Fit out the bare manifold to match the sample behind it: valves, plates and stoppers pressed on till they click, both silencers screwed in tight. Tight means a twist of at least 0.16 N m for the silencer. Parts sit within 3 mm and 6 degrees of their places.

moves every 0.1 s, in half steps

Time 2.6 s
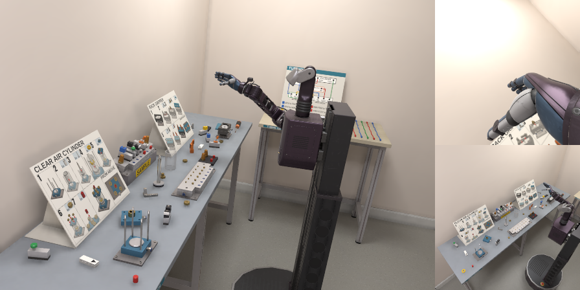C520 R516596756404498473476464590081t513490603i518589604m503590605r489590602l476588586e609648774

R499500497
R499496497
R499488497e500490500
R499474497e500478500
R499462497e501464498
R499450497e500454500
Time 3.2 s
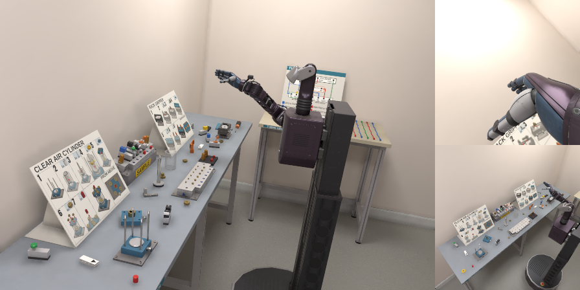C520 R516592756404498473476464590081t513490603i518589604m503590605r489590602l476588586e609643774

R498444496e501446503
R498444496e499446502
R499444497e502446501
R499448497e501452498
R500450496e501452498
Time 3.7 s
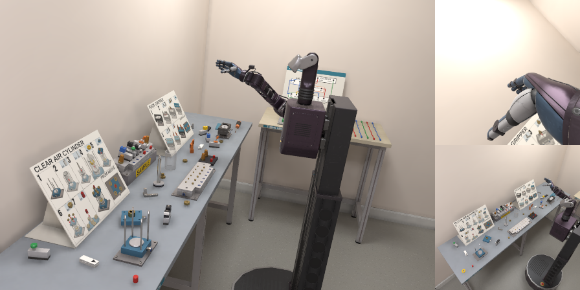C520 R516579756404498473476464590081t513490603i518589604m503590605r489590602l476588586e609630774

R500450496e501454498
R499446497e500450500
R499448497e500452500
R499454497e500458500
R499458497e501460498
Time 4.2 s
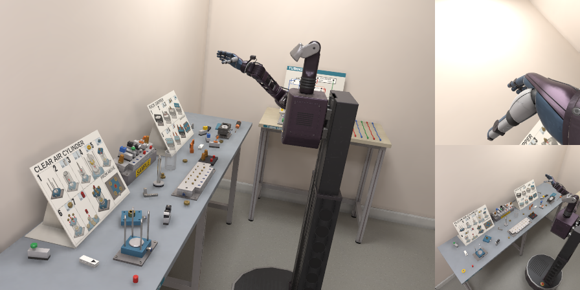C520 R516567756404498473476464590081t513490603i518589604m503590605r489590602l476588586e609619774

R498456496e501460498
R498448496e500452500
R499450494e500454500
R499452497e501456498
R499454497e501456498
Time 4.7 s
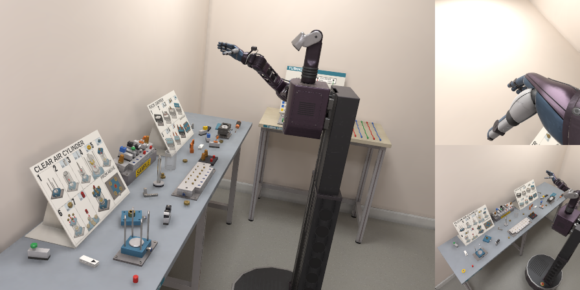C520 R516557756404498473476464590081t513490603i518589604m503590605r489590602l476588586e609608774

R499452497e501456498
R499458497e500464496
R499470497e500476496
hold
R498496496
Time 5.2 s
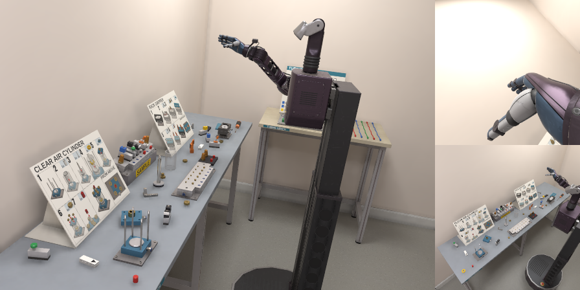C520 R516549756404498473476464590081t513490603i518589604m503590605r489590602l476588586e609600774

hold
hold
hold
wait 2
Ri501500500r500487501l500496502
Ri502500500m501500500r500463494l502476506
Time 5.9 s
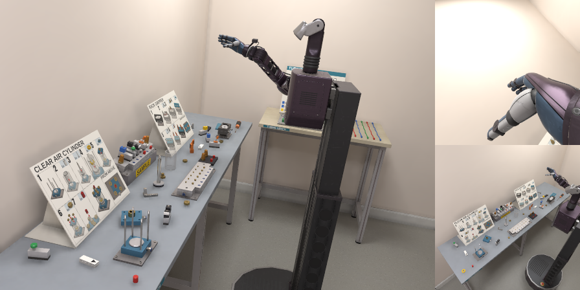C520 R516548756404498473476464590081t513490603i518589604m503590605r489583603l476585587e609600774

Rm502500500r502447471l505451493
Rr502458456l506450469
Rr502482463l504470462
Rr501496482l501493471
Rr500500496l500500490
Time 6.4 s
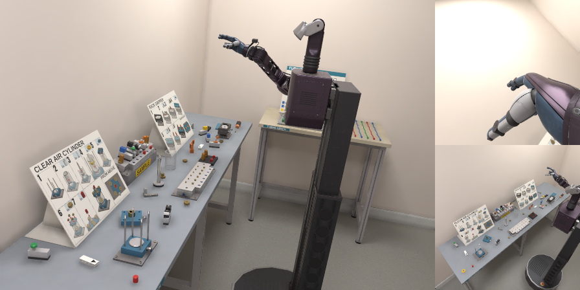C520 R516548756404498473476464590081t513489603i520589604m505590605r492534559l482533553e609600774

Rt500503501i500496501m500496500r500500496l500501495
R498512496503500495500t500512501i500485501m500488500
R493528496509500489500m500488500r500500497
R483560496517500477500t500513500i500489500m500488500
R476588497523498467500t500511500i500490500m500488500
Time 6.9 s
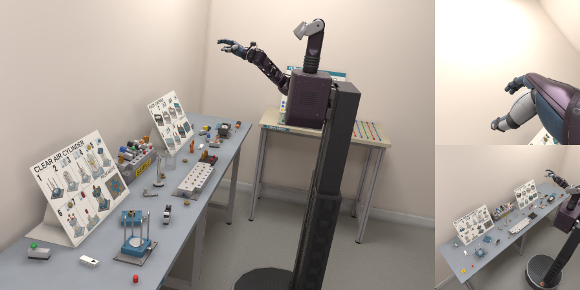C520 R515556756404508474472460587059t513503604i520573605m505576605r492534556l482533550e610601774

R472610496529498459500t500513500i500488500m500488500e532498499
R469620497532496454500t500507500i500491500m500489500e527482503
R466624495535494453500t500505500m500495500e519466507
R466626495533492452500t500503500m500497500e510456511
R467628493532490454500t500503500
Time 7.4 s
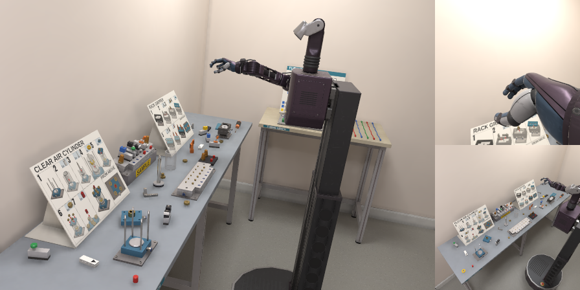C520 R508586756415548477453452574037t513514605i520563606m505564605r492534556l482533550e615597774

R470628491529490455500t500504499i500497499m500497499
R477628488528488456500t500502500i500499500m500499500
R483628486526488460500
R487630482525486461500i500501500
R491632480524484463500
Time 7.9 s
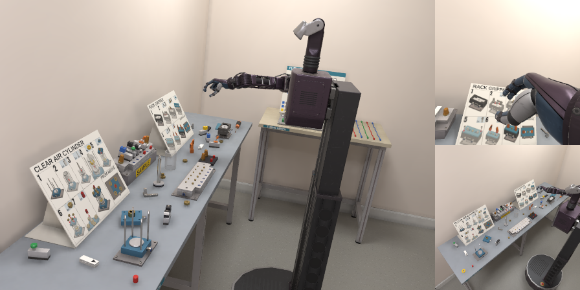C520 R504618753438577484431456557034t513516605i520562605m505562605r492534556l482533550e610598774

R496632476523482460500
R501630472521482459500
R507630471521482459500
R509628470520482458500
R512630470517480459500
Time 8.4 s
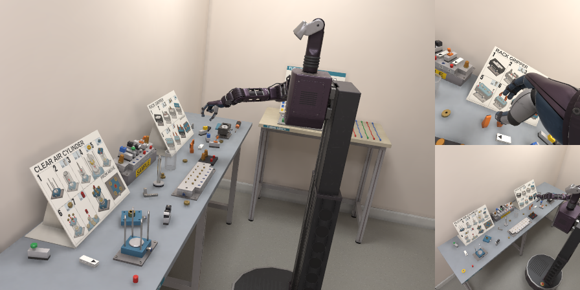C520 R506649748468595492412474539034t513516605i520562605m505563605r492534556l482533550e603610770

R512628470515480458500
R514626471514482459500
R510618473513484461500e460538474
R510594478509486470500
R506564487505490482500
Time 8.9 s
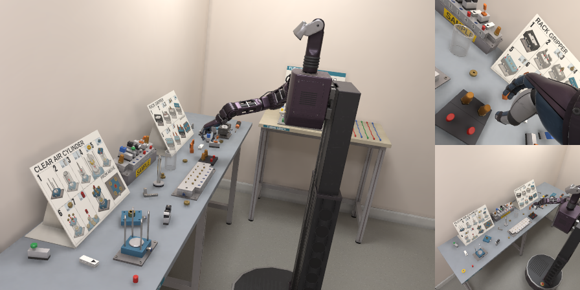C520 R509676742498600499403498525034t513516605i520562605m505563605r492534556l482533550e594620764

R504534493503496492500
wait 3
R499498497
hold
R500498496
hold
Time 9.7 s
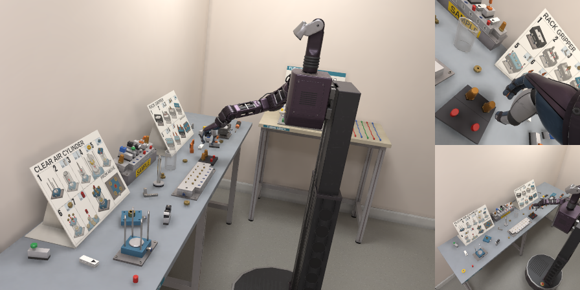C520 R509679742500600500403500524034t513516605i520562605m505563605r492534556l482533550e593622763

R500498496
R499498497
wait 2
R498504496
R495512492
R492530490
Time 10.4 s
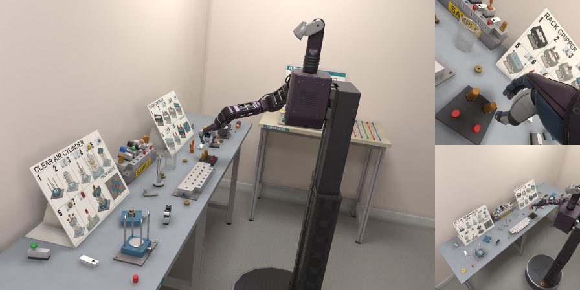C520 R509681741500600500403500524034t513516605i520562605m505563605r492534556l482533550e593622762

R493548488
R495558492
R499556494
R499540497500500500500
R499524497
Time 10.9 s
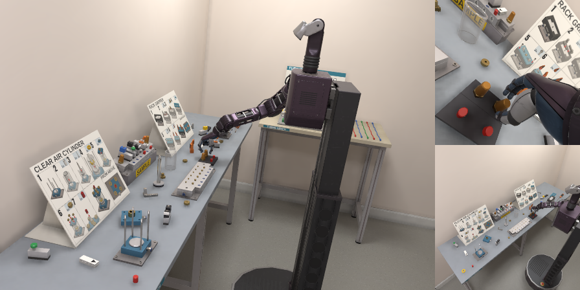C520 R508692740500600500403500524034t513516605i520562605m505563605r492534556l482533550e591628757

hold
hold
hold
Rt500505500i500496500m500495500
hold
Rt500505500i500496500m500495500
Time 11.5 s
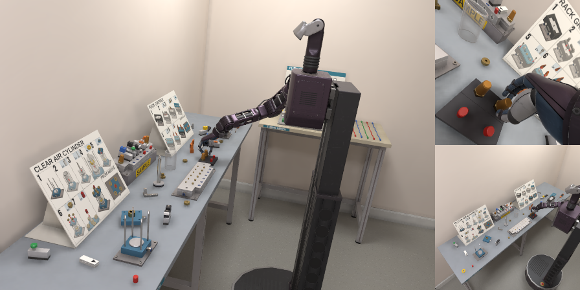C520 R508693740500600500403500524026t513520605i520559605m505558605r492534556l482533550e591629757

Rt500505500i500496500m500495500
Rt500504500i500496500m500495500
Rt500504500i500496500m500495500
Rt500504500i500496500m500495500
Rt500505500i500496500m500495500
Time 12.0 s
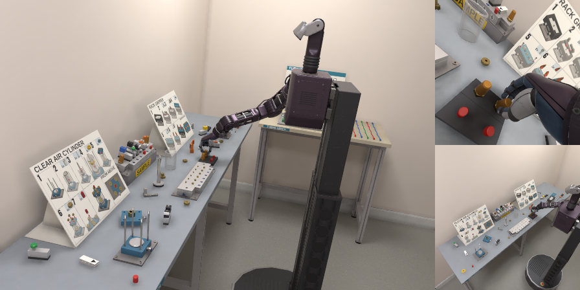C520 R508693740500600500403500524016t513525605i520553605m505552606r492534556l482533550e591629757

Rt500500499i500496500m500500499
Rt500499499i500496500m500500499
Rt500502499i500499500m500498499
Rt500509498i500499499m500495499r500500499
Rt501514497i499498499m500493498r500500497l501500498
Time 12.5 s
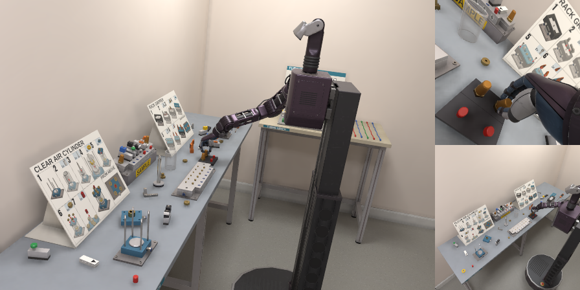C520 R508693740500600500403500524014t513525604i520551605m505552606r492534555l482533550e591629757

Ri499497499
Rt500511497
R501500498i500496498r500500498l501500498
Rm499493497r500500498
Rt500511497r500500498l500500498
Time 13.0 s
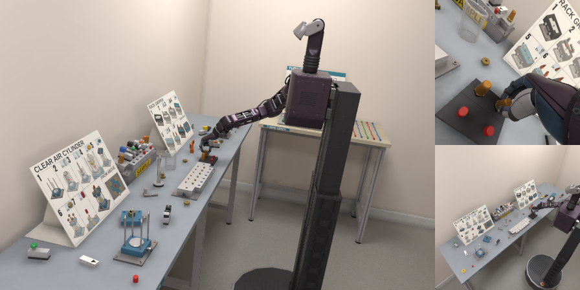C520 R508693740500600500403500524012t513527604i520550604m505552606r492534552l483533547e591629757

Ri499496499m500492497r500500498l500500498
Rr500500498
Rt500512497r500500498l500500498
Rr500501498
Rm499492496l500501498
Rt500513496m499491496
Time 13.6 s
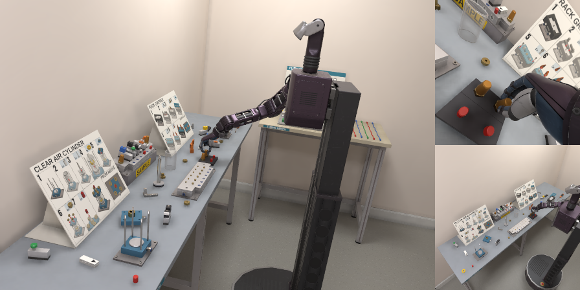C520 R508693740500600500403500524012t513527605i520550605m506552606r492534548l482534544e591629757

Rr500501499
hold
Rl500501499
Rr499501499
R501502498t500514496i499496499
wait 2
R501488498
R503474499501498498500
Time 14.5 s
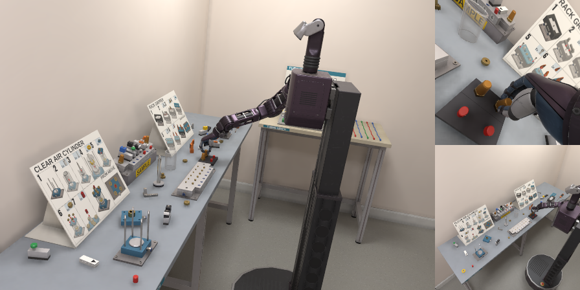C520 R508693740500600500403500524012t513527605i519551605m505552606r491536547l482535542e591628757

R510450499500492500500
R523438501500484500500
R543440499500468500500
R561452501500452500500
R575462501500442500500
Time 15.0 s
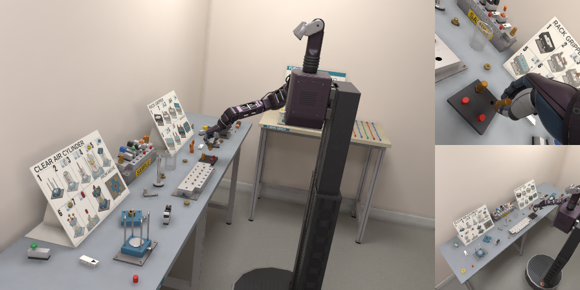C520 R515681740500600500400500505012t514527605i519551605m505552606r491536547l482535542e597618765

R582466502498438499500
R584470502499436497500
R582468502498436499500
R582470502498438499500
R574470503498444499500
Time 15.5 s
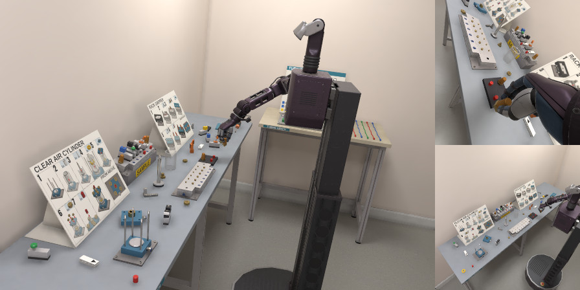C520 R534673742500600500410501457012t514527605i519551605m505552606r491536547l482535542e608598774

R558478502500454500500
R538484500499468502500t499513496m500490496
R518492497499482502500
hold
hold
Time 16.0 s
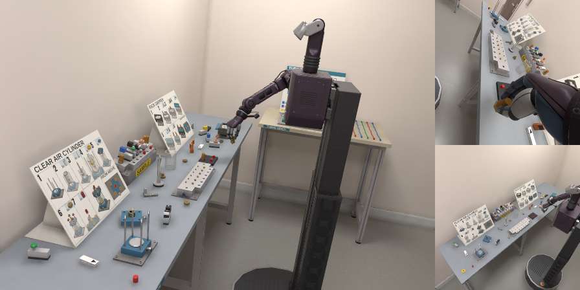C520 R542670742500600500423500436012t513527605i519551605m505552606r491536547l482535542e612591776

hold
hold
B499499504
B499497510
B498494518
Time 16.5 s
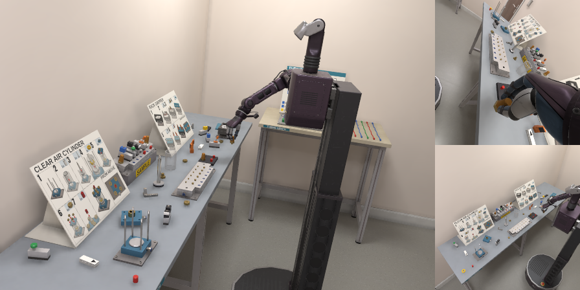C520 R541670741500600500424500435012t513527605i519551605m505552606r491536547l482535542e611591776

B496491526
R500500500 B495489534
B494486541
B494484548
Ri500496499m499489495 B493482555
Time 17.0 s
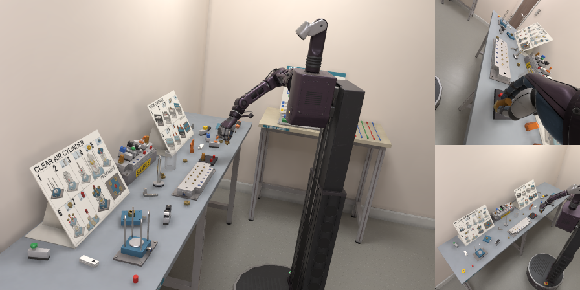C520 R534670736500600500434500425012t513527605i519551605m505552606r491536547l482535542e599591780

B492480561
B491478566
B491476571
B491475576
B490473581
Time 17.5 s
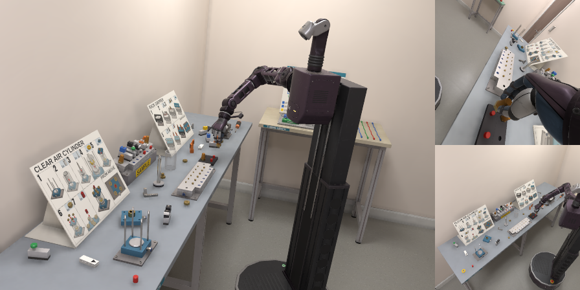C520 R522670724500600500454500411012t513527605i520550605m505552606r491536547l482535542e576591782

B490473582
B489471586
B489471588
B489470589
B489470588
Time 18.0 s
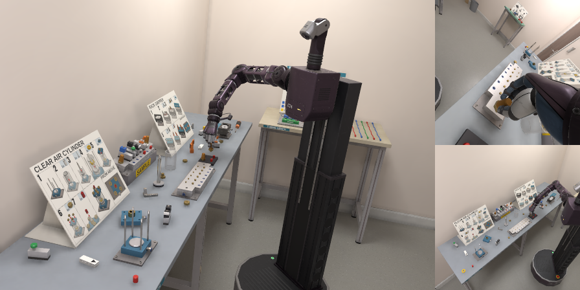C520 R513670705500600500484500401012t513527605i520550605m505552606r491536547l482535542e547591777

B489470589
B490471587
B490471587
B490472584
B490473581
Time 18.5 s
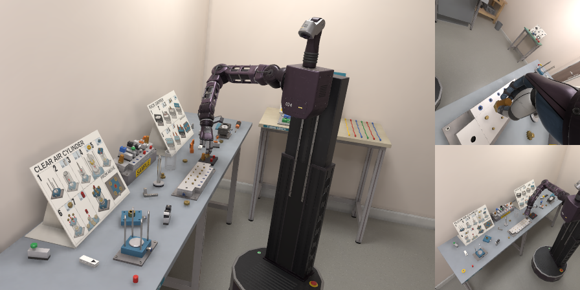C520 R510670685500600500514500401012t513527605i520550605m505552606r491536547l482535542e520591763

B490474578
B490476574
B491478569
B492479563
B493481557
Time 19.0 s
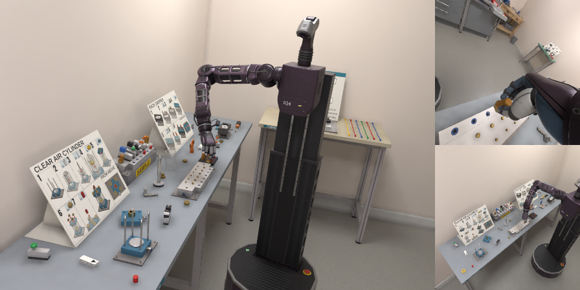C520 R512670668500600500538500408012t513527605i520550605m505552606r491536547l482535542e502591746

B493483550
B494486543
B495488536
B496491529
B497493522
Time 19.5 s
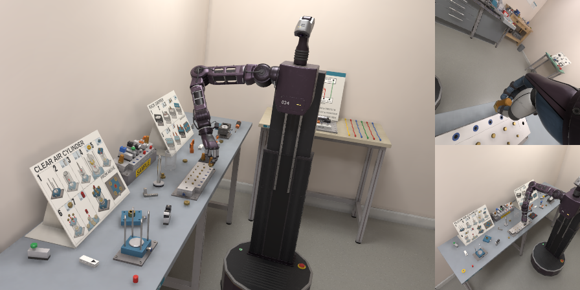C520 R515670660500600500550500414012t513527605i520550605m505552606r491536547l482535542e493591734

B498496514
hold
hold
hold
R502498508500492500500
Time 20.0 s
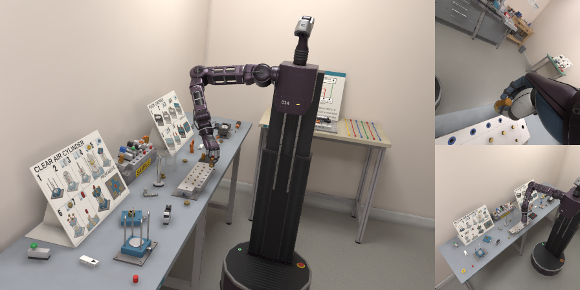C520 R515670658500600500552500414012t513527605i520550605m505552606r491536547l482535542e492591732

R501500520500482500500
R499500539500466500500
R499500554500452500500
R498498565500440500500
R501500569500436500500
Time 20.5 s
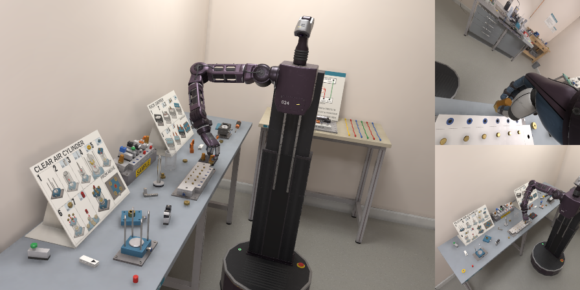C520 R514670670500600500577500436012t513527605i520550605m505552606r491536547l482535542e492587734

R496502569500434500500
R493506567502434501500
R486510562502434501500
R486516560502436501500
R484518559500434500500
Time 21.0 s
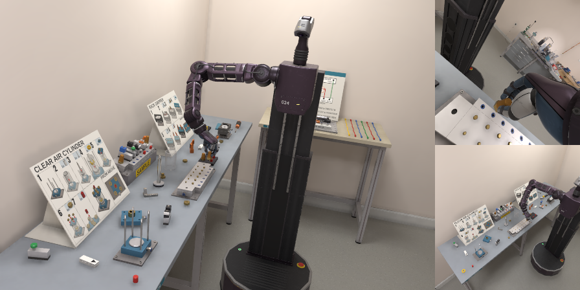C520 R512673685500600499599500484012t513527605i520550605m505552606r491536547l482535542e492585735

R484518559502434501500
R482516557502434501500
R483516556502436501500
R487522551502442501500
R489530543502452501500
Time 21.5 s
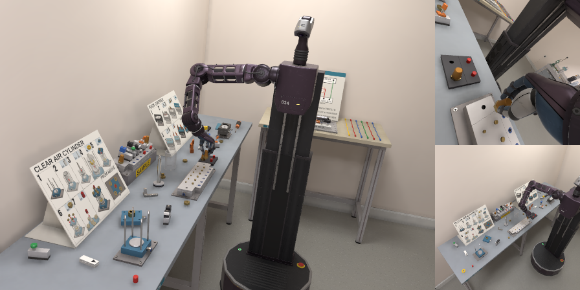C520 R507677698500600500594500534012t513527605i520550605m505552606r491536547l482535542e492588735

R493532529502468501500
R496528517502482501500
hold
R502506501
hold
R503500499500500500500
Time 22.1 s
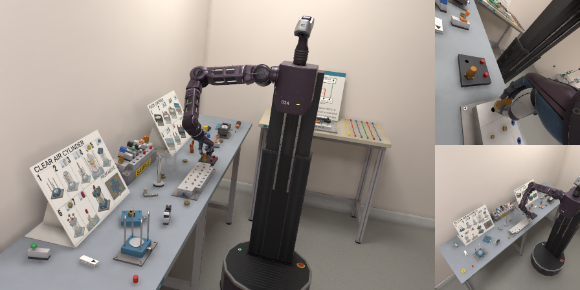C520 R506682701500600500590500544012t513527605i520550605m505552606r491536547l482535542e493592734

hold
R501498498
R501502498
R499506497
R498514499
R498518499
R500518500
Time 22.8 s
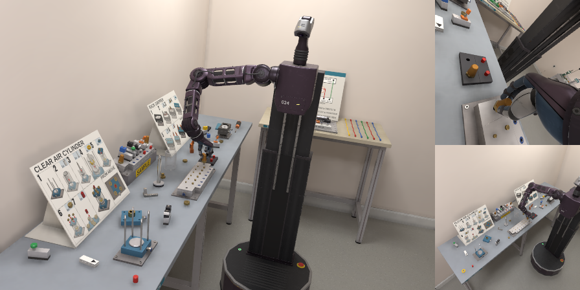C520 R506684701500600500590500544012t513527605i520550605m505552606r491536547l482535542e493594733

R501514498
R501508498
hold
hold
R501502498498532499500t499514495i499496499m500488494
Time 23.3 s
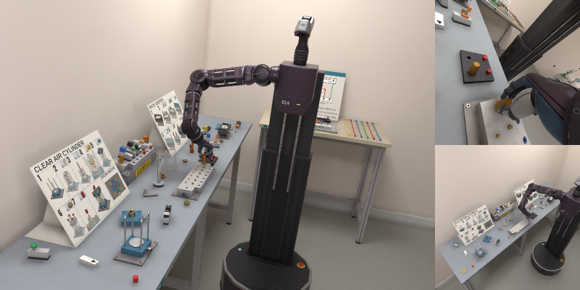C520 R506686701500600500590500544012t513527605i520550605m505552606r491536547l482535542e493595732

R504504498498568499500t499516494i498495498m500487493
R504504498500600500500
R504502498500614500500t500517494
R503502495500622500500i499496499
R502502494500620500500t500514496i500497500m499491496
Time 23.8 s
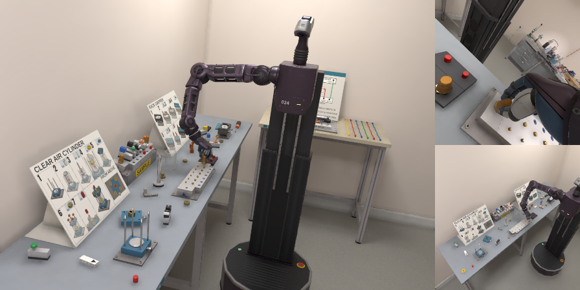C520 R506686701501600499596499473012t512526605i519549604m506551605r491536547l482535542e493587737

R498502496502586501500t500505499i500499500m500497499
R498502496502548501500t500499500i500501500m500501500
R498502496500522500500t500497500i500503500m500503500e504500512
R498502496500516500500t500495500i500505500m500504500
R499502497498516499500t500494500i500507500m500506500r500500503l500499503e507508519
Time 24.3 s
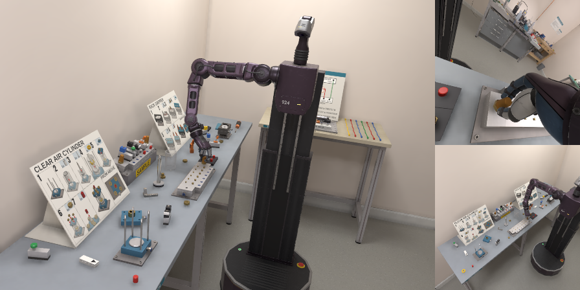C520 R506686700500600500576500435018t512523605i520554605m506555605r491536547l482535542e493583740

R503500499498516499500t500497500i500506500m500504500r500499503
R506498499498514499500r500498506l501498505
R506498499500514500500i500501500r500500504l500499502
R504500498500514500500i500499500r500500503l501498503
R503500499500514500500r500500502l501499502
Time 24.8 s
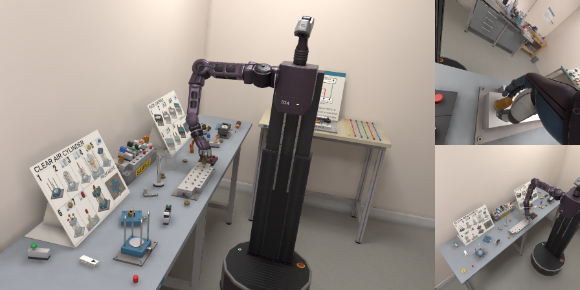C520 R506687700500600500567500426026t512520605i520559605m506558605r491535553l482533547e495584744

R501500498500514500500r500500502
R503498499500514500500l500500501
R503498499500512500500r500500501l500500501
R503498499500508500500
hold
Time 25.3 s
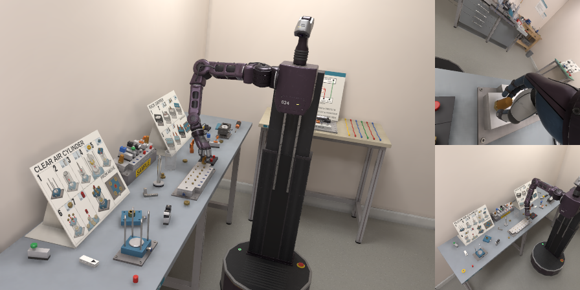C520 R506687701501600500559499420026t512520605i520558605m506558605r491534555l482532549e496584747

hold
Rl500501501
hold
R502498497
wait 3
R502498497506466506500t500498500i500502500m500502500
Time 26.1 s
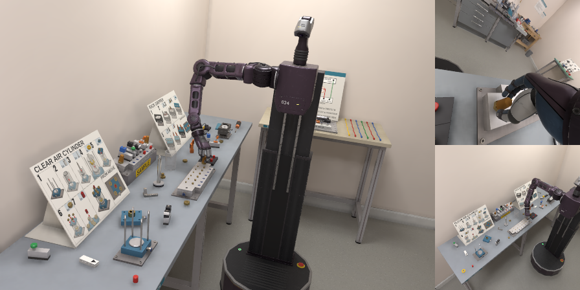C520 R506687700501600500559499419026t512520605i520558605m506558605r491534555l482533550e496584747

R502496497510430511500
R505498496513398518500
R504500498510386521500
R504500500508376524500
R505498503504374527500
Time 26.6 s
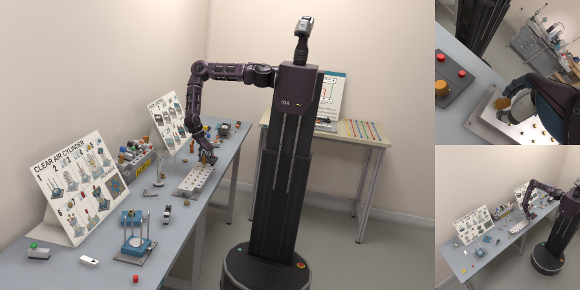C520 R506686700486599501597514483029t512518605i520560605m506560605r491534555l482533550e493586738

R504498505499374528500
R502498504493374526500
R501500506488376523500
R501500506485376519500t500507500i500495500m500495500
R498500506482374517500
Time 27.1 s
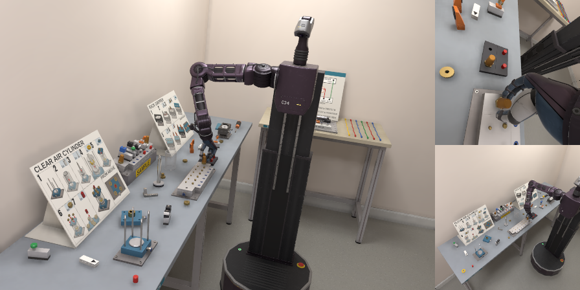C520 R506686701478594473562535570028t512519605i520559605m506560605r491534555l482533550e492587735

R495498504480378513500i500495500m500495500
R495498504479388508500t500506500i500495500m500494500
R494500501481404504500t500505500i500495500m500499500
R496500500487438501500t500502499i500499500m500498499
R498500496493478500500t500510497i499497499m500495498l501500499
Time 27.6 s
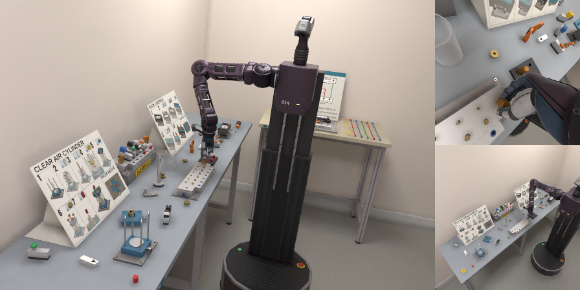C520 R506686701506587451490550586019t513524606i520554606m505557606r491534555l482533550e494585740

R502500497497530501500t501516494i499495498m500492497r500500498l501500498
R507500497500572500500i499494498
R510500495500604500500t502517494i499494498m499489496r500500498l501500498
R512500493500622500500t502518494i499494498m499488496r500500498l500500498
R513500491498630499500t503518494i499493498r500500498
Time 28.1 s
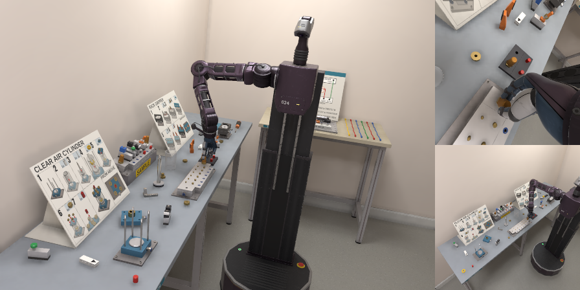C520 R506686701479587455536550579017t512526604i520553605m505558606r491534553l483533548e493585739

R511500490498634499500r500500498l500500498
R509500487497632501500r500500498
R507500485499632502500
R505500484499632502500t502518494r500500498l500501498
R501500484500632500500
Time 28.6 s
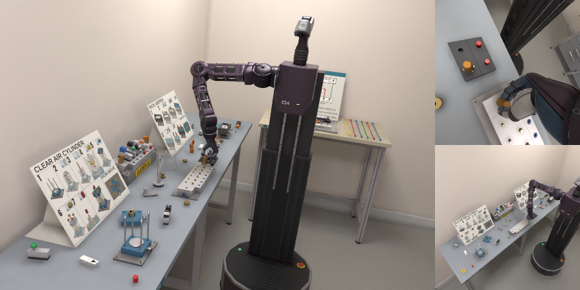C520 R507686701450587497587550507017t513526605i520553605m506557606r492534550l482533546e493586737

R498500485499632502500
R497500486499632502500r500501498l500501498
R494500487499632502500
R491500487499632502500
R490500489501630503500
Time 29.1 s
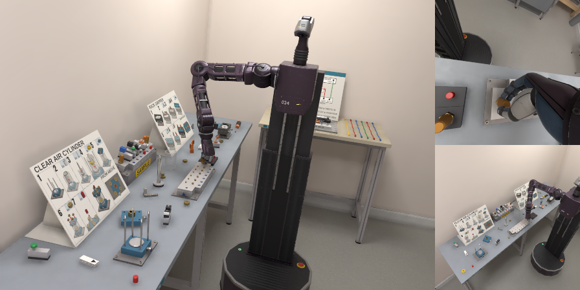C520 R507686700474587542548549427017t513525605i520553605m506557606r492535547l482535543e493585738

R489500491502630501500
R489500495502630501500t500519493r500501499
R488498497502632501500
R488498500502632501500
R489500502502632501500
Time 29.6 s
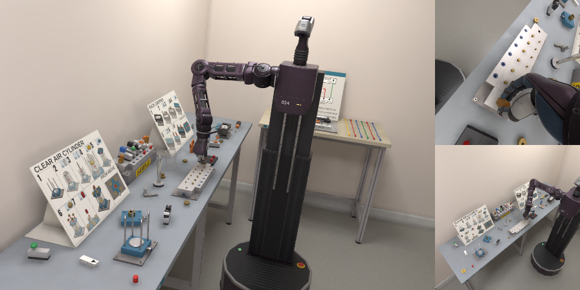C520 R506686700524587544461550423017t513525605i520552605m505557606r492536547l482535543e493584739

R491500504502632501500
R491498506503632499500e504498509
R495498508503632499500
R496500509503632499500
R501500510503632499500
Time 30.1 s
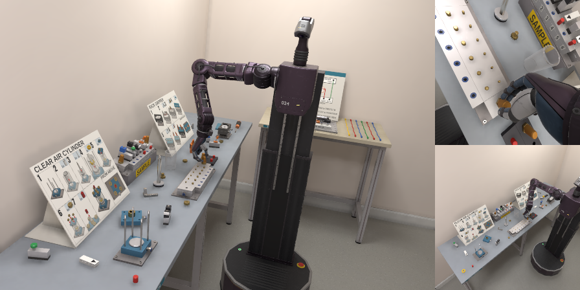C520 R505686700550587501413550497017t511525605i520551605m505557606r492536547l482535543e494584741

R504500509501630498500t502515496i499497499m500492497
R505500508501618498500t501505499i500499500m500497499
R506500506501602498500t501499500i500501500m500501500
R505500503501566498500t501497500i500504500m500503500
Rt501495500i500506500m500505500
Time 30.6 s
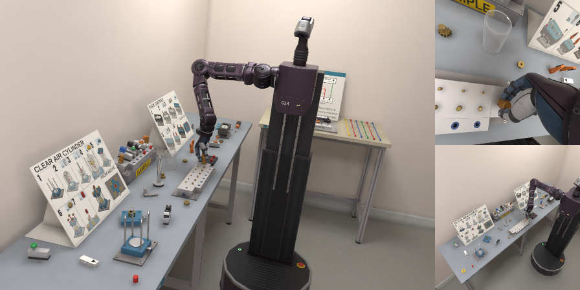C520 R505686700533587462442550564020t510523605i520552605m505558606r492536547l482535543e494584741

Rt502494500i500509500m500506500r500500503l500499503
Rt502496500i500506501r500499503
Rm500505500r500498506l501498505
R501500498500480500500t501500500i500501500m500499500r500500504l500500503
R500498496500446500500m500497500r500500503l500500503
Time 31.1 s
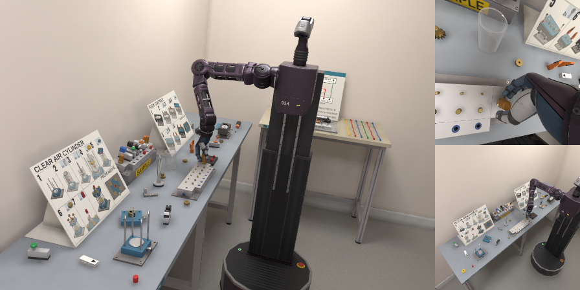C520 R505686700533586462442550564032t512518605i520560606m505564605r492534552l482533547e494584741

R498498492500410500500r500500502
R498498492500386500500m500498500
R499500490500372500500r500500502
R500500488500368500500r500500502l501499501
R503500488500364500500
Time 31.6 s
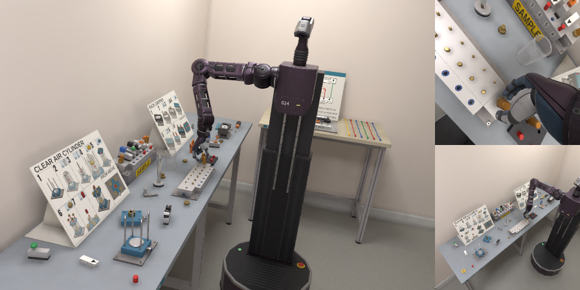C520 R505686700550586502414550497030t513518605i520560605m505560605r492534555l482533549e494583741

R508498488500364500500
R508500491499368502500
R510498492499368502500
R510500495500366500500
R512498496500366500500
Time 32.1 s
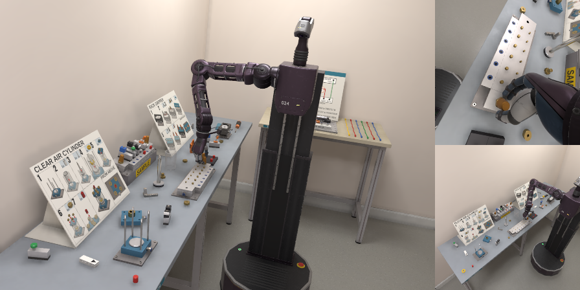C520 R506686699522587545462550422030t513518605i520560605m505560605r492534556l482533550e493584739

R511500498500364500500
R513500501500366500500
R512500503500366500500
R511500505500366500500
R510498506500366500500
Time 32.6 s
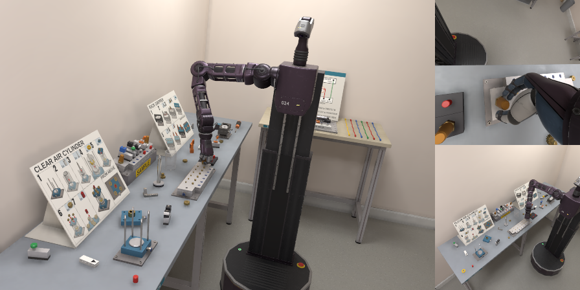C520 R506686700471587540552550430030t513518605i520560605m505560605r492534556l482533550e493586738

R507500507500368500500
R506500509500366500500
R504500509500366500500
R501498510500366500500
R498498511499366502500
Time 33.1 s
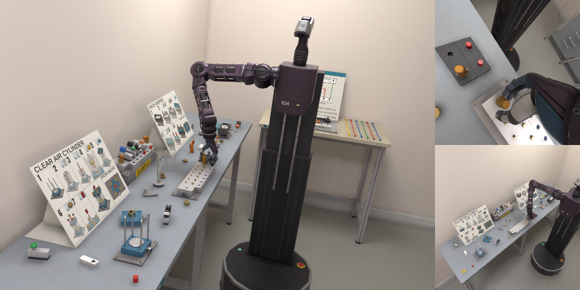C520 R507686700451587493586550512030t513518605i520560605m505560605r492534556l482533550e493586737

R496500509499364502500
R496500507500366500500
R492500505502366501500t500506500i500496500m500495500
R492500502500368500500
R490500501499374502500t500506500i500496500m500495500
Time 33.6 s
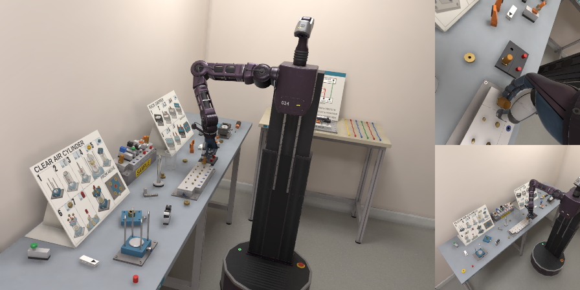C520 R506686701483587453530550581024t513522605i520558605m505558606r492534556l482533550e493585739

R491500499499384502500t500505500i500496501m500500499
R492498497499414502500t500505499i500496500
R495498497500454500500t500500499i500495500
R501500498500502500500t500505499i499497499m500497500
R507500500500550500500t501512497i499496499m500494499r500500498l500500499
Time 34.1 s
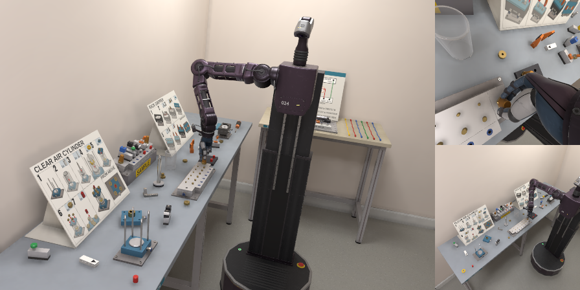C520 R505686701511586451481550584019t513524604i520553606m505558605r492534556l482533550e493584739

R511500498500588500500t502519494i499494498m500491498l500500498
R514500497500614500500t502517494i499495498r500500497l501500498
R513500494500626500500t501514495l501500498
R513500491500630500500t501515495m499490496r500500498l501500498
R512500489498632499500t501517494i499494498m499489496r500500498l500500498
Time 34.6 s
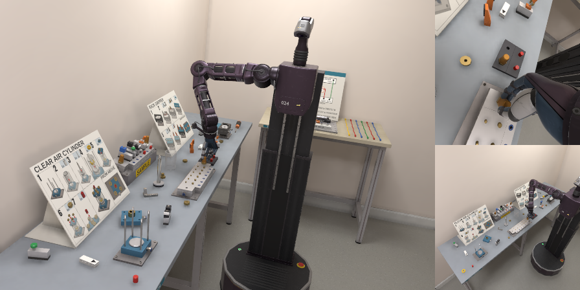C520 R506686701470587461553550569017t513526604i520552605m505558605r492534552l483533547e493585738

R510500488498630499500r500500498l500500498
R507500485498632499500r500500498l500500498
R505500484500632500500r500500498
R504500483499630502500
R501500484499630502500r500501498l500501499
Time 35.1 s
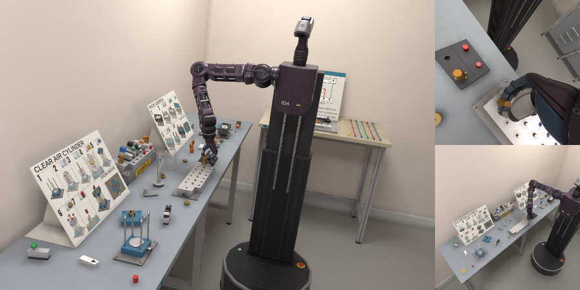C520 R507686701451587508586549488016t514526604i520552605m505558605r492534549l483533545e493586737

R496500483499630502500
R494500484499632502500
R493500486499630502500
R489500488499632502500t499517494r499501499l500501499
R488500490501632503500
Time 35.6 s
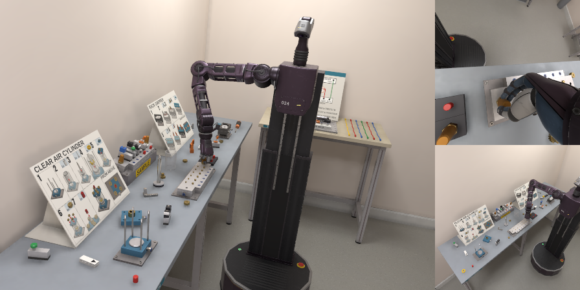C520 R507686700483587546532549419016t514526604i520552605m505557605r492535548l482534544e493585738

R488500492502632501500
R486500496502632501500
R487500499502630501500
R487500501502630501500i499497499r500501499
R488500504502630501500
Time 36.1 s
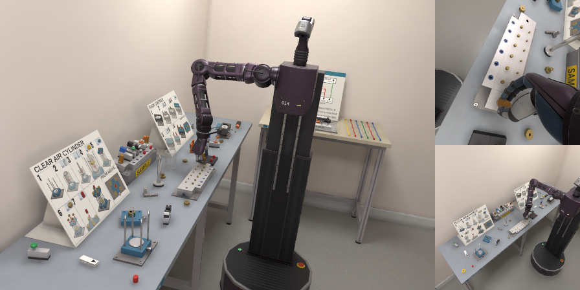C520 R506686699533586538446550433016t513526604i520551604m505557605r491536547l482535543e493584739

R491500506502632501500
R493500507502632501500
R496500509503630499500
R498500511503630499500
R501500510503626499500t501509498i500499500m500495498
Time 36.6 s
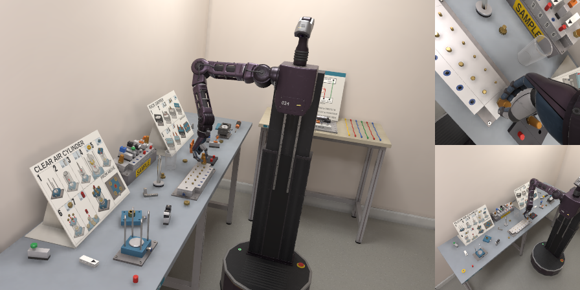C520 R505686700549586491415550515016t512526604i520551604m504557605r491536547l482535543e493583740

R504500509501614498500t501500500i500499500m500499500
R505500508501584498500t500498500i500502500m500502500
R504500505500546500500t500496500i500505500m500504500
Rt500496500i500505500m500505500
R503500499500502500500m500501500
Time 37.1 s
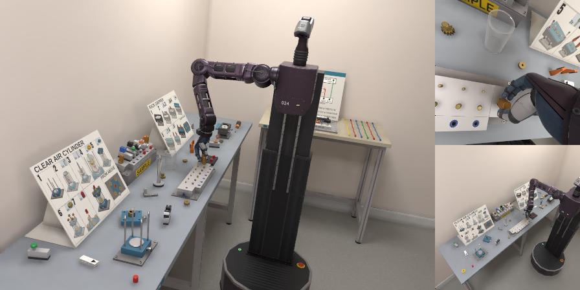C520 R505686700536587465437550560024t511521605i520555605m504561605r491536547l482535543e493583739

Rt501497500i500503500r500500501l500500501
Ri500503500r500499504l500499503
R501498498500494500500i500503501m501499500r500497504
R500498496500464500500r500499504l500499505
R499498494500428500500i500502500r500500502l500500503
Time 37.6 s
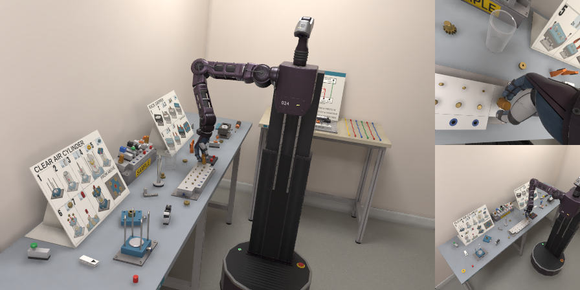C520 R505686700539586468434550555028t512519605i520559605m505560605r492534551l482534546e493583740

R498500492500396500500i500501500r500500502
R499500490500380500500r500500502l500500501
R501500487499370502500
R503500488499368502500r500500502
R506498490500368500500l501500501
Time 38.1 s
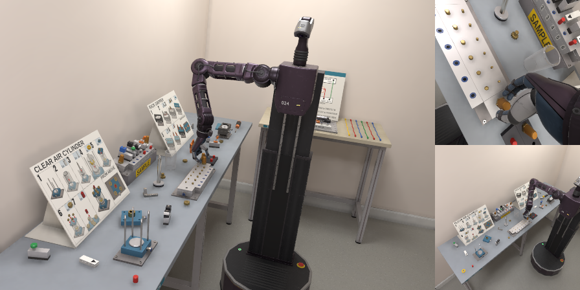C520 R505686700549587512416550479029t512519605i520560605m505560605r492534554l481533549e493583739

R506498490500368500500
R510498492500370500500r500499501
R510500495499368502500l500499501
R512500496500368500500
R513500499500368500500
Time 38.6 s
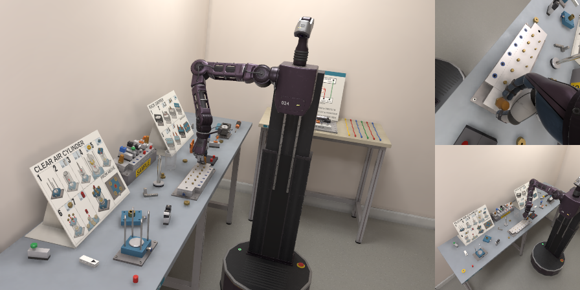C520 R506686699513587548478550416029t512519605i520560605m505560605r492533555l482533550e493584738

R513500499500368500500
R512500503500368500500
R511500505500366500500
R510498506500366500500
R507498507500368500500
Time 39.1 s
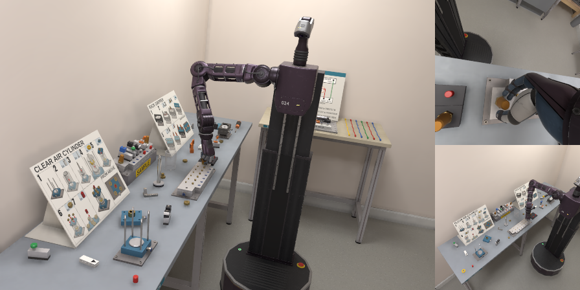C520 R507686700464587534563550440029t512519605i520560605m505560605r492533555l482532550e493586737

R506500509499368502500
R504500509500368500500
R501500510500368500500
R499500509500368500500
R497500508500370500500
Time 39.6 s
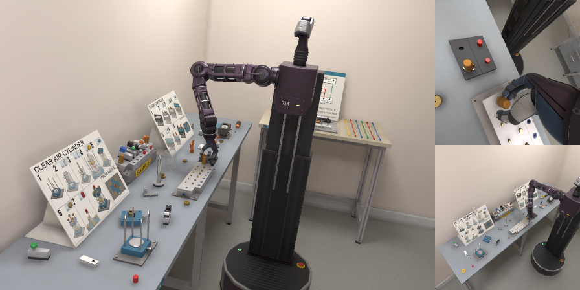C520 R506686700453587485583550526029t512519605i520560605m505560605r492533555l482532550e493586737

R496500507500368500500
R492498505499368502500t500505500i500495500m500496500
R492498505499368502500
R492498502499370502500t500505500i500495500m499500500
R491500499500380500500t500505500i500494500m500501500
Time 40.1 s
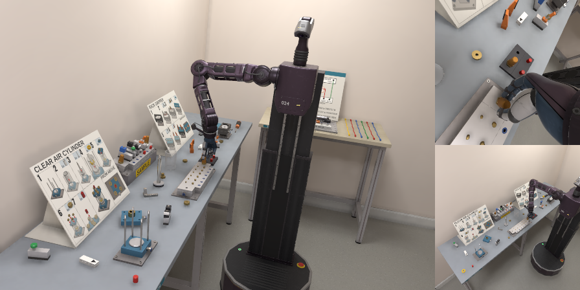C520 R506686701490586451518550585021t512523605i520556605m505558605r492533555l482532550e493584738

R492500497500398500500t500504500i500495500
R497500498500436500500t500502500i499500500
R501500498500476500500t500506498i499498499m500497499
R506500499500528500500t500512496i499495498m500494498r500500498l501500498
R509500501502570501500t500512496i499493498m500493498
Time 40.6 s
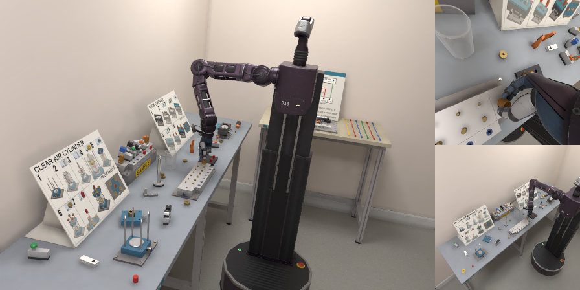C520 R505686701511586451482550584018t513526604i520553605m505559605r492533555l482532550e493583738

R513500499500604500500r500500497
R514500497500620500500t501513496m499492498l501500498
R515500495500630500500t501515495i499494498r500500498
R515500491500632500500t502516494i499493498m499491497r500500498l501500498
R512500489498632499500r500500498l500500498
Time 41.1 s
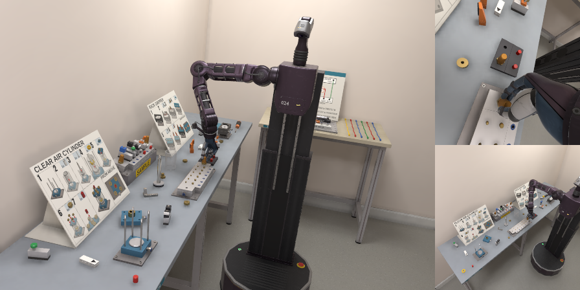C520 R506686701467587463557550566017t513526604i520552605m505558605r492533552l483533547e493586738

R511500486497632501500r500500498l500500498
R508500484497632501500t500516495r500500498l500500498
R505500482499632502500
R502500482498630499500
R499500483497632501500r500501499l500501499
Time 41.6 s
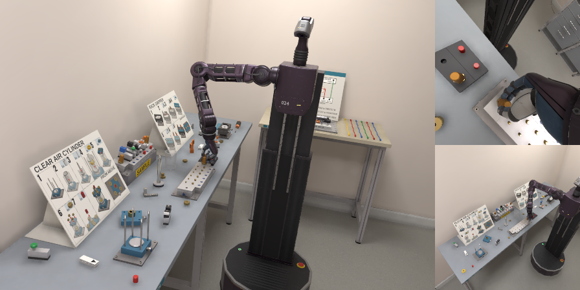C520 R507686701452587511585550482016t513526604i520552605m505558605r492533549l482533544e493587737

R496500483499632502500
R494500484499632502500
R491500485499630502500
R489498488499630502500i499495498r500501499l500501499
R487498491502632501500
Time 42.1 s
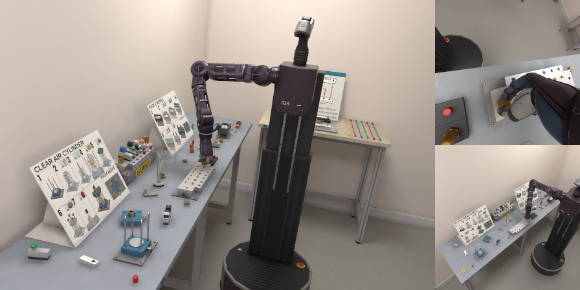C520 R507687700486587548526550417016t513526604i520551605m505558605r492534548l482534543e493585737

R485500493502632501500
R486500496502632501500
R486500500501630503500t499517494r499501499l500501500
R486498503501630503500
R488500504502630501500
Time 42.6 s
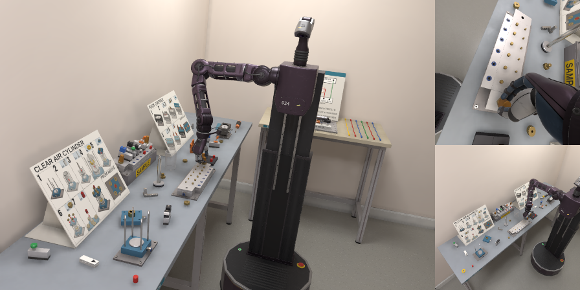C520 R506687699535587535441550437016t512526604i520551604m505558605r491535547l482535543e493583738

R490500508502630501500
R492500509503632499500
R495500511503632499500
R500500512503632499500t501513496i499498500m500493498
R502500511502620501500t501504499i500499500m500498500
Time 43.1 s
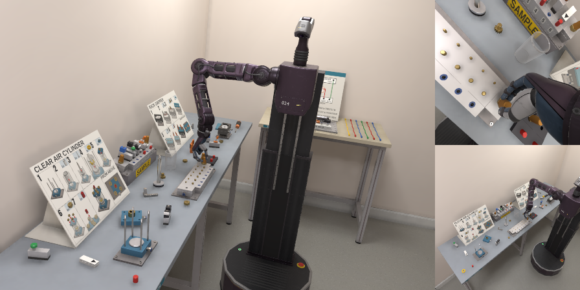C520 R505687700549586487416550521016t511526604i520550604m505558605r491536547l482535543e493582739

R504500509503604499500t500499500i500501500m500501500
R505500508501564498500t500497500i500503500m500503500
Rt500496500i500505500m500505500
R502498501500506500500m500503500
Ri500503500m500499500
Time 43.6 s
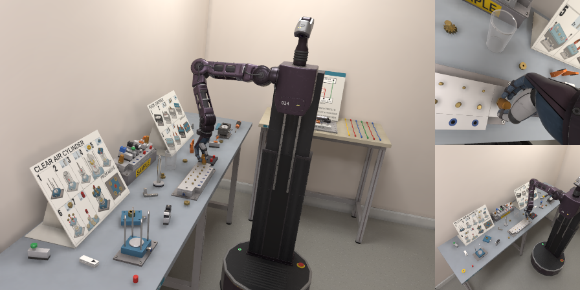C520 R505687700537586466436550558025t511521604i520554605m505562605r491536547l482535543e493583739

Rt501497500i500503500r500500501l500499502
Ri500504500r500499503
R502500497500480500500i500504501r501497504l501498505
R500500496500446500500t501499500r500499505l500499502
R498500492500410500500l501498503
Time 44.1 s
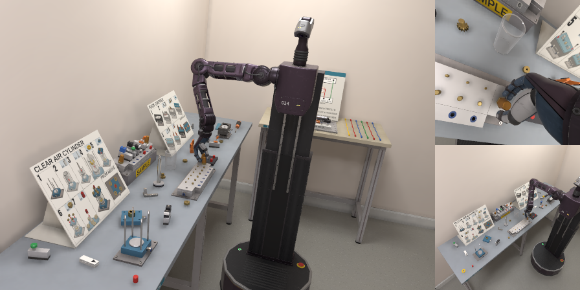C520 R505687700543586475425550543029t512518604i520560605m505560605r492534552l482533547e493583739

R499500490500388500500r500500502l501499502
R500500488500376500500r500500502
R503500488500370500500
R505498489500368500500r500500502l500500501
R506498490499368502500l500500501
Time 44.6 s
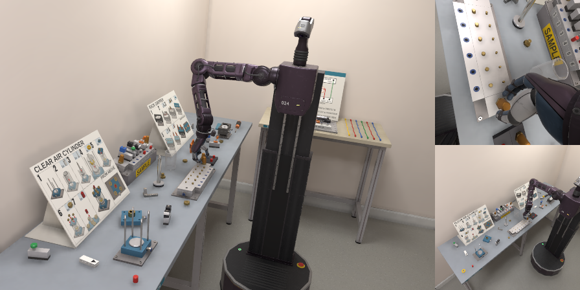C520 R505687699545586523424550460029t512518604i520560606m505560605r492534555l482532549e493583738

R510498492499368502500
R512500493500368500500l500500501
R512500496500370500500
R511500498500368500500
R512500500500368500500
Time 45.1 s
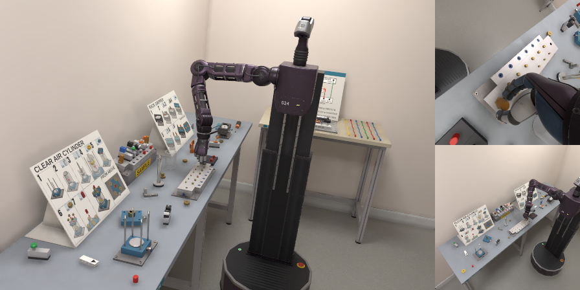C520 R506687699501587550498550413029t512518604i520560606m505560605r492534555l482532550e493584738

R513500501500368500500
R511500505500368500500
R510498506500366500500
R507498507500368500500
R507498507500368500500
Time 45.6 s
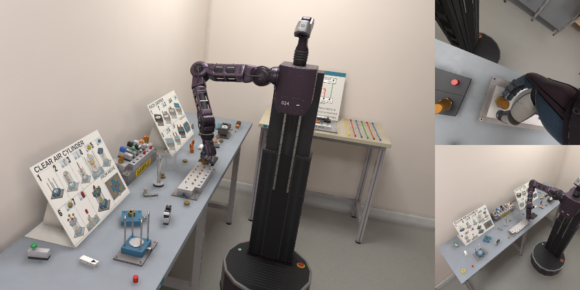C520 R507686700457587525575550456029t512518604i520560606m505560605r492534555l482532550e493586737

R504500509500368500500
R504500509500368500500
R501500510500368500500
R499500509499368502500
R495500508499370502500
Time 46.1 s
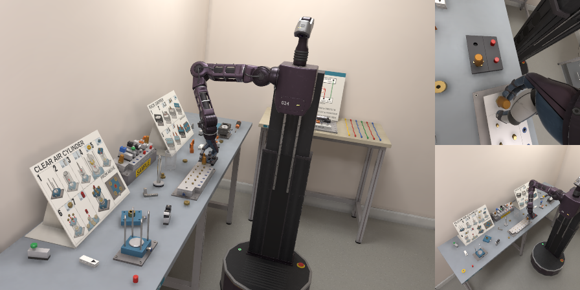C520 R506687701457587474575550544029t512518604i520560606m505560605r492534555l482532550e493586737

R494500506500368500500
R492498505502368501500t500505500i500494500m500496500
R492498502500368500500
R493500500499376502500t500505500i500494500m500496500
R492500497499388502500t500504500i500494500m500501500
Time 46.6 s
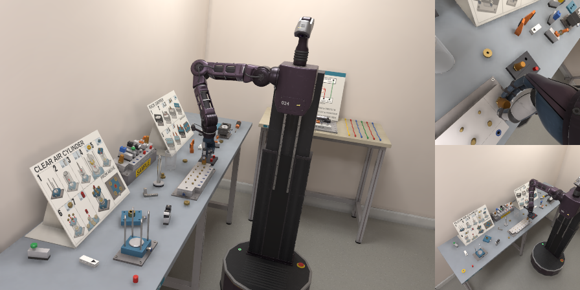C520 R506687701501586450500550586021t512523604i520555606m505557605r492534555l482532550e493584738

R493500496499416502500t500504500i500499500
R498500496500454500500t500504499i499497499m500497499
R502500497500504500500t501510497i499494498m500494498r500500498l500501498
R507500500500552500500t501508497l501500498
R510498499500590500500t501510497i499494498m500493498r500500497
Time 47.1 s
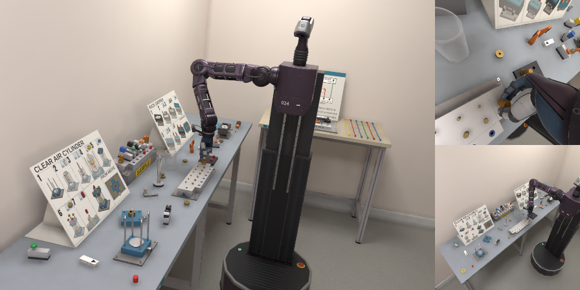C520 R505687701505586450492550586018t512525604i520552605m505558605r492534554l482533548e493584738

R514500497500614500500t501510497l501500498
R515500495500624500500r500500498
R514500493500630500500t502512496i499494498m500491497r500500498l500500498
R512500489498632499500t502514496r500500498l500500498
R510498488498632499500t502515495i499493498m499490497r500500498
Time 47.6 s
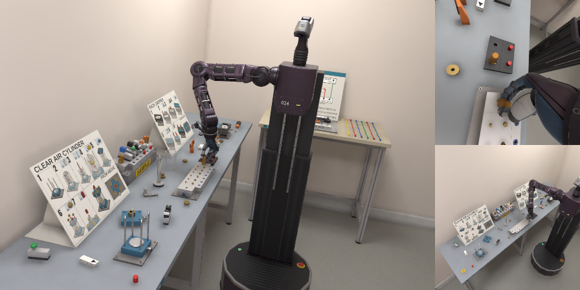C520 R506687701460587470569550553017t513525604i520552605m506558605r492533551l482533546e493586737

R507498485498632499500t501515495r500500498l500501498
R505500484498630499500r500500498
R504500483499632502500r500501498
R499500483499632502500
R496500483499630502500
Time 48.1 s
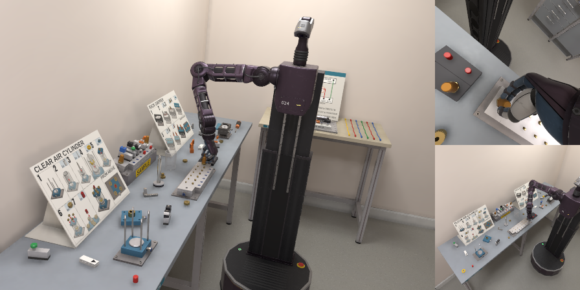C520 R507687701455587520580549466017t514525604i521552605m505557605r492534548l482534544e493587737

R494500484499632502500
R493500486499632502500
R489498488501632503500t500516495r499501499l500501499
R488498490501632503500
R487498494502632501500
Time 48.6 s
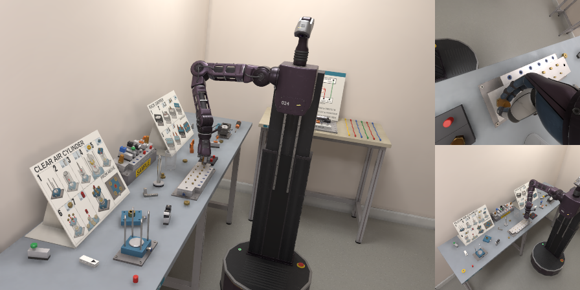C520 R507687700496587550509550414017t514525604i521551605m505557605r491535547l482535543e493585737

R486498496500632500500
R487498499502630501500
R487500501502630501500
R490500505502630501500
R491498506502630501500
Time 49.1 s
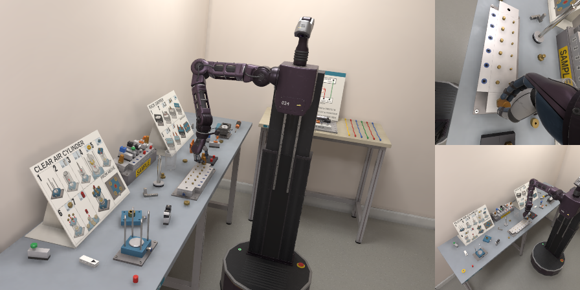C520 R506687699542587528430550449016t513525604i520550605m505556605r491535547l482535543e493583738

R495498508502632501500t499517494i498496498r500501499
R496500509503632499500t499514495i499497499m501493497
R498500511503632499500t500515495i499496499m501492497
R501500510503626499500t500508498i500498500m500496499
R504500509501614498500t501500500i500501500m499500500r500499500
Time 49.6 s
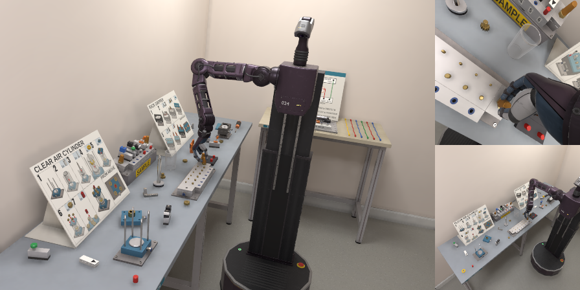C520 R505687700545587479421550535017t511524604i520550605m505557605r491536547l482535543e493582738

R505500508501586498500t501498500i500503500m499502500
R505500503501546498500t502496500i500505500m499504500
Rt501495500i500509500m500505500r500500501l500500501
R503498499500502500500m500502500r500499503l501498502
Rt500498500m501500500r500499506l500499504
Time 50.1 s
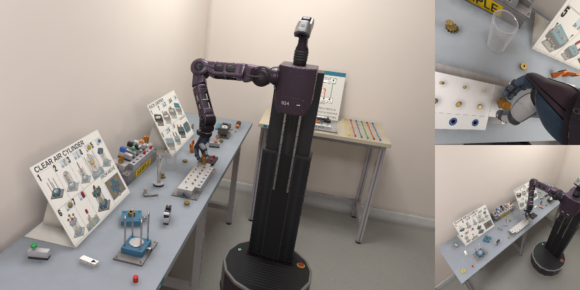C520 R505687700538586467435550557029t513518604i520559605m504561605r492534549l482534544e493583738

Rl500499503
R503500499500494500500
R500500496500464500500r500500502l500500501
R500500493500430500500r500500502l500500501
R499500490500398500500
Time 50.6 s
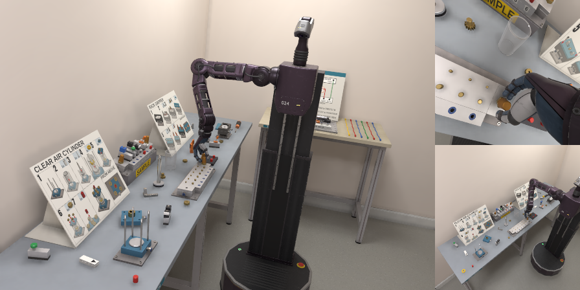C520 R505687700546586479422550536030t513518604i520560605m505561605r492534554l481533547e493583738

R499498490500380500500r500500502l501500501
R500498488499372502500l501500501
R505498489499370502500l500500501
R508500488500370500500l500500501
R508500491500370500500l500500501
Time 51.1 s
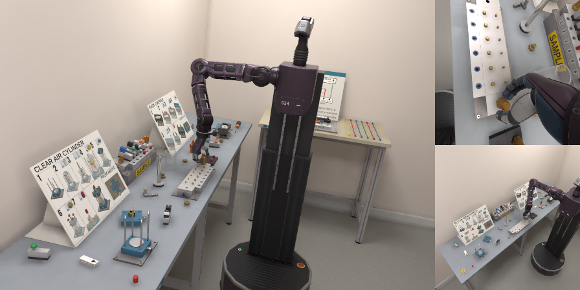C520 R506687699542586528429550451030t513518604i520560605m505561605r492534556l482533549e493583738

R509500494500370500500
R510498495500370500500
R512498496500370500500l500500501
R512500496500368500500
R512500500500368500500
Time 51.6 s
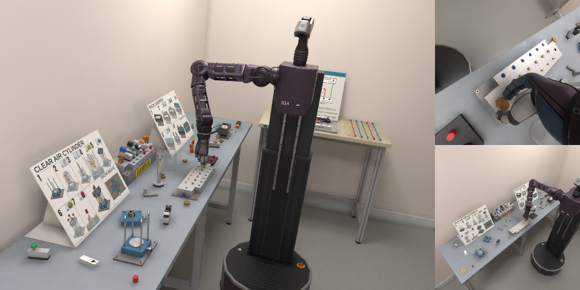C520 R506687699496587550507550414030t513518604i520560605m505561605r492534556l482533550e493585737

R512500503500368500500
R510498506500370500500
R510500506500370500500
R507500507500370500500
R506500509500370500500
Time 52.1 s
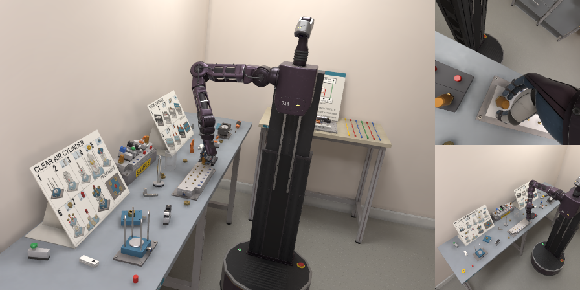C520 R507687700455587521578550463030t513518604i520560605m505561605r492534556l482533550e493587737

R504500509500368500500
R502500508500368500500t500505500i500497501m500495500
R499500509500368500500
R497498508500370500500t500505500i500496500m500495500
R495498508500382500500t500504500i500494500m500499500
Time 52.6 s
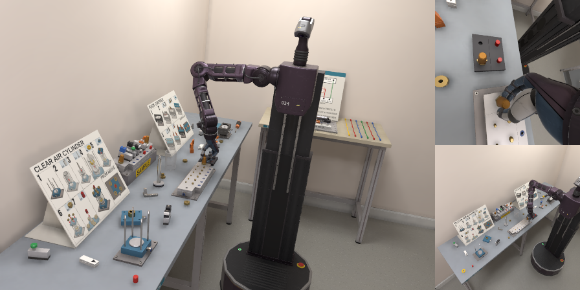C520 R507687700460587471571550550022t513523604i520557606m505557606r492534556l482533550e493586737

R494500506499400502500t500504500i500498500
R495500504499436502500t500504500
R498500499500476500500t500503499i499497499m500497499
R502500497502528501500t501509497i499494498m500494498r500500498l501500498
R504500493502570501500t501510497i499493498m500493498
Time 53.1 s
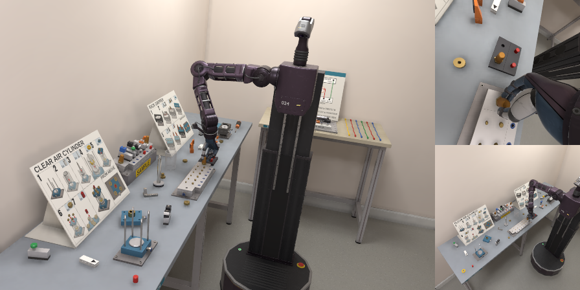C520 R506687701468587462556550566018t512525604i520554605m505557605r492534555l482533549e493585737

R505500492500604500500t501512497m500492498r500500497
R505500489500620500500t502512496i499494498m500491497l500500498
R506500487500628500500t503513496m500490497r500500498l500500498
R503500488499630502500t503515495i499493498r500500498
R501500487499630502500t503516495m500489496r500500498l500500498
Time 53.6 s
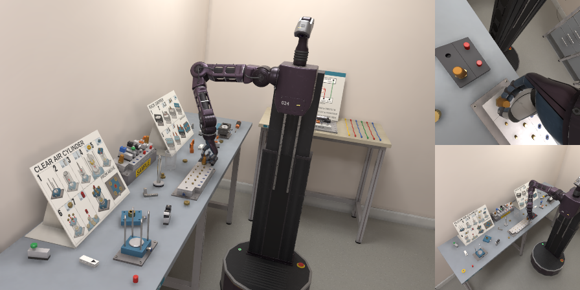C520 R507687700451587505586550490017t512525604i520554605m505557606r492533552l482533546e493587737

R499500487499630502500t502512497i499495499m500491497r500500498
R496500488500630500500t502512496i499494499r500500498l500501498
R495500490500630500500i499495499r500500498
R494500491500632500500m500492497r500501498l500501498
R493500493502630501500
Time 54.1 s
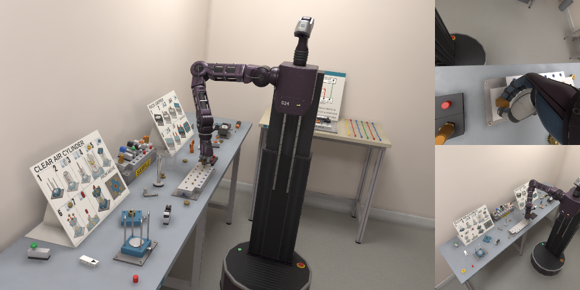C520 R506687700481587545534549420017t513524604i520553605m505556605r492534549l482534544e493586737

R492500495502630501500
R492500497502628501500
R491500499500630500500i499496499m499493498r500501499l500501499
R493500500500632500500
R493500503502632501500t503515496
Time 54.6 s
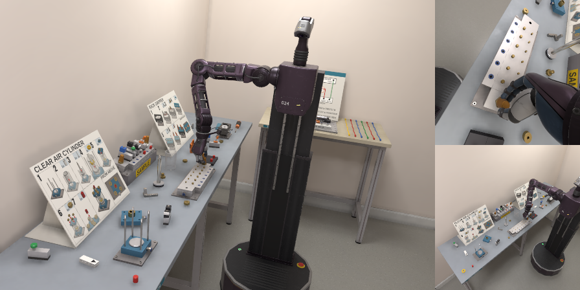C520 R506687700530587539448550430017t511524604i520552605m505555605r492535547l482535542e493583737

R495500504502632501500t504517495i499496499m500493497r500501499
R496500507503630499500t506519494m500492496
R498500506501630498500t509519494i499496498m500491496
R501500506501630498500t511518494i499495498m500492497
R504500505501628498500t513518494
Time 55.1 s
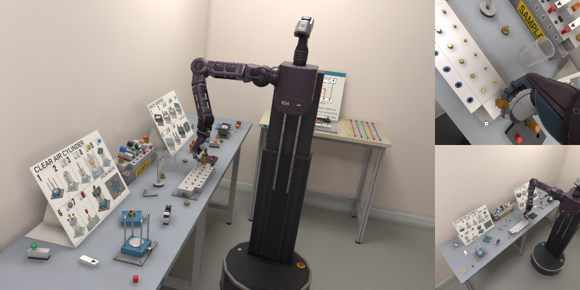C520 R505687701550587493414550509014t506526603i520551604m505553604r492536547l482536542e493582738

R505500503501620498500
R506500499501604498500
R503500495503566499500t515516495i498493498
R499500490501530498500t508511497i498495498m500497499
Rt508505500i499496500m500500501r499500501l501499501
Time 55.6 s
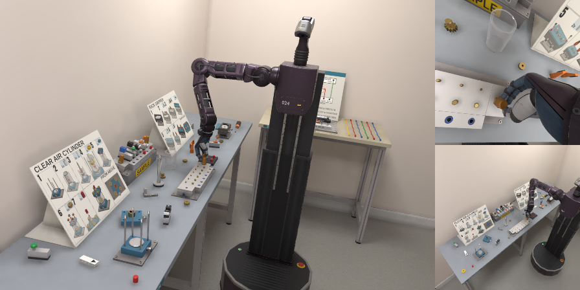C520 R506687702538587467434550556008t505530602i520552605m505549603r492536547l482536542e493582738

Rt508502501i499497500m500502502r500500502l501499502
Rm500502501r500499503l501499503
R500502496500500500500
Rt509506500i499496499m500499501r500499502l500499502
hold
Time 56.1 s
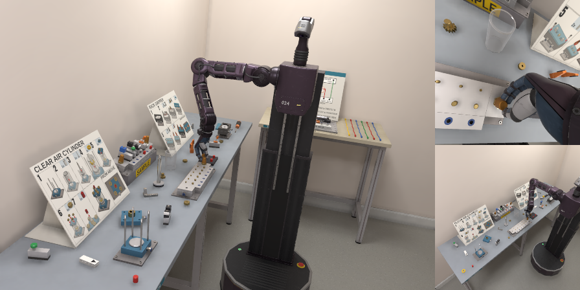C520 R506687702538587467434550556009t504528603i520551605m505550604r492535550l482534546e493582738

R502500494t509506499m500498500
R501500498500500500500t509507499i500495499
Rm500499499
hold
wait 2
R501500498500500500500
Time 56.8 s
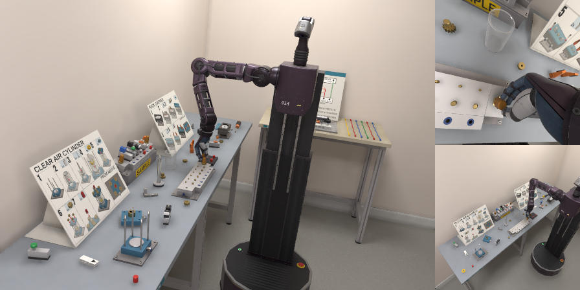C520 R506687702537587467434550556008t505528603i521550605m505548604r492534551l482534546e493581738

hold
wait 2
Rr500500501
R499500490t507505499i499498499m500501501l500500501
R497502482501498498500t506498501i499504500m500507502r500500502
R497502482t506491501i500509500m500512502r500500503l500500501
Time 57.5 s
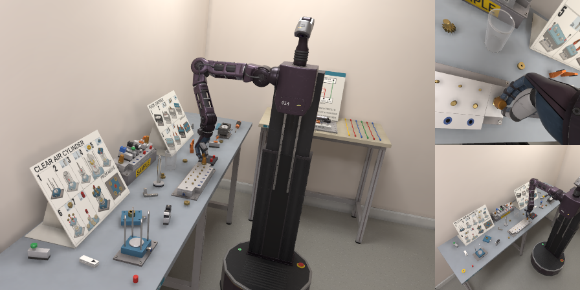C520 R506687702537587467434550556010t505528603i520552605m505550604r492534552l482533547e493582738

Rt507489501i500510500m500511501l500500501
Rt508491500i500509500l500500501
Ri500504500r500500502l500500501
Rt501499500i500501500l500500501
Ri500499500l501499502
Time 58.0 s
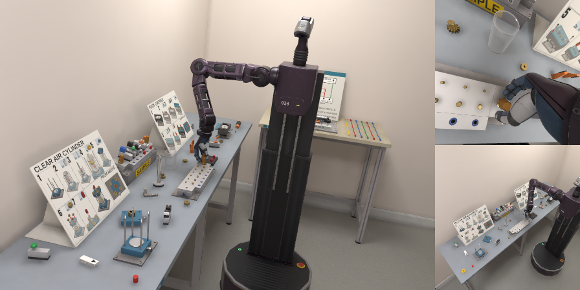C520 R505687700538586467434550556032t514516604i520562605m505561605r492534555l482533548e493582738

Rt499501500
Rl500500501
R500500496500478504500
R500500496496446509500
R502500494492414516500
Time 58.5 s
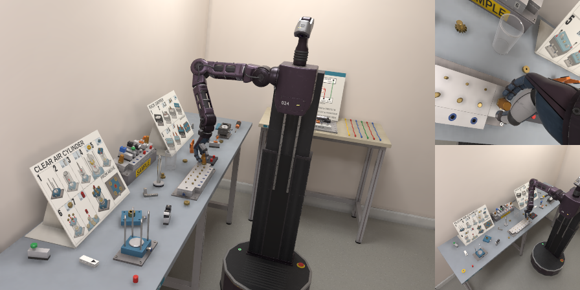C520 R505687700540587472426549545031t513517604i520561605m505561605r492534556l482533550e493583738

R502500494488396519500
R503500492485384519500
R503500492482382517500
R503500495478384512500
R502500497477384507500
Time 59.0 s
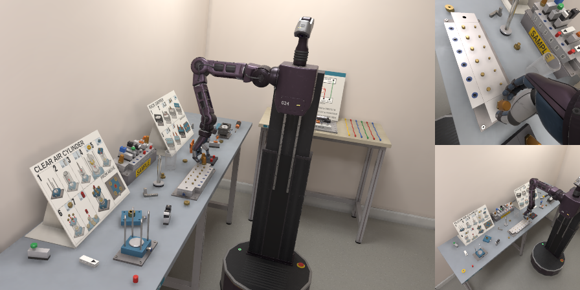C520 R505687699541591499415537462031t513517604i520561605m505561605r492534556l482533550e493580738

R504500498482404503500
R502500497487430499500
R502498497491454499500
R502498497492462497500
R502498497492464497500
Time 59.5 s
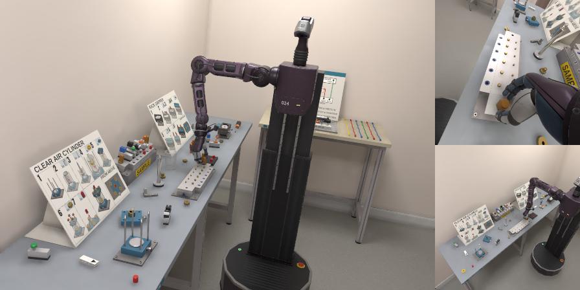C520 R505687700538592512451530418031t513517604i520561605m505561605r492534556l482533550e493579739

R503500495492462497500
R502500497494466498500
R502500497496474500500
R502500497497480498500
R502500497497482498500
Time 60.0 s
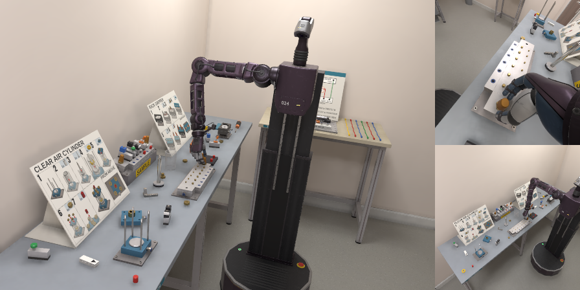C520 R505687700536592517473527408031t513517604i520561605m505561605r492534556l482533550e494581742

R503500495497482498500
R503498495497482498500
R502498497497484498500
R502498497497484498500
R502498497497482498500
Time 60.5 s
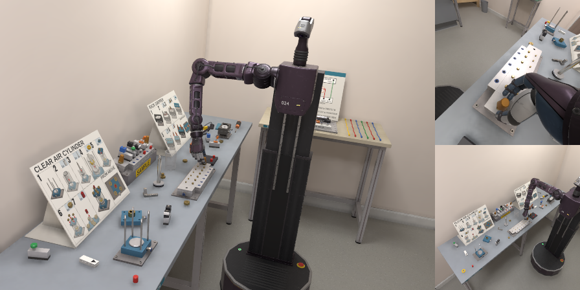C520 R506688700535592519487525404031t513517604i520561605m505561605r492534556l482533550e494583743

R502498497498482496500
R502498497498482496500
R501500498498484499500
R501498498498482499500
R504498498496468495500
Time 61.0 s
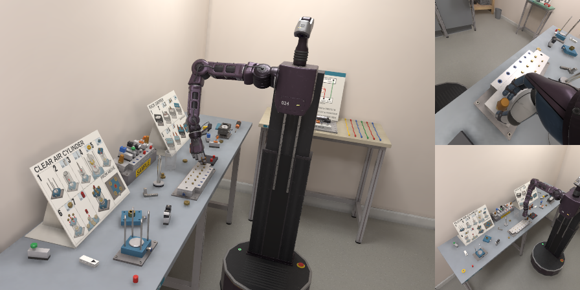C520 R505688700534591523502523403031t513517604i520561605m505561605r492534556l482533550e494584742

R505500496493436488500
R506502494492404483500
R504502493494386480500e483540423
R504500493498382477500
R503500492502382478500
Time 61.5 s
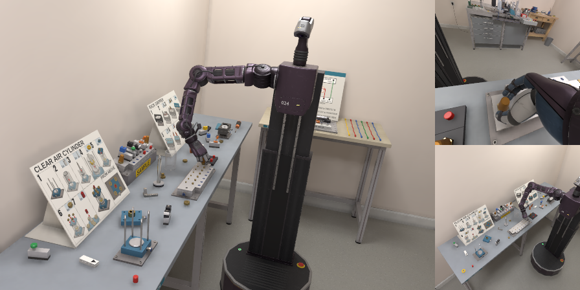C520 R506688699523589539569514429031t513517604i520561605m505561605r492534556l482533550e492591729

R507502497508384479500
R508502495513382480500
R509502496515384484500e511530391
R509502496518394487500
R508500498514416493500
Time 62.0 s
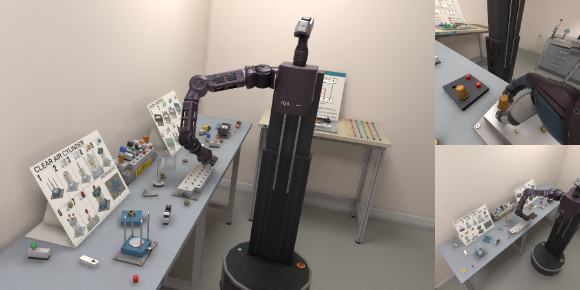C520 R506688699491583555599502513031t513517604i520561605m505561605r492534556l482533550e493598706

R504500500509452496500
hold
R502500501502496501500
hold
Rt500503500i500496500m500496500
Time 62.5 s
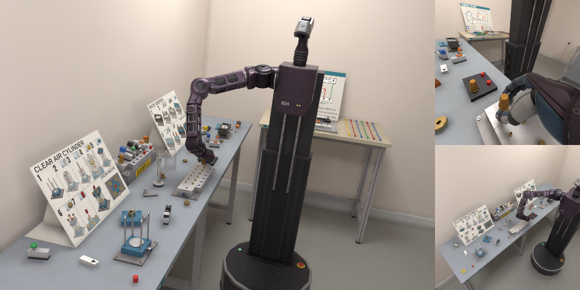C520 R506688699480581555594500534031t513517604i520561605m505561605r492534556l482533550e495599700

R505500503t500504500i500495500m500495500
Rt500504500i500495500m500495500
R506500506t500504500i500495500m500494500
R503500502t500504500i500495500m500495500
Ri500495500m500494500
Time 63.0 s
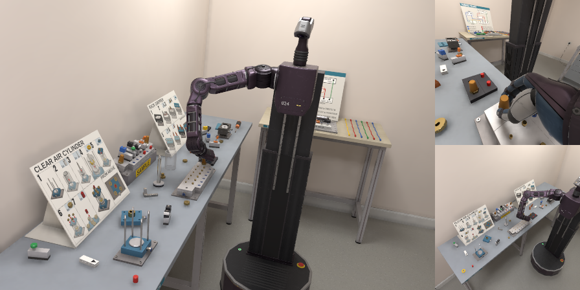C520 R507688700480581555594500534019t513523604i520554605m505554606r492534556l482533550e494599701

R502500501501500503500t500504500i500494500m500499499
Rt500499500i500494500
R500500500t500504499i499497499m500496498
Rt502519494i498492497m500488496r500500498l501500499
Rt503529488i497487494m499484493l501500498
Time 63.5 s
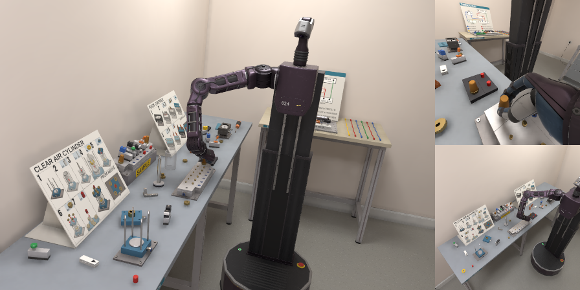C520 R507688700480581555594501534014t513525604i520550606m505553606r492534555l482533549e494599701

Rt504532485i497484493m499481491r500500497
Rt505534482i497483491m499479489l500500498
Rt506535481m500478488r500500498l500500498
R501502498500506500500i496484492m501478488r500500498
R500500500500518500500r500500498l500500498
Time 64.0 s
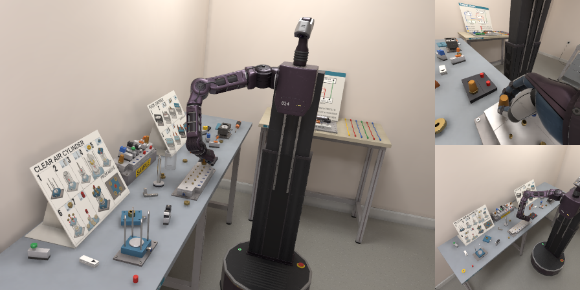C520 R506688700481581556595500532013t513526604i520550605m505554606r492534552l482533546e494600701

R499500502500530500500
R498500499499540502500t506534482i498482492r500500498l500501498
R498502496499546502500
R499502494501550503500r500500498l500501498
R499502497499550502500
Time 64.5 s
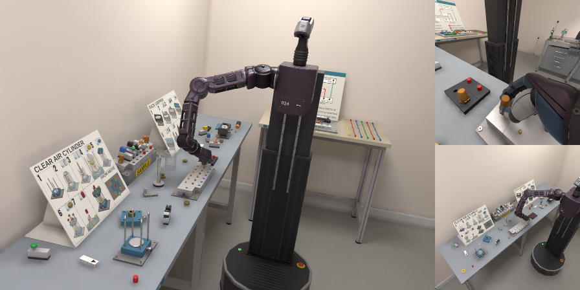C520 R506688700500581559600500499011t510527603i521548605m506554606r492534549l482534544e493600706

R499502497500550500500
R499502497500550500500t510533482m498477487r499501499l500501499
R499502497500550500500
R499502497499550502500
R499500497500546500500
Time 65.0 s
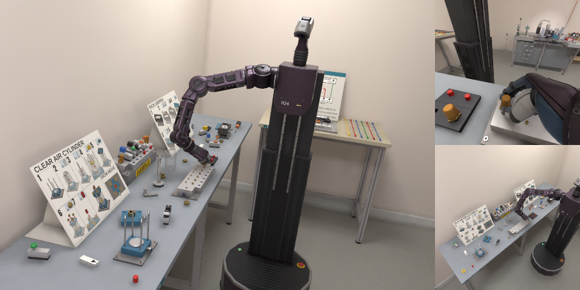C520 R506688701522581554592501461010t508529602i522548605m507555606r491535548l482535542e493600713

R500500496500536500500t513531483m497475486r500501499
R502502494500522500500
hold
Rt515530484i495482491m498474485
hold
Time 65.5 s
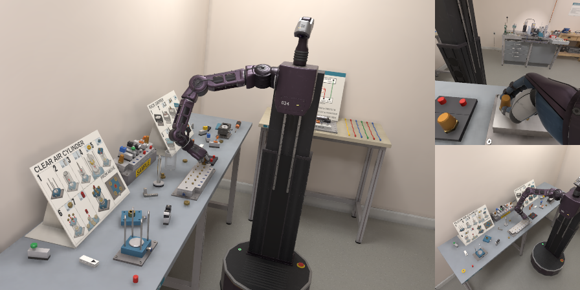C520 R506688701529581551587501450011t507529602i519550605m506554606r491536547l482535542e492599717

R501500498500500500500t516530483
hold
Rt518532483i500481491m499476486
hold
Rt517531484m499477487
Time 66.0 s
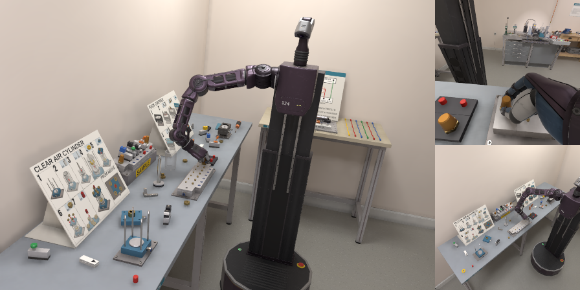C520 R506688701528581551587500451012t508528603i516550605m504554606r491536547l482535542e492599717

R499502494t509516495i501490497m500488495
R500504493500504500500t499500500i501500500m501500500
Rt499498500i500502500m500502500
Rt499496500i499504500m501504500
Rt501491500i499509499m500509499r500500501l500499502
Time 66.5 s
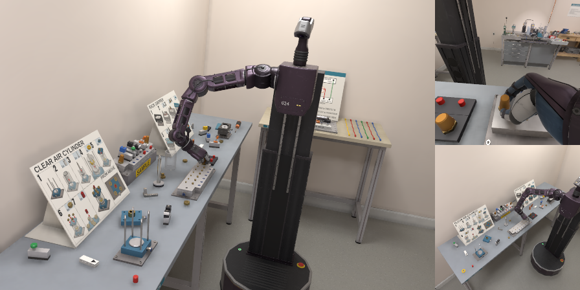C520 R506689700529581551586500450019t507524603i516555606m505557606r491536547l482535542e492599717

Rt503490501i501510499m501507499r500499503
Rt504494501i503508499m500504499r500497504l501498505
Rt504498501i503502500r500499505l500499503
R503498499m500499500
Rr500500503l500500501
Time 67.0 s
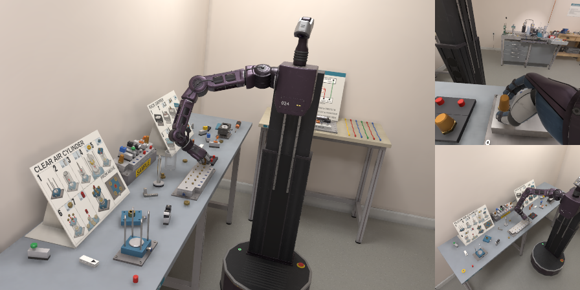C520 R506688700529581551586500450033t512517604i519562605m505562605r491534553l481533547e492599717

Rr500500502l500500501
Rr500500502
Rl500500501
Rr500500501l501500501
Rl501500501
Rl500500501
Rl500500501
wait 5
R503500502
hold
hold
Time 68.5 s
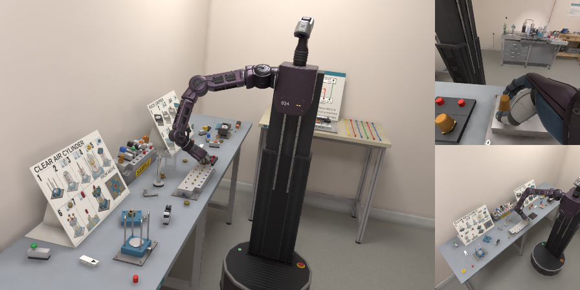C520 R506689700529581551586500450032t512517604i519562605m505562605r492534555l482533549e492599717

hold
R501486498t500499500i501501500m500501500
R501470498
R503448499501502503500
R502434504498506506500
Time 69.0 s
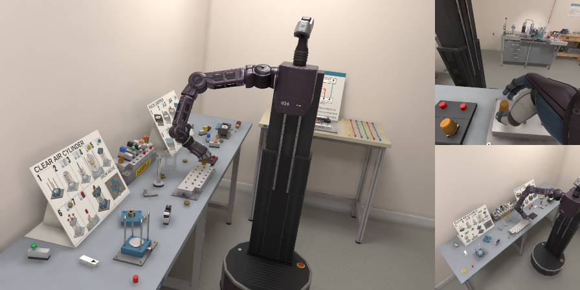C520 R506682700529581551586501449034t512516604i520563605m505563605r492534555l482533549e492596720

R499438509498514515500
R496456517495524526500
R494478520493536533500
R492492523490542538500
R491498525489546540500
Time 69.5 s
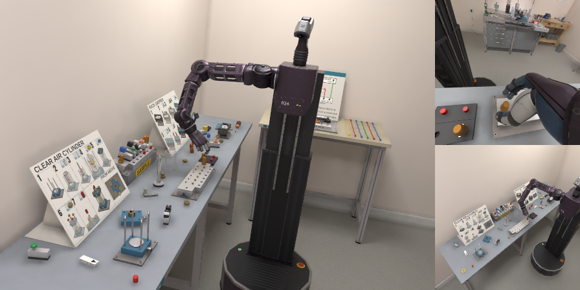C520 R504675704519590540569516429034t512516604i520563605m505563605r492534555l482533549e493585740

R493500526487548539500
R493500526485550535500
R493500526483550534500e535468568
R493502526484552532500e534472558
R494502525486552529500
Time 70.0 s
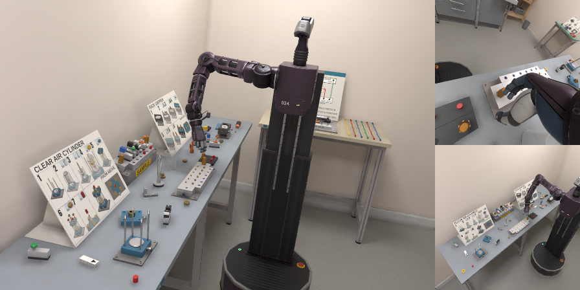C520 R501676710505597523529520406034t512516604i520563605m505563605r492534555l482533549e501577757

R498502522488548523500
R500500519491542518500
R502500515491540513500
R504502517492544512500
R505506522491554513500
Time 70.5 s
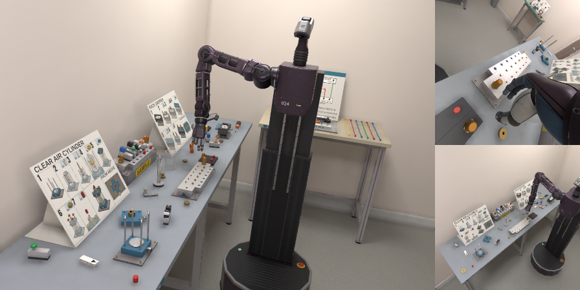C520 R500676715500599514491514401034t512516604i520563605m505563605r492534555l482533549e500567754

R506508528491558513500
R509506530491560511500
R511504531488560507500
R512506529490562505500
R513506527491562504500
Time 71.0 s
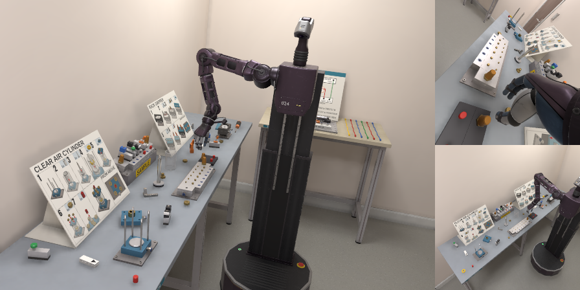C520 R502678722499600507444505417034t512516604i520563605m505563605r492534555l482533549e499569752

R514508526491560504500
R514510523492556502500
R512514522493550500500
R507516514494538501500
R506516509496522500500
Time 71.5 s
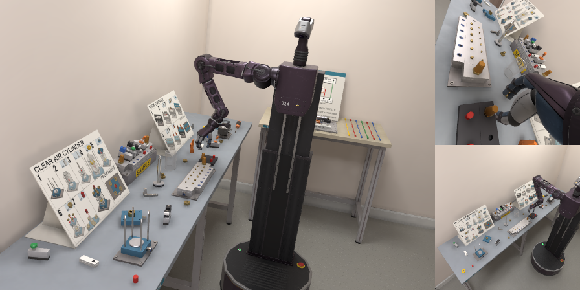C520 R505681727499600500416500445034t512516604i520563605m505563605r492534555l482533549e497577749

R503512502497510501500
hold
hold
hold
R502504497
R501512498
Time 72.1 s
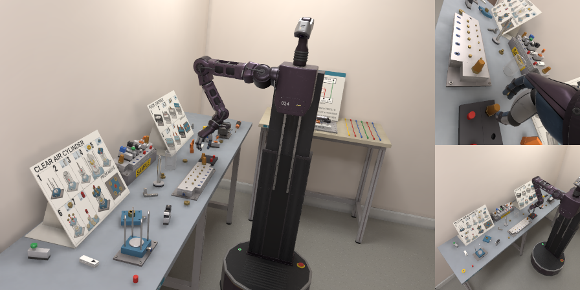C520 R505683727499600500415499448034t512516604i520563605m505563605r492534555l482533549e496580747

R501526498503500499500
R501538498
R501544498
R501544498
R501532498
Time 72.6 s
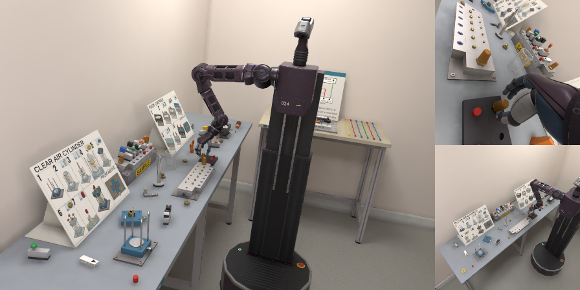C520 R505692727500600500415500448034t512516604i520563605m505563605r492534555l482533549e494588742

R503518499
R503506499
hold
hold
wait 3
R500500496
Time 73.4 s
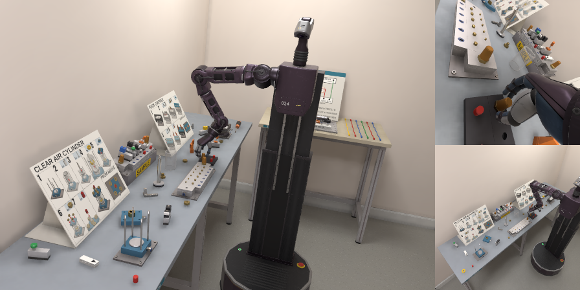C520 R505693727500600501415500448034t512516604i520563605m505563605r492534555l482533549e494591740

hold
hold
hold
Rt501505500i500495500m500495500l500499501
hold
R503498499i500495500m500495500
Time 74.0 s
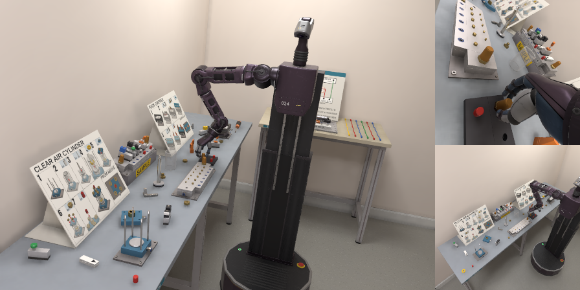C520 R505693727500600501415500448026t513520604i520559605m505559605r492534555l482532550e494591740

Rt500503500i500495500m500495500
Rt500503500i500495500m500495500
Rt500503500i500495500m500495500
Rt500504500i500495500m500494500
Ri500495500m500494500
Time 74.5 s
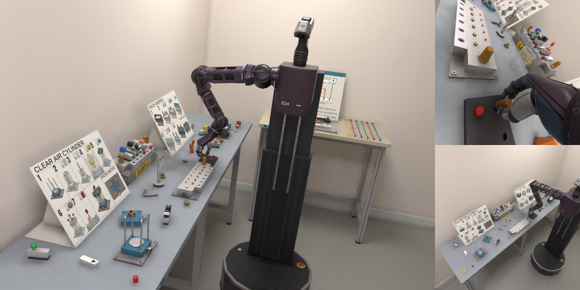C520 R505693727500600501415500448016t513524604i520552605m505552606r492534555l482532550e494591740

Rt500501500i500495500m500499499
R501500498t500499500i499495500m500500499
Rt500502500i499499500m500497499
Rt500508499i499498499m500494499r500500499l501501499
Rt501512497i499496498m500493498r500500497l501500498
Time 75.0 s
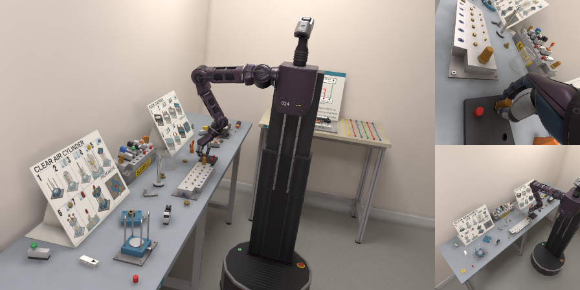C520 R505693727500600501415500448013t513524605i520549606m505551606r492534555l482533550e494591740

hold
Rt501511497i499495498m500493497l501500498
Rr500500498l501500498
Rt500511497r500500498
Rt500512497r500500498l500500498
Ri499494498r500500498l500500498
Rm499492497r500500498
Rr500500498l500501498
Rt501513496r500501498
hold
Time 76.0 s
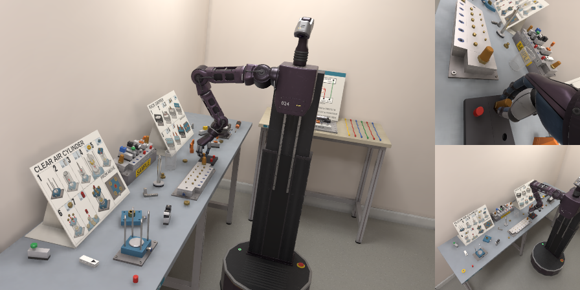C520 R505693727500600501415500448012t513525605i520548605m505550606r492534548l482534544e494591740

Rl500501499
Rr500501499
Rt501514496
R501494498l500501499
R501484498i499494498r499501499
R501464498t501515495m500491496
R503444499
R495432492500504500500
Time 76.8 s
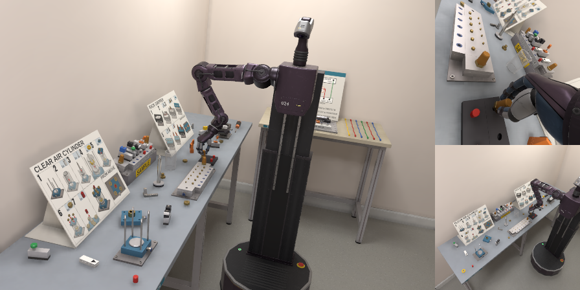C520 R505688727500600501415500448012t513525604i520548605m506550606r491536547l482535542e495585744

R481436481498508499500e515424536
R459452467498514499500
R436472455500518500500
R433486452500520500500
R445494460498516499500
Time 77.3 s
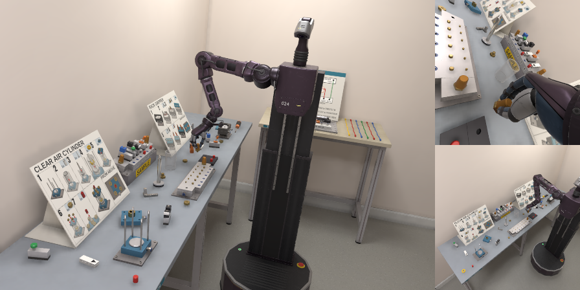C520 R495678720500600501409501458012t513525604i521549605m506550606r491536547l482535542e497573750

R467496477
R486496489499504502500
hold
hold
hold
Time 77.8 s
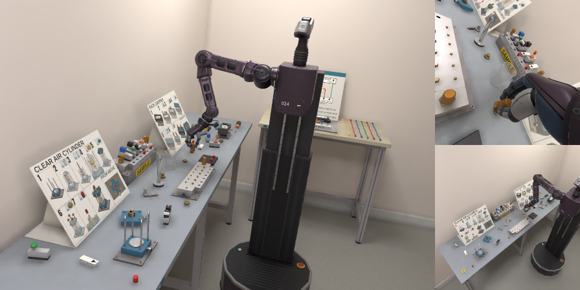C520 R490677717500600500408500462012t513525604i521549605m506550606r491536547l482535542e498572750

hold
R501500498
B502501500
B509505500
B519510499
B529516498
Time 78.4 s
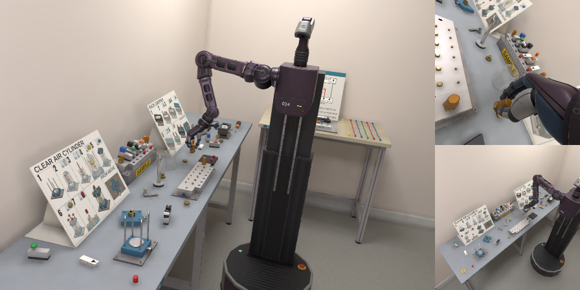C520 R491677713500600500408500462012t513525604i521549605m506550606r491536547l482535542e498572746

B538521498
B547526498
B554529498
B559531497
B561533497
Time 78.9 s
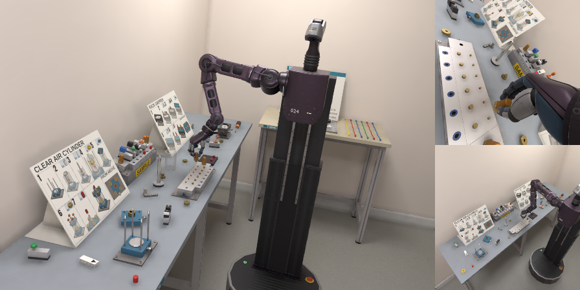C520 R497677684500600500407500462012t513525604i521549605m506550606r491536547l482535542e504573720

B562534497
B562534497
B560532497
B556530498
B549526498
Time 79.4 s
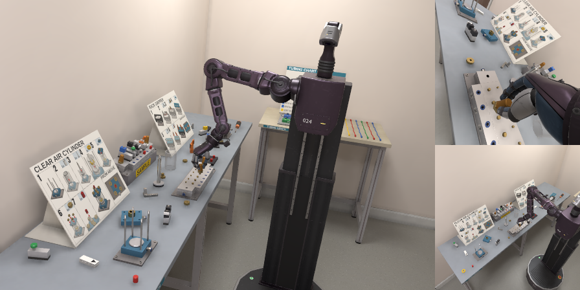C520 R503677651500600500407500463012t513525604i521549605m506550606r491536547l482535542e510572687

B542523498
B534518498
B524513499
B514507499
hold
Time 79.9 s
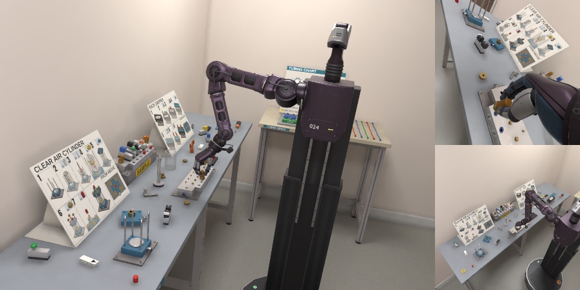C520 R505677636500600500407500464012t513525604i521549605m506550606r491536547l482535542e513572670

hold
hold
hold
hold
hold
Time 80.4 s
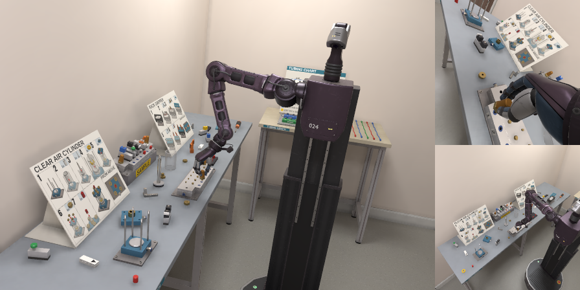C520 R505677637500600500407500464012t513525604i521549605m506550606r491536547l482535542e513572670

hold
hold
R489498495500502500500
R476498489500504500500
R451498480500508500500t502515495
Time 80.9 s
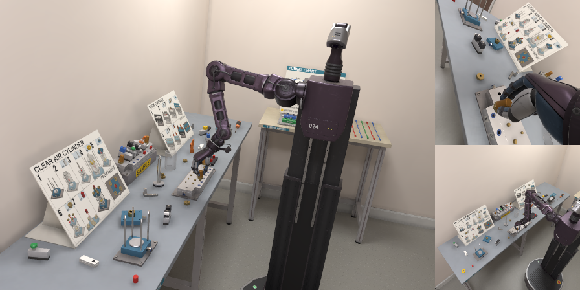C520 R502677636500600500406500465012t513525604i521549605m506550606r491536547l482535542e513572670

R432500476500510500500
R431508475500510500500
R445516479499508502500
R468522487501506503500
R487520494
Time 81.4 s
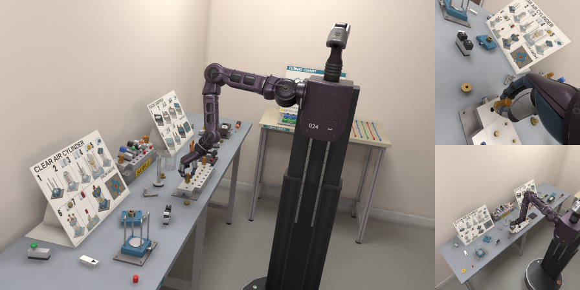C520 R489681632500600500404500472012t514525604i521549605m506550606r491536547l482535542e512575667

R498514499
R501506498500500500500
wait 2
R503498499
R503502499
R503506499
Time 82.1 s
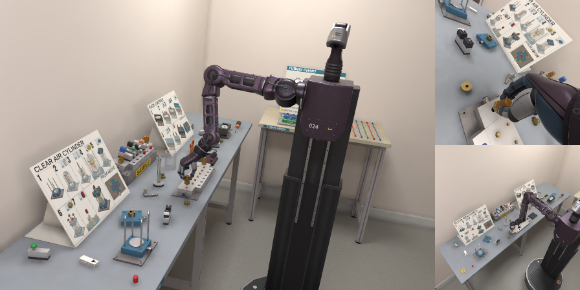C520 R489682632500600500404500472012t514525604i521549605m506550606r491536547l482535542e511577666

R501514498
R500518500
R500520500
R501514498
R501508498
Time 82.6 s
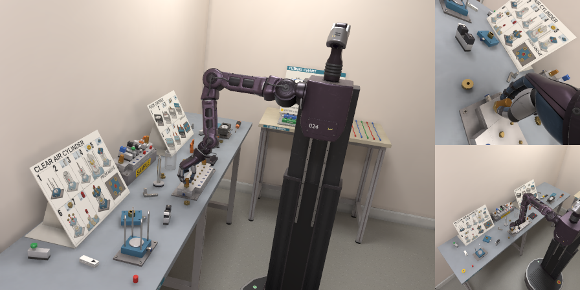C520 R489686632500600500404500472012t514525604i521549605m506550606r491536547l482535542e511580664

hold
hold
R503500499500534500500t500517494m499490496
R504500498500568500500t501519494i498493498
R504500498500602500500
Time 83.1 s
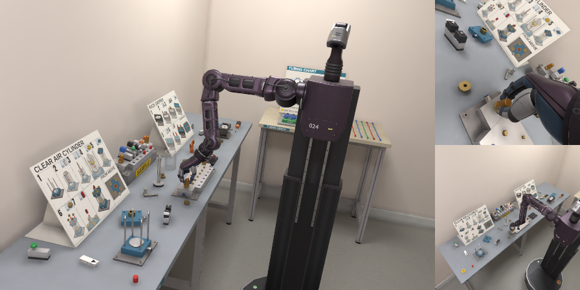C520 R489686632500600500400500490012t513525604i520548605m506550606r491536547l482535542e510582663

R503500499500614500500m498489495
R503500499501620498500t502519493
R503500499501620498500t501514495i499494498m499491496
R504500500501612498500t500505499i500498499m501497499
R506500499500596500500t500499500i500501500m502501500
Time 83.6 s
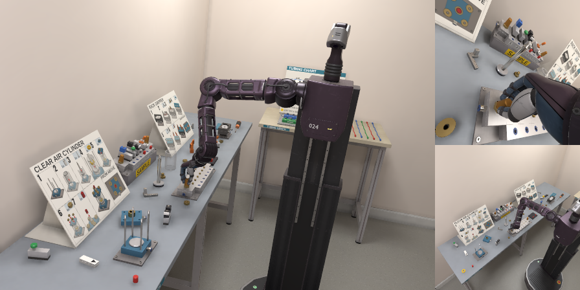C520 R489686632500600500433500574012t513525604i520549606m505550606r491536547l482535542e508589655

R504500498500562500500t500497500i500503500m501504500
R504500498t500495500i500505500m501505500
Rt500493500i500510499m500508499r500499503l500499503
Rt500497500i499509499m500506499
Rt499500500i499505500m499503499r500499506l501498505
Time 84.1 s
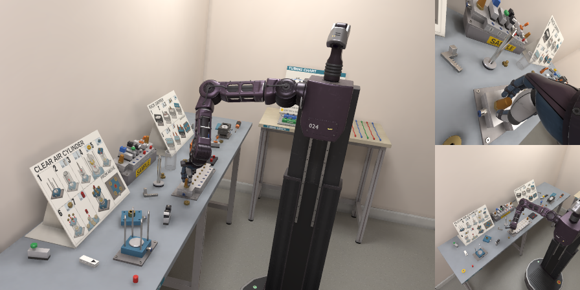C520 R490686632500600500456500590027t513519604i520558605m506559606r491535549l481534545e508591653

Rt500502500i499500500m499500500r500499503l500499502
Rm500499500l501498503
R500500500m500499500r500500502l501499502
R502500501r500501503
Rr500500502
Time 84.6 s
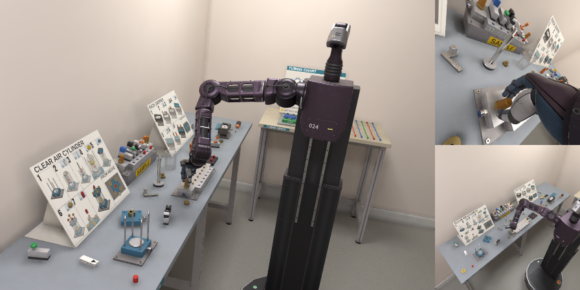C520 R489687632500600500456500590025t513521604i520558605m505559605r491534554l482532549e508591653

R502498501r500500502l500500501
hold
hold
R501500498497464498500t500498500i500502500m500502500
R501498498495428497500
R502498501493394493500
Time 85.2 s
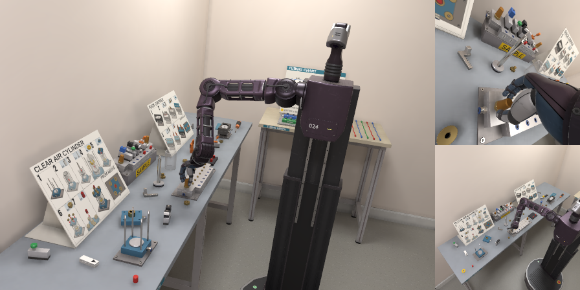C520 R489687632502600498432502574029t513519604i520560605m505560605r491534555l482532550e508589655

R502498501492380490500
R501498498493370488500
R502498497496370488500
R500498496499368487500
R502498497501368487500e511472528
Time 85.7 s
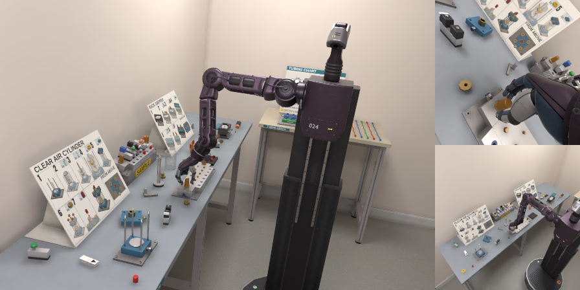C520 R489687632512599503403513479029t513519604i520560605m505560605r491534555l482532550e510580663

R502498497506368487500
R503498495506370490500
R503498495510368492500
R505498496512368493500
R505498496515368495500
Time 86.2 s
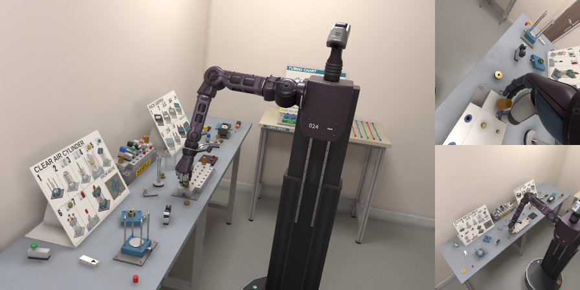C520 R490687632506597523473523407029t513519604i520560605m505560605r491534555l482532550e512579668

R507498497514370497500
R507498497514370500500
R508496495512370503500
R508498498510370506500
R509498501509370508500
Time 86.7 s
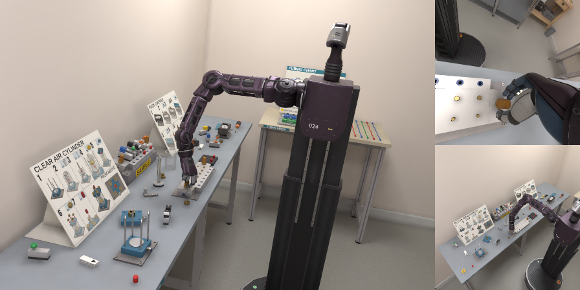C520 R490686632476594523566533432029t513519604i520560605m505560605r491534555l482532550e510583664

R508500505508370510500
R506498506507370512500
R505500508504370512500
R503498507501376513500
R502500504501418510500
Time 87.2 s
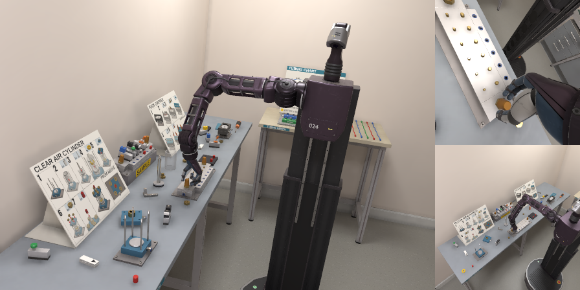C520 R490686633459591490588543521029t513519604i520560605m505560605r491534555l482532550e510583662

R502498501500462504500
hold
hold
hold
hold
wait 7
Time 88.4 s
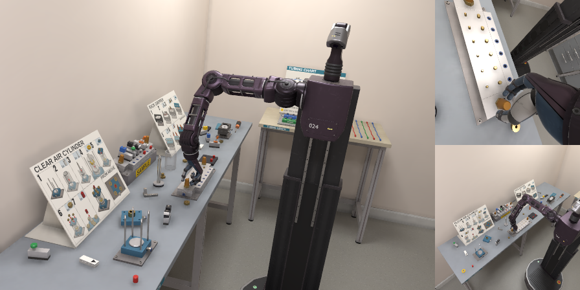C520 R490686633459590486586543528029t513519604i520560605m505560605r491534555l482532550e510583662

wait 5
R501498498500498500500t500504500i500497500m500496500
R500500500498462503500t500505500i500496500m500495500
R500500504496416509500t500505500m500495500
R498500506494390510500t500505500i500496500m500495500
R497498505493394507500t500502500i500496500m500499500
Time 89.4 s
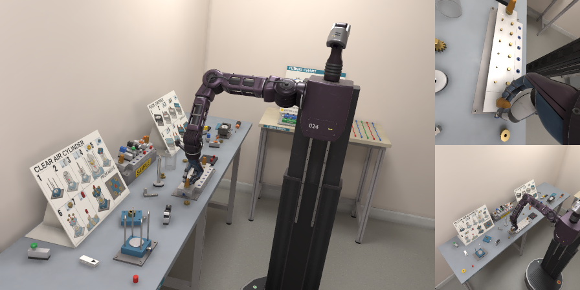C520 R490686633468588464559548565020t513523605i520556605m505556606r491534555l482532550e510582664

R498498503495428504500t500499500
Ri500496500
R504498498499520502500i500496500
R506498494500566500500i500495500
R508498491500604500500t500508498i500499499m500496498
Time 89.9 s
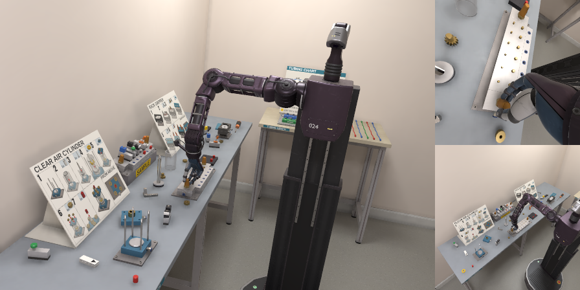C520 R490686633466587464560550562020t513522605i520551606m505556606r491534555l482532550e511581664

R509500489500626500500t501512497i499497498m500494498r500500498l501501498
R509500487500634500500t501513497i499497498
R504500486500638500500t501513497i499496499m500493498r500500498
R502500485500638500500m499492497r500500498l500500498
R500500486502636501500t501513496i499495499m499491497r500500498
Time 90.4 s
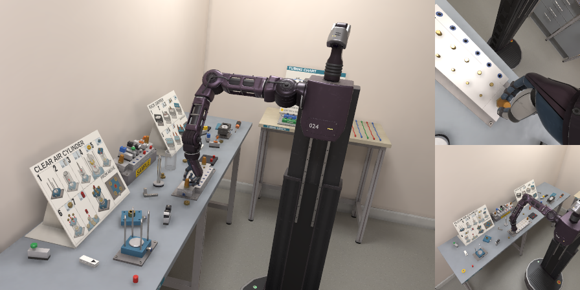C520 R490686633452587514583550476017t513524604i520551605m505556605r491534553l482533547e510582663

R496500488502636501500t501515495i499494498m499490496r500500498l500500498
R493500488499638502500t501516495r500500498l500500498
R491500492499638502500t502517495i499494498m500489496r500500498
R490500494501638503500r500500498l500501498
R488500497502636501500t501517494r500501498
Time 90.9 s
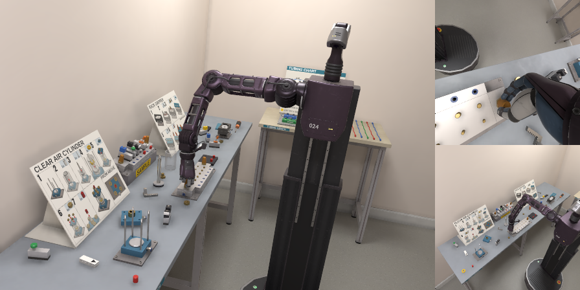C520 R490686632491587549516550415017t513524604i520551605m506556605r492534550l482534544e510582662

R488500500502638501500
R489500502502638501500
R490500505502638501500r500501498l500501499
R490500508505638503500
R495500508512640508500
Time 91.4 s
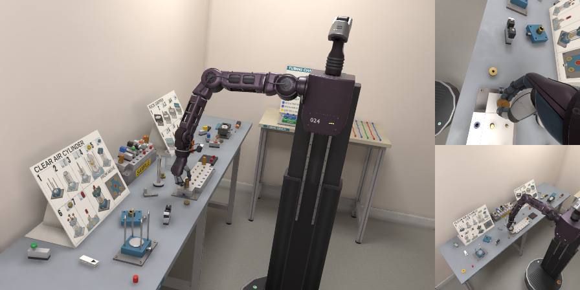C520 R489686632545587522436548440017t515524604i520551605m506556605r492536547l482535543e509580659

R499500509523644508500
R503500507536644504500
R505500508542656498500
R505498510544678495500m499490498
R507496512544672488500t502514496i500498499m499493499r500500501l500500501
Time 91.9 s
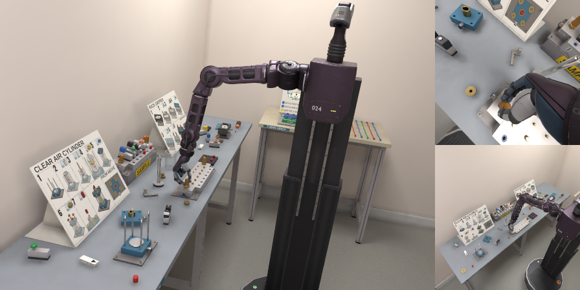C520 R487686631543586474412547509015t510522604i519546603m505552604r492536547l481535543e508575652

R512496515537660479500t503506499i501506501m499500500r500499503l500500503
R529500528529642466500t500494501i501513502m500510502r500498507l501498506
R546500520517606466500t499486503i501512502r500499504l500499503
R542498508l500499502
Rt495491501r500500502l500500501
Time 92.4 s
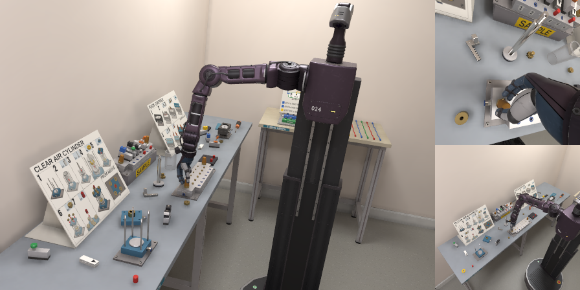C520 R488686633530587460447550568027t514520605i520559605m505559605r492534552l481534547e507574650

Rt496495500m500501500
Rt499498500i500501500
Rt500501500r500500502l500500501
hold
hold
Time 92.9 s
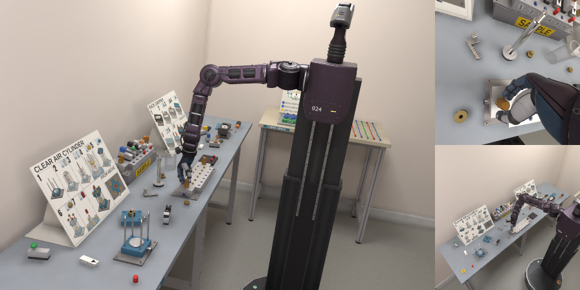C520 R489686633530587460447550568029t512518605i520560606m505560605r492534555l482533549e507574650

Rl501499501
R507498497
R505498496
hold
hold
hold
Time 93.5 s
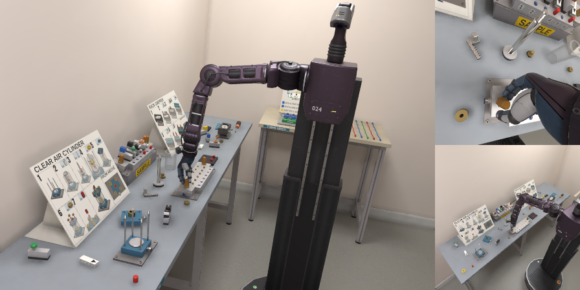C520 R489686633530587460447550568029t512519605i520560606m505560605r492534556l482533550e507574650

R502498497501466498500
R499498494501430498500e504508509
R498498492500396500500
R498498492500382500500e505512515
R500498488500374500500
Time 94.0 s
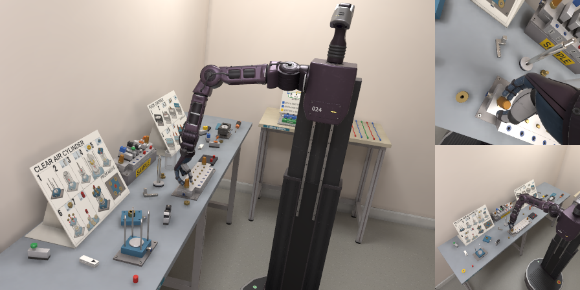C520 R489686632547586483419550529029t512519605i520560606m505560605r492534556l482533550e508575652

R502498489502372501500
R506498487499372502500
R509498489499372502500
R511498490500374500500
R512498493500372500500
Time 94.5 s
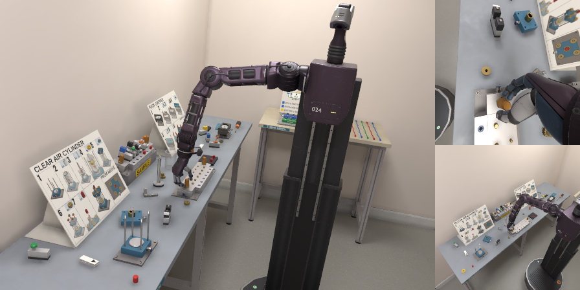C520 R489686632539587531432550446029t512519605i520560606m505560605r492534556l482533550e508576652

R513498494500372500500
R512498496500372500500
R514498497500370500500
R514498500500372500500
R513498501500372500500
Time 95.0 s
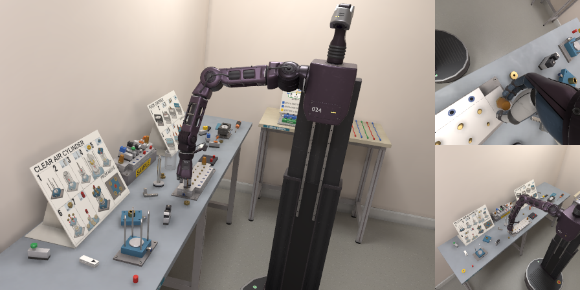C520 R490686632493587549512550414029t512519605i520560606m505560605r492534556l482533550e508577652

R512498503500372500500
R510498506500372500500
R509498508500372500500
R506498509500372500500
R505500508500374500500
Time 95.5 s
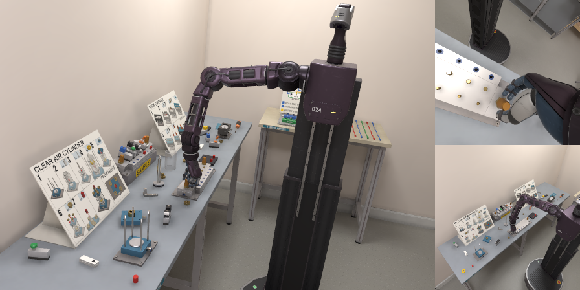C520 R490686632454587519580550466029t512519605i520560606m505560605r492534556l482533550e508577653

R502500508502372501500
R500500507500372500500t501506500i500494500m500496501
R499498509500374500500
R498498506500380500500t500506500i500494500m500495500
R498498503500404500500t500500499i500494500m500494500
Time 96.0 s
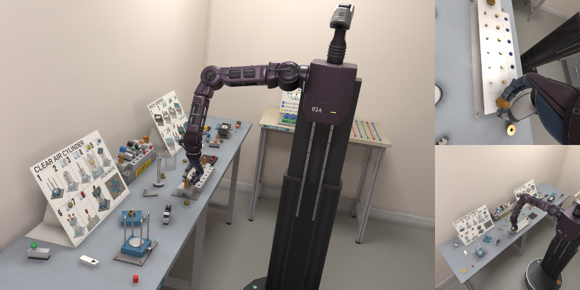C520 R490686633460587471570550551021t513523605i520555606m505556606r492534556l482533550e508576654

R499500502500432500500i500494500m500494500
R499498502500452500500t500506499i499498499m500498499
R497498501499458502500t500514497i499496498m500497498r500500498l500501499
R498498499501466503500t501521494i498493497m500494496l500500498
Rt501518495r500500497
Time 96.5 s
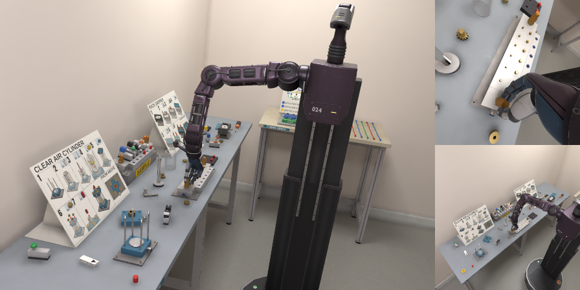C520 R490686633476587456542550576018t513524605i520554606m505555606r492534554l482533549e508576655

R501500498500514500500t501513496i499493498m500494497l501500498
R504500498500552500500r500500498l501500498
R506500494499588502500r500500498
R507500493499612502500r500500498l500500498
R508500491499626502500r500500498l500500498
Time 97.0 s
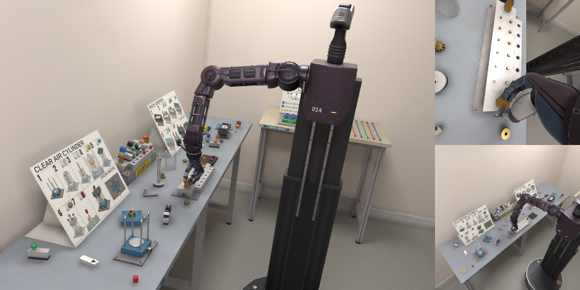C520 R490686633459587471570550550017t511524604i520553605m505555605r492534551l483533546e508576655

R506500490500630500500t503514496m500493498r500500498
R505500489500632500500t504516495i499493497m500492497r500500498l500501498
R502500489500630500500t504518494i499492497m500491497r500500498
R500500488499632502500t505519494r500501498
R499500490499630502500l500501499
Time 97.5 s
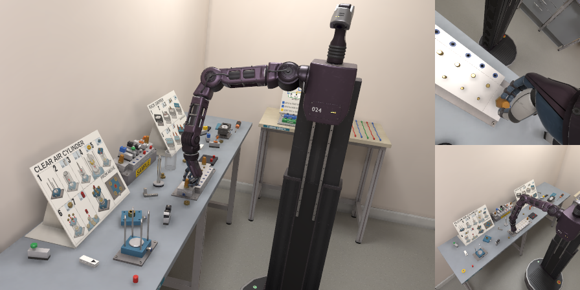C520 R490686632455587521579550464017t511524604i520552605m505555605r492534548l482534544e508578653

R497500493499632502500i498493498
R496498495502630501500
R495498497502630501500r499501499
R495500497502630501500
R496500500502632501500
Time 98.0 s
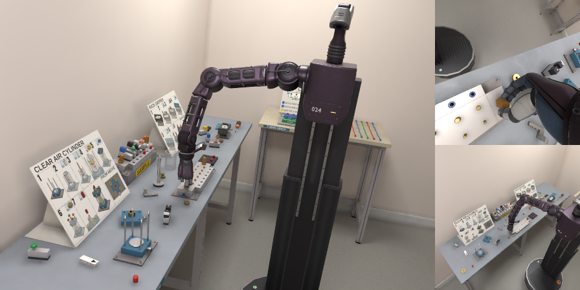C520 R490686632497587550506550414017t511524604i520552605m505555605r491535547l482535543e508578654

R494500501502630501500
R495500504502630501500
R497500505502632501500t507519494r500501500
R498500506502632501500
R500500507503630499500
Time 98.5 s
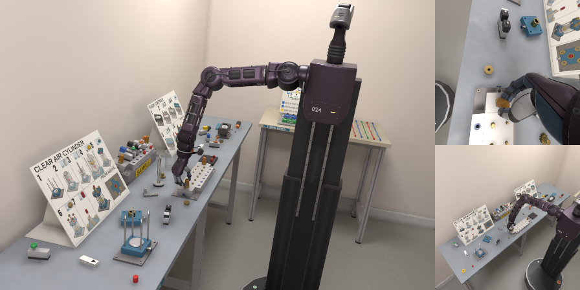C520 R489686632542587527427550452017t512524604i520552605m505555605r491536547l482535543e508577654

R502500508501630498500
R505500508501632498500
R507500507503630499500
R508500505503632499500
R511500505501632498500
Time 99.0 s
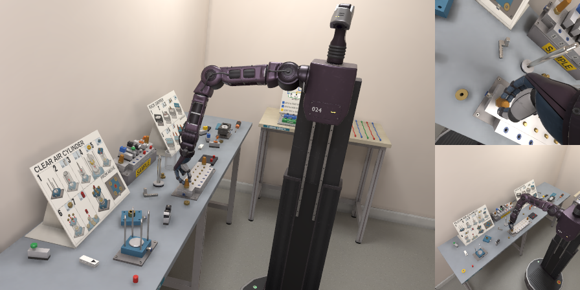C520 R489686633544587477423550540017t513524604i520552605m505555605r491536547l482535543e509576656

R511500505500630500500
R512500503500624500500t503510498i499496499m500495499
R512500500501614498500t499500500i500499500m500499500
R510500499499586497500t500498500i500502500m500502500
R507500497499546497500t500496500i500505500m500505500
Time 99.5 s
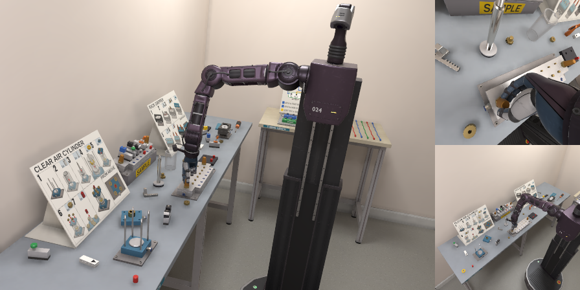C520 R489686633507587451487550586019t512522605i520553605m505555605r491536547l482535543e509576656

Rt501495500i500507500m500506500r500500501l500500501
Ri500507500m500504500r500499504l501498502
Rt500498500i500504500r500499503l500499504
R503498499500494500500i500501500r500498505l500499503
R499498497500464500500r500499504
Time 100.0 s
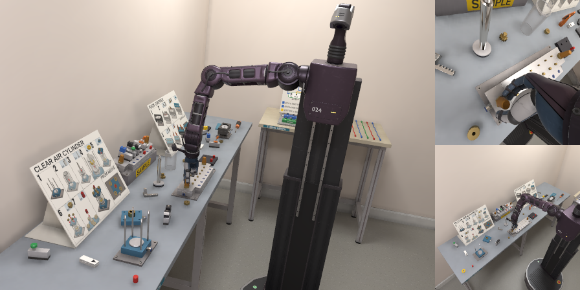C520 R490686633505587450492550586030t512518605i520561605m505560605r491535551l482533546e509576656

R497500498500430500500r500499504l500500501
R494500494500398500500r500500502l500500501
R495500492500382500500r500500502l500500501e498500492
R495498492499374502500r500500501l500500501
R495498490499370502500l500500501
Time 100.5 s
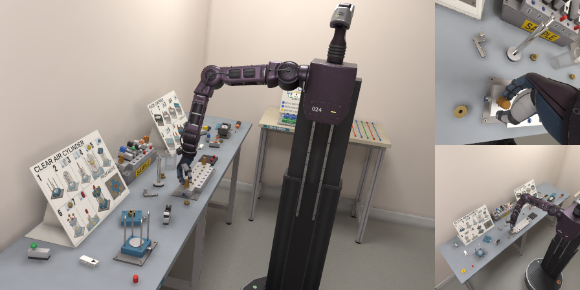C520 R489686632538586467434550556030t512518605i520560605m505561605r492534555l482533548e508576655

R499498490500370500500l501500501
R502498489500370500500l501500501
R505498489500370500500
R506500490500372500500l500500501
R509500489500370500500
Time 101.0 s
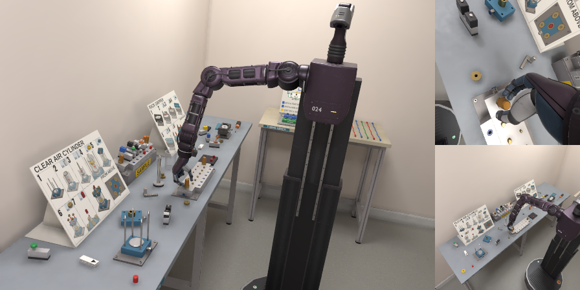C520 R489686632547586517418550471030t512518605i520560605m505561605r492534556l482533549e508577654

R511498490500370500500
R510498492500368500500
R512498493500368500500
R514498497500370500500
R515498498500370500500
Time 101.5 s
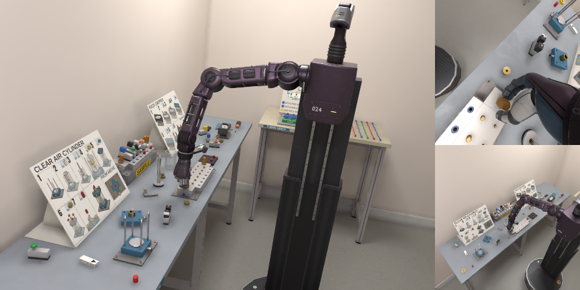C520 R490686632509586549484550415030t512518605i520560605m505561605r492534556l482533550e509578654

R513498501500370500500
R512498503500368500500
R511500505500370500500
R508500505500372500500
R507500507500370500500
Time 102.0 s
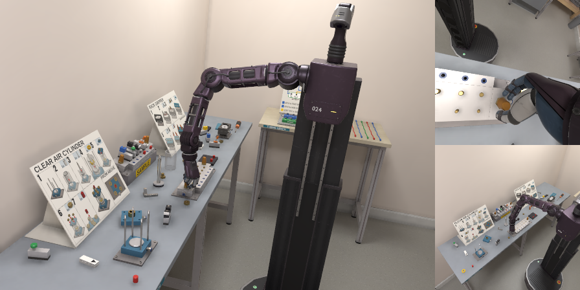C520 R490686632462587532566550444030t512518605i520560605m505561605r492534556l482533550e509578654

R506498509500370500500
R504498509500372500500
R501498510500372500500t500506500i500495500m501495500
R499498509500370500500
R497498508500372500500t500506500i500495500m500495500
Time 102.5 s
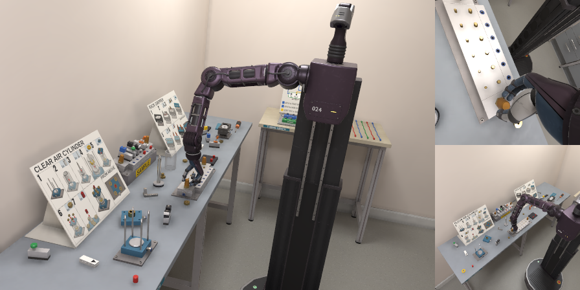C520 R490686633453587483582550529023t512522605i520557605m506557605r492534556l482533550e509577655

R497500505500380500500i500495500m500495500
R498500503502398501500t500500499i500495500m500499500
R499498502502436501500i500495500
R500498500500478500500t500507498i499498499m500498499
R502500497500530500500t501515497i499496498m500494498r500500498l500500499
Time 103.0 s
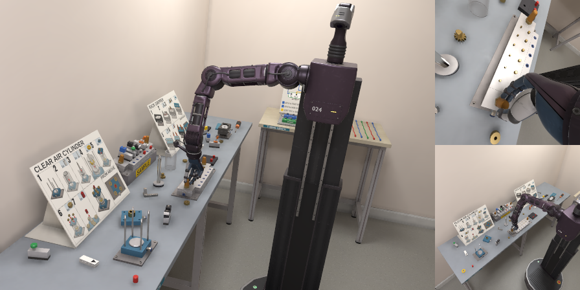C520 R490686633474587458546550574020t513522604i520553606m505555605r492534556l482533550e509577656

R506500494499570502500t501514497m500495498l501500498e499502490
R508500491499604502500t501514497i499496499m500493498r500500497e498504489
R506500490500620500500t502516496i499496499m499492497l501500498
R508500488500630500500t503514496r500500498l500500498
R503500488500632500500t503516495m499491497r500500498l500500498
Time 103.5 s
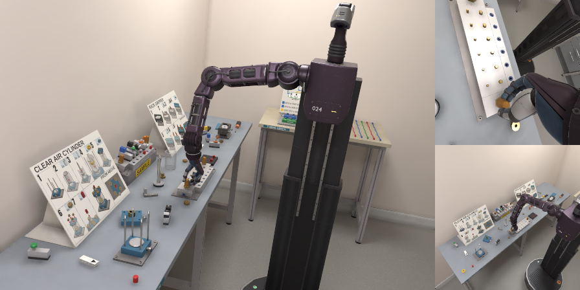C520 R490686633452587489584550520018t511524605i520552605m505555605r492534552l482533547e509577654

R503500488499632502500t504514496m500492497r500500498l500500498
R500500488499630502500t503515496r500500498
R498500489499630502500t504517495i499495499m500491497r500500498l500501498
R496500491500630500500t504519494i499494498m499490496r500500498
R495500492500630500500m499489496r500501498
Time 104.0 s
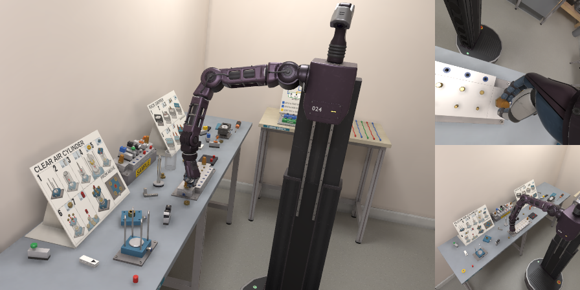C520 R490686632467587537559550436017t512524605i520552605m505555605r492533549l482534544e509578654

R493500496502630501500l500501499
R492500497502630501500r500501499
R493500500502632501500
R493500503502632501500
R495500504502630501500
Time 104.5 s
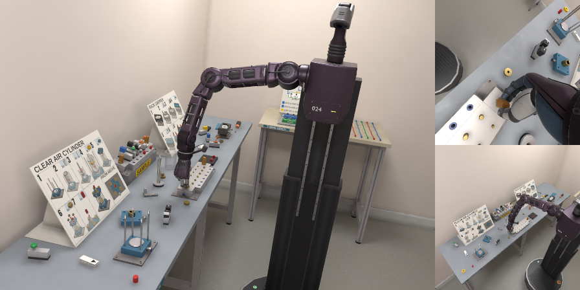C520 R489686631516587547474550417017t511524605i519552605m505555605r492534548l482535543e509578654

R496500507502632501500r500501499
R497500508502630501500
R499500509503632499500
R502500508503632499500e498496496
R504500509503630499500
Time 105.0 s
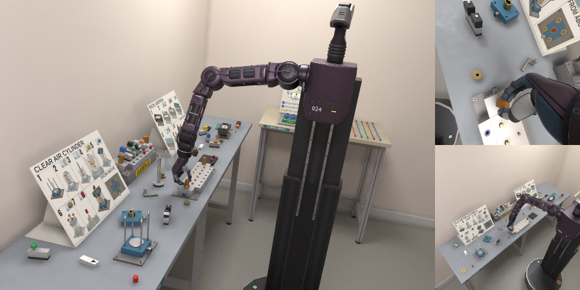C520 R489686632549587509415550483017t512524605i519552605m505555605r492535547l482535543e509577655

R506500509501630498500
R509500508501630498500
R512500508501632498500
R513500506501632498500
R514500504501628498500t503515496i499496499m500492497r500501500
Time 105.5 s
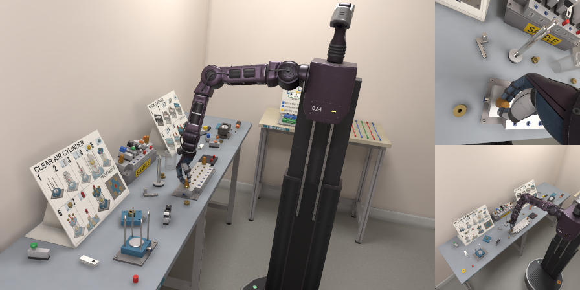C520 R489686633532587462444550566017t512524605i520552605m505555605r492535547l482535543e509576655

R513500501501618498500t501505499i500499500m500497499r500501500
R513500499500602500500t500499500i500501500m500501500r500499500
R511500498500566500500t500497500i500503500m500503500r500499500
R507500497498530499500t500495500i500505500m500505500
Rt501495500i500507500m500505500r500500503l500499501
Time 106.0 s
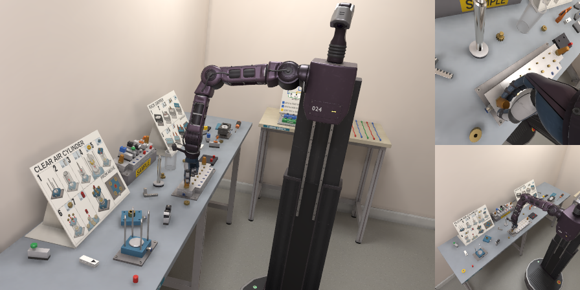C520 R489686633501587450498550587023t512521605i520555605m505558605r492535547l482535543e509576655

Rt501497500i500507500m500502500r500499503l501498503
Ri500504500r500499506l500498504
R501500498500480500500i500501500
R498500499500448500500
R495500497500412500500r500500502l500500501
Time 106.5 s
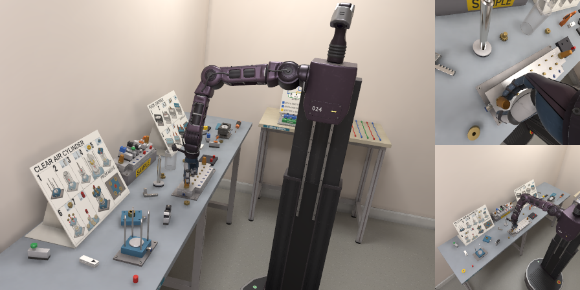C520 R489687633507586450488550586030t512518605i520561605m505560605r492534553l482533547e509576655

R493498496502386501500r500500502l501500503
R494498494502374501500
R496498491500370500500
R498498489500370500500
R499498487500370500500
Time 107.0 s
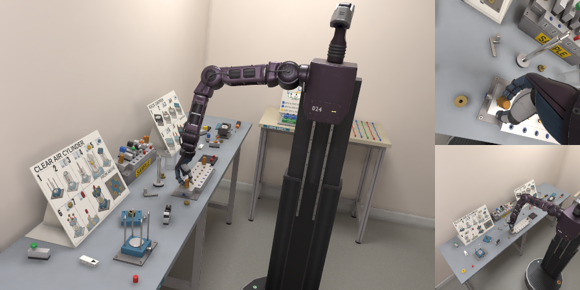C520 R489686632545587478422550538030t512518605i520561605m505560605r492534555l482533550e509576655

R503500488500370500500
R505500489500368500500
R506500490500368500500
R509498489500368500500e498504489
R510498492500370500500
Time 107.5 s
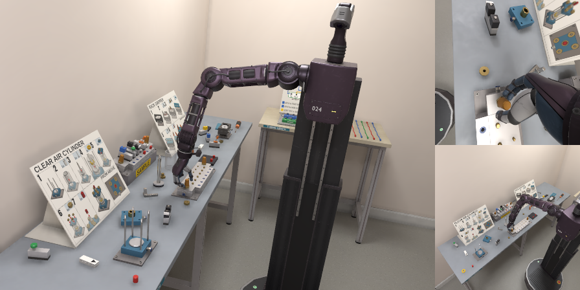C520 R489687632541586529429550451030t512518605i520561605m505560605r492534555l482533550e509578654

R510498492500370500500
R512498496500368500500
R514498497500368500500
R514498500500368500500
R514498500500370500500
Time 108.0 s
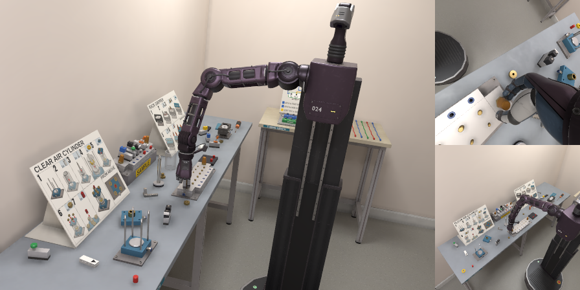C520 R490687632495587550508550414030t512518605i520561605m505560605r492534555l482533550e509578653

R512498503500368500500
R511500505500368500500
R509500508500368500500
R507498507500370500500
R505498510500370500500
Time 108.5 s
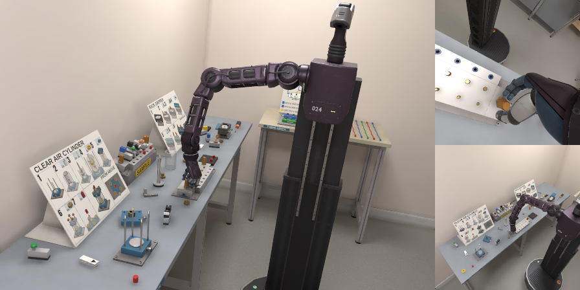C520 R490687632454587520579550465030t512518605i520561605m505560605r492534555l482533550e509578654

R504498509500370500500
R501500510502368501500t500506500i500496500m500495500
R497498508502370501500
R496498507500376500500t500506500m500495500
R497498505500386500500t500503500i500496500m500495500
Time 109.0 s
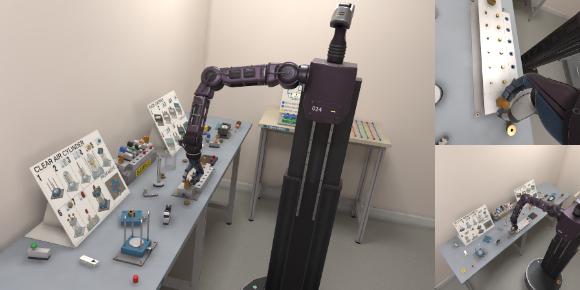C520 R490686633460587470570550551022t513523605i520557605m505556605r492534555l482533550e509577655

R498500503500416500500t500499500m500499500
R499500502502454501500i500496500
R500500500502504501500t500505499i500499500m500498499
R505500496500550500500t501512497i500497499m500494498r500500498l500500499
R507500493500590500500t501516496i499496499m500492498l500500498
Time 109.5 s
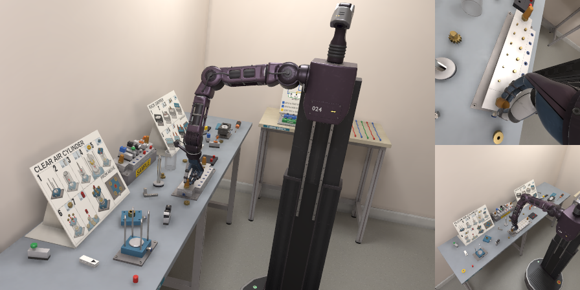C520 R490686633469587461555550567019t512523605i520554605m505555606r492534555l482533550e509577656

R508500491500614500500t502514496m500492497r500500497
R508500488500626500500t502515496i499496499m500491497l501500498e498504489
R505500489499630502500t503516495m500490496r499500498l501500498
R503500488499630502500t503515496m500491497r499500498
R502500489499630502500t503516495m500490496r500500498l500500498
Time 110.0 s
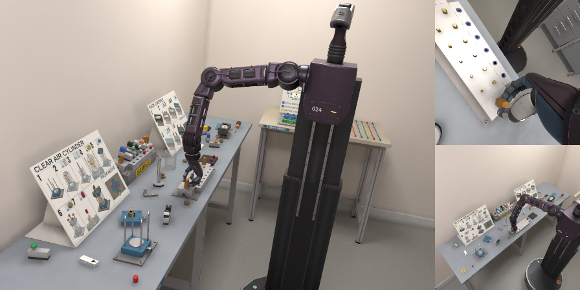C520 R490687632450587505586550492018t512524605i519553605m505555606r492534552l483533547e509578654

R499500490500630500500t503518494i499495498r500500498l500500498
R498500492502632501500t503519494m499489496r500500498
R497500493502632501500r500500498l500500498
R496500495502630501500i500496499r500501498l500501498
R495500497499630502500
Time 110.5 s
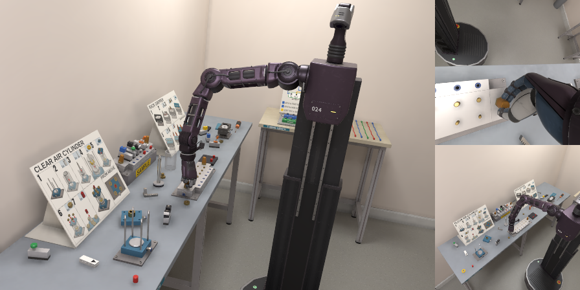C520 R490687632480587546535550421017t512524605i519552604m505555606r492534549l482533544e509579654

R494500498502632501500
R494500501502630501500
R493500503502630501500m500489495r500501499l500501499
R497500505502632501500
R498500506503630499500
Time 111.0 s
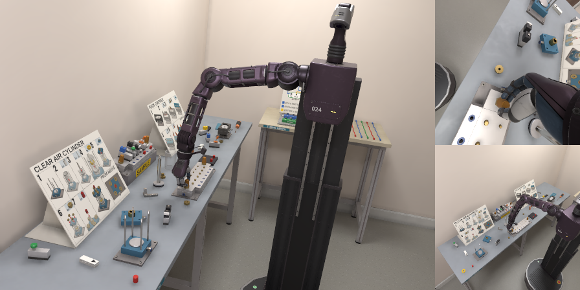C520 R489687632530587539448549431017t512524605i520552604m504555606r492535547l482535543e509578654

R500500507503630499500e498494496
R502500508503632499500
R504500509500632500500
R506500509500632500500
R506500509501632498500
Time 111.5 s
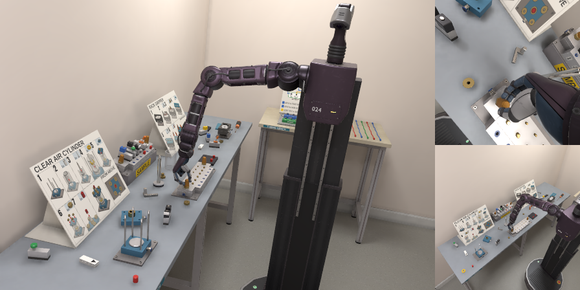C520 R489687632549587492414550511017t512524605i520553605m504555605r492535547l482535542e508576655

R509500508501630498500
R510500506501632498500
R512500503501630498500
R513500501501624498500t502509498i499498500m500494498
R512500500499612497500t499500500i500500501m500500501
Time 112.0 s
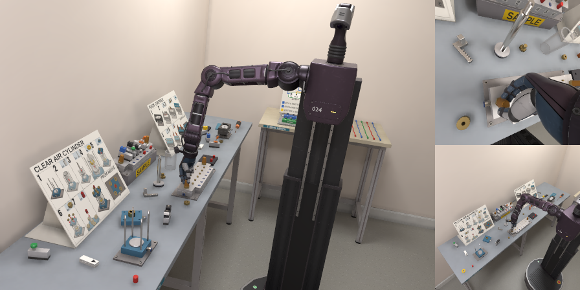C520 R489687633518587454467550580017t512524605i520553605m504555605r492535547l482535542e509576655

R510500499498586499500t500498500i500502500m500502500
R508500498498546499500t500496500i500504500m500505500
R507500497500516500500t501496500i500505500
Ri500504500
Rt501497500i500502500r500500501l500500501
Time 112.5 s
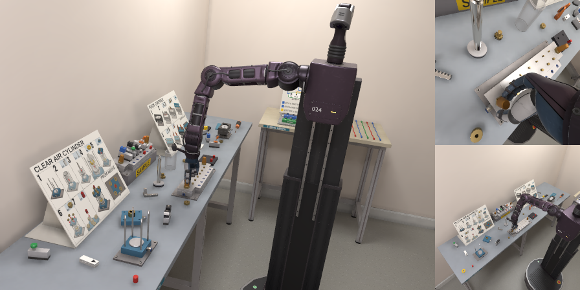C520 R490687633500587450500550587027t512519605i520558605m504560606r492535547l482535542e509576655

R501498498500492500500t501499500i500501500r500500503
R498498499500462500500i500501500m501500500r500499503l500499503
R496500500500428500500r500499506l501497504
R495500497500394500500l501498505
R494498494500376500500i500501501
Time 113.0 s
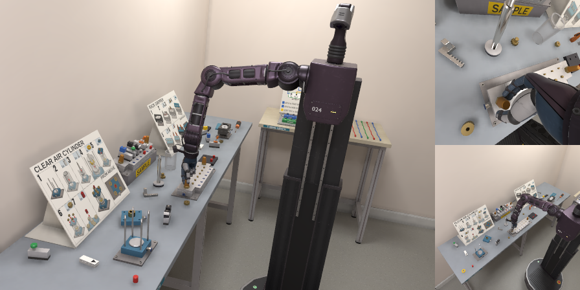C520 R489687633519586454467550580029t512518605i520559605m505560606r492534553l482532547e509576655

R494498491500368500500l500500502
R495498490500366500500i500501500r500500502l500500501
R499500487500364500500l500500501
R500498488500366500500
R505500489500364500500e498504489
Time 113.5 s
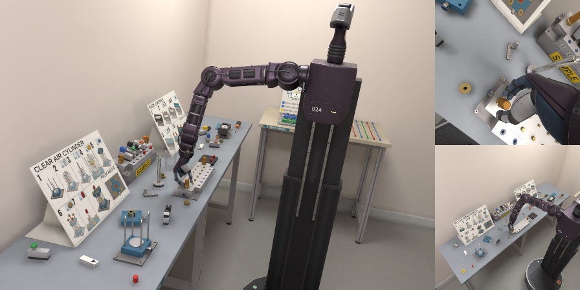C520 R489687632550586495414550509030t512518605i520560605m505560606r492534556l482532549e509577655

R508498488499366502500e499504487
R509498487499366502500
R510498492500366500500
R512500493500364500500
R512498496500364500500
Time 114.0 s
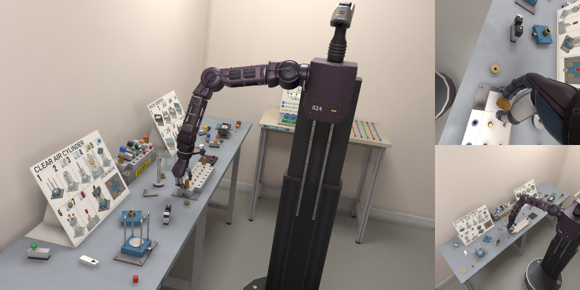C520 R489687632528586541452550428030t512518605i520560605m505560606r492534556l482532550e509578653

R514498497500364500500
R515498498500364500500
R516500501500362500500
R512498503500364500500
R511498505500366500500
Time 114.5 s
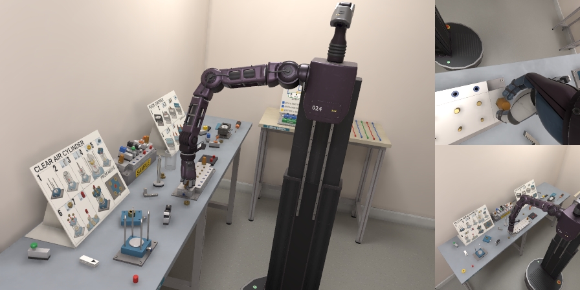C520 R490687632476587544542550424030t512518605i520560605m505560606r492534556l482532550e509579653

R507498507500366500500
R508500510500364500500
R504500509500366500500t500506500i500495500m500494500
R504500509500366500500
R500498507500368500500t500506500i500495500m500494500
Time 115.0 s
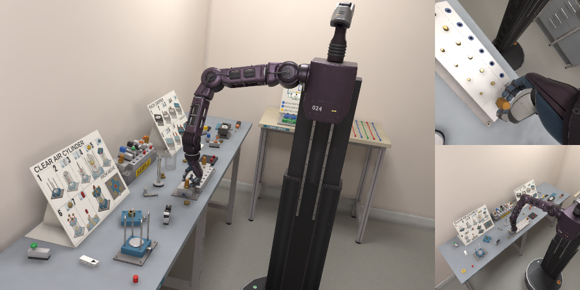C520 R490687633450587499587550502022t513522605i520557605m505556606r492534556l482532550e509578655

R499498509500378500500t500500499i500495500m500494500
R498498506500396500500i500495500m500499499
R500498504502432501500i500495500
R499498502501474503500t500504499i500499499m500496498
R502500497499530502500t500511498i499496498m500493498r500500498l500501499
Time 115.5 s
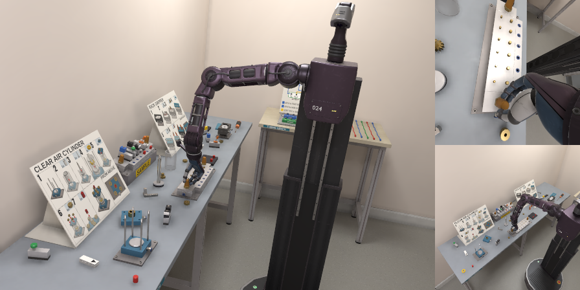C520 R490687633463587467565550558020t513521604i520553606m505554605r492534556l482532550e509577655

R504500493500574500500i499496498l501500498
R505500489500608500500t501513497i499495499m500492498r500500497e498504489
R503500488500624500500t502515496m499491497l501500498
R501500487499634502500t503517496i499496499m499490497r499500498l500500498
R499500487499634502500t504518495i499495498m499489496r499500498l500500498
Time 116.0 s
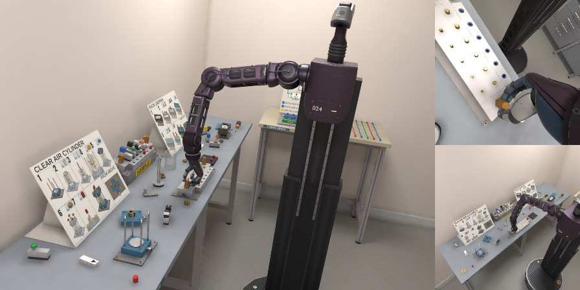C520 R491687633451587504587550493017t511523604i520551605m505554606r492534552l483533547e509578654

R496502488500636500500t504518494r500500498l500500498
R495502490500634500500m499488495r500500498
R493502493502634501500r500500498l500501498
R493502496501634503500
R492500497501636503500t502518495r500501498
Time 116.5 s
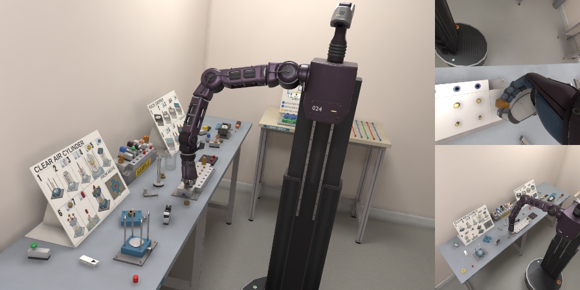C520 R490687631481587546534549420017t512523604i519550604m505554605r492534549l482534544e509579653

R493500500502634501500
R492500502502636501500
R492500505503636499500
R495500508502634501500r500501499l500501499
R496500509503634499500
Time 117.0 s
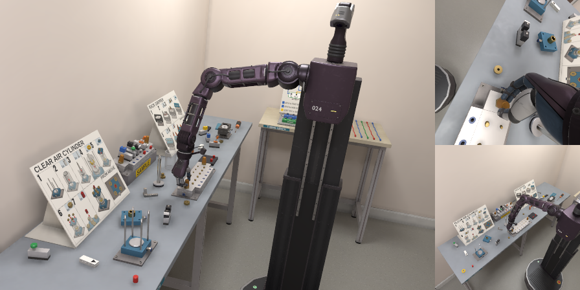C520 R489687631532587538445550433017t511523604i519550604m504554605r492535548l482534543e509578654

R500502512503634499500
R502502511503634499500
R504502512503634499500
R507502512503634499500
R511502512501636498500
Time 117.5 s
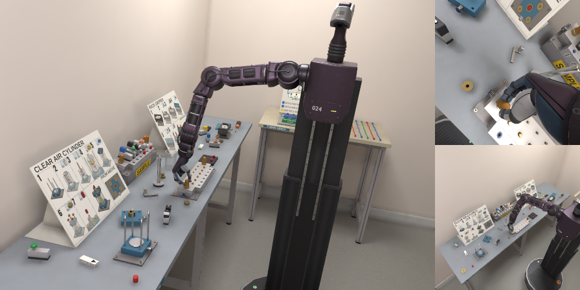C520 R488687632548587489415550517016t507523604i519548604m505555605r492536548l482535543e509577655

R514502511501636498500t509518494i500498500e498496496
R515502510501636498500t508517495i499496499m500488496
R517500504501634498500
R515500498499622497500t509516496i498494498m500491497
R513502494499606497500t509513496i499496498
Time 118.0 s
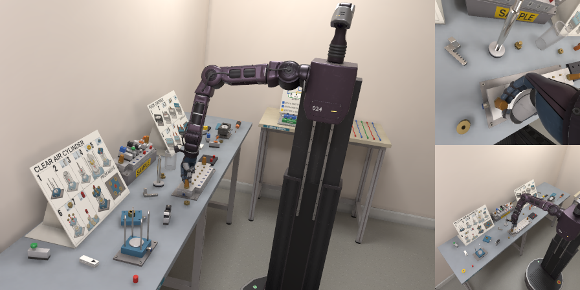C520 R490687634514587452474550583011t504527603i520550604m505550604r492536548l482535543e509576655

R505502492499568497500t509506499i499499499m500497499
Rr500500501l500500501
hold
R498502492t509502500i500499500m500498499r500499502l500499502
R498502492500500500500
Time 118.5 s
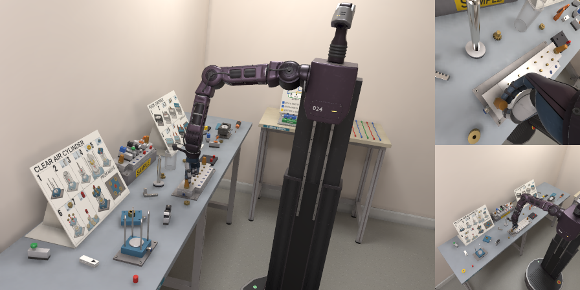C520 R490687634500587450500550587010t504528602i519551604m506550604r492535549l482534544e509576655

hold
Rr500500502l501500502
hold
R499500497500500500500
hold
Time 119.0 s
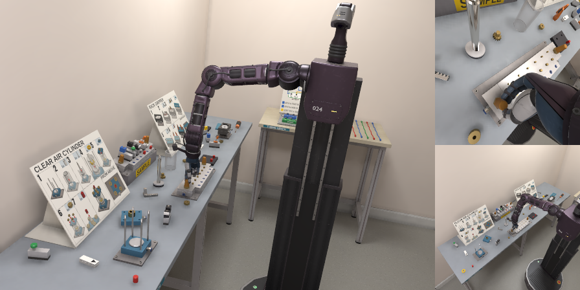C520 R490687634499587451500549587010t504528602i520551604m506550604r492535551l482534546e509576655

hold
hold
Rm499499500
R497500493t508499502i500503501m500503501r500500501l500500501
R496500491498498499500t508493502i500508501m500509501r500499503l500499502
Rt508491502i500510501m500512501r500499504l500499503
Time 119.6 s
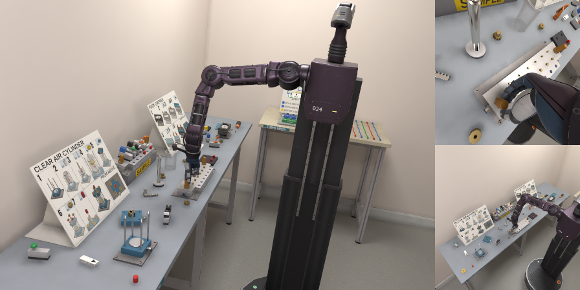C520 R490687633500587450500550587020t509522604i520556605m505555605r492534553l482533548e508576655

Rt507492501i500509500m500510501
Ri500504500
Rt500498500m500501500l500500501
Rt499500500
hold
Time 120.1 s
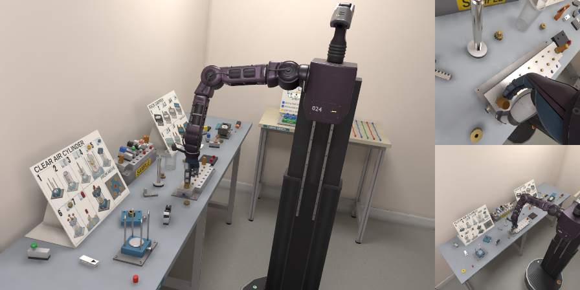C520 R490687633500587450500550587032t513517605i520561605m505561605r492534555l482533550e508576655

hold
R501500498502490504500
R501500498507468512500
R502500497511452516500
R502500497510454518500
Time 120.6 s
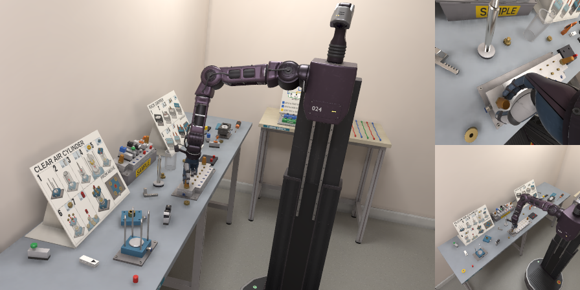C520 R489687633504589454479545587032t513517605i520561605m505561605r492534555l482533550e508576655

R502500497507462514500
R502500497504470512500e504508512
R503500499504472512500e509510520
R502500501504472512500e509512523
R501498498504470512500e509510520
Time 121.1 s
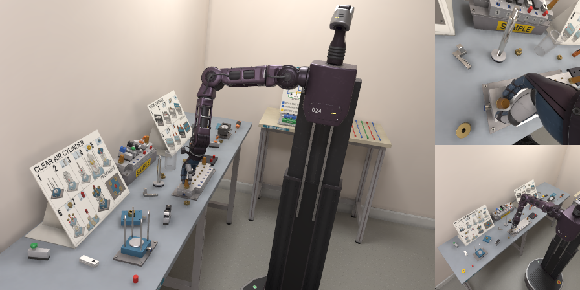C520 R490687633506591459453539579032t513517605i520561605m505561605r492534555l482533550e509578657

R502498497501466513500e513512525
R503500499501462517500
R502504501500458519500
R501500498499456521500
R501500498495442523500
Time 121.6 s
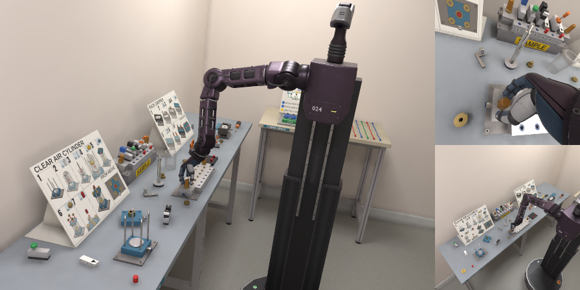C520 R490687633507592461425530559032t513517605i520561605m505561605r492534555l482533550e512580663

R501502498491426530500
R502502497484414532500e560542591
R501502498477410533500e595566615
R498500503472410529500e632594620
R496500509471410527500
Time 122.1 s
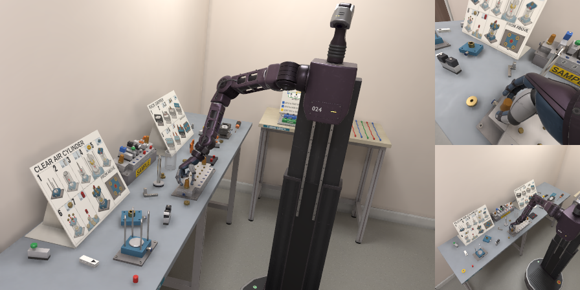C520 R489688632515587453401513492032t513517605i520561605m505561605r492534555l482533550e527591683

R498502511471416519500e627626532
R503508507473424513500e577610480
R505504496477450507500e528570463
R503502492486476503500
hold
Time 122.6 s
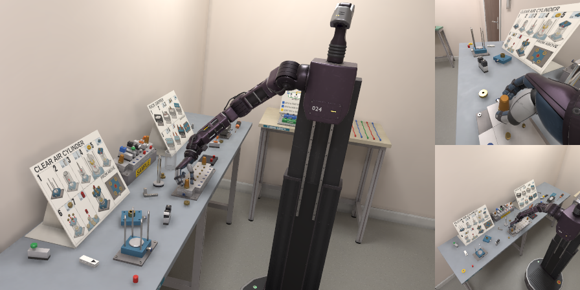C520 R489688633529581449413500450032t513517605i520561605m505561605r492534555l482533550e544611684

hold
hold
R501500498502500501500t500506500i500495500m500495500
hold
Ri500495500
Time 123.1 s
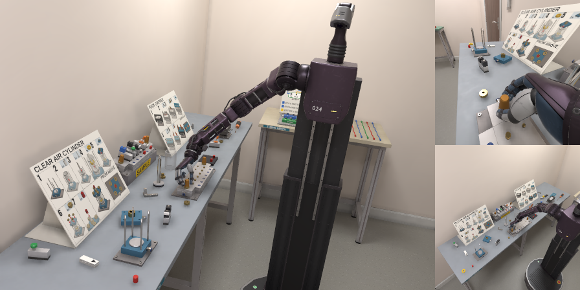C520 R489688633529581449413500450023t513522605i520557605m505557605r492534555l482533550e544611684

Rt500505500i500495500m500495500
Rt500504500i500495500m500495500
R501498498t500504500i500495500m500495500
Rt500500499i500495500m500501500
Rt500502499i500499499m500499499
Rt501517494i499493497m500492496r500500499l500500499
Rt503530487i498487494m499485493r500500497l500500498
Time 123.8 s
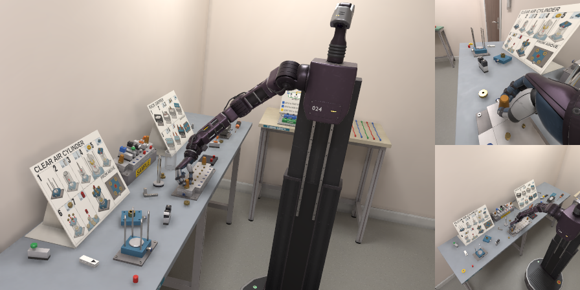C520 R489688633529581449413500450015t513525604i520552605m505554605r492534555l482533550e544611684

Rt503528488m499486494l501500498
Rm499485494l501500498
R501500498t504530486i497486494m499483492r500500498l501500498
R501500498500506500500t505534482i496483493m499481490r500500498l500500498
R503500499500520500500t505536481m499480490r500500498l500500498
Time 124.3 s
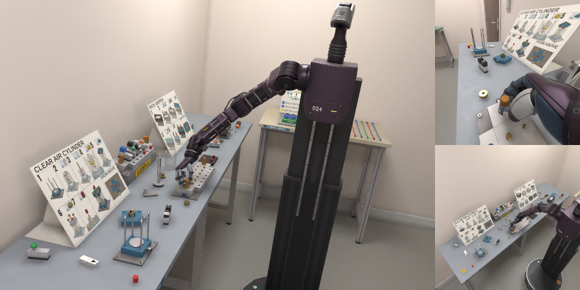C520 R489688633528581448412499452013t511527604i519550605m502554605r492534551l483533546e544611684

R503500502501534498500r500500498l500500498
R503500502501544498500m501479489r500500498
R504502500500548500500i498482492m497481490r500500498l500501498
R504502500500550500500
R503502502500550500500t510535481r499501498
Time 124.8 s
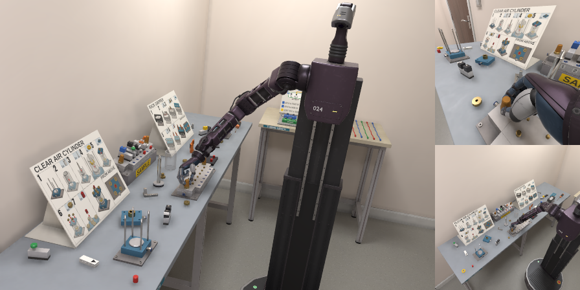C520 R490687632509581442401499484012t506528603i515551605m499553604r492534549l482534544e549609689

R504506505501550498500
R506506506500550500500t513535480i502481491l500501499
R506506502500552500500m505484492r500501499e512508500
R506506502500550500500
R506504494498544499500t510535481i504479491r500501500
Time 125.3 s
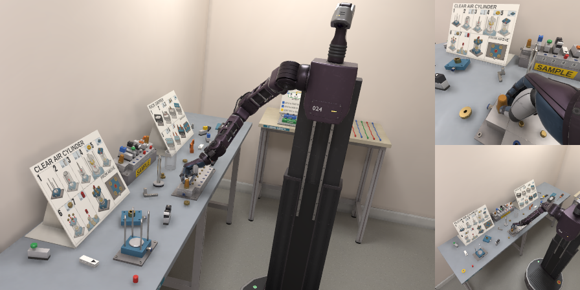C520 R490688634486581443403499523009t511529603i513552604m503550604r492535547l482535543e553610691

R504502491499532497500
R502500489501518498500
Rt507533481m501489494
hold
hold
R500500496500500500500t507532482i503479491m502489495r500501499
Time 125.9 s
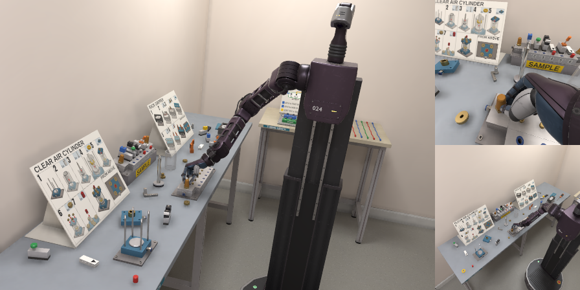C520 R490688635480582446406499534006t510531603i513551604m503548603r492535547l482535543e554611690

hold
Rt507529484i501478490m501487493
hold
hold
Rt507527485i495477490m502494497
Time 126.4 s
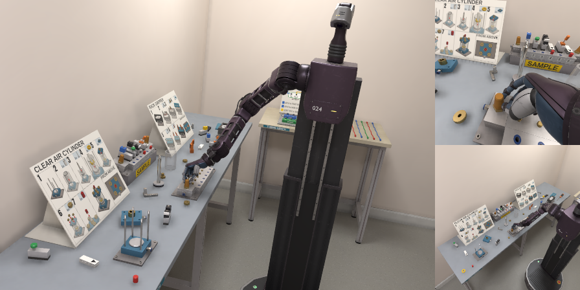C520 R491688636480582446406500535000t511535602i521551605m503539600r492536547l482535543e554611691

R498498485t503514494i498488496m501497499
R496498481t499500500i500500499m500501500
R495498478496498502500t500498500i500502500m499503500
Rt500496500i500504500m499504500
Rt503487501i500509500m498511502r500500501l500500501
Rt506482502i500512499m500514503r500497503l501498502
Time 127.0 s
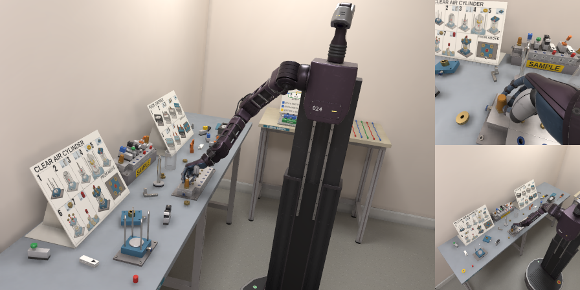C520 R490688634480581445406500534012t508528602i521558605m501546600r492536547l482535543e554612690

Rt509480503i499506500m501515504r500499504l500498504
Rt504490502m504515505r500498504l500499503
Rt501498501m503507502r500500505l500500502
Rm503502501l500501503
Rt499503500i500499500m501500500r500500503
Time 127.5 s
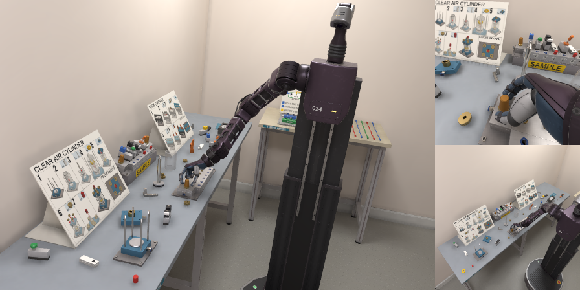C520 R490688633480581445406500534034t513516604i520562606m505562605r492534554l482533548e554612690

Rl500500502
Rr500500501
hold
Rl500500501
hold
hold
Rl501499500
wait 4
R501500498
hold
hold
R497500498500472500500m500499500
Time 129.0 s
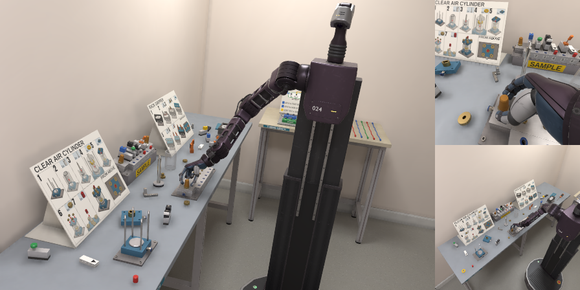C520 R490688633480581445406500533032t513517604i520561605m505562605r492534555l482532550e554612690

R494500498500440500500
R491500499502412501500
R491500499503400499500
R494500498501404498500
R495498497501416498500
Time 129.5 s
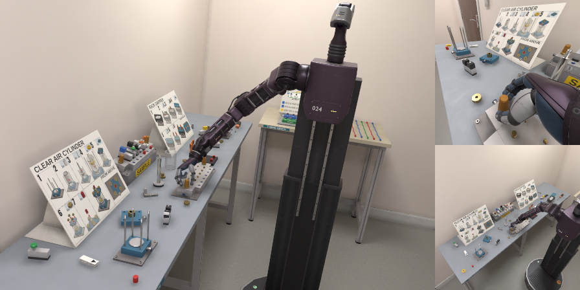C520 R489689633520581445406500465031t513517604i520561605m505561605r492534555l482532550e548610688

R499496497500446500500
R502496497
R504498498500494500500
hold
hold
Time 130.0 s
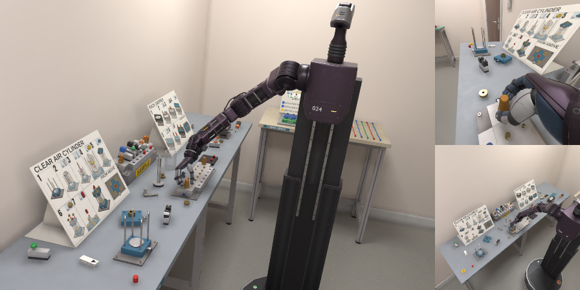C520 R489688633529581449414500449031t513517604i520561605m505561605r492534555l482532550e544611684

hold
Rt500504500i500494500m500495500
R501498498499502497500
R501498498t500504500i500494500m500495500
Rt500504500i500494500m500495500
Rt500504500i500494500m500495500
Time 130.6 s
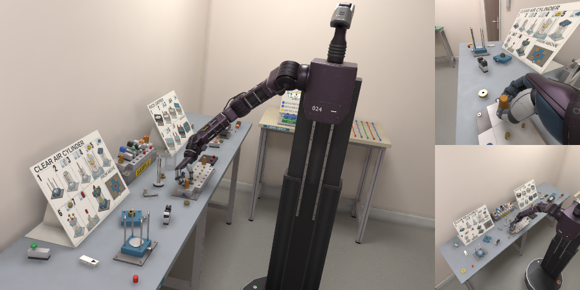C520 R489688633530581449413501450019t513522604i520553606m505554606r492534555l482532550e543611683

Rt500504500i500494500m500495500
Rt500504500m500500499
Rt500506498i499495498m500496498
R504500498t502521492i498489495m500489494r500500498l500501499
Rt504533484i496482492m499483492l500500498
Rt504535481i496481491m499481490r500500497
Ri497481491l501500498
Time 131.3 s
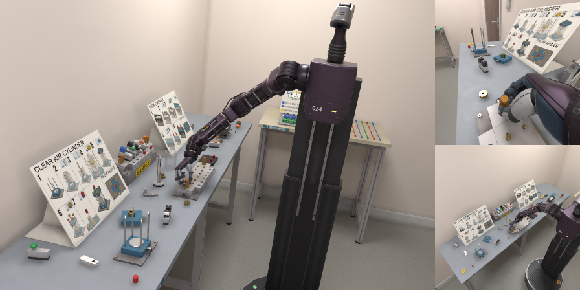C520 R489688633530581449413500450013t512526604i518550605m504553605r492534553l482533548e543611683

Rt505534482m500480490r500500498l501500498
R503500499500506500500r500500498
R503500499500520500500r500500498l500500498
R504500500500534500500
R504500500500542500500i497481491r500500498l500500498
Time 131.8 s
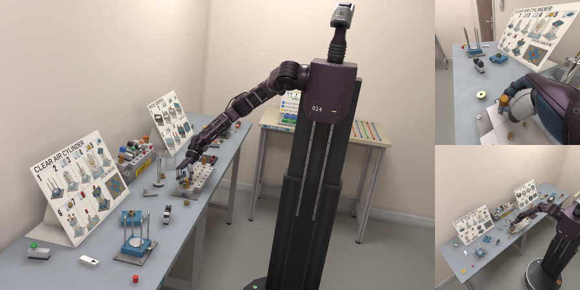C520 R489688633524581446408500460012t512526604i519550605m508552605r492534550l483533545e546611686

R504500500500546500500
R504500500500550500500
R506500499500550500500t507533482i494482492m495479488r500501498l500501499
R504500498500550500500
R504500498500550500500t510532483i493484492m495477486
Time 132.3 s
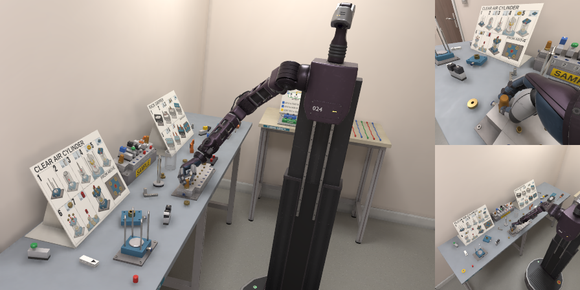C520 R490688633502581441400500497009t509528603i526547605m507553606r492534548l482534544e551609691

R504502498500550500500
R504502498500548500500t513531483i491485492m497477487r499501499l500501499
R502502497500544500500
R502502497500532500500t515530483i491483491e510516492
R499502497500518500500
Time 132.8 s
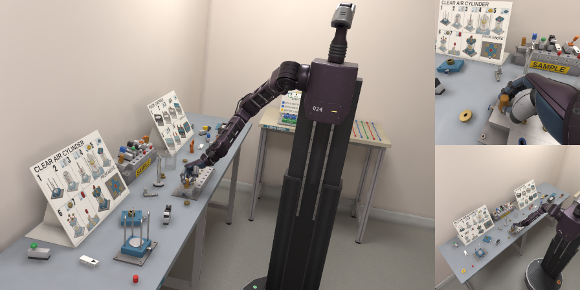C520 R490688633482581444405500531007t506531601i524548605m506554606r491535547l482535543e554611690

Rt517529485i492480490m498476486r500501500
Rt518529484i495478489
hold
R499500497500500500500t520531483m499479488
hold
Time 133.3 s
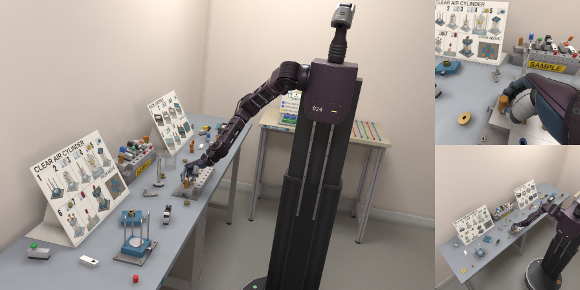C520 R490688633481581445406500534009t506530602i521550606m505552606r491536547l482535543e554611690

R500500496
hold
Ri494477488m498478487
R502500497500500500500
hold
R501500498
hold
Rt514524489i495482491m500484491
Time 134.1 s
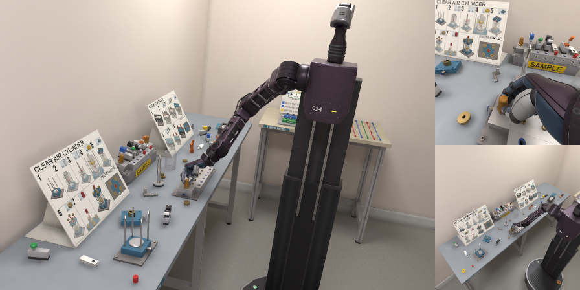C520 R490688634481581445405500533009t507529602i522550606m505552605r491536547l482535543e554611691

R500502496t506509498i498494498m500494498
R500502496497504501500t500499500i500501500m499501500
R500502493t499497500i501503500m498504500
Rt499496499i500504499m499506500
Rt503488501i500511499m500512500r500499504l500500502
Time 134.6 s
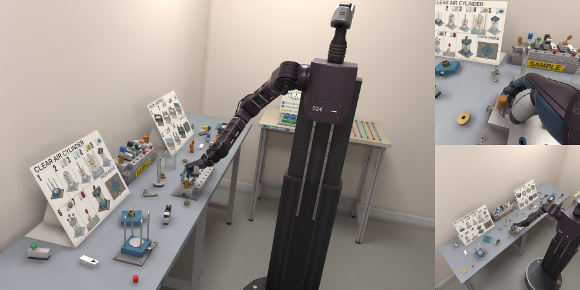C520 R490688633480581444406500534016t507526602i522553606m505555605r491536547l482535543e555612690

Rt505487502i498510500m500508500r500499503l500499503
R501500498t505492502i498506500m500504500r500498506l501498505
Rt503498501r500500503l500499503
Rr500501503
Rt501502500r500500502l500500501
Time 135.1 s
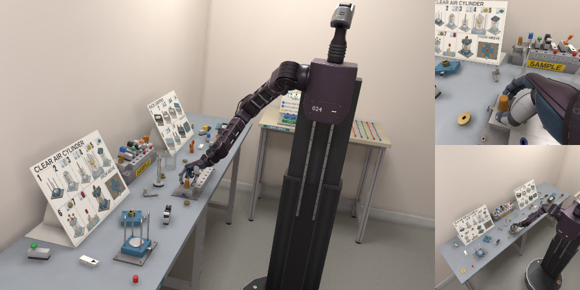C520 R490688633480581444406500534033t512516604i520562605m505562605r492535553l482533547e555612690

Rr500500502l500500501
Rl500500501
Rr500499501l500500501
Rl501500501
Rl501500501
Rr500500501
Rl500500501
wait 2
R501500498500492500500t500503500i500498500m500498500r500500499
R499500497500482500500t500508499i500496500m500496499r500500498l500500499
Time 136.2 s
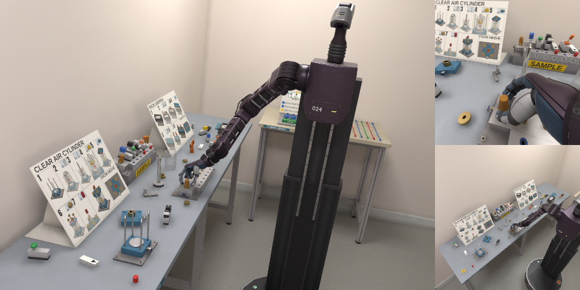C520 R490688633482581444405500532030t513518604i520561605m505561605r492534555l482533550e555612690

R498500499500474500500t500500501i500499500m501500500r500499500l501500500
R498498499500470500500t500498500i500501500m500501500
R498498499500472500500r500500501l500500501
R498498499500474500500t500498500
hold
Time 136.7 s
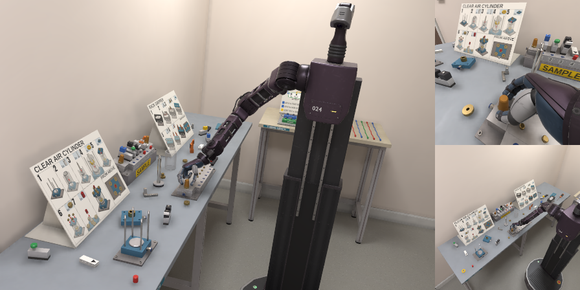C520 R489688633494581441401500510031t513518604i520561605m505561605r492534556l482533550e552610691

hold
hold
R502500497502498501500t500505500i500495500m500495500
R503500495
R503500495502498501500t500505500i500495500m500495500
Rt500505500i500495500m500495500
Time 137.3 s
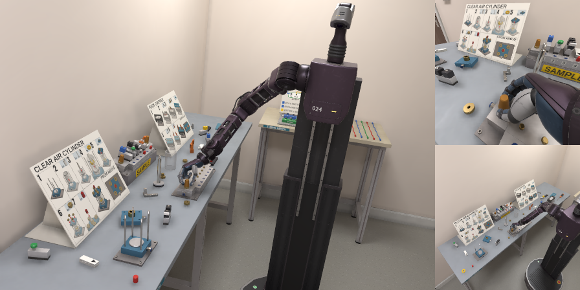C520 R490688633495581441400500508022t513522605i520557605m505556605r492534556l482533550e552610691

Rt500504500i500495500m500495500
R501498498t500504500i500495500m500495500
Rt500505500i500495500m500500499
Rt500506498i499497499m500496498
R502500497t502521492i498490496m500489495r500500498l501500498
Rt504532484i497484493m499483492
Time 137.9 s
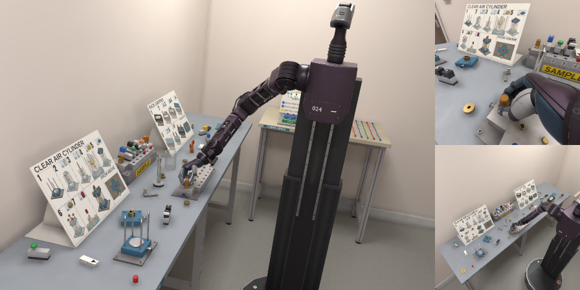C520 R490688633495581442400500508013t513527604i520551605m505553605r492534555l482533549e552609691

R501500498t503526488i498487495m499486494r500500497
Rl500500498
Rt504528486i498485494m500484493r500500498
R501500498500506500500t505533482i497483492m500482491r500500498l500500498
R503500499500520500500t505535481i497482492m500481491r500500498l501500498
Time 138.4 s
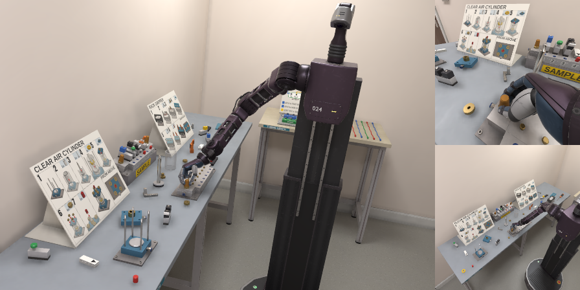C520 R490688633493581442401499510012t513527604i519551605m504553605r492534552l482533547e552610691

R504500498500534500500r500500498e504506498
R506500499501542498500r500500498l500500498
R506502499501546498500m501481490r500500498
R506502499500550500500
R506502499500550500500
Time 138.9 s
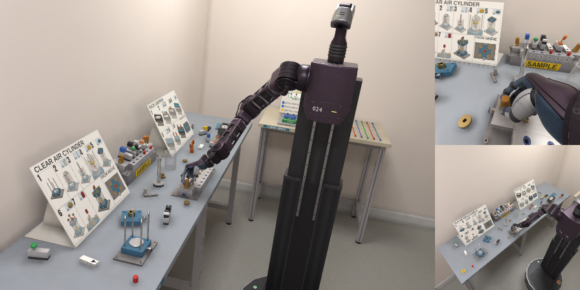C520 R490688633474581447410499543011t508528603i521549605m500554606r492533549l482533544e555613689

R506504499500550500500t511534481m504479488r500501499l500501499
R506504499499550497500e523542465
R506504499498550499500
R503504499500550500500t513531483i495482491m503476487r499501499l500501499
R503504499500546500500
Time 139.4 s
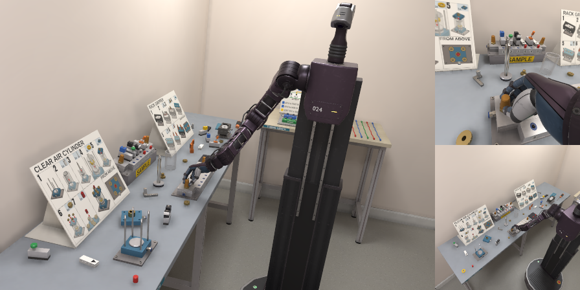C520 R490688632456581461433499574010t505531602i522550605m503556607r492535548l482535543e562623681

R503502502500534500500t516529484m502474485e510528466
Ri495480490r500501499
Rt517529484m500478488
hold
Rt517530484i493479489r500501500
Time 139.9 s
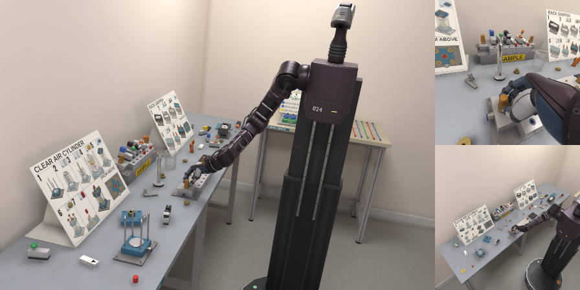C520 R491688633453581466441500581008t507531602i524550605m505553605r491536547l482535543e563627677

R501500498500500500500
hold
R501500498t517530483i494477488m499479488
Rt516531482i496477488m499482489
hold
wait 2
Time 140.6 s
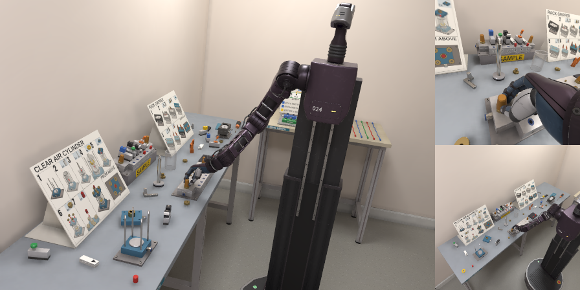C520 R491688634453582466441500581009t510530603i520551605m506551605r492536547l482535543e563626678

R497500493t510519493i497487495m499489495
R495500492499502502500t501502500i500499500m500499500
Rt500498500i500502500m500502500
R494502494t500496500i500504500m500504500
R494502494t502491500i500508499m500510500r500500501l500500501
Rt504488501i500509499m499512500r500498503l500499503
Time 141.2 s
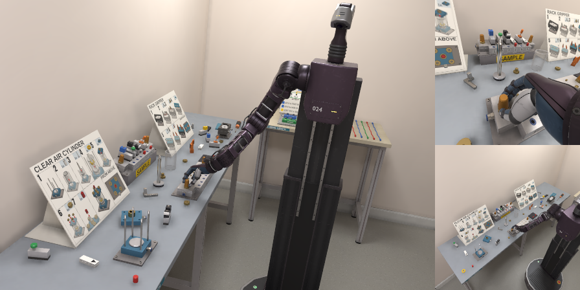C520 R490689633452581466442500582023t509523603i520558605m506558605r492536548l481535543e563627677

Rt504490501i500506500m499507500r500498506
Rt502496501m499502500r500499503l501498504
Rm500499500r500500502l500500503
Rr500500502
Rm500499500l500500501
Rl500500501
Rr500500502
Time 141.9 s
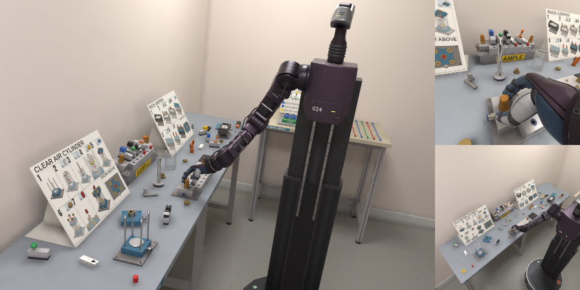C520 R490688633452581466442500582033t512517604i520562605m505562605r492534554l481534549e563627677

Rl501500501
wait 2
R500500500500470500500t500501500i499499500l500499501
R496500502500440500500e472446558
R494498506500412500500
R494498506500402500500
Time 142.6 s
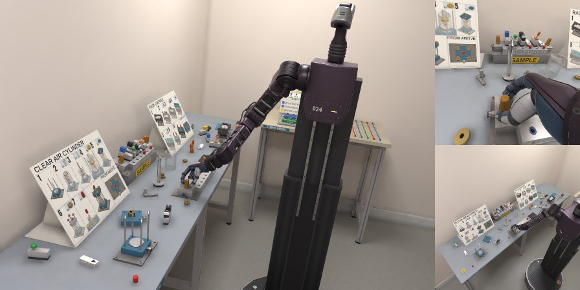C520 R489688633464581453420499560032t512517604i520561605m505562605r492534555l482533550e559619685

R496500502500404500500
R497498501501416498500
R498498499501444498500
hold
hold
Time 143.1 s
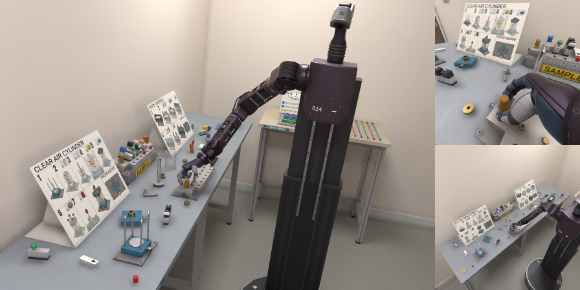C520 R489688633495581442400500508032t512517604i519561605m505562605r492534555l482533550e552609691

hold
R503500499500500500500t500505500i500495500m500495500
R503500499
Ri500495500m500495500
Rt500504500i500494500m500495500
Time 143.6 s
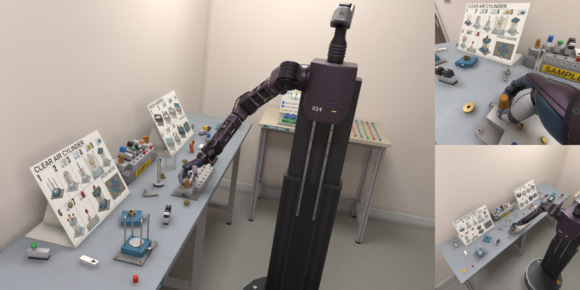C520 R490689633495581442400500508023t512522604i519557605m505557605r492534555l482533550e552609691

Rt500504500i500495500m500495500
Rt500504500i500494500m500495500
Rt500504500i500499500m500500499
Rt501506498i500495498m500496498
Rt502521492i498489495m499489495r500500498l500501498
Rt504533483i497482492m499483492l501500498
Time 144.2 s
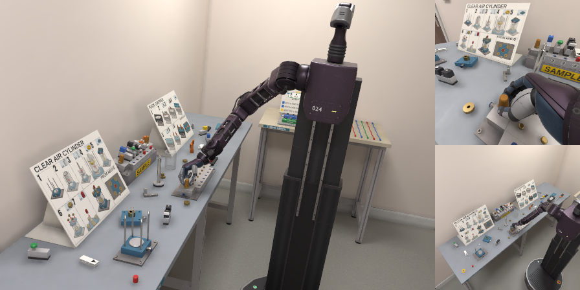C520 R490689633495581442400500508013t513527604i520552605m505553605r492534554l482533549e552609691

Rt505535481i497480491m499482491r500500498
Rr500500498l501501498
Rt503528487i497484494m498485493r500500498l501500498
R503498495497506501500t502530485m496484492r500500498
R503498495499518502500t503533482i492484493m497482491r500500498l500500498e503504499
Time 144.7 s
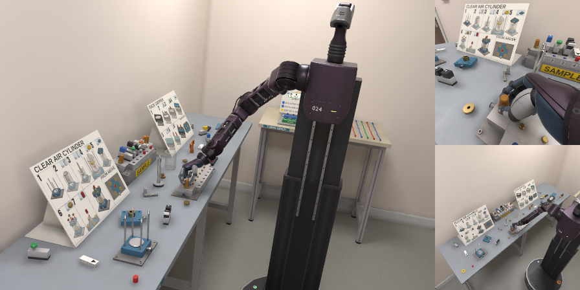C520 R490688633494581441401500511012t512527604i522550605m503553605r492534551l483533546e552610691

R506500499500532500500t504530485i494485493m500484492r500500498
R506502499500542500500t506532482i495483492m501482491r500500498l500500498
R506502499498548499500t507533482i496481492m500480490r500500498l500500498
R506502499500550500500r500501498
R506502499501550498500t509532482i495482491m499479489l500501499e521534478
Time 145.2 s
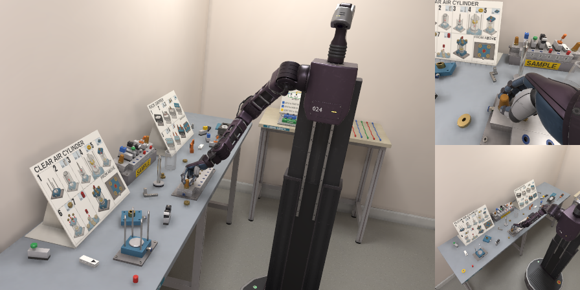C520 R490688633474581447410500544009t509529603i526548605m507554606r492535548l482533544e556614689

R504500498500550500500t509532482
R504500498500550500500
R504502498500550500500t512531483i491484491m497477487r499501499l500501499e523544460
R503502499500548500500
R504502500500544500500t516529484i492482491m497475486
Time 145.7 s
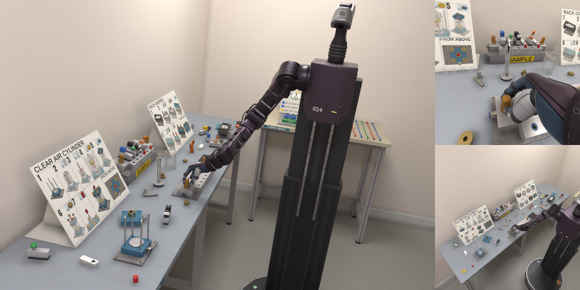C520 R490688632456581461433500574009t503531601i518551605m507555606r491536547l482535543e561623681

R506506506500534500500t520529484i497481491
hold
Rt519530483i494479489m497479487
Ri492479489
Ri492478488
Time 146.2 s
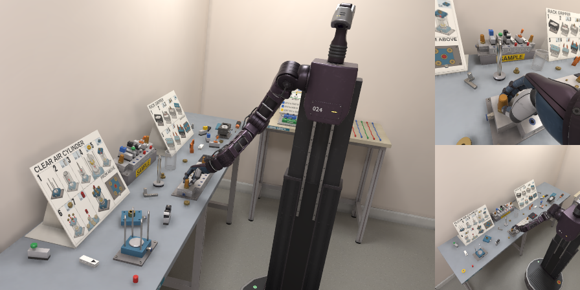C520 R491688633453581466442500581009t508530602i522551606m507553605r491536547l482535542e563627678

R501500498500500500500
Rt517531482i496478489m497481489
hold
hold
Rt514528486i497481491m499485492
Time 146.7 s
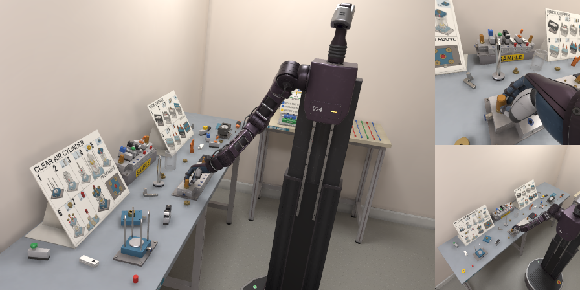C520 R491688634453581466442500581008t511530603i520551606m504548603r491536547l482535542e564627678

Rt507512496i498492497m500494497
R492500490499500502500t497499500i501500500m501508504
R491500492t498496500i501502500m501515506
Rt499494500i501503500m501514505
R490500494499500502500t501488500i500508499m501523505r500500501l500499503
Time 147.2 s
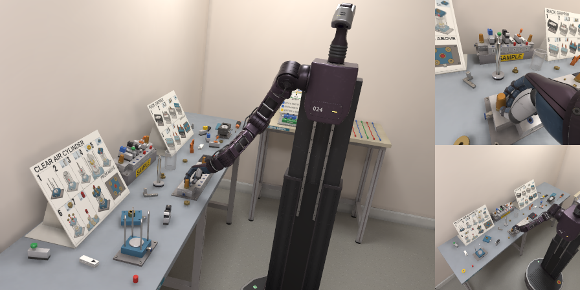C520 R492689634453581466442500582011t510526603i519556606m504544599r491536547l482535542e564627677

Rt502489501i500509499m501526506r500498505
R492498495t502493501i500506499m502530506r500499504l500498505
Ri500501500m501509502l500499503
Rt501499501m500496500r500500502
R504498498t501500501m499491500l501500501
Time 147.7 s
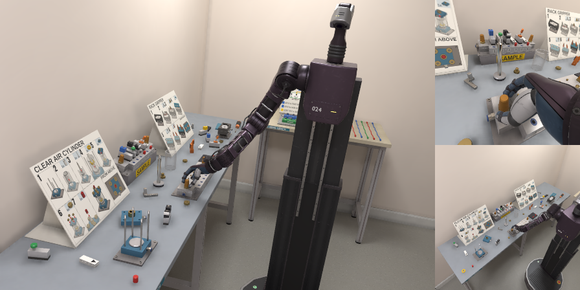C520 R490688633452581466442500582035t512517604i519562605m506566605r491534552l481533547e564627677

Rr500500502l501500501
Rl501500501
Rr500500502l500500501
Rl500500501
Rl500500502
Rr500500501
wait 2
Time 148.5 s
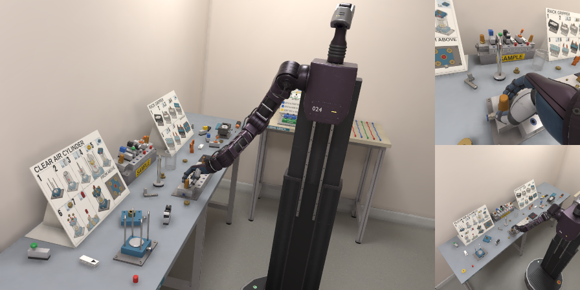C520 R490689633452581466442500582032t513517605i519562605m505562605r491534555l482533550e564627677

R499500502502472501500m500499500
R496500502502440501500
R494498506500412500500i500499500e454422575
R494498506500402500500e444414566
R495498504500404500500
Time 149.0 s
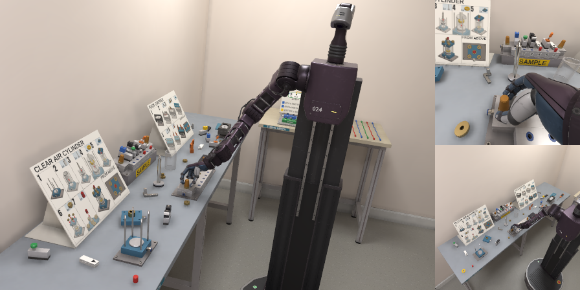C520 R489688633472581448411499546032t513517605i519561605m505561605r491534555l482533550e557616688

R497500501501414498500
R501500498501444498500
R501498498
hold
hold
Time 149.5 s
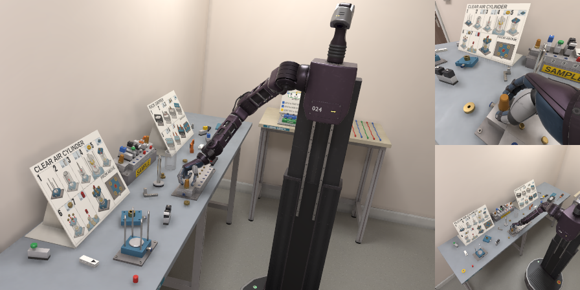C520 R490689633495581442400500508031t513517605i519561605m505561605r491534555l482533550e552609691

hold
Rt500505500i501496500m500495500
R499498497498502499500
Rt500505500i500496500m500495500
Rt500505500i500496500m500495500
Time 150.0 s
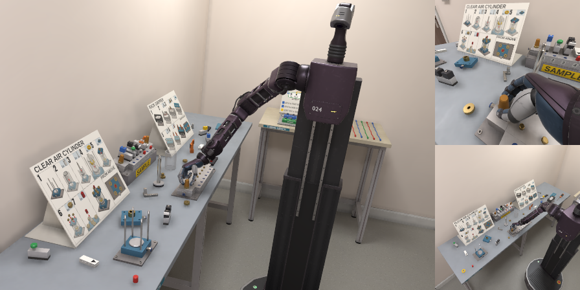C520 R490688633495581441400500509022t513522605i520557605m505556605r491534555l482533550e552609691

Rt500505500i500496500m500495500
Rt500505500i500496500m500495500
Rt500501500i500495500m501500500
Ri500495500m500501499
Rt500502499i500499500m500498499
Rt501517495i499494498m499491497r500500499l501500499
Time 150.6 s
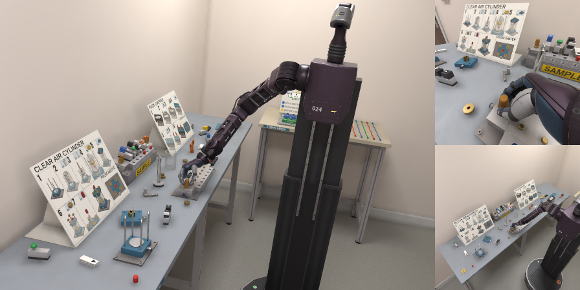C520 R489688633495581441400500509016t513524605i521552606m505554605r491534555l482533550e552609691

Rt503528488i498489495m499486494r500500497l501500498
Rt503529488i497487495m499486494
Rl501500498
R501500498500508500500t503528488r500500498l501500498
R503500499500520500500t504531485i498486494m500484492r500500498
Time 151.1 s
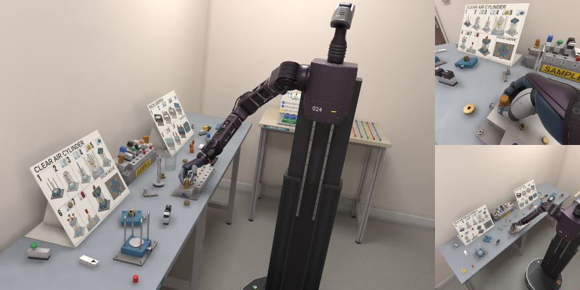C520 R490688633494580441400500510013t512527604i519551605m504553605r491534552l483533548e552610691

R504502498500534500500t505534482i498484493m500482491r500500498l500500498
R506502499501542498500t506537480i498482492m500481490r500500498l500500498e509514494
R506502499501546498500r500500498
R504502498501550498500m500479489r500501498l500500498
R503500495500550500500t507535480r500501498
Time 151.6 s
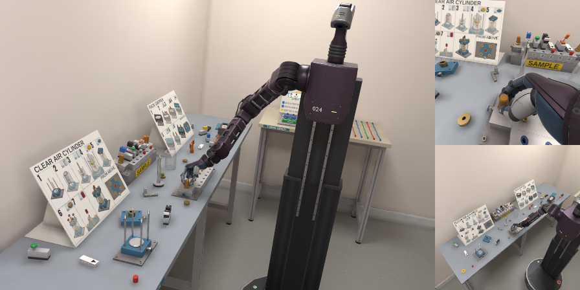C520 R490688633476581446409501541011t511528604i524549605m507553606r492534549l482533545e556614689

R503500495500550500500e524540470
R502500497500548500500t510534481m496478487r500501498l500501499
R502500497502548501500
R501502498501548503500t513532482i492484492m496476486
R501502498501544503500e516540456
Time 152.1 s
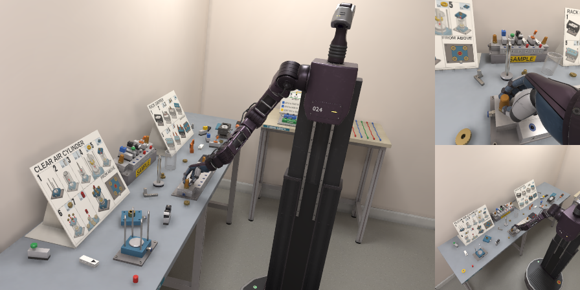C520 R490688632458581459431501572008t506531602i525548604m507556607r492536547l482534543e562623682

R502502501500534500500t516531482i492484491m497474484l500501500
R501502503500520500500t518530483i492483491m497473483
hold
Rt520531483i494480490m498475485
hold
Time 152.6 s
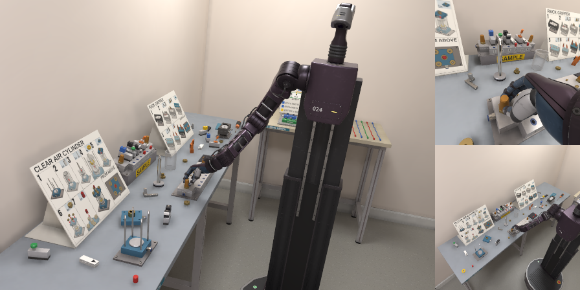C520 R490688633452581465442501582009t505531602i520551605m505553606r492536547l482535543e563627677

R501500498500500500500t521532482i496480490m498477486
hold
Rt518534480m499481488
Ri493479489m498481488
hold
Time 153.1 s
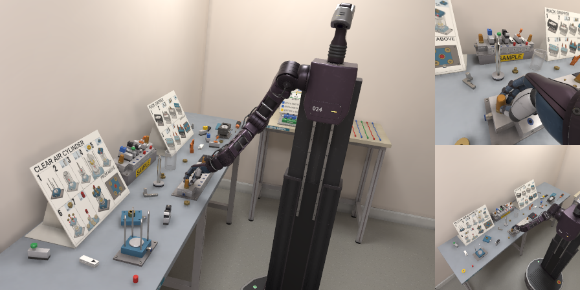C520 R491688634453581466442501582009t510529603i524550605m505550604r492536547l482535543e563626678

Rt515533482i492478488m499482490
R494498491t509517494i497489496m500491496
R494502494499500502500t501500500i501500500m501500500
Rt501498500i502502500m501503500
Rt501496500i502504500m500505500
Rt503489500i501510499m500512500r500500501l500500501
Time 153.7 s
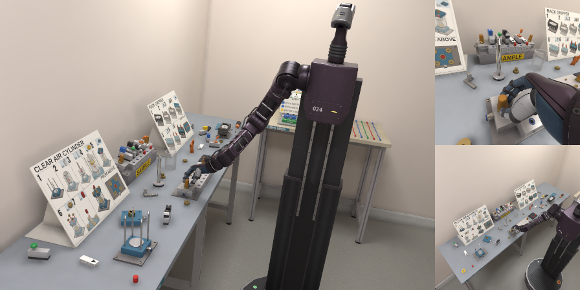C520 R490688633452581466442501582016t509525604i524554605m505554604r492536547l482535543e563627678

Rt504488501i498510500m500511501r500499503l501498503
Rt503491501i497507500m500506501r500497504l501498504
Rt501497501i497502501r500499505l500499502
Rt500501500i498500500l500500501
Rt500502500i499499500r500500503l500500501
hold
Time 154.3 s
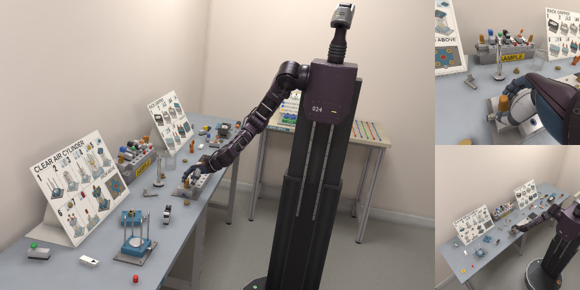C520 R490688633452581465442501582033t512517604i520562605m505562605r492534553l482533547e563627677

Rr500500502l500500501
Rl500500501
Rl500500501
Rr500500501l500500501
Rl500500501
Rl501500501
Rl501500501
R501500498
R501498498t500499500i500501500m500501500l500500501
R501486498
R501470498t500493500i500507500m500507500
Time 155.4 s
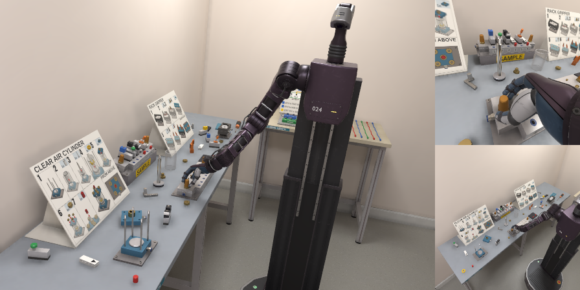C520 R490688633452581465442501582033t512516604i520562605m505562605r492534556l482533550e563627678

R498446496503500499500t500481500i500518500m500518500e508496510
R490428494506500499500t500480500i500520500m500520500e502494508
R470426481514494497500e478498490
R442438468524488496500e453506465
R414456452533484493500e439520432
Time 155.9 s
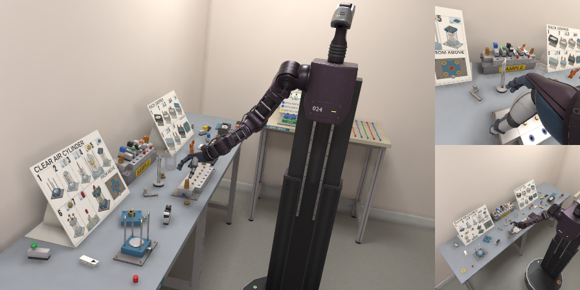C520 R485674631455584470439495579075t512496605i520583605m505583605r492534556l482533550e560626677

R406470447537482490500e436524411
R420480454530484491500e447518419
R448486469521488492500e467512441
R476492485e484506469
hold
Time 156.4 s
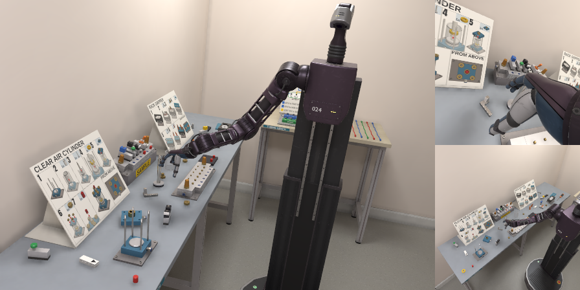C520 R469669622463592485430484570076t512495604i520583605m505584605r492534556l482533550e550630661

R500498500502500501500
hold
hold
B502500500
B508498500
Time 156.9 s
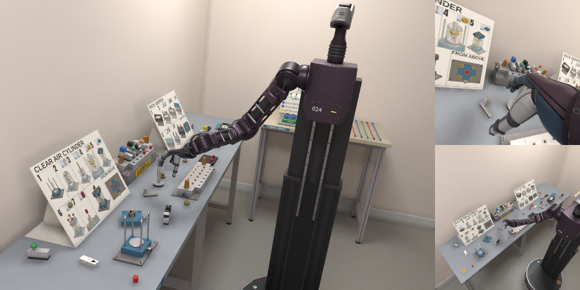C520 R469669622463592485430483570076t512495604i520583605m505584605r492534556l482533550e550630661

B518496500
B527495500
R496502491 B535494500
B543492500
B550490500
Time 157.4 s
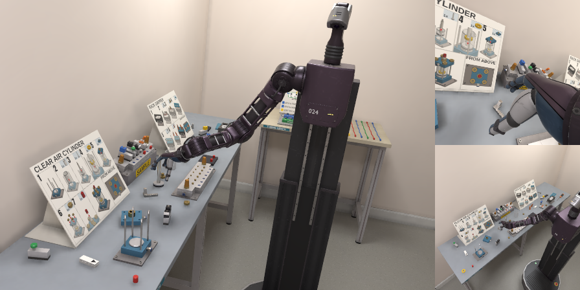C520 R461669609463592485430483570076t512495604i520583605m505584605r492534556l482533550e542630648

B557489500
B563488500
B567487500
B570487501
B572487501
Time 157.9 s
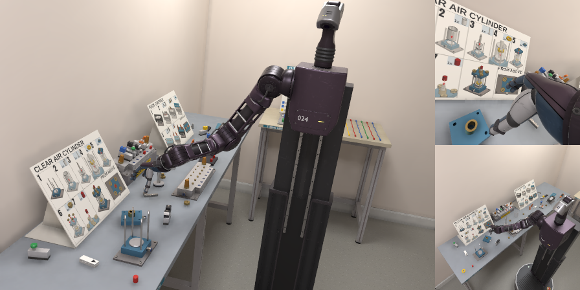C520 R445669581463592485430483570076t512495604i520583605m505584605r492534556l482533550e526630620

B573486500
B574486500
B571486500
B570487500
B566487500
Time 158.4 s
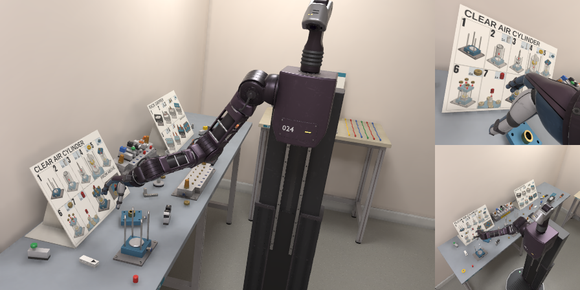C520 R427669548463592485430483570076t512495604i520583605m505584605r492534556l482533550e508630587

B562489500
B555489500
B548491500
B541492500
B533494500
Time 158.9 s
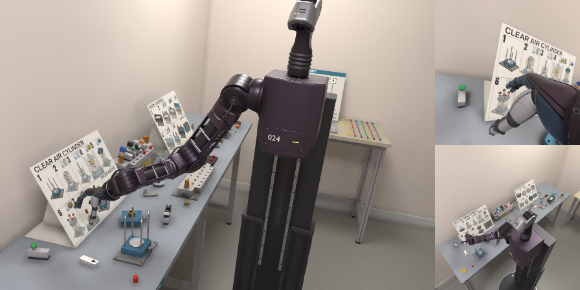C520 R413669523463592485430483570076t512495604i520583605m505584605r492534556l482533550e494630563

B525495500
B516497501
hold
hold
hold
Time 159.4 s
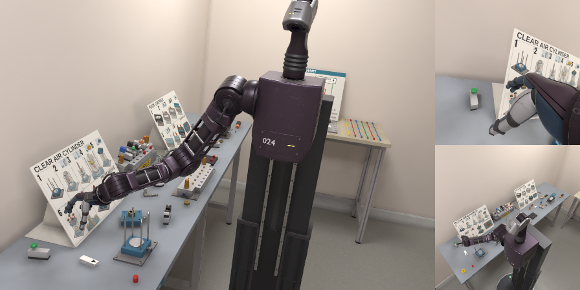C520 R409669517463592485430483570076t512495604i520583605m505584605r492534556l482533550e490630556

hold
hold
hold
hold
hold
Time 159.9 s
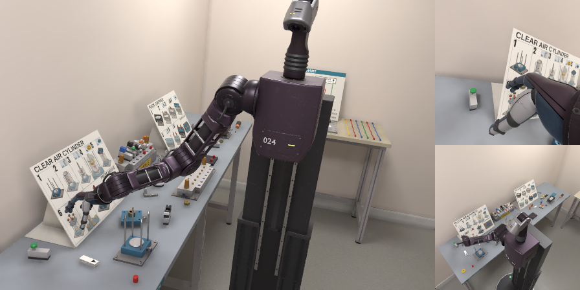C520 R410669517463592485430483570076t512495604i520583605m505584605r492534556l482533550e490630556

hold
R501504491503494499500
R500510481506488499500
R505524470510478492500
R515534465514474485500
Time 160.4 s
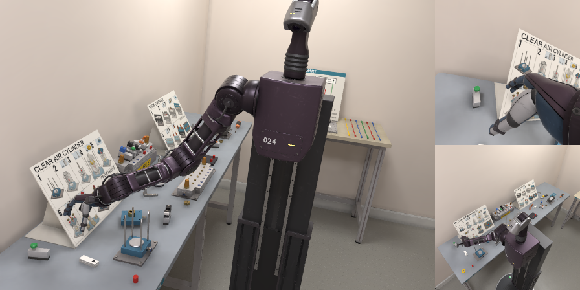C520 R410671514465593486425482564076t512495604i520583605m505584605r492534556l482533550e489629556

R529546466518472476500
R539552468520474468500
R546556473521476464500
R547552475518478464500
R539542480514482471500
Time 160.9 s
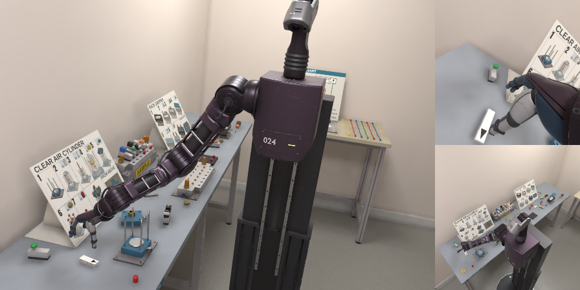C520 R419684508491599496411493545076t512495604i520583605m505584605r492534556l482533550e487629552

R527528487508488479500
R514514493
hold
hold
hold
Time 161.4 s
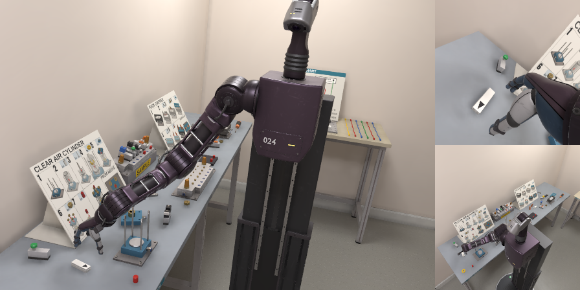C520 R423688506500600500408500540076t512495604i520583605m505584605r492534556l482533550e486630550

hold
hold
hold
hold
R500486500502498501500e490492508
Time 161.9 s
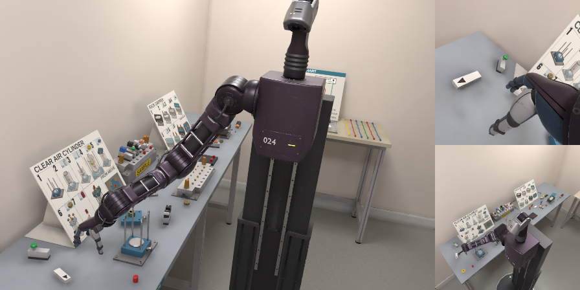C520 R423687506500600500408500540076t512495604i520583605m505584605r492534556l482533550e486630550

R496470500501494503500
R484450499500486507500
R473440502501476510500
R456442502501462517500
R443452504502452523500
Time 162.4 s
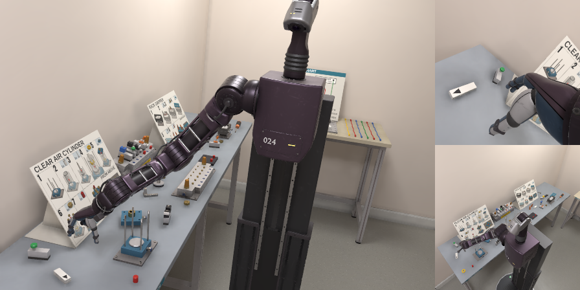C520 R417677507493600500404494526076t512495604i520583605m505584605r492534556l482533550e482625556

R436462504504446527500
R437470505505448525500
R450476504506458520500
R467484503505472515500
R484492499502484508500
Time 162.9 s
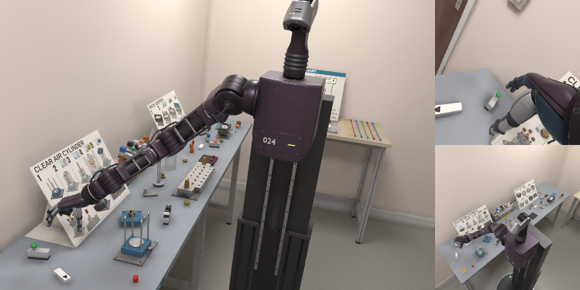C520 R404670508477597498403476490076t512495604i520583605m505584605r492534556l482533550e476616564

hold
R501498498
hold
hold
R501490498504504505500e497498498
R502478497508510510500e499502494
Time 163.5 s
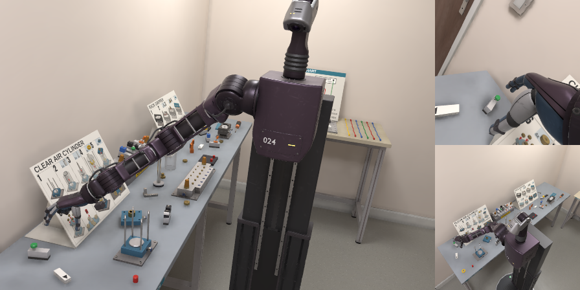C520 R403670508475597498404475487076t512495604i520583605m505584605r492534556l482533550e476616565

R509460496511516516500
R521456497511522519500
R539478501508526510500
R555516507504526493500
R563556509500522474500
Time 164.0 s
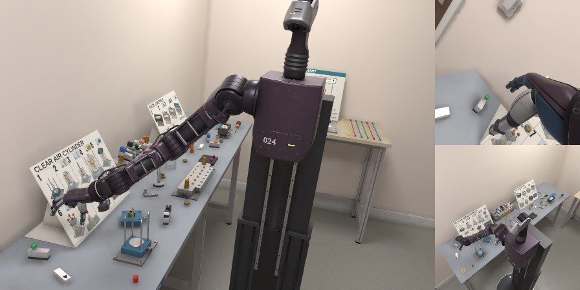C520 R409664508468594509405467502076t512495604i520583605m505584605r492534556l482533550e480620562

R565584510498518463500
R559596512498514458500e517520485
R555592511499512461500e512516484
R541572507499510471500
R528550504500506481500
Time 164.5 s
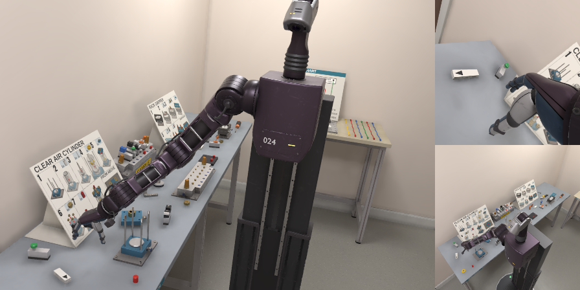C520 R422685511497599511401496513076t512495604i520583605m505584605r492534556l482533550e485625559

R513524501
R507508500500500496500
hold
hold
hold
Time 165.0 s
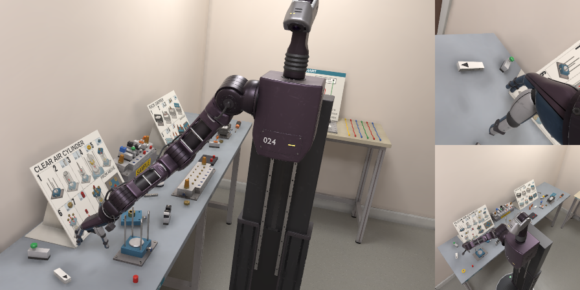C520 R424688512502599511401500514076t512495604i520583605m505584605r492534556l482533550e485626558

R501486498
R501470498501500503500
R500446496500502512500
R499432490501504524500
R499428483503508540500e524516499
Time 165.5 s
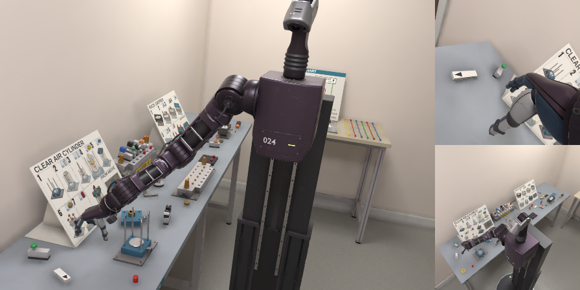C520 R423678511492599511402490516076t512495604i520583605m505584605r492534556l482533550e485625560

R497430479502510553500e554540475
R497434475501512562500e579556458
R496436473500512567500e588556445
R496438473501512569500e587550435
R492440471497512567500e579542429
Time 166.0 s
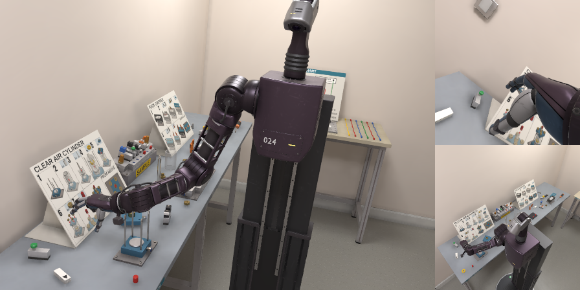C520 R421662506447584513420445525076t512495605i520583605m505584605r492534556l482533550e501636551

R488440466492512561500e556530424
R482440458485514550500
R479448458483514534500
R481462467483512520500
R490478479489508510500
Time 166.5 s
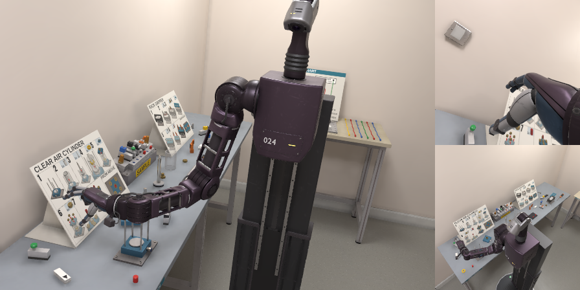C520 R416650497426566511443428540076t512495604i520583605m505584605r492534556l482533550e507640536

R496490491
hold
hold
hold
R503508499e499510502
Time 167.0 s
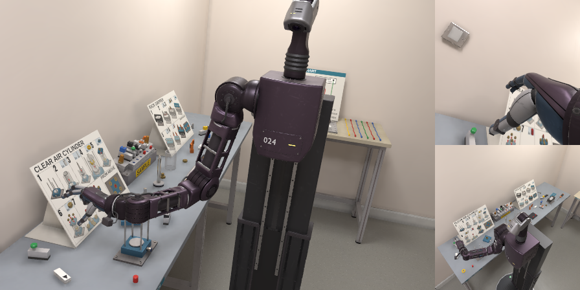C520 R415649497425565512444428541076t512495604i520583605m505584605r492534556l482533550e506640534

R503524499e499524502
R503542499e500540500
R500554500e500546500
R501556498e500548500
R501552498e500548500
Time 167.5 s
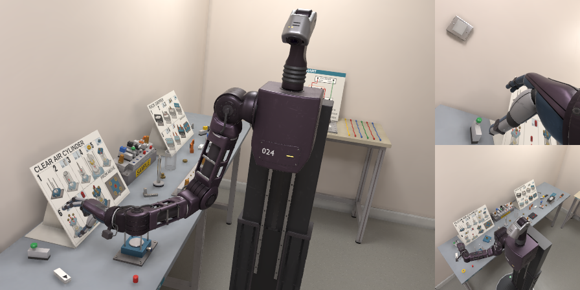C520 R415660497425565512444428541076t512495604i520583605m505584605r492534556l482533550e506648534

R503550499e500548500
R503544499e500548500
R503544499e500548500
R503538499e499548502
R503524499e499538502
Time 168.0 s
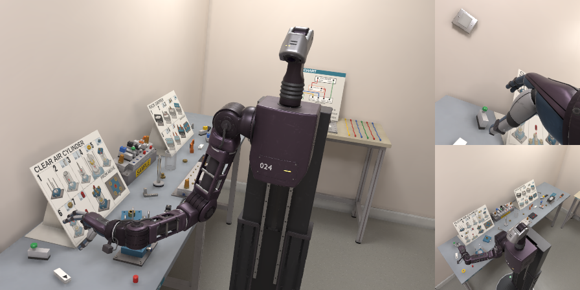C520 R415671497425565512444428541076t512495604i520583605m505584605r492534556l482533550e506659534

hold
R500500500
hold
hold
hold
R499500497497502493500
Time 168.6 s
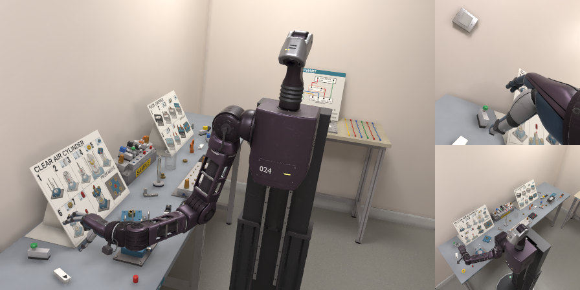C520 R415671497425565512444428541076t512495604i520583605m505584605r492534556l482533550e506662534

R497502493494502484500
R491504487489506469500
R486508481485508457500e487496442
R482508479483510449500e488490411
R481510478483512444500e485482393
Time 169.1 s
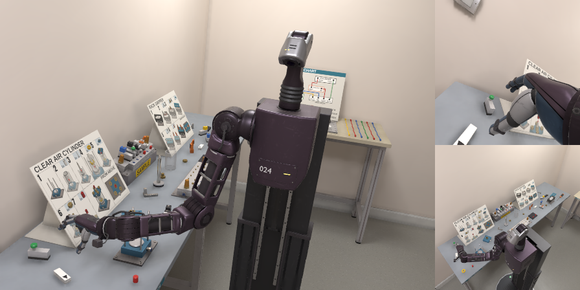C520 R413673494445583508430449550076t512495604i520583605m505584605r492534556l482533550e504661524

R481510478485512443500e475470384
R479512477486512441500e461456383
R481516478486512444500e453446392
R481522481490512449500e452438400
R487536487493510462500e463446424
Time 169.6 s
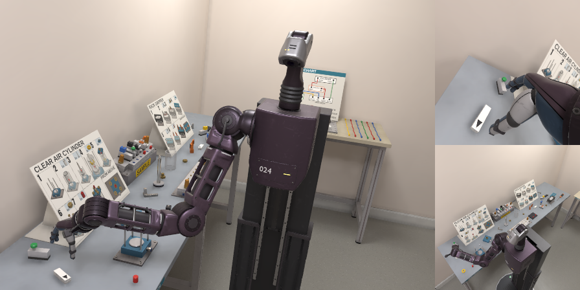C520 R409678489488599502421490561076t512495604i520583605m505584605r492534556l482533550e496651498

R494550491495506475500e477458447
R500550496499502487500e492476471
R502540497e498490489
R503522499500500500500
hold
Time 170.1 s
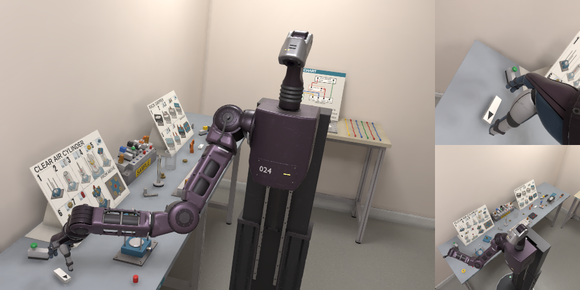C520 R409688487500600500422500563076t512495604i520583605m505584605r492534556l482533550e493645491

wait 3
R502498501
hold
R502496504
hold
hold
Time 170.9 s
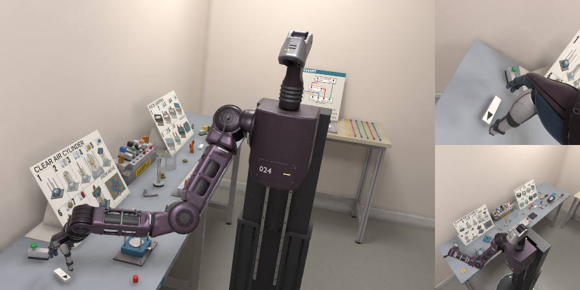C520 R409687488500600500422500563076t512495604i520583605m505584605r492534556l482533550e494645491

hold
R502506501
R500514500
R500528500
R500538500
R502544501
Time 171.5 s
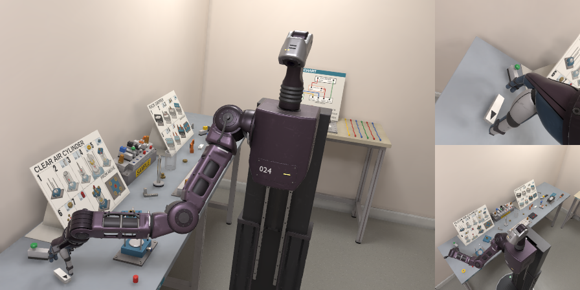C520 R409692488500600500422500563076t512495604i520583605m505584605r492534556l482533550e493646493

R502542501502500501500
R502530501
R503518499
hold
hold
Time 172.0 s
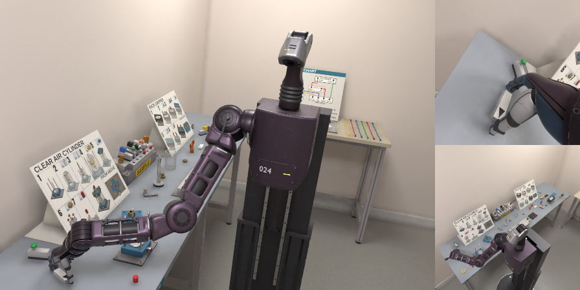C520 R408699488500600501422499563076t512495604i520583605m505584605r492534556l482533550e492646494

hold
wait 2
Rt500505500i500495500m500495500
hold
Rm500495500
Rt500504500i500496500m500495500
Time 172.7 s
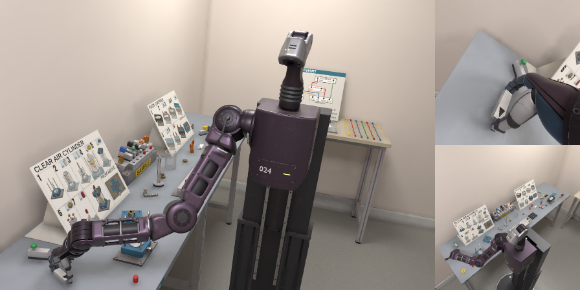C520 R409699488500600501422500563066t512500605i520578605m505578605r492534556l482533550e492646494

Rt500504500i500496500m500495500
Rt500505500i500496500m500495500
Rt500504500i500496500m500495500
Rt500501500i500501500m500499500
Rt501521499i499491500m500491499r500500499l500500499
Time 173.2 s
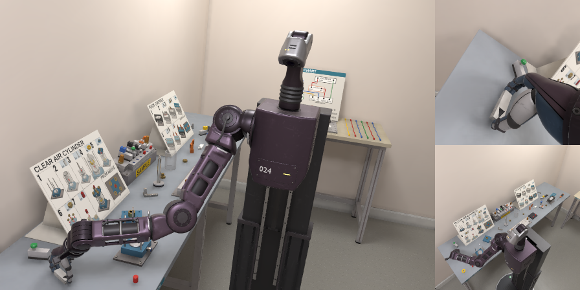C520 R409699488500600501422500563060t512502604i520575605m505575605r492534556l482533550e492646494

Rt503541492i499481499m500481496r500500497l500500498
Rt505553482i498472496m499473493l501500498
Rm499473492l501500498
Rt505551481i498471495m499472492r500500498l501500498
Rt505551480r500500498
Rr500500498l500500498
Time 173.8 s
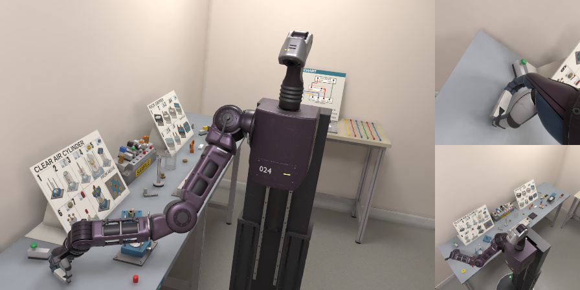C520 R409699488500600500422500563055t513506605i520574606m505574605r492534552l483533547e492646494

hold
Rr500500498l500500498
hold
hold
Rr500501498l500501499
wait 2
R502488501
R502472501
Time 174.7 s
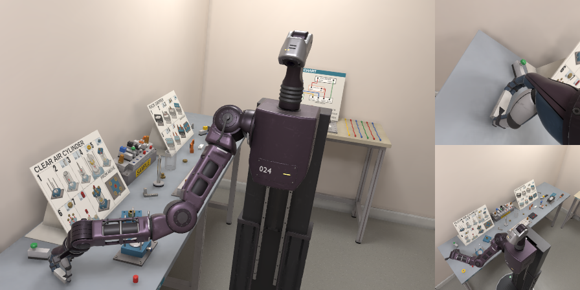C520 R408698488500600500422500563055t513506605i520574606m505574605r492535548l482534544e492646494

R500446500499498502500r499501499l500501499
R498426499
R491406496498492506500
R482394491497486508500e501476465
R474390488497480512500e498472463
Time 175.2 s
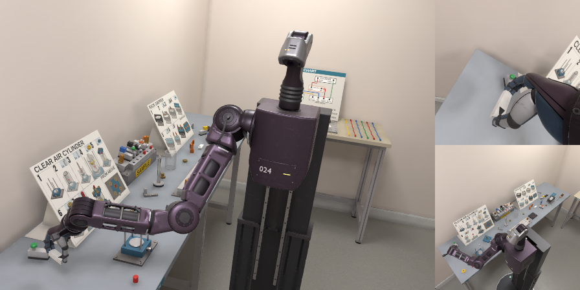C520 R406679487496600499418498558055t513506605i520574606m505574605r491535547l482535543e494644490

R471394486496480514500
R476416489499482513500
R483442494498488511500
R492470497
hold
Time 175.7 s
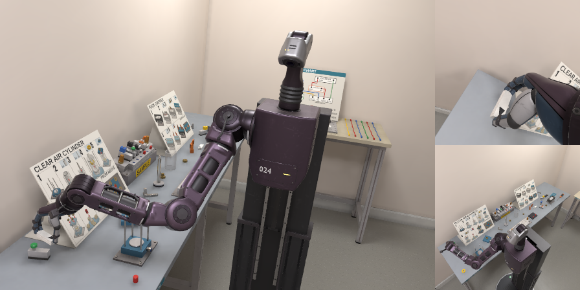C520 R401664484488599496413492549055t513506605i520574606m505574605r491535547l482535543e492640486

hold
hold
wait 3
R504500500500498500500
hold
hold
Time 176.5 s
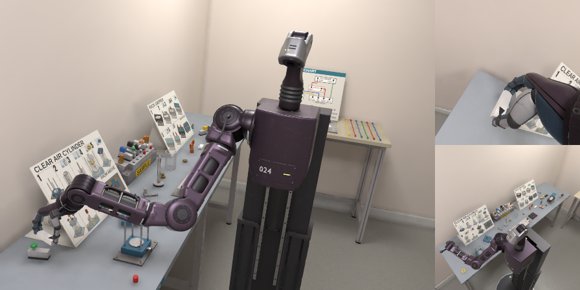C520 R401664484488599496413492548055t513506605i520574606m505574605r491535547l482535543e492640486

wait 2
B497500500
Rt504551481r500501500 B492501500
B486502500
B480503500
B474503500
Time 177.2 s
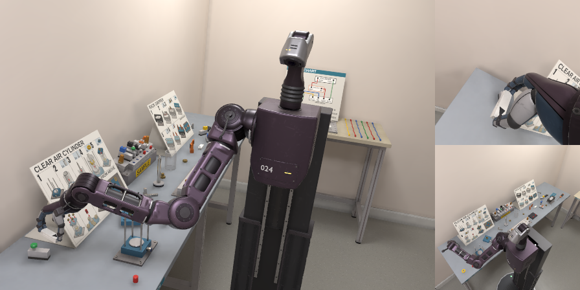C520 R403664489488599496413492548055t512506605i520574606m505574605r491536547l482535543e494640490

B469504500
B463505500
B459505500
B453506500
B449507500
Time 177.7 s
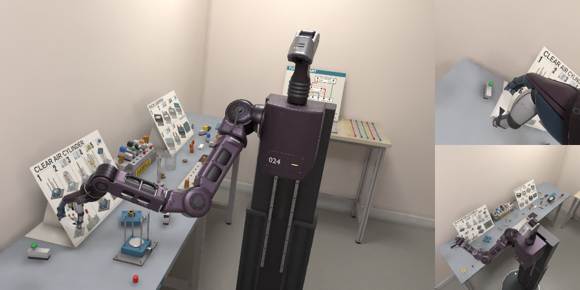C520 R412664506488599496413492548055t512506605i520574606m505574605r491536547l482535543e502640508

B443508500
B440507500
B437508500
B433508500
B430509500
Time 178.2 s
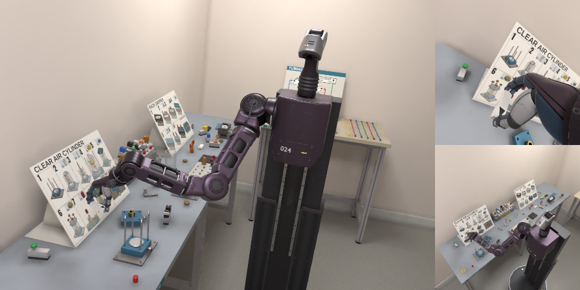C520 R425664534489599496413492548055t512506605i520574606m505574605r491536547l482535543e516640536

B428509500
B426510499
B424510499
B423510500
B422510500
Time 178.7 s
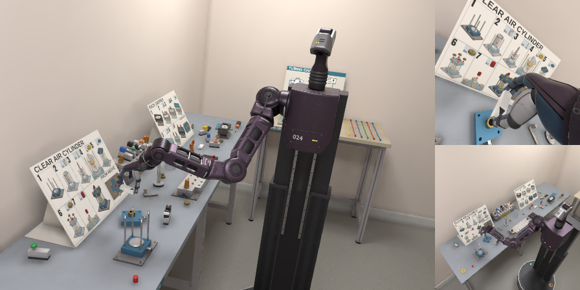C520 R442664569488599496413492548055t512506605i520574606m505574605r491536547l482535543e533640571

B421510500
B422510500
B423510500
B424510500
B425509500
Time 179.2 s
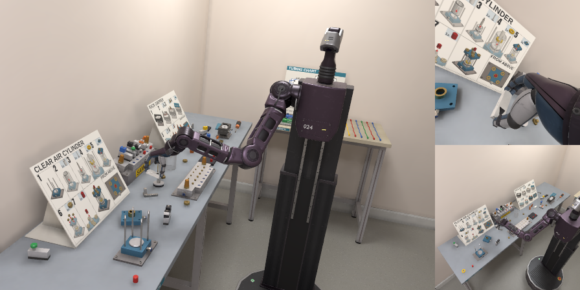C520 R460664605488599496413492548055t512506605i520574606m505574605r491536547l482535543e551640607

B427509500
R502498501 B429509500
B433509500
B436508500
Rt506551481 B440508499
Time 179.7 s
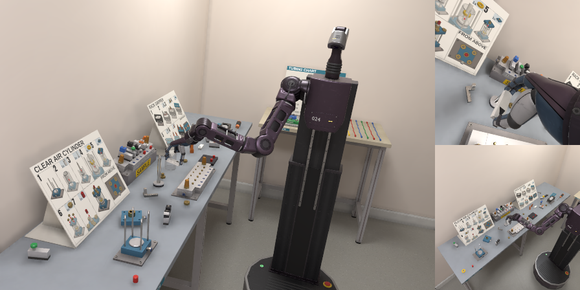C520 R476664638488599496413492548055t512506605i520574606m505574605r491536547l482535543e566640639

B444507500
B447507500
B452506500
B456506500
B462505500
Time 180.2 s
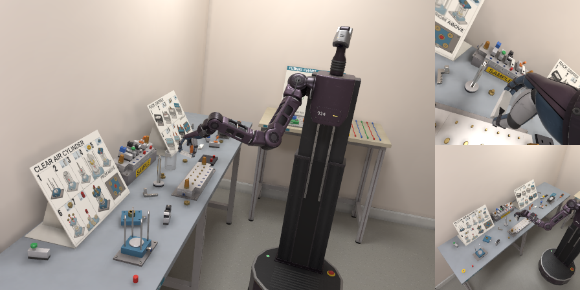C520 R487664662488599496413492548055t512506605i520574606m505574605r491536547l482535543e578640663

B467504500
B473503500
B479503500
B485502500
B491501500
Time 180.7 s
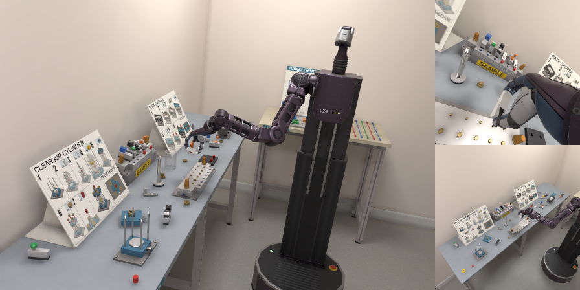C520 R493664674488599496413492548055t512506605i520574606m505574605r491536547l482535543e584640675

hold
hold
hold
hold
hold
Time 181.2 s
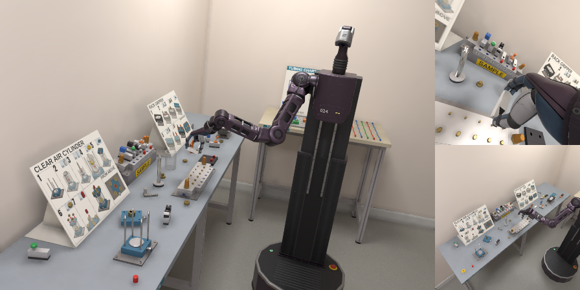C520 R493664674488599496413492548055t512506605i520574606m505574605r491536547l482535543e584640676

R503498499
R501502491502492501500
R500508481503484499500
R510532478506472494500
R521556482508466488500
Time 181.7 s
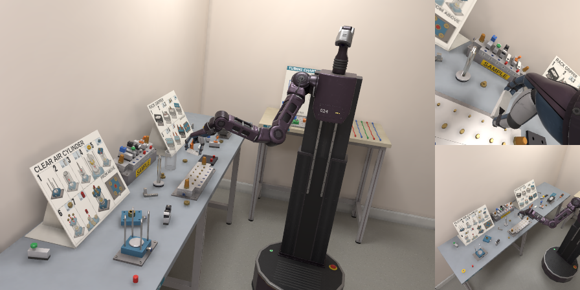C520 R493666672490599497409492540055t512506605i520574606m505574605r491536547l482535543e584641676

R530584493509466487500t506551480i497470494
R531592503506474487500
R523578505503484492500
R512550503
R504524500
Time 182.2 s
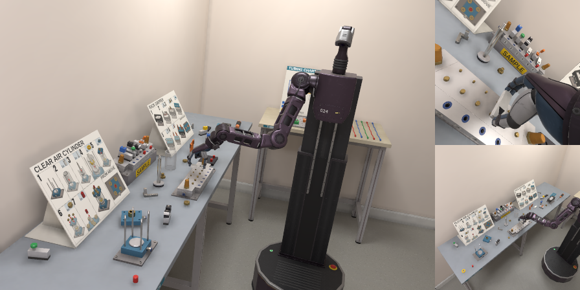C520 R499684671498600500402498522055t514506605i519574605m505574605r491536547l482535543e588647682

R503510502500500500500
R502500501
hold
hold
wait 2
Rt503551481i499471495
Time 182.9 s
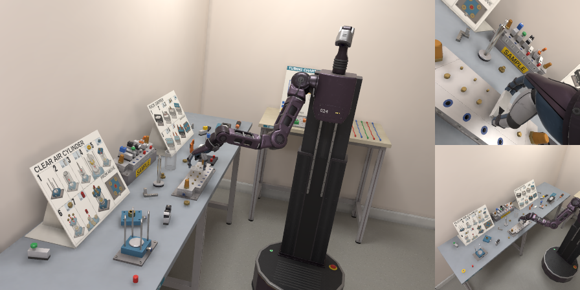C520 R499685671498600500402498522055t514506605i519574605m505574605r491536547l482535543e588647683

hold
hold
R503502499
R501508498502502501500
R500514500
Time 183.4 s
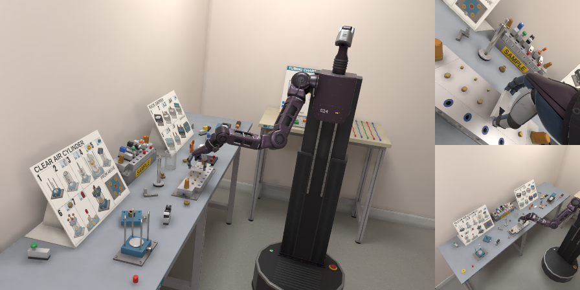C520 R499686671498600501403498523055t512506605i520574605m505574605r491536547l482535543e588647683

R500518500
R502516501
R502510501
hold
R502504501
hold
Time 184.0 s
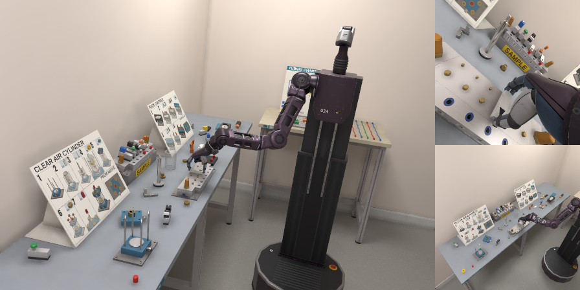C520 R499689671498600501403498523055t512506605i520574605m505574605r491536547l482535543e588648683

hold
R502510501
R502518501
R502524501
R502528501
R502530501501500498500
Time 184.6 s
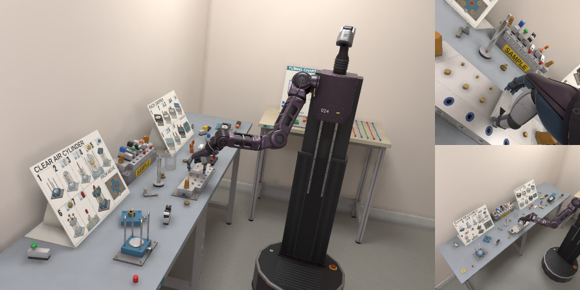C520 R498690671497600501403497523055t512505605i520573605m505573605r491536547l482535543e588648684

R503530499t506552480i498472495
R503526499
hold
R503516499
R503508499
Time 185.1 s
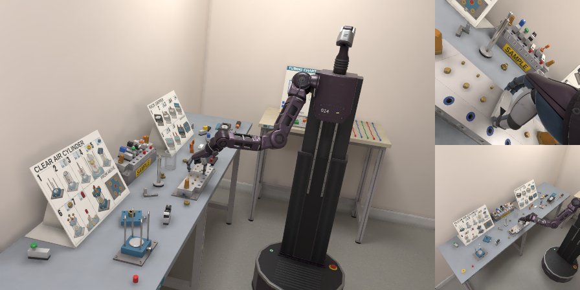C520 R498691671497600501403497523055t512505604i520573605m505573605r491536547l482535543e587648684

R503502502
R503498502
R503496502
hold
R503496502
hold
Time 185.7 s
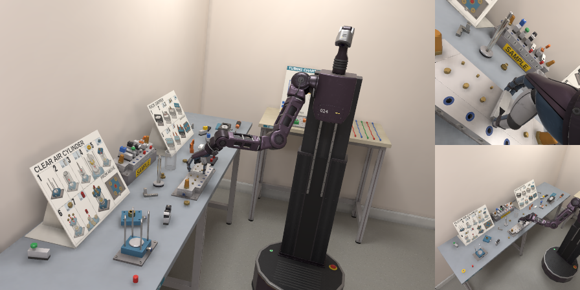C520 R498690671498600501403498523055t512505604i520573605m505573605r491536547l482535543e588648684

hold
Rt502529495i499486499m500486497
Rt499500500i500499500m500499500
Rt500498500i500502500m500502500
Rt500496499i500504500m500504500
R503498499t500488498i500510500m500510500r500500501l500500501
Rt500485498i500515498m500516500r500500503l501498502
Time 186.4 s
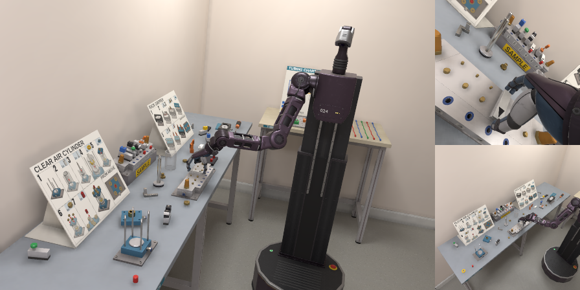C520 R499690671498600501403498523066t512500604i520579605m505578605r491536547l482535543e588648684

Rt500492500i500509499m500510500r500498505l500498504
Rt500500501i499500500m500501500r500499503l500499503
Rt500505501i500495501m500495500r500498503l500500502
Rt500504501i500496501r500499503l500501503
R503492502
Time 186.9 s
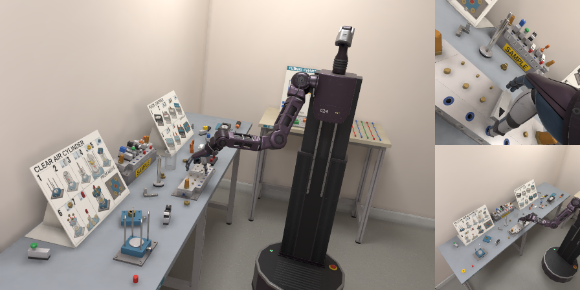C520 R498690671498600501403498523078t512494604i520584605m505584605r492534553l482533547e588648684

R503480502l500500501
R502460504501502503500r500500502l500500501
R501438510503504507500r500500501
R499432523507512514500l501500501
R496438543513520525500
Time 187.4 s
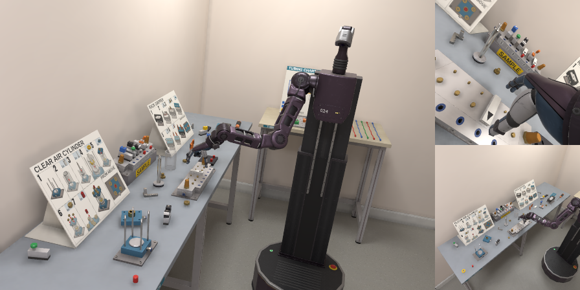C520 R498680673494600503404493526077t512494604i520583605m505584605r492534555l482534549e589647682

R494450561518528535500l501499500
R493456574520532543500l500499500
R493462578519532548500
R493464578515532550500
R491464580514532552500
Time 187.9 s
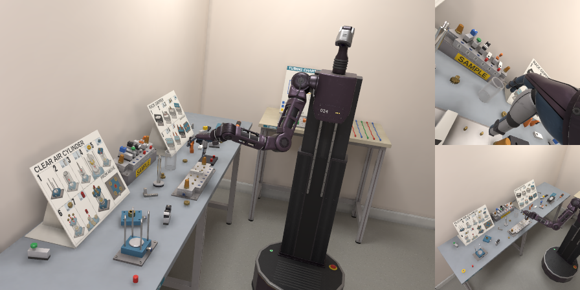C520 R495670690464591521421459544077t512494604i520583605m505584605r492534555l482533550e595652687

R491464580512530552500
R490466582510528554500
R492468583507528552500
R495474594502532544500
R498482608497536534500
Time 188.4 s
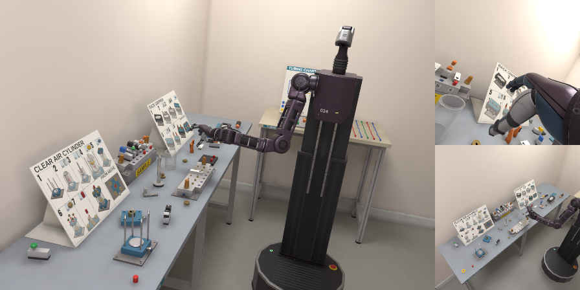C520 R491661710438569538456430556077t512494604i520583605m505584605r492534555l482533550e595657697

R500490619492540523500
R504496624487542513500
R508500621480542506500
R512504615471538498500
R515508600462534490500
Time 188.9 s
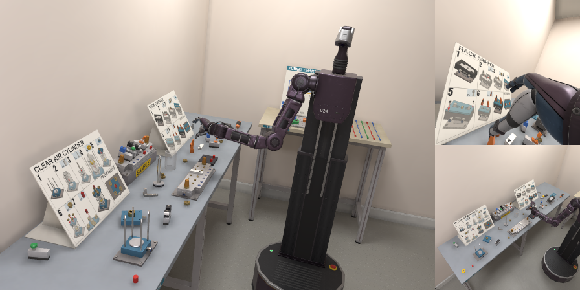C520 R492661739445568548485435574077t512494604i520583605m505584605r492534555l482533550e588656703

R517512589455530481500
R518514583453530477500
R518514580451528476500e428454487
R516514582454530475500e413438484
R518514583455532471500e400422493
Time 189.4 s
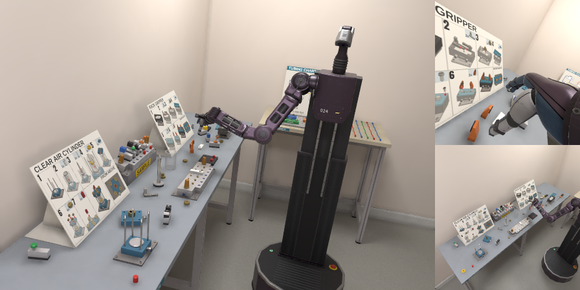C520 R496665759469591529497469595077t512494604i520583605m505584605r492534555l482533550e573647700

R519516581458534469500e396412514
R518518580460534470500e398406541
R516528572466530471500e414414557
R514542556473522476500e436432563
R511560535482516484500e461456558
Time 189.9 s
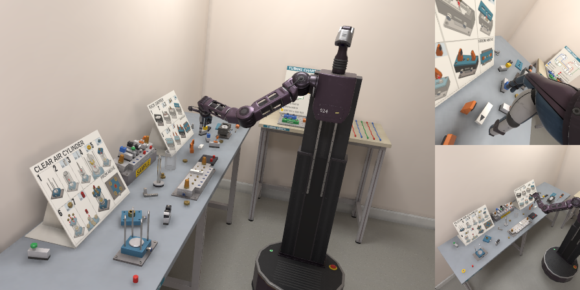C520 R500672776497600504518497598077t512494604i520583605m505584605r492534555l482533550e552628708

R506574516e487488546
R502572504e502510537
R503558499
R503534499
hold
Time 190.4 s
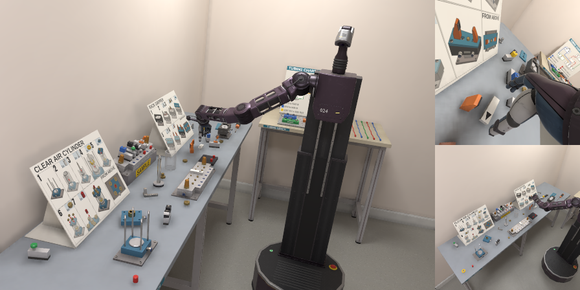C520 R500687778500600500521500598077t512494604i520583605m505584605r492534555l482533550e551628715

R503502499500500500500
hold
hold
R501504498
R501512498
R500528500500498500500
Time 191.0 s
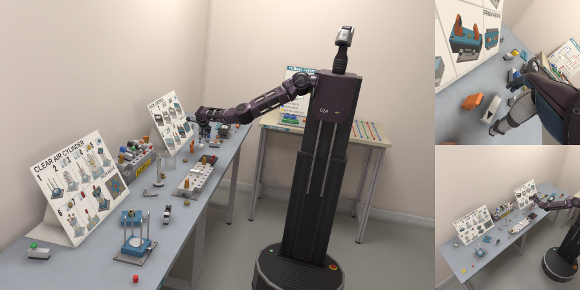C520 R500688778500600500521500598077t512494604i520583605m505584605r492534555l482533550e551629717

R502540501
R502546501
R502542501
R503530499
R503518499
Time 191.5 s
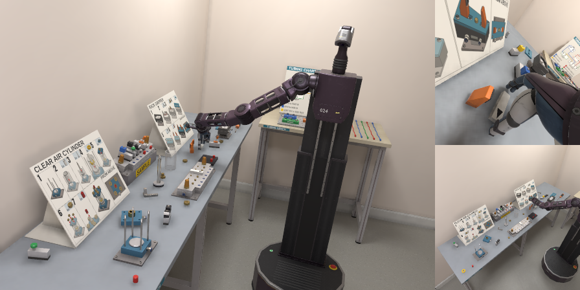C520 R500698778500600500520500598077t512494604i520583605m505584605r492534555l482533550e553631724

hold
hold
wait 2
R502498497
Rt500506500i500495500m500495500
hold
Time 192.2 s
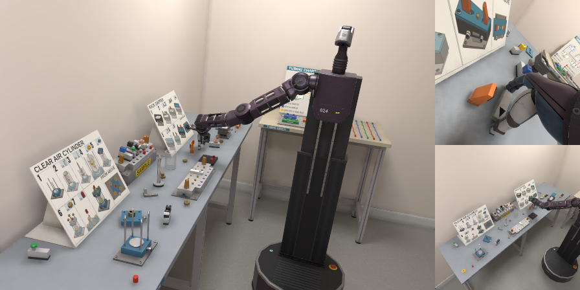C520 R500699778500600500520500598071t512497605i520581606m505581605r492534555l482533550e553631725

Ri500496500m500495500
Rt500505500i500496500m500495500
Rt500505500i500496500m500495500
Rt500505500i500496500m500495500
Rt500502500i500496500m500495500
Rt500510500i500496500
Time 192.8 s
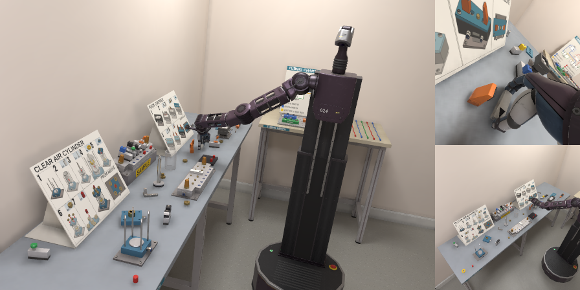C520 R500699778500600500520500598060t512503604i520575605m505575605r492534555l482533550e553631725

Rt502531496i499486500m500486498r500500498l501500499
Rt504550485i498477497m499478494l501500498
Rt505553481i498473496m499474492r500500497
Rt505552480i498471495m499472492l501500498
Rr500500498l501500498
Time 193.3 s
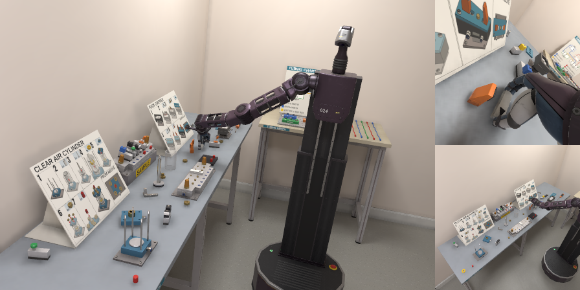C520 R500699778500600500520500598055t513506605i519574605m505574605r492533552l483533547e553631725

Rr500500498
Rt505552479r500500498l500500498
hold
Rr500500498l500500498
hold
hold
Ri498470495r500501499l500501499
hold
R504498498
hold
Rr500501499l500501499
R504498498
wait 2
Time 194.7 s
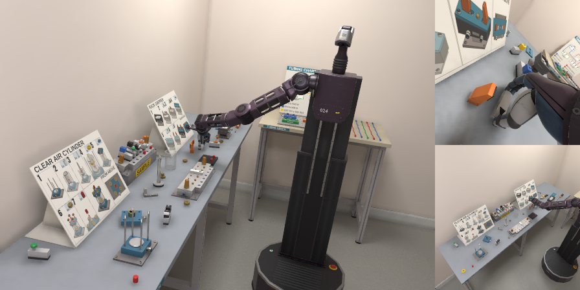C520 R500699778500600500520500598055t513506605i519574605m505574605r492535548l482535543e553631724

R504484498r499501499
R504468498
R504442491500496500500
R504424479500490500500e490482430
R505416451500476500500
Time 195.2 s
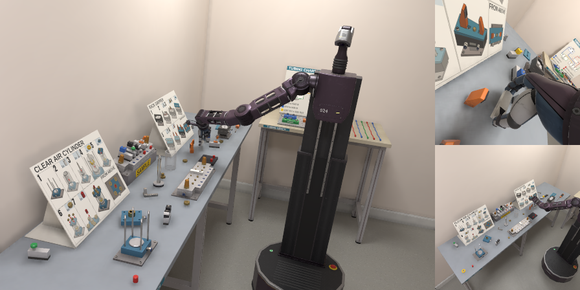C520 R500690777500600500518500598055t513506605i519574605m505574605r491536547l482535543e552630716

R506418421500462500500
R506424390502446501500
R509432375502440501500
R509442368502436501500
R507450367500434500500
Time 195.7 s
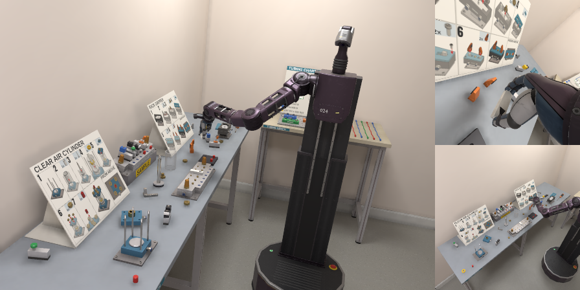C520 R502673753499600500478500597055t513506605i519574605m505574605r491536547l482535543e560626686

R506466368500432500500
R505482370500434500500
R505498370500434500500
R504508367500434500500t504552480
R505516370502434501500
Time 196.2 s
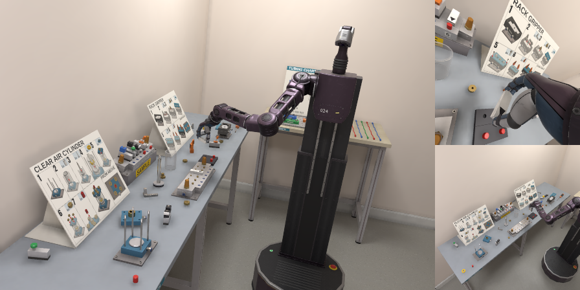C520 R503669722499600500431499572055t512506605i519574605m505574605r491536547l482535543e576626668

R504522372502436501500
R504528375500436500500
R503536381500440500500
R504546405500452500500
R503556433500466500500
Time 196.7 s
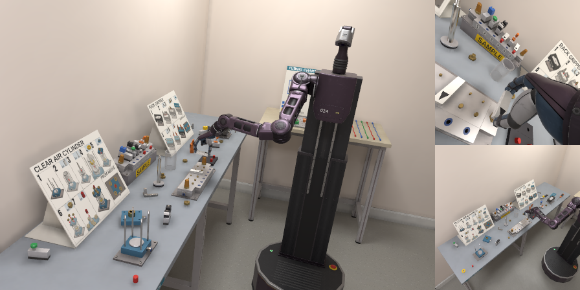C520 R504677694499600501405498531055t511506605i519574605m505574605r491536547l482535543e589631664

R504554464497482501500
R501544487
R503524499
R502508501500500500500
R502500501
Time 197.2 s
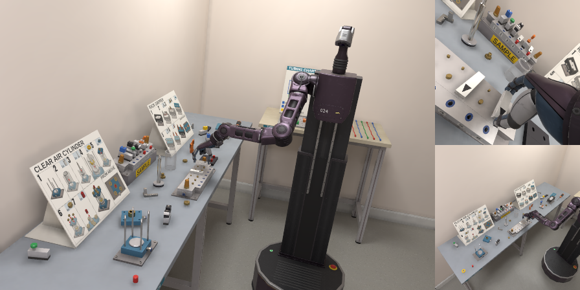C520 R504685689499600500403499523055t511506605i519574605m505574605r491536547l482535543e591635666

hold
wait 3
R502498504e495496497
hold
R501498503
hold
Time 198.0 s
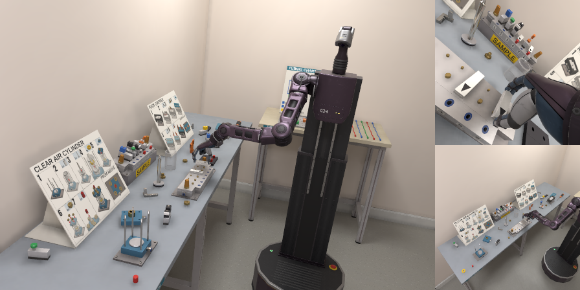C520 R504685689499600500403499523055t511506605i519574605m505574605r491536547l482535543e591635666

hold
hold
R503504499
R501508498
R501514498
R501516498
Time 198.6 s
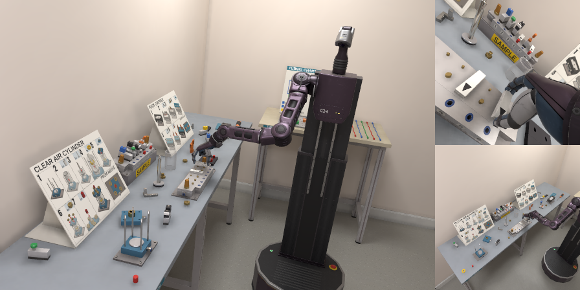C520 R503687689499600500403499523055t511506605i519574605m505574605r491536547l482535543e591635667

R503514499
R503508499
hold
R503504499t507552479
hold
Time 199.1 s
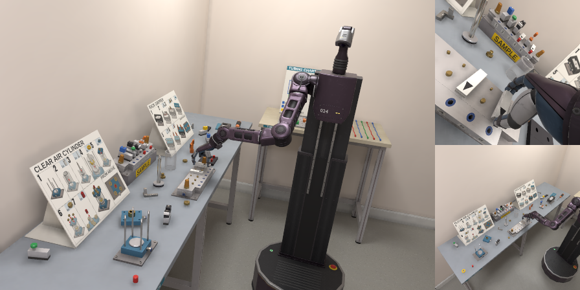C520 R503689689499600500403499523055t511506605i519574605m505574605r491536547l482535543e591636667

hold
hold
R503504502
hold
R505510503
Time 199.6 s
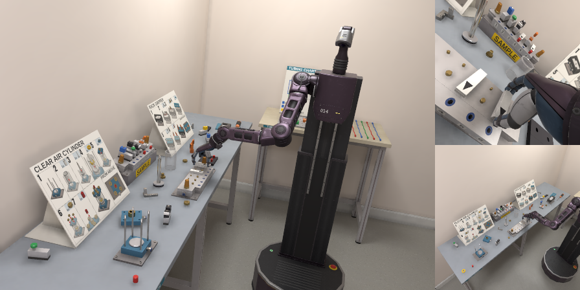C520 R503689689499600500403499523055t511506605i519574605m505574605r491536547l482535543e591636667

R505518503
R505524503
R505528503
R503528502
R503530502
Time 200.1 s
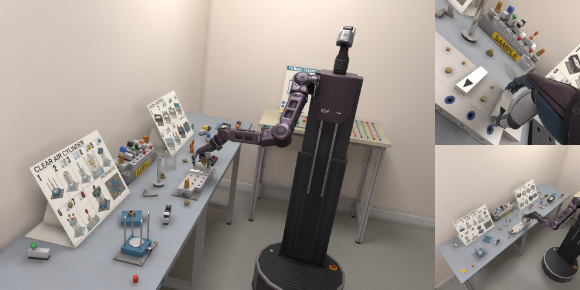C520 R503691690498600500403498523055t512506605i519574605m505574605r491536547l482535543e590637668

hold
hold
R504516500
R504508500
R504502498
R504498498
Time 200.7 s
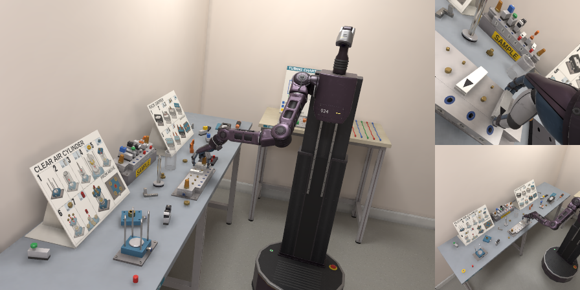C520 R503690690498600500403498523055t512506605i519574605m505574605r491536547l482535543e590637668

R504496498
hold
R506496499
hold
R503496499
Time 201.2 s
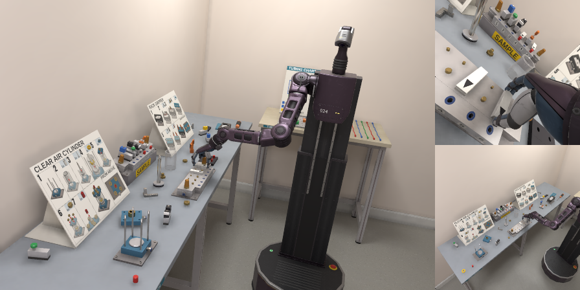C520 R503690689499600501403499523055t512506605i519574605m505574605r491536547l482535543e591637668

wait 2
Rt502529495i499485499m500485498
Rt500501500i500500501m500499500
Rt500498500i500502500m500502500
Rt500496499i500504500m500504500
Rt501488498i500509500m500509500r500500501l500500501
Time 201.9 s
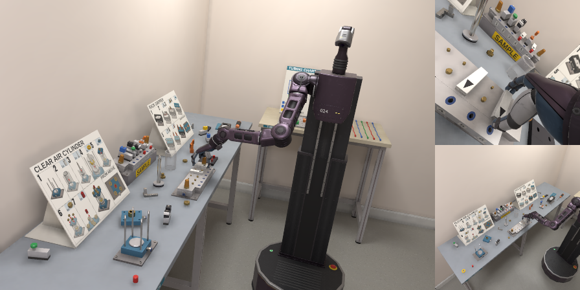C520 R503690689499600500403499523063t512503604i519578606m505578605r491536547l482535543e591636668

Rt501484498i501513498m500516499r501497503l500498504
Rt500491500m500510500r500499505l500499503
R502500501t500499501i500501500m500501500r500499503l501499505
Ri500496500m501494500r500500502
Rt500503501r500500502l501499503
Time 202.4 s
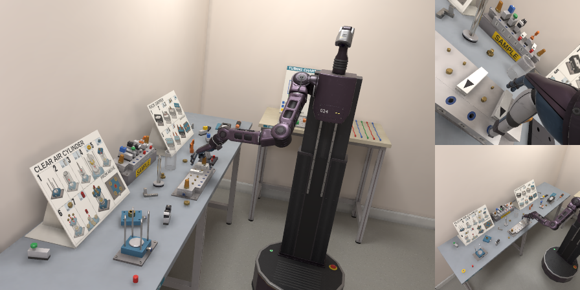C520 R503690689499600500403499523079t513493604i519584606m505585605r492534552l482533548e591636668

R504492500t500502500l500499502
R504480500m500499500r500500502l500500501
R502460501499498502500t500512500i500488500m500488500r500500503l500500501
R500440504497496505500t500513500i500487500
R497436512488492511500t500512500i500488500m500488500
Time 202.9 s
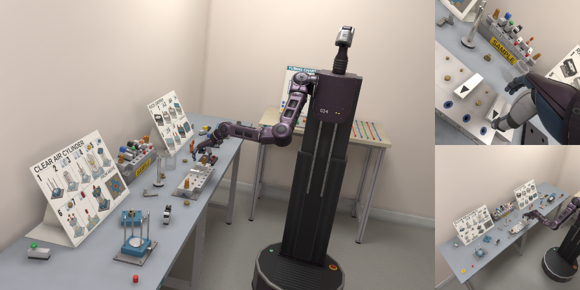C520 R503682690497600499402497521056t513505604i519572605m506574605r492534555l482533550e591635666

R496442521480484520500t500512500i500488500m500488500
R492456531474476529500t500513500i500489500m500488500
R489466536472472537500t500506500i500498500m500498500
R488472537470470543500t502521495i499491498m499491497r500500498l500500499
R490474538471470545500t500503500i500497500m500496500r500500499l501500500
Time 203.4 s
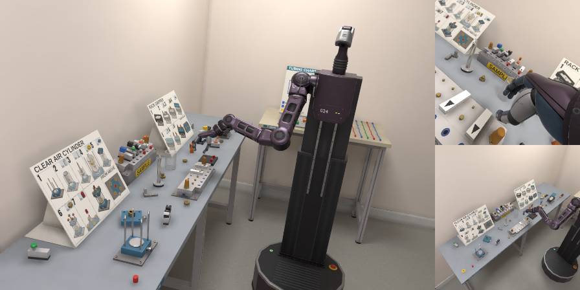C520 R500673696474593475403475504025t513523603i519560605m505561604r492534555l482533550e592644675

R491476540475468546500t501515496i500490498m500490497r500500499l500500499e505558584
R495480544483468546500t499494502i501501501m500500501r500500501l500500501e503550588
R504486550496466540500
R514492559510464533500
R526498559524462518500t500496501e509540608
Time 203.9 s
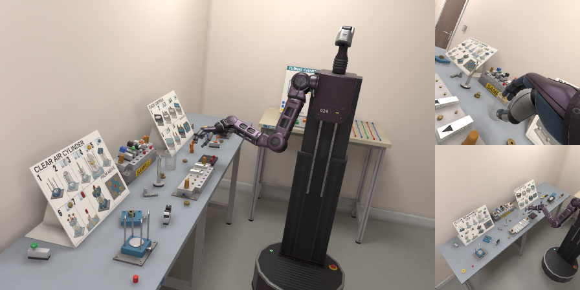C520 R499669707456581461418446480026t513520604i520559605m505559605r492534555l482533550e593656696

R533502557534464503500e512534619
R538506548539466487500t500499500e513526627
R541510540541470476500e510514632
R541512536541470469500e502502634
R541512533540470467500e496484652
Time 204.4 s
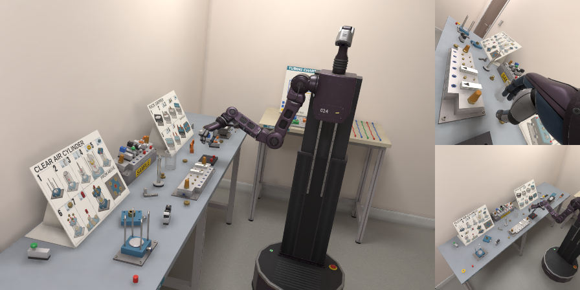C520 R508671718477595480422470445028t513519605i520559605m505559605r492534555l482533550e596661725

R539516532538470467500e492468661
R537524528532472468500e488454652
R530540524524478473500e489454617
R520556513515486481500e497462579
R511562505e503474552
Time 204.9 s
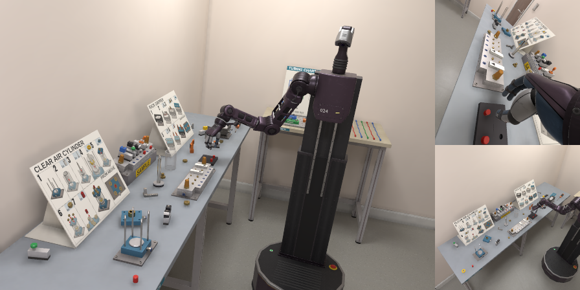C520 R516680724500600500431499428028t513519605i520559605m505559605r492534555l482533550e593652755

R504552500502498497500e505480537
R503532499e501488524
R501514498e500492512
hold
hold
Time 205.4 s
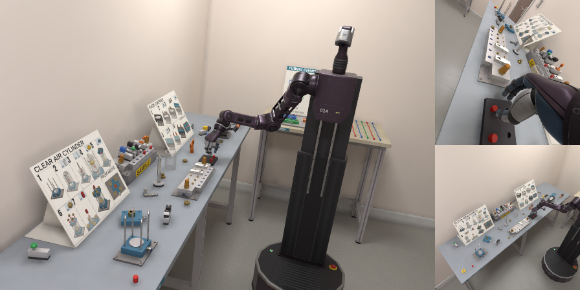C520 R516686725500600500431500428028t513519605i520559605m505559605r492534555l482533550e594649760

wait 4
R500500496
hold
hold
hold
R503508499
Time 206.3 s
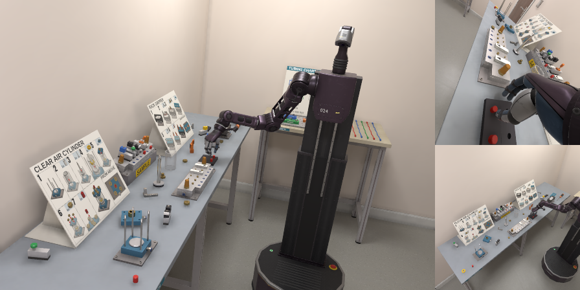C520 R516686724500600500431500428028t513519605i520559605m505559605r492534555l482533550e594649760

R503520499
R503538499
R503546499
R503544499
R503530499
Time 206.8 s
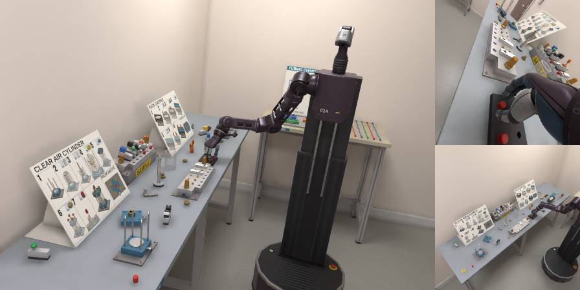C520 R516695725500600500431500428028t513519605i520559605m505559605r492534555l482533550e595651759

R503514499
hold
R501500498
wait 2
Rt500506500i500495500m500496500
hold
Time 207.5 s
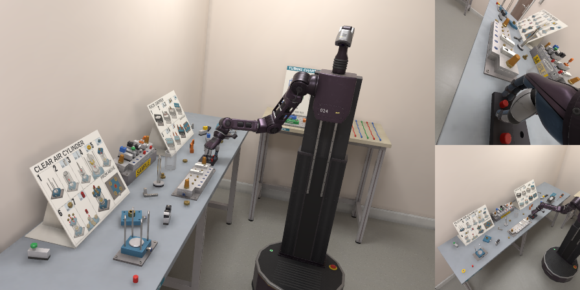C520 R516696725500600500431500428026t513520605i520558605m505559605r492534555l482533550e595651758

Ri500495500m500496500
Rt500505500i500495500m500496500
Rt500504500i500495500m500496500
Rt500505500i500495500m500496500
Rt500505500i500494500m500496500
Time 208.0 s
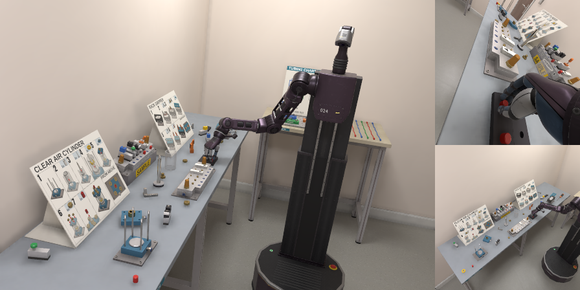C520 R516696725500600500431500428011t513528605i520550605m505552605r492534555l482533550e595651758

Rt500505500i500494500m500496500
Rt500501500i500494500m500496500
Rt500505498i499498499m500499499l500500499
Rt501510496i499497498m500497498r500500498l500500498
Rt502515494i498496497m500496497l501500498
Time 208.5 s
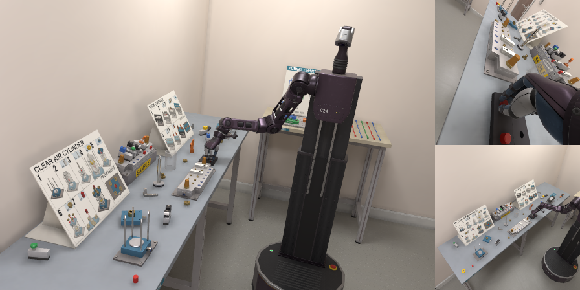C520 R516696725500600500431500428006t513530604i520547606m505550605r492534555l482533550e595651758

Rt501513495r500500497l501501498
Rt501512496i498494497m500493497l501501498
Rt501511496r500500498
Ri499493498r500500498l500500498
hold
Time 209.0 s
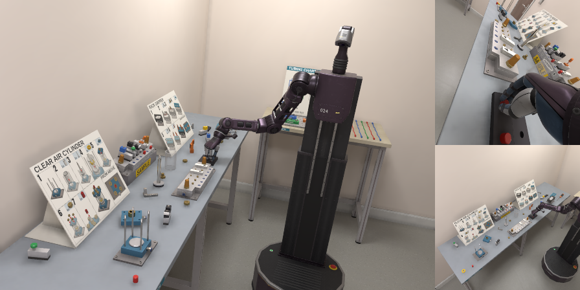C520 R516696725500600500431500428005t513532604i520547605m505550605r492534552l482534547e595651758

Rr500500498l500500498
hold
Rr500500498l500500498
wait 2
R501486498r500501499l500501499
R502472497
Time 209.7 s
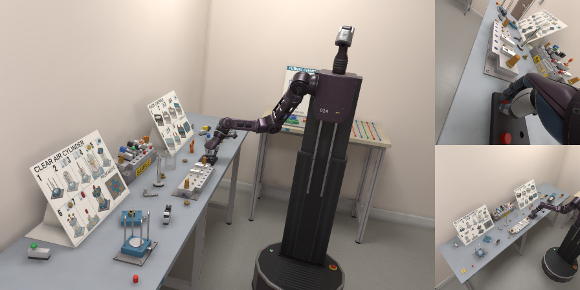C520 R516696725500600500431500428004t513532604i520547605m505551605r492534549l482534544e595651758

R502448494
R500430488500496500500e484480525
R495420466500488500500r500501499l500501499e460458541
R491422440500478500500e438444541
R486432410500470500500e416436527
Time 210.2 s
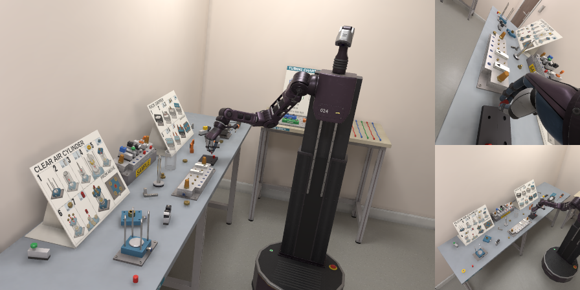C520 R515680719500600500436500423004t513532604i520547605m505550605r492535547l482535543e589644765

R484442392500462500500e407448497
R484456380500458500500
R484472376500456500500
R488490371500456500500
R489502369500454500500
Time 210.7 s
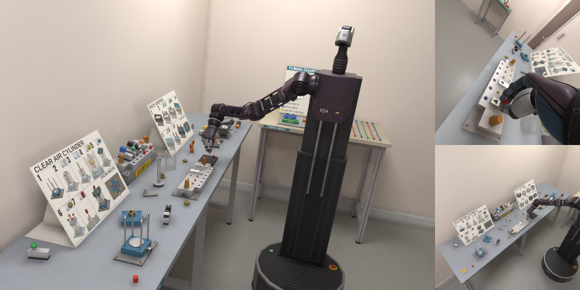C520 R512672693500600501464501407004t513532604i520547605m505550605r492535547l482535542e568636757

R490516375498456499500
R490526389497460501500
R495544416497470501500
R498556444499480502500
R503554473
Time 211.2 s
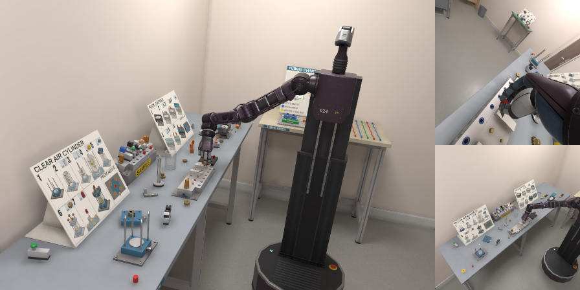C520 R510679670500600501492501400004t513532604i520547605m505550605r492535547l482535542e557634738

R504542491
R503522499
Rt501510497r499501500
hold
hold
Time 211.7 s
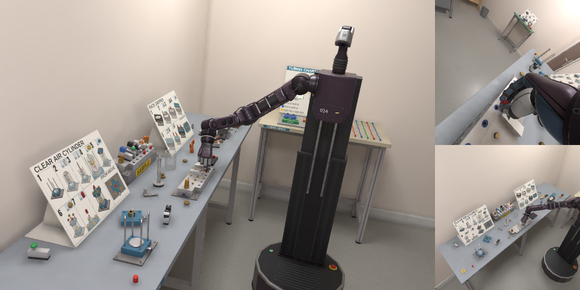C520 R510685669500600500493500400005t513531604i520546605m505550605r491536547l482535542e558636736

R503504499
R502510501
R502518501
R502520501
R503516499
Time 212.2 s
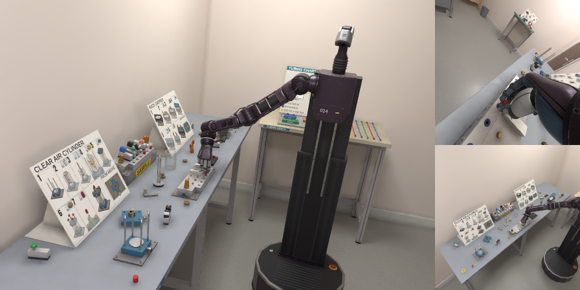C520 R510688669500600500493500400005t513531604i520546605m505550605r491536547l481535542e559637735

R500510500
hold
R503502499
R503500499
hold
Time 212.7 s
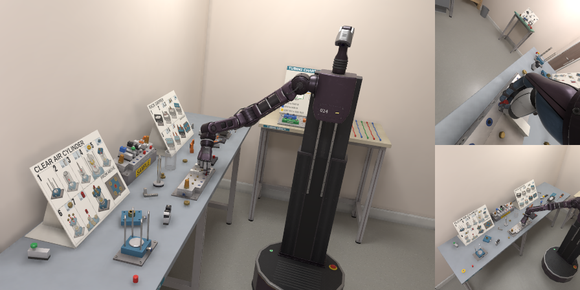C520 R510689669500600500493500400005t513531604i520546605m505550605r491536547l481535542e559637735

hold
hold
hold
R502498501
hold
hold
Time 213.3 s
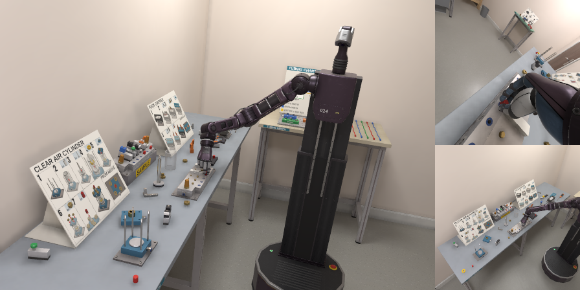C520 R510689669500600500493500400005t513531604i520546605m505550605r491536547l481535542e559637735

hold
R503500499t502521491i498491496m499490495l501499501
R503502499t502520491
Rt500507498i499497499m500496499l500500501
Rt500497500i500502500m501501500l500501499
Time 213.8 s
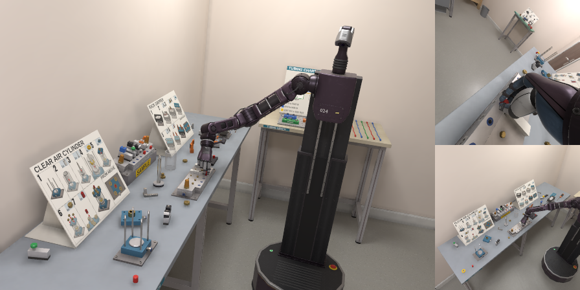C520 R510690669500600500493500400004t514532604i521546605m505551605r491536547l482535543e559638735

Rt500495501i500504501m501503500
Rt500494500i500506500m500505499
Rt499493500i500509500m500507500r500498503l500498502
Rt499495500i499508500m500504501r500500503l501498505
Ri499504500m500500501r500499504l500499504
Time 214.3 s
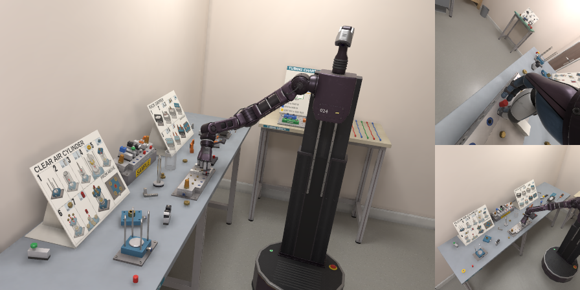C520 R510690669500600500493500400020t513524604i520556605m505557605r491535550l482534545e559638735

Rl500499502
R503494499i500499500r500500502l500499503
R501490498r500500502l501499503
R499484497l501500503
R500482496t500505500i500495500m500495500r500499503
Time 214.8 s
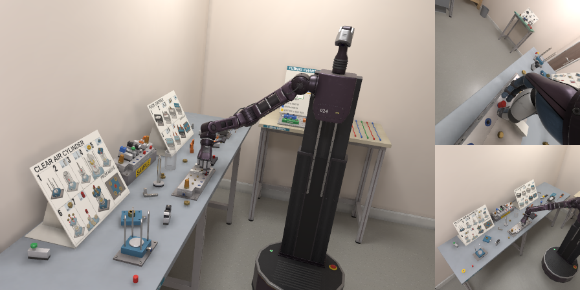C520 R510688669500600500493500400020t513523604i520555605m505555605r491535553l482533549e559637735

R500484496
R502488497t500505500i500495500m500494500
Rt500505500i500494500m500494500
R501496498t500504500i500495500m500494500
Rt500505500i500494500m500494500
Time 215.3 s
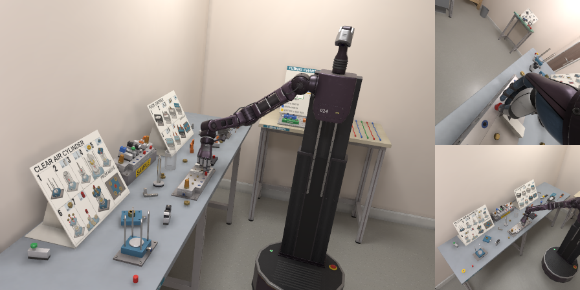C520 R510686668500600500493500400003t513531605i520547606m505546606r491534555l482533550e558636735

Rt500505500i500494500m500495500
R503502499t500505500
R503504499t500502499i499498499m500498499
R503506499t501511496i498494498m499494497r500500499l500500499
R503508499t503523489i496488495m499488493r500500498l500500498
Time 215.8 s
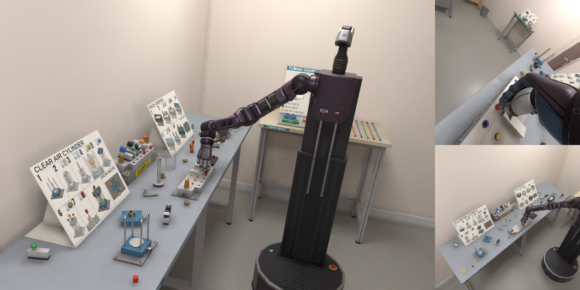C520 R510687668500600500493500400000t513536604i519542605m505541605r491534555l482533549e559637735

R503510499t502516494i498492497m499492496l501500498
R503514499r500500498l501500498
R501518498t504526486i499485493m500489493r500500498l501500498
R501522498500498500500t506533479i495481490m499485490r500500498
Rt505532479m499485489r500500498l500500498
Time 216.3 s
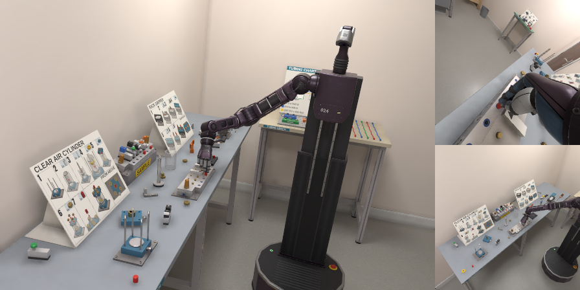C520 R510687669499600500493500400000t513539603i520541605m505539604r491534552l483533547e559637734

Rt505529481i495484491m499487490r500500498l500500498
R500514496t504525486i495487493m499489492r500500498
R500508496t504525485i495486493r500501498l500501498
R499506497t505529480i494484491m499486490r500501498
hold
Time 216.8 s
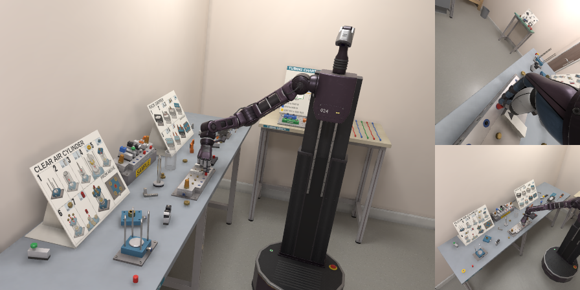C520 R510687668500600500494500400000t513541602i520539604m505539604r492535549l482534544e559637734

Rt505527482i495485492m499487491r500501499l500501499
Rt505528481m499486490r500501499
Ri495486492
Ri495485491r500501499
R500502500
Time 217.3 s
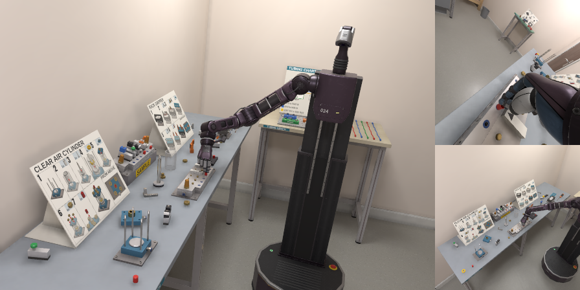C520 R510687668500600500494500400000t513542602i519539604m504539604r492536547l482535543e559637734

R501504498
R501510498i495485492
R501516498t505527482
R500522500
R500524500i494484491m498485490
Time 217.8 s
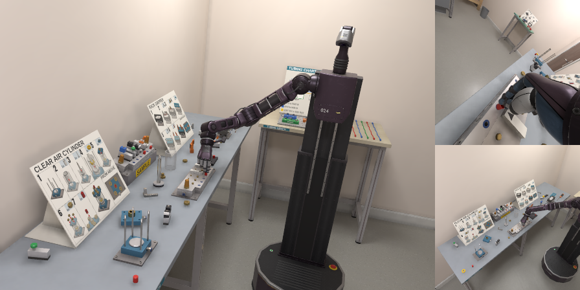C520 R510688668499600499494499400000t513543601i520539605m504539604r492536547l482535543e559637734

hold
R501518498
R503510499t504526483i495486492m498486491
R503506499t504525483
hold
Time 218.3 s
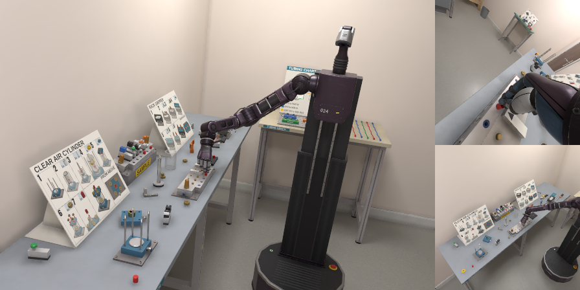C520 R510688668499600500494500400000t513543601i520540605m505539604r492536547l482535543e559637734

Rt504527482i494484491m498484490
hold
hold
R500494500t504526482i495486492m498486490
R500480500500502500500t504524484i495487493m499487491
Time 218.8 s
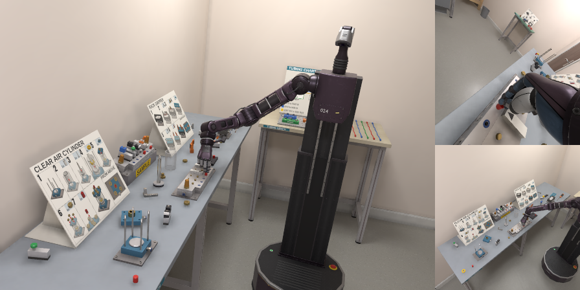C520 R510687668500600500494500400000t513543602i520539604m505539604r492536547l482535543e559637734

R498458506500504507500t502514491i497494496m499495495r500499501l500500501
R500446514499506516500t500493501i500508501m500509500r500499502l500499503
R499454531497508531500t500478503i502517502m500518502r500498507l501498506
R495468542494512543500t501476504i501518501m501519502
R492480550493516552500i501514500e560528569
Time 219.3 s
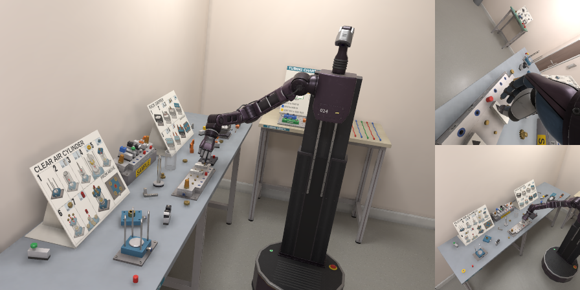C520 R507678674478598498487495401018t513525604i520555606m504556605r492534554l482533549e561636745

R490484553490518556500i499507500m502506501
R489488555488516559500r500500502l500500501
R489488555487516558500m501501500
R489490557488516556500
R491492563488516552500
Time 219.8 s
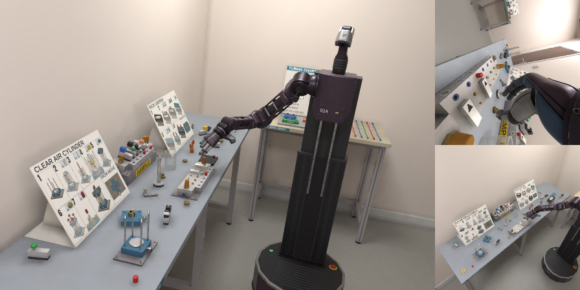C520 R503674687437578494480477405028t513519605i520560606m505559605r492534556l482533550e580645757

R497496579490520541500
R504498593491524525500
R512502603492526505500
R520508603494526487500e558496532
R524514592492524469500
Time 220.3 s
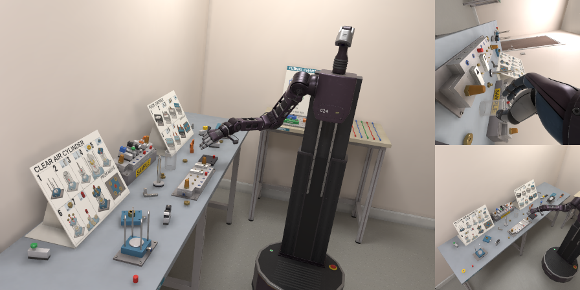C520 R504674710430572503465469412028t513519605i520560606m505560605r492534556l482533550e597647765

R531520577490520456500
R532522568487516446500
R533524564486516444500
R532526565487518442500
R533526564491518444500
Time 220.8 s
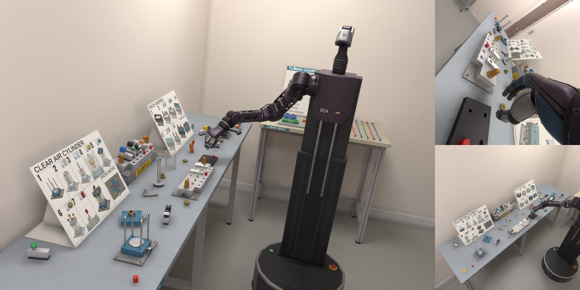C520 R513680727467595502442481421028t513519605i520560606m505560605r492534556l482533550e598639775

R533526559492516445500
R529524552494514451500
R522522540496512462500
R513518525499508476500
R508510510500504488500
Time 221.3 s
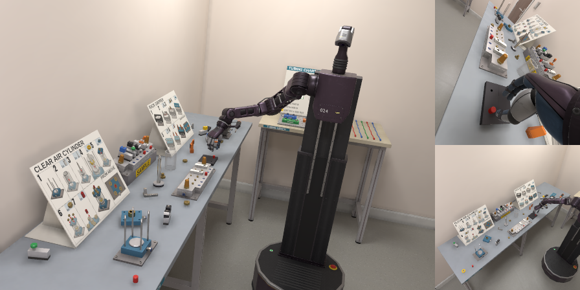C520 R519686737499600500431499428028t513519605i520560606m505560605r492534556l482533550e595632780

hold
hold
R501500498500500500500
hold
hold
R501508498
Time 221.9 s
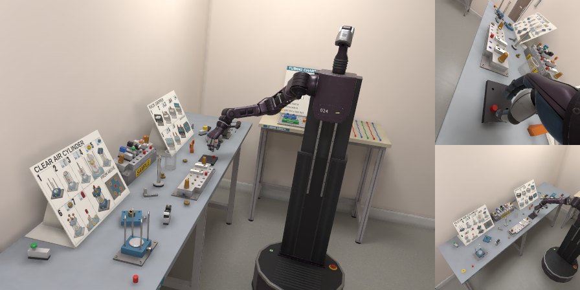C520 R519686738500600500431499428028t513519605i520560606m505560605r492534556l482533550e595632780

R501520498
R504538498501500498500
R504548498
R502542497
R501528498
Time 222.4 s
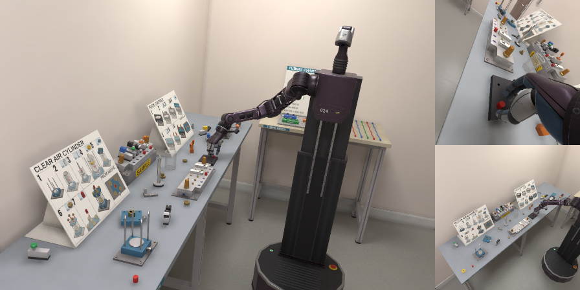C520 R519694738500600500431500428028t513519605i520560606m505560605r492534556l482533550e595635777

R501514498
hold
hold
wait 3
R500498496
hold
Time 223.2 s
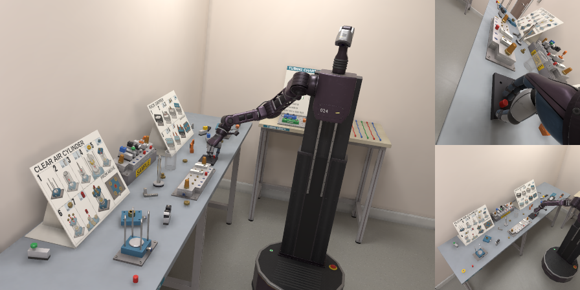C520 R519696738500600500431500428028t513519605i520560606m505560605r492534556l482533550e594636777

hold
hold
Rt500506500i500494500m500496501
hold
Rt500506500i500493500m500495500
Rt500505500i500493500m500494500
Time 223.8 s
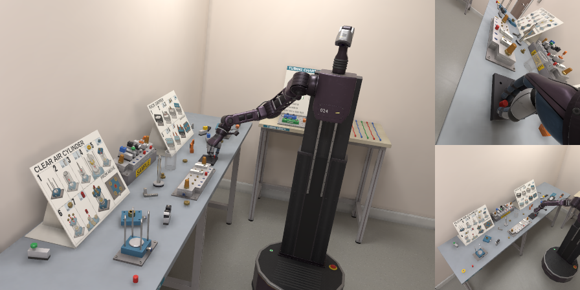C520 R519696737500600500431500428017t513525605i520553606m505555606r492534556l482533550e594636777

Rt500505500i500493500m500494500
Rt500505500i500493500m500494500
Rt500505499i500493499m500494499
Rt500500499i500497499m500494499
Rt500505499i500496499m500498499
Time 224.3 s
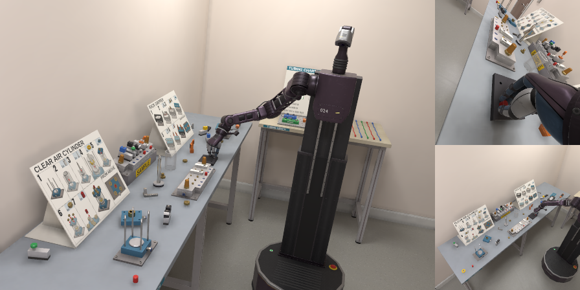C520 R519696737500600500431500428007t513527605i520546606m505548606r492534556l482533550e594636777

Rt501511497i499495498m500497498r500500498l500500499
Rt501515496i499494498m500496498l500500498
Rt501511497i498495498m500496498r500500497l501500498
Rl501500498
Rm500495497r500500498l501500498
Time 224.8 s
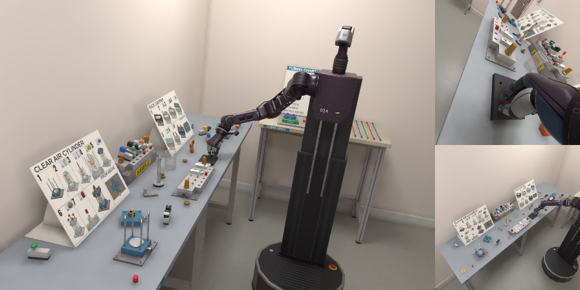C520 R519696737500600500431500428005t513530605i520546606m505549606r492534553l483533547e594636777

Rr500500498l500500498
hold
Ri499494498r500500498l500500498
Rt501511496r500500498
Rr500500498l500501498
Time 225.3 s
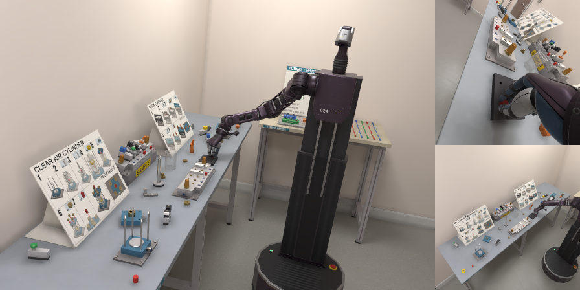C520 R519696737500600500431500428005t513530605i520546606m506549605r492534550l482533545e594636777

Rm499494498r500500498
Rr500501498
Rl500501499
Rt501511496i498493497m500494497
Rr499501499
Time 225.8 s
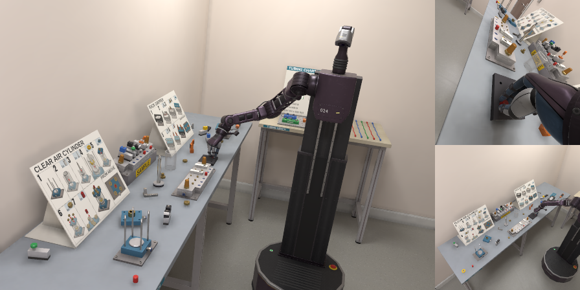C520 R519696737500600500431500428005t513530604i520546606m505549605r492535548l482535543e594636777

R501492498t502512496
R501480498
R500458496t502513496r500501499
R501436491500498500500
R499426471500494500500
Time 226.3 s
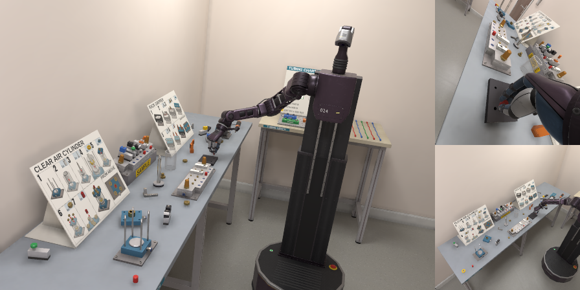C520 R519688737500600500431500427005t513530604i520546605m505549605r492536547l482535543e594633779

R496432443500488500500e473486502
R494448409500482500500
R491464380500478500500
R489474362500474500500
R487480357500472500500
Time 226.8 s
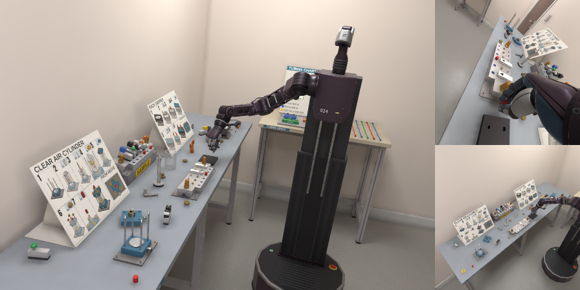C520 R517678713500600500444500417004t513530604i520546606m505549605r492536547l482535543e583632775

R486482363500472500500
R488488371500474500500
R489504391500478500500
R492530424499486502500
R496546457497492501500
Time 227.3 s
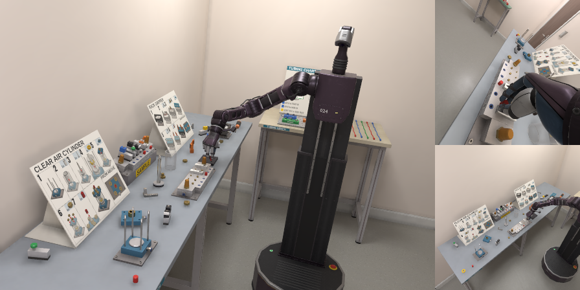C520 R514679688500600501459501409004t513530604i520546606m505549605r492536547l482535543e567632760

R502548482
R503532495
R503516499500500500500
hold
hold
hold
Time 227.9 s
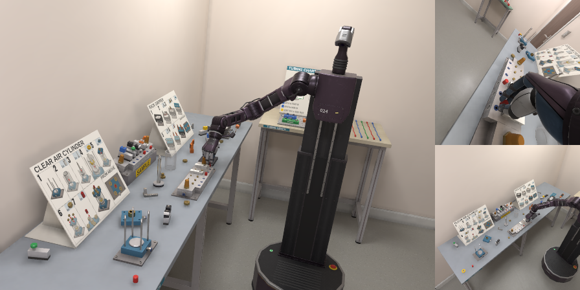C520 R514685687500600500460500408004t513530604i520546606m505549605r492536547l482535543e567635757

hold
hold
R503500499
Rt500513495
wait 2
R502504501
R502510501
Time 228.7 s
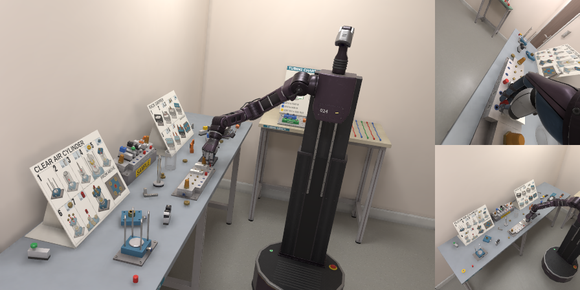C520 R515685687500600500460500408004t513531604i520546606m505549605r492536547l482535543e567635757

R502516501
R503518499
R503516499
R501512498
hold
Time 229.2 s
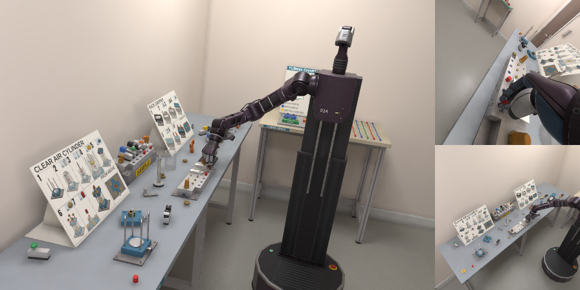C520 R515688687500600500460500408004t513531604i520546605m505549605r492536547l482535543e568636756

hold
hold
R501506498
hold
hold
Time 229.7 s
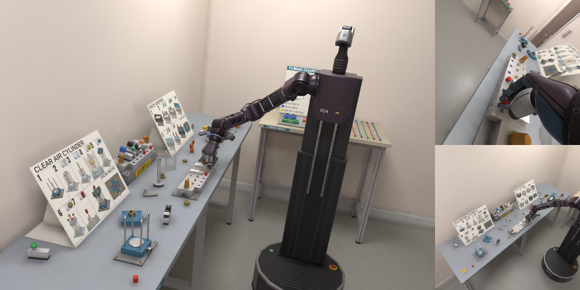C520 R515689687500600500460500408004t513531604i520546606m505549605r492536547l482535543e568636756

R502504501t502512496m500493497
hold
R503502499
R502500497
hold
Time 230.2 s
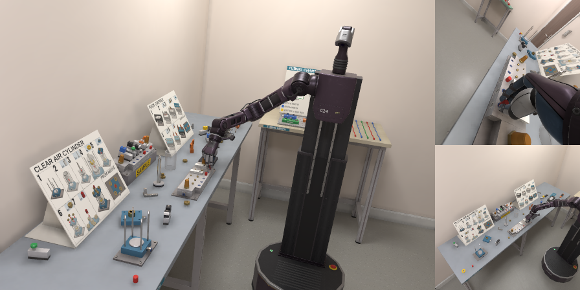C520 R515688687500600500460500408004t513531604i520546606m505549605r492536547l482535543e568636756

R501500498
R500498500
R498502499
R499504497
hold
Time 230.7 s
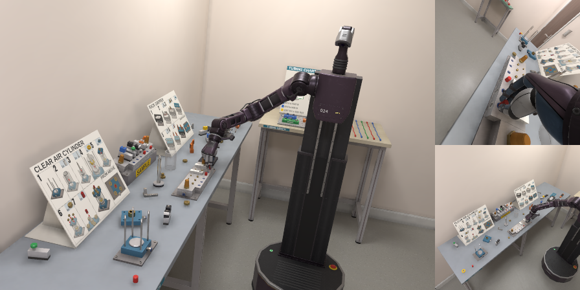C520 R514688687500600500460500408004t513531604i520546606m505549605r492536547l482535543e568636756

R503506499
hold
R500506500
hold
R502504501
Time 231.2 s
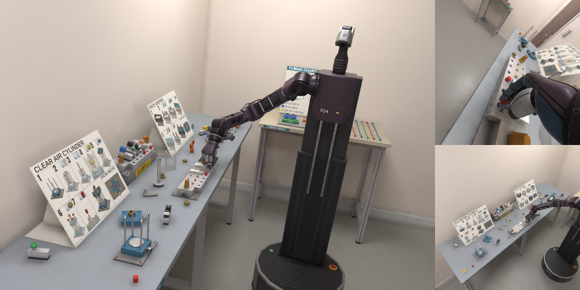C520 R514689687500600500460500408004t513531604i520546606m505549605r492536547l482535543e568636756

R503502502
hold
R503500502
R505502503
R506502502
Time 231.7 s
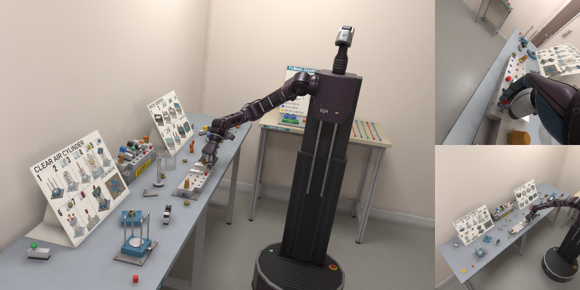C520 R515688688500600500460500408004t513531604i520546606m505549605r492536547l482535543e568636757

R507500497
hold
R504504498
R502506497
hold
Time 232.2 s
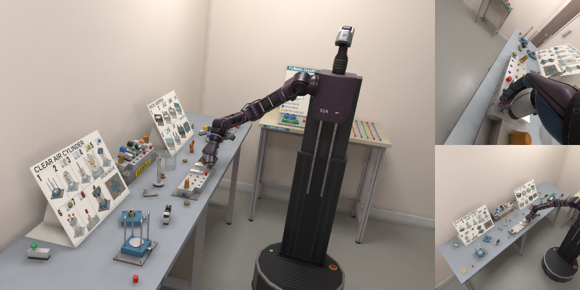C520 R515688687500600500460500408004t513531604i520546605m505549605r492536547l482535543e568636757

hold
R501504498
R500502496
hold
hold
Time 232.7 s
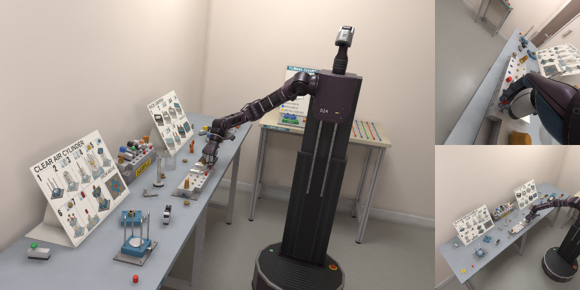C520 R515688687500600500460500408004t513530604i520546605m505549605r492536547l482535543e568636756

R502500494
R500500493
R499498494
R498498496
R499500497
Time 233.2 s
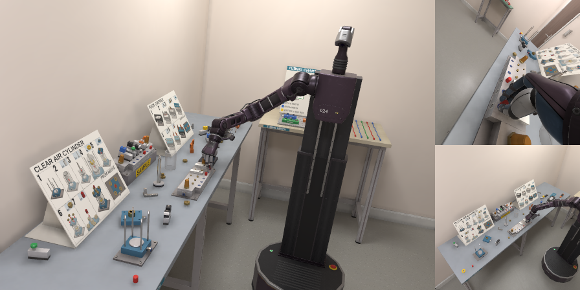C520 R514688686500600500460500408004t513530604i520546605m505549605r492536547l482535543e568636756

R499504497
R499506497
R501508498
R501508498
hold
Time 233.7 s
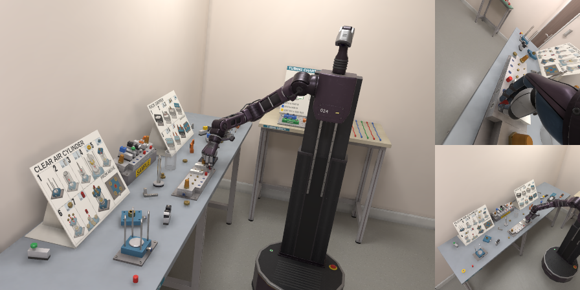C520 R514690687500600500460500408004t513530604i520546605m505549605r492536547l482535543e568636755

R499504497
R501502498499500502500
R501504498
R501506498
R499506497
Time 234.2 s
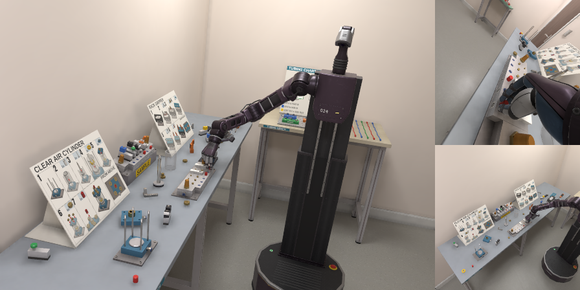C520 R514690687500600500460499408004t514530604i520545605m505548605r492536547l482535543e568637755

R501508498
R501508498
R501510498
Rt499514495m500496498
hold
R503508499
hold
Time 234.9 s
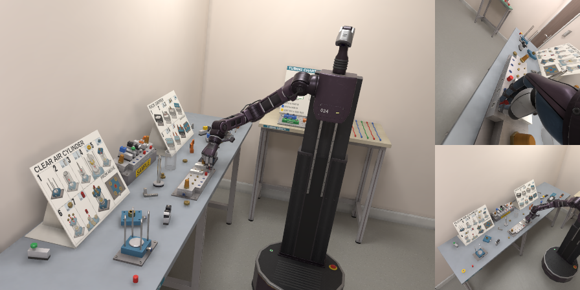C520 R514691687499600499460499408004t513530604i520545605m505548604r492536547l482535543e568637755

R499502497500500500500
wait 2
R499502497
hold
Rt501518493i498493497m500493497
R499498497503500499500t502528486i497487494m499488494r500500501
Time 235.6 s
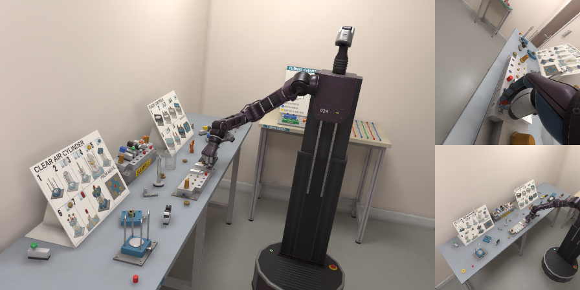C520 R514690687500600499460499408004t513530604i520545605m505548604r492536547l482535543e568637755

R499496497t502526488i497488495m499489495
R500494496t500509497i499496498m499496498r499500500
Rt500498500i500502500m500501500r500500499
Rt500496500i500504500m500504500
Rt500495500i500506500m501506500
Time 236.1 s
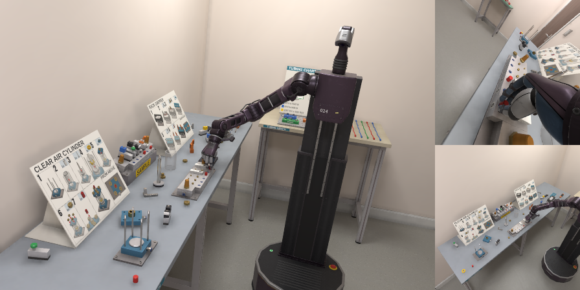C520 R514690687500600500460500408008t513528604i520546605m505549605r492536547l482535543e568636755

Rt499494500i501510500m501507500r500500501l500500502
Ri500507500m500504500r500498505l500499503
Rt500499500r500499504l500499505
Rr500498504
R501496498t500501500r500500504
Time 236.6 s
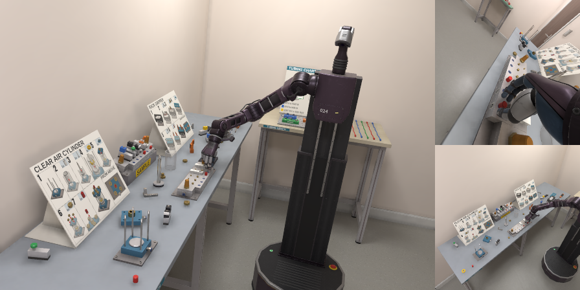C520 R514690686500600500460500408020t513523604i520555605m505555605r492534551l482534547e568636755

R501492498r500500504l500500501
R501486498l500500501
R501482498t500505500i500496500m500496500l501499502
R501484498
R501488498i500496500
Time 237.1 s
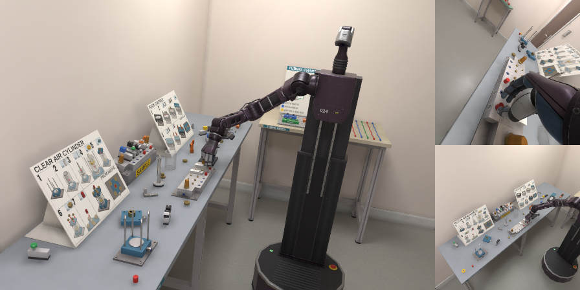C520 R514687686500600500460500408014t513526604i520552605m505553605r492534555l482533550e567635756

Rt500504500i500496500m500496500
R501496498t500504500i500496500m500496500
Rt500504500i500496500m500496500
Rt500504500i500495500m500496500
R501502498t500504500i500495500m500496500
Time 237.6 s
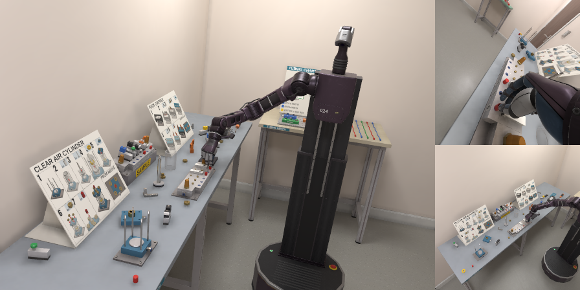C520 R514686686500600500460500408003t513532604i520547605m505547605r492534555l482533550e567635756

R501504498t499504500i500495500m500496500
R501506498t499504500m500496500
R501508498t500508497i498496498m500497498
R503512499t503521490i496489495m499491495r500500498l500500498
R503516499t505533481i495484492m499485491
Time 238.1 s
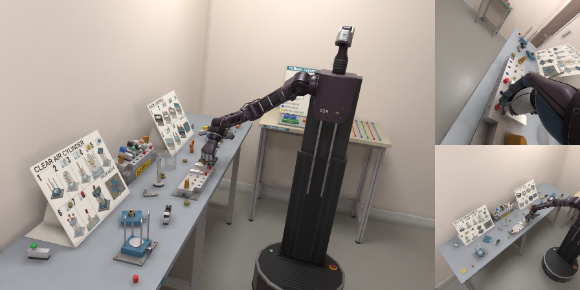C520 R514687686500600500460500408000t512536604i519542605m505542604r492534555l482533550e567635756

R501520498t506535478i495482491m499484491r500500497l501500498
R499522494m499487492l501500498
R499522497r500500498
Ri495485492r500500498l500500498
R501514498r500500498l500500498
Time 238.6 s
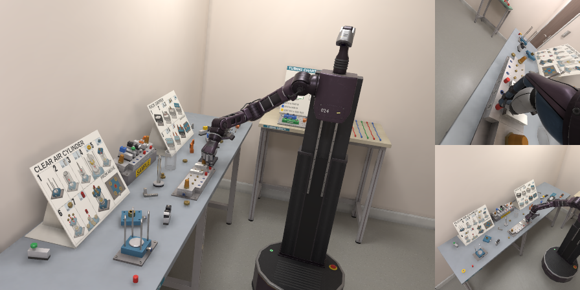C520 R514687686499600500460499408000t513539603i519539604m505540603r492534552l483533547e567636755

R501508498r500500498
Rt505531480i495486492r500500498l500501498
Rt505530481r500500498
R502506497r500501498
Rt505532479i495486492m498487492l500501499
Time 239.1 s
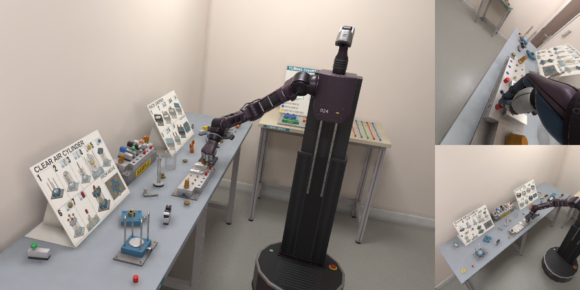C520 R514687686500600500460500408000t513539603i519538604m505540603r492534549l482534544e567636756

hold
R502500497r499501499
R501486498l500501499
R500464504500502504500t504527484i497491495m499492495l500501500
R495438518497506512500t501501499i501509502m501512502r500499503l501499502
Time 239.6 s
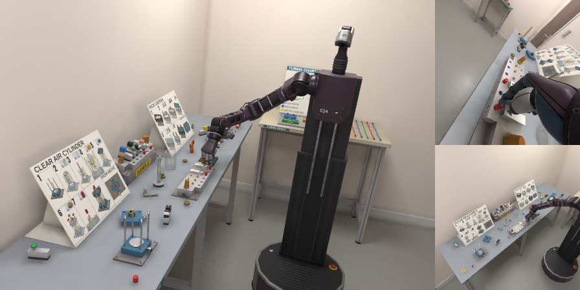C520 R513685686499600500460500409000t512539603i519539604m505540603r491535547l482535543e567635757

R490428541494512525500t500468503i502533503m501532504l501498505
R481430564488520537500t500455501i502537501m501541502r500499507l500499504
R474436581483526546500t500459501i500533499l500499502
R471438590478528553500i499518497m499517498l500500501
R468438594477528554500l500500501
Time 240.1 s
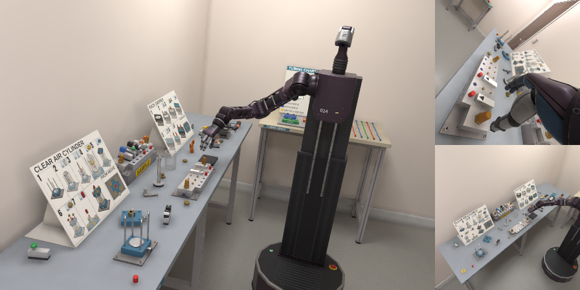C520 R507669701470595491449476417071t513498605i520580606m506582606r491534554l482533547e580636769

R467440595474528555500r500500501
R467442595472528551500l500500501
R470446599470528550500l500500501
R476456604476528541500l500500501
R488470616482532531500
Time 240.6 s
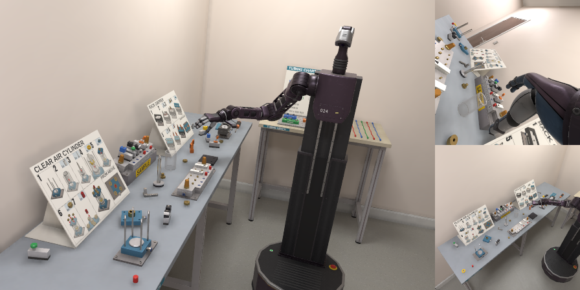C520 R499655724433573483450440438076t513495605i520583605m505584605r491534555l482533549e598638776

R498482625488534516500l501500501
R509494631491536506500
R517506625493536493500
R525518613491534480500
R533530597488530464500e534508495
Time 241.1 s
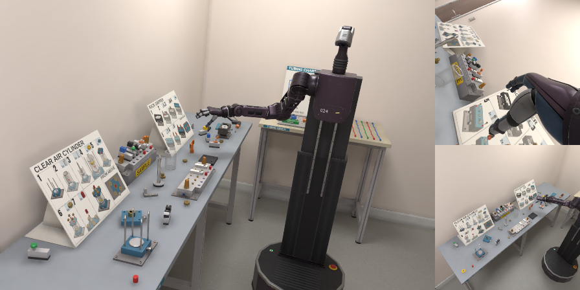C520 R500654753429571497436435459076t513495605i520583605m505584605r491534556l482533550e611638779

R540538585485526453500e522498502
R543544577485526445500e512490510
R544546576487528442500e503480518
R542546575488528440500e492472523
R544546576492530442500e483470523
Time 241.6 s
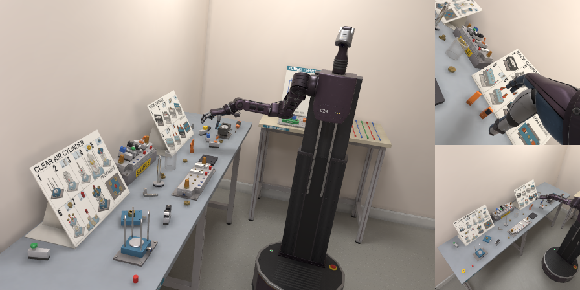C520 R510665773465594500408466482076t513495605i520583605m505584605r491534556l482533550e614635781

R540548571494528446500e477486509
R535552560497524453500e474496500
R527552543499518464500
R517544522501510477500
R509528508
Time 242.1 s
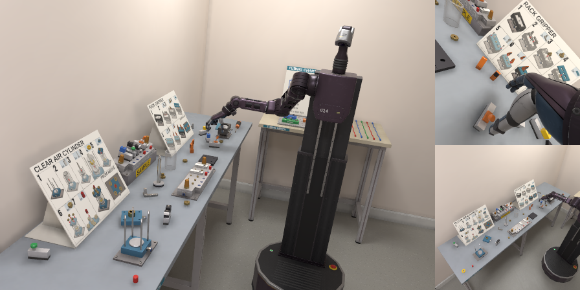C520 R519677787499600500400499500076t513495605i520583605m505584605r491534556l482533550e609633782

R504512500
hold
R501498498502502501500
R499498497
hold
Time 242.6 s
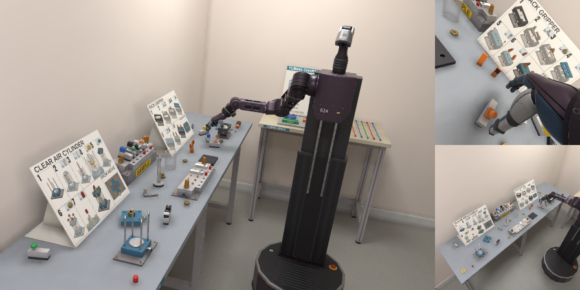C520 R519679787500600500400500501076t513495605i520583605m505584605r491534556l482533550e609634782

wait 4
R500498496
hold
hold
hold
R503506499
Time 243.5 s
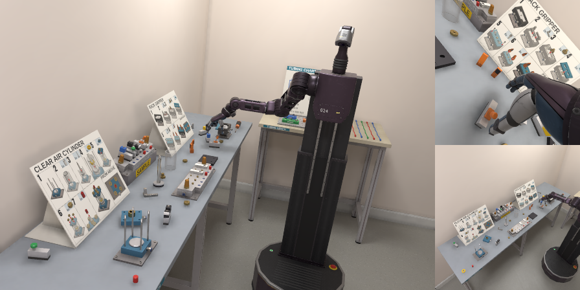C520 R519679787500600500400500501076t513495605i520583605m505584605r491534556l482533550e609634782

R504518500
R506540499
R506558499498502499500
R504566498
R503564499
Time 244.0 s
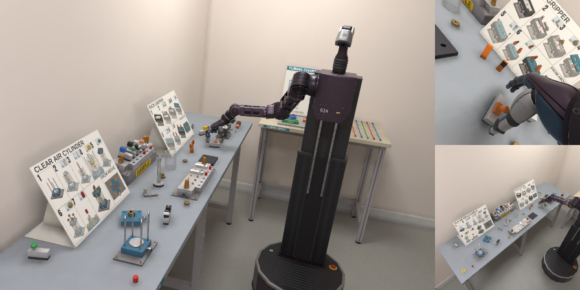C520 R519690787500600499400500502076t513495605i520583605m505584605r491534556l482533550e608637779

R502548497
R502528497
R502510497
hold
R501500498
hold
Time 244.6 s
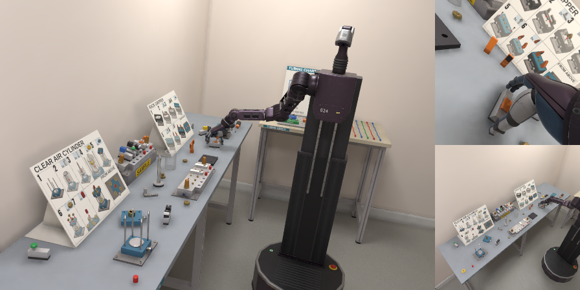C520 R520696787500600499400500502076t513495605i520583605m505584605r491534556l482533550e608639777

hold
Rt500504500i500493500m500495500
hold
Rt500504500i500493500m500495500
Rt500504499i500493500m500495500
Rt500504499i500493500m500495500
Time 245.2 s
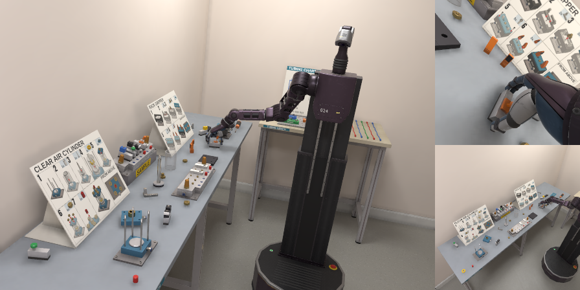C520 R520696787500600499400500502064t513500605i520575605m505578605r491534556l482533550e607639777

Rt500504500i500499500m500495500
Rt500501500m500495500
Rm500495500
Rt500512501i499493501
Rt502534496i499483499m500487498r500500498l500500499
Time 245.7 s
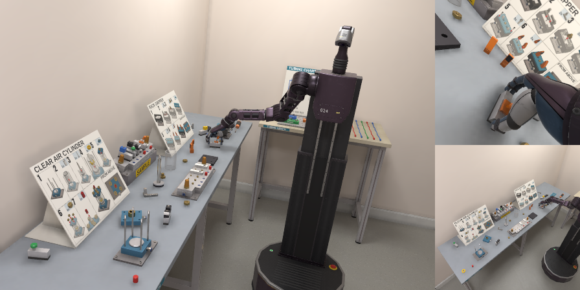C520 R520696787500600499400500502059t513501604i520573605m505573605r491534556l482533550e607639777

Rt504551486i498474496m500478494l500500498
Rt505554481i498472494m500474492r500500497
Ri498471494m499473492l501500498
Rr500500498l501500498
Rr500500498
Rr500500498l500500498
hold
Rr500500498l500500498
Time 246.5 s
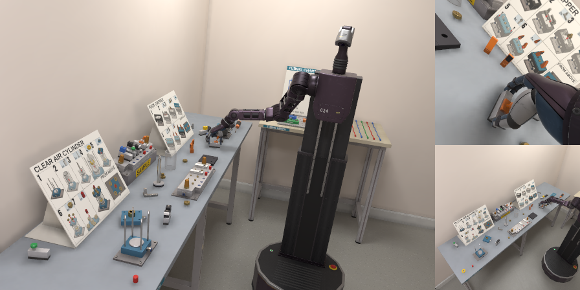C520 R520696787500600499400500502055t513505605i520572605m505573605r492534550l482533545e607639777

hold
hold
R501486498r500501498l500501499
R502470497
R506444487502496501500
R512426470502490501500
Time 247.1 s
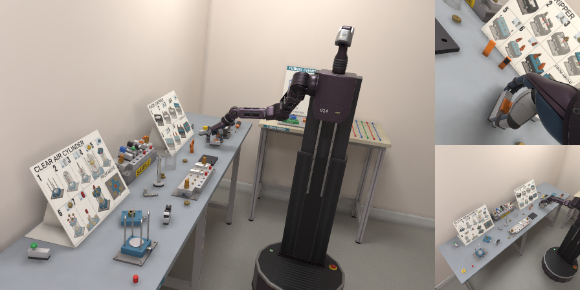C520 R520691787500600500400500501055t513505605i520572605m505573605r492535548l482534543e609638779

R520418446502480501500
R526422429500474500500
R525440431500476500500
R518460445500482500500
R511480469
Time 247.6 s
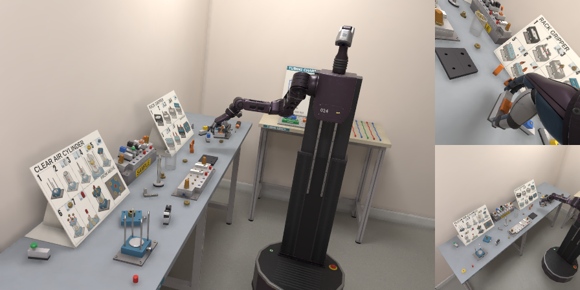C520 R525676774499600501401499485055t513505605i520572605m505573605r492535548l482534543e614633783

hold
hold
hold
R502498497500498500500 B501500499
B506501496
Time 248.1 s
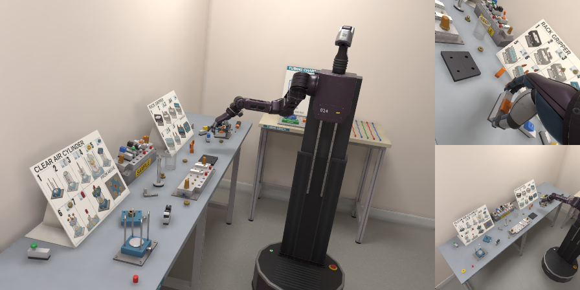C520 R525675773499600501401500483055t513505605i520572605m505573605r492535548l482534543e615633783

B512503492
B520504488
B526505484
R500498496 B533506480
B539508476
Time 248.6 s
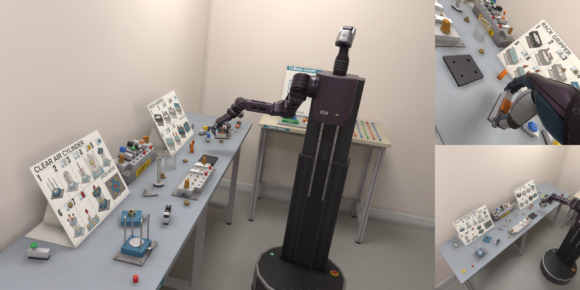C520 R526675767500600501401500488055t513505605i520572605m505573605r492535548l482534543e616633774

B545509472
B550510468
B556510465
B561511463
B564511461
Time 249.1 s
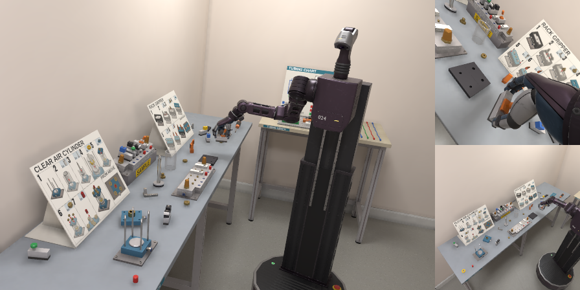C520 R527675755500600501400500500055t513505605i520572605m505573605r492535548l482534543e617633753

B568512458
B570512456
B573513454
B575513453
B575513453
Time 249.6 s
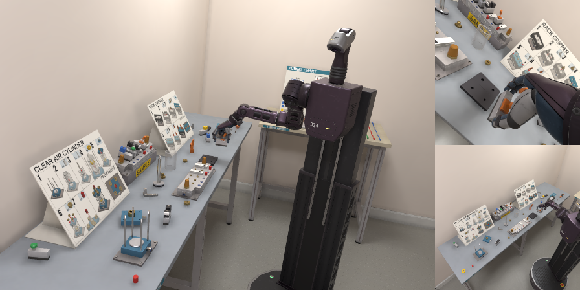C520 R527675739500600501401500517055t513505605i520572605m505573605r492535548l482534543e615633723

B576512453
B576513453
B576513453
B574513454
B571512456
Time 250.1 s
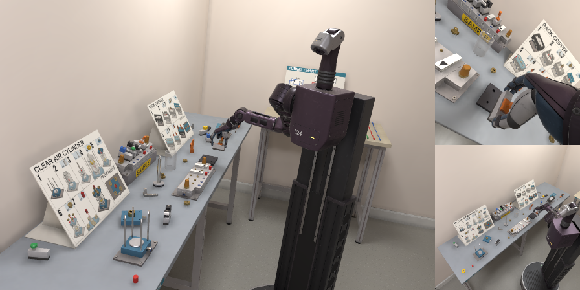C520 R523675723500600501405500533055t513505605i520572605m505573605r492535548l482534543e607633692

B570512457
B566512459
B562511461
B558510463
B553509467
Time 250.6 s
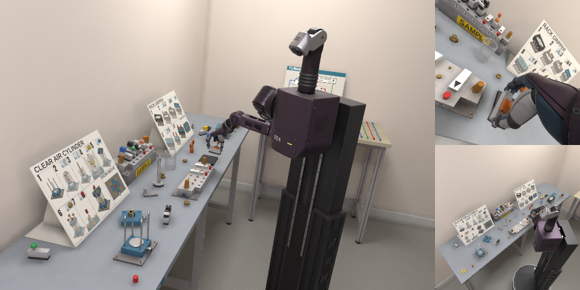C520 R518675710500600501411500546055t513505605i520572605m505573605r492535548l482534543e597633667

B549509470
B542508474
B536507477
B530506481
B524505485
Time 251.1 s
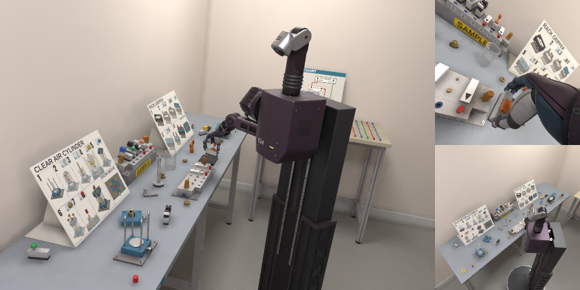C520 R514675702500600501415500553055t513505605i520572605m505573605r492535548l482534543e588633652

B516504490
B509502495
hold
hold
hold
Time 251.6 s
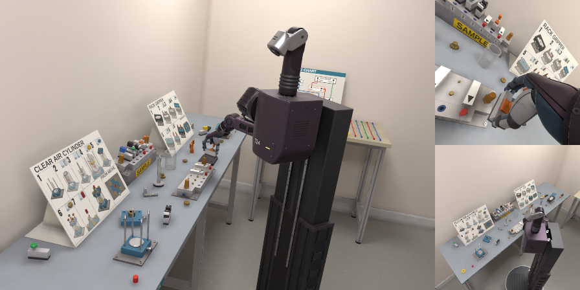C520 R513675701500600501416500554055t513505605i520572605m505573605r492535548l482534543e586633648

hold
hold
hold
hold
hold
R492496483500494500500
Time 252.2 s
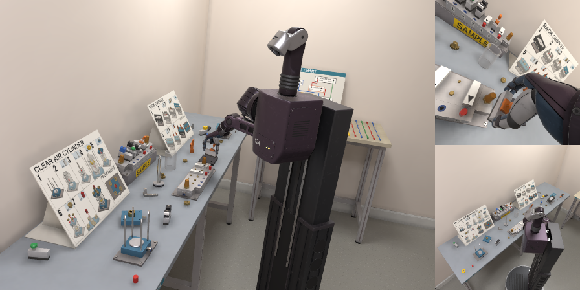C520 R513675701500600501416500554055t513505605i520572605m505573605r492535548l482534543e586633648

R480494464500488500500i497470493r500501499l500501499
R463496436500476500500
R450502415502468501500
R444514409502462501500
R449526420503464499500
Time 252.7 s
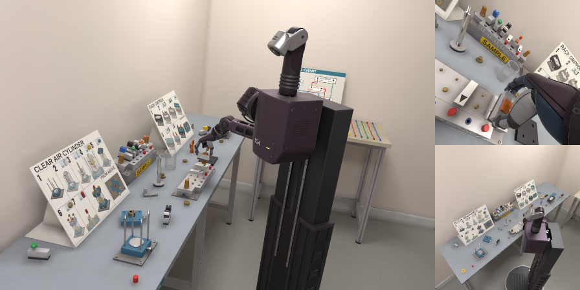C520 R504676685499600502406499534055t513505605i519572605m504573605r492535547l482535542e586635647

R465530444501474498500
R480526468500486500500
R493514486
hold
R499500497
hold
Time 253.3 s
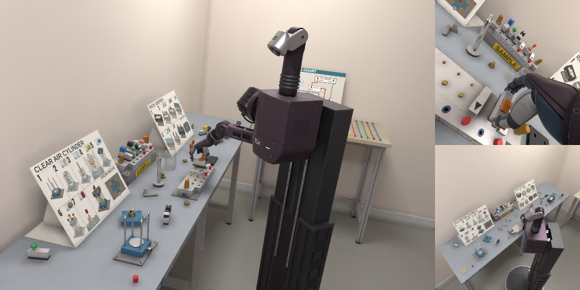C520 R501681680499600502403499525055t513505605i519572605m504573605r492535547l482535542e584637647

hold
hold
R499504497
R501512498
R501520498498498499500
R498524499
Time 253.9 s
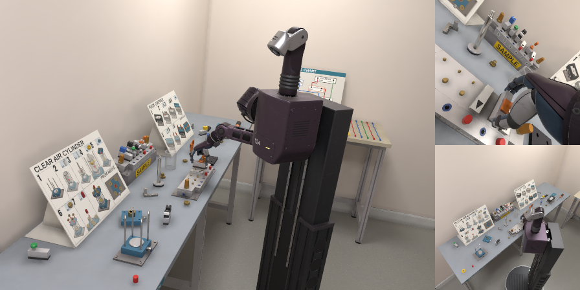C520 R501683680500600501403499525055t513505605i519572605m504573605r492535547l482535542e584637646

R498520499
R499512497t504552481m500474493r500501500
R499504497
R499504497
hold
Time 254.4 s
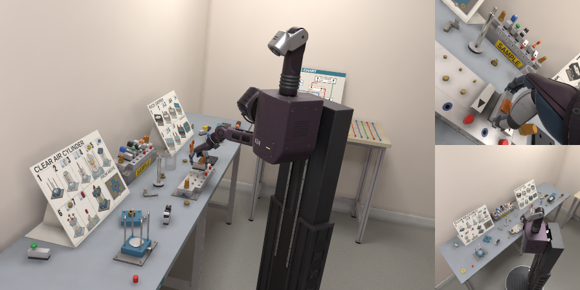C520 R500685680500600501403499525055t513504605i519572605m505572605r492536547l482535542e583638646

hold
R501510498
R501516498
R501522498
R501526498
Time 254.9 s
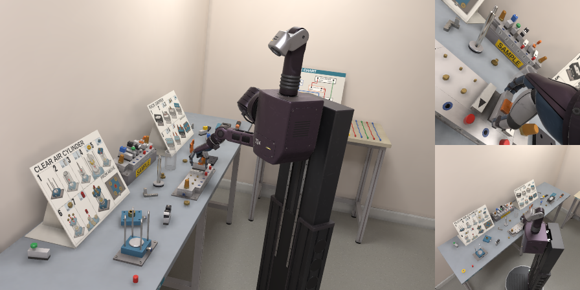C520 R500686680499600501403499525055t512504605i519572605m505572605r492536547l482535542e583638646

R501528498
R501528498t505554480i499472494m500475492
hold
hold
R501514498
R502508497
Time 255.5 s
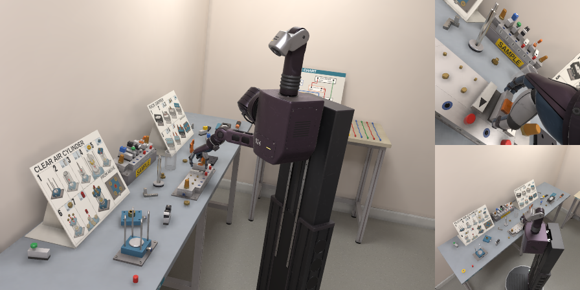C520 R500687680499600502403499525055t512504604i520571605m505572605r492536547l482535542e582639646

R502502497
R502496497
R502494497
R502494497
hold
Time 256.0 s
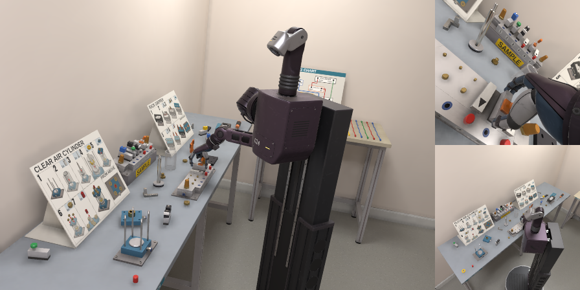C520 R500687680500600501403500525055t513504605i520572605m505572605r492536547l482535542e583638646

R500494496
hold
hold
R500498496
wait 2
R499498497500500500500
Rt502535493i498482498m499484497
R500496496t500506500i500497500m500497500
Rt500498500i500502500m500502500
R502496497t500496500i500504500m500503500
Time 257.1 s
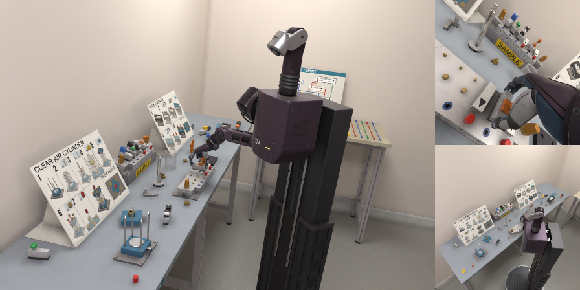C520 R500687680499600501403499525059t512502604i520573605m505574605r492536547l482535542e583638646

Rt500491499i500507500m500507500r500499501l500499501
Rt501486498i500516499m500517500r500500503
Rt500492499i500512499r500499504l500498504
Rt500498500i500503500m500505500r500497504
Rt500504501i500495501m500495500r500498504l501499505
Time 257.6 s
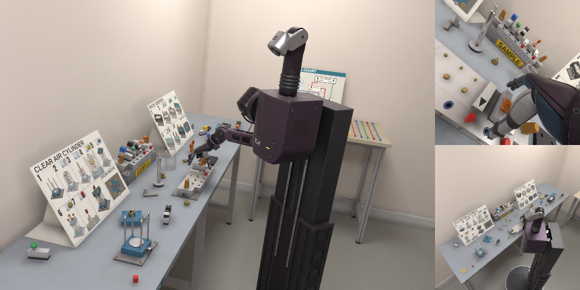C520 R501686680500600501403499525081t513491603i520586605m505590605r492535551l482533546e583638646

Ri500497500
R499494497i500501499r500500502l501500503
R499482497r500500502
R499462497
R498436499t500501500
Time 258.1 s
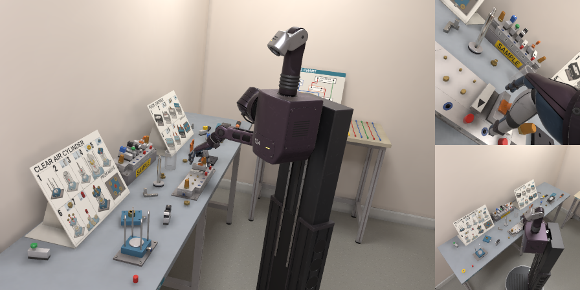C520 R501683680500600501403499525076t513494604i520580607m505584606r492533555l482533550e584637646

R496416495
R493406493502498501500e503478521
R481406485506498509500e498492511
R462420474516498520500e493514493
R442436458526496531500e486534477
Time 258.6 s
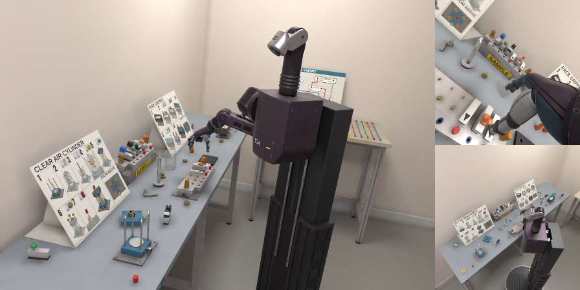C520 R497663678494600505403493524075t513495604i520580607m505584606r492533555l482533550e584634650

R425450447532494539500e476556456
R415458441537494545500e464570441
R408460436540494549500e454578428
R410462437540494549500e448574422
R413462439539494546500
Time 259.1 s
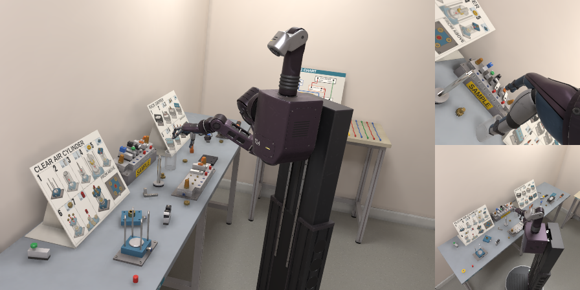C520 R477652666459586531412454512075t513495604i520580607m505584606r492533555l482533550e576649636

R423468446533496540500
R442476458526496531500
R462486474518498521500
R483494486
hold
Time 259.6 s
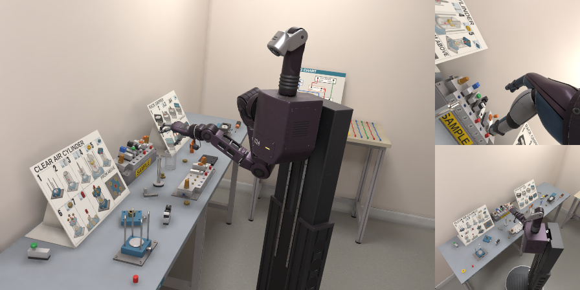C520 R464647658441567545425434499075t513495604i520580607m505584606r492533555l482533550e567658623

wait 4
R501500498
hold
hold
R499500497
hold
hold
B502503500
B507508500
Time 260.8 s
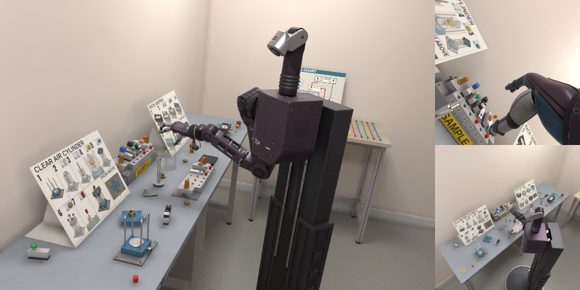C520 R464647658441567545425434499075t513495604i520580607m505584606r492533555l482533550e567657623

B514515501
B520523501
B526530501
B532536501
B537541501
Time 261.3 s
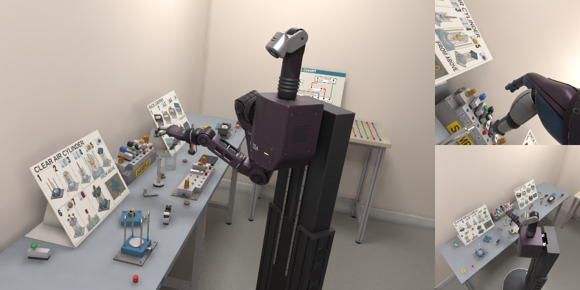C520 R460647641441567545425434499075t513495604i520580607m505584606r492533555l482533550e563658607

B541546501
B543550501
B546553501
B548555502
B549556502
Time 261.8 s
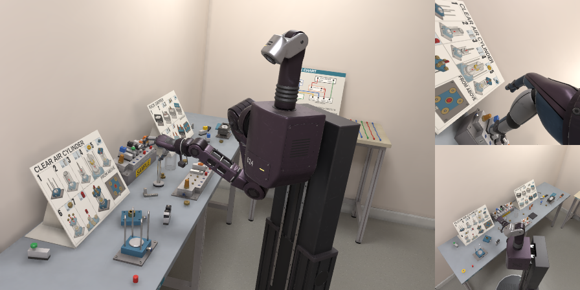C520 R453647608440567544425434499075t513495604i520580607m505584606r492533555l482533550e556658574

B549555502
B548554501
B546552501
R500500500 B542549501
B539545501
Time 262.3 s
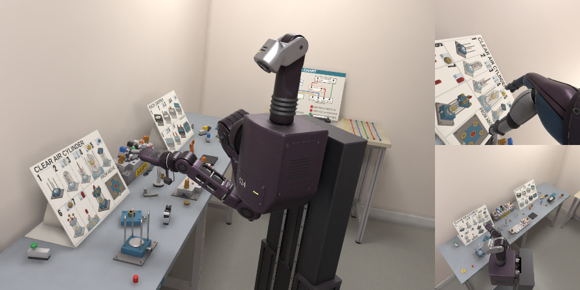C520 R444647571440567544425434498075t513495604i520580607m505584606r492533555l482533550e548657538

B535540501
B530534501
B524528501
B519521501
B513514501
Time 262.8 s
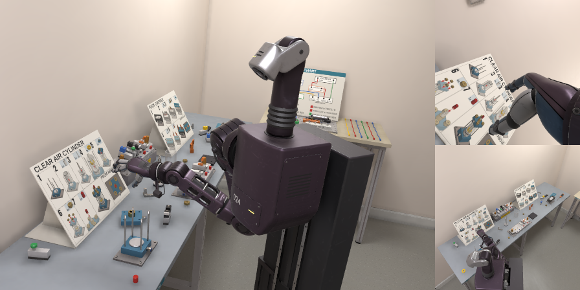C520 R440647549440567544425434498075t513495604i520580607m505584606r492533555l482533550e544657517

B506507500
hold
hold
hold
hold
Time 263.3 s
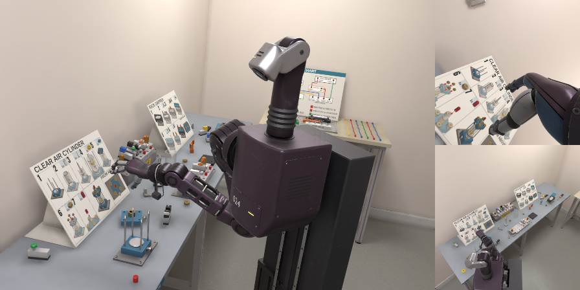C520 R440647548440567544425434498075t513495604i520580607m505584606r492533555l482533550e543657514

hold
R485498486499498502500
R467498474495494504500
R435500453491490506500
R409502435487486509500
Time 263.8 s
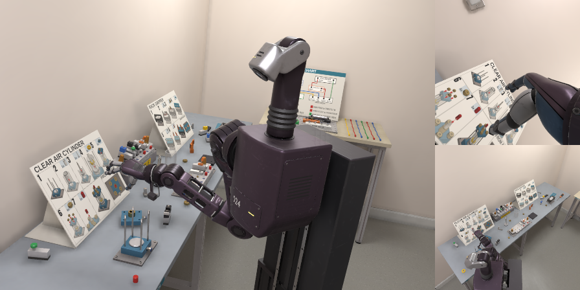C520 R434647543437567540426432498075t513495604i520580607m505584606r492533555l482533550e538659513

R392510424485486502500
R390522423482488491500
R394542428481490471500e387502492
R398560433479492455500e379490503
R401572439476494444500e370480502
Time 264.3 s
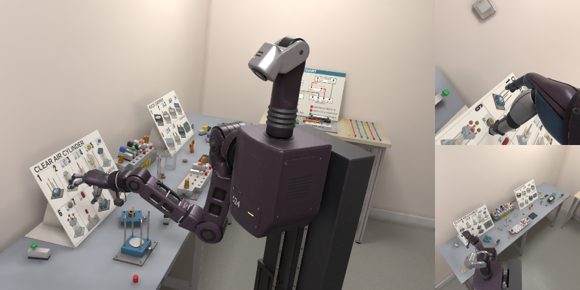C520 R409655526444579524418443500075t513495604i520580607m505584606r492533555l482533550e513661509

R403578440477496440500
R403580440475494439500
R403580440475494439500
R416580449477494447500
R433578460482496458500
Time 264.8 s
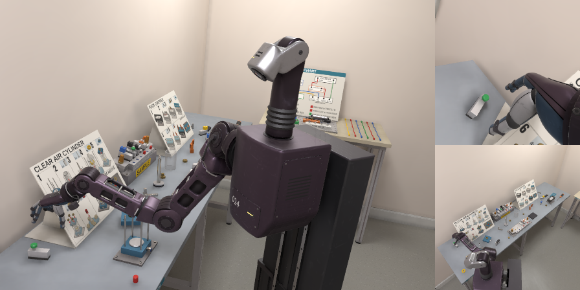C520 R388674512487599506401487503075t513495604i520580607m505584606r492533555l482533550e481651505

R461564472488498474500
R481546485494498487500
R497524493
R503508499498500499500
hold
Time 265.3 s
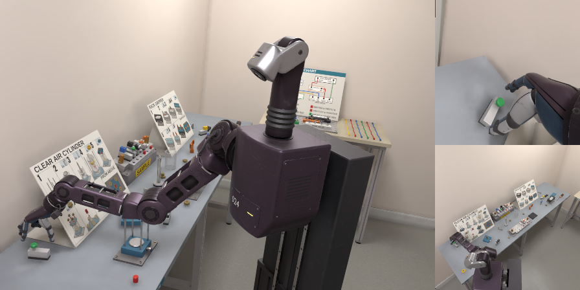C520 R383684508500600500400500502075t513495604i520580607m505584606r492533555l482533550e473645503

R503500499
hold
R501502498
R503508499
R503520499
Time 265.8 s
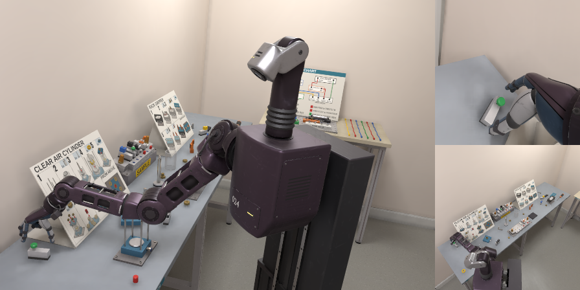C520 R383685508500600500400500502075t513495604i520580607m505584606r492533555l482533550e473645503

R504534500
R504544500
R503544499502502501500
R501536498
R501524498
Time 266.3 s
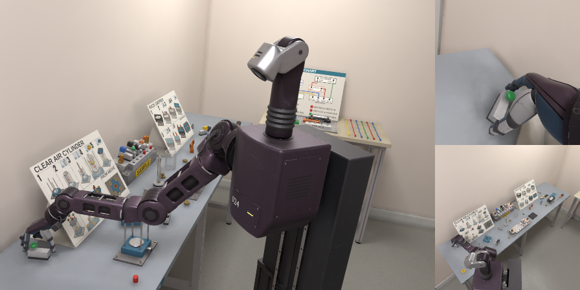C520 R383695508500600500400500503075t513495604i520580607m505584606r492533555l482533550e473645503

R502512501
hold
hold
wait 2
R502498497
Rt500507501i500502499m500496500
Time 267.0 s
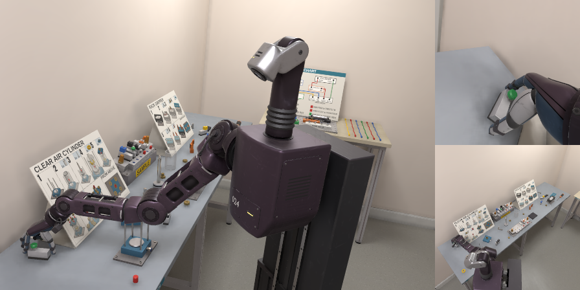C520 R383696509500600501400500503074t513495604i520580607m505584606r492533555l482533550e473645503

Ri500502499
Rt500506500i500502498m500496499
Rt500504500i500508498m500495500
Rt500503500m500495500
Rt500504500m500495500
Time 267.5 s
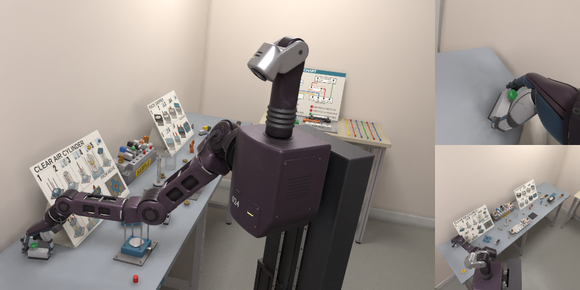C520 R383696508500600501400500503066t513503605i520586605m505577605r492533555l482533550e473645502

Rm500495500
Rt500499500m500499500
Rt501519499i500490503m500490499r500500499l500500499
Rt502539491i499479503m500481496r500500498l500500498
Rt504552481i499471502m499473493r500500497
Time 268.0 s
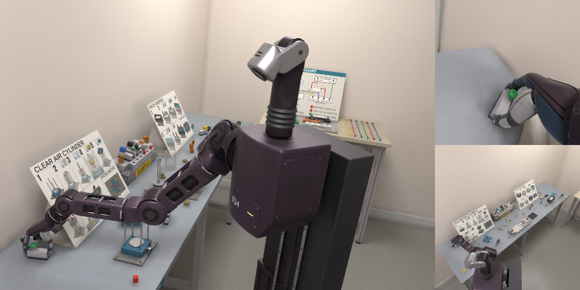C520 R383696508500600501400500503057t514508605i519578607m505577605r492533554l482533549e473645502

Rt504548482m499471492l500500498
Rt504549479i499476498m499467490r500500498l501500498
Rr500500498
Rr500500498l500500498
hold
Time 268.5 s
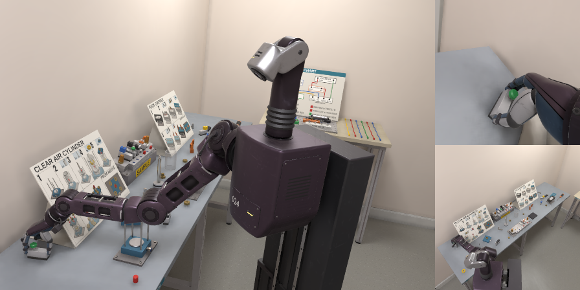C520 R383696508500600501400500503055t514509605i519577607m504576605r492533550l482533546e473645502

Ri499477499m501468491r500500498l500500498
hold
hold
Rt503549480r499501499l500501499
hold
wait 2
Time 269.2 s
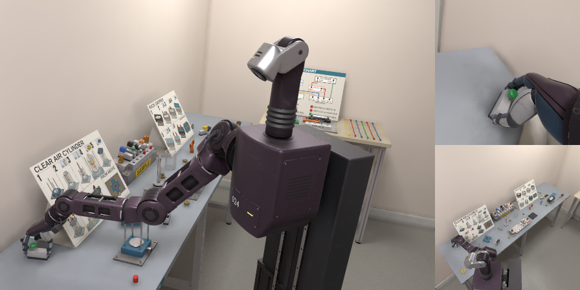C520 R383696508500600501400500503055t514509605i520577607m506576605r491534548l482534544e473645502

Rr500501499l500501499
R504496500
hold
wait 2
R503484499
R503470499499498502500
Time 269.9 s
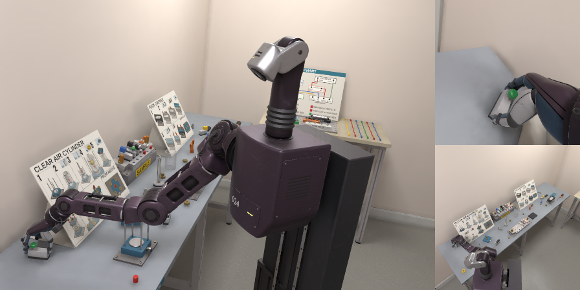C520 R383695509500600501400500503055t514509605i520577607m506576605r492535547l482535543e473646503

R509450496499492502500
R521440492500482500500
R537444486500468500500
R553458480500454500500
R564470474500442500500
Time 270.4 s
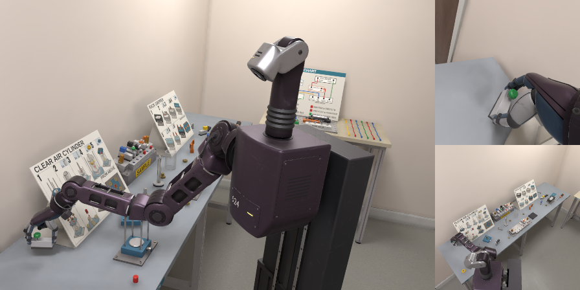C520 R389684507499600500401499485055t514509605i520577607m506576605r492535547l482535543e478648507

R568474472500438500500
R569476473500436500500e535500568
R569478473498436499500e533488585
R571478474499436497500e528474594
R569478473498436499500e522466588
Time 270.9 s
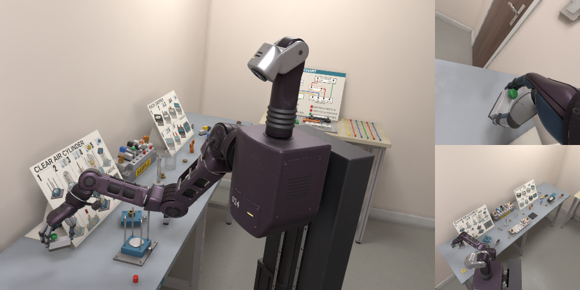C520 R404679501499600500421499439055t514509605i520577607m506576605r492535547l482535543e487648523

R568478472498438499500e516460582
R564482474498442499500e510456573
R551486480499454497500e503462554
R536490485498468499500e501472536
R518494490498484499500e498484518
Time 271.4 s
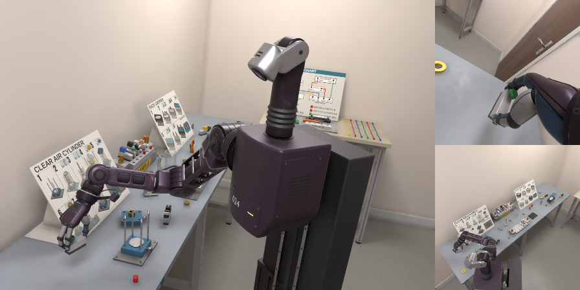C520 R417675496499600500452500413055t514509605i520577607m506576605r492535547l482535543e489640537

hold
hold
hold
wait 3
R501500498
hold
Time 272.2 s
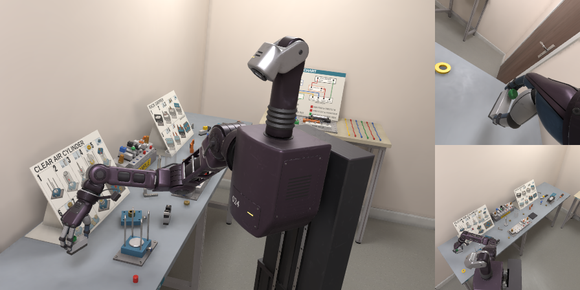C520 R418675495499600499454499411055t514509605i520577607m506576605r492535547l482535543e489639538

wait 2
R501498498
B498498500
B494493500
B490488500
B485483500
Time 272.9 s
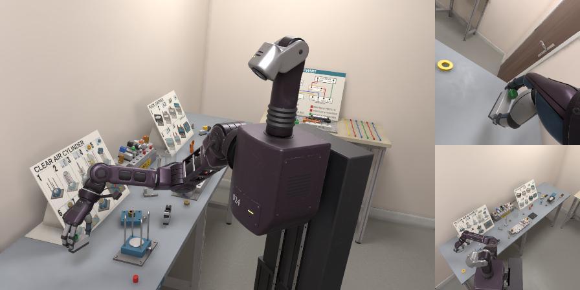C520 R419675499500600500454499411055t514509605i520577607m506576605r492535547l482535543e490639541

B481478500
B477473500
B473469500
B470465500
B466461500
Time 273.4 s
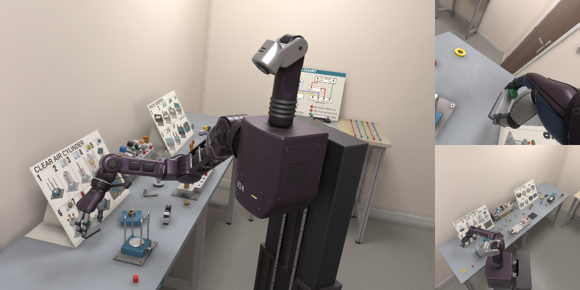C520 R423675519500600500454499411055t514509605i520577607m506576605r492535547l482535543e493639560

B463457500
B460454500
B457451500
B455449499
B453445500
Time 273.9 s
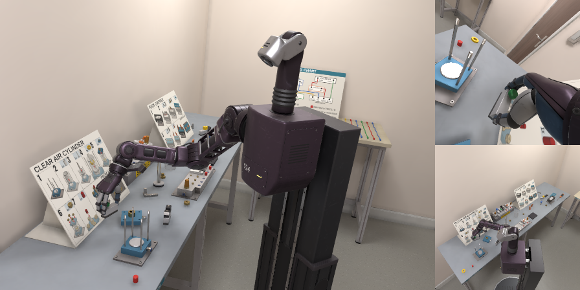C520 R429675551500600500454499411055t514509605i520577607m506576605r492535547l482535543e500639591

B452444500
B450442500
B450442500
B450442500
B449441500
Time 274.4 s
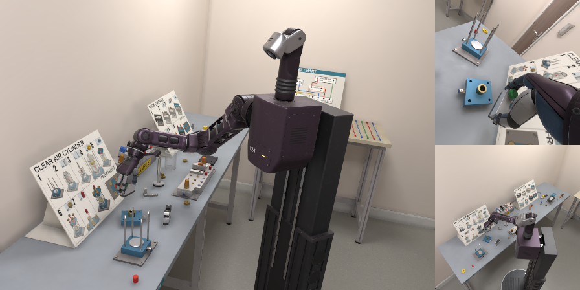C520 R437675590499600499454499411055t514509605i520577607m506576605r492535547l482535543e507639629

B449441500
B449441500
B450443500
B452445500
B455448499
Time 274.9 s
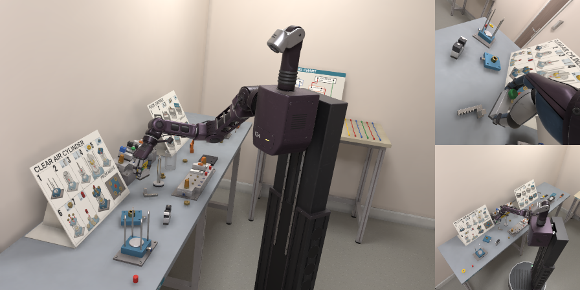C520 R445675628499600499454499411055t514509605i520577607m506576605r492535547l482535543e515639667

B457450499
B459452500
B462456500
B464459500
B468464500
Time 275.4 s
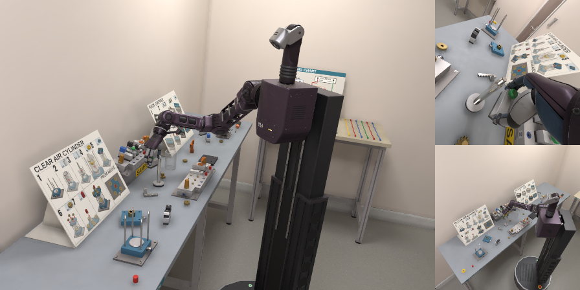C520 R451675658499600499454499411055t514509605i520577607m506576605r492535547l482535543e521639698

Rt502549480i499478499r500501499 B472467500
B476472500
B480477500
B484481500
B489486500
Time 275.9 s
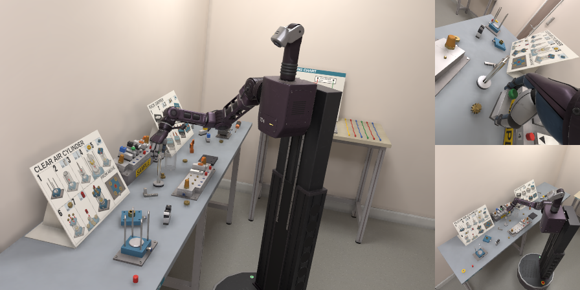C520 R454675674499600499454499411055t510509604i521577607m506577605r492536547l482535543e524639716

Rt507549480m498467491 B492491500
hold
hold
hold
hold
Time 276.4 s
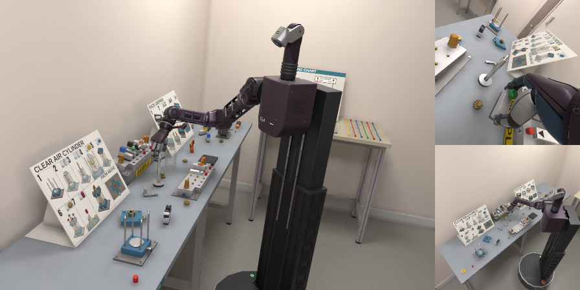C520 R454675676499600500454499411055t512509605i521577607m505577605r492536547l482535543e525639719

hold
hold
hold
hold
R509496494500492500500t507549480i498478499e497488512
R516492489500482500500e494474525
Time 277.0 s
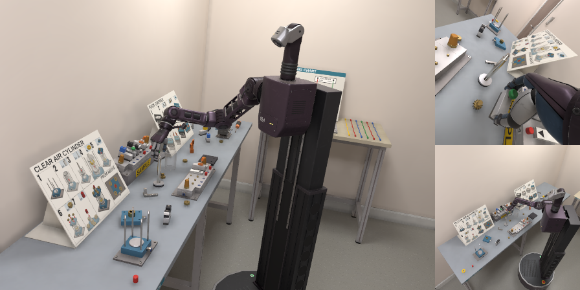C520 R454675676500600499455499411055t512509605i520577607m505577605r492536547l482535543e525639719

R530486483500466500500e487458535
R541482476500452500500e483448537
R551480473500444500500e478444534
R554478468500440500500e473442528
R557476467500436500500e470444521
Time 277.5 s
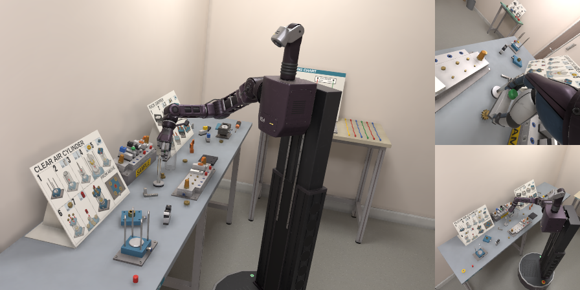C520 R464671671499600500490500400055t515509605i520577607m505576605r492536547l482535543e521627727

R554476468500436500500e466448512
R553476470498436499500e465454503
R547476471498438499500e464462496
R547476471498436499500e463468491
R544478471500436500500t502550479e463478483
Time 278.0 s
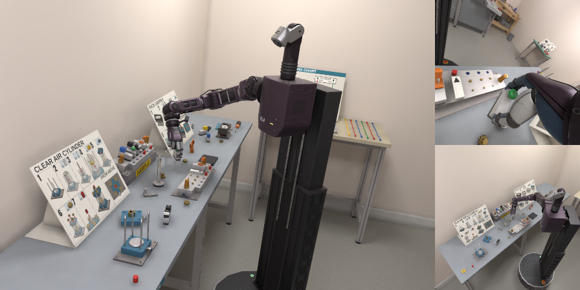C520 R475666664499600499540500409055t515509605i520577607m505576605r492536547l482535543e513617728

R543478470500436500500e461478480
R543478470500438500500e457468477
R543476470500438500500e452448479
R544476471500438500500e450440475
R543478473500436500500e448438469
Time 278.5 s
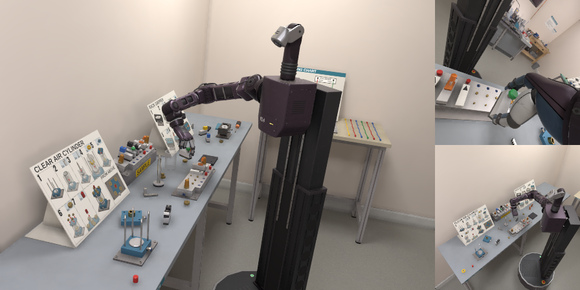C520 R485661658499600499580500440055t514509605i520577607m505576605r492536547l482535543e503608722

R542480475500438500500e452442464
R536494478500446500500e458458461
R531514482500458500500e469480463
R522548488501472498500e477500466
R512574493500486500500e482508469
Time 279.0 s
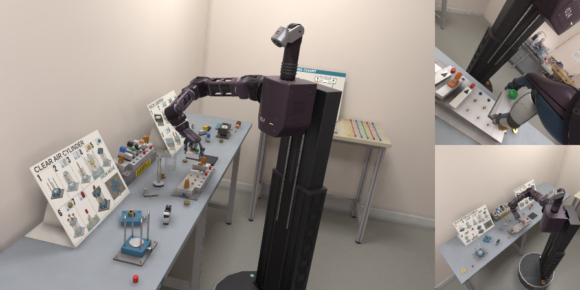C520 R493663653500600499597500476055t514509605i520577607m505576605r492536547l482535543e494600714

R504590498500496500500e485514471
R501590498
R503572499
R503548499
R503522499
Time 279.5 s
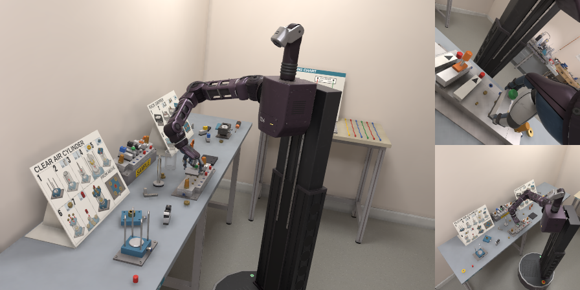C520 R493681653500600499598500478055t514509605i520577607m505576605r492536547l482535543e492605708

Rt502549480
R501500498
hold
hold
R503502499
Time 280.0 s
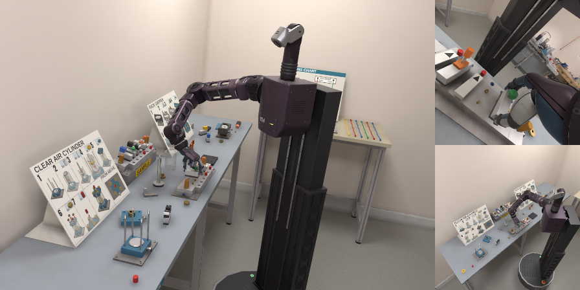C520 R493682653500600499598500478055t512509605i520577607m505576605r492536547l482535543e492606708

R503508499
R503514499500502500500
R501516498
R501514498
R501508498
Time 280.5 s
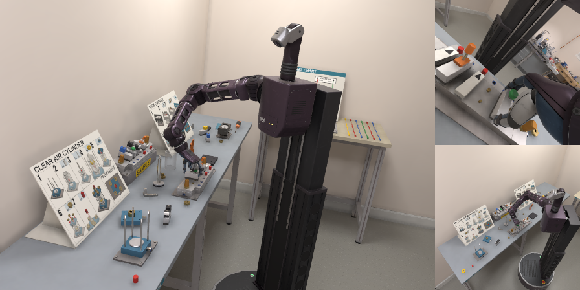C520 R493685653500600499597500477055t512509605i520577607m505576605r492536547l482535543e492608707

R501504498
R501504498
Rt505549480i498478499
hold
hold
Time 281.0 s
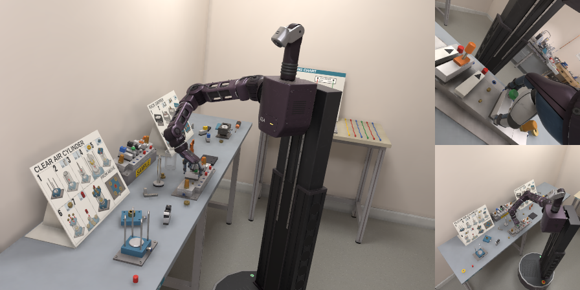C520 R493685653500600499597500477055t512509605i520577607m505576605r492536547l482535543e492608707

R501510498501500498500
R501516498
R500522500
R502524501
R502526501t506550479i499476499m500470492
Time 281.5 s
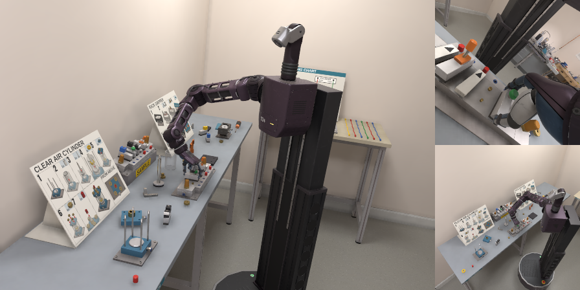C520 R493687653501600499597499477055t512509605i519577607m505576605r492536547l482535543e492609706

R501524498
hold
hold
R500514500
R502508501
R502502501
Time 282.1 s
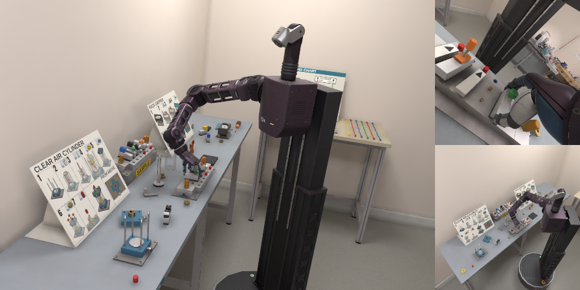C520 R493687653501600499597499477055t513508605i520576607m506576605r492536547l482535543e492609706

R502496501
R502494501
R502494501
hold
hold
R503498499
hold
hold
hold
R503498499
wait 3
Rt503538490i498484500m499478496
Rt500512499i500495500m500493499
R502496501t500499500i500501500m500501500
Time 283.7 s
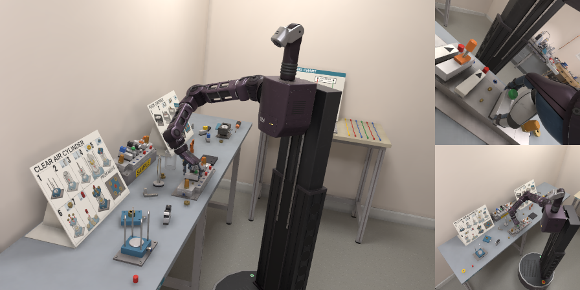C520 R493687653501600499597499477057t513507605i520577607m505577605r492536547l482535543e492609707

Rt500497499i500504500m500503500
R500496500t500495499i500505500m500505500
Rt500481498i500508499m500513500r500498502l500499501
Rt500485499i500507498r500498505l500498505
Rt500493500m500504500r500499504l500499503
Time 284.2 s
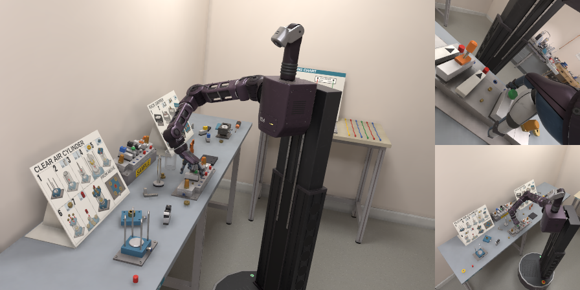C520 R493686653501600499597499477081t513491603i520585606m506590605r492534550l482533545e492608707

Rt500502501i500504499m500495500r500500503l501498503
Rt500504501i500501500r500501504l501499502
R503496499i500498500l501499502
R503484499
R501468498i500498500r500500502l500500501
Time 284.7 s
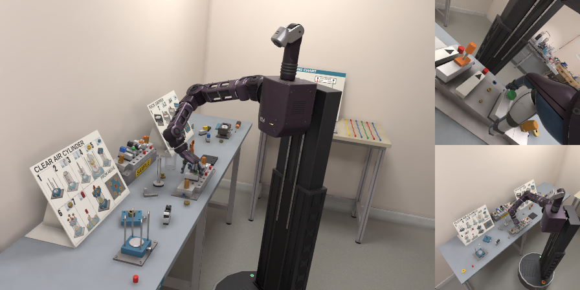C520 R493685653501600499597499477075t513495604i520581607m506584605r492535554l482532548e492608707

R502444497499500502500i500501499l500500501
R500430493498502503500r500499501l500500501
R496432481491510511500
R489450465485516519500l500501501
R483474449476524527500i500504498
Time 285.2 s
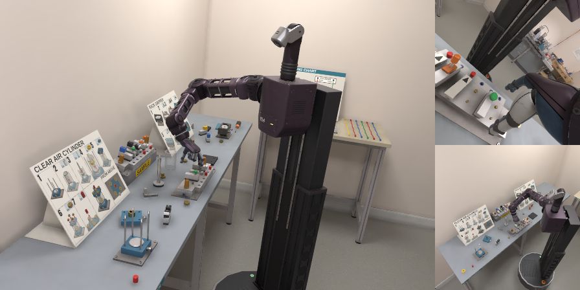C520 R491672649492599493595506470075t513495604i520580607m506584605r492534556l482533550e493602712

R476492437470530533500i500504498
R475504432463532536500
R475506427460532536500
R474506429457530534500e507510507
R474506426453530532500
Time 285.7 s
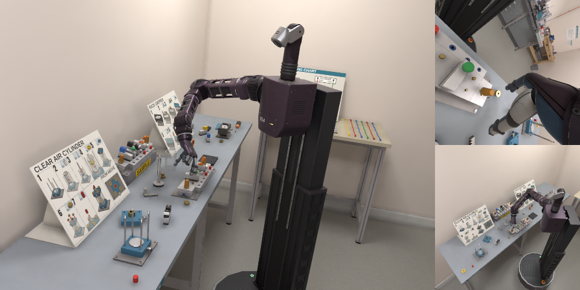C520 R484672632462587470581517444075t513495604i519580607m506584605r492534556l482533550e495603715

R474508426453530529500
R475508420450530523500
R479510411450530508500
R480510402450530492500
R480512397459532476500
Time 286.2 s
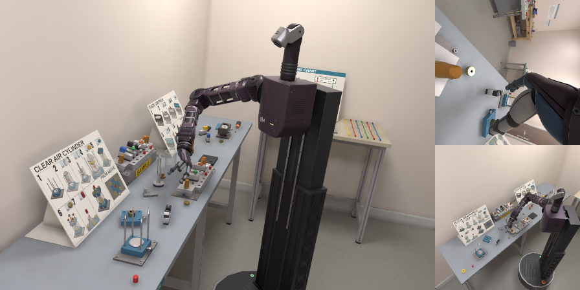C520 R478673611446569452563496423075t513495604i519580607m506584605r492534556l482533550e496614710

R482512403469532466500
R487512413485532460500
R491510428500530455500
R495508437514530452500
R496508443521528449500
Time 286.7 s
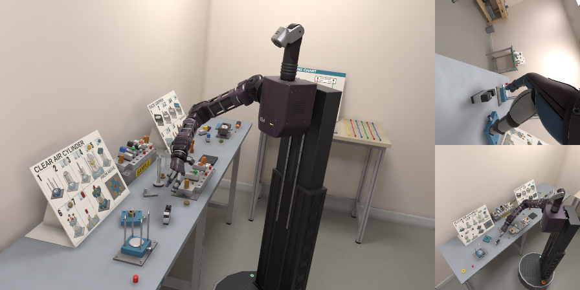C520 R476676594461584461537476410075t513495604i519580607m506584605r492534556l482533550e497628695

R498508444526530452500
R497506446527530453500
R497506446530532457500
R497508446530532457500
R498516451528528463500
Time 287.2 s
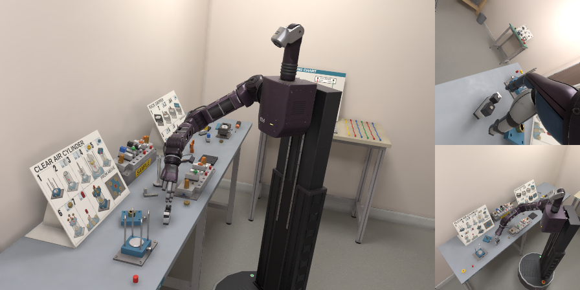C520 R475679582490599489506490401075t513495604i519580607m506584605r492534556l482533550e494631675

R500522460526522471500
R500524474518516483500
R501522487510510492500
R502514497
hold
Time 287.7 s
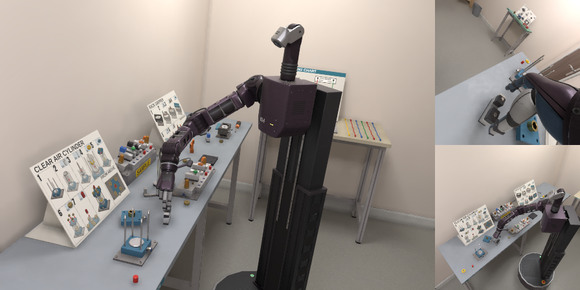C520 R476683578500600500496500400075t513495604i519580607m506584605r492534556l482533550e495631664

hold
hold
R501506498
R501514498
R501528498
R502540497
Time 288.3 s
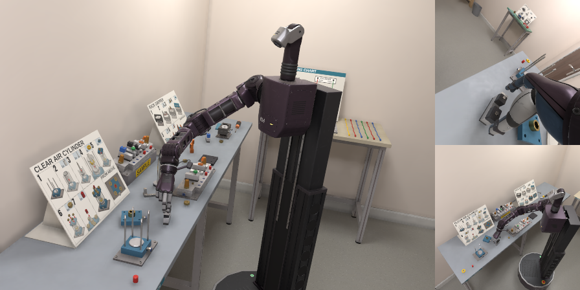C520 R475686578500600500496500400075t513495604i519580607m506584605r492534556l482533550e495632663

R502546497
R503544499
R502532501
R503520499i501505498
R503508499i501506497
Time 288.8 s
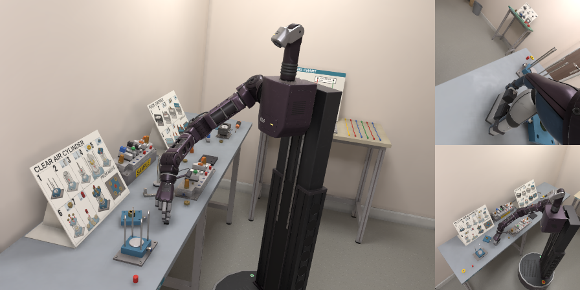C520 R475695578500600500496500400075t513495604i519581607m506584605r492534556l482533550e498635660

Rt500502500
Rt500508501i500502499m500497500r500500499l500500499
Rt500514502i500498501m500494500r500500497l500500498
Rt500514502i500497501m500493500l501500498
Rt501523500i499491502m500489500l501500498
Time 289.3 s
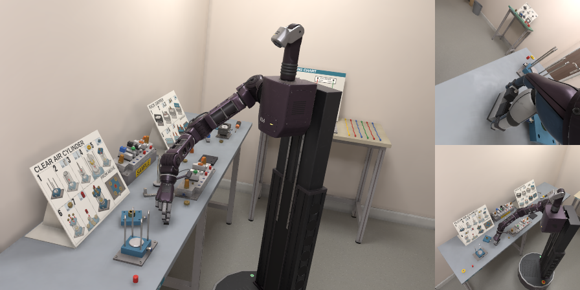C520 R475695578500600500496500400065t513503606i520583606m506579605r492534553l482533548e498635661

Rt502538494i499478502m499482498r500500498l501500498
Rt504548487i498470501m499478496r500500498l500500498
Rr500500498l500500498
Rt505549483i498474498m499476494r500500498l500500498
R501500498i499476498r500500498
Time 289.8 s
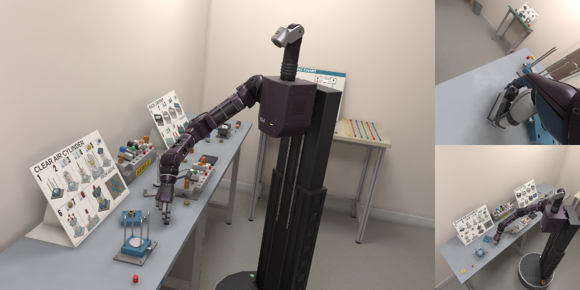C520 R475695578500600500496500400056t513506606i519575607m505575605r492533551l482533546e498635660

Ri499478498r500500498l500501498
hold
hold
Rt504548484r500501499l500501499
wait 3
Rt503548484r499501499
R504498498
hold
hold
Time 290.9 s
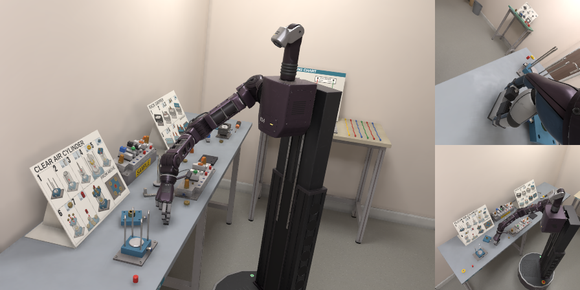C520 R475695578500600500496500400056t513507605i519575607m505575605r491535547l482535543e499635660

R504486500
R503470502
R505448515500494500500
R510434533500486500500
R518432564500470500500
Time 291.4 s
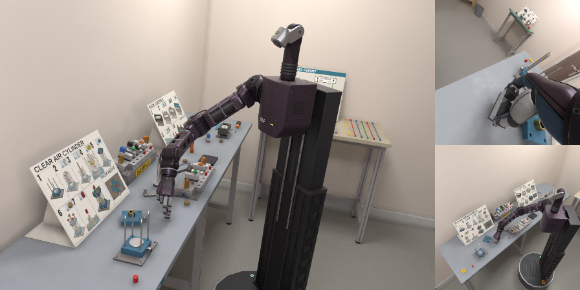C520 R476688580500600500499500400056t512507605i519575607m505575605r491535547l482535543e496632665

R526440593500456500500e476466594
R531448615500446500500e481462604
R534450624500442500500
R535452627501440498500
R535456627501440498500
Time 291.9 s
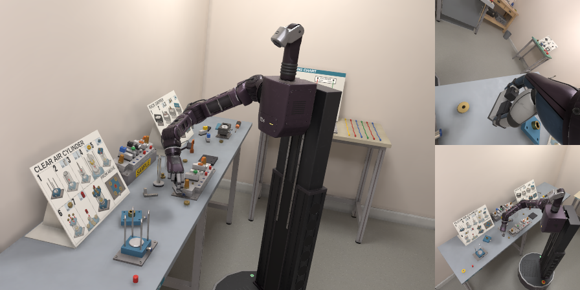C520 R482675605499600499539500408056t512507605i519575607m505575605r491535547l482535543e492624688

R535458627501438498500
R535460627500438500500
R537460628500438500500e513444584
R538462629501440498500e510424580
R537462631501440498500e511410576
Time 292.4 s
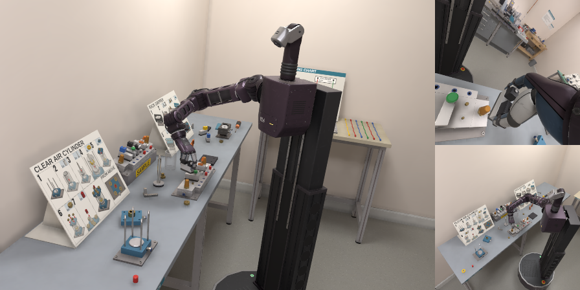C520 R489666635498600498577500437056t512507605i519575607m505575605r491535547l482535543e494612709

R537466628501442498500e516414567
R534480614501446498500e521434556
R530498598501454498500e522454543
R520532565501468498500e515484524
R512562536501482498500e505510503
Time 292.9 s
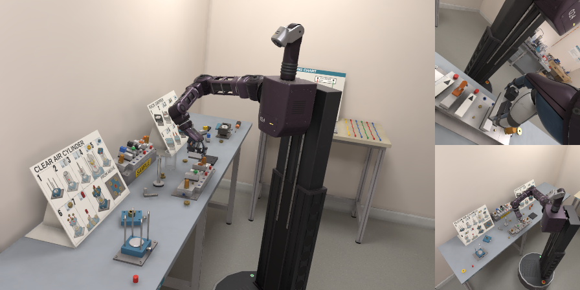C520 R496663660499600498596500471056t512507605i519575607m505575605r491535547l482535543e499598721

R504584512e496528488
R503588502502498501500e493532481
R503570499
R503546499
R501522498
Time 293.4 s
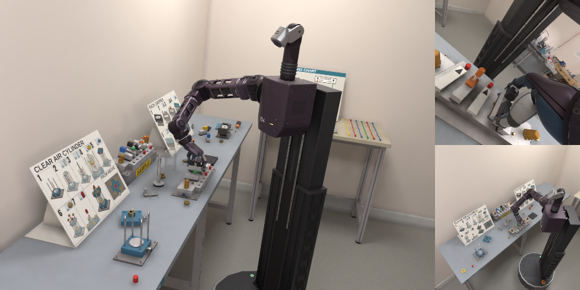C520 R496681662500600499597500474056t512507605i519575607m505575605r491535547l482535543e497605718

hold
R501500498
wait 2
R500502500
R498508499
R498514499
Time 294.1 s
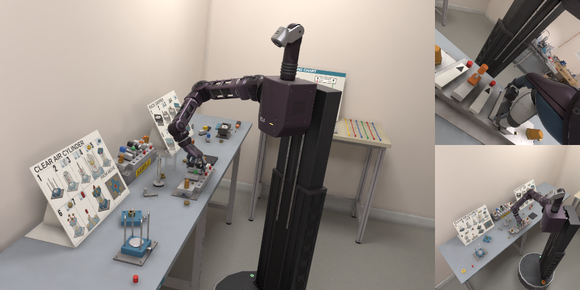C520 R496683662499600499597500474056t512507605i519575607m505575605r491535547l482535543e497606717

R498516499
R501514498
R501510498
hold
hold
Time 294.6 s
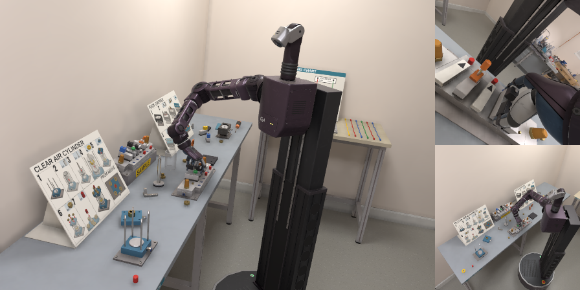C520 R496685662499600499597500474056t512507605i519575607m505575605r491535547l482535543e497607716

hold
R501510498
R501516498
R501522498
R501526498
R501528498t505549483m500477495r500501500
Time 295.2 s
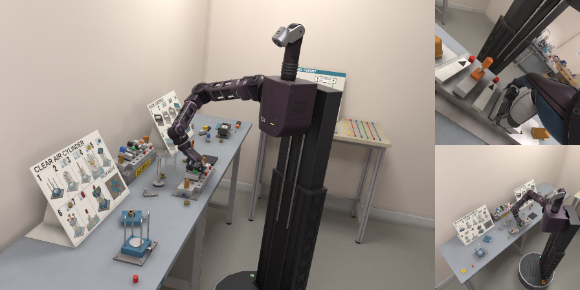C520 R496687662499600498597500474056t512507605i519575607m505575605r491535547l482535543e497608715

R501524498
hold
hold
R500516500
R500510500
R502502501
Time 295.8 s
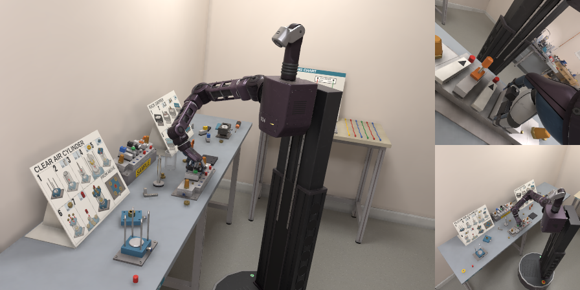C520 R496687662499600498597500474056t513507605i520575607m505575605r491536547l482535543e497608715

R502498501
R502496501
R502494501
hold
hold
R503498499
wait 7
Rt504547485i499479499m500478496
Rt501524497i499490500m500489499
Rt500499500i500501500m500500501
Rt500498500i500502500m500502500
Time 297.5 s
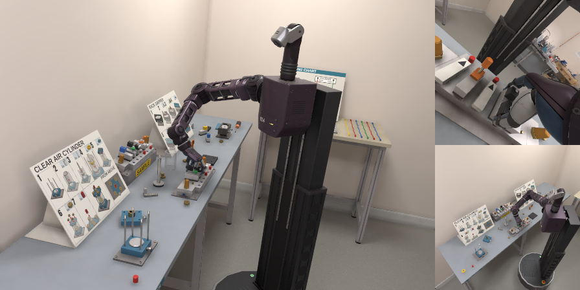C520 R496687662499600499597500474058t512506605i519576606m505576605r491536547l482535543e497608716

Rt500496500i500504501m500504500
R500498500t501485498i500508499m500511500r500500501l500499502
Rt501484498i501510498m500511500r500497503l500498503
Rt500492499i501509497m500504500r500498505l500498505
Rt500501500i501508497m500498500r500499503l500500503
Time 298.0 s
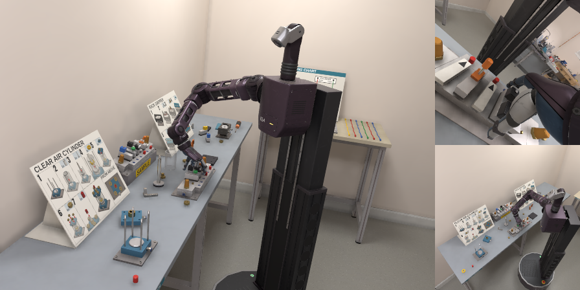C520 R496686662499600499597500474081t513490603i520589604m505587605r491534550l482533546e497608716

Ri500502499r500500502l501500502
Rt500503501r500499502l501500501
R502492497r500500502l500500501
R501478498t500501500r500500502l500500501
R501454498l500500501
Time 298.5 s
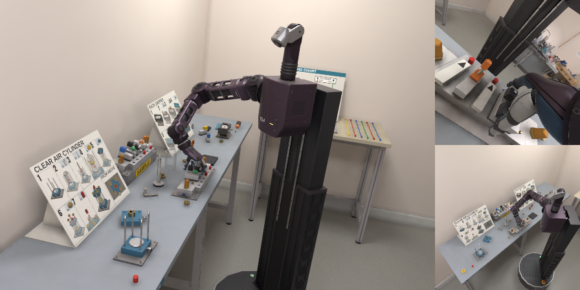C520 R496685662499600499597501474079t513494605i520588605m505584605r492533554l482533549e497607716

R500430500i500502500r500500502
R490424501500504507500l501500501
R473432504500508519500i500499500
R450454511498516532500i500496501
R433474516496520543500i500495501
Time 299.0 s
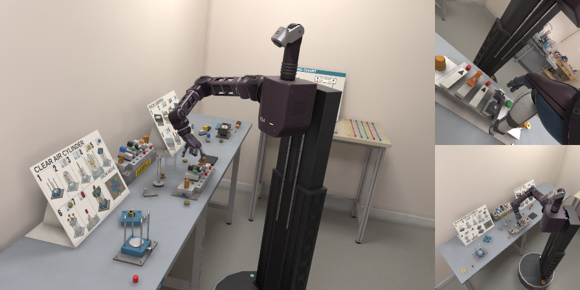C520 R491670663488599498595511469078t513495604i520587605m505584605r492533555l482533550e500599722

R420488518494524553500
R414494519492524557500
R417496518489524557500
R420498518489522555500
R434498515489516547500
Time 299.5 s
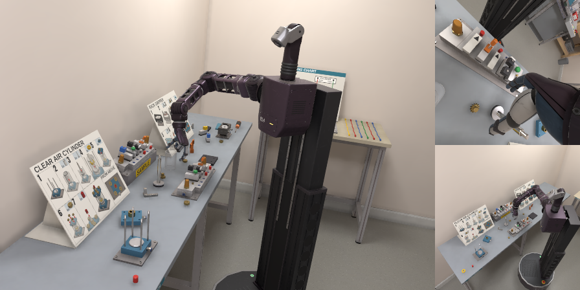C520 R470668668447585498574545450076t513495604i520584605m505584605r492533555l482533550e506595729

R451498509490512534500
R473498504494506520500
R488500500
R498500499
hold
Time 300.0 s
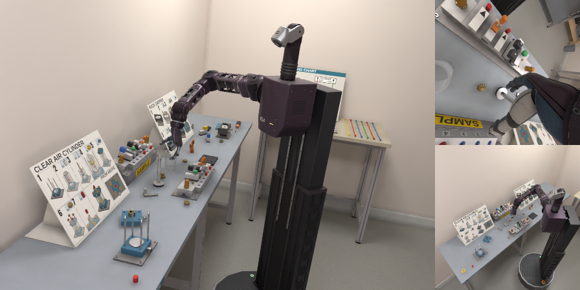C520 R462668669434575497564553445076t513495604i520584605m505584605r492533555l482533550e508594731

hold
B499499500
B496496497
B490489491
B482480485
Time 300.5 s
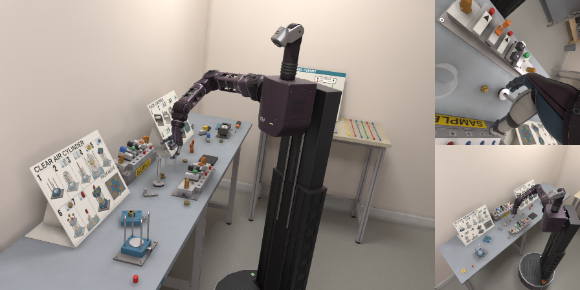C520 R463668674435576499563554444076t513495604i520584605m505584605r492533555l482533550e509594734

R504498505499500502500 B475472480
B468465474
B462460469
B458455466
B454451463
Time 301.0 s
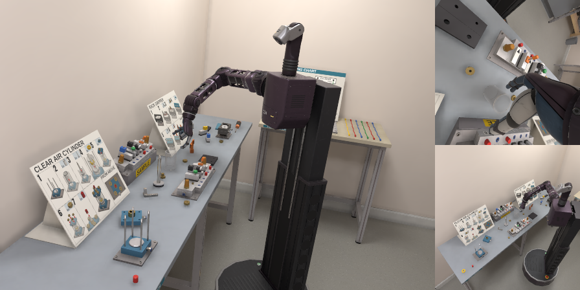C520 R474668714434575505557554437076t513495604i520584605m505584605r492533555l482533550e524594766

B451449461
R503500502 B451449461
B451448461
B453450462
B454452463
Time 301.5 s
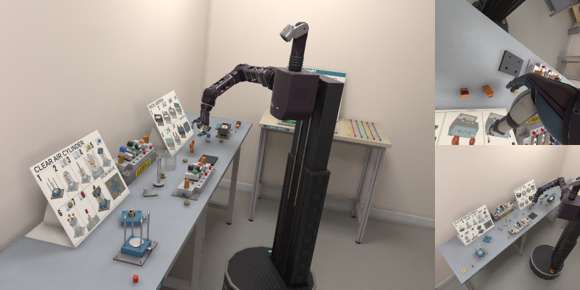C520 R494668765436575514547554430076t513495604i520584605m505584605r492533555l482533550e551594809

B459456467
B463460470
B469467475
B475473480
B482480486
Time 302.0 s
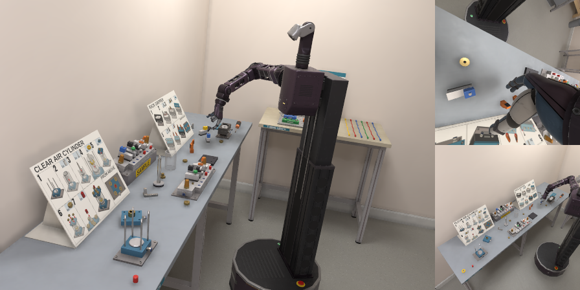C520 R512667796437575520541554426076t513495604i520584605m505584605r492533555l482533550e574594838

B490489492
hold
hold
hold
hold
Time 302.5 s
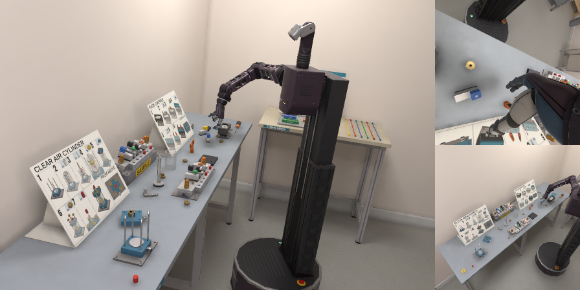C520 R513668798437575520540554426076t513495604i520584605m505584605r492533555l482533550e578594841

hold
hold
hold
hold
R487502506496506502500
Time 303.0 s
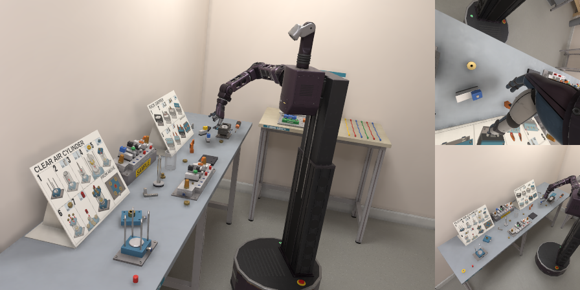C520 R514668799437575520540554426076t513495604i520584605m505584605r492533555l482533550e578594841

R473506516493512503500
R460512529486522500500
R456518536481528493500
R466520535475530479500
R484520528471528467500
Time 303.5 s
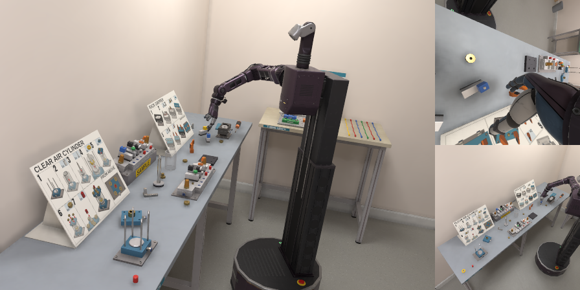C520 R506672806447583521528540413076t513495604i520584605m505584605r492533555l482533550e575596840

R500520519469524459500
R506520516470522455500
R509520515474522452500
R509522515474524452500
R507526514479522455500
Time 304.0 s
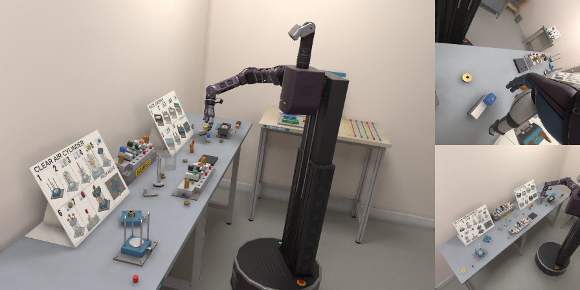C520 R508677810484599506519509402076t513495604i520584605m505584605r492533555l482533550e567602835

R507532512483518463500
R506532506490510475500
R504528500496506488500
R503516499
hold
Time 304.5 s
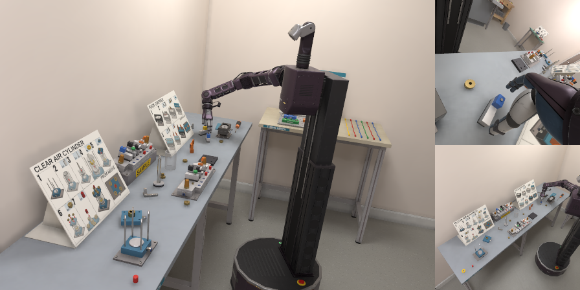C520 R509683812500600500513500401076t513495604i520584605m505584605r492533555l482533550e561609829

R503500499500500500500
hold
hold
hold
R501504498
R501512498
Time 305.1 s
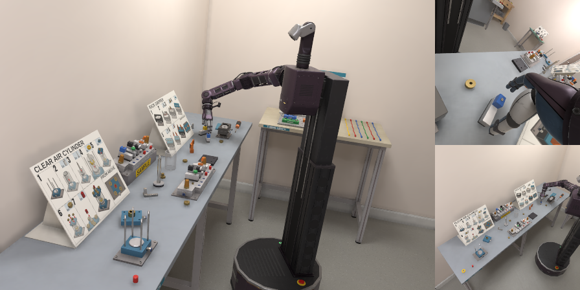C520 R509684812500600500513500401076t513495604i520584605m505584605r492533555l482533550e561609829

R500528500501498498500
R500540500
R501548498
R501546498
R501534498
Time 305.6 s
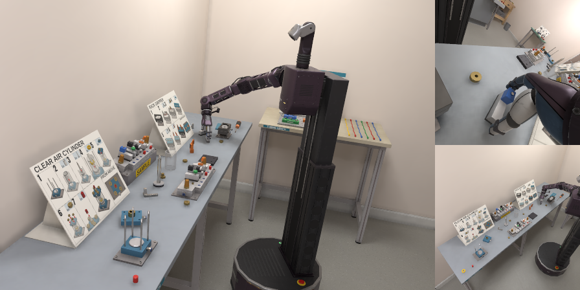C520 R509694812501600500514500401076t513495604i520584605m505584605r492533555l482533550e558615824

R501518498
R501506498
hold
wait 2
Rt500506500i500495500m500496500
hold
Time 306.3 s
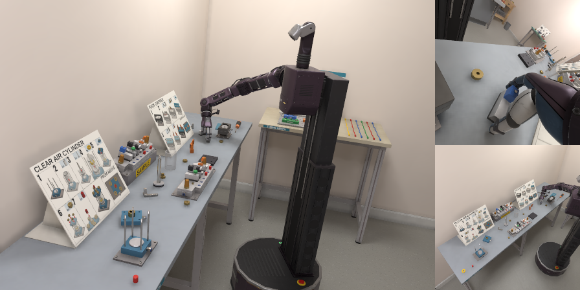C520 R509695812501600500514500401071t513498604i520581605m505582605r492533555l482533550e557617822

Ri500495500m500496500
Rt500505500i500496500m500495500
Rt500506500i500495500m500495500
Rt500506500i500495500m500495500
Rt500502500i500501500m500495500
Rt500509500i500496500
Rt502530496i499485500m500487498r500501498l500500499
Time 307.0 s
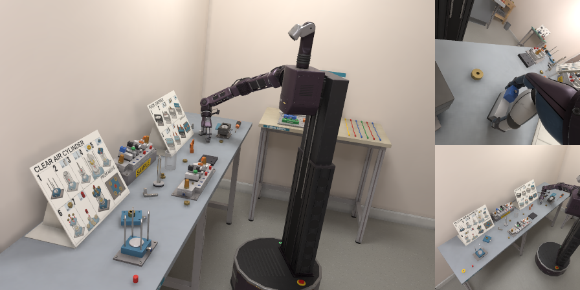C520 R509695812501600500514500401059t513505604i520576605m505576606r492533555l482533550e557617822

Rt504548486i498474497m499477495r500500497l500500498
Rt505552481i498471496m499474493
Rt505552479i498470495m499472492r500500498l501500498
Rt505552479r500500498l501500498
Rr500500498
Rr500500498l500500498
hold
Rr500500498l500500498
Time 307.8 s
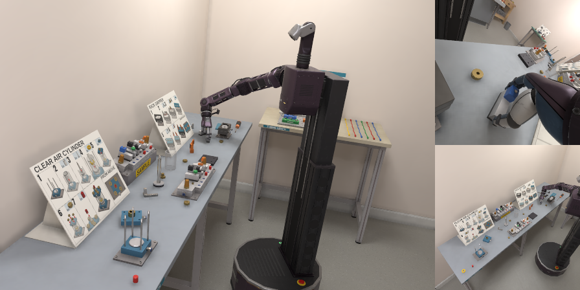C520 R509695812501600500514500401055t513507605i519575605m505575605r492533550l482533545e557617822

hold
hold
R502486497r500501498l500501499
R502470497e507474519
R498442496500508500500
R492420495500520500500
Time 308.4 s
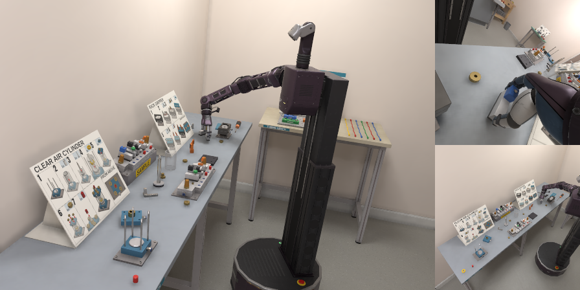C520 R509691812501600500513500401055t513507605i519575605m505575605r492534548l482534543e558613825

R480408490500536500500
R474408486500550500500r500501499l500501499
R465408480499560502500
R462408481499564502500
R462408481499566502500
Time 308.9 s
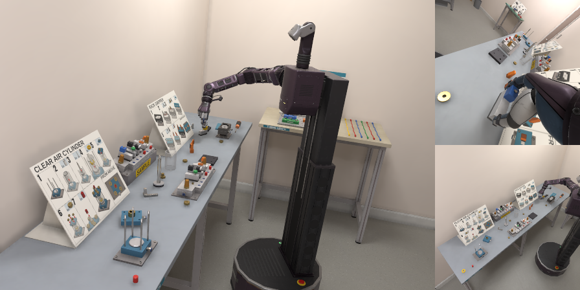C520 R502670809500600501474501404055t513507605i519575605m505575605r492535547l482535543e566601835

R464408482498566499500r499501500
R465412480497564501500
R467418481497560501500
R475436484500546500500
R483454489500532500500
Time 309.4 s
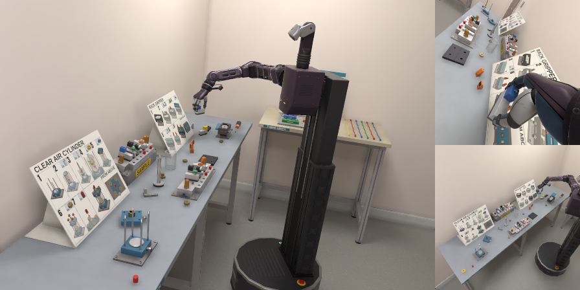C520 R494651805500600500432500427055t513507605i519575605m505575605r491536547l482535543e571593839

R492476495500516500500
hold
hold
hold
hold
B500504507
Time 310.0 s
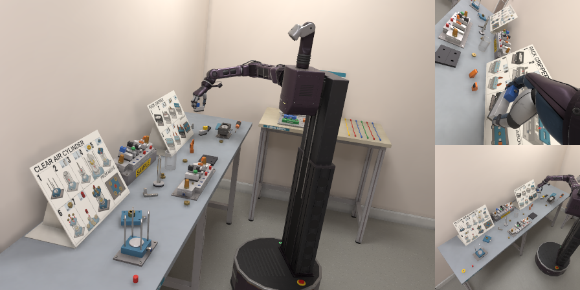C520 R493648805500600500427500432055t513507605i519575605m505575605r491536547l482535543e571593839

B499512519
B498521534
B496530547
B495537558
Rt504551479 B494543568
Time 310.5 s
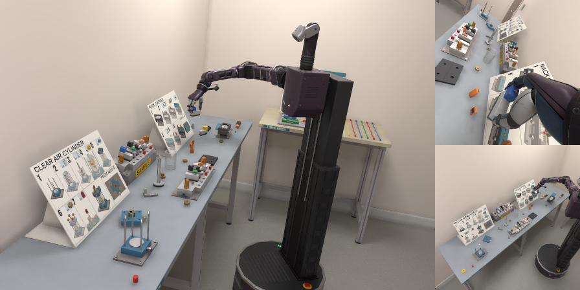C520 R488648776500600500436500423055t513507605i519575605m505575605r491536547l482535543e561593820

B493546575
B493548578
B493550580
B493549579
B493546574
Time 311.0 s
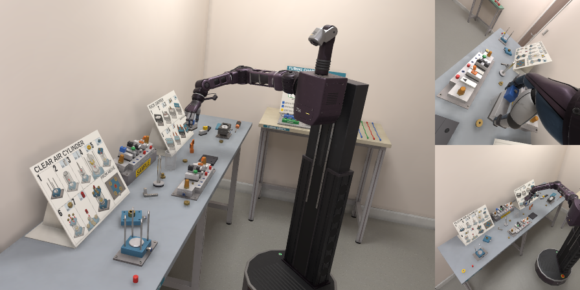C520 R490648712500600500459500409055t512507605i519575605m505575605r491536547l482535543e549593775

B494542567
B495536557
B496529546
B497521534
B499512520
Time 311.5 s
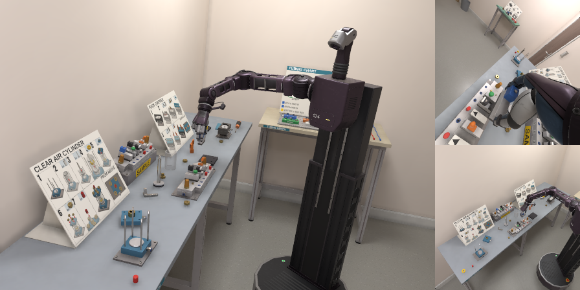C520 R502648670500600500478500403055t512507605i519575605m505575605r491536547l482535543e548593743

hold
hold
hold
hold
hold
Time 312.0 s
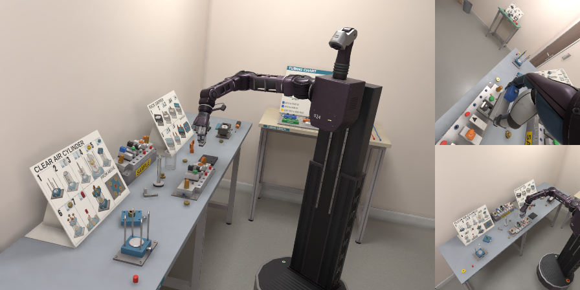C520 R503648668500600500479500402055t512507605i519575605m505575605r491536547l482535543e548593741

hold
hold
hold
R500498496500508500500
R498498489500518500500
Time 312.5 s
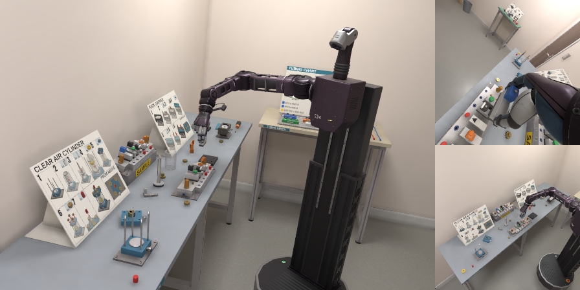C520 R503648668500600500477500403055t512507605i519575605m505575605r491536547l482535543e548593741

R494498480500534500500
R489498472500548500500
R487498465500558500500
R485498464500564500500
R485506464500566500500
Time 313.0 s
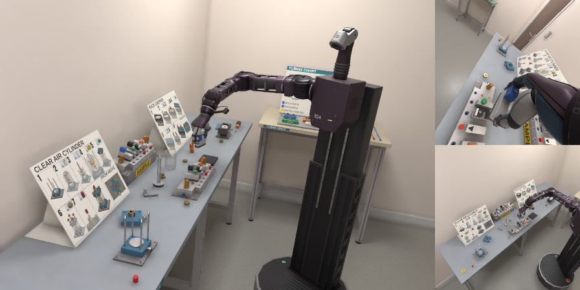C520 R500648662501600500443501418055t512507605i519575605m505575605r491536547l482535543e546593738

R485514464499566502500
R488530464500566500500
R488542464500566500500
R488552466500566500500
R487554465500566500500
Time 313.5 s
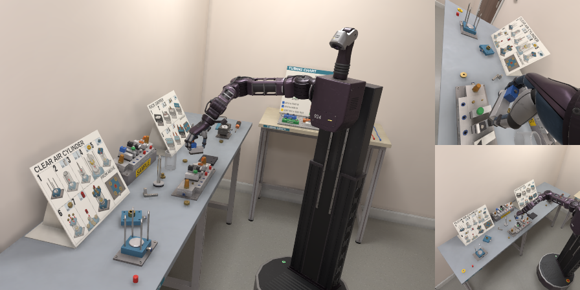C520 R496655653501600499409501458055t512507605i519575605m505575605r491536547l482535543e542599726

R488556466500566500500e485534419
R488554466500566500500
R488552466502564501500
R491550470502560501500
R493538477500546500500
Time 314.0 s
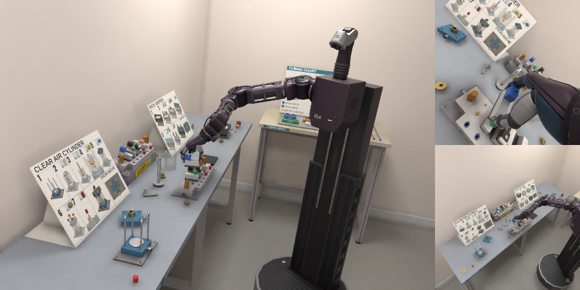C520 R493668646501600499400501508055t512507605i519575605m505575605r491536547l482535543e540607706

R498528485500532500500t507551479
R500512493500516500500
hold
hold
hold
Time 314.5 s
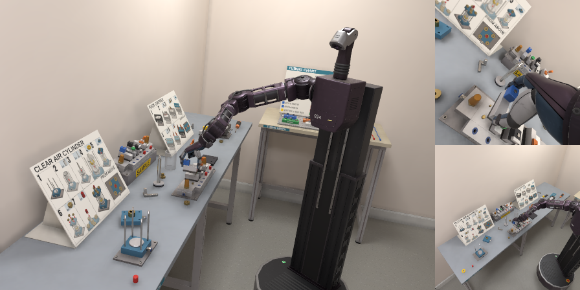C520 R492672644501600499403501523055t514507605i519575605m505575605r491536547l482535543e541610700

R503504499
R503510499500502500500
R503524499
R503534499
R504544500
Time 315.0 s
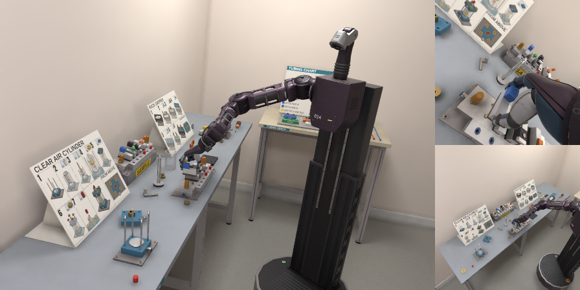C520 R492677643501600499403501524055t514507605i519575605m505575605r491536547l482535543e542612698

R504546500
R504540500499502502500t504551479m500472493
R503532499
R503520499
R502510501
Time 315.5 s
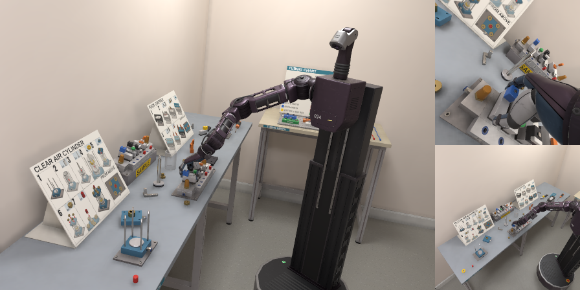C520 R492685643501600498403501524055t513507605i520575605m505575605r491536547l482535543e544617696

hold
hold
R503504502
hold
R503510502
R503518502e502502497
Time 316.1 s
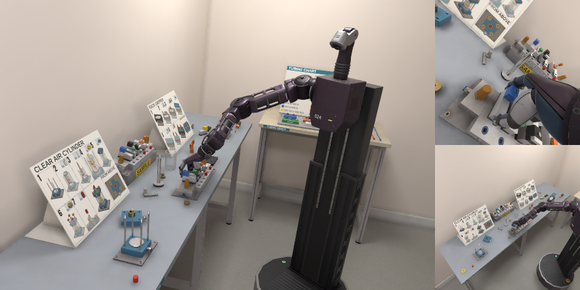C520 R492685643500600498403501524055t513507605i520575605m505575605r491536547l482535543e544617696

R503524502
R503528502
R503530502
R503530502
hold
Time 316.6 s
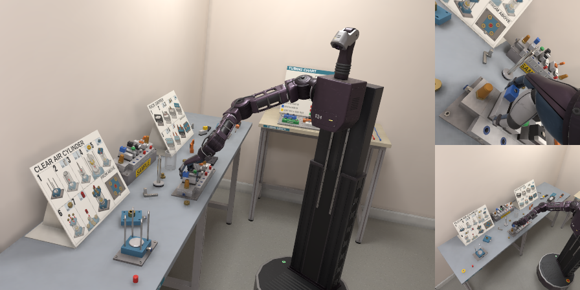C520 R492687644500600497403500525055t513507604i520575605m505575605r491536547l482535543e544617695

hold
R503518502
R503510502
R503504502
R502500501
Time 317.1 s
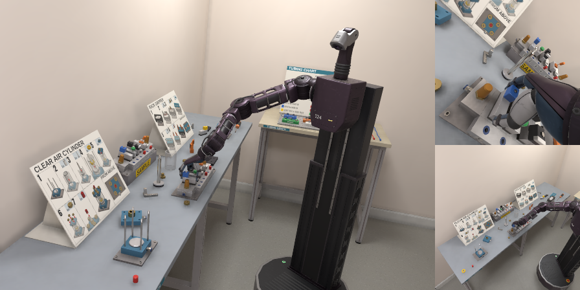C520 R492687644500600498403501524055t513507604i520575605m505575605r491536547l482535543e544617695

R502498501
R503496502
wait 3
Rt502529495i499485500m500486498
R502498501t499500500i500499500m500499500
Rt500498500i500502500m500502500
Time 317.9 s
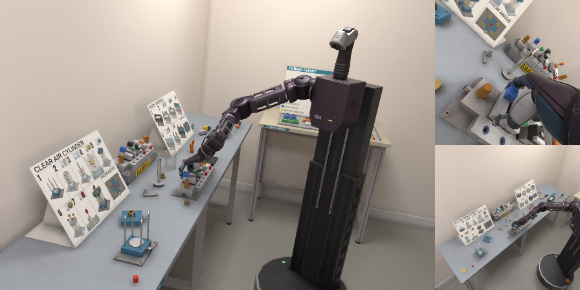C520 R492686644500600498403501524057t513506605i520575606m506575605r491536547l482535543e544617696

Rt500496499i500504500m500504500
Rt500488498i500510500m500510500r500500501l500500501
Rt500484498i500512499m500514500r501497503l501497503
Rt499490500i500507499m500508500r500498505l500499503
Rt499499501i500499500m499500500r500499503l501498505
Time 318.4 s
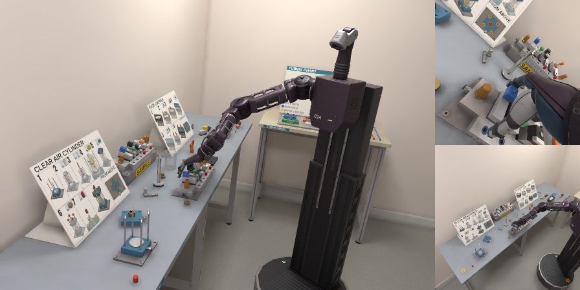C520 R492686644501600498403501525081t513490603i520588605m506589606r492533550l482533545e544617695

Rt500504501i500496500m500495499r500500502
Rt500504501m500496500r500501503l500499503
R504492500i500499500m500498500
R504478500t500501500r500501503l500500501
R503454499500498500500r500500502l501500501
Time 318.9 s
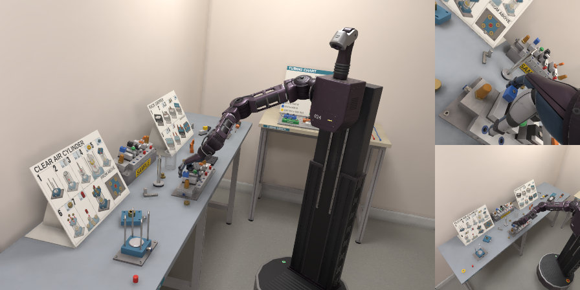C520 R492685644501600498403501524077t513494604i520584605m505584605r492534554l482533549e544616696

R503428499
R506412502498496506500r500499501
R511410505495490516500e485458550
R517422506491482530500
R522432510486476541500
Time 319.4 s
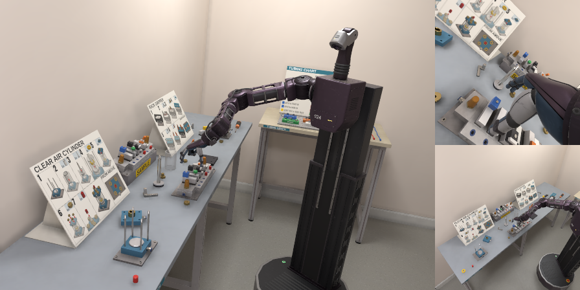C520 R493667644491600495402493518077t513495604i520584605m505584605r492534556l482532550e541608705

R528442511485470550500
R530446512487468553500
R531448511490468556500
R530448509492470557500
R530452509494472558500
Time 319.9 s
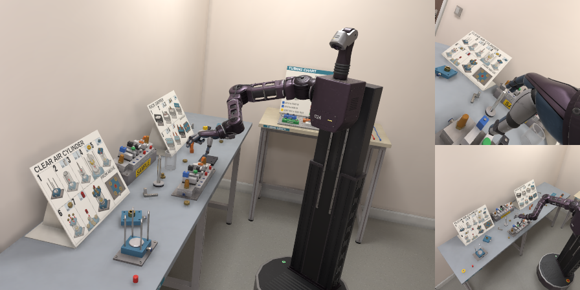C520 R498653647454586479412453498077t513495604i520584605m505584605r492534556l482532550e543607721

R527454510494474558500
R523460508496480550500
R518470505500484538500e505496518
R511482502499492523500
R504492500500496512500
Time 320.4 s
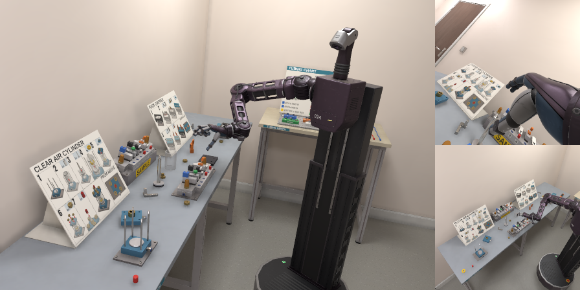C520 R502644648431565468435425487077t513495604i520584605m505584605r492534556l482532550e545607728

hold
hold
R503500499
hold
hold
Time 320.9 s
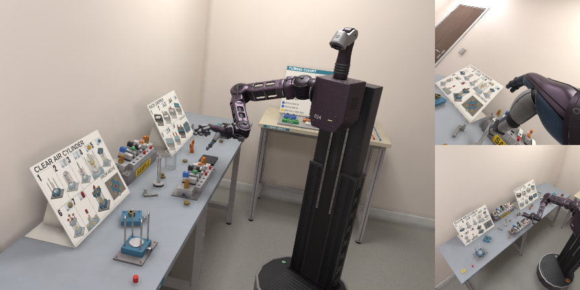C520 R502644648431564467436424487077t513495604i520584605m505584605r492534556l482532550e545607728

hold
hold
hold
hold
hold
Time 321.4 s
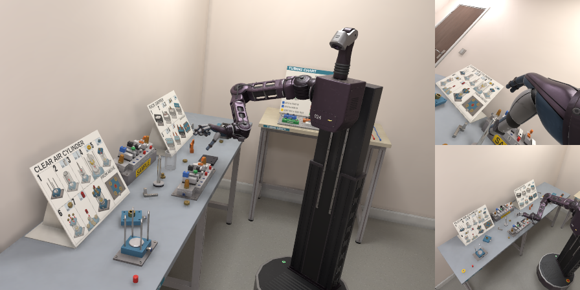C520 R502644648431564467436424487077t513495604i520584605m505584605r492534556l482532550e545607728

done
